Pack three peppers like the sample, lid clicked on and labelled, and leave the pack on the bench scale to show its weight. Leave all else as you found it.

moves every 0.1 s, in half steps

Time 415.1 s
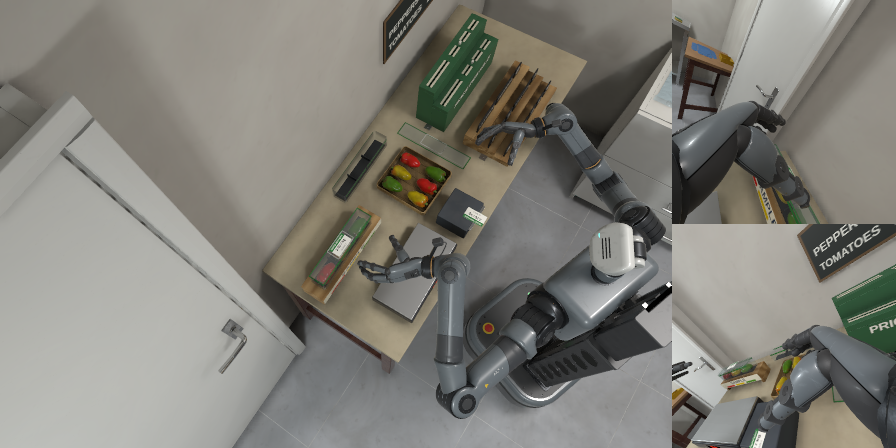C569 R594883455438531428423495564096t517487622i529606624m506607625r482607621e698932443 L502863364434537566572504570096t517513622i529394624m506393625r482393621e553881270

hold
R500498500 L500498500
R500492500e500492500 L500492500e500494500
R500486500e500486500 L500486500e500486500
R500480500e501480498 L501480498e501478498
R500472500e501472498 L501472498e500472500
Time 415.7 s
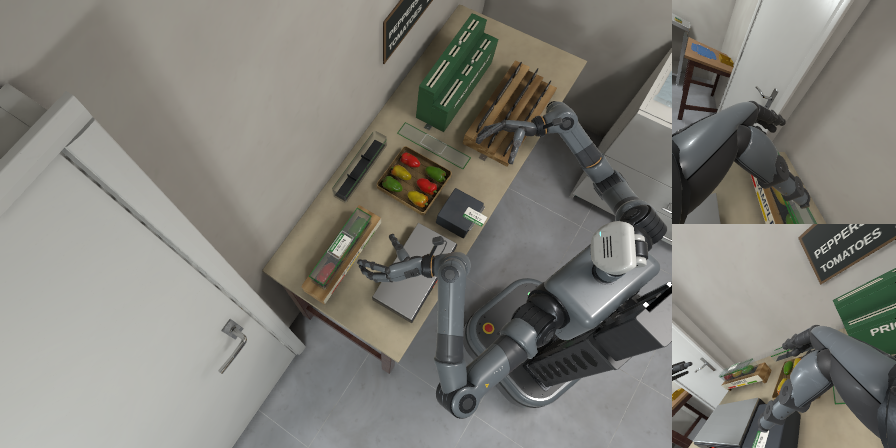C569 R594880455438531428423495564096t517487622i529606624m506607625r482607621e698929443 L502860364434537566572504570096t517513622i529394624m506393625r482393621e553878270

R501466498e501466498 L500466500e500466500
R501460498e500462500 L500462500e500460500
R500454500e499458502 L500456500e499456502
R502448501e497452505 L500448500e498454504
R502450501e500454504 L500448500e498454504
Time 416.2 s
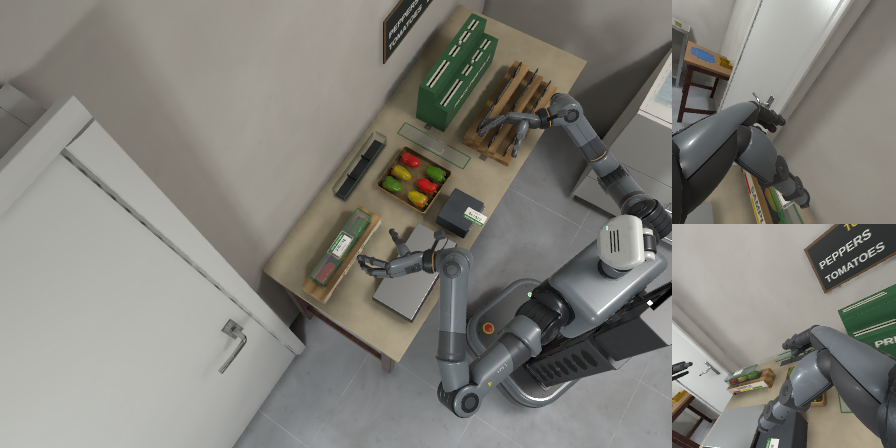C569 R594868455438531428423495564096t517487622i529606624m506607625r482607621e698917444 L502848364434537566572504570096t517513622i529394624m506393625r482393621e553867270

R500456500e499458502 L500456500e500458500
R498462499e500460500 L502462501e500460500
R500462500e501460498 L500462500e500460500
R500458500e500458500 L500456500e500458500
R500458500e500460500 L501458498e500460500
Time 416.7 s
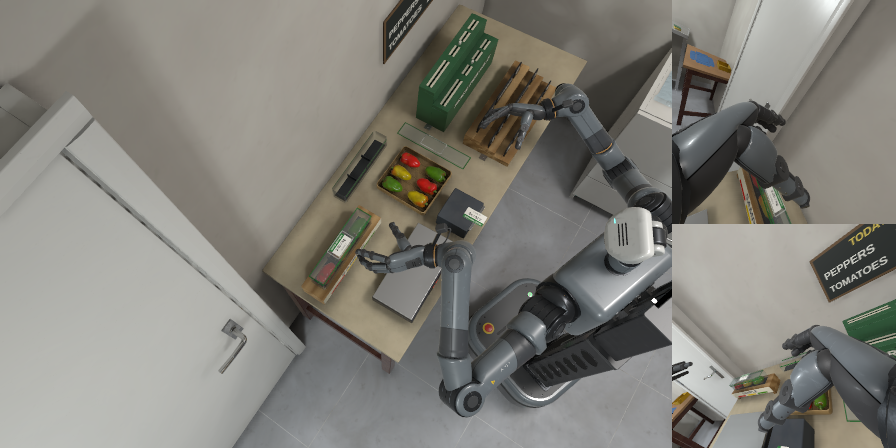C569 R594856455438531428423495564096t517487622i529606624m506607625r482607621e698906444 L502836364434537566572504570096t517513622i529394624m506393625r482393621e553856270

R500460500e500460500 L501458498e500460500
R500462500e501460498 L500460500e500460500
R500458500e500458500 L500460500e500458500
R500458500e500460500 L500460500e500458500
R503462499e501462498 L500460500e500460500
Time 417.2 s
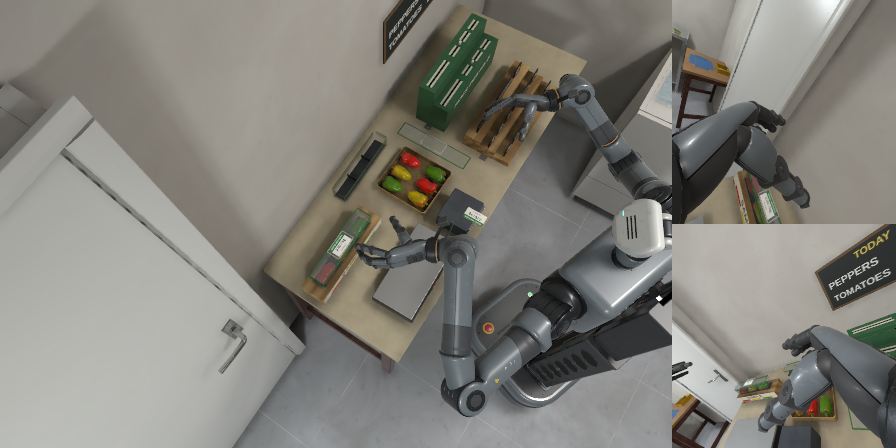C569 R594844455438531428423495564096t517487622i529606624m506607625r482607621e698894444 L502825364434537566572504570096t517513622i529394624m506393625r482393621e553844270

R501460498e500460500 L500458500e499460502
R500458500e499458502 L502458501e500460500
R500460500e500460500 L502460501e500460500
R500462500e501460498 L500462500e500460500
R500458500e500458500 L500458500e500458500
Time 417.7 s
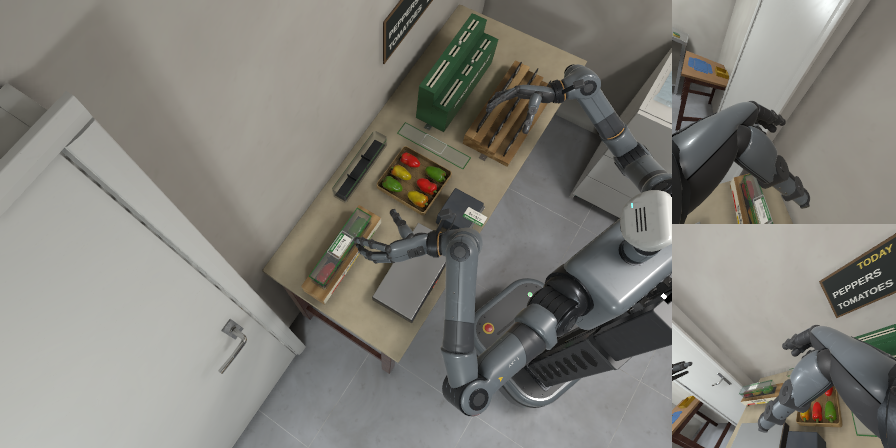C569 R594833455438531428423495564096t517487622i529606624m506607625r482607621e698883444 L502813364434537566572504570096t517513622i529394624m506393625r482393621e553833270

R500458500e500458500 L500458500e500458500
R500456500e500458500 L500458500e500458500
R500460500e501460498 L500460500e501460498
R500458500e500460500 L500458500e500458500
R500460500e500460500 L501460498e500460500
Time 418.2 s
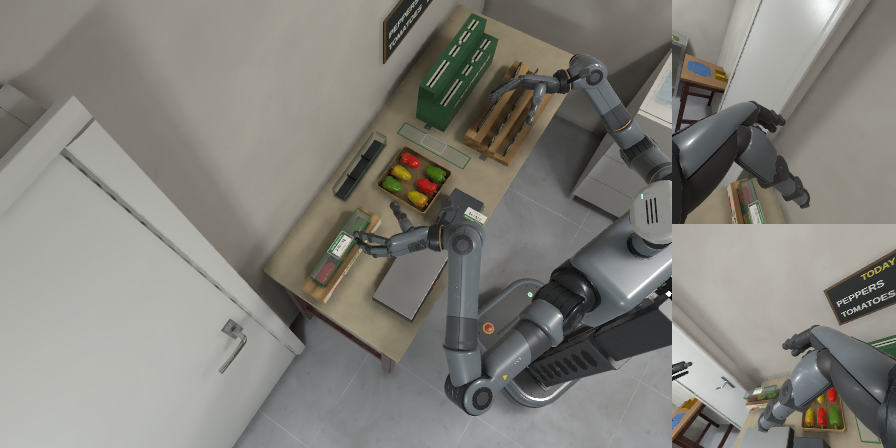C569 R594822455438531428423495564096t517487622i529606624m506607625r482607621e698872444 L502802364434537566572504570096t517513622i529394624m506393625r482393621e553821270

R502460501e500460500 L501460498e500460500
R502460501e500460500 L500458500e500460500
R500458500e500460500 L500458500e499458502
R500460500e500460500 L500460500e500460500
R501462498e500460500 L500462500e500460500
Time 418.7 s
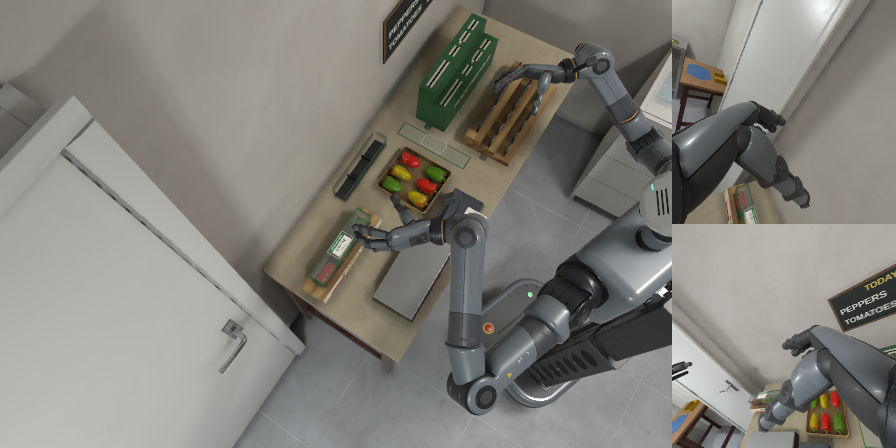C569 R594811455438531428423495564096t517487622i529606624m506607625r482607621e698861444 L502791364434537566572504570096t517513622i529394624m506393625r482393621e553810270

R501460498e500460500 L500460500e500460500
R500458500e500460500 L500460500e500460500
R500460500e500460500 L500462500e500460500
R500462500e501462498 L502462501e500462500
R500460500e500460500 L502458501e500460500
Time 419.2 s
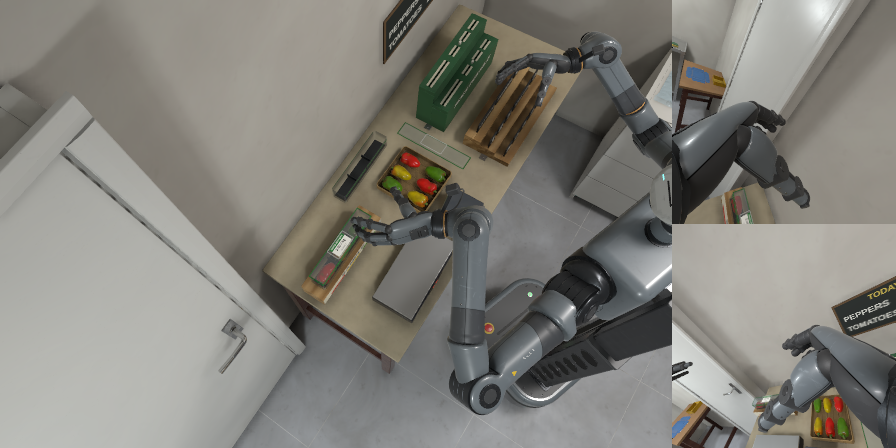C569 R594800455438531428423495564096t517487622i529606624m506607625r482607621e698850444 L502780364434537566572504570096t517513622i529394624m506393625r482393621e553799270

R500460500e500460500 L500458500e500460500
R500464500e501462498 L500464500e501462498
R500470500e503466495 L501472498e502466496
R500478500e503474495 L501478498e502472496
R501486498e502484496 L500484500e501482498
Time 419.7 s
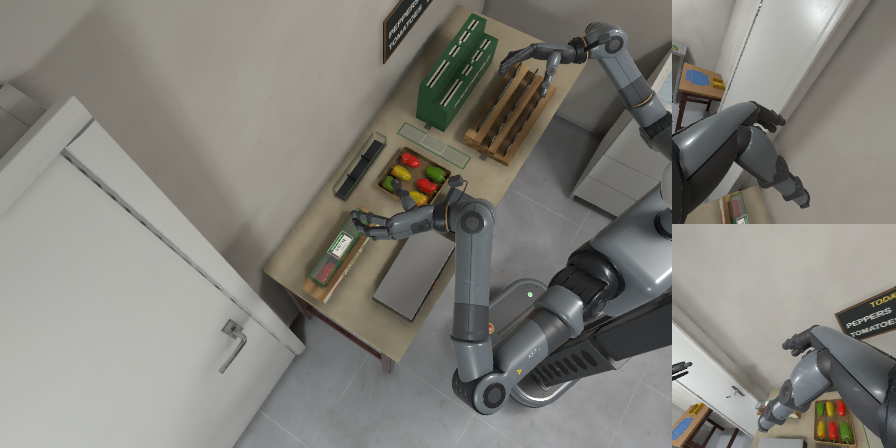C569 R594791455438531428423495564096t517487622i529606624m506607625r482607621e698840443 L502771364434537566572504570096t517513622i529394624m506393625r482393621e553790269

R500492500 L500492500
hold
hold
hold
hold
B500500501
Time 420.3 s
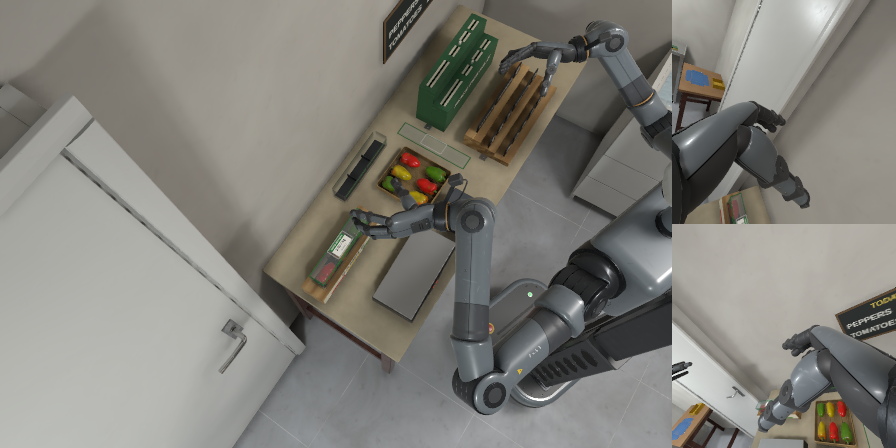C569 R594790455438531428423495564096t517487622i529606624m506607625r482607621e698839443 L502770364434537566572504570096t517513622i529394624m506393625r482393621e553789269

L500498500 B504500507
B511500518
B518501533
R491502504 L492504503 B525501546
R488502501 B531502555
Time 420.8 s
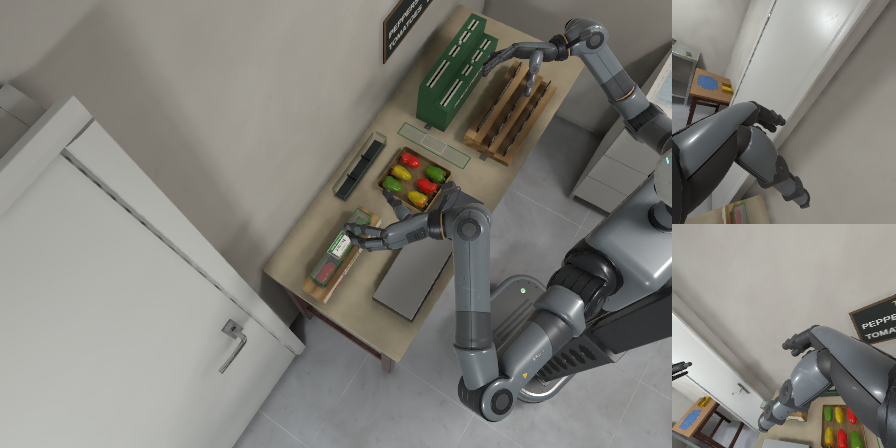C569 R580790454444531423418495557096t517487622i529606624m506607625r482607621e684839451 L497769355428537559565504576096t517513622i529394624m506393625r482393621e555789266

B537502562
L496500498 B540503569
B542503573
L499500497 B543503574
B542503572
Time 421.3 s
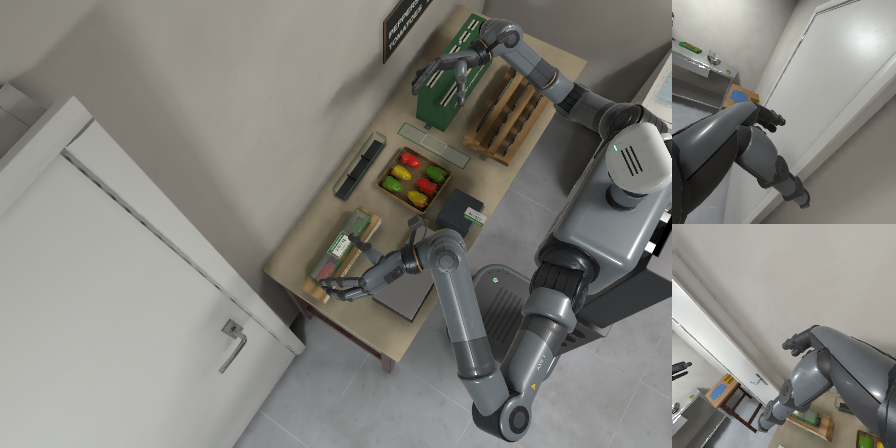C569 R536790443467531411406495533096t517487622i529606624m506607625r482607621e638839469 L482770326415537538543504590096t517513622i529394624m506393625r482393621e563789256

B540503569
B537503564
B533502555
L504498500 B528501545
B521501534
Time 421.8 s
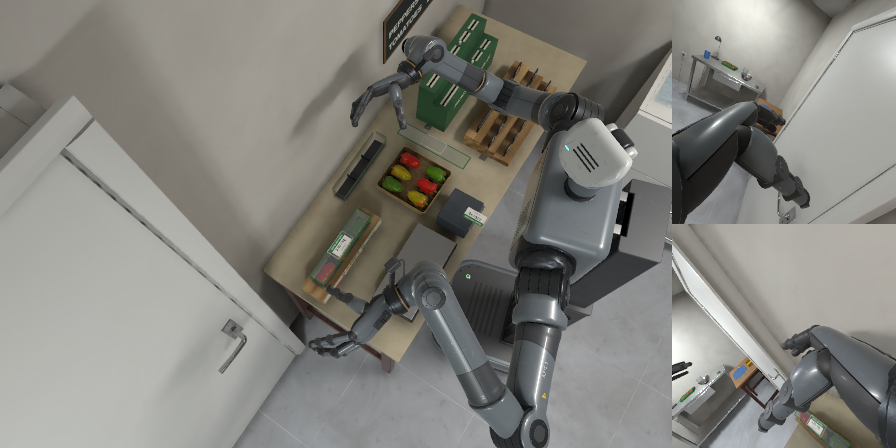C569 R501790425489531406401495510096t517487622i529606623m506607625r482607621e595839474 L475770298409537518521504598096t517513622i529394623m506393625r482393621e571789249

R505498503 B513501524
L505496503 B506501512
R510496503
hold
hold
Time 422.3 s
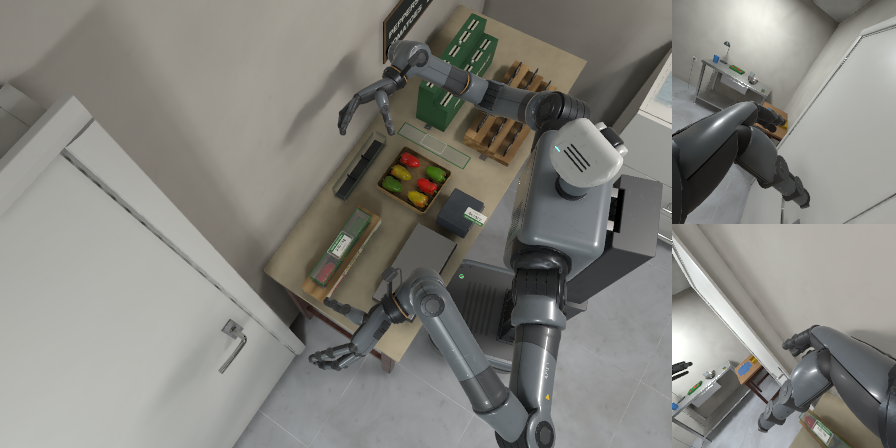C569 R496790421493531405400495506096t517487622i529606623m506607625r482607621e587839474 L475770294408537514517504599096t517513622i529394623m506393625r482393621e573789248

hold
hold
hold
hold
hold
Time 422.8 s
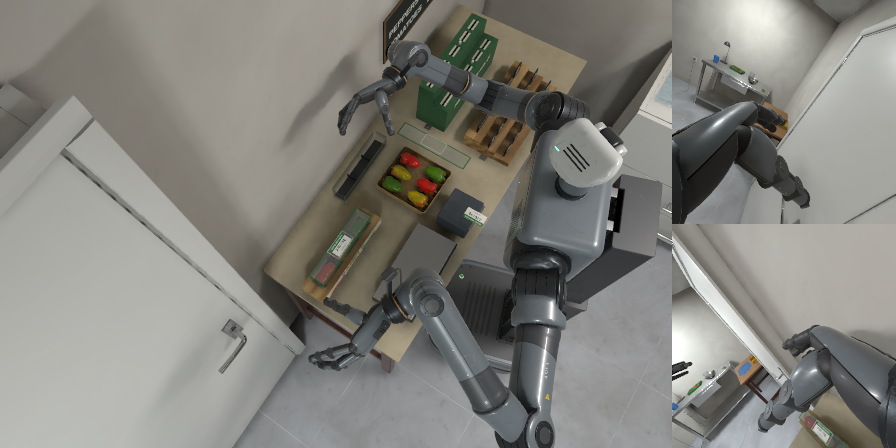C569 R496790421493531405400495506096t517487622i529606623m506607625r482607621e587839474 L475770293408537514516504599096t517513622i529394623m506393625r482393621e573789248

hold
B500500500
Rm500496500
Rm500476498r501485501
Rm500450481r504457493
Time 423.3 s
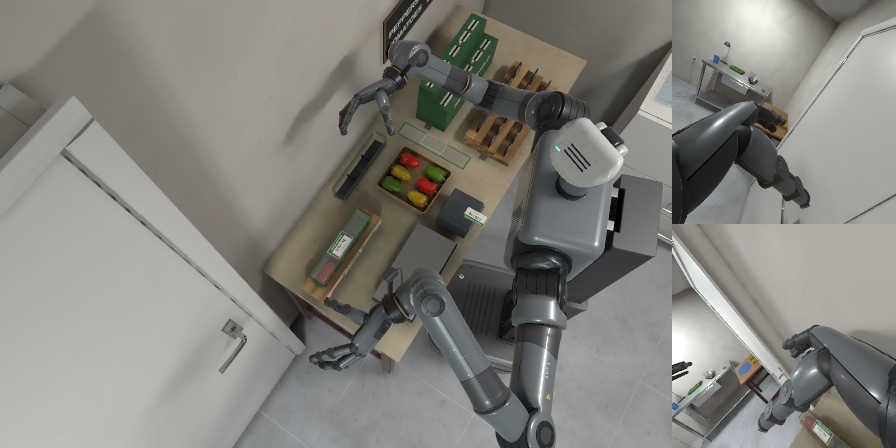C569 R496790421493531405400495506096t517487622i529606623m506598625r482603622e587839474 L475770293408537514516504599096t517513622i529394623m506393625r482393621e573789248

Ri500499500m500446457r505439466
Rm500467458r503453449
Rm500488475
hold
Rm500499495r500500492
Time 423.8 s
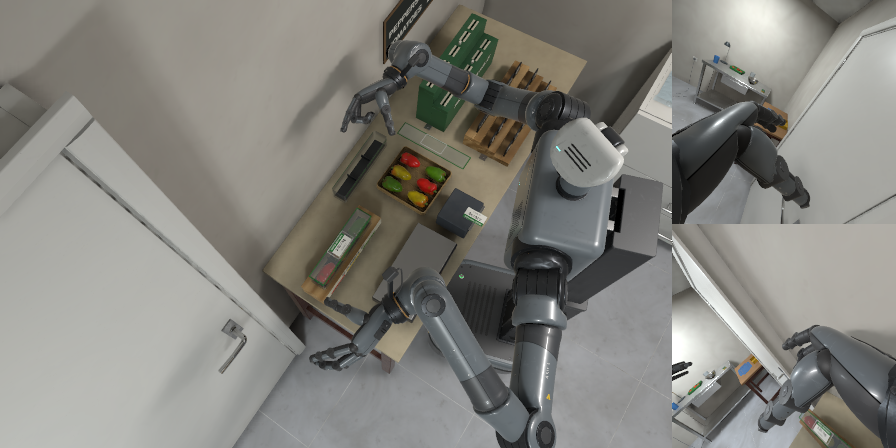C569 R496790421493531405400495506071t517487622i529605624m506544579r487539571e587839474 L475770293408537514516504599096t517513622i529394623m506393625r482393621e573789248

R500502500t500501500i499496501
R496520491499500488500t500507502i499488502r500501497
R487542480500502473500t500512502i498484501
R480562472499504462500t500514501i499487500
R478578469498506454500i499489499
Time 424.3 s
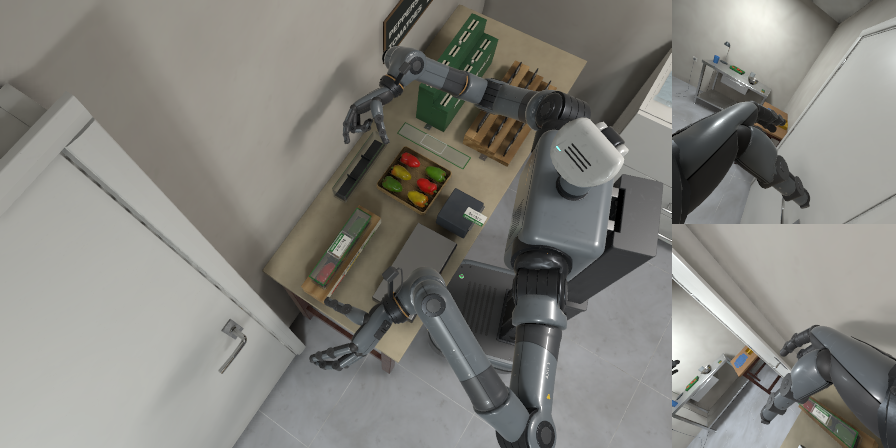C569 R494798417497531405401513507052t517498625i527589625m506544575r487540567e586838474 L475770293408537514516504599096t517513622i529394623m506393625r482393621e573789248

R479586470500508451500i499489500
R484588470503508450500t500505499i500494500e487496498
R487588473503512453500t500510500i500496501e487498496
R489590477505514453500t500503500i500497500e490496497
R495592484508516453500t500512500i499486498m500500498r500500498e490494497
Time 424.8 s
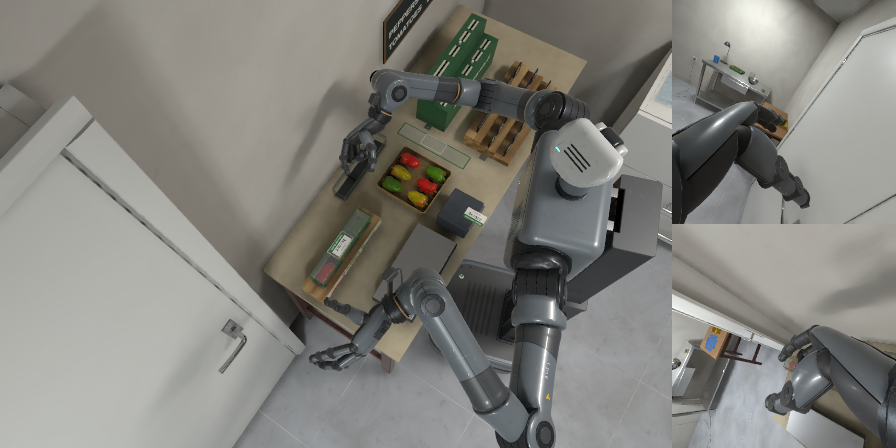C569 R490823409503533406419556517035t517510624i526578625m506544575r487540567e583837474 L475770293408537514516504599096t517513622i529394623m506393625r482393621e573789248

R497594487510518453500t499500500i500500499m500500499r500500501
R503594490511520456500t500502500m500500501r500500501
R504594496514520458500t500501500i501507501m500500501
R509594500516522459500
R513592506518524460500e492502494
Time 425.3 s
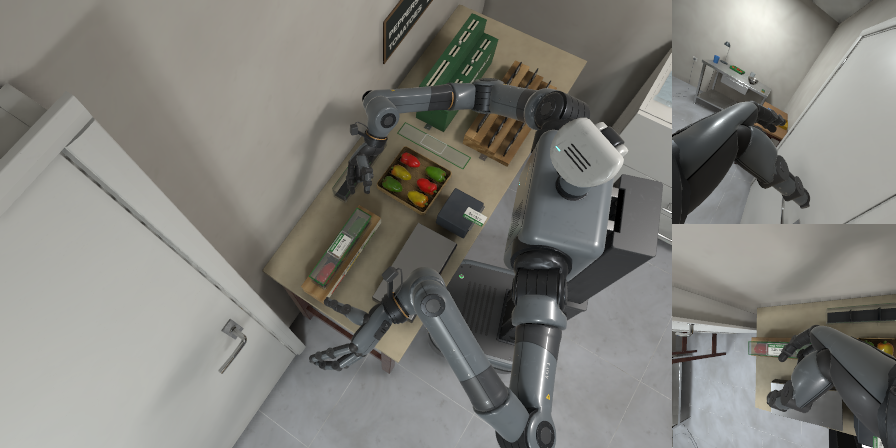C569 R491850408501542409453580537030t517514624i526578625m506544575r487540567e581836474 L475770293408537514516504599096t517513622i529394623m506393625r482393621e573789248

R516592512520526461500e495504493
R519590516521528463500e495502493
R521588521523528467500e496502496
R524586528525528468500e496502496
R528584534529530470500
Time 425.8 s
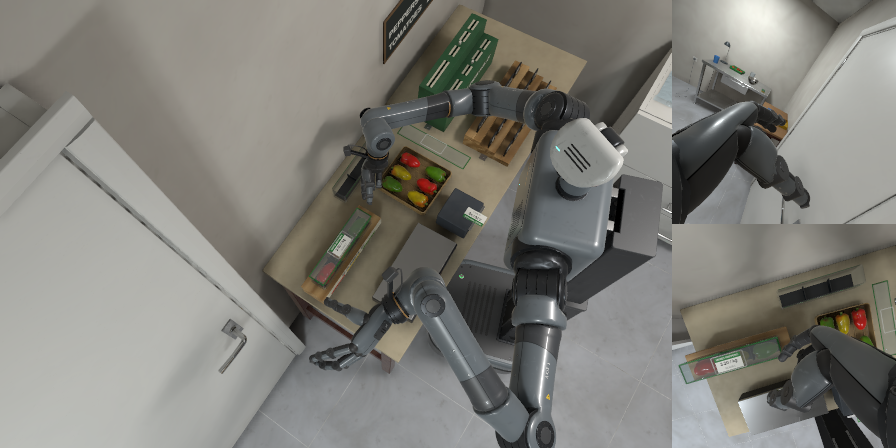C569 R496875413496560420495579561030t517515624i526578625m506544575r487540567e580837472 L475770293408537514516504599096t517513622i529394623m506393625r482393621e573789248

R530580538529530472500
R532576543530530475500
R534572548531532478500
R534566553533532478500
R537562556536530482500
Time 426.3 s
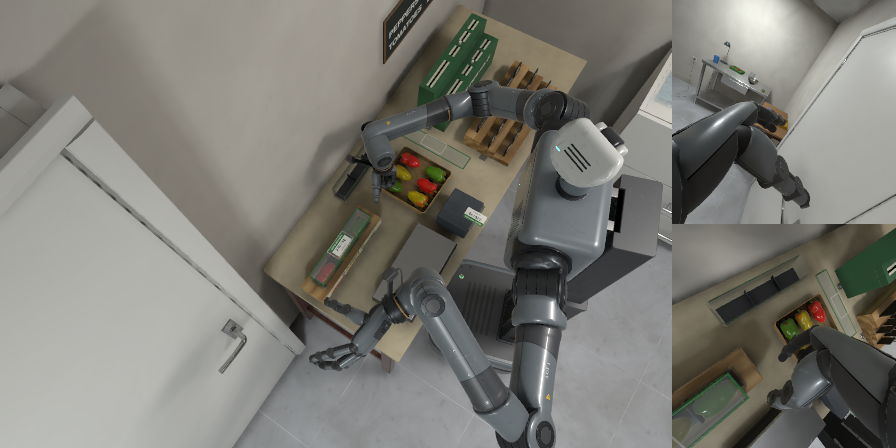C569 R505897427493582444532556577030t517515624i526578625m506544575r487540567e580837472 L475770293408537514516504599096t517513622i529394623m506393625r482393621e573789248

R537556561537530485500
R538550563538530486500e493484510
R539544566539528488500e486474515
R539538571540528491500e486472515
R539532571538526495500e484472514
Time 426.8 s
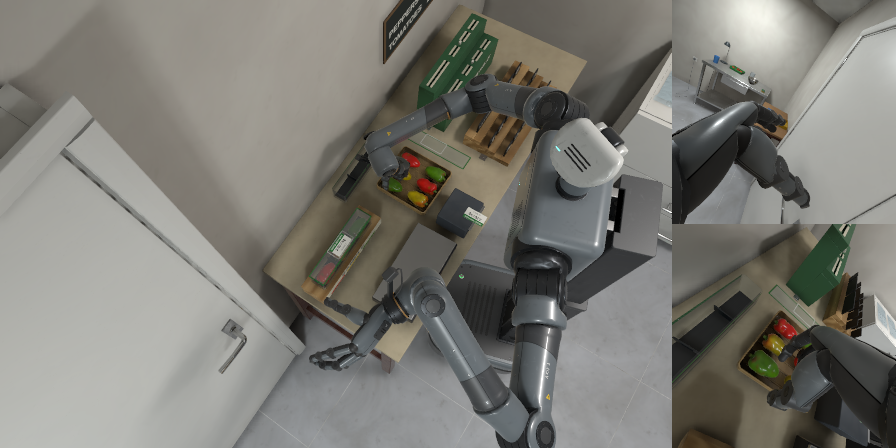C569 R516911446492598480559521578030t517515624i526578625m506544575r487540567e578833474 L475770293408537514516504599096t517513622i529394623m506393625r482393621e573789248

R534524566538524496500e485476508
R528518552530518497500e487484503
R519510534521512499500e487486503
R509504518510506498500e490490502
hold
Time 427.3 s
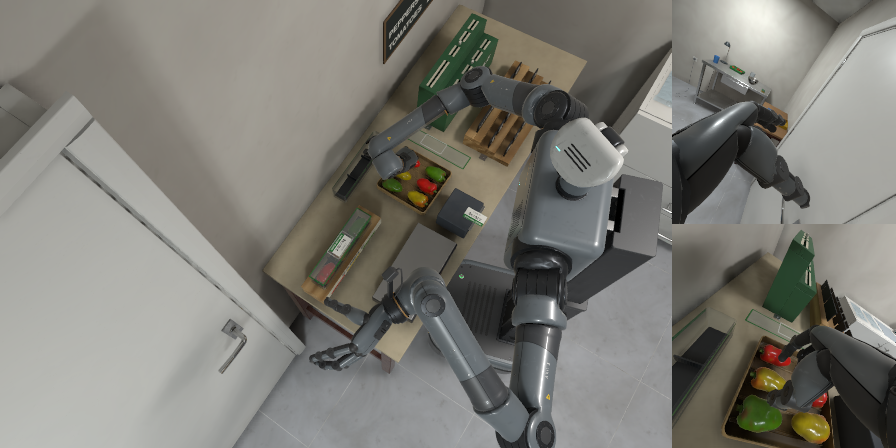C569 R522915459493600505570502571030t517515624i526578625m506544575r487540567e575828476 L475770293408537514516504599096t517513622i529394623m506393625r482393621e573789248

hold
R506518505501498498500
R513536511
R513542509501498498500
R508538506
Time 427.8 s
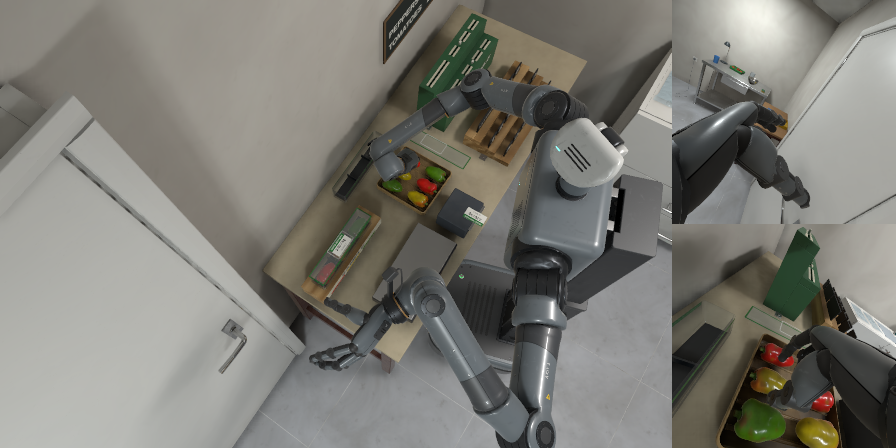C569 R524921461494600505569500572030t517515624i526578625m506544575r487540567e575830475 L475770293408537514516504599096t517513622i529394623m506393625r482393621e573789248

R504536504500498500500
R501532503
R500526500
R500522500
R500514500
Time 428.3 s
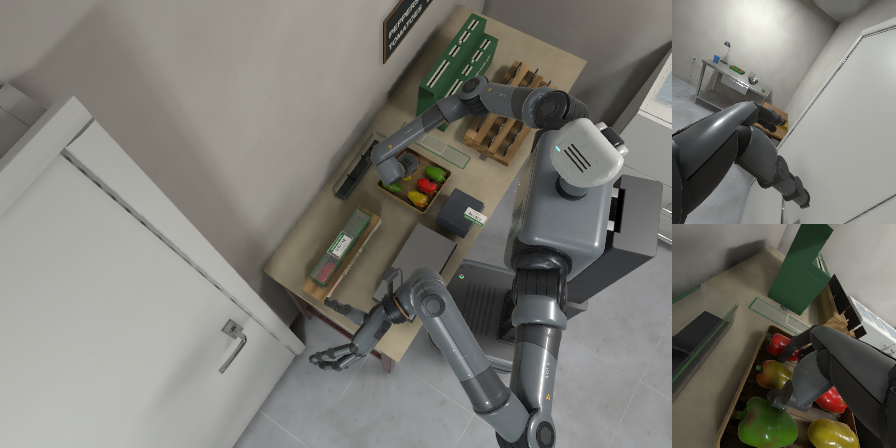C569 R524929461494600505569500573028t517516624i526576625m506544575r487540567e575833471 L475770293408537514516504599096t517513622i529394623m506393625r482393621e573789248

hold
Rt499498499i500503500
Ri500504500
Rt499497500
Rt500502500i500499500
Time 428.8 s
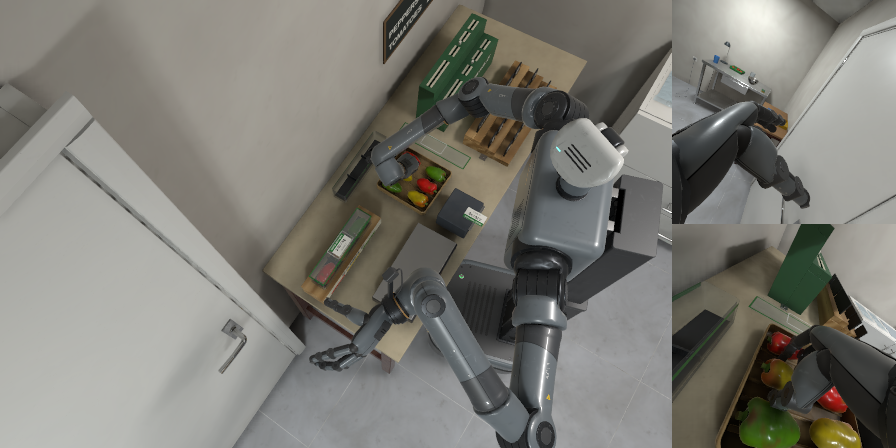C569 R524930461494600506569500573028t517516623i526576625m506544575r487540567e574833471 L475770293408537514516504599096t517513622i529394623m506393625r482393621e573789248

Rt500505500i499496500
Rt500505500
Rt500504500i499496500
Rt501501500i500499500
Rt501505499i500495499m500500498r500500498
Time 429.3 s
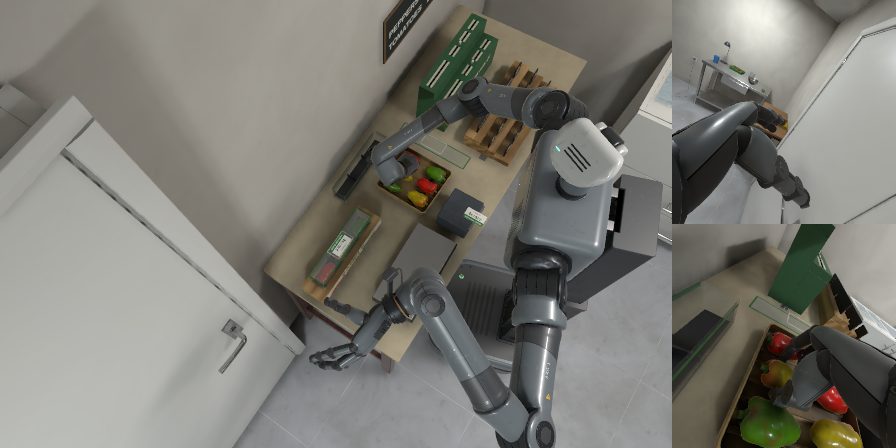C569 R524930462494600505569500573023t517519623i526572625m506544575r487540567e575833471 L475770293408537514516504599096t517513622i529394623m506393625r482393621e573789248

Rt501510498i499492498m500500497r500500497
Ri499491498m500500497r500500497
Rt501510499i499490498m500500497r500500497
Rm500500497r500500497
Rm500500497r500500497
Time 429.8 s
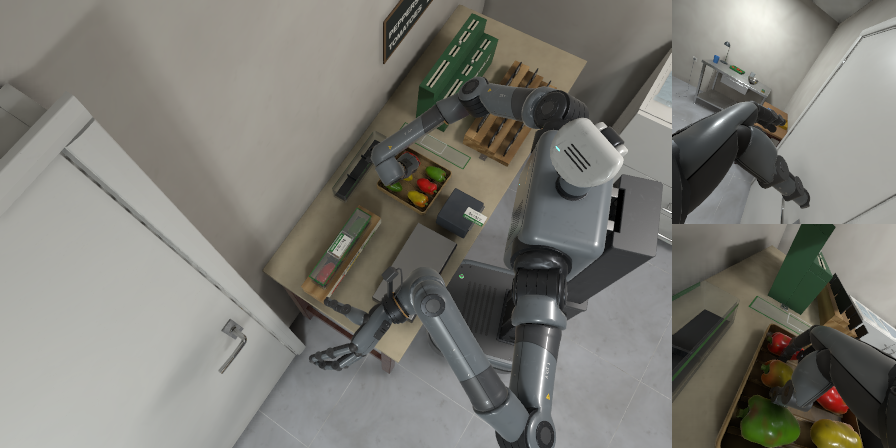C569 R524930462494600505569500573020t516521623i526571624m506544570r487540562e575833471 L475770293408537514516504599096t517513622i529394623m506393625r482393621e573789248

Rm500500497r500500497
hold
R500496500m500500497r500501497
R500476500
R499454502500498500500m500500497r500501498
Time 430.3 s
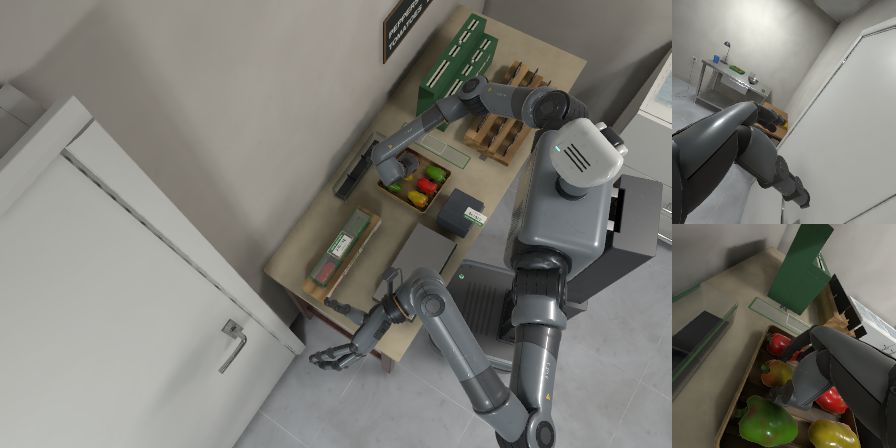C569 R524928462494600505569500573020t516521623i526571625m506544566r487541558e575832472 L475770293408537514516504599096t517513622i529394623m506393625r482393621e573789248

R492444503500488500500
R480446504498474499500
R470460505498462499500m500501499r500501499
R462474508500454500500
R461482507500450500500
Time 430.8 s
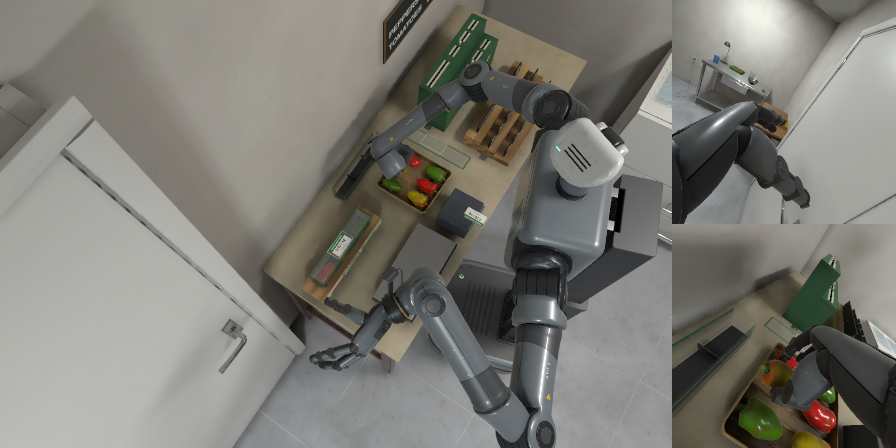C569 R518916463493600502546501589020t516521623i526571625m506545563r486542556e574824478 L475770293408537514516504599096t517513622i529394623m506393625r482393621e573789248

R460482509500448500500e500480513
R460484509500448500500
R462486508500448500500
R462486505500448500500
R460486509499450502500
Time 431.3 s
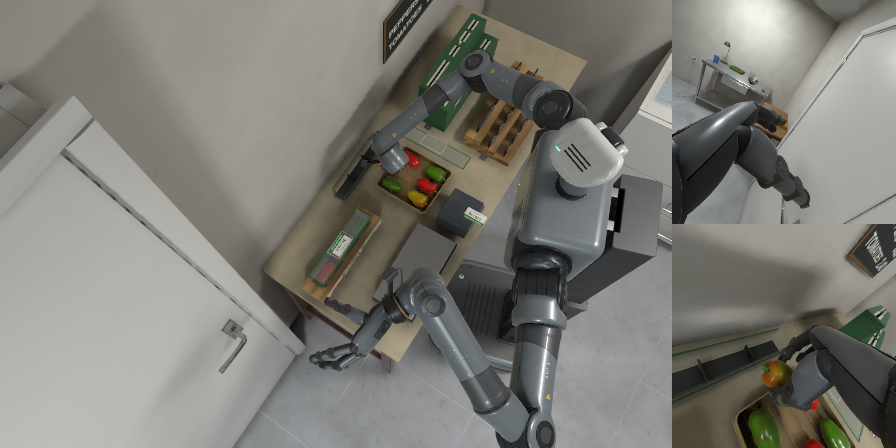C569 R507912465493600499498501600021t516521623i526571625m506545563r486543556e574818482 L475770293408537514516504599096t517513622i529394623m506393625r482393621e573789248

R461488507499450502500
R460486509500448500500
R461488507500448500500
R461488507499450502500
R462490510499450502500
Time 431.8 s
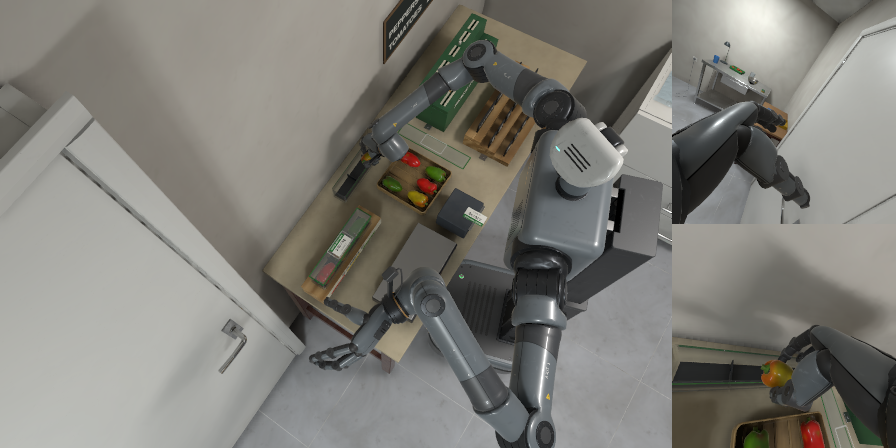C569 R496908467495600495451502587021t516521623i526571625m506545563r486543556e576811486 L475770293408537514516504599096t517513622i529394623m506393625r482393621e573789248

R462490508500452500500
R468492506500462500500
R476494504499474502500
R489496504499486502500
R497498501
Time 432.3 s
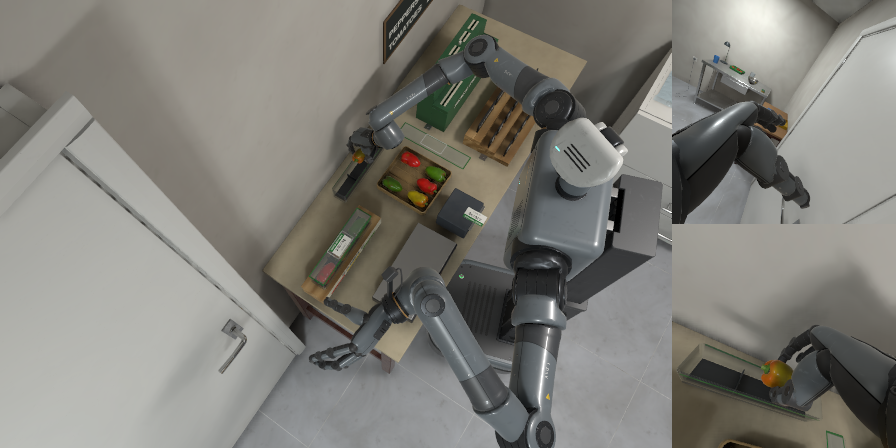C569 R488907468496600493426502568021t516521623i526571625m506545563r486543556e576808487 L475770293408537514516504599096t517513622i529394623m506393625r482393621e573789248

hold
hold
R498520504
R495538506
R496544504497500501500
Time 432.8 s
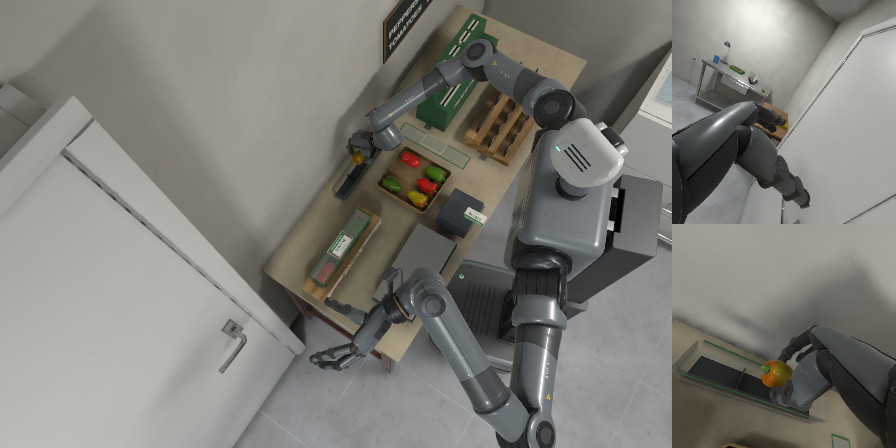C569 R487912469496600493426502568021t516521623i526571625m506545563r486543556e575811485 L475770293408537514516504599096t517513622i529394623m506393625r482393621e573789248

R499538502
R500532500
R500524500
R502512501
hold
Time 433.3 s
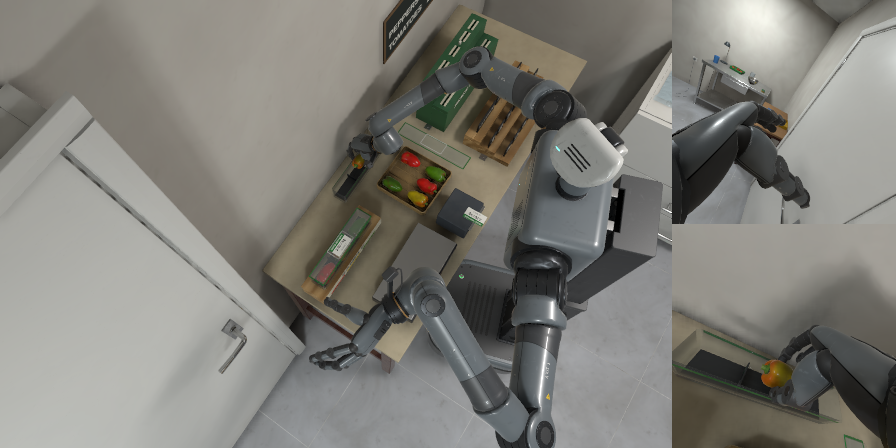C569 R488919469496600492426502568021t516521623i526571625m506545563r486543556e574815483 L475770293408537514516504599096t517513622i529394623m506393625r482393621e573789248

hold
R500500500t501505499i499495499
Rt500501500i500499500
Rt500499500i500501500
Rt500498500i500502500
Rt500498500i500502500
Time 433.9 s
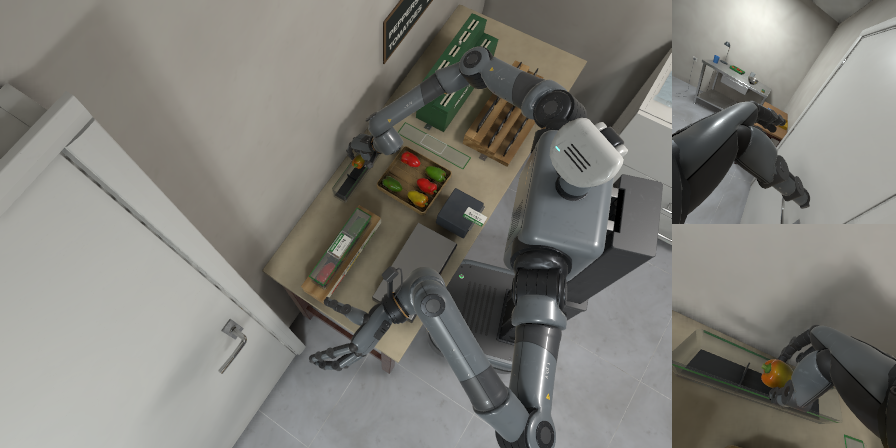C569 R488919469495600492426502568023t516519623i526573625m506545563r486543556e574815483 L475770293408537514516504599096t517513622i529394623m506393625r482393621e573789248

Rt500497500i500502500
Rt500496500i500504500m500499505r500499504
Rt501497500m500498507r500498506
Rm500498507r500498507
Ri500501500m500500506r500499506
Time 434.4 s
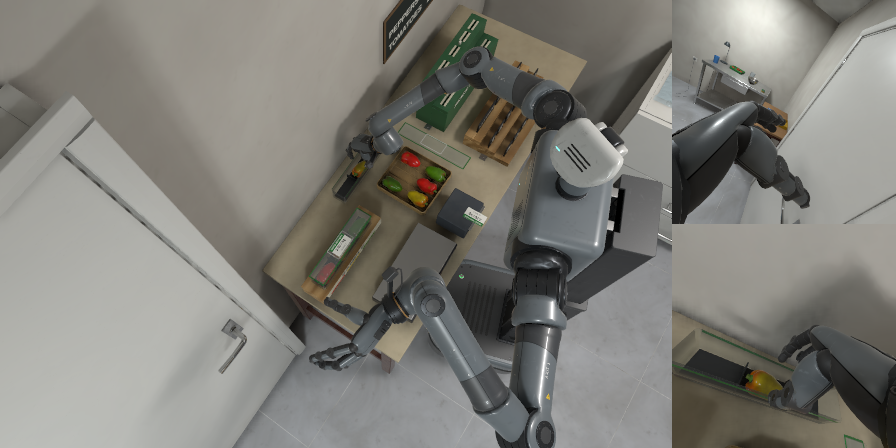C569 R488919469495600492426502568028t516515623i526577625m506543570r487541562e574815483 L475770293408537514516504599096t517513622i529394623m506393625r482393621e573789248

Rm500501504r500500504
Rm500501503
Rr500500501
Rr500500501
hold
R503488499502502501500
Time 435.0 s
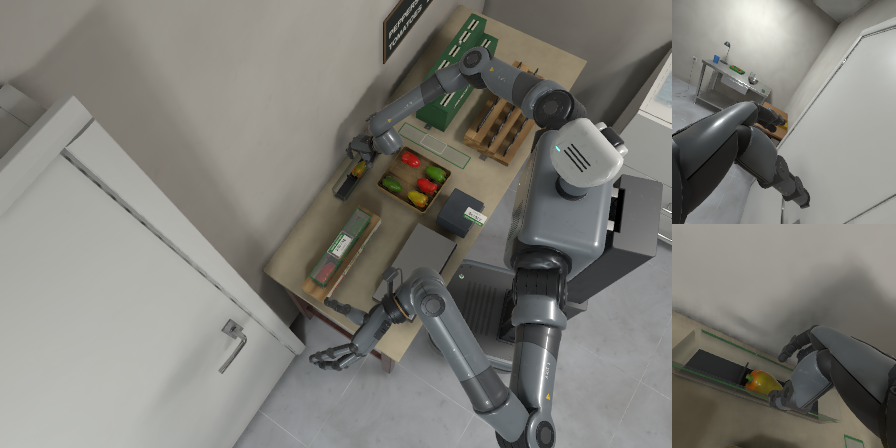C569 R488918469495600492426502568029t517515623i526578625m506544575r487540567e574815483 L475770293408537514516504599096t517513622i529394623m506393625r482393621e573789248

R509468500504508502500
R521464499505520503500
R537478498509534504500
R545490495510544507500
R545494495509546509500
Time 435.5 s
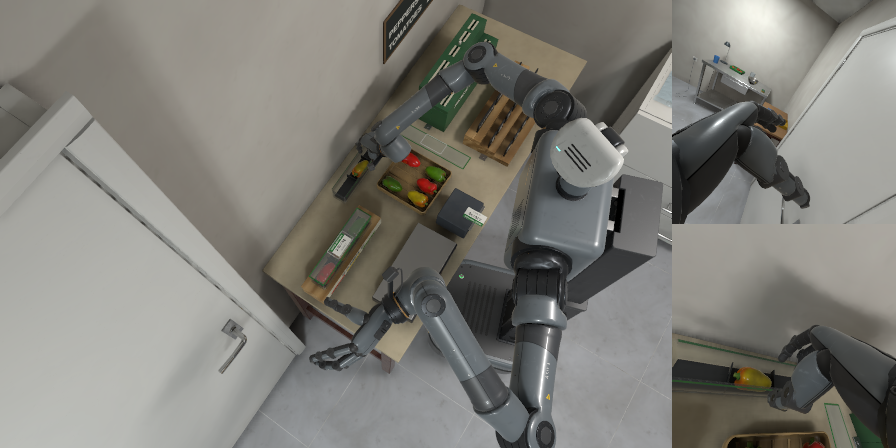C569 R496912469489599501448494585029t517515623i526578625m506544575r487540567e576814485 L475770293408537514516504599096t517513622i529394623m506393625r482393621e573789248

R545498495510546507500
R546500498510546507500
R545502495510546507500e484512483
R545502495510548507500e469500478
R544502497511548505500e463496475
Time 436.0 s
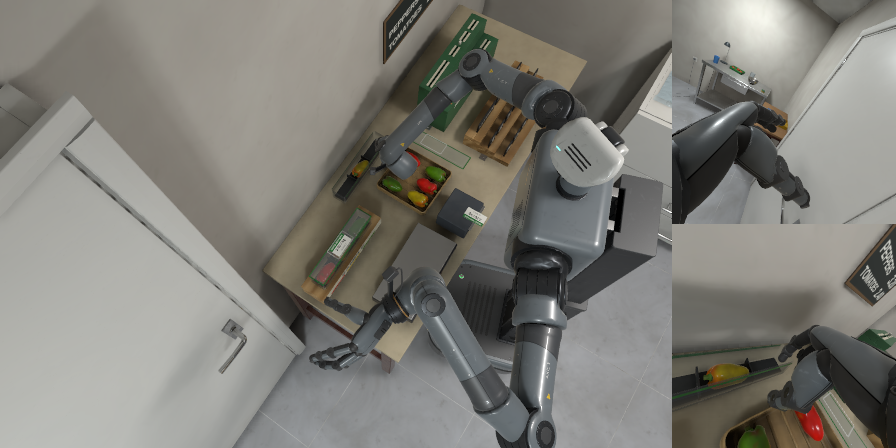C569 R508912469485598516491483598029t517515623i526578625m506544575r487540567e573816482 L475770293408537514516504599096t517513622i529394623m506393625r482393621e573789248

R544504497511546505500e464500473
R542504496511546505500e465502471
R544506497510546507500e466504470
R544508497510546507500e471504472
R544508497511548505500e478508473
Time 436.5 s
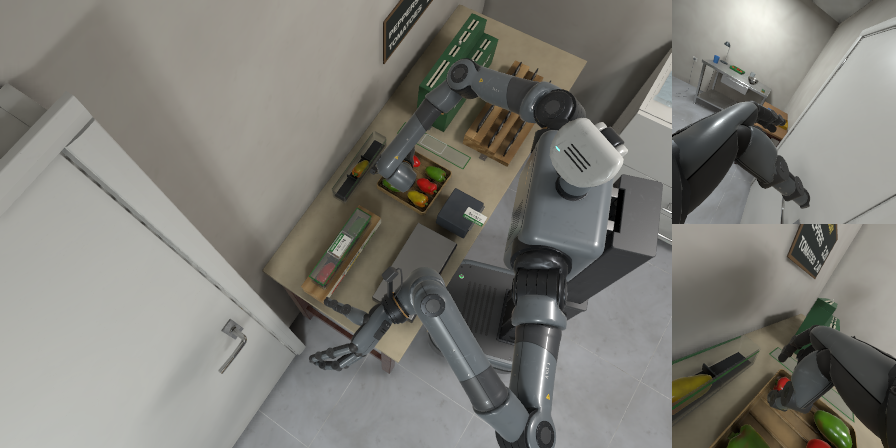C569 R520913468489594531534474590029t517515623i526578625m506544575r487540567e565817475 L475770293408537514516504599096t517513622i529394623m506393625r482393621e573789248

R542508496511546505500e489518477
R541512498510544507500e498526481
R537514498508538506500e496516485
R530512499504530504500e493508487
R516506499504518502500
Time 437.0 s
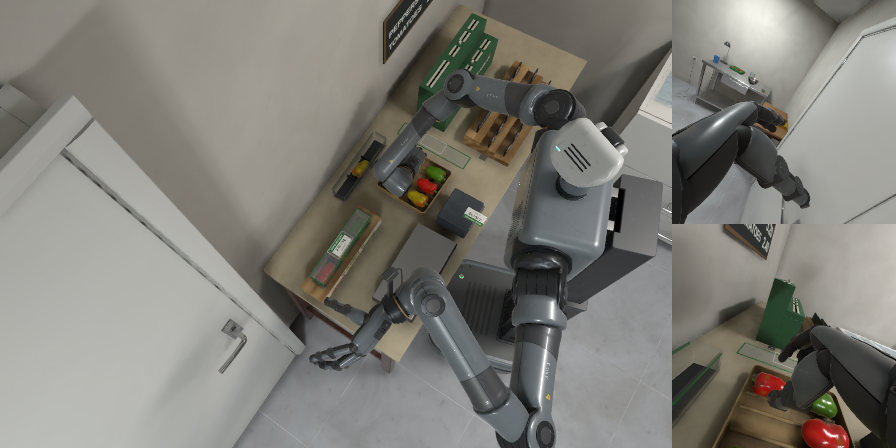C569 R530916468496591541565471571029t517515623i526578625m506544575r487540567e563821470 L475770293408537514516504599096t517513622i529394623m506393625r482393621e573789248

hold
R502502501500502500500
hold
hold
R506516505500496500500
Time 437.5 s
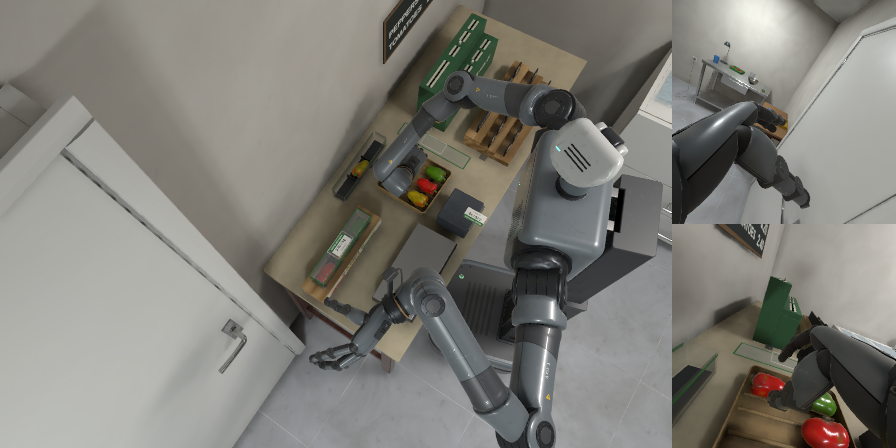C569 R530916468497591542566470569029t517515623i526578625m506544575r487540567e563821469 L475770293408537514516504599096t517513622i529394623m506393625r482393621e573789248

R510534512501494498500
R511540514
R508538515498496499500
R504534513
R501530512
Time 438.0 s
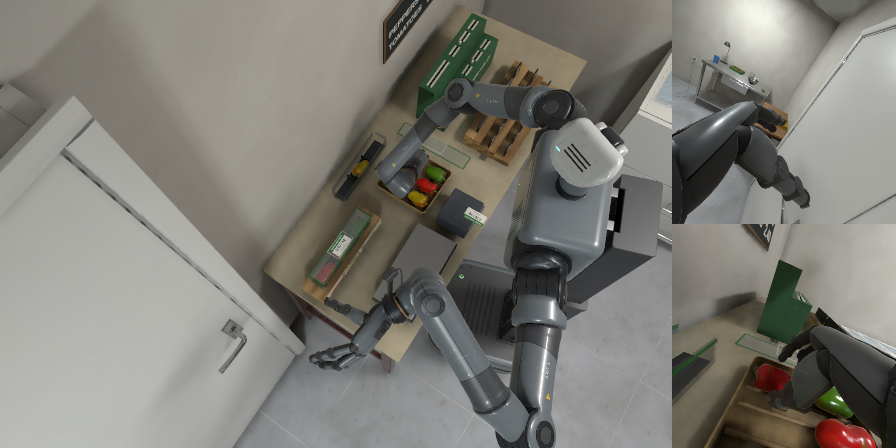C569 R532927472496591541563470572029t517515623i526578625m506544575r487540567e564826467 L475770293408537514516504599096t517513622i529394623m506393625r482393621e573789248

R502526510
R503520508
R500512504
R501504503i500501500
hold
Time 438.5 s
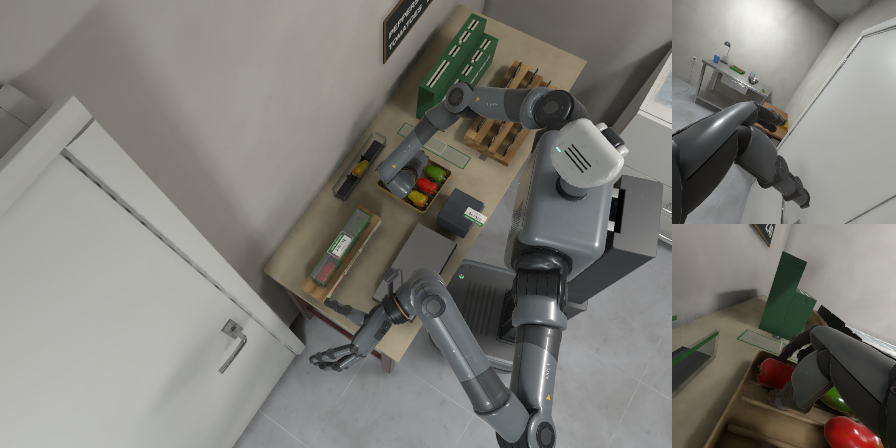C569 R533930473496591541563470572028t517515623i526577625m506544575r487540567e565828465 L475770293408537514516504599096t517513622i529394623m506393625r482393621e573789248

Rt500499500
Rt500502500i500498500
Rt500504500i500496500
Ri500496500
Rt500504500i500496500
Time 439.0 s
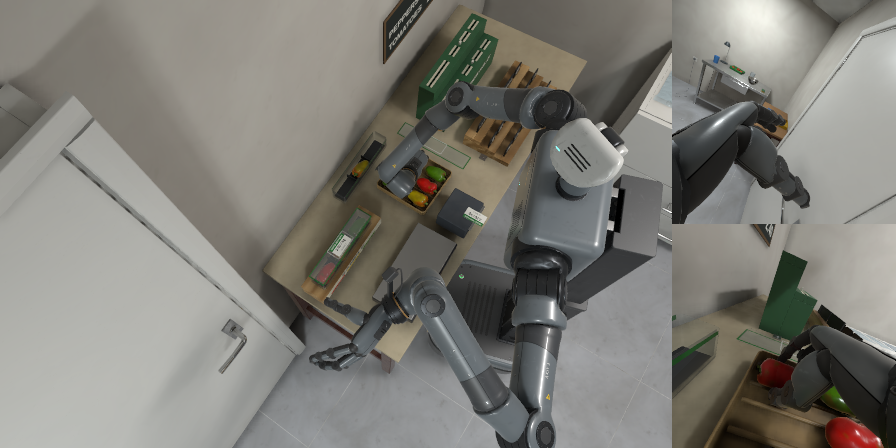C569 R533930474496591541563470572023t517519623i526573625m506544575r487540567e565828465 L475770293408537514516504599096t517513622i529394623m506393625r482393621e573789248

Rt500503500i500496500
Rt500499500i500500501
Rt500503500i500497500r500500499
Rt500507499i499493498m500500497r500500497
Rt500510499i499490498
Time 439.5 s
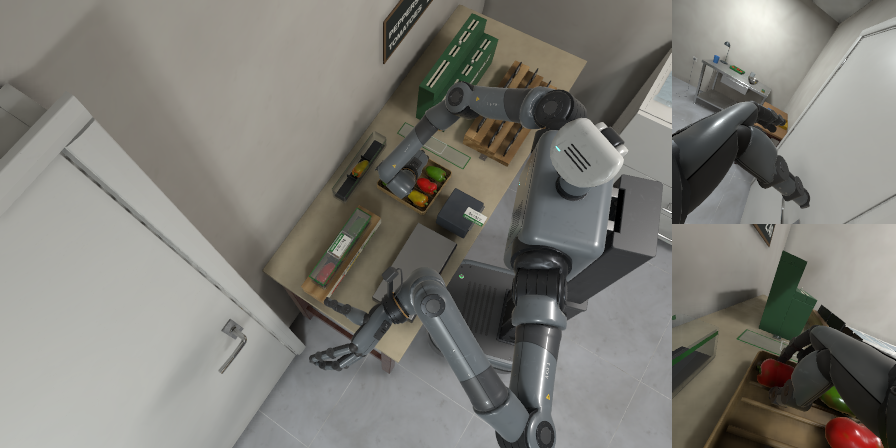C569 R533930474496591541563470572021t517520623i526571625m506544573r487540565e565828465 L475770293408537514516504599096t517513622i529394623m506393625r482393621e573789248

Rm500500497r500500497
Rt501511498i499490498m500500497r500500497
Rt502511498m500500497r500500497
Ri499489497m500500497r500500497
R500496500m500500497r500500497
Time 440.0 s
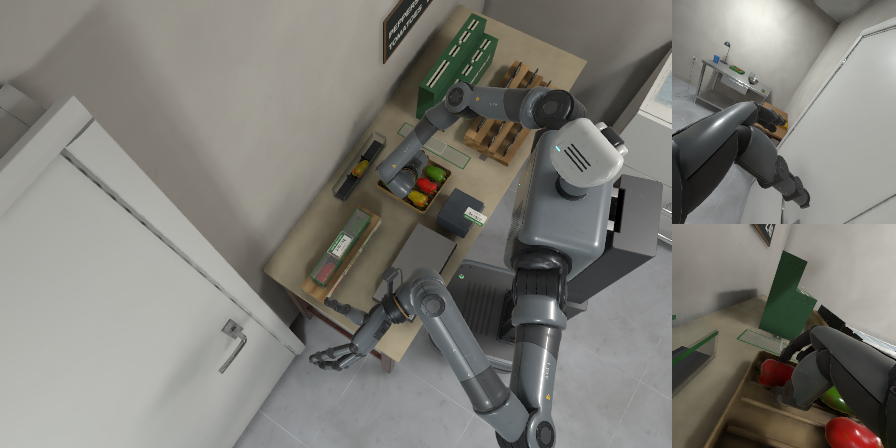C569 R533930474496591541563470572019t516521623i526571625m506544568r487541560e565828465 L475770293408537514516504599096t517513622i529394623m506393625r482393621e573789248

R500476496
R497454492i499490498m500500497r500501498
R488444487498488499500
R479446483496474498500
R467460481492464498500m500501498r500501499
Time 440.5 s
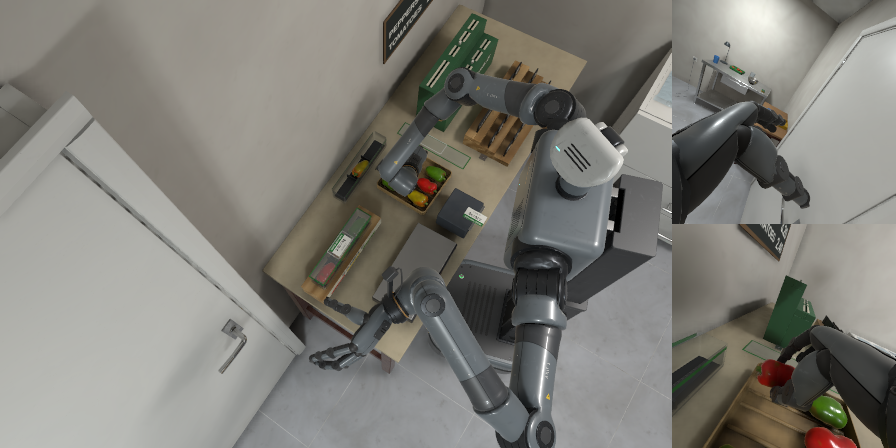C569 R529918470491592538552472580020t516521623i526571625m506544565r487542558e564820471 L475770293408537514516504599096t517513622i529394623m506393625r482393621e573789248

R458474481488456496500
R452480485488450496500
R450482484487450498500
R451484487487450498500
R450484488488450496500
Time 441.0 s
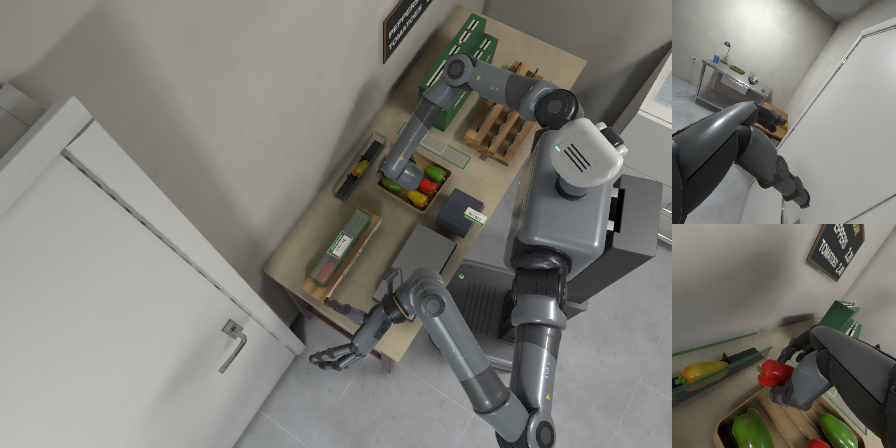C569 R515913465480596520509481598020t516521623i526571625m506545563r486542557e562810475 L475770293408537514516504599096t517513622i529394623m506393625r482393621e573789248

R447484489488452496500
R445486488486452497500
R445486488486450497500t503510499i499489498r500501499
R444486492487450498500
R441486493487450498500
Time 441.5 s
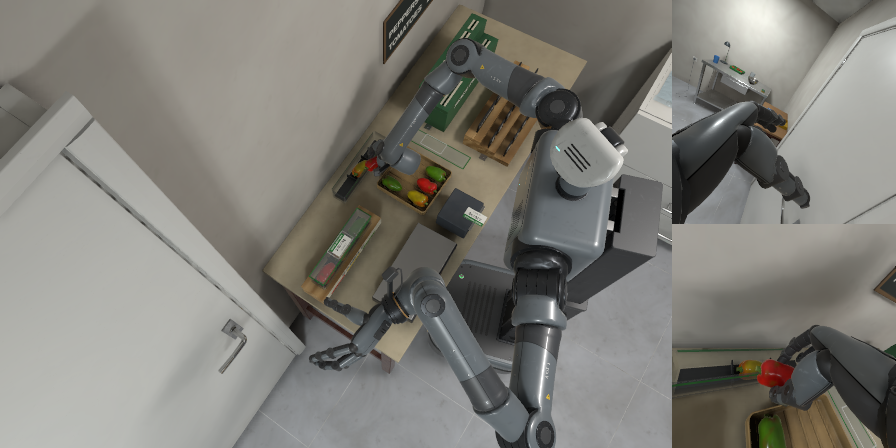C569 R500910462479598498462494592020t517521624i526571625m506545563r486543556e563800479 L475770293408537514516504599096t517513622i529394623m506393625r482393621e573789248

R441488493487450498500
R438490494486452497500
R437492496486454497500
R447492498489464499500
R462494501494474499500
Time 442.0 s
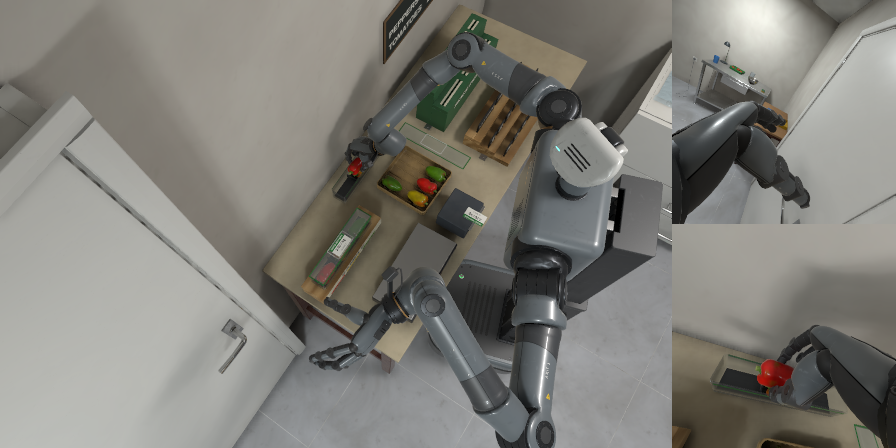C569 R484907459486597480429504570020t517521624i526571625m506545563r486543556e563796480 L475770293408537514516504599096t517513622i529394623m506393625r482393621e573789248

R478496500496486500500
hold
hold
hold
R487508485
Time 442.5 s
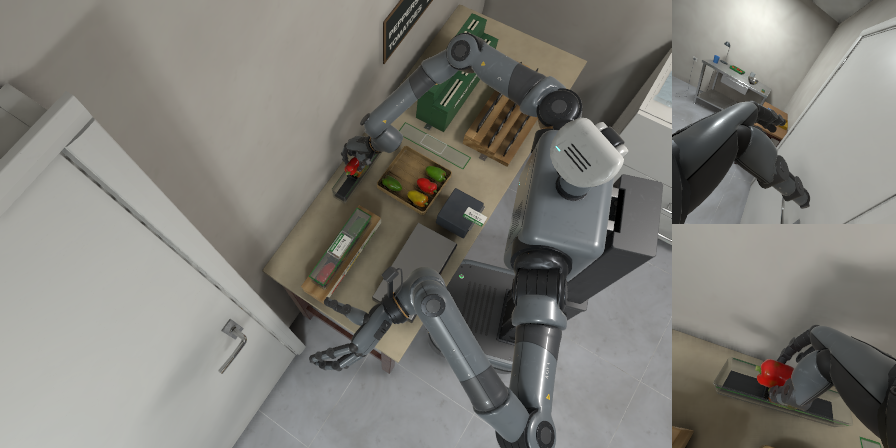C569 R482907459487597478426505567020t517521624i526571625m506545563r486543556e563795480 L475770293408537514516504599096t517513622i529394623m506393625r482393621e573789248

R475518470
R467524463499500502500
R467526463
R478530473
R489530486
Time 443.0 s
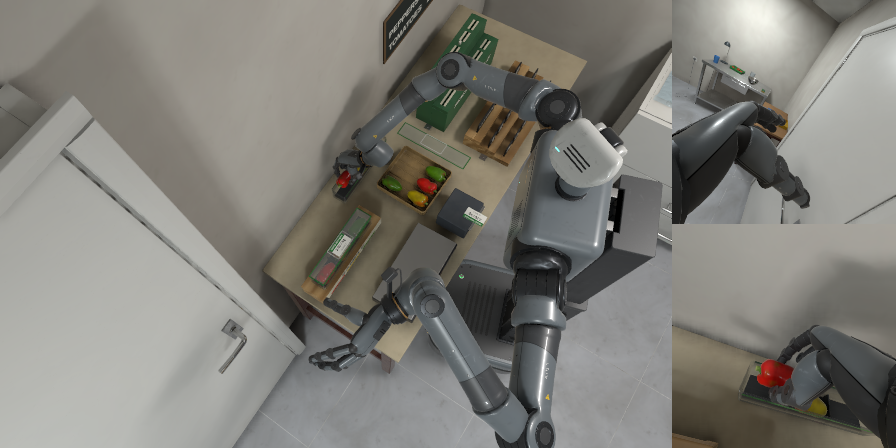C569 R475915450486597478426505567020t517521624i526571625m506545563r486543556e556803471 L475770293408537514516504599096t517513622i529394623m506393625r482393621e573789248

R497528496
R500526500
R499514502
hold
hold
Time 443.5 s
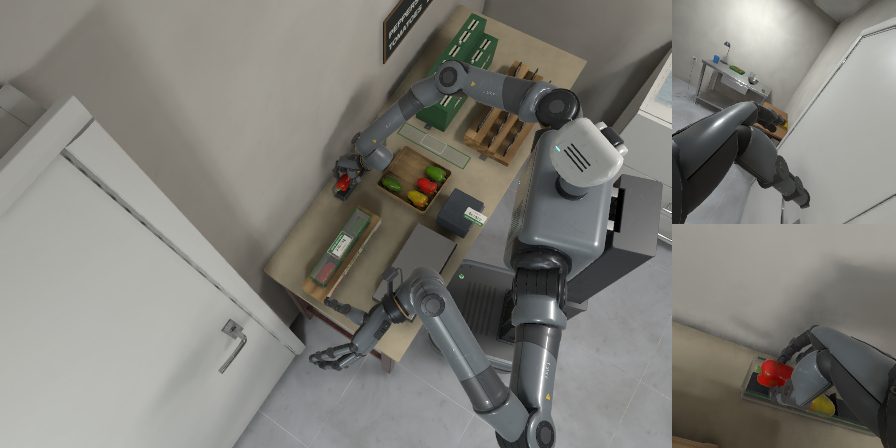C569 R474919450486597478426505567020t517521624i526571625m506545563r486543556e556807469 L475770293408537514516504599096t517513622i529394623m506393625r482393621e573789248

hold
R502500501t502508498i499492498
Rt501503500i500497500
Rt500499500i500501500
Rt500499500i500501500
Rt500498500i500502500
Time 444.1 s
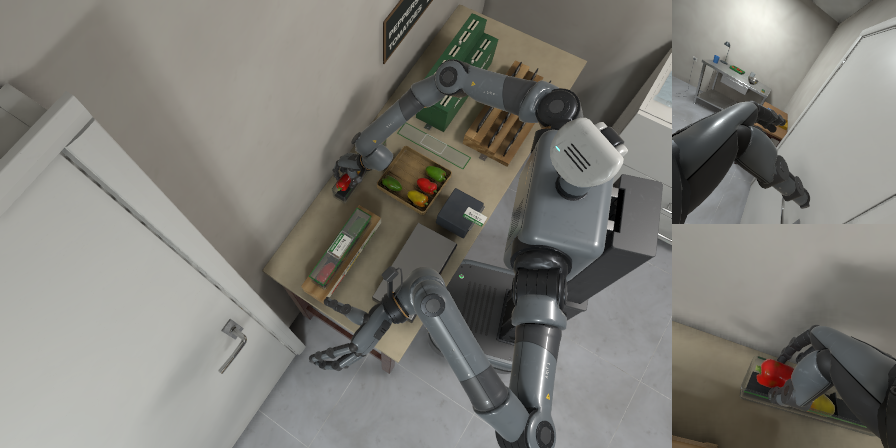C569 R475919450486597478426505567024t517519624i526573625m506545563r486543556e556807469 L475770293408537514516504599096t517513622i529394623m506393625r482393621e573789248

Rt500498500i500502500
Rt500495500i500505500m500500502r500499502
Rt500496500m500499506r500498506
Rm500498507r500497506
Rm500499507r500498506
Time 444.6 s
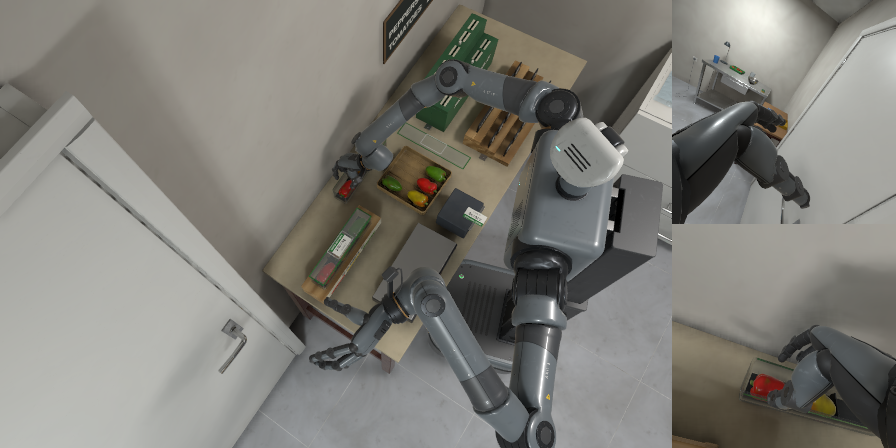C569 R475919450486597478426505567030t517514624i526578625m506543570r487540562e556807469 L475770293408537514516504599096t517513622i529394623m506393625r482393621e573789248

Rm500500505r500499505
Rm500501504
hold
Rr500500501
hold
R502496501500502500500
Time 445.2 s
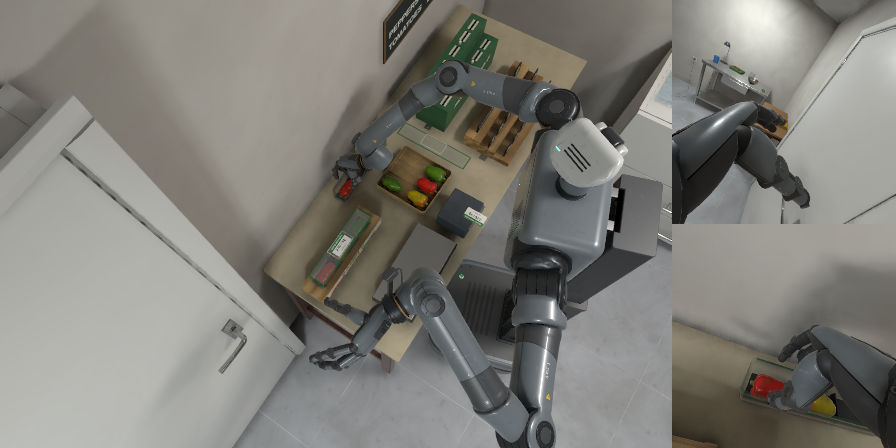C569 R475919450486597478426505567030t517514624i526578625m506544575r487540566e556807469 L475770293408537514516504599096t517513622i529394623m506393625r482393621e573789248

R506474501499506502500
R513452500497512501500
R530450504494526499500
R545458504490540497500
R551468505488546496500
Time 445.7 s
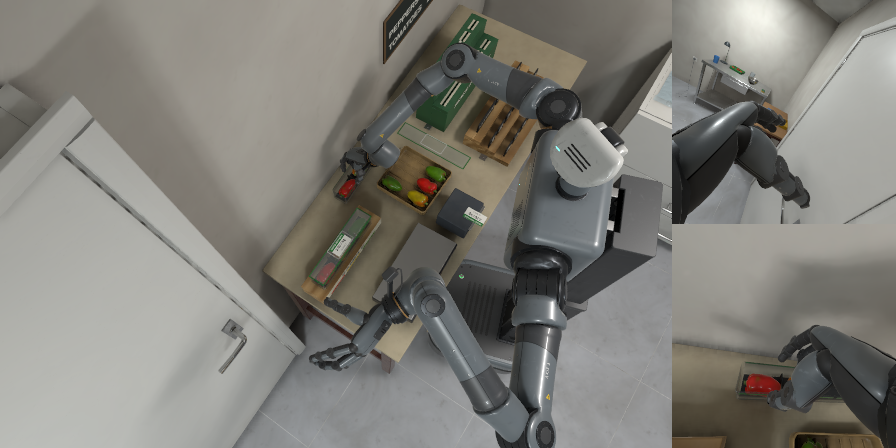C569 R482908451481595477444509582030t517514624i526578625m506544575r487540566e559800476 L475770293408537514516504599096t517513622i529394623m506393625r482393621e573789248

R549478504487548498500
R548486506487548498500
R548490506488548496500
R547494503487548496500
R549498504487548496500
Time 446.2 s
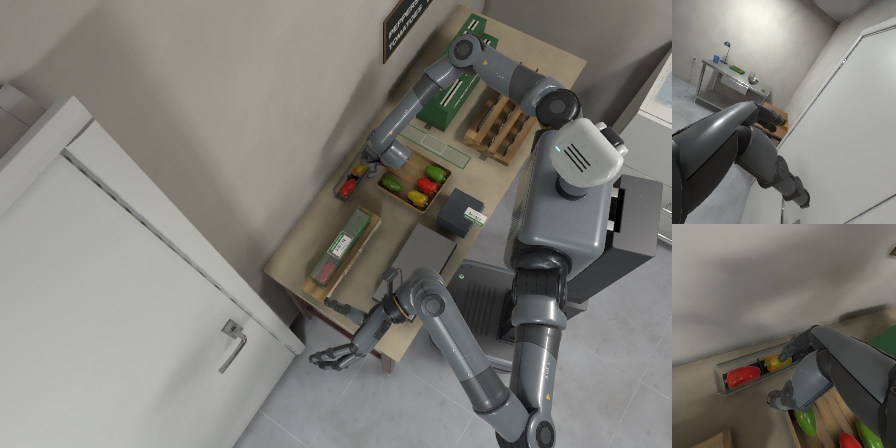C569 R495905452472593476487521597030t517514624i526578625m506544575r487540566e564798481 L475770293408537514516504599096t517513622i529394623m506393625r482393621e573789248

R547502503488546496500
R547504503488546496500
R549508504488546496500
R547512505488546496500
R547518503488548496500
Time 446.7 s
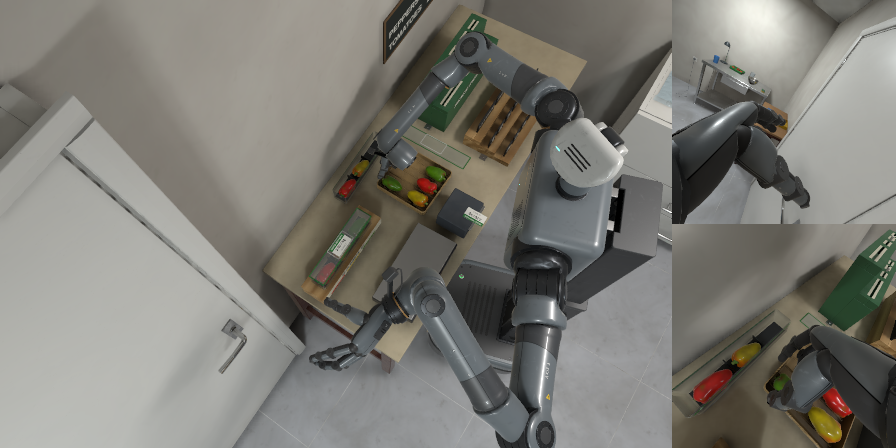C569 R508906454464591481531531590030t517514624i526578625m506544575r487540566e569801484 L475770293408537514516504599096t517513622i529394623m506393625r482393621e573789248

R547522503487548498500
R549530504487546498500
R545534504490542497500
R537532503492534498500
R526528502494524499500
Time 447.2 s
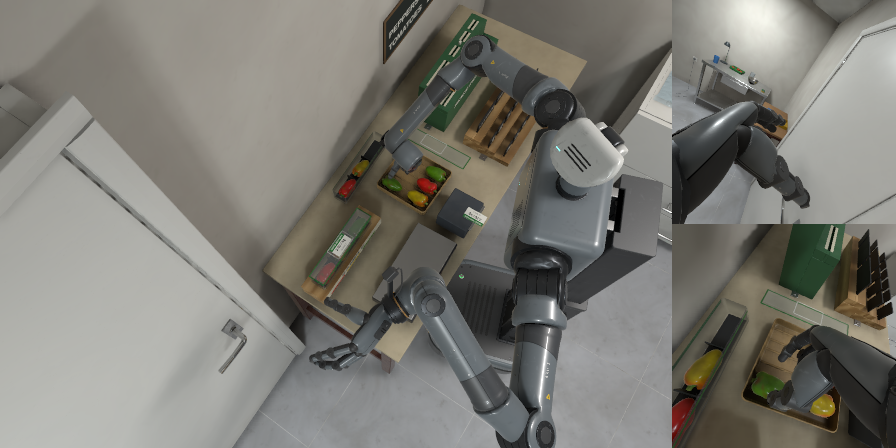C569 R520915455459590487562538568030t517514624i526578625m506544575r487540566e574807486 L475770293408537514516504599096t517513622i529394623m506393625r482393621e573789248

R513516502496512498500
hold
hold
R494524495500498500500
R487546489501496498500
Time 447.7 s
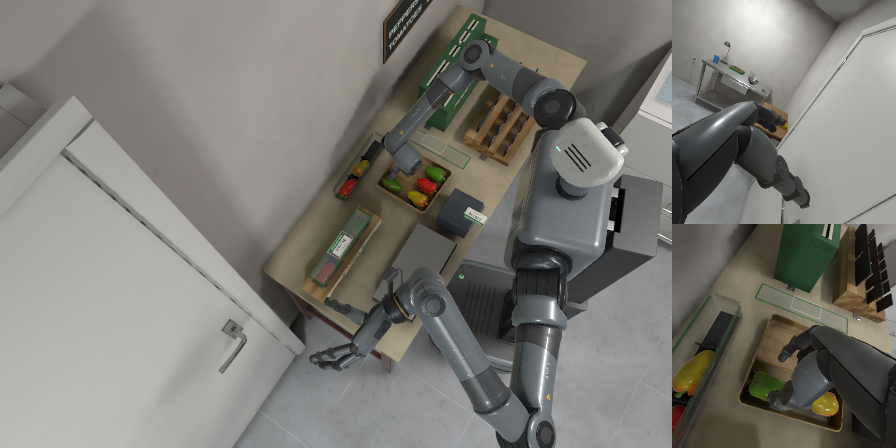C569 R520920454460591487565538566030t517514624i526578625m506544575r487540566e574810485 L475770293408537514516504599096t517513622i529394623m506393625r482393621e573789248

R486550488501496498500
R486546488
R488538492
R490530493
R496518496
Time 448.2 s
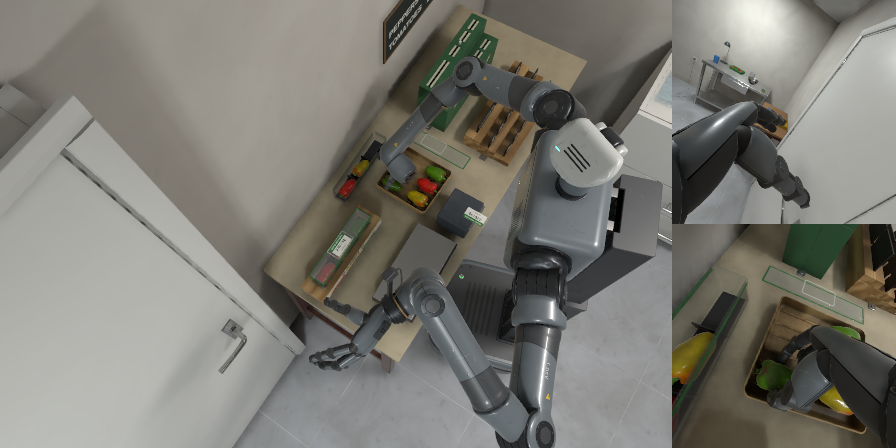C569 R517930452461591487564537567030t517514624i526577625m506544575r487540566e570818478 L475770293408537514516504599096t517513622i529394623m506393625r482393621e573789248

hold
Ri500501500
Rt500501500
Rt500503500i500497500
Rt500501500i499495500
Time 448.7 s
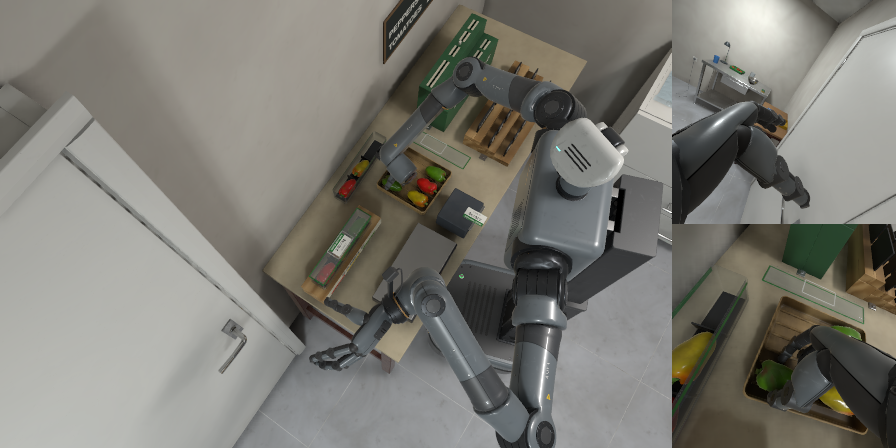C569 R516930452461591487564537568028t517515624i526575625m506544575r487540566e569818478 L475770293408537514516504599096t517513622i529394623m506393625r482393621e573789248

hold
R500500500i499495500
Rt500499500i499495500
Ri499495500
Rt500504499i500497499
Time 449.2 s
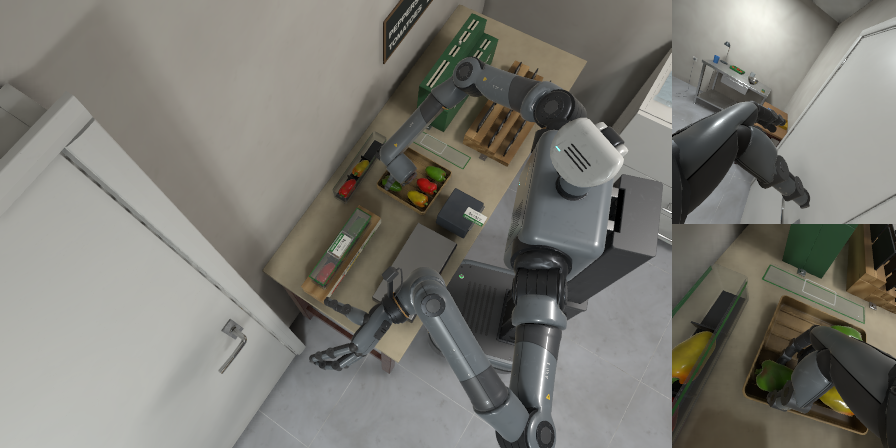C569 R517930452461591487564537567026t517514624i526569625m506544575r487540566e570819478 L475770293408537514516504599096t517513622i529394623m506393625r482393621e573789248

Rt501509499i500495498m500500498r500501498
Rt501514498i499492497m500500497r500500497
Rt501512499i499491498m500500497r500500497
Ri499491498m500500497r500500497
Rm500500497r500500497
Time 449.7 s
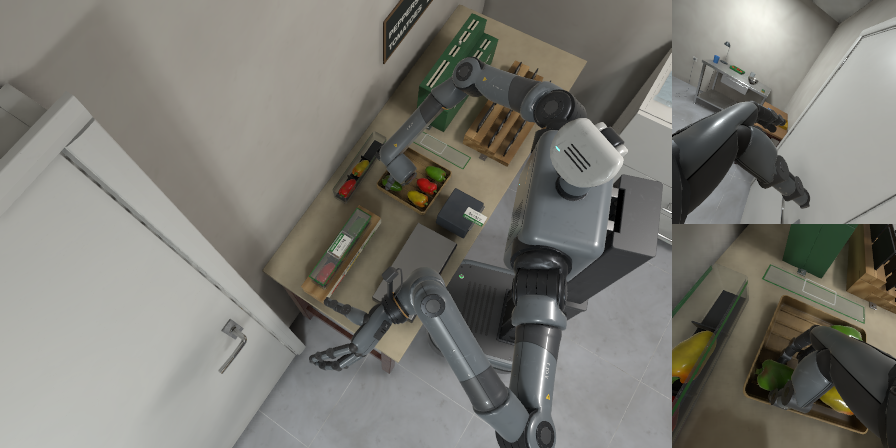C569 R516930452461591487564537567023t516517623i526569624m506544570r487540562e569819478 L475770293408537514516504599096t517513622i529394623m506393625r482393621e573789248

Ri499490498m500500497r500500497
hold
Rt502511499m500500497r500501497
R502496501
R504476502
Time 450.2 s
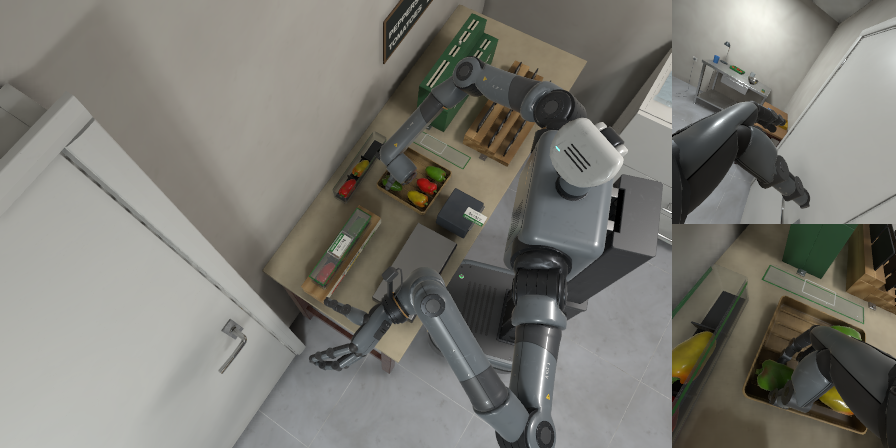C569 R517929452461591487564537567023t516517624i525569625m506544566r487541558e570818478 L475770293408537514516504599096t517513622i529394623m506393625r482393621e573789248

R505454507500496500500m500500497r500501498
R501444516503486499500e505454525
R496446525504474500500
R488460534508462502500
R481476538511454501500
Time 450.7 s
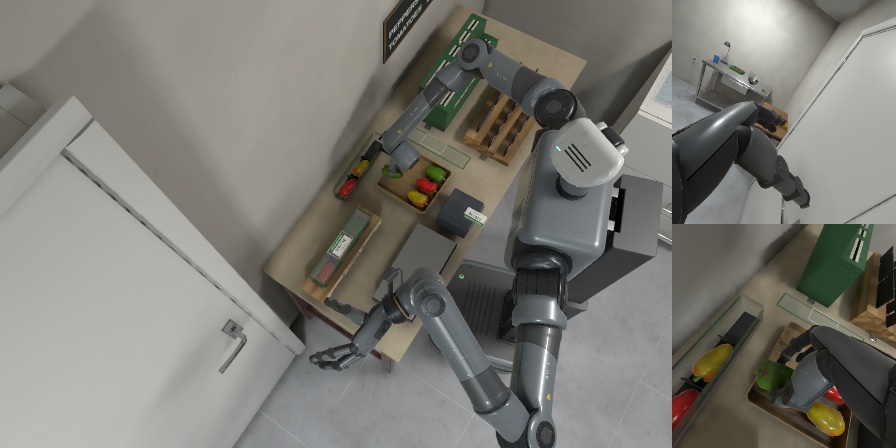C569 R515917458464591482546534582023t516517624i525569625m506544564r487542556e572807484 L475770293408537514516504599096t517513622i529394623m506393625r482393621e573789248

R479482538513450502500
R480484541512448504500
R480484541512450504500
R480484539513450504500t503511499m500501500r500501500
R479486537513450504500
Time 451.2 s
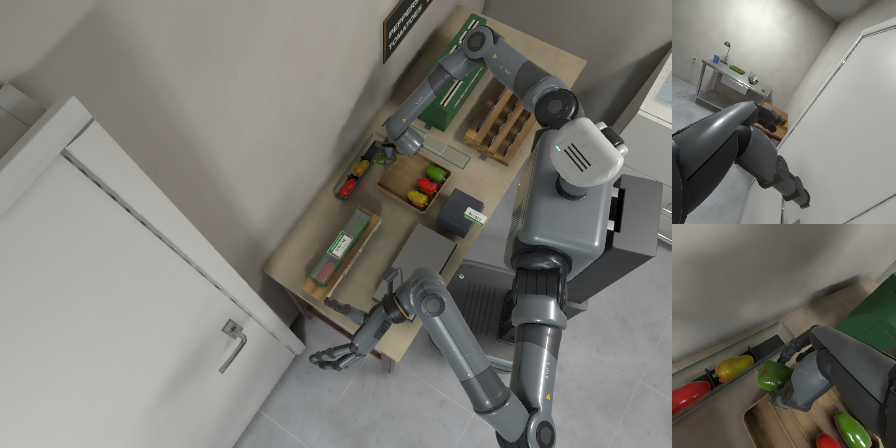C569 R510912469471593477500524597023t516517624i525569625m506545564r486543556e575800488 L475770293408537514516504599096t517513622i529394623m506393625r482393621e573789248

R479486537513450502500
R479486538513450502500
R480488539512450504500
R480488539512450504500
R479488537512450504500e504478504
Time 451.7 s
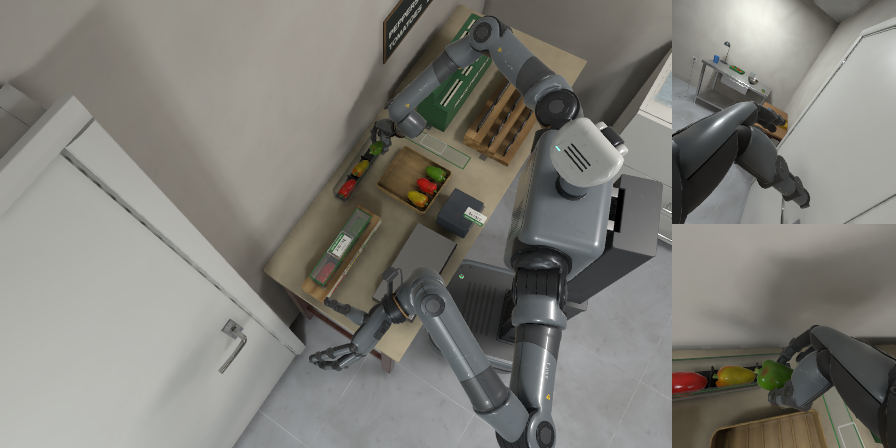C569 R504909479481595476454513588023t516517624i525569625m506545564r486543556e578794491 L475770293408537514516504599096t517513622i529394623m506393625r482393621e573789248

R479488537512452504500
R479490537510454503500
R485492530508462502500
R489494521506474501500
R494496513504486502500
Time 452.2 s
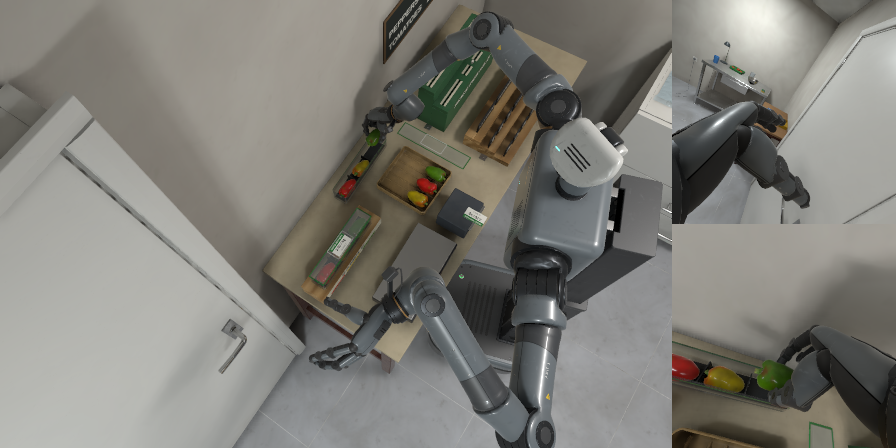C569 R500907487487597478426506567023t516517624i525569625m506545564r486543556e578790491 L475770294408537514516504599096t517513622i529394623m506393625r482393621e573789248

hold
hold
hold
R497520496
R493538496499500502500
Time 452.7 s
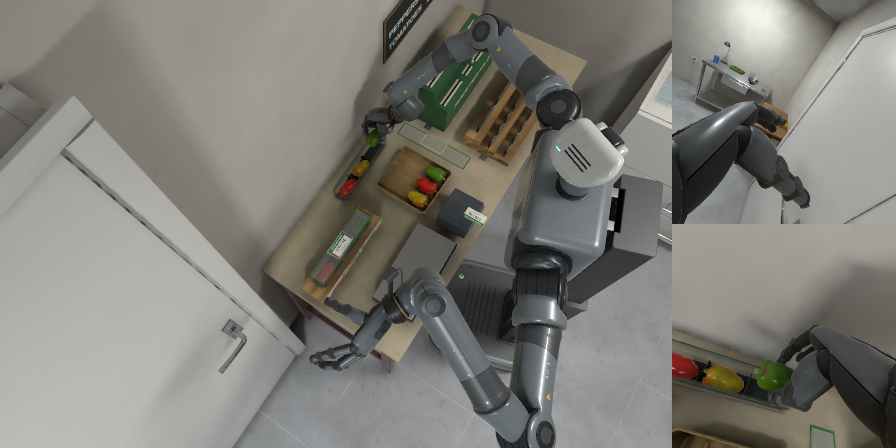C569 R500910487487597478426505567023t516517624i525569625m506545564r486543556e577791491 L475770293408537514516504599096t517513622i529394623m506393625r482393621e573789248

R495542497
R497536501
R498530499
R500522500
R501512498
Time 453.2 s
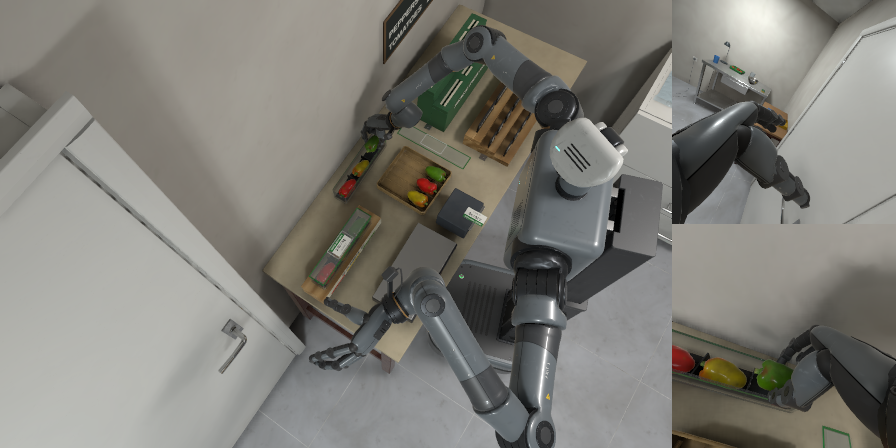C569 R499918487486597478425505567023t516517624i525569625m506545564r486543556e575799489 L475770293408537514516504599096t517513622i529394623m506393625r482393621e573789248

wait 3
Rt501505499i499495499
Rt499500500i500499500
Rt500499500i500501500
Rt500499500i500502500
Rt501498500i500502500
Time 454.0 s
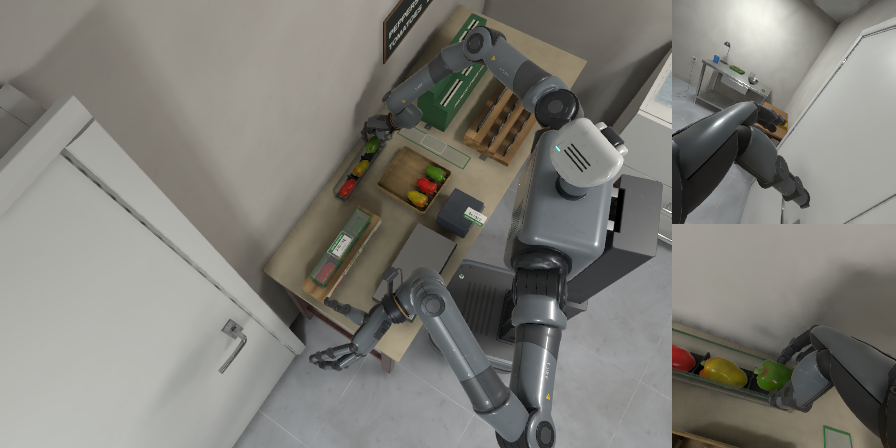C569 R499919487486597478425505567026t516515624i526571625m506545564r486543556e575800488 L475770293408537514516504599096t517513622i529394623m506393625r482393621e573789248

Ri500502500
Rt501497500i501507500m500499504r500499504
Rt500499500m500500506r500499505
Rt500501500m500500506r500499505
Rm500500506r500499505
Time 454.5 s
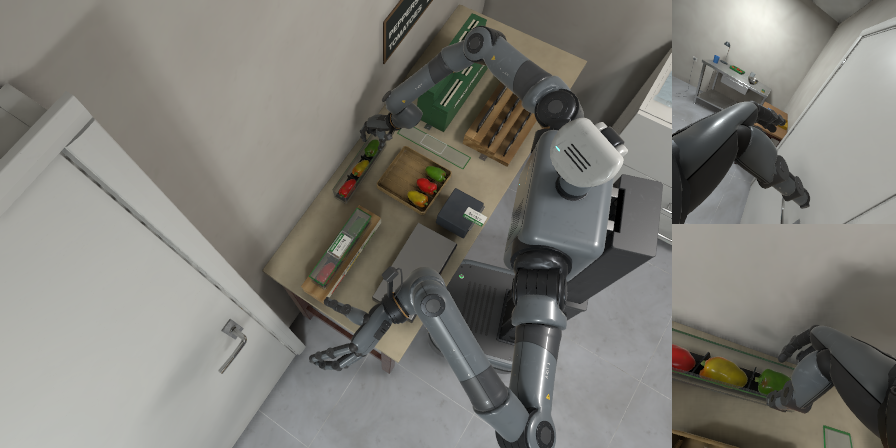C569 R499919487486597478425505567032t517513624i526578625m506545569r487542561e575800488 L475770293408537514516504599096t517513622i529394623m506393625r482393621e573789248

Rm500499505r500499505
Rm500499504r500499504
hold
hold
R502474501
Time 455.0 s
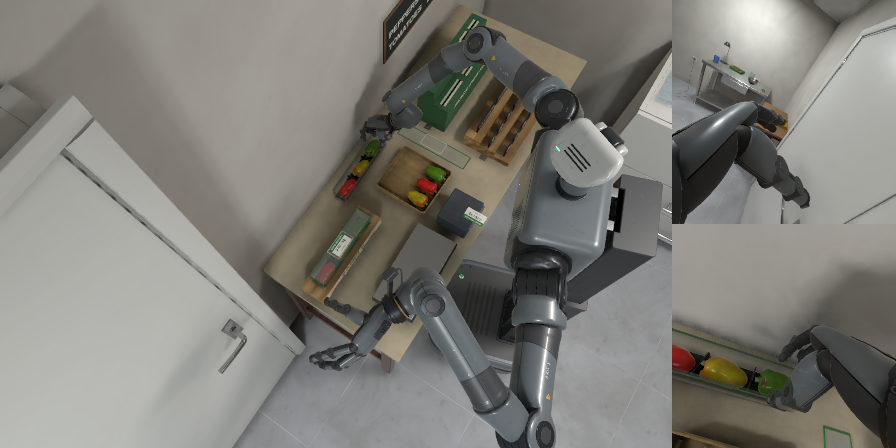C569 R499918487486597478425505566030t517514624i526578625m506544575r487540567e575800488 L475770293408537514516504599096t517513622i529394623m506393625r482393621e573789248

R504446500
R512420499
R521406495e535422520 Le502500501
R531402491e547418519
R542404487500498500500
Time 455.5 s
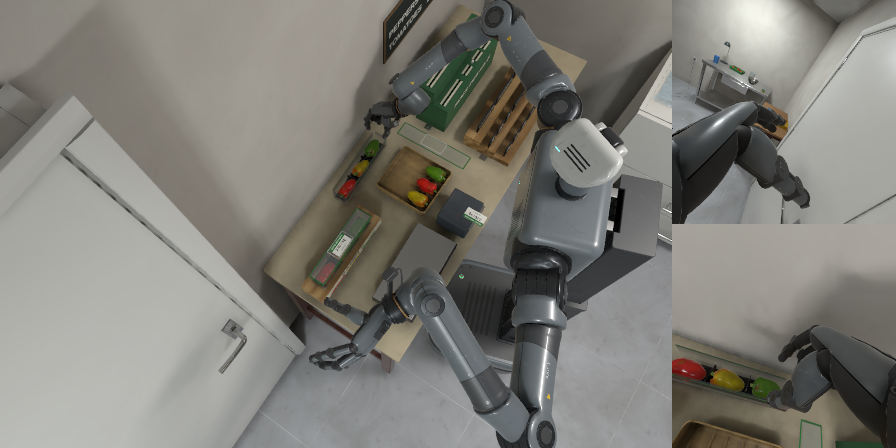C569 R504894486486597478426504567030t517514624i526578625m506544575r487540567e584783494 L475770293408537514516504599096t517513622i529394623m506393625r482393621e573788248

R557412484
R575428479
R589444475
R594460473
R588474472
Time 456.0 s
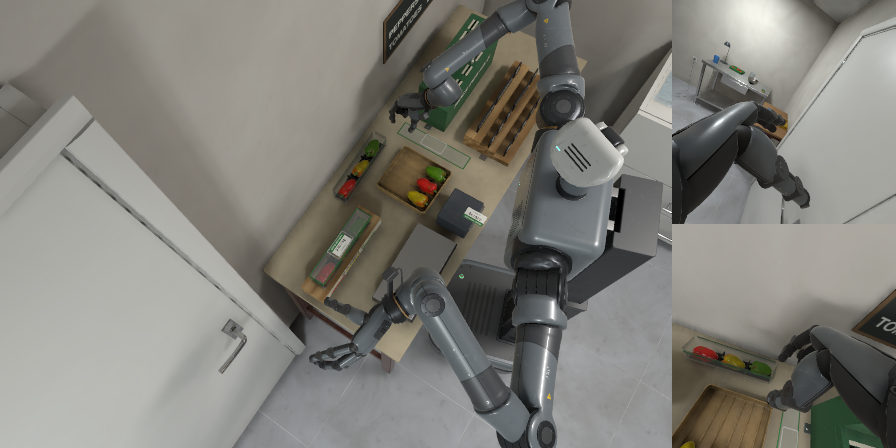C569 R526878480486597478425504566030t517514624i526578625m506544575r487540567e609771497 L475770293408537514516504599096t517513622i529394623m506393625r482393621e573788248

R577482476
R557490484
R537494489
R518498495
hold
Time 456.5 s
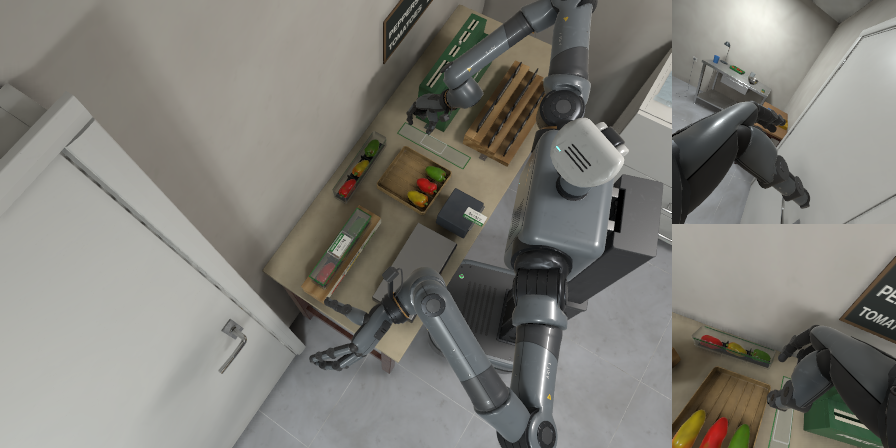C569 R537876476486597478425504566030t517514624i526578625m506544575r487540567e624769496 L475770293408537514516504599096t517513622i529394623m506393625r482393621e573788248

hold
hold
B501500500
R501500498 B510500500
B524500500
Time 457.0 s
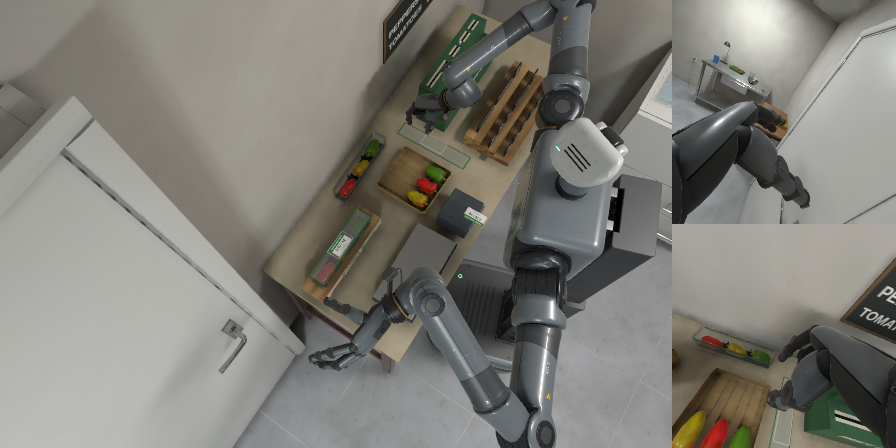C569 R536875477486596478425504566030t517514624i526578625m506544575r487540567e622769497 L474769294408536514516504599096t517513622i529394623m506393625r482393621e572788248

B534500500
B534500500
B523500499
hold
hold
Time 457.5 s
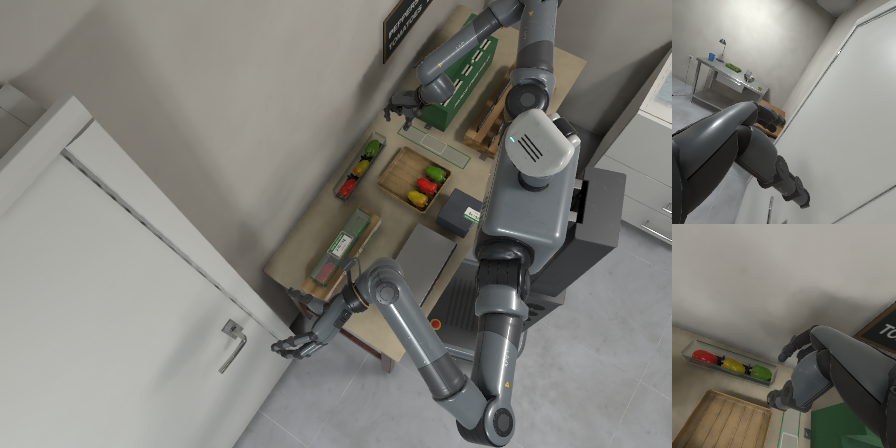C569 R520877481488597477425506566030t517514624i526578625m506544575r487540567e609769500 L456771299409538514516504599096t517513622i529394623m506393625r482393621e558788252

hold
hold
hold
hold
hold
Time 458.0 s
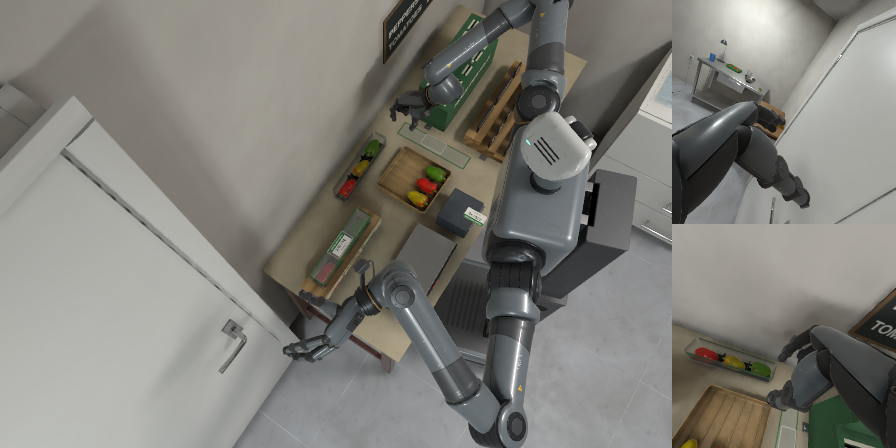C569 R523876480486597478425505566030t517514624i526578625m506544575r487540567e610769500 L461770298408537514517504599096t517513622i529394623m506393625r482393621e559788252

hold
hold
hold
R504500497491510504500t500496500i500504500
R493508501479522505500
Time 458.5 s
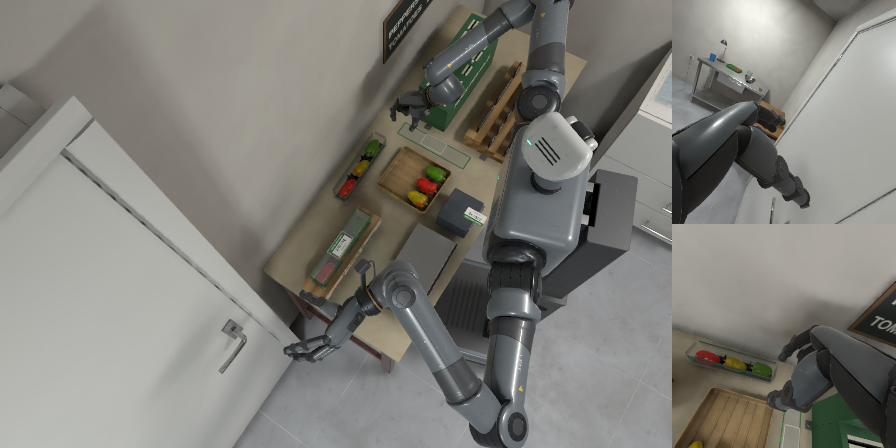C569 R524876480483595474429506570033t517512624i527580625m506544575r487540567e610769500 L462769297408537514516504599096t517513622i529394623m506393625r482393621e559788252

R490512502472530506500 L489504504
R493510501469534509500
R498508499467536508500
R503508499465538507500
R502510501465538507500
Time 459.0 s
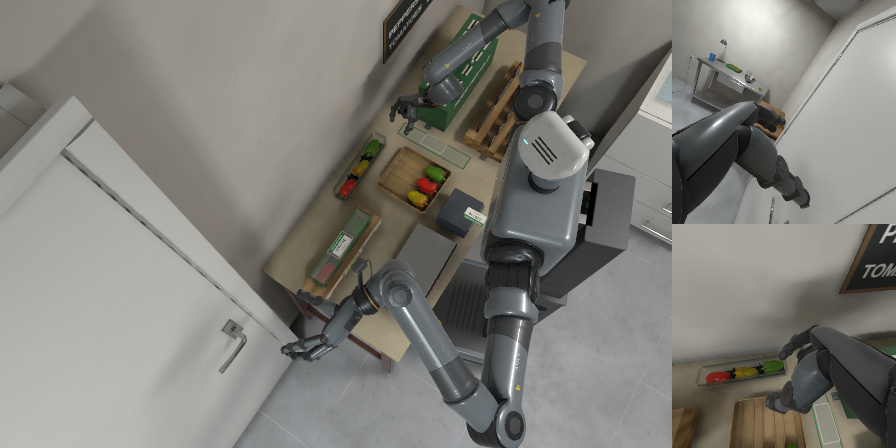C569 R522878479464582455454527585036t517510624i527582625m506544575r487540567e609770501 L461770298408537514516504599096t517513622i529394623m506393625r482393621e559788252

R498510504465538507500
R497510505465538507500
R497510505466538505500
R499510506466538505500
R504510506466538505500
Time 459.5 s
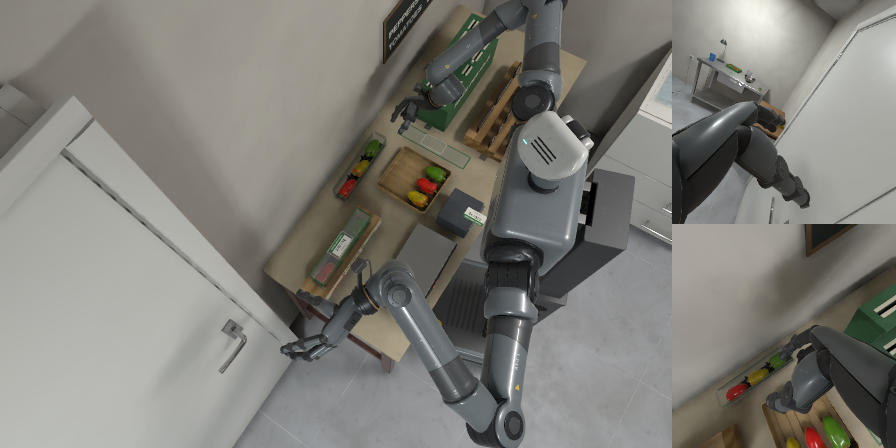C569 R521881480442563448484553583036t517510624i527582625m506544575r487540567e608772501 L461770298408537514516504599096t517513622i529394623m506393625r482393621e559788252

R505510507466538505500
R503512508467538504500
R503514508465540503500
R504512509465540503500
R506514510465538503500
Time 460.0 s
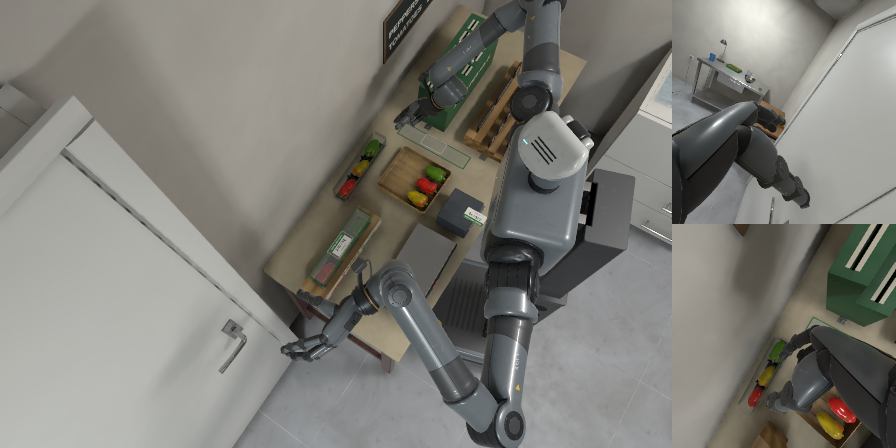C569 R521883483422544456509577563036t517510624i527582625m506544575r487540567e607774502 L461770298408537514517504599096t517513622i529394623m506393625r482393621e559788252

R509514509466538501500
R511514510466538501500
R511514510466538501500
R511516510466538501500
R511518510464538500500
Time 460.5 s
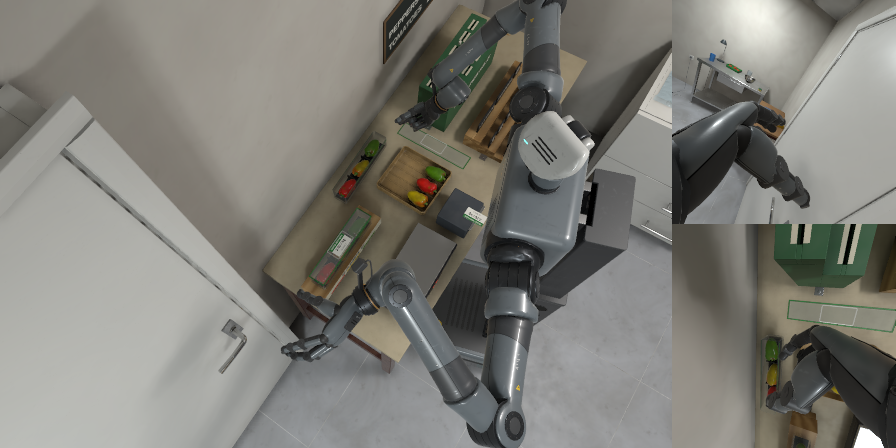C569 R523887486408532475525593528036t517510624i527582625m506544575r487540567e608776502 L461770298408537514516504599096t517513622i529394623m506393625r482393621e559788252

R513518509464540500500
R513518509467540499500
R516518508465538498500
R516516508467534499500
R509510504480522499500
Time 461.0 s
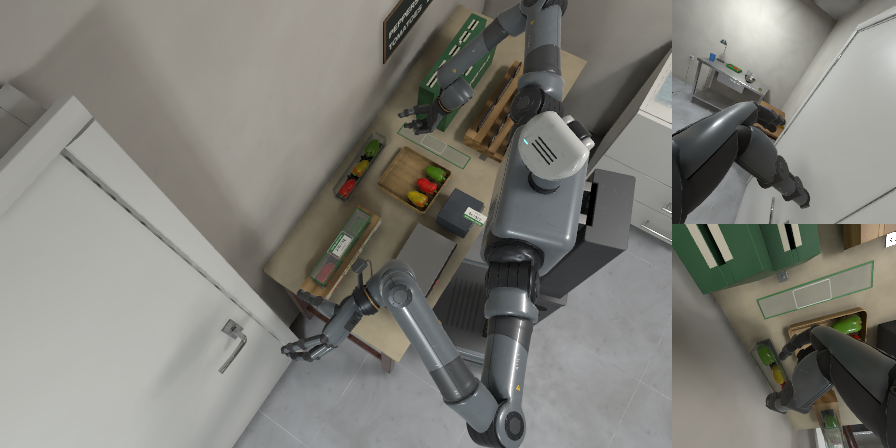C569 R527892490404529499529595488036t517510624i527582625m506544575r487540567e609779502 L461770298408537514516504599096t517513622i529394623m506393625r482393621e559788252

R504504502
hold
hold
R508508502487516500500
R515516505471532499500
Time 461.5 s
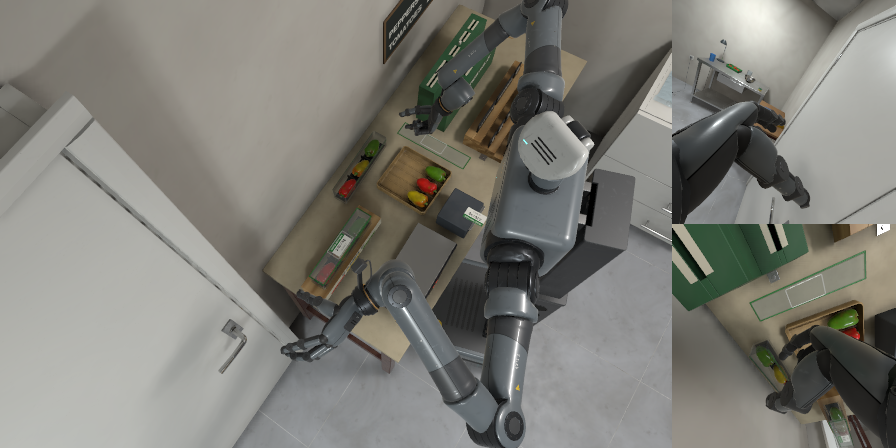C569 R528893490405529506527594478036t517510624i527582625m506544575r487540567e610780502 L461770298408537514516504599096t517513622i529394623m506393625r482393621e559788252

R521522506465538498500
R520520505463538497500
R521520504463538497500
R519520503465538498500
R521522502466538496500
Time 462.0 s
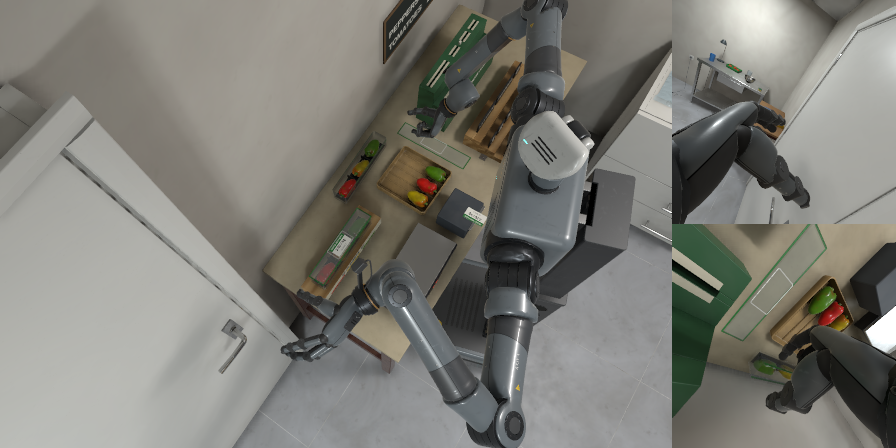C569 R534899493412538530514579440036t517510624i527582625m506544575r487540567e611783503 L461770298408537514517504599096t517513622i529394623m506393625r482393621e559788252

R523520503464536496500
R522518500463536497500e504506500
R523518498466538496500e504508500
R526520497464538496500e497506501
R521518499464536496500e497504501
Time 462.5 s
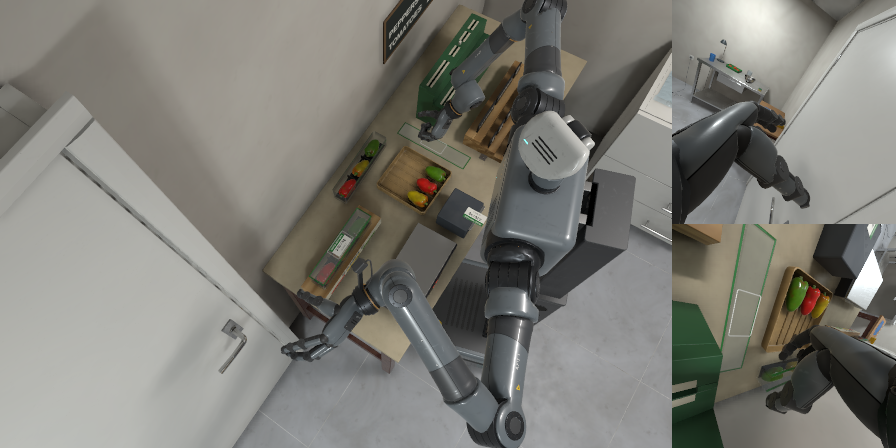C569 R541905493427553543489554416036t517510624i527582625m506544575r487540567e611784503 L461770298408537514516504599096t517513622i529394623m506393625r482393621e559788252

R524518496464536496500
R524518496464536496500
R524516496464536496500
R523514494464536496500
R523514494464538496500
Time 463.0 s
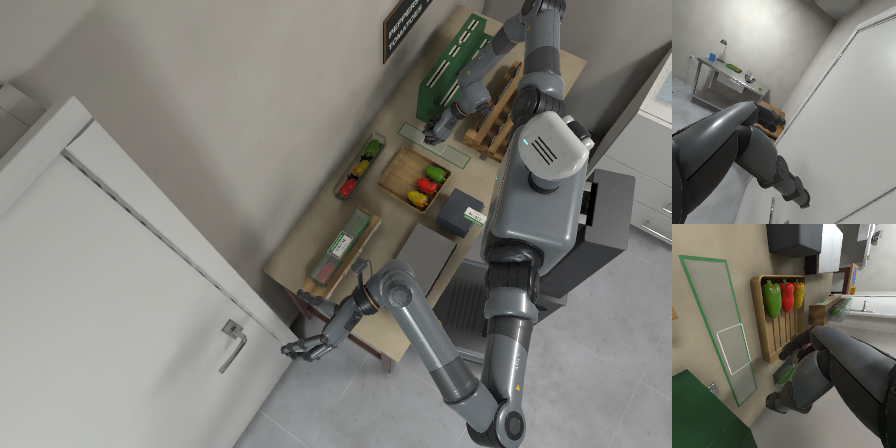C569 R548910492446571544460525412036t517510624i527582625m506544575r487540567e611786503 L461770298408537514516504599096t517513622i529394623m506393625r482393621e559788252

R523514494464536496500
R523512494462536495500
R523512494462536495500
R521510493464534496500
R521508495469530496500
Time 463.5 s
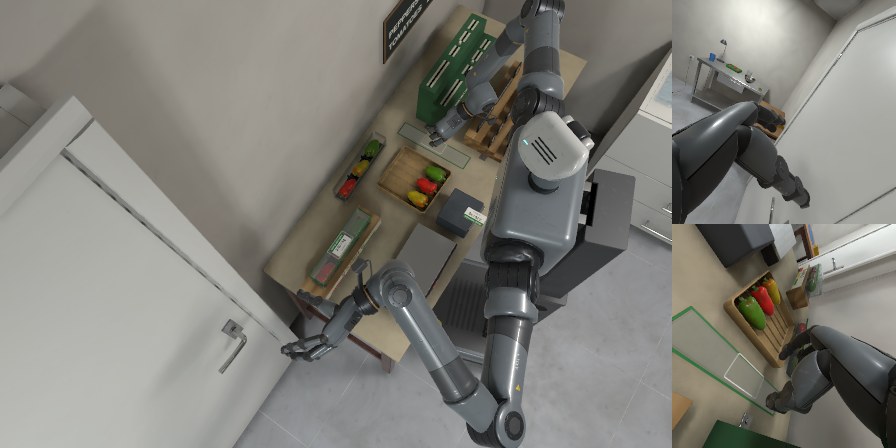C569 R555914490463587532433499426036t517510624i527582625m506544575r487540567e611788503 L461770298408537514516504599096t517513622i529394623m506393625r482393621e559788252

R515506496477524497500
R511506496484516496500
R505502498492508498500
hold
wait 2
R500500500
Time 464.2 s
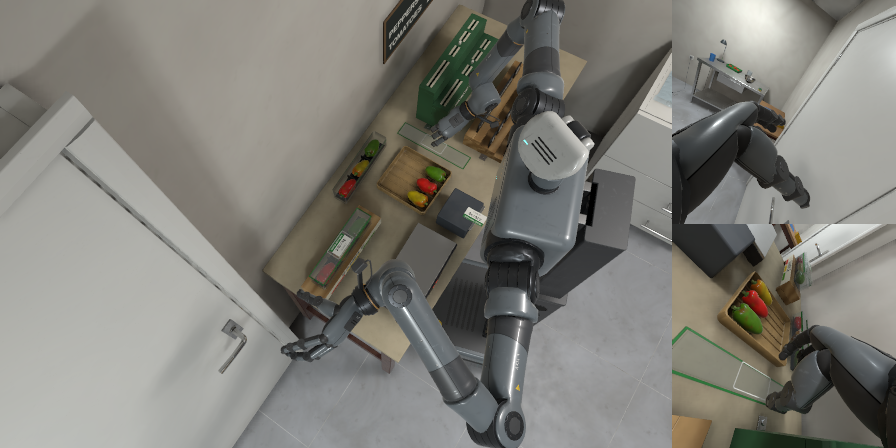C569 R557915489467590527425493434036t517510624i527582625m506544575r487540567e611788503 L461770298408537514516504599096t517513622i529394623m506393625r482393621e559788252

R500504500
R495520502
R487538504
R484548505501498498500
R486548506
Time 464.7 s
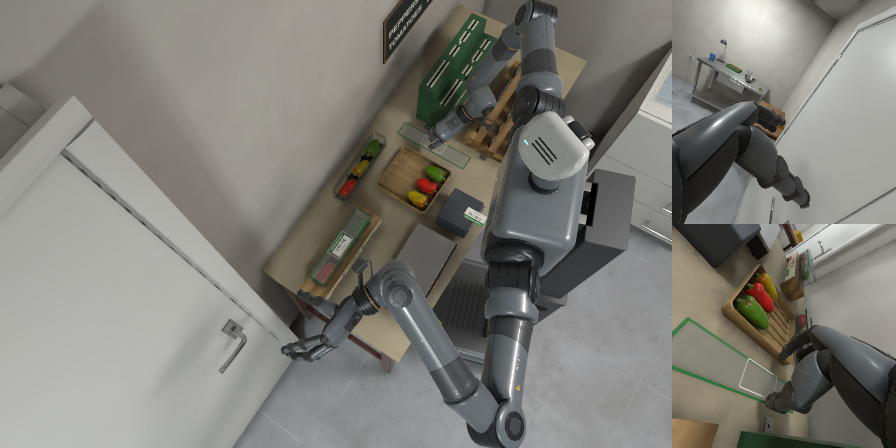C569 R555922490467591527426493434036t517510624i527582625m506544575r487540567e608795503 L461770298408537514517504599096t517513622i529394623m506393625r482393621e559788252

R487544507
R491536504
R495530502
R496524503
R499514502
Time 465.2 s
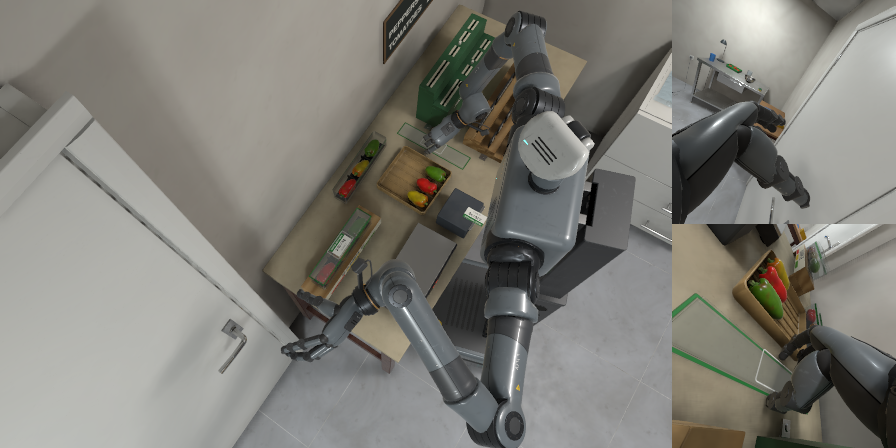C569 R553932491468591527426493433036t517510624i527582625m506544575r487540567e603804502 L461770298408537514516504599096t517513622i529394623m506393625r482393621e559788252

hold
hold
hold
hold
Ri499495500
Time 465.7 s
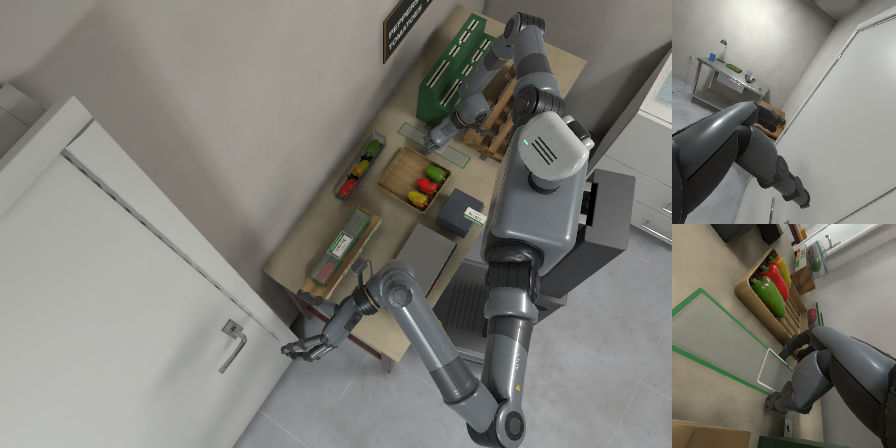C569 R553932491468591527426494433036t516510624i527582625m506544575r487540567e603805502 L461770298408537514516504599096t517513622i529394623m506393625r482393621e559788252

hold
Ri499495500
Rt501502500i500498500
Rt501507499i500495499m500500499r500500499
Rt501512499i499490498m500500497r500500497
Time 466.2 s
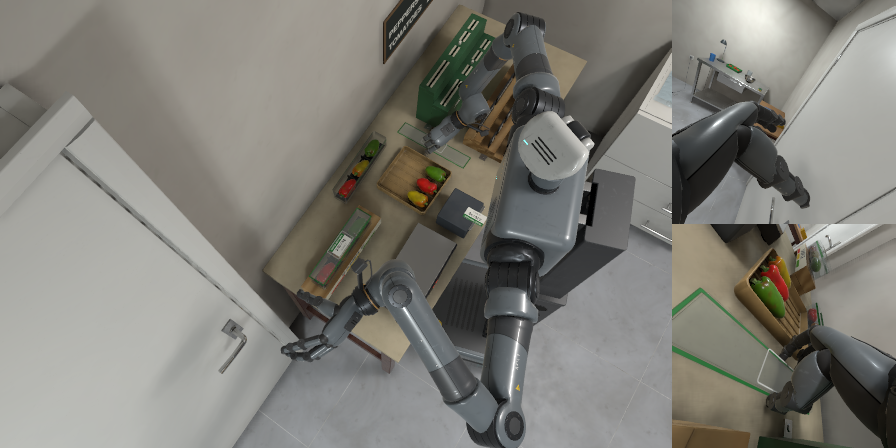C569 R553932491468591527426494433033t517511624i526578625m506544574r487540566e603805502 L461770298408537514516504599096t517513622i529394623m506393625r482393621e559788252

Rt501512499i499489498
Rt501513499i499488498m500500497r500500497
Rt501512499i499490499m500500497r500500497
Rt500511499i499492500m500500497r500500497
Rm500500497r500500497
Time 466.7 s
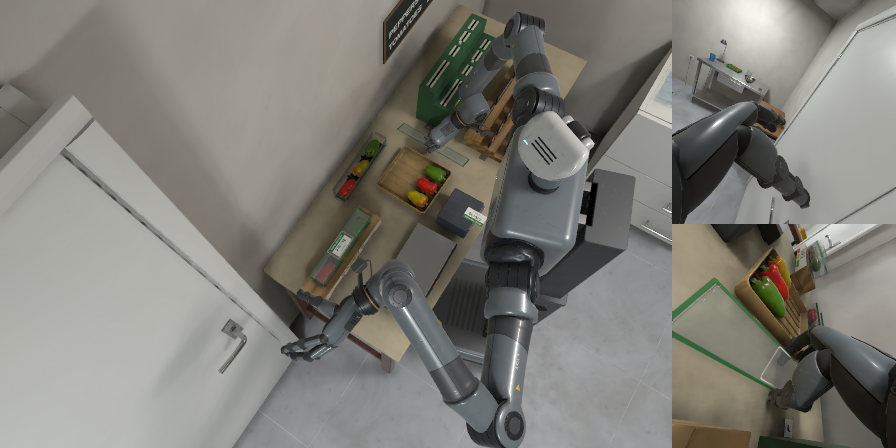C569 R553932491468591527426494433023t516517623i526570624m506544569r487540561e603805502 L461770298408537514516504599096t517513622i529394623m506393625r482393621e559788252

R501500503t501512498i499492498m500500497r500500497
R504500506t502509499i500495499m500500497
R504500509t502505499i500499500m500500497r500501498
R506500510m500501499
R504500509r500501500
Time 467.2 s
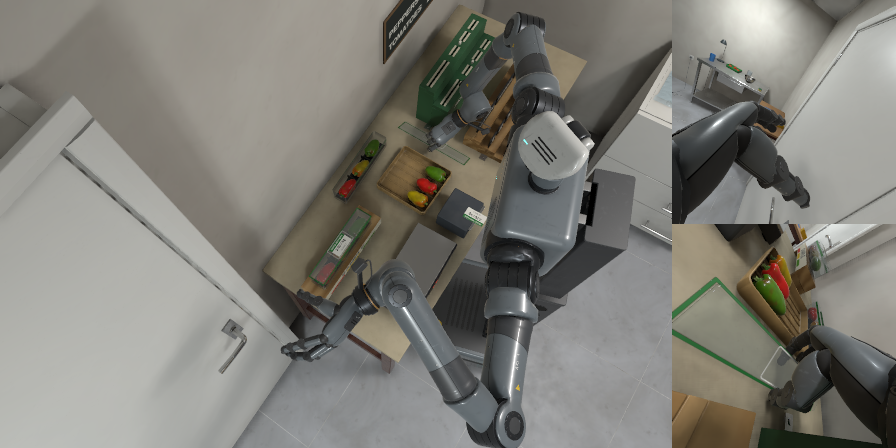C569 R554932493468591527426494433024t516517623i526571625m506544565r487541558e603804502 L461770298408537514516504599096t517513622i529394623m506393625r482393621e559788252

Rt500505500m500500501
hold
hold
Rt501502500i500498500
R499500497t501500500i500499500
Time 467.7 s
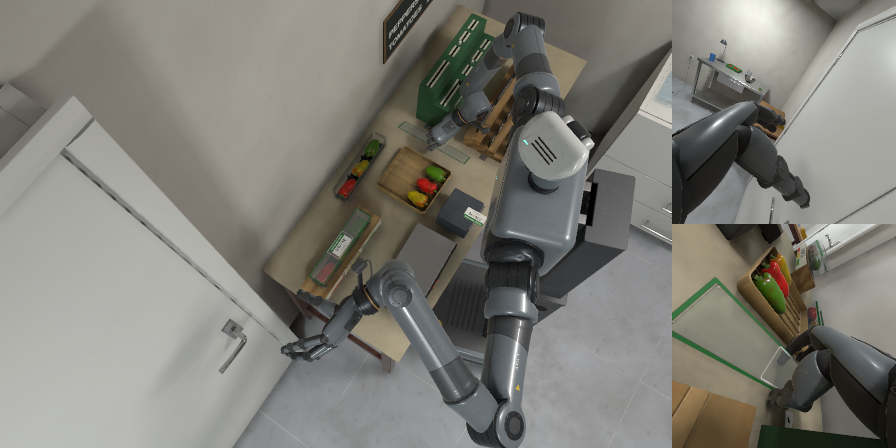C569 R554932493468591527426494433024t516517624i526571625m506544566r487542558e603804502 L461770298408537514516504599096t517513622i529394623m506393625r482393621e559788252

Rt500499500i500501500
R497500496t500499500i500502500
R496500494t500498500i500503500
R496498494t500497500i500503500
R496500494t501492500i501509500m500500503r500499503
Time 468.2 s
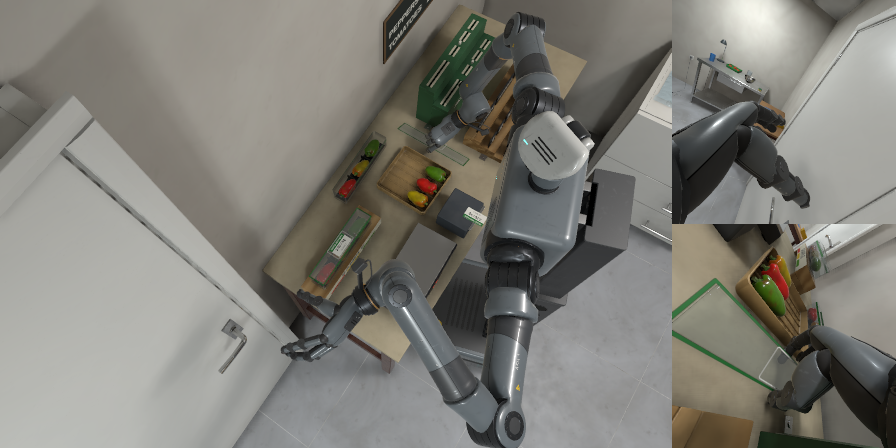C569 R553932492468591527426494433030t516513624i526575625m506544566r487542558e603805502 L461770298408537514516504599096t517513622i529394623m506393625r482393621e559788252

R496500496t500488500i501514500m500500506r500499505
R498500495t500489500i501514500m500500506r500499506
R498500495t501491499m500500505r500500505
R498500495t500497500r500500503
R497500496m500500502r500500502
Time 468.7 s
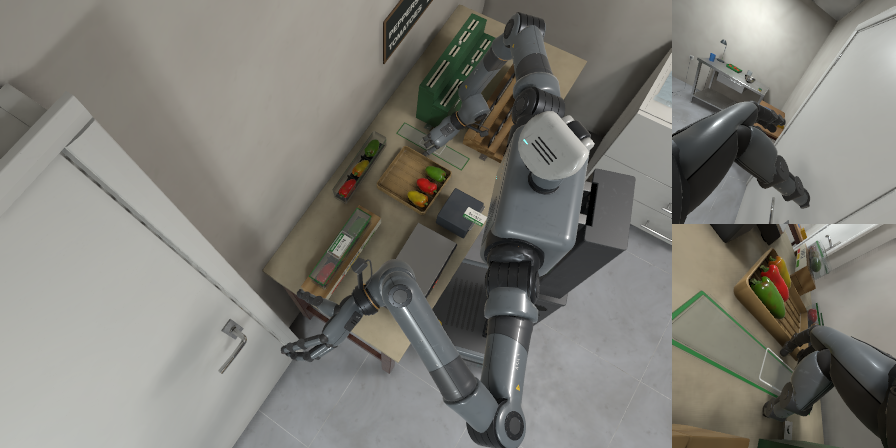C569 R552932491468591527426494433050t517500623i528590625m506544574r487541566e603805502 L461770298408537514516504599096t517513622i529394623m506393625r482393621e559788252

Rt500501500
hold
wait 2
R498498499500502500500t500503500i499496500
R498496499500504500500t500506500i499494500
Ri499494500
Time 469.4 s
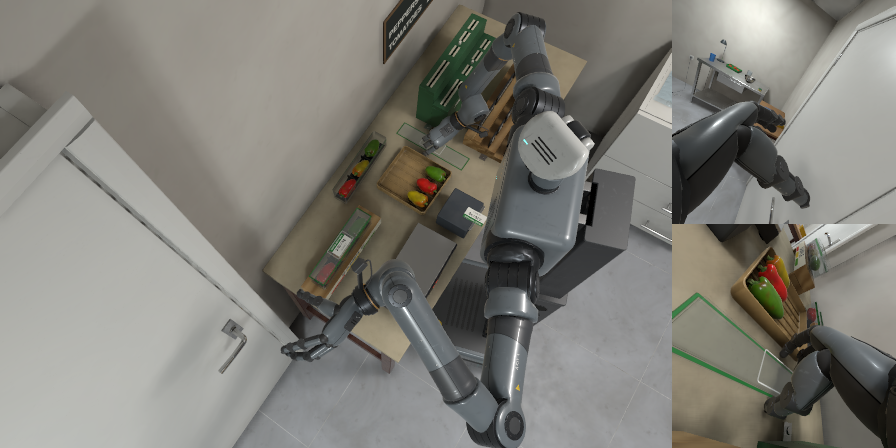C569 R552932490468591528425494435043t517505623i527586625m506544575r487540567e604805502 L461770298408537514516504599096t517513622i529394623m506393625r482393621e559788252

R500498500502502501500t500505500i499494500
Rt500505500i499494500
R500500500500500500500i499495500
Rt500503500i499495500
Rt500503500i499495500
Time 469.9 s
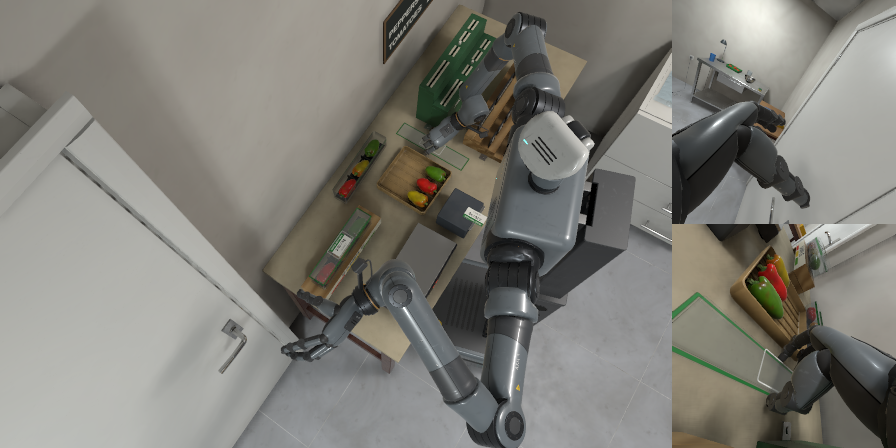C569 R552932490468590529424494435033t517511623i526577625m506544575r487540567e604805502 L461770298408537514516504599096t517513622i529394623m506393625r482393621e559788252

Rt500503500i499495500
Rt500504500i499495500
Rt500502500i500498500
Rt501506500i500494499m500500498r500500498
Rt501511499i499490498m500500497r500500497
Rt501512499i499489498m500500497r500500497
R502498501t501513499i499488498m500500497r500500497
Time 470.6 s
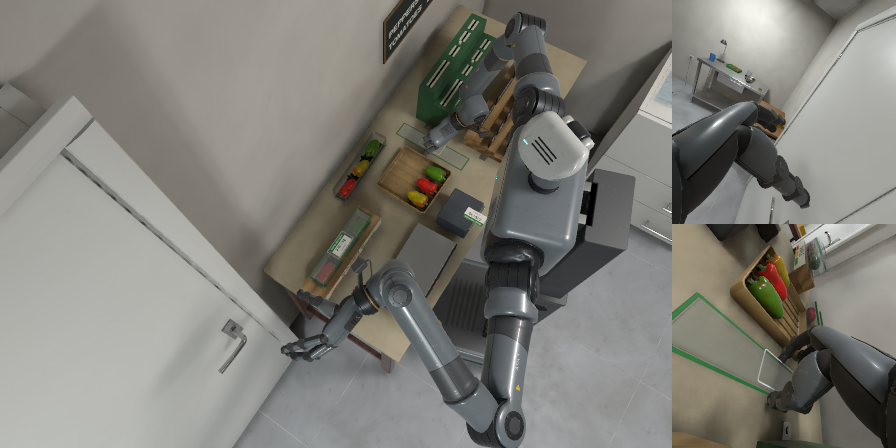C569 R552932490468590528424494435029t516513623i526575625m506544572r487540563e604805502 L461770298408537514516504599096t517513622i529394623m506393625r482393621e559788252

R500486500i499487498m500500497r500500497
R500470500m500500497r500500497
R496450498500502500500m500500497r500500497
R488436496500508500500
R466436488500520500500m500500497r500501497
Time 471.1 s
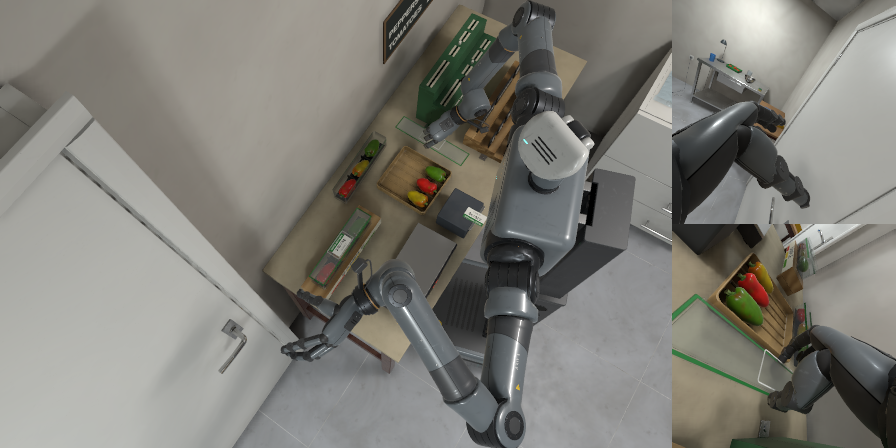C569 R550920490470590530421494439029t516513624i526574625m506544567r487541559e607796503 L461770298408537514516504599096t517513622i529394623m506393625r482393621e559788252

R445446477499534502500
R436458472499540502500t503513499m500500497
R436468475499540502500m500501498r500501499
R437478478499542502500
R436482480502542501500
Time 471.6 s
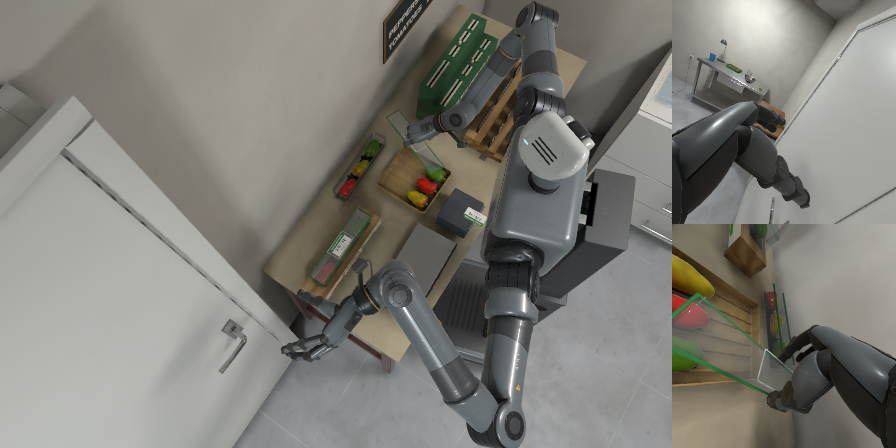C569 R533910483482591538404493473030t516513624i526574625m506545564r486542557e609797503 L461770298408537514516504599096t517513622i529394623m506393625r482393621e559788252

R436486480502542501500e458538499
R437488478502542501500e448542497
R437490478502542501500
R437494478502542501500
R437496478502542501500
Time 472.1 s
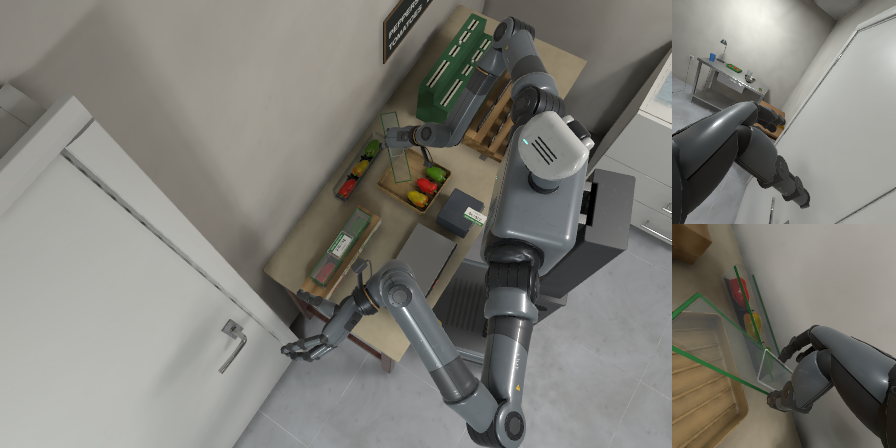C569 R517908478499590543401493512030t517513624i526574625m506545564r486542557e597808501 L461770298408537514516504599096t517513622i529394623m506393625r482393621e559788252

R436496480502542501500
R436498480502542501500
R435500479502542501500e427552463
R435502479502542501500e423548457
R433502478500542500500
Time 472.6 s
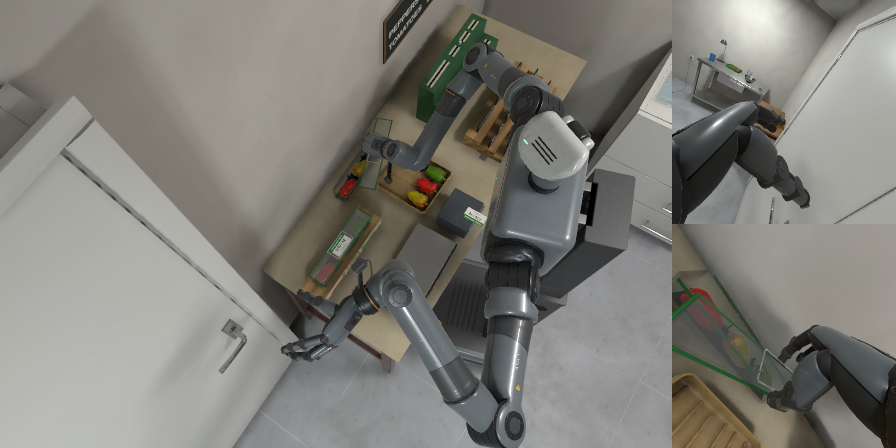C569 R500908472516590540413493549030t517513624i526574625m506545564r486542557e579823492 L461770298408537514516504599096t517513622i529394623m506393625r482393621e559788252

R435506479500540500500
R439510479502538501500
R451510482502530501500
R464506487501522503500
R483504494499512502500
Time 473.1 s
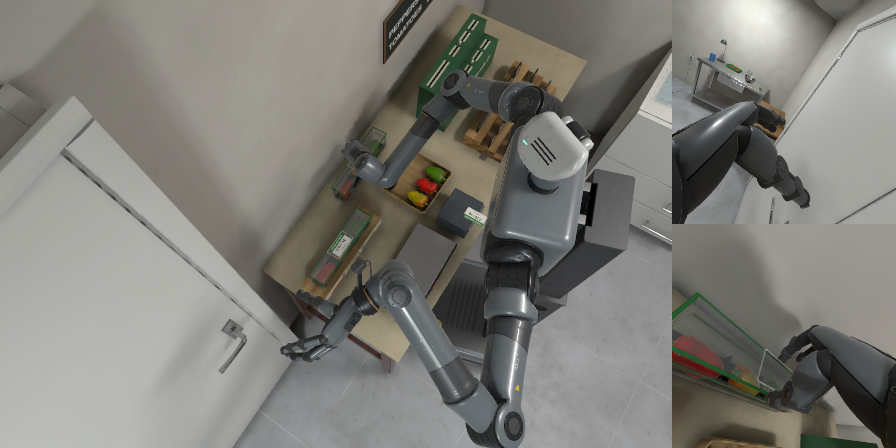C569 R487911466526590534431492572030t517513624i526574625m506545564r486542557e563832478 L461770297408537514516504599096t517513622i529394623m506393625r482393621e559788252

hold
hold
hold
hold
hold
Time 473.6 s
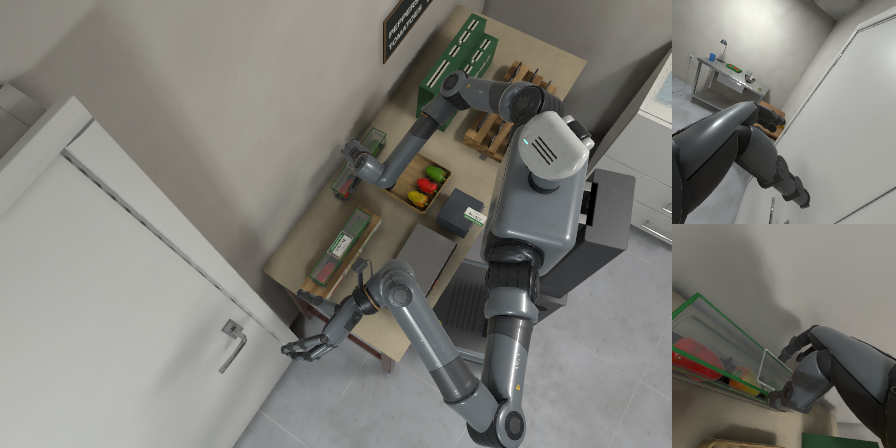C569 R487911467526590534432493572030t517513624i526574625m506545564r486542557e562833477 L461770298408537514516504599096t517513622i529394623m506393625r482393621e559788252

R497500501
hold
hold
hold
R500512496499498502500
R497526492
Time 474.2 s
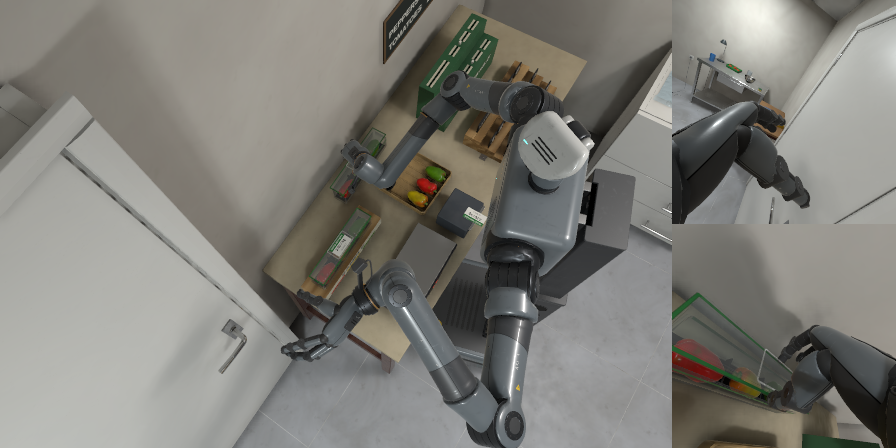C569 R486912466525591534431492572030t517513624i526574625m506545564r486542557e562833476 L461770298408537514516504599096t517513622i529394623m506393625r482393621e559788252

R499528493
R499522497
R500518500499500502500
R500518500
R500520500e495500493
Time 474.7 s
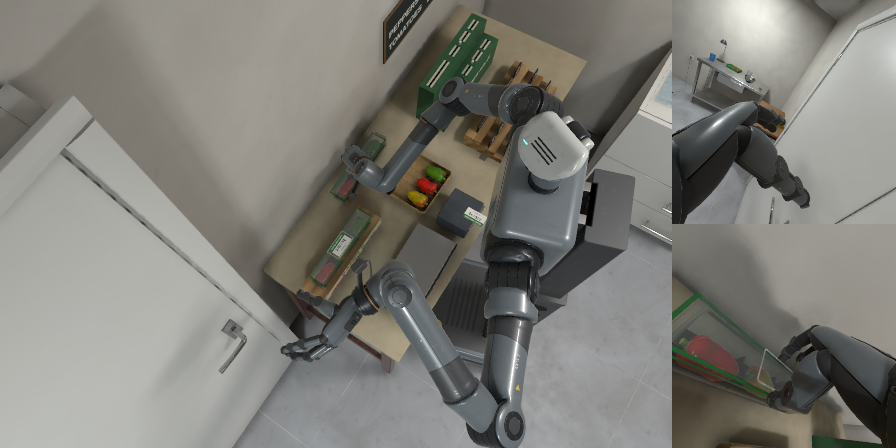C569 R486918466525591534431492572030t517513624i526574625m506545564r486542557e562836473 L461770298408537514516504599096t517513622i529394623m506393625r482393621e559788252

R500518500
R503522499
R502528501
R502528501
R504524502
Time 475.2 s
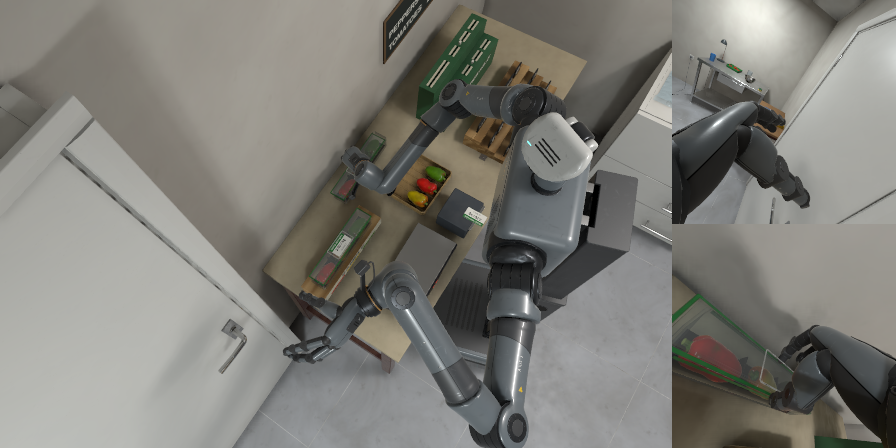C569 R486919465524591534432491572029t514514623i526574625m506545564r486542557e561836472 L462770297408536514516504599096t517513622i529394623m506393625r482393621e559788252

R504510502t503512499r500501500
R504494502
R504480502
R502468501
R501476498
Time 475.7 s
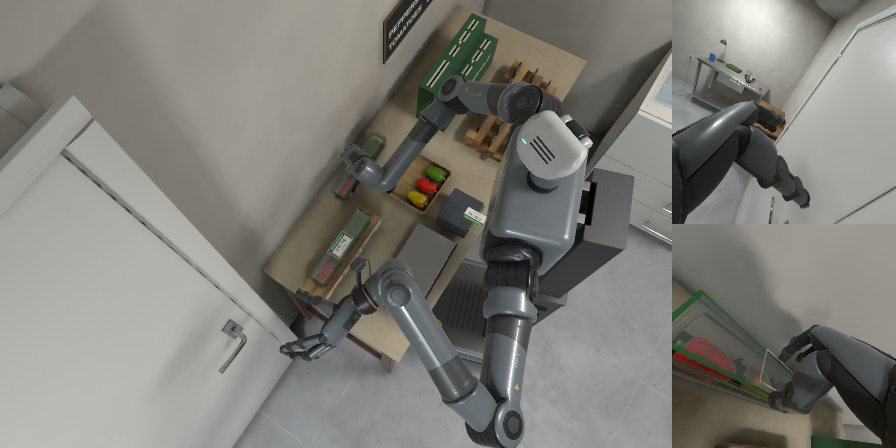C569 R486916466525591533431492572029t515514623i526574625m506545564r486543557e562834475 L461770298408537514516504599096t517513622i529394623m506393625r482393621e559788252

R503490499
hold
hold
hold
hold
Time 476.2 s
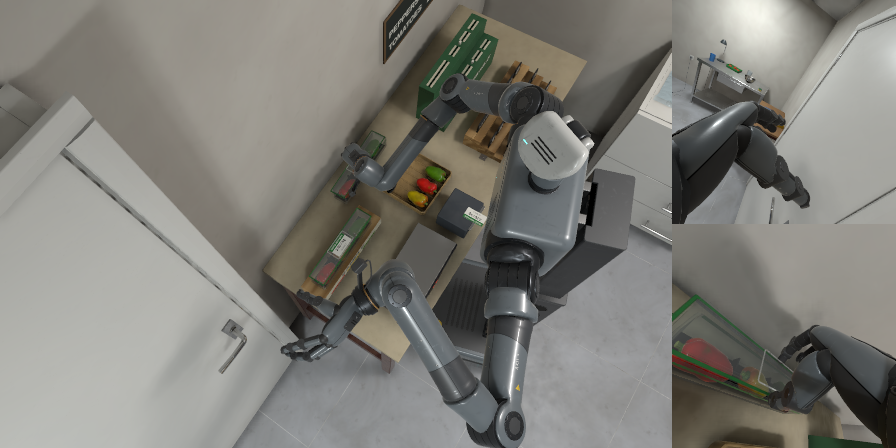C569 R486914466525591533431492572029t515514623i526574625m506545564r486543557e562834475 L461770298408537514516504599096t517513622i529394623m506393625r482393621e559788252

R501486498
R501474498
R500474500
R499482502
R499490502
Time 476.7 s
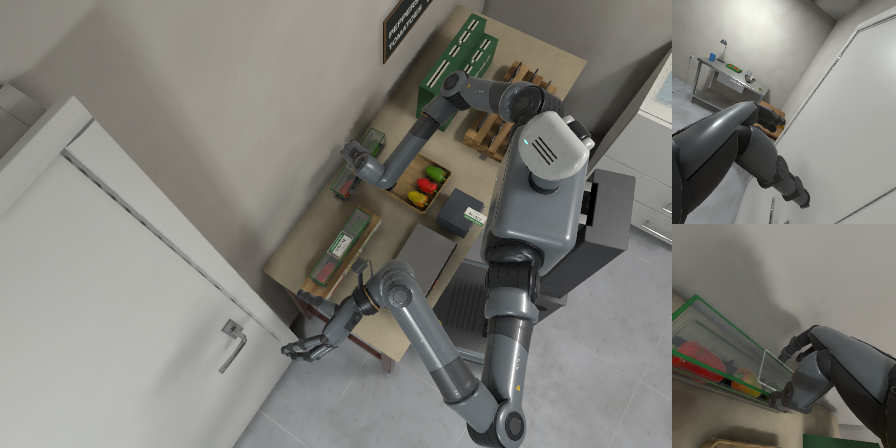C569 R486909465524591534431492572029t515514623i526574625m506545564r486543557e563833477 L461770298408537514516504599096t517513622i529394623m506393625r482393621e559788252

hold
hold
hold
R505516507
R509534513499500502500e503504499
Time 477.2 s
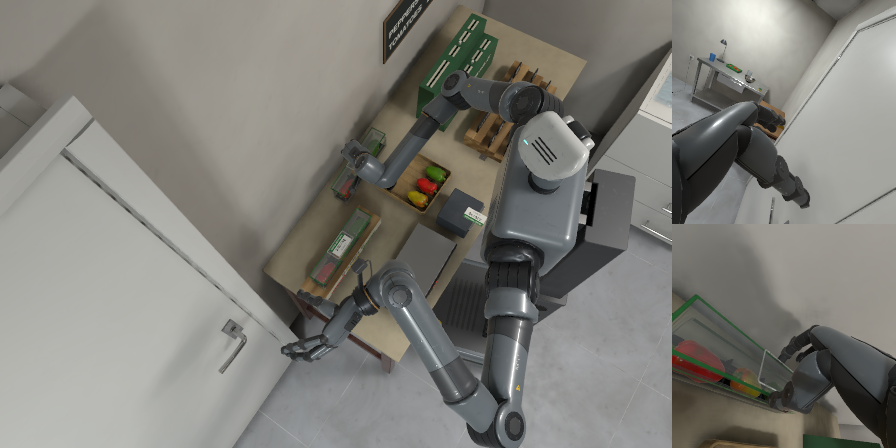C569 R487911466525591533431492572029t515514623i526574625m506545564r486543557e563833477 L461770297408537514516504599096t517513622i529394623m506393625r482393621e559788252

R507538513501502503500
R504532509501502503500t500512499
R503526504
R502520501
R500518500
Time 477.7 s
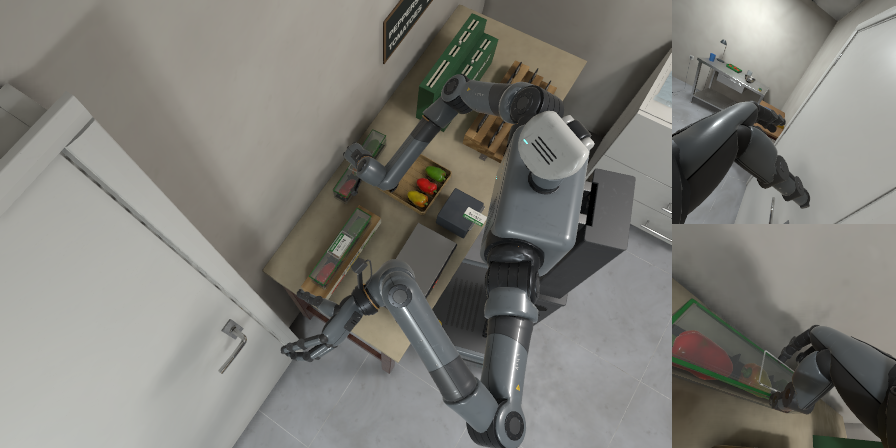C569 R487918468523591534432491573029t513514623i526574625m506545564r486543557e563835475 L461770298408537514516504599096t517513622i529394623m506393625r482393621e559788252

R500520500t503512499
R502528501
R502536501t505512499
R502542501
R504548502
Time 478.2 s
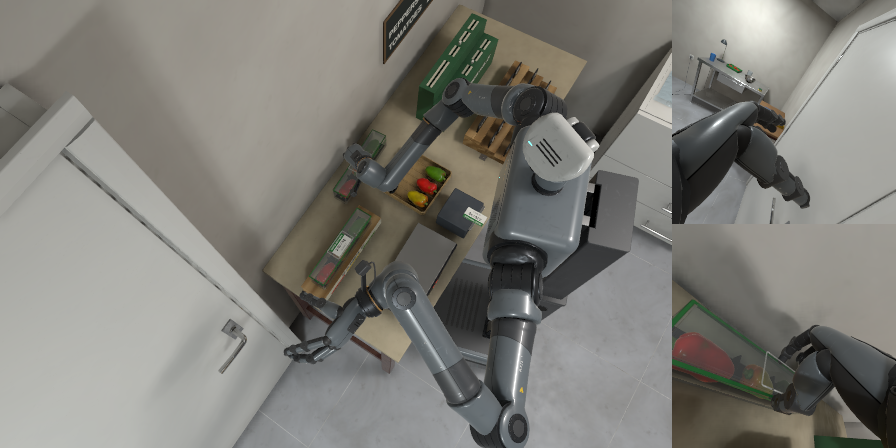C569 R487919468522591535433489573029t510513622i526573625m506545564r486543557e563836473 L463770297408536514517504599096t517513622i529394623m506393625r482393621e559788252

R493506505498500499500
hold
hold
Rt504514499
hold
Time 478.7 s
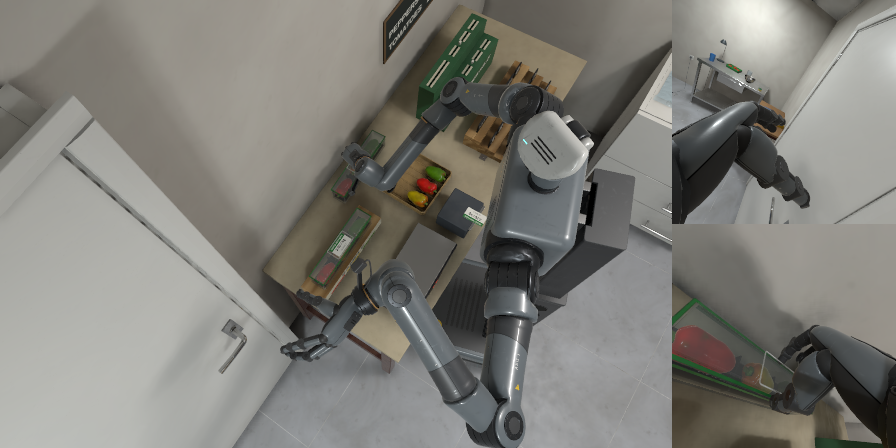C569 R486919469523591534433490573030t512513623i526573625m506545564r486543557e563836474 L461770297408537514516504599096t517513622i529394623m506393625r482393621e559788252

hold
hold
R502498501499498497500
R506492501
R506492501499498497500t502513499 L499500502
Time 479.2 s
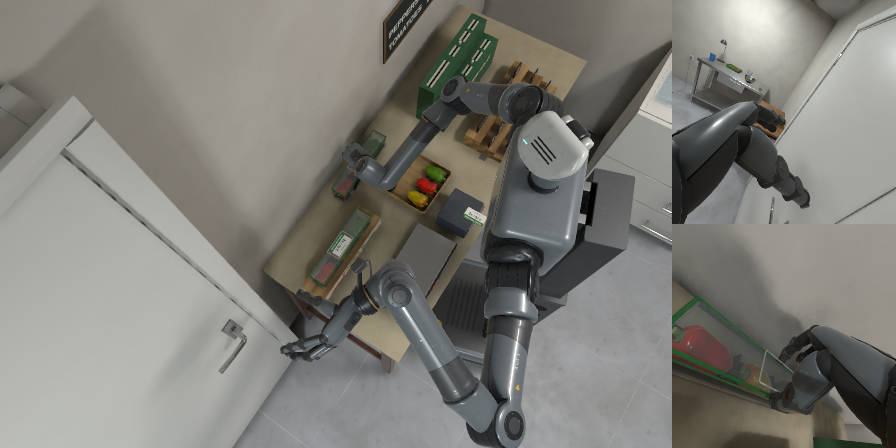C569 R487919469524591534432491572029t514513623i526574625m506545564r486543557e563836475 L461770298408537514516504599096t517513622i529394623m506393625r482393621e559788252

hold
hold
L501500498
R498500499
Rt501513499
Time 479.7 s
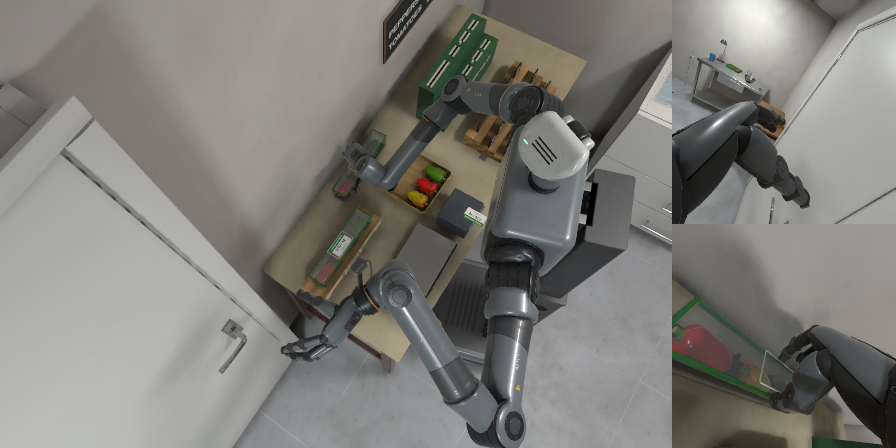C569 R487918468524591534431491572029t513513623i526573625m506545564r486543557e563835475 L461770298408537514516504599096t517513622i529394623m506393625r482393621e559788252

hold
hold
R503504499501500503500
R503510499502500505500
R503510499500500504500
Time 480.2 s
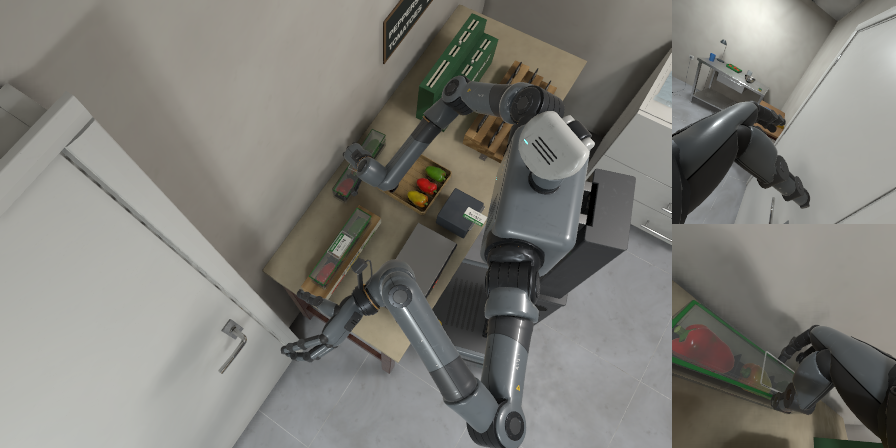C569 R487919468522591535432489572029t510514623i526573625m506545564r486543557e564836475 L461770297408537514516504599096t517513622i529394623m506393625r482393621e559788252

hold
hold
hold
R501498498
R503488499
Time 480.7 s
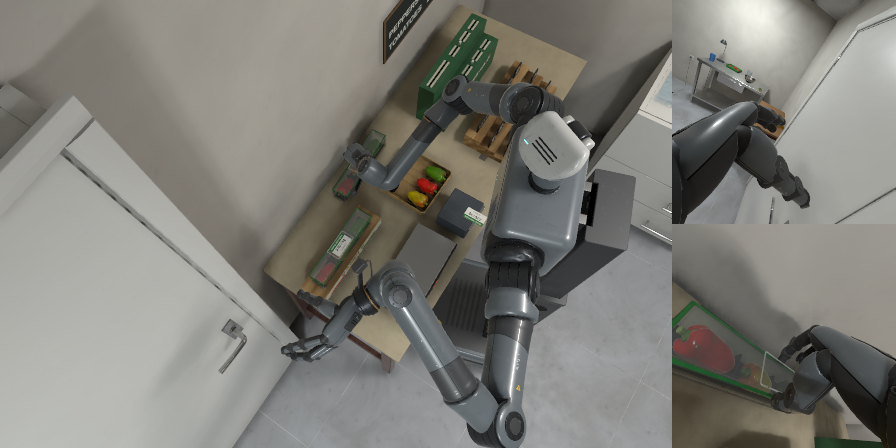C569 R487918468521592534432489572029t511514623i526573625m506545564r486543557e564836475 L461770298408537514516504599096t517513622i529394623m506393625r482393621e559788252

R501482503
R500482500
hold
R500496500
hold
R500500500
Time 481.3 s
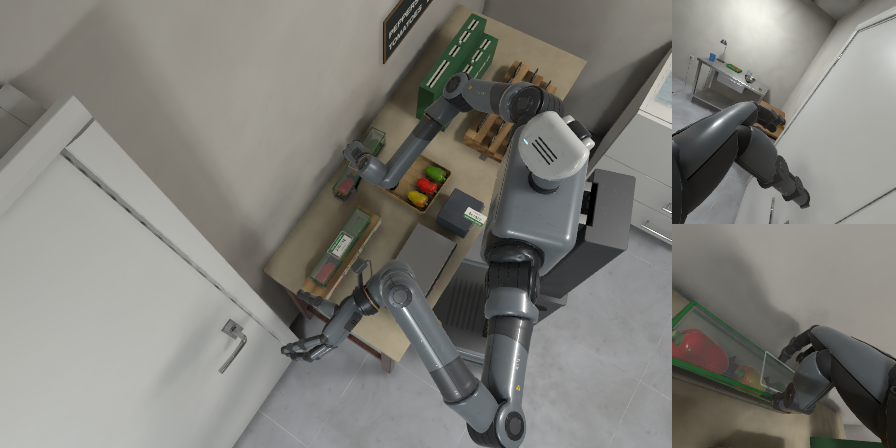C569 R487915468521592534432489572029t511514623i526573625m506545564r486543557e565835477 L461770297408537514516504599096t517513622i529394623m506393625r482393621e559788252

hold
hold
R503500499
hold
R502500501
hold
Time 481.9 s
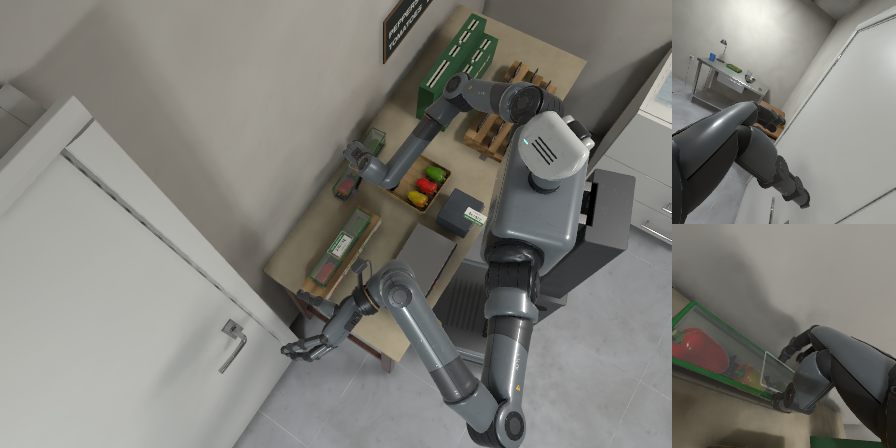C569 R488915468521592534432489572029t511514623i526573625m506545564r486543557e565835477 L461770298408537514516504599096t517513622i529394623m506393625r482393621e559788252

hold
hold
R500506500502504501500
R497510501501506503500
R496512500
R496512500499504502500
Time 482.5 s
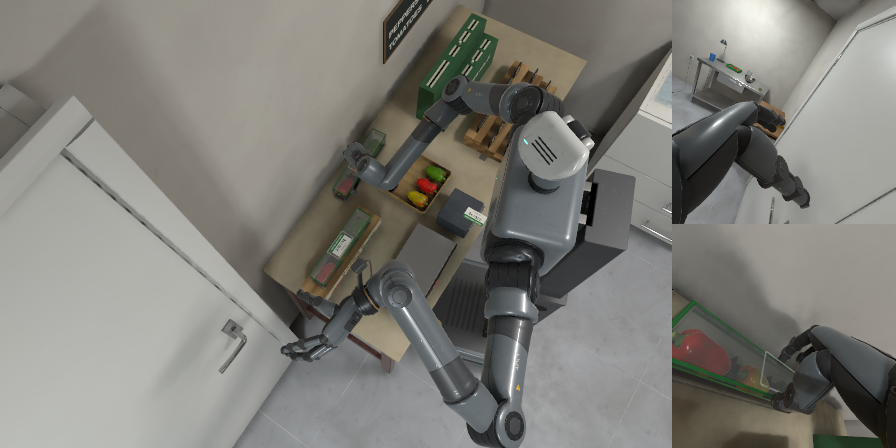C569 R487917468521592534434488574029t511514623i526573625m506545564r486543557e564836475 L461770298408537514516504599096t517513622i529394623m506393625r482393621e559788252

R497512501
R499512502e496498496
hold
hold
hold
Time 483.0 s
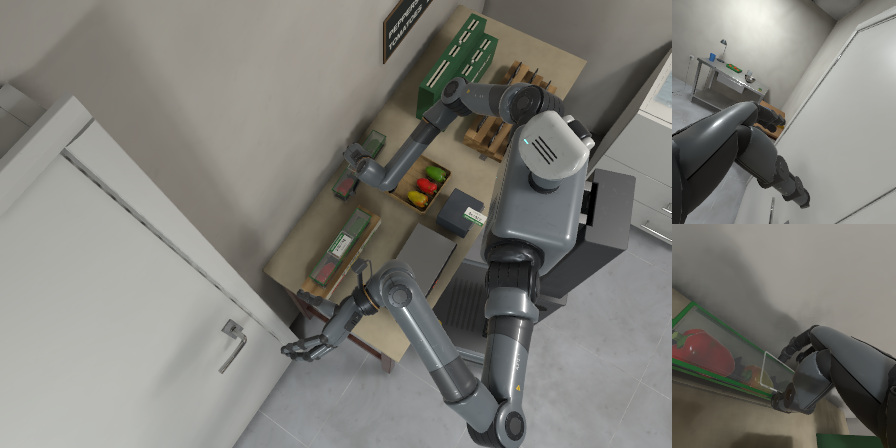C569 R487919468521592533435488575029t511514623i526574625m506545564r486543557e563836474 L461770298408537514516504599096t517513622i529394623m506393625r482393621e559788252

R502508501
R502516501
R504522502
R504528504
R504536504t508513499i499487497
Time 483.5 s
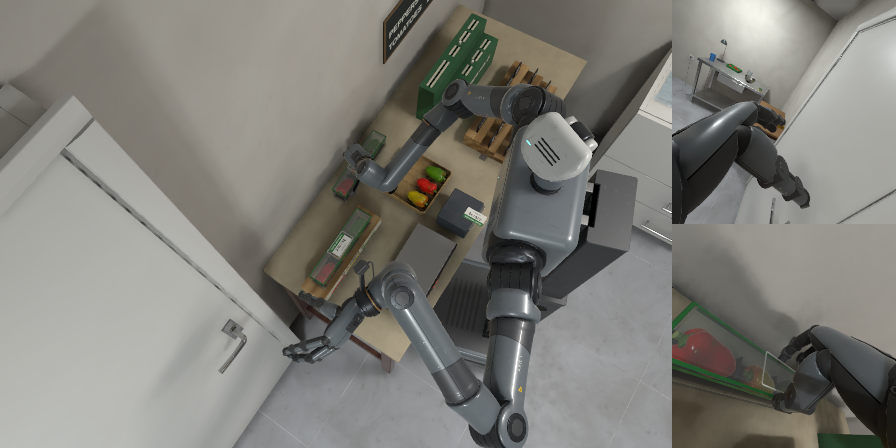C569 R487920468521592534435487575028t509514623i526573625m506545564r486543557e563837473 L462770297408537514516504599096t517513622i529394623m506393625r482393621e559788252

R504540504
hold
R493506505498500499500
R493506505
hold
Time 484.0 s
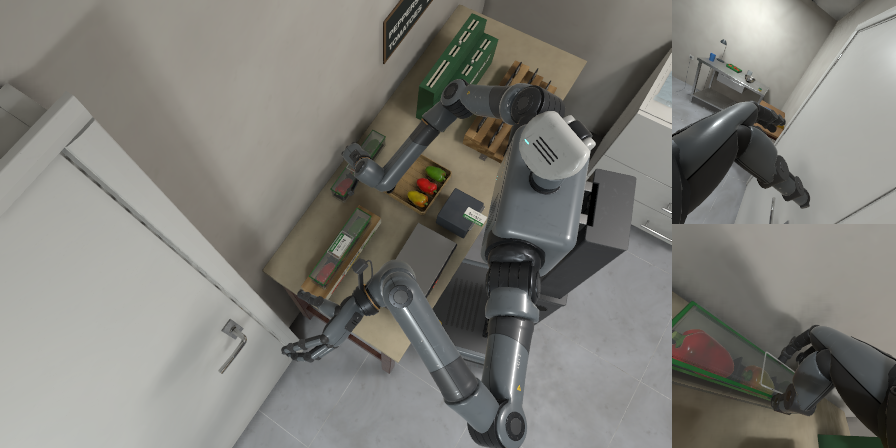C569 R486920469521592533436488575029t510513622i526572625m506545564r486543557e563837473 L461770298408537514517504599096t517513622i529394623m506393625r482393621e559788252

hold
hold
hold
R501508503
R501504503
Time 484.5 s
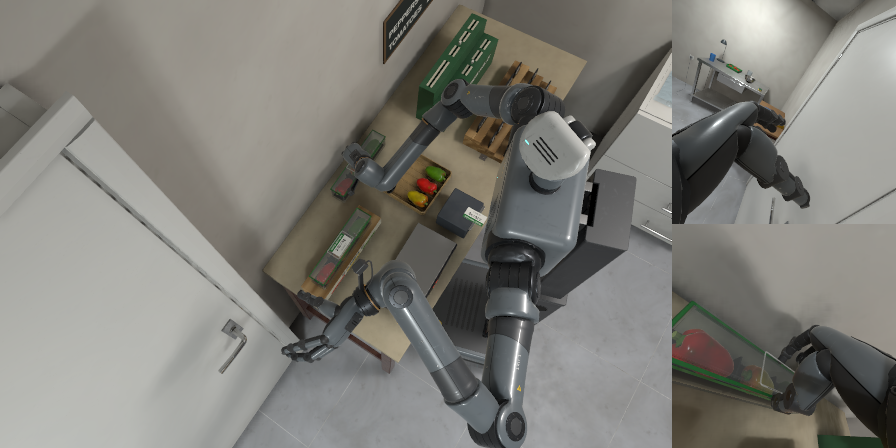C569 R486920469521592533435488575029t511513623i526573625m506545564r486543557e563837473 L461770297408537514516504599096t517513622i529394623m506393625r482393621e559788252

hold
R502502501502500501500
R503496499
R504488500
R504482500t504514499
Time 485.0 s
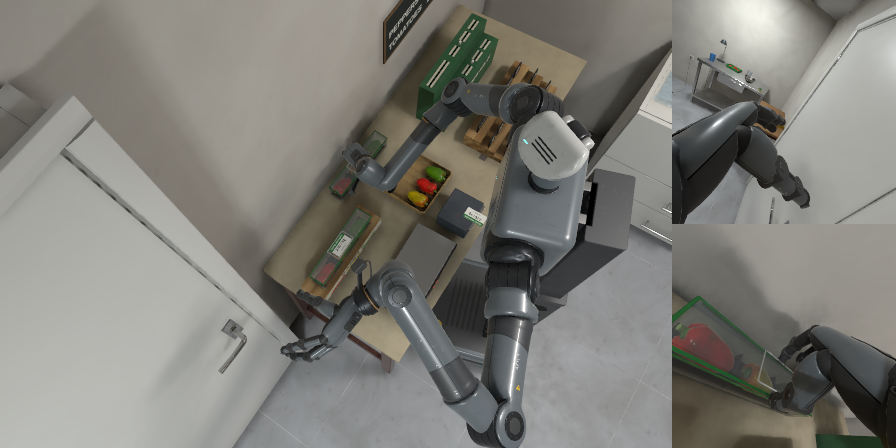C569 R486918469521592534435487575030t515513623i526573625m506545564r486543557e564836474 L461770298408537514516504599096t517513622i529394623m506393625r482393621e559788252

R503480499500500500500t501515499
R503486499
hold
R501498498
hold
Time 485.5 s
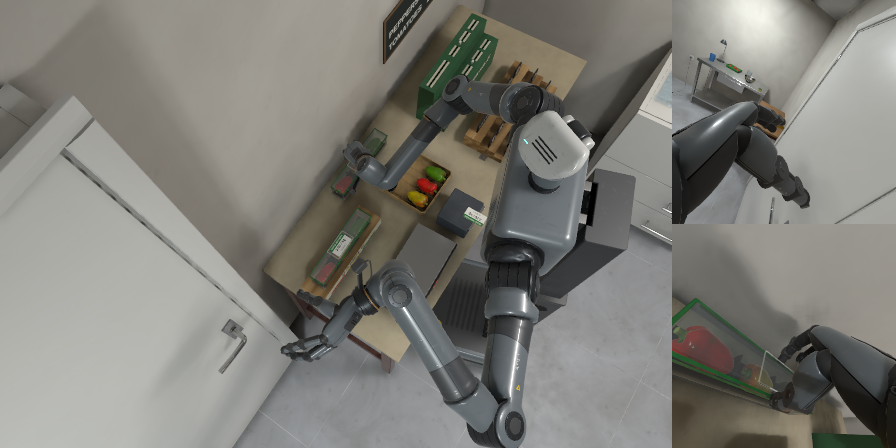C569 R487916469521592533435488575029t513513623i526573625m506545564r486543557e564836475 L461770298408537514516504599096t517513622i529394623m506393625r482393621e559788252

hold
Rt501514499
hold
hold
hold
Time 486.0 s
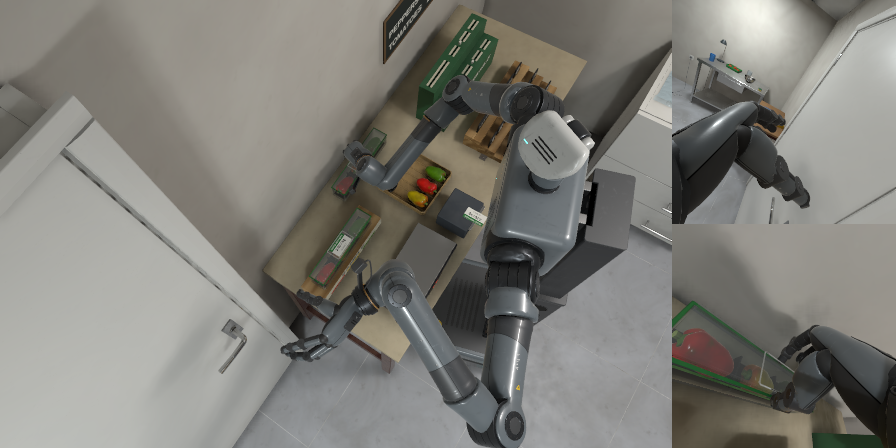C569 R487916469521592534435487575029t511513623i526573625m506545564r486543557e564836475 L461770298408537514516504599096t517513622i529394623m506393625r482393621e559788252

hold
hold
R499508502
R499514502498498499500
R499516502496498498500
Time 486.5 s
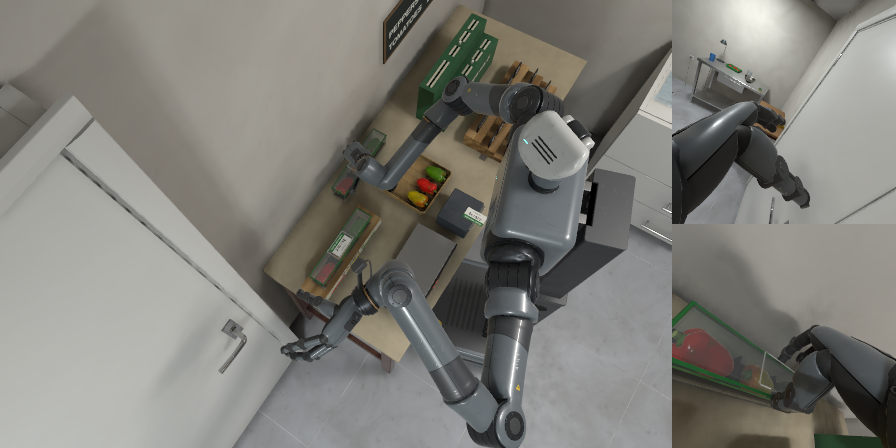C569 R487918469521592533434489575029t511513623i526573625m506545564r486543557e564836474 L461770298408537514516504599096t517513622i529394623m506393625r482393621e559788252

R499514502
R500508500
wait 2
R500502500t502510499i500491498
Rt501503500i500497500
Rt500499500i500501500
Rt500499500i500501500
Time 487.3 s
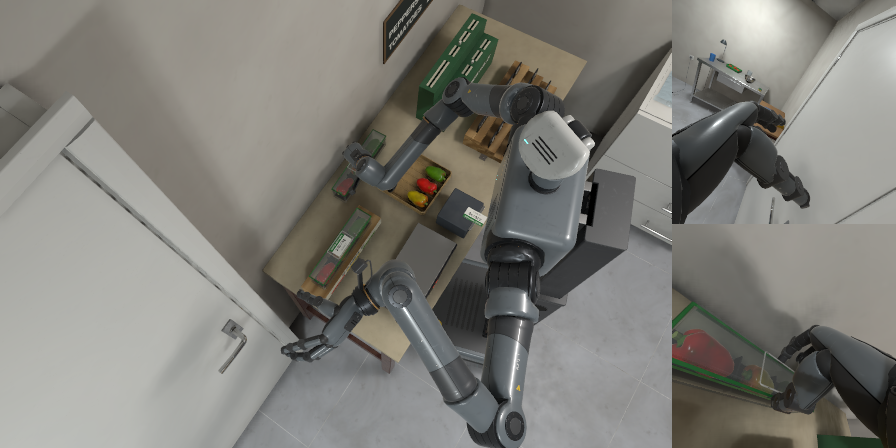C569 R487919469522592532434489575031t510512623i526575625m506545564r486543557e564837474 L461770297408537514516504599096t517513622i529394623m506393625r482393621e559788252

Rt500498500i500502500
Rt500497500i500502500
Rt502494500i501507500m500500502r500499501
Rt505493500i501510500m500499505r500499505
Rt506495500i501507500m500498507r500499505
Rt504500500i500502500m500499507r500499505
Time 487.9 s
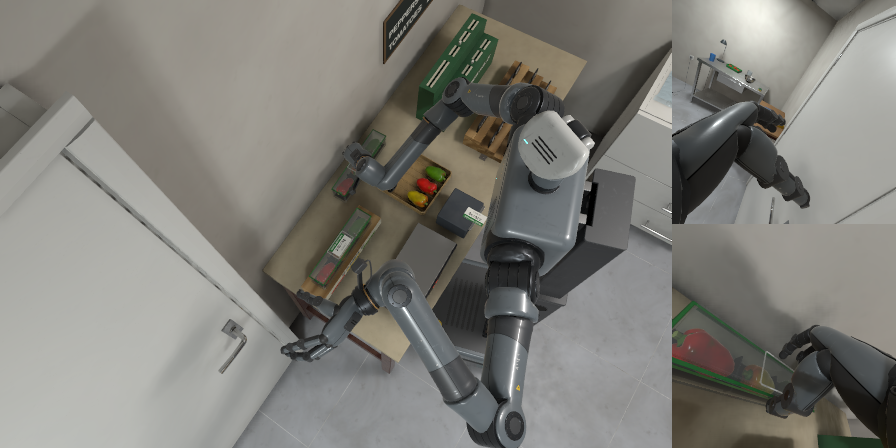C569 R487920469522592532434489575042t515505623i527585625m506543570r487542561e564837474 L461770298408537514516504599096t517513622i529394623m506393625r482393621e559788252

R500496500t502503500m500500506r500499505
R501478498r500499504
R503456499r500499503e503480521
R510434498e508472533
R521424495e517472538
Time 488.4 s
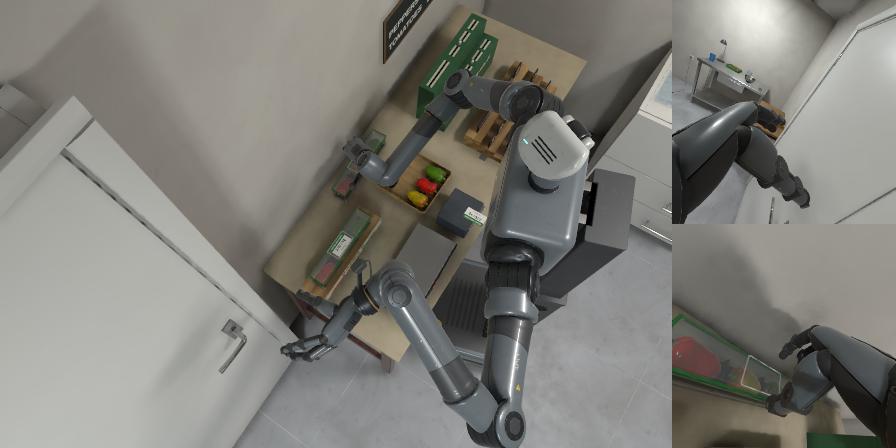C569 R488909468521592532434489575039t516508623i527584625m506544574r487540566e565833478 L461770298408537514516504599096t517513622i529394623m506393625r482393621e559788252

R543430490
R563444485
R567464482
R560480483
R545490487
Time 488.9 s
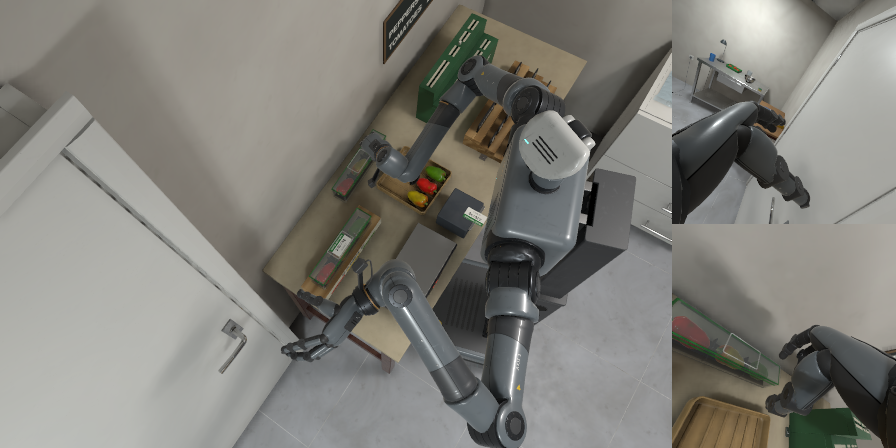C569 R503897464521592532434489575039t516508623i527584625m506544574r487540566e575830487 L461770298408537514517504599096t517513622i529394623m506393625r482393621e559788252

R529496492
R513500496
Re496494503
hold
hold
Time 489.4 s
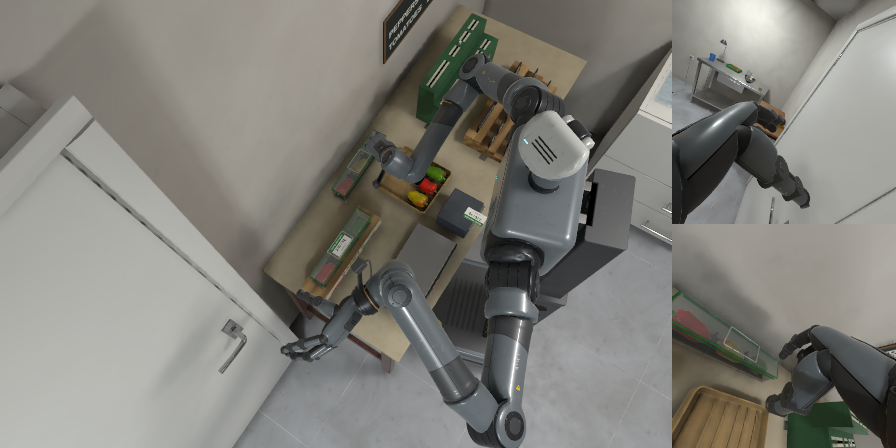C569 R506897463522592532434489575039t516508623i527584625m506544574r487540566e577829488 L461770298408537514516504599096t517513622i529394623m506393625r482393621e559788252

B499500501
B491500509
B476500523
L510498494 B461499539
R513492493 B453498549
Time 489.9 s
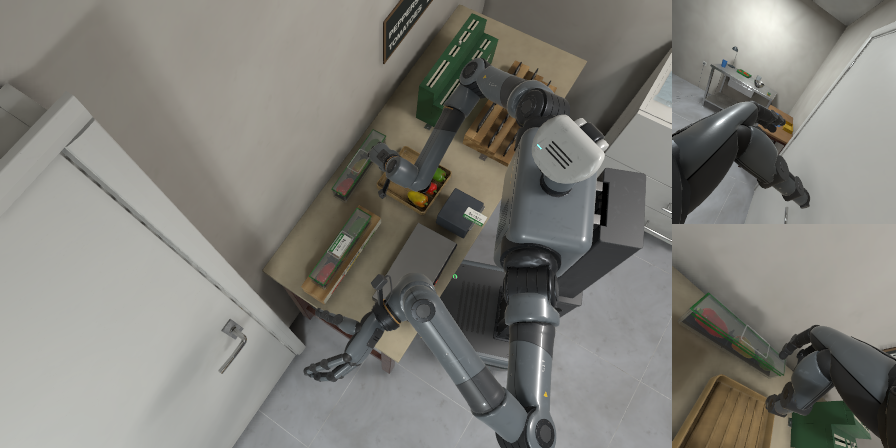C569 R509898453520592534429490569039t516508623i527584625m506544574r487540566e579829483 L477771284408538506508504600096t517513622i529394623m506393625r482393621e575788247

L526492488 B451497551
B455498544
B466499531
B482500514
R487508509 L475506514
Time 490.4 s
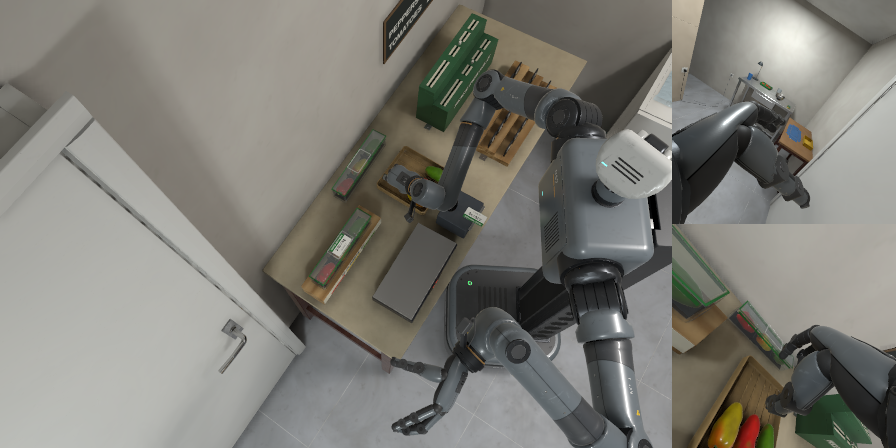C569 R520896436514592536421489560039t516508623i527584625m506544574r487540566e583829474 L511769264407536495496504600096t517513622i529394623m506393625r482393621e614788240

hold
R493504501
hold
hold
R507496499
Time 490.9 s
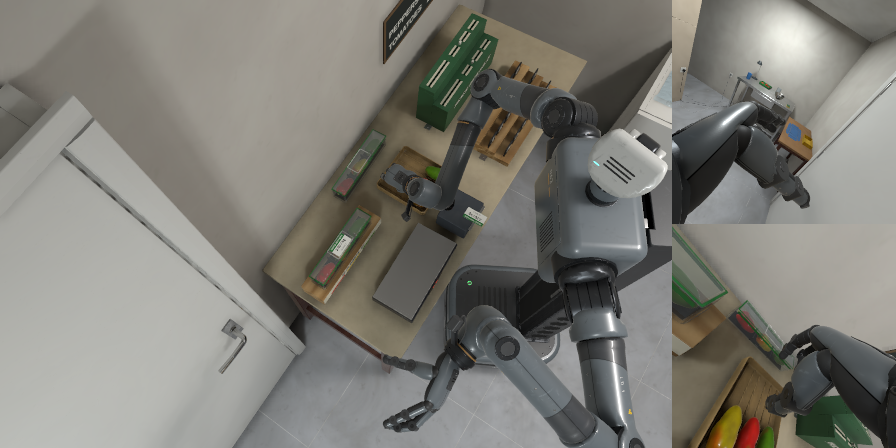C569 R519897436515592536421489560039t516508623i527584625m506544574r487540566e583829475 L509770265407537495496504600096t517513622i529394623m506393625r482393621e613788240

hold
hold
hold
hold
Rt500499500i500502500m500500501
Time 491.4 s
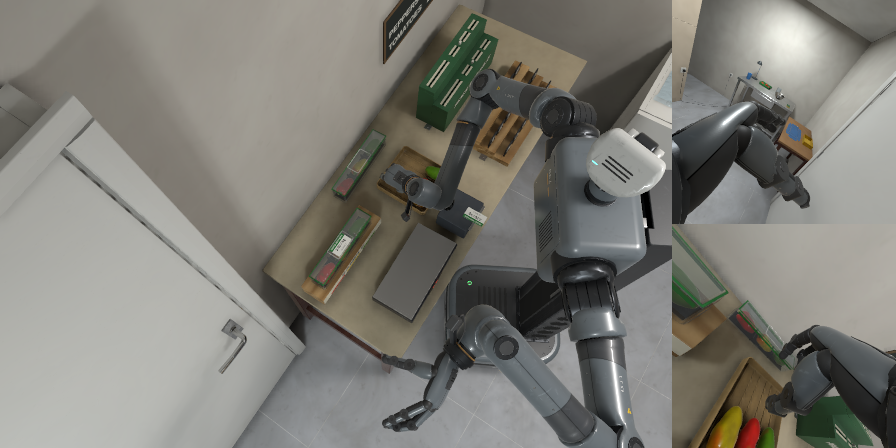C569 R519897436515592536421489560039t516508623i527584625m506544575r487540566e583829475 L508770265407537495496504600096t517513622i529394623m506393625r482393621e613788240

Rt500495501i501507501m500502514
Rt500487501i501512501m500515535
Rt501483499i502517498m500545545
Rt501485497i501511498m500554532
Ri501509498m500546513
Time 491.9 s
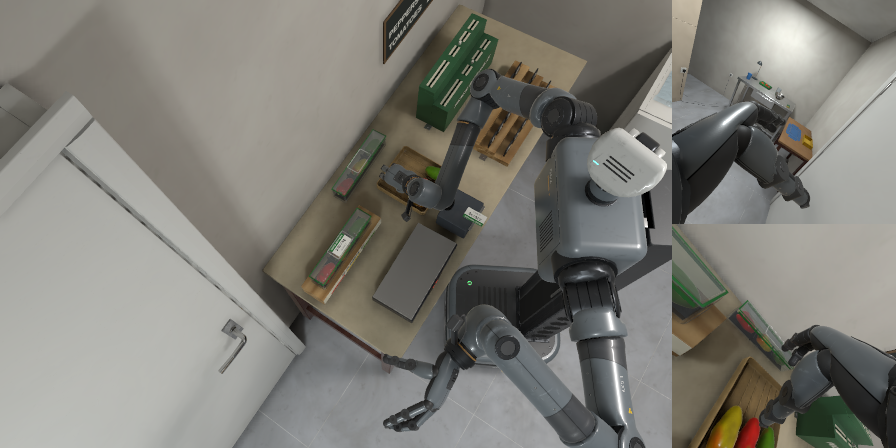C569 R519897436515592536421489560091t517489622i529603624m506591625r487540566e583829474 L508770265407537495496504600096t517513622i529394623m506393625r482393621e613788240

Rt500496499m500524501
hold
hold
R505500498499500502500t500501500i500497501m500499500
R532504489496496509500t500506501i499490501m500493500
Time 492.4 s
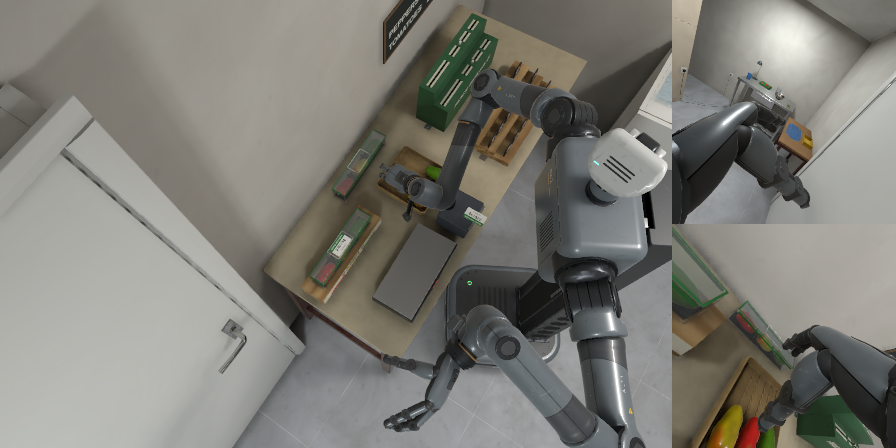C569 R520897436513593535421488560096t517488622i529604624m506606624r487540566e584829475 L508770265407537495496504600096t517513622i529394623m506393625r482393621e613788240

R564506478493492519500t500511501i499485501m500488500
R591510469489488526500t500515501i499488500m500487500
R610514463487486531500t500515501i499489500m500487500e567504527
R620518461487486536500t500514500i499488500m500488500e567504522
R619520459486486538500t500506500i500495500m500489500e566510515
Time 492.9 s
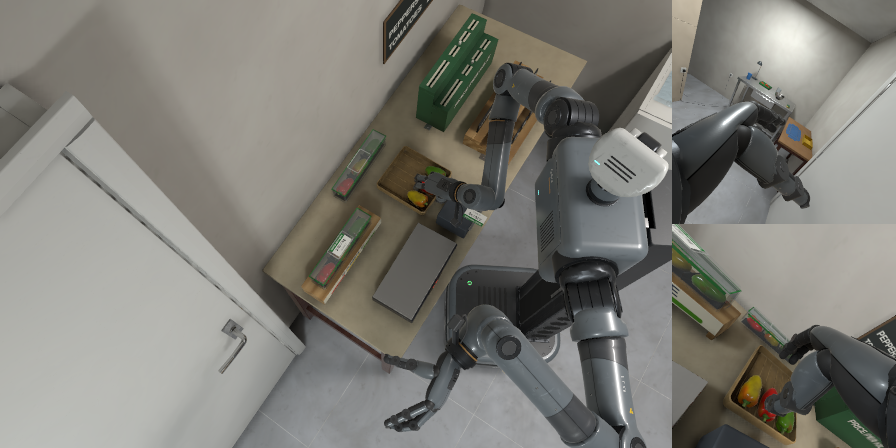C569 R546901427483595525419472552058t517509623i527583625m506585624r487540566e600831481 L508770265407537495496504600096t517513622i529394623m506393625r482393621e613788240

R617524458484484537500t500504500i500496500m500495500e564516505
R616526460484484537500t500501500i500499500m500501500e559520498
R618526460485484535500t500506500i500496500m500499500r500500499e555526487
R618526460485484535500t500503500i500499500m500498500r500500501e574532481
R613528462485486535500t500504500i500498500m500497500r500500499e594534473
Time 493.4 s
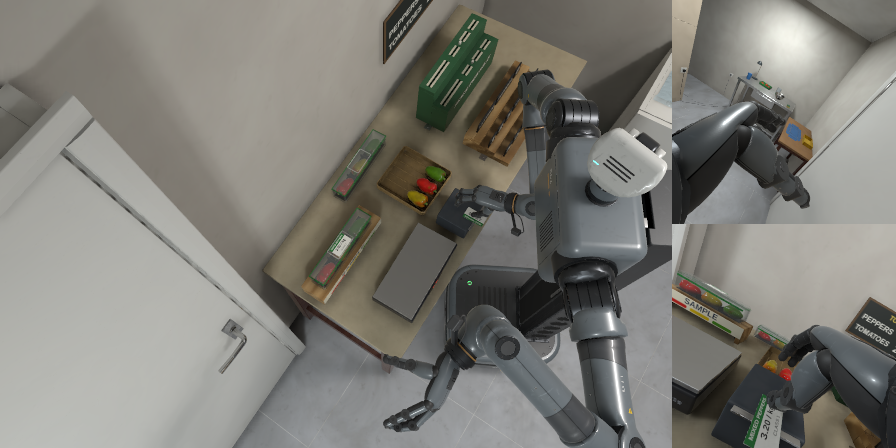C569 R577907415449586507425452545050t517514623i527580625m506581624r487540566e617837480 L508770265407537495496504600096t517513622i529394623m506393625r482393621e613788240

R605528465487488531500t499500500i500501500r500500501e597530468
R581524471490490524500e575520470
R555518480494492517500t500499500e552512477
R525510490e526504488
R506504496499498502500e508500497
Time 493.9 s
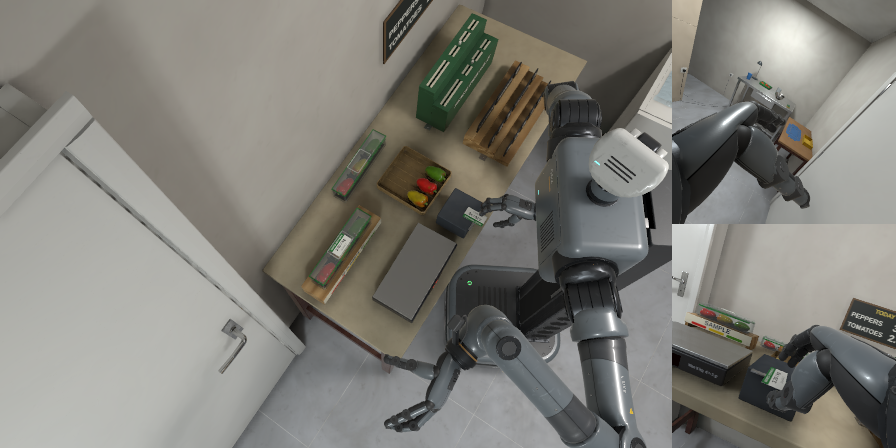C569 R593911409435576497431442544050t517514624i527580625m506580624r487540567e635842473 L508770265407537495496504600096t517513622i529394623m506393625r482393621e613788240

Re499500502
R499500502
R498500504
R484512505
R469524509501502498500
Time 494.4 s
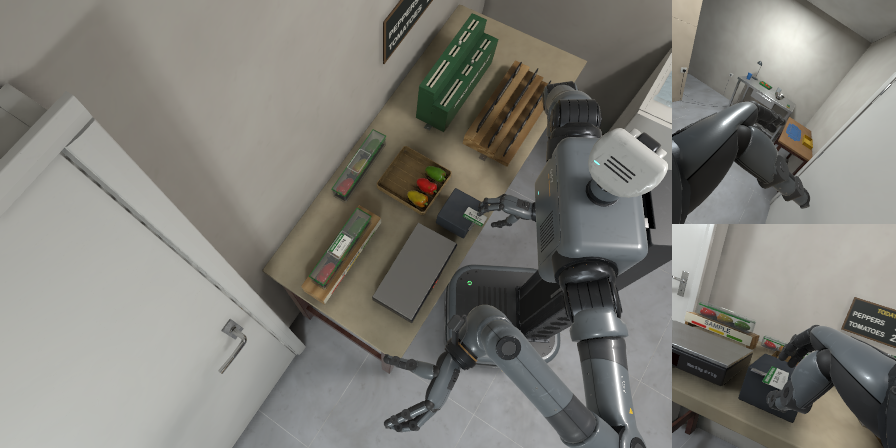C569 R591913410435576497431442544050t517514624i527580625m506580624r487540567e635842473 L508770265407537495496504600096t517513622i529394623m506393625r482393621e613788240

R464524513
R468518515
R472512515
R479506514
R489502508
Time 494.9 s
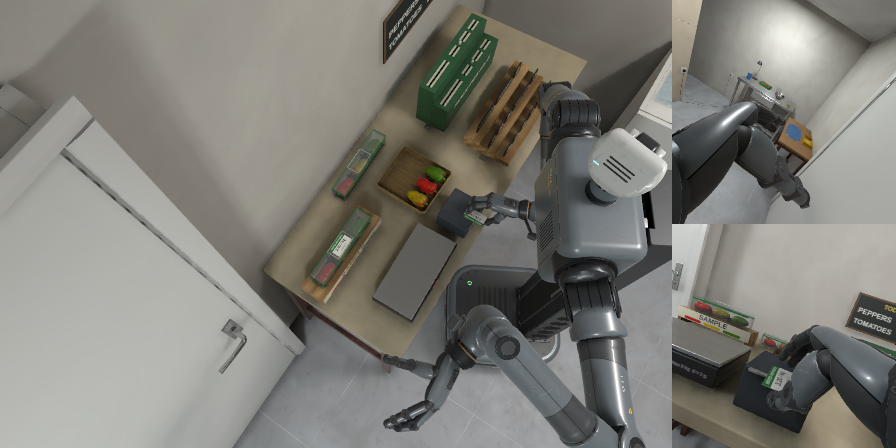C569 R583917414435576498431443544050t517514624i527580625m506580624r487540567e631842474 L508770265407537495496504600096t517513622i529394623m506393625r482393621e613788240

hold
hold
hold
R503498499t500505500i500495500m500495500
R504496497499500502500
R506496496t500505500i500495500m500495500
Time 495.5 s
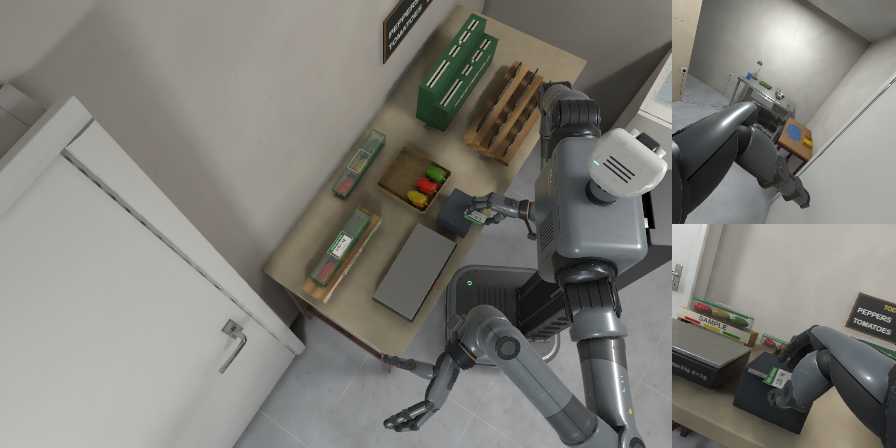C569 R583916413435576497431442544042t517518624i526576625m506576624r487540567e631842474 L508770265407537495496504600096t517513622i529394623m506393625r482393621e613788240

R506496496t500504500i500495500m500495500
R504496497t500504500i500495500m500495500
R504496497t500504500i500495500m500495500
R504496497t500504500i500495500m500495500
R506496496t500504500i500495500m500495500
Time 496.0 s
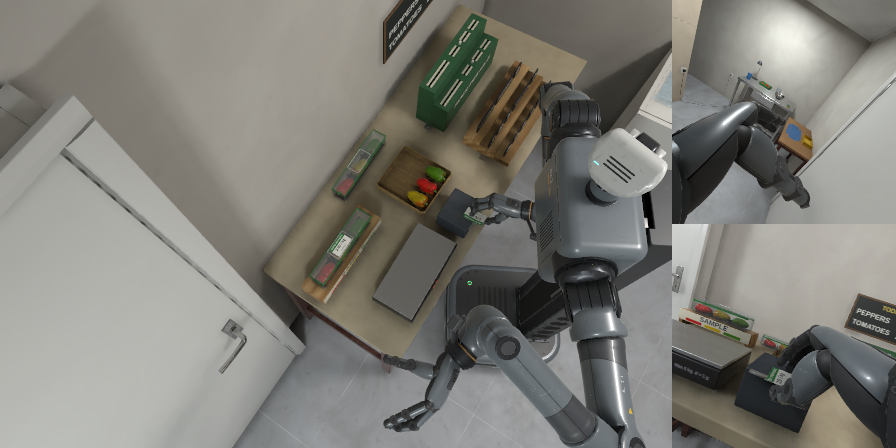C569 R585915413435576497431442544028t517523624i525569625m506568624r487540567e632842474 L508770265407537495496504600096t517513622i529394623m506393625r482393621e613788240

R506496496t500504500i499495500m500495500
R504496497t500504500i499495500m500495500
R504496497t500504500i499495500m500495500
R504496497t500504500i499494500m500495500
R504496497t500505500i499494500m500495500
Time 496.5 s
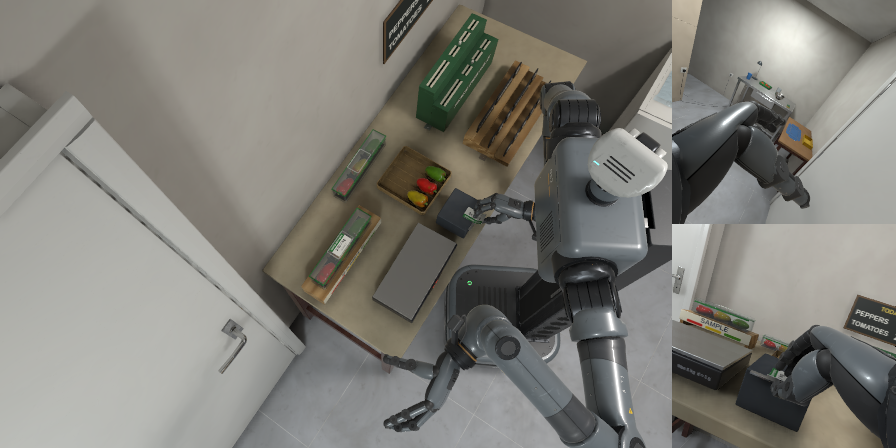C569 R586914412435576497431442544014t517529624i525560625m506560625r487540567e633842474 L508770265407537495496504600096t517513622i529394623m506393625r482393621e613788240

R505496498t500505500i499494500m500495500
R505498498t500505500i499494500m500495500
R504502497t500505500i499494500m500495500
R504504497t500505500m500495500
R504504497t500505500i500497499
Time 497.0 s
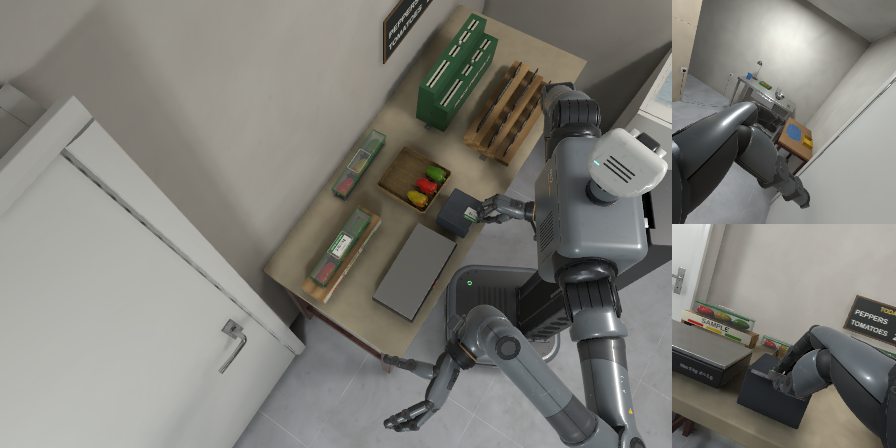C569 R587914411435576497431442544000t517536624i524552625m506552625r487540567e633843473 L508770265407537495496504600096t517513622i529394623m506393625r482393621e613788240

Rt500505500
Rt500502499i500498499
Rt500505498i500496499m500497498r500500499
Rt501508497i499494498m500495497r500500497
R502498501t501510496i499493497m500495497
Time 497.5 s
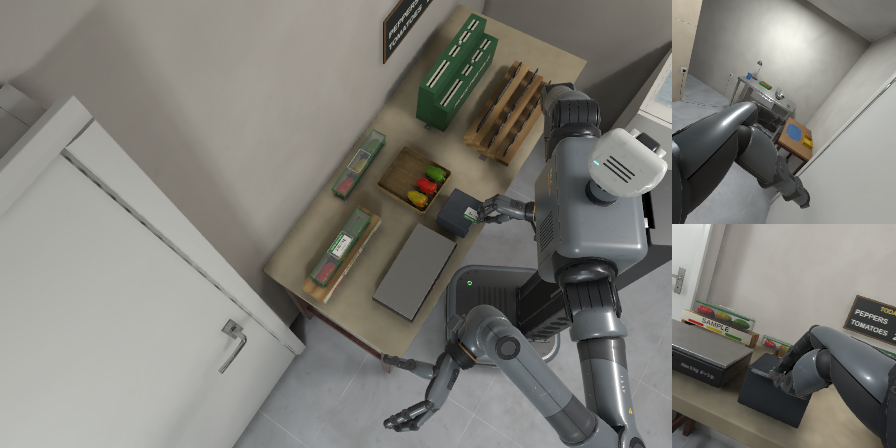C569 R587914411435576497431442544000t517538623i524551625m506551624r487540565e633843473 L508770265407537495496504600096t517513622i529394623m506393625r482393621e613788240

R506486496i499494498r500500497
R513474493t501510497r500500497
R516466490r500500497
R516458490r500500497e502490510
R509446496500502500500
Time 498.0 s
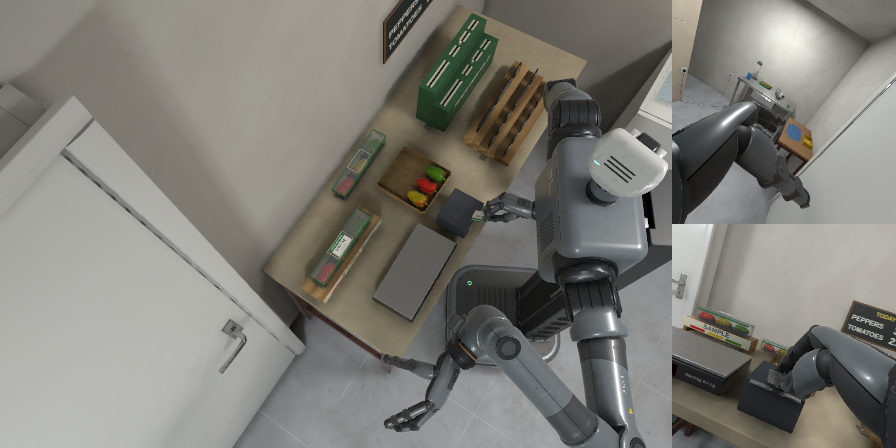C569 R591905409435576497431443544000t517539623i524551625m506551624r487540561e635841475 L508770265407537495496504600096t517513622i529394623m506393625r482393621e613788240

R496440503498506499500r500500497e516476517
R462452526492518498500e521476517
R428468551486532497500
R409482562483538498500r500501499
R403488565481540497500
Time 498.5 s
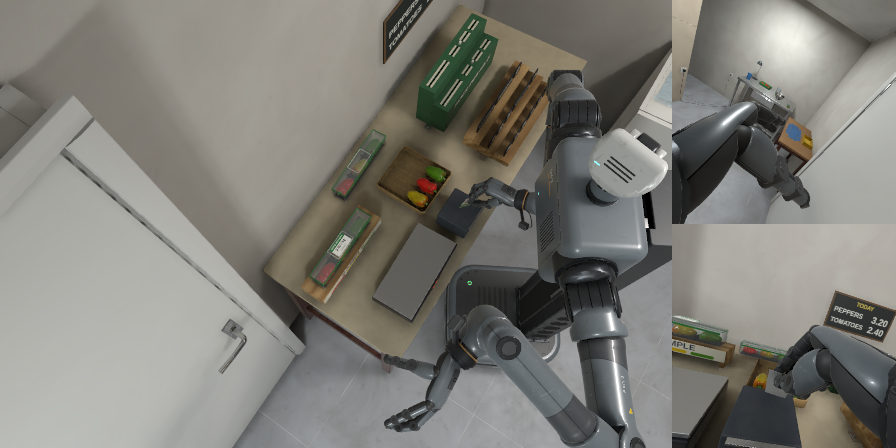C569 R575896420437578505443450566000t517539623i524551625m506551624r487541558e636836479 L508770265407537495496504600096t517513622i529394623m506393625r482393621e613788240

R402492567481542497500e496504496
R403492565482544496500r500501499e499512488
R404494566482544496500e487520487
R403496565481542497500e485530477
R402496567481544497500e486540466
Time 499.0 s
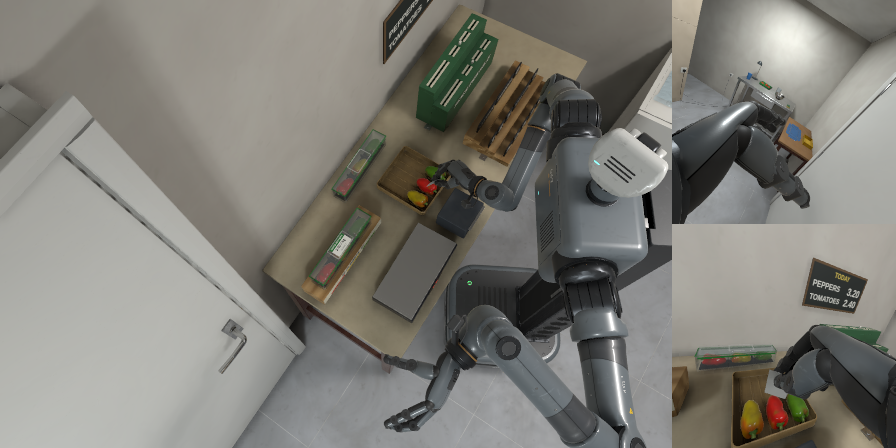C569 R548894438444582515474466590000t517539623i524551625m506551624r487542557e634839476 L508770265407537495496504600096t517513622i529394623m506393625r482393621e613788240

R401498569480544495500
R401500569480544495500
R399500568482544496500e431538463
R402502567482544496500e419532464
R400504566482542496500e411526463
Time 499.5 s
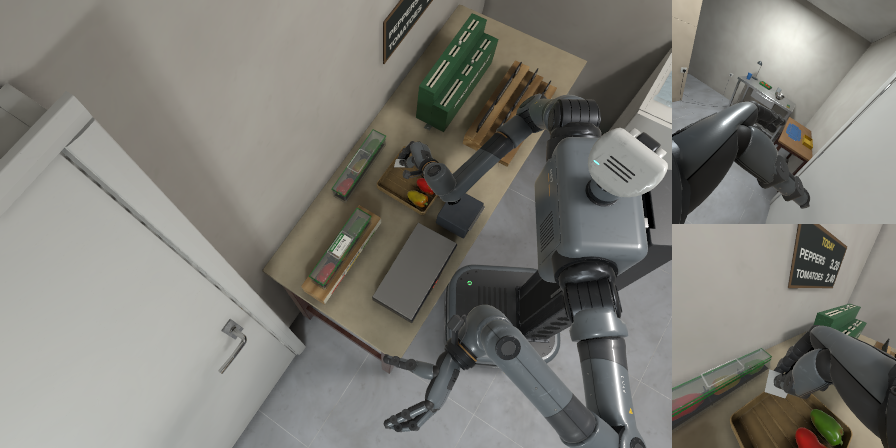C569 R521895457456587520513484598000t517539623i524551625m506551624r487542557e619850466 L508770265407537495496504600096t517513622i529394623m506393625r482393621e613788240

R402506567482542496500e403516461
R402506567481542497500e394504461
R405508565482540496500e393492463
R414508560484536496500e394482465
R432508547487528498500
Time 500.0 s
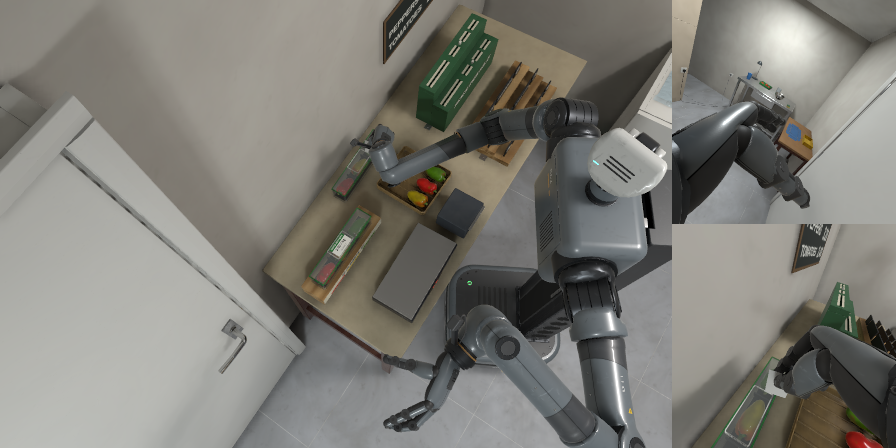C569 R496897474466592520547498588000t517539623i524551625m506551624r487542557e591850456 L508770265407537495496504600096t517513622i529394623m506393625r482393621e613788240

R453506532492518498500
R479502516496510500500
R496500504
hold
hold
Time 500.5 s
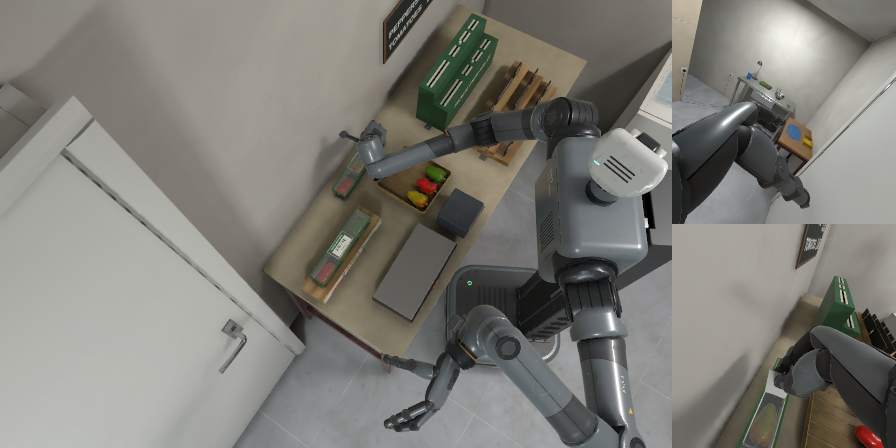C569 R492898477468593519553500585000t517539623i524551625m506551624r487542557e583847453 L508770265407537495496504600096t517513622i529394623m506393625r482393621e613788240

R503510499510502498500
R504522497518506495500
R503528495521508495500i499493498m500497499r500501500
R500528491521508495500
R494522481515506496500
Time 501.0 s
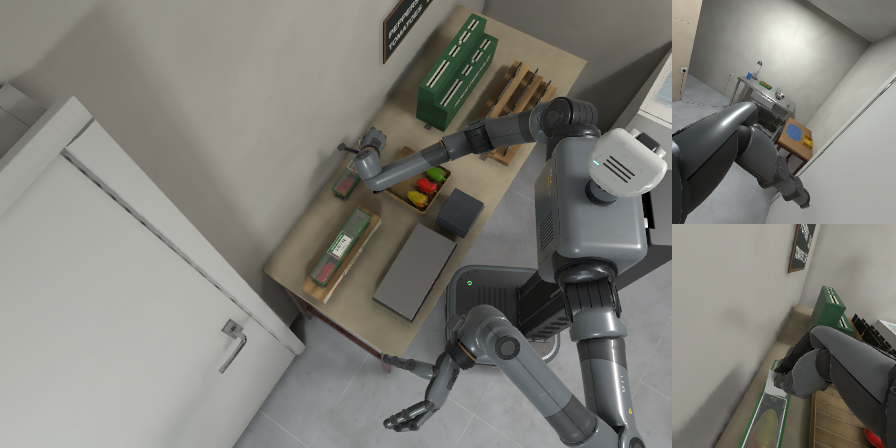C569 R493904476474590536557485581000t517538623i524550625m506551624r486543557e578846447 L508770265407537495496504600096t517513622i529394623m506393625r482393621e613788240

R487514473508502497500
R483514471
R484516474
R487518476496500503500
R489520481491500504500
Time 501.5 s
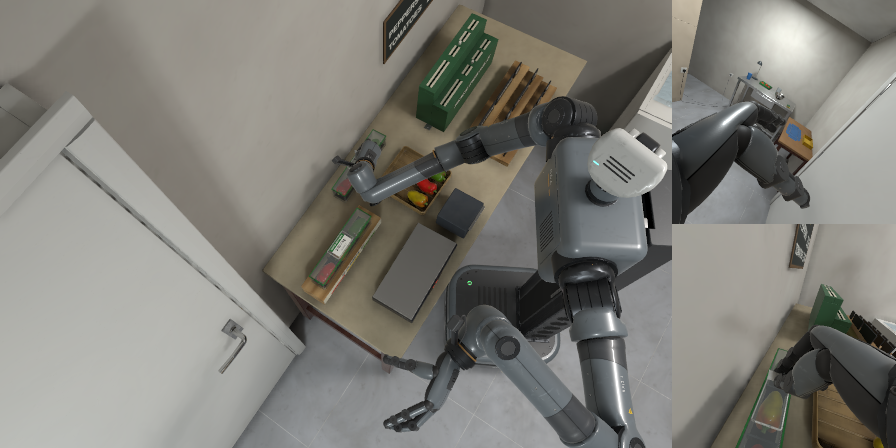C569 R489908469473589536558484580000t517538623i524550625m506551624r486543557e572845439 L508770265407537495496504600096t517513622i529394623m506393625r482393621e613788240

R491520487487500507500
R494520490487500509500
R498520495484500510500
R499518497484500510500
R500516500484500510500
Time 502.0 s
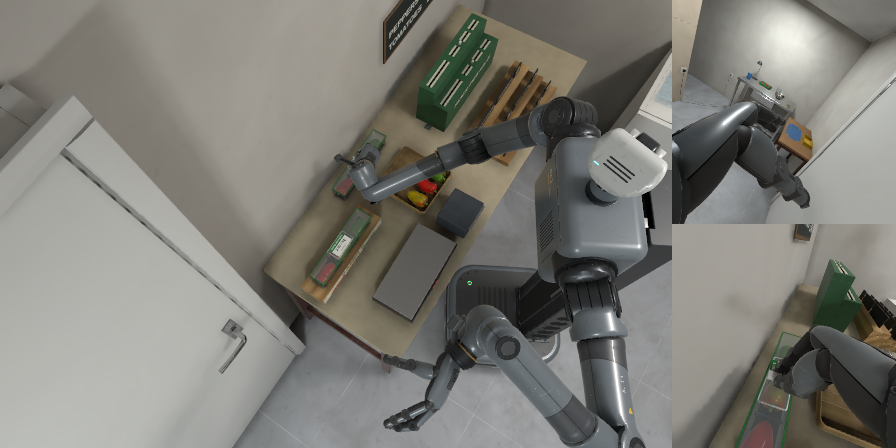C569 R487914466466591524558500581000t517538623i524550625m506551624r486543557e574846439 L508770265407537495496504600096t517513622i529394623m506393625r482393621e613788240

R499514502484500510500
R501512503487500507500
R501510503493500505500
hold
hold
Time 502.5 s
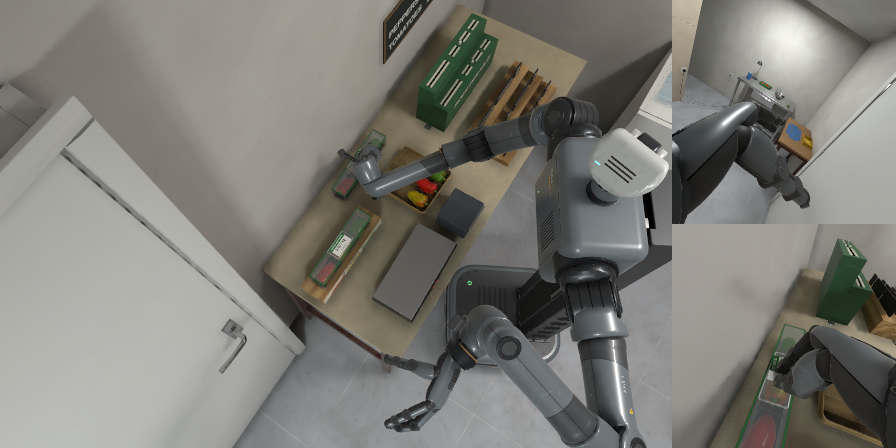C569 R487916467461590517558510581000t517538624i524550625m506550624r486543557e577847441 L508770265407537495496504600096t517513622i529394623m506393625r482393621e613788240

hold
Rt500497500i500499500m500499500
Rt499494500m500499500
Rt498491501m500501500
Rt497488502i500501500m500501500
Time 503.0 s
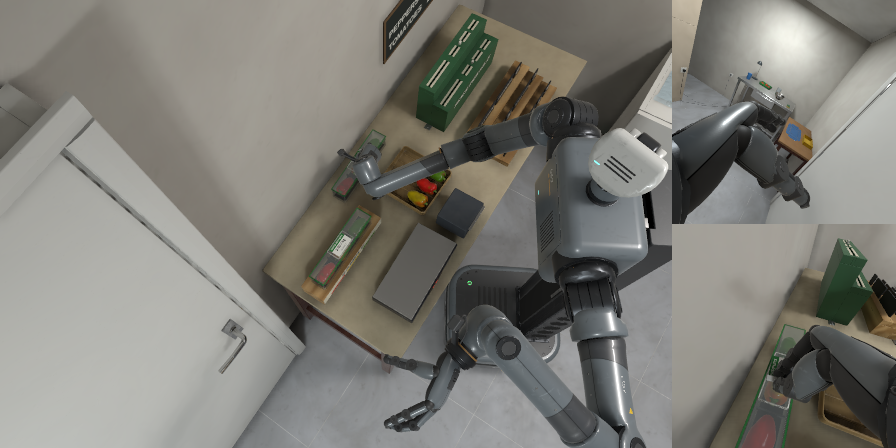C569 R487916467461590517558510581001t516532624i524548624m506550623r486543557e577847441 L508770265407537495496504600096t517513622i529394623m506393625r482393621e613788240

Rt497488502
Rt497488502
Rt497488501
Rt497488500
Rt497488500
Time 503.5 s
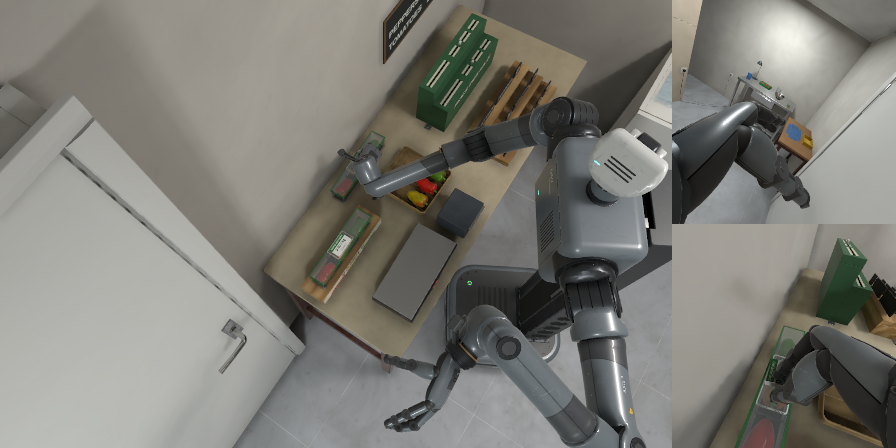C569 R487916467461591517558510581014t513517626i523546623m506550623r486543557e577848441 L508770265407537495496504600096t517513622i529394623m506393625r482393621e613788240

R499504497t498488500
Rt498488499
Rt498489499
Rt498489498
Rt498489498
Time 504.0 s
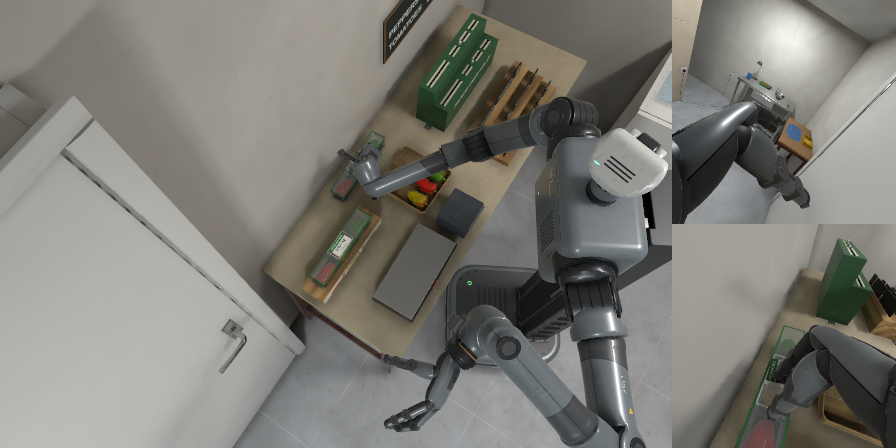C569 R487916467461591517558510581032t510499624i523546623m506550623r486543557e577847441 L508770265407537495496504600096t517513622i529394623m506393625r482393621e613788240

R499502497t499491498
R500492496501500498500t499493498
R497484492504500496500t499494498
R488486483
R484496474503500499500
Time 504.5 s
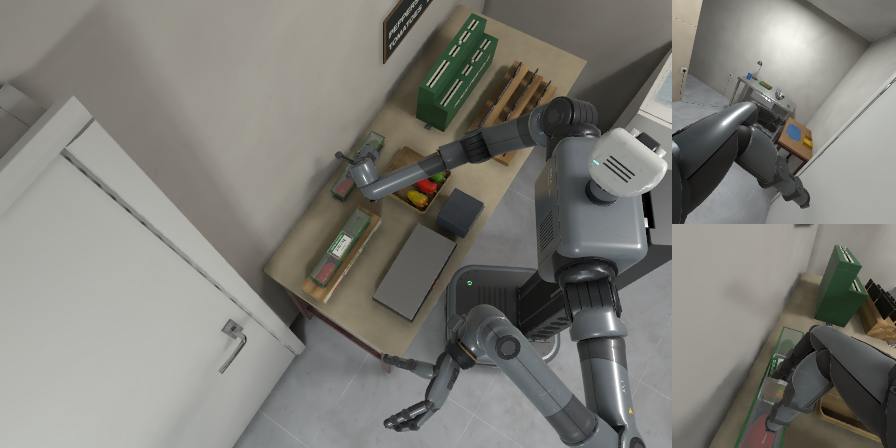C569 R486914464463591519558507581042t508489621i523546623m506550623r486543557e575847440 L508770265407537495496504600096t517513622i529394623m506393625r482393621e613788240

R487510480
R496520491
R498514499
R500504500
R502494501
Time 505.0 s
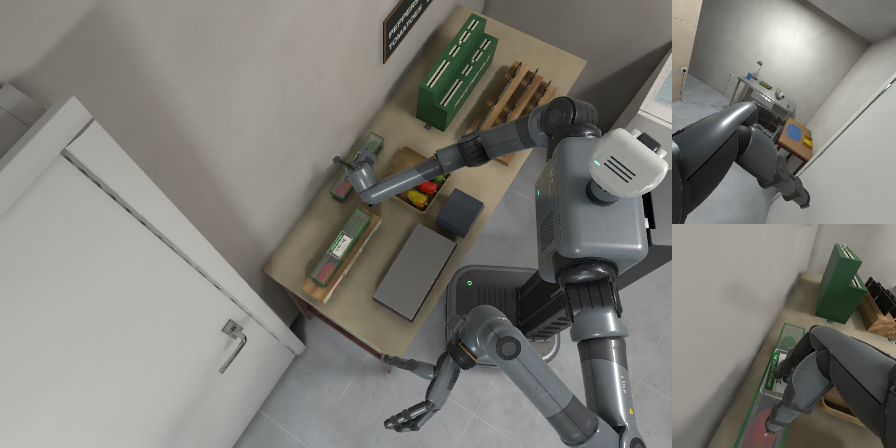C569 R485916462463591519558507581042t508489621i523546623m506550623r486543557e572845436 L508770265407537495496504600096t517513622i529394623m506393625r482393621e613788240

R504482506e510504521
R513480522e520506532
R522488536e530510535
R528498543
R525506539
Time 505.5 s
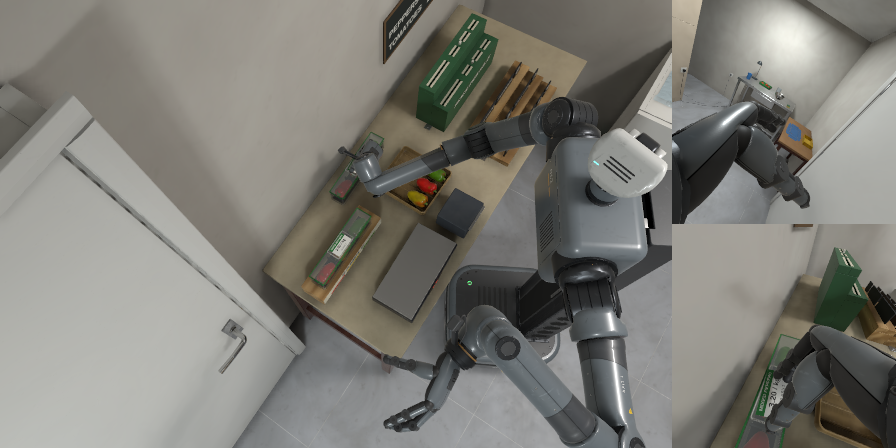C569 R490913470463591519558507581043t508489621i523546623m506550623r486543557e578848444 L508770265407537495496504600096t517513622i529394623m506393625r482393621e613788240

R514516525
R504524509
R500516500
R498502499
R500490500m500500501
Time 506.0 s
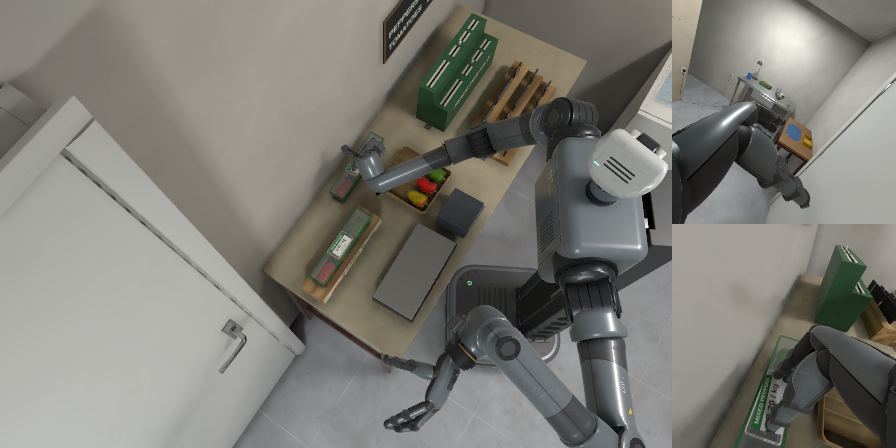C569 R491916472463591519558507581043t508489621i523546623m506550623r486543557e580848445 L508770265407537495496504600096t517513622i529394623m506393625r482393621e613788240

R500474500
R500460500
R502454501
R502470501
R500490500
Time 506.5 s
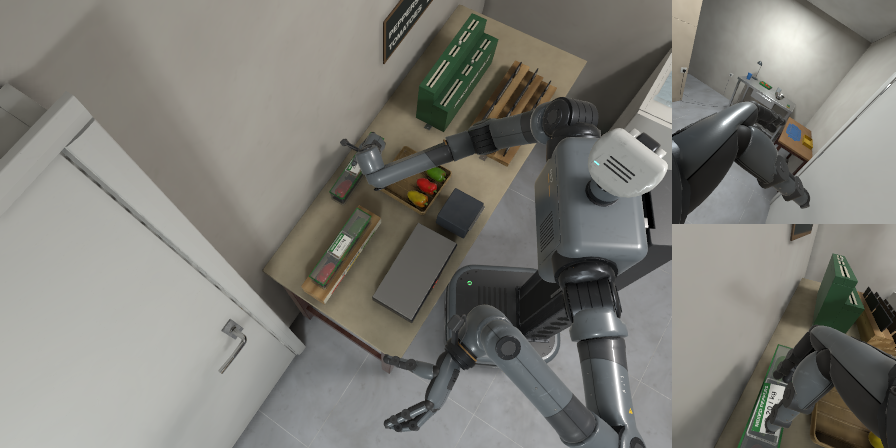C569 R491907472463591519558507581043t508489621i523546623m506550624r486543557e581848447 L508770265407537495496504600096t517513622i529394623m506393625r482393621e613788240

hold
hold
R500500500
hold
Ri501507502m500501500
Rt502500500i502519505m500509502r500498504
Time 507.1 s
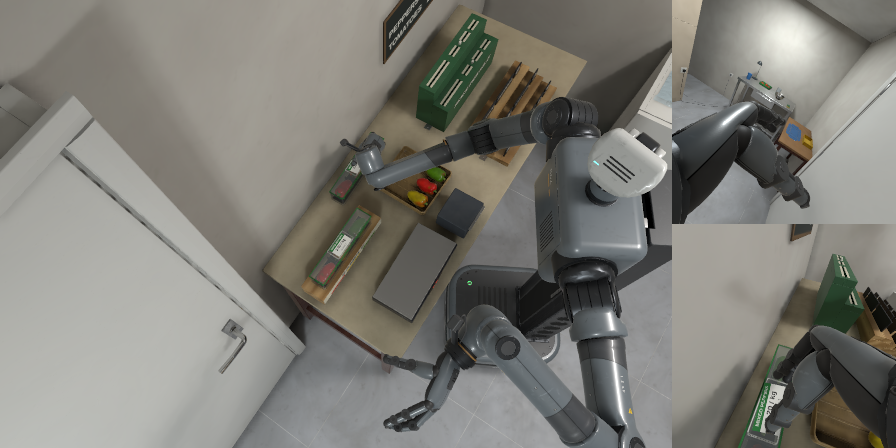C569 R491907472463591519558507581043t508488621i523546624m506550624r486543557e581848447 L508770265407537495496504600096t517513622i529394623m506393625r482393621e613788240

Rt505499501i504540505m500525505r501495525
Rt507499500i505548500m500545503r500518556
Rt506499500i504540495m500544499r496554559
Rm500527497r495567534
Rm500512497r496546507
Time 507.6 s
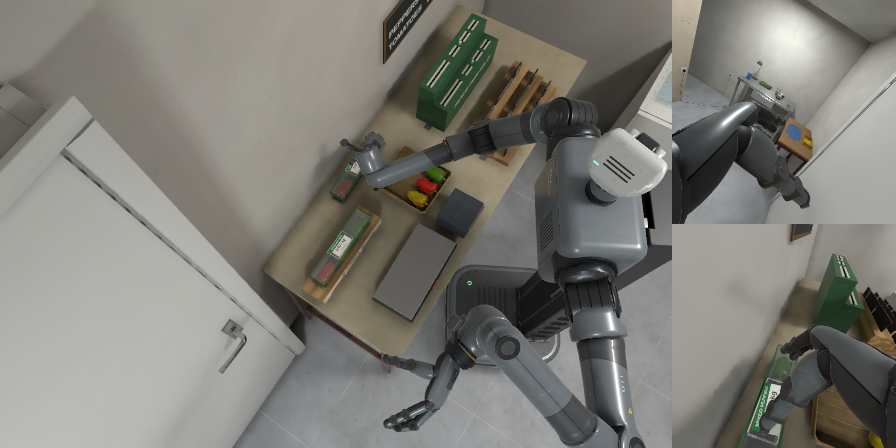C569 R491907472463591519558507581096t516487622i528599626m506601626r484587624e581848447 L508770265407537495496504600096t517513622i529394623m506393625r482393621e613788240

Rm500506498
Rt501500500r499507499
hold
R500496500500494500500t500511502i500498500m500496500r500497499
R501484498502480501500i499493500m500490500r501490499
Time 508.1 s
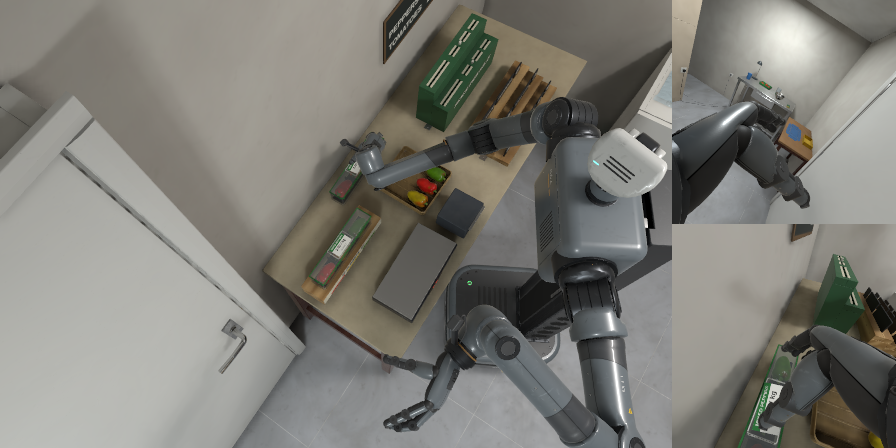C569 R491907472462591518557507582096t517490622i528600625m506606624r482606621e582849448 L508770265407537495496504600096t517513622i529394623m506393625r482393621e613788240

R500474500503468504500t500509501i499491499m500488500r501489500e540504540
R500472500503456504500t500506500m500488500r501489500e548500551
R500476500501450503500t500505500i500500499m500495500r500495500e555496552
R501482498500448504500t500503500i500499500m500499500r500496500e555494552
R499488497502448505500t500502500m500499500e551488550
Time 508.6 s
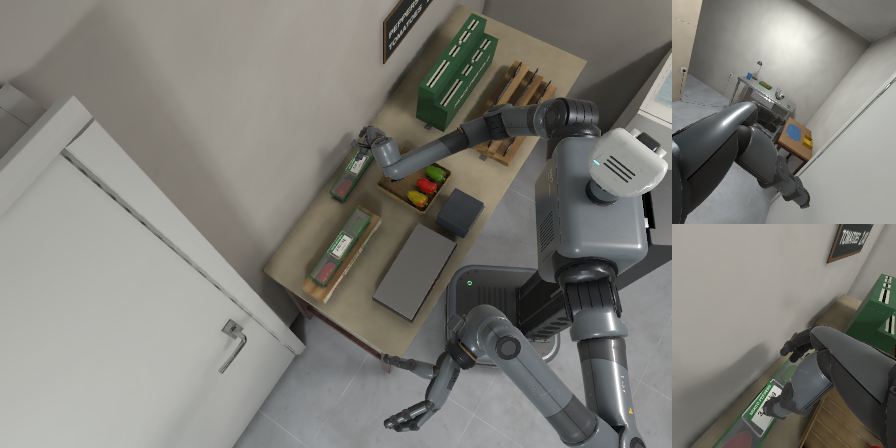C569 R490900471455589502519507598073t517502623i528592625m506592624r483592621e595848461 L508770265407537495496504600096t517513622i529394623m506393625r482393621e613788240

R499492497503448504500m500498500
R498496499503448504500
R498500499503448504500
R496504498502448505500
R496508500502446505500
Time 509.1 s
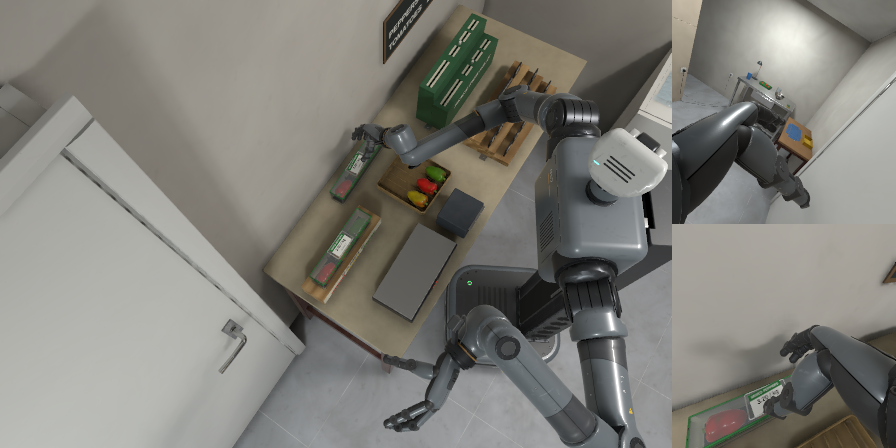C569 R489900470456588482469505595070t517503623i528590625m506590624r484590621e606843472 L508770265407537495496504600096t517513622i529394623m506393625r482393621e613788240

R496512500503448504500e519466538
R496518500501448503500
R496524500501448503500
R496532500500450504500
R496536500500454504500
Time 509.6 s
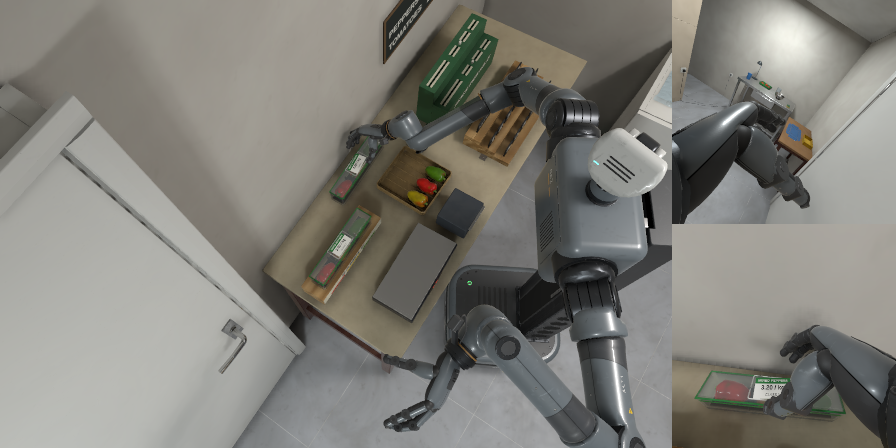C569 R489906469467587463427502569070t517503623i528590625m506590624r484590621e607835480 L508770265407537495496504600096t517513622i529394623m506393625r482393621e613788240

R496534500501462503500
R496526500501474503500
R497514501
hold
R500498500500500500500
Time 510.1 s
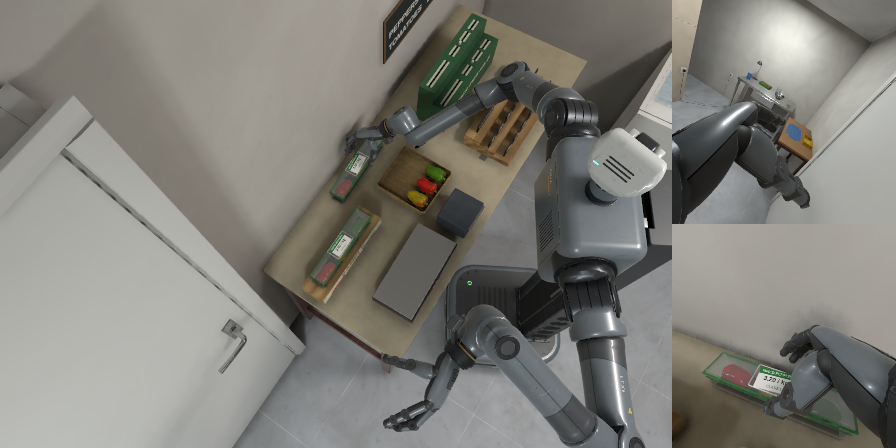C569 R488911468474587457415500552070t517503623i528590625m506590624r484590621e602832482 L508770265407537495496504600096t517513622i529394623m506393625r482393621e613788240

hold
hold
hold
hold
hold
hold
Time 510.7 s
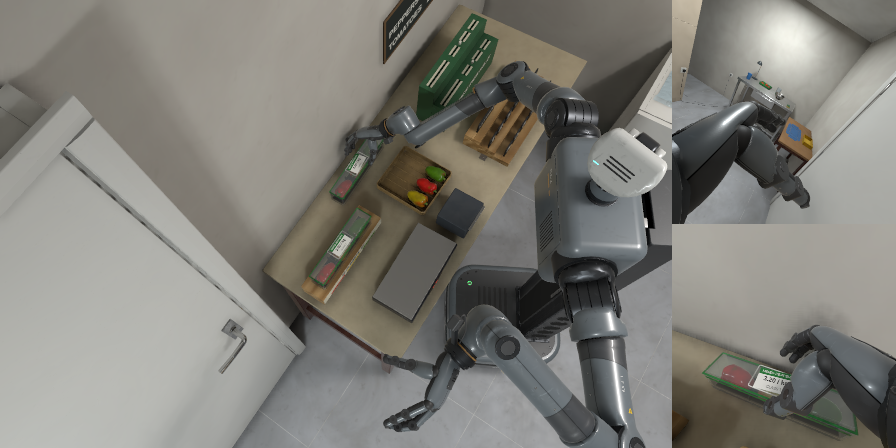C569 R488911469474587457415500552070t517503623i528590625m506590624r484590621e602831482 L508770265407537495496504600096t517513622i529394623m506393625r482393621e613788240

R492518498
R484536496503502499500
R483542494
R487540494
R492536494
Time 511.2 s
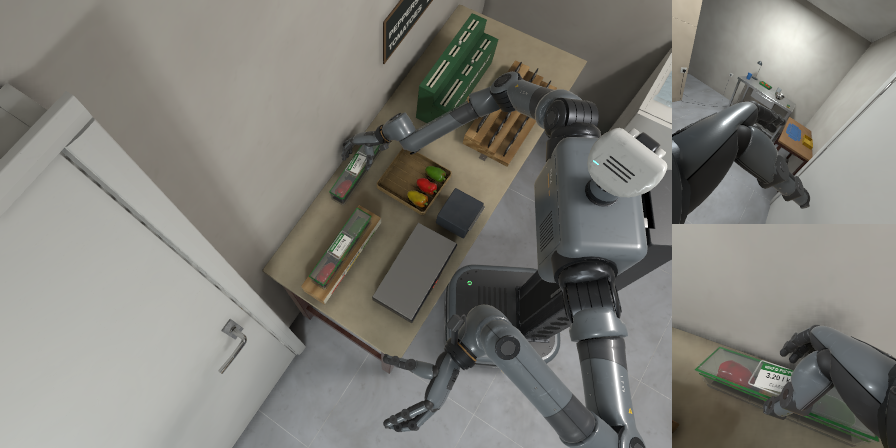C569 R485919467474587458415500553070t517503623i528590625m506590624r484590621e598837476 L508770265407537495496504600096t517513622i529394623m506393625r482393621e613788240

R495532493
R496526494
R498522495
R499512497
R498504499
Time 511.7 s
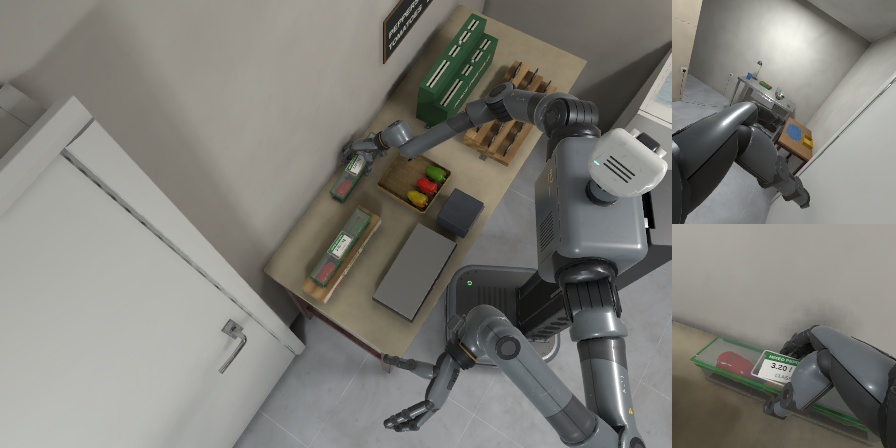C569 R484926466474587458415500553070t517503623i528590625m506590624r484590621e595841471 L508770265407537495496504600096t517513622i529394623m506393625r482393621e613788240

hold
hold
Rt500503500i500498500m500497500r500497500
Rt500506500i500495500m500495500r500495500
Rm500495500
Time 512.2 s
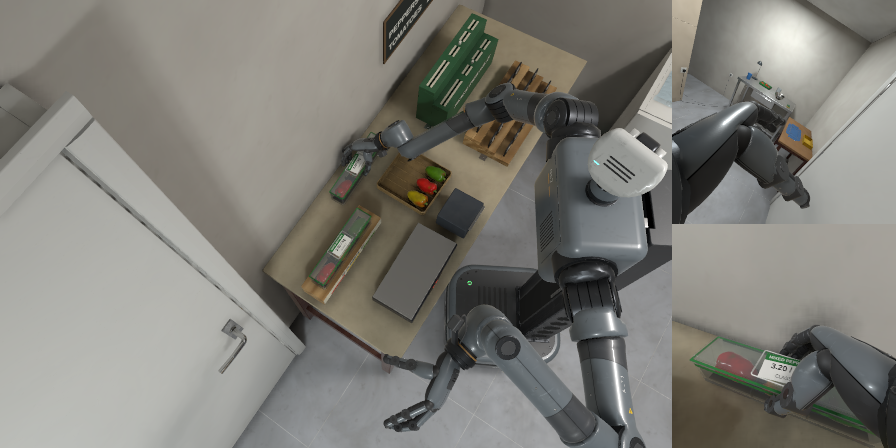C569 R484926466474587459415500553063t517507623i527587625m506587624r484587621e595841470 L508770265407537495496504600096t517513622i529394623m506393625r482393621e613788240

Rt500501500i500495500m500495500r500495500
Rt500499500i500495500m500495500r500495500
Ri500495500m500495500r500495500
Ri500495500m500495500r500495500
Ri500495500m500495500r500495500
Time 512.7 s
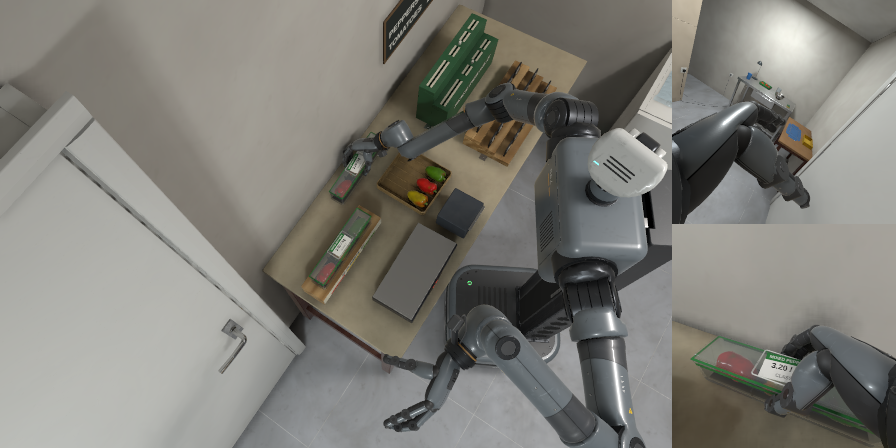C569 R484926466474587459415500553057t517506623i527580625m506579625r485579621e595841470 L508770265407537495496504600096t517513622i529394623m506393625r482393621e613788240

Ri500495500m500495500r500495500
Rt500503500i500499500m500501500r500495500
Rt500508500i500499500m500501500
Rt500512500i500497499m500499499r500499500
Rt500513500i500496499m500497499r500498499
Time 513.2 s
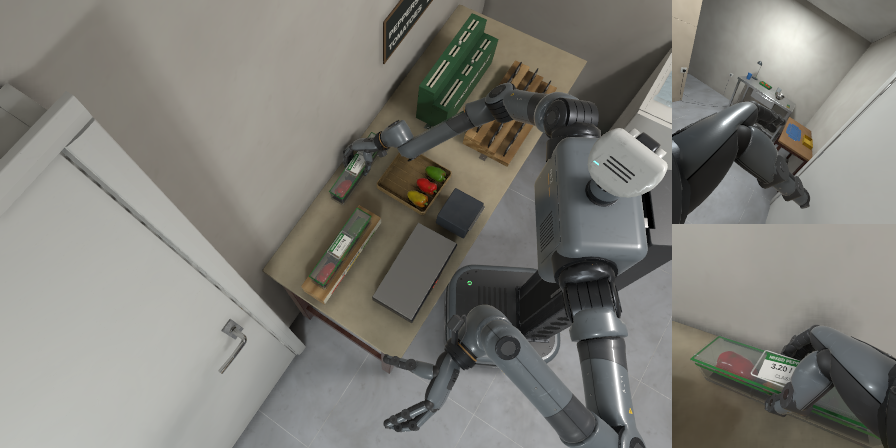C569 R484926466474587459415500553054t517507623i526578625m506578624r485577621e595841471 L508770265407537495496504600096t517513622i529394623m506393625r482393621e613788240

hold
Rt500513500i500494500m500496500
Rr500498500
hold
R500496500
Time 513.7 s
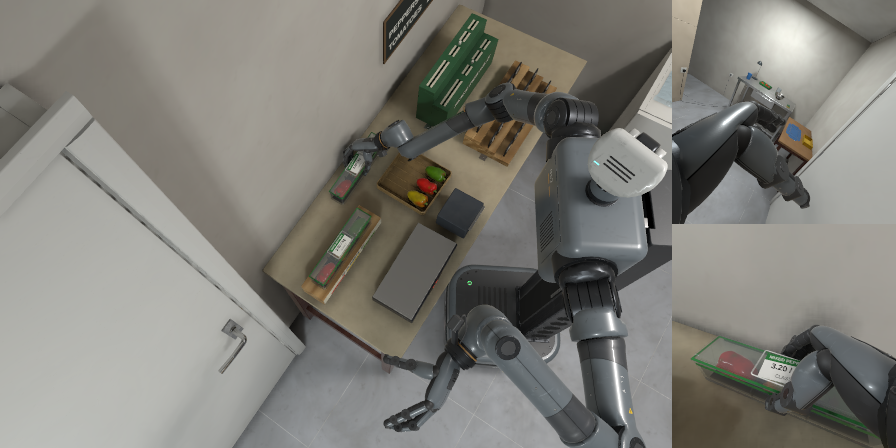C569 R484926466474587459415500553053t517508624i526578625m506578625r485577621e595841471 L508770265407537495496504600096t517513622i529394623m506393625r482393621e613788240

R500476500
R501452498
R507428490e523462543
R513414478e530456548
R522406464e536458545
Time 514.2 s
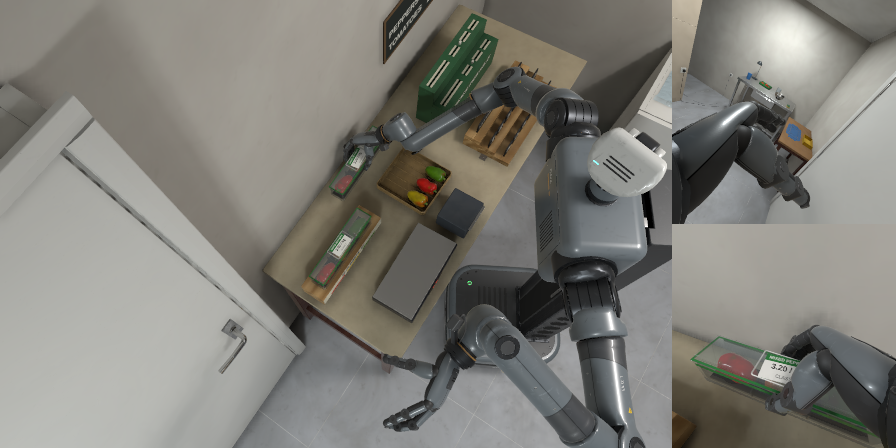C569 R486909463474587459415499553053t516508624i526578625m506578625r485577621e600834479 L508770265407537495496504600096t517513622i529394623m506393625r482393621e613788240

R527402451e536458540
R530406439e531462531
R534412432e528468525
R537418425e522474520
R540428419498498499500t502512499e518482513
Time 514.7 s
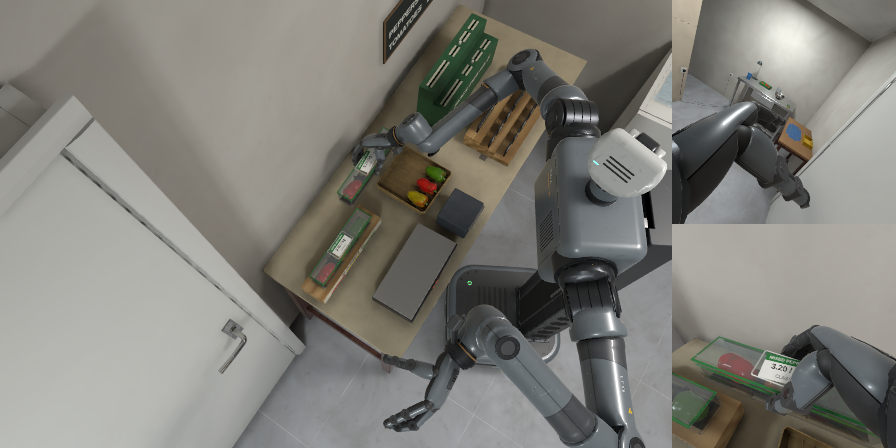C569 R495885445473587459415499553053t516508624i526578625m506578625r485577621e609825487 L508770265407537495496504600096t517513622i529394623m506393625r482393621e613788240

R543438414e513494504
R545446409e507504499
R548460403e502516492
R550474400e497530483
R551486398e495542473
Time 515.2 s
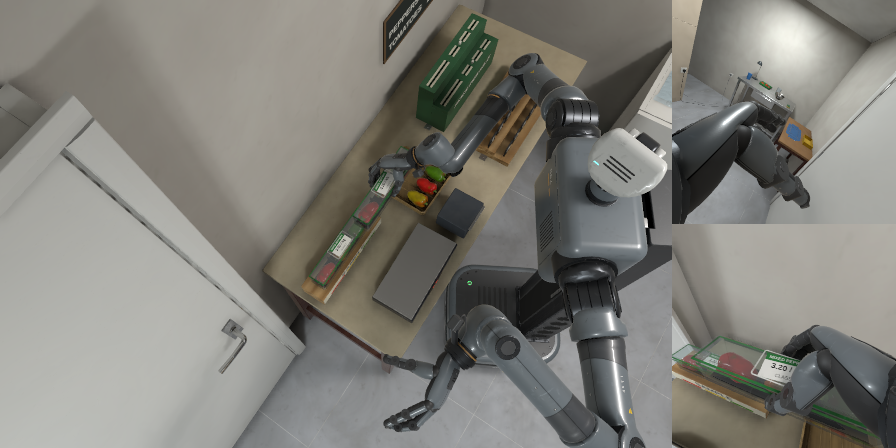C569 R508874419474587458415500553053t517508624i526578625m506578625r485577621e611828486 L508770265407537495496504600096t517513622i529394623m506393625r482393621e613788240

R551498398e493550465
R550514400e492554458
R549528402e493558452
R546540407e497556447
R545552410498498499500e501552445
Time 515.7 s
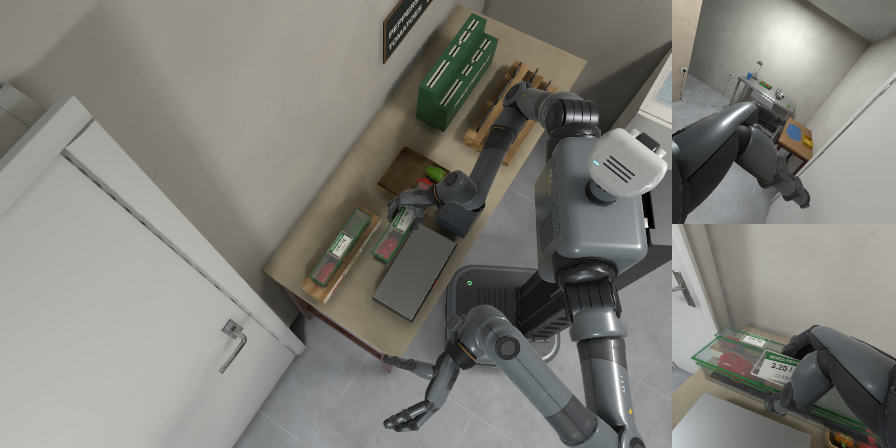C569 R521881392474587458415500553053t517508623i526578625m506578625r485577621e609843473 L508770265407537495496504600096t517513622i529394623m506393625r482393621e613788240

R542564416t500512500e505548445
R538572423e507542445
R533576434e507534450
R528576444e506528456
R520562461e505520467
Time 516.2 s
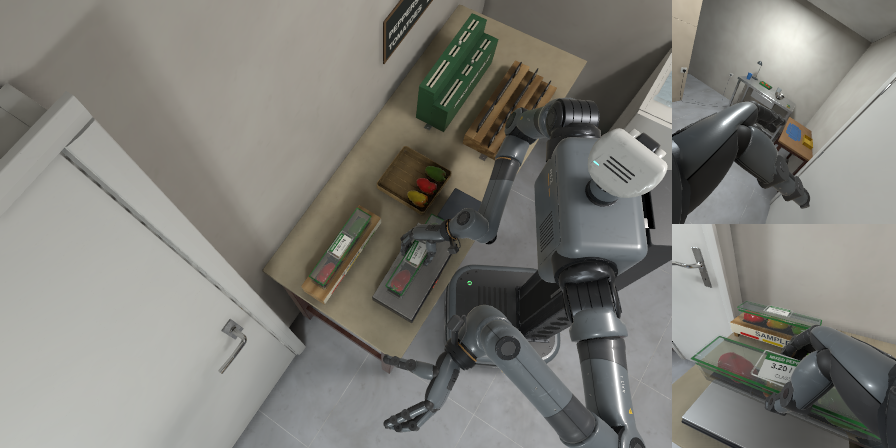C569 R531901373475587458415500552054t517508624i526578625m506578625r485577621e610854458 L508770265407537495496504600096t517513622i529394623m506393625r482393621e613788240

R512542475e504512478
R506520487e501504489
hold
hold
hold
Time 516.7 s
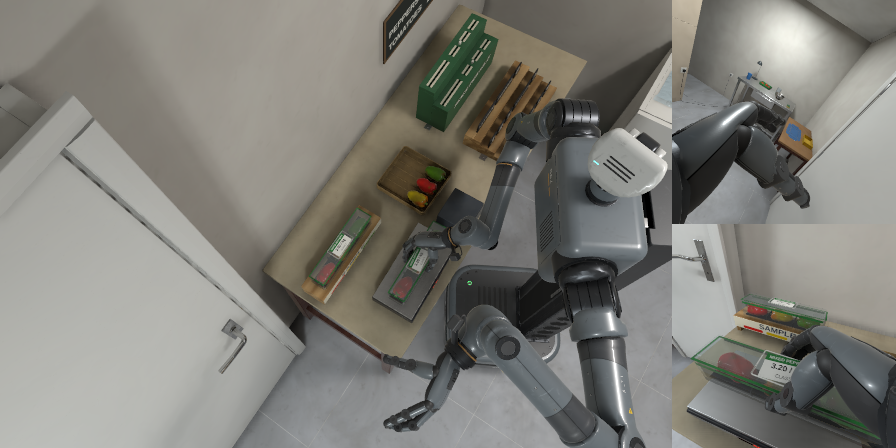C569 R532905371475587458414500552054t517508624i526578625m506578625r485577621e611856455 L508770265407537495496504600096t517513622i529394623m506393625r482393621e613788240

hold
R496514500500498500500
R490528497502498501500
R490530497502498501500
R494526499
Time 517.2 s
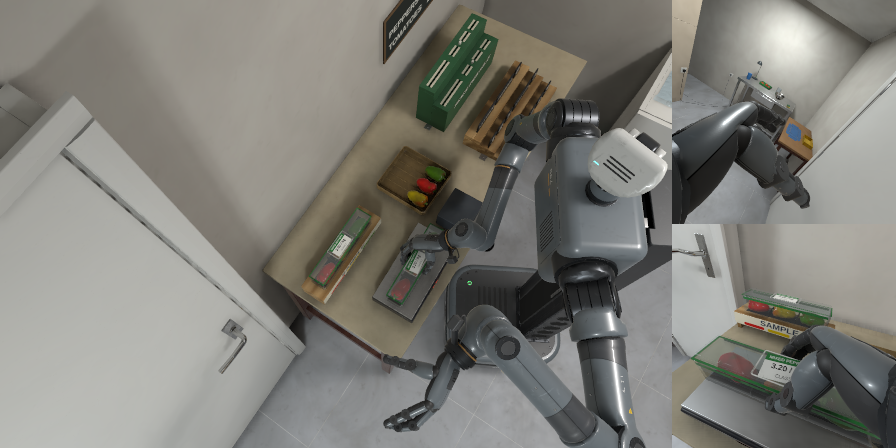C569 R530910370475587458414499551054t517508624i526578625m506578625r485577621e610856454 L508770265407537495496504600096t517513622i529394623m506393625r482393621e613788240

R497520501500498500500
R500512500
R500506500
hold
hold
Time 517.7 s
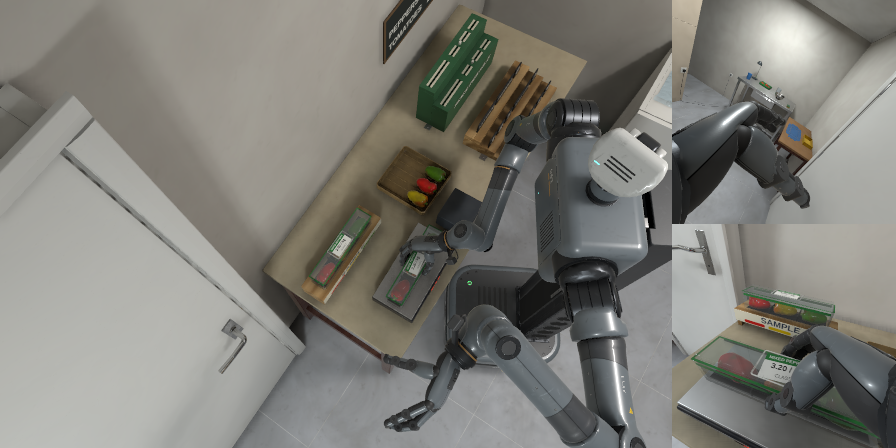C569 R530913370475587458413499550053t517508624i526578625m506578625r485577621e610856453 L508770265407537495496504600096t517513622i529394623m506393625r482393621e613788240

hold
Rt500506500i500497500m500498500r500499500
Rt500501500i500500501m500499500r500500501
Rt500499500i500501500m500501500r500501500
Rt500499500i500502500m500502500r500502500
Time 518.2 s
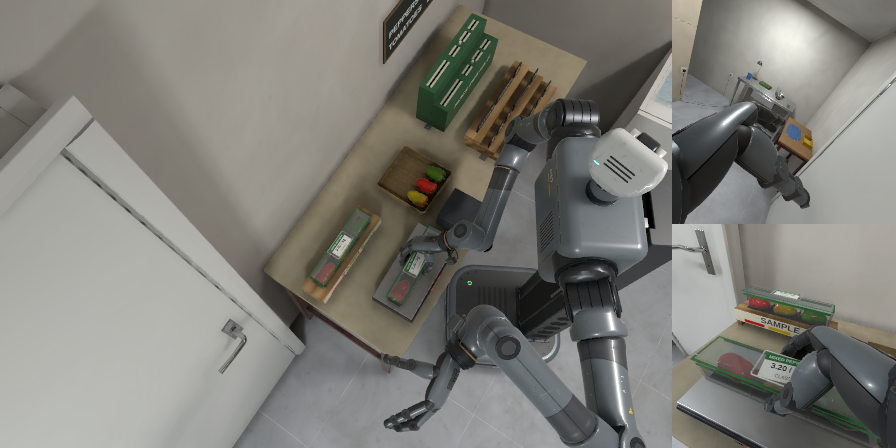C569 R530913370475587458413499550056t517506624i526579625m506579625r485578622e610856453 L508770265407537495496504600096t517513622i529394623m506393625r482393621e613788240

Rt500498500i500502499m500503500r500503499
Rt500497500i500503500m500503500r500503500
Rt500493500i501511500m500511500r499512500
Rt500493500i501512500m500512500r499513500
Rt500497500
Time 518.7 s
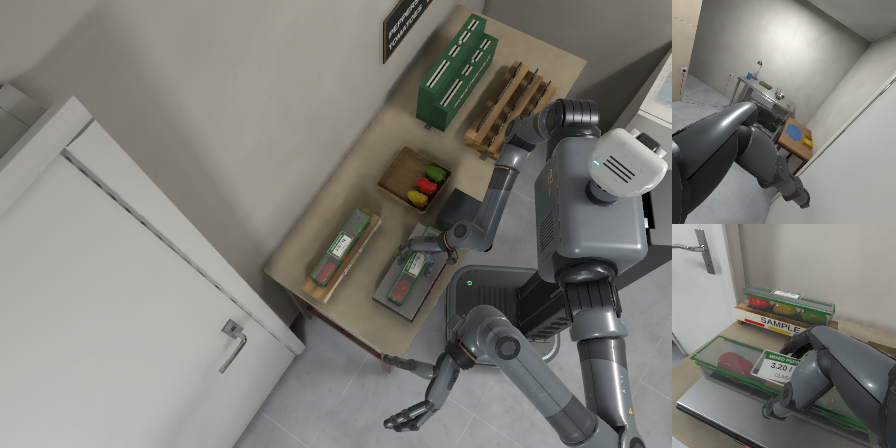C569 R530913370475587458413499550076t517499624i528591625m506591625r483591621e610856453 L508770265407537495496504600096t517513622i529394623m506393625r482393621e613788240

Rt500501500
R503486504
R505464507e501492516
R509446513e502490523
R510438516e504490524
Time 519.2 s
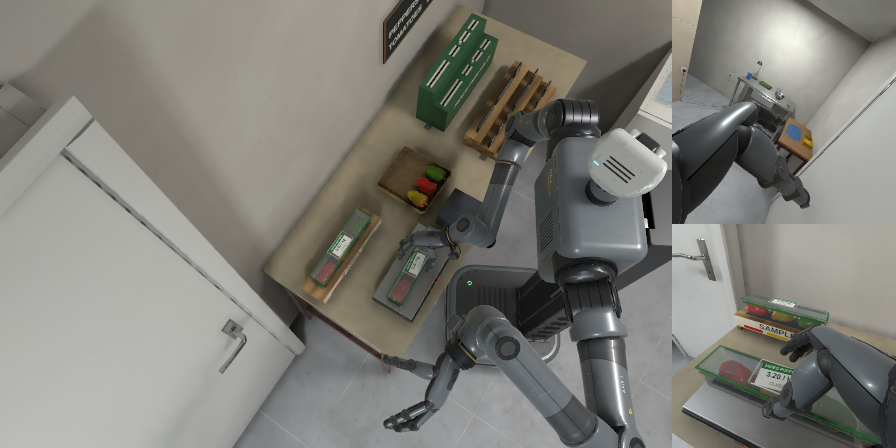C569 R531904372475587458413499550076t517500624i528593625m506593625r483593621e610855456 L508770265407537495496504600096t517513622i529394623m506393625r482393621e613788240

R513428520e507486526
R517414524e510482529
R517410529e509482531
R517414529e508482529
R514428525e506486523
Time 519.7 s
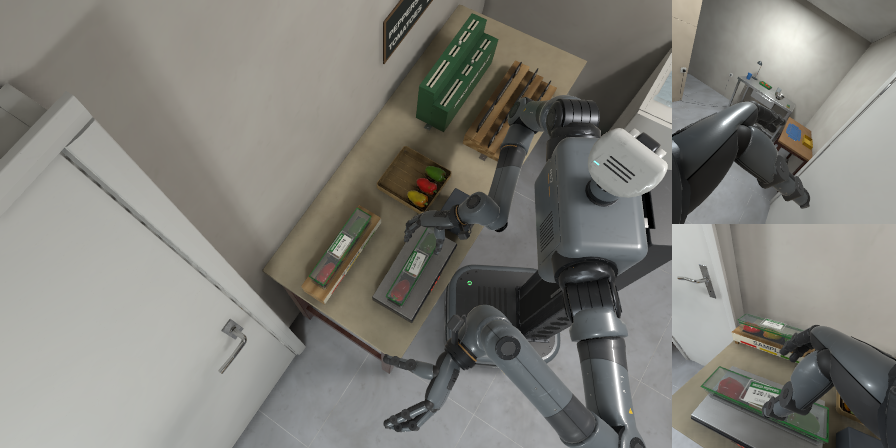C569 R536881379475587458413500550076t517500624i528593625m506593625r483593621e613851465 L508770265407537495496504600096t517513622i529394623m506393625r482393621e613788240

R511450519e504490515
R506474510e501494507
R501490503
R500498500
hold
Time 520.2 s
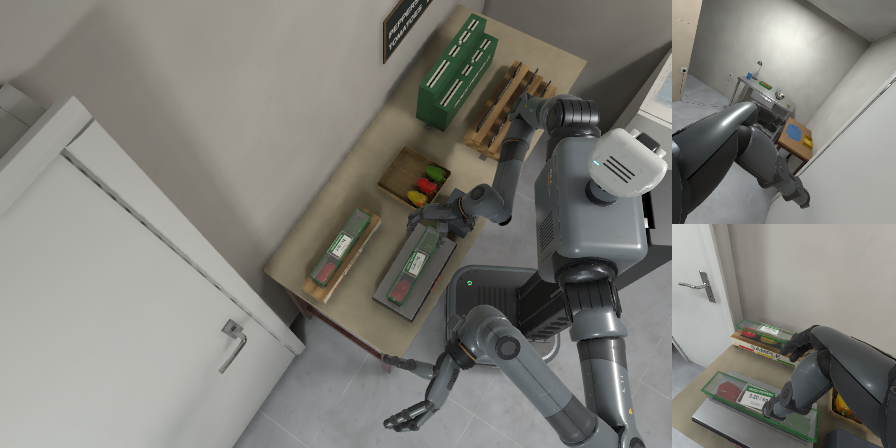C569 R537876381475587458413500550076t517500624i528593625m506593625r483593621e613849467 L508770265407537495496504600096t517513622i529394623m506393625r482393621e613788240

hold
hold
hold
hold
hold
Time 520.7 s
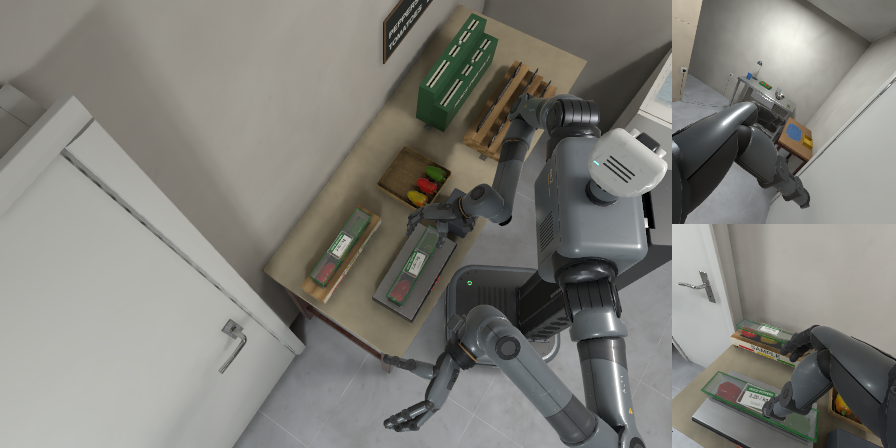C569 R537876381475587458413500550076t517500624i528593625m506593625r483593621e613849467 L508770265407537495496504600096t517513622i529394623m506393625r482393621e613788240

done
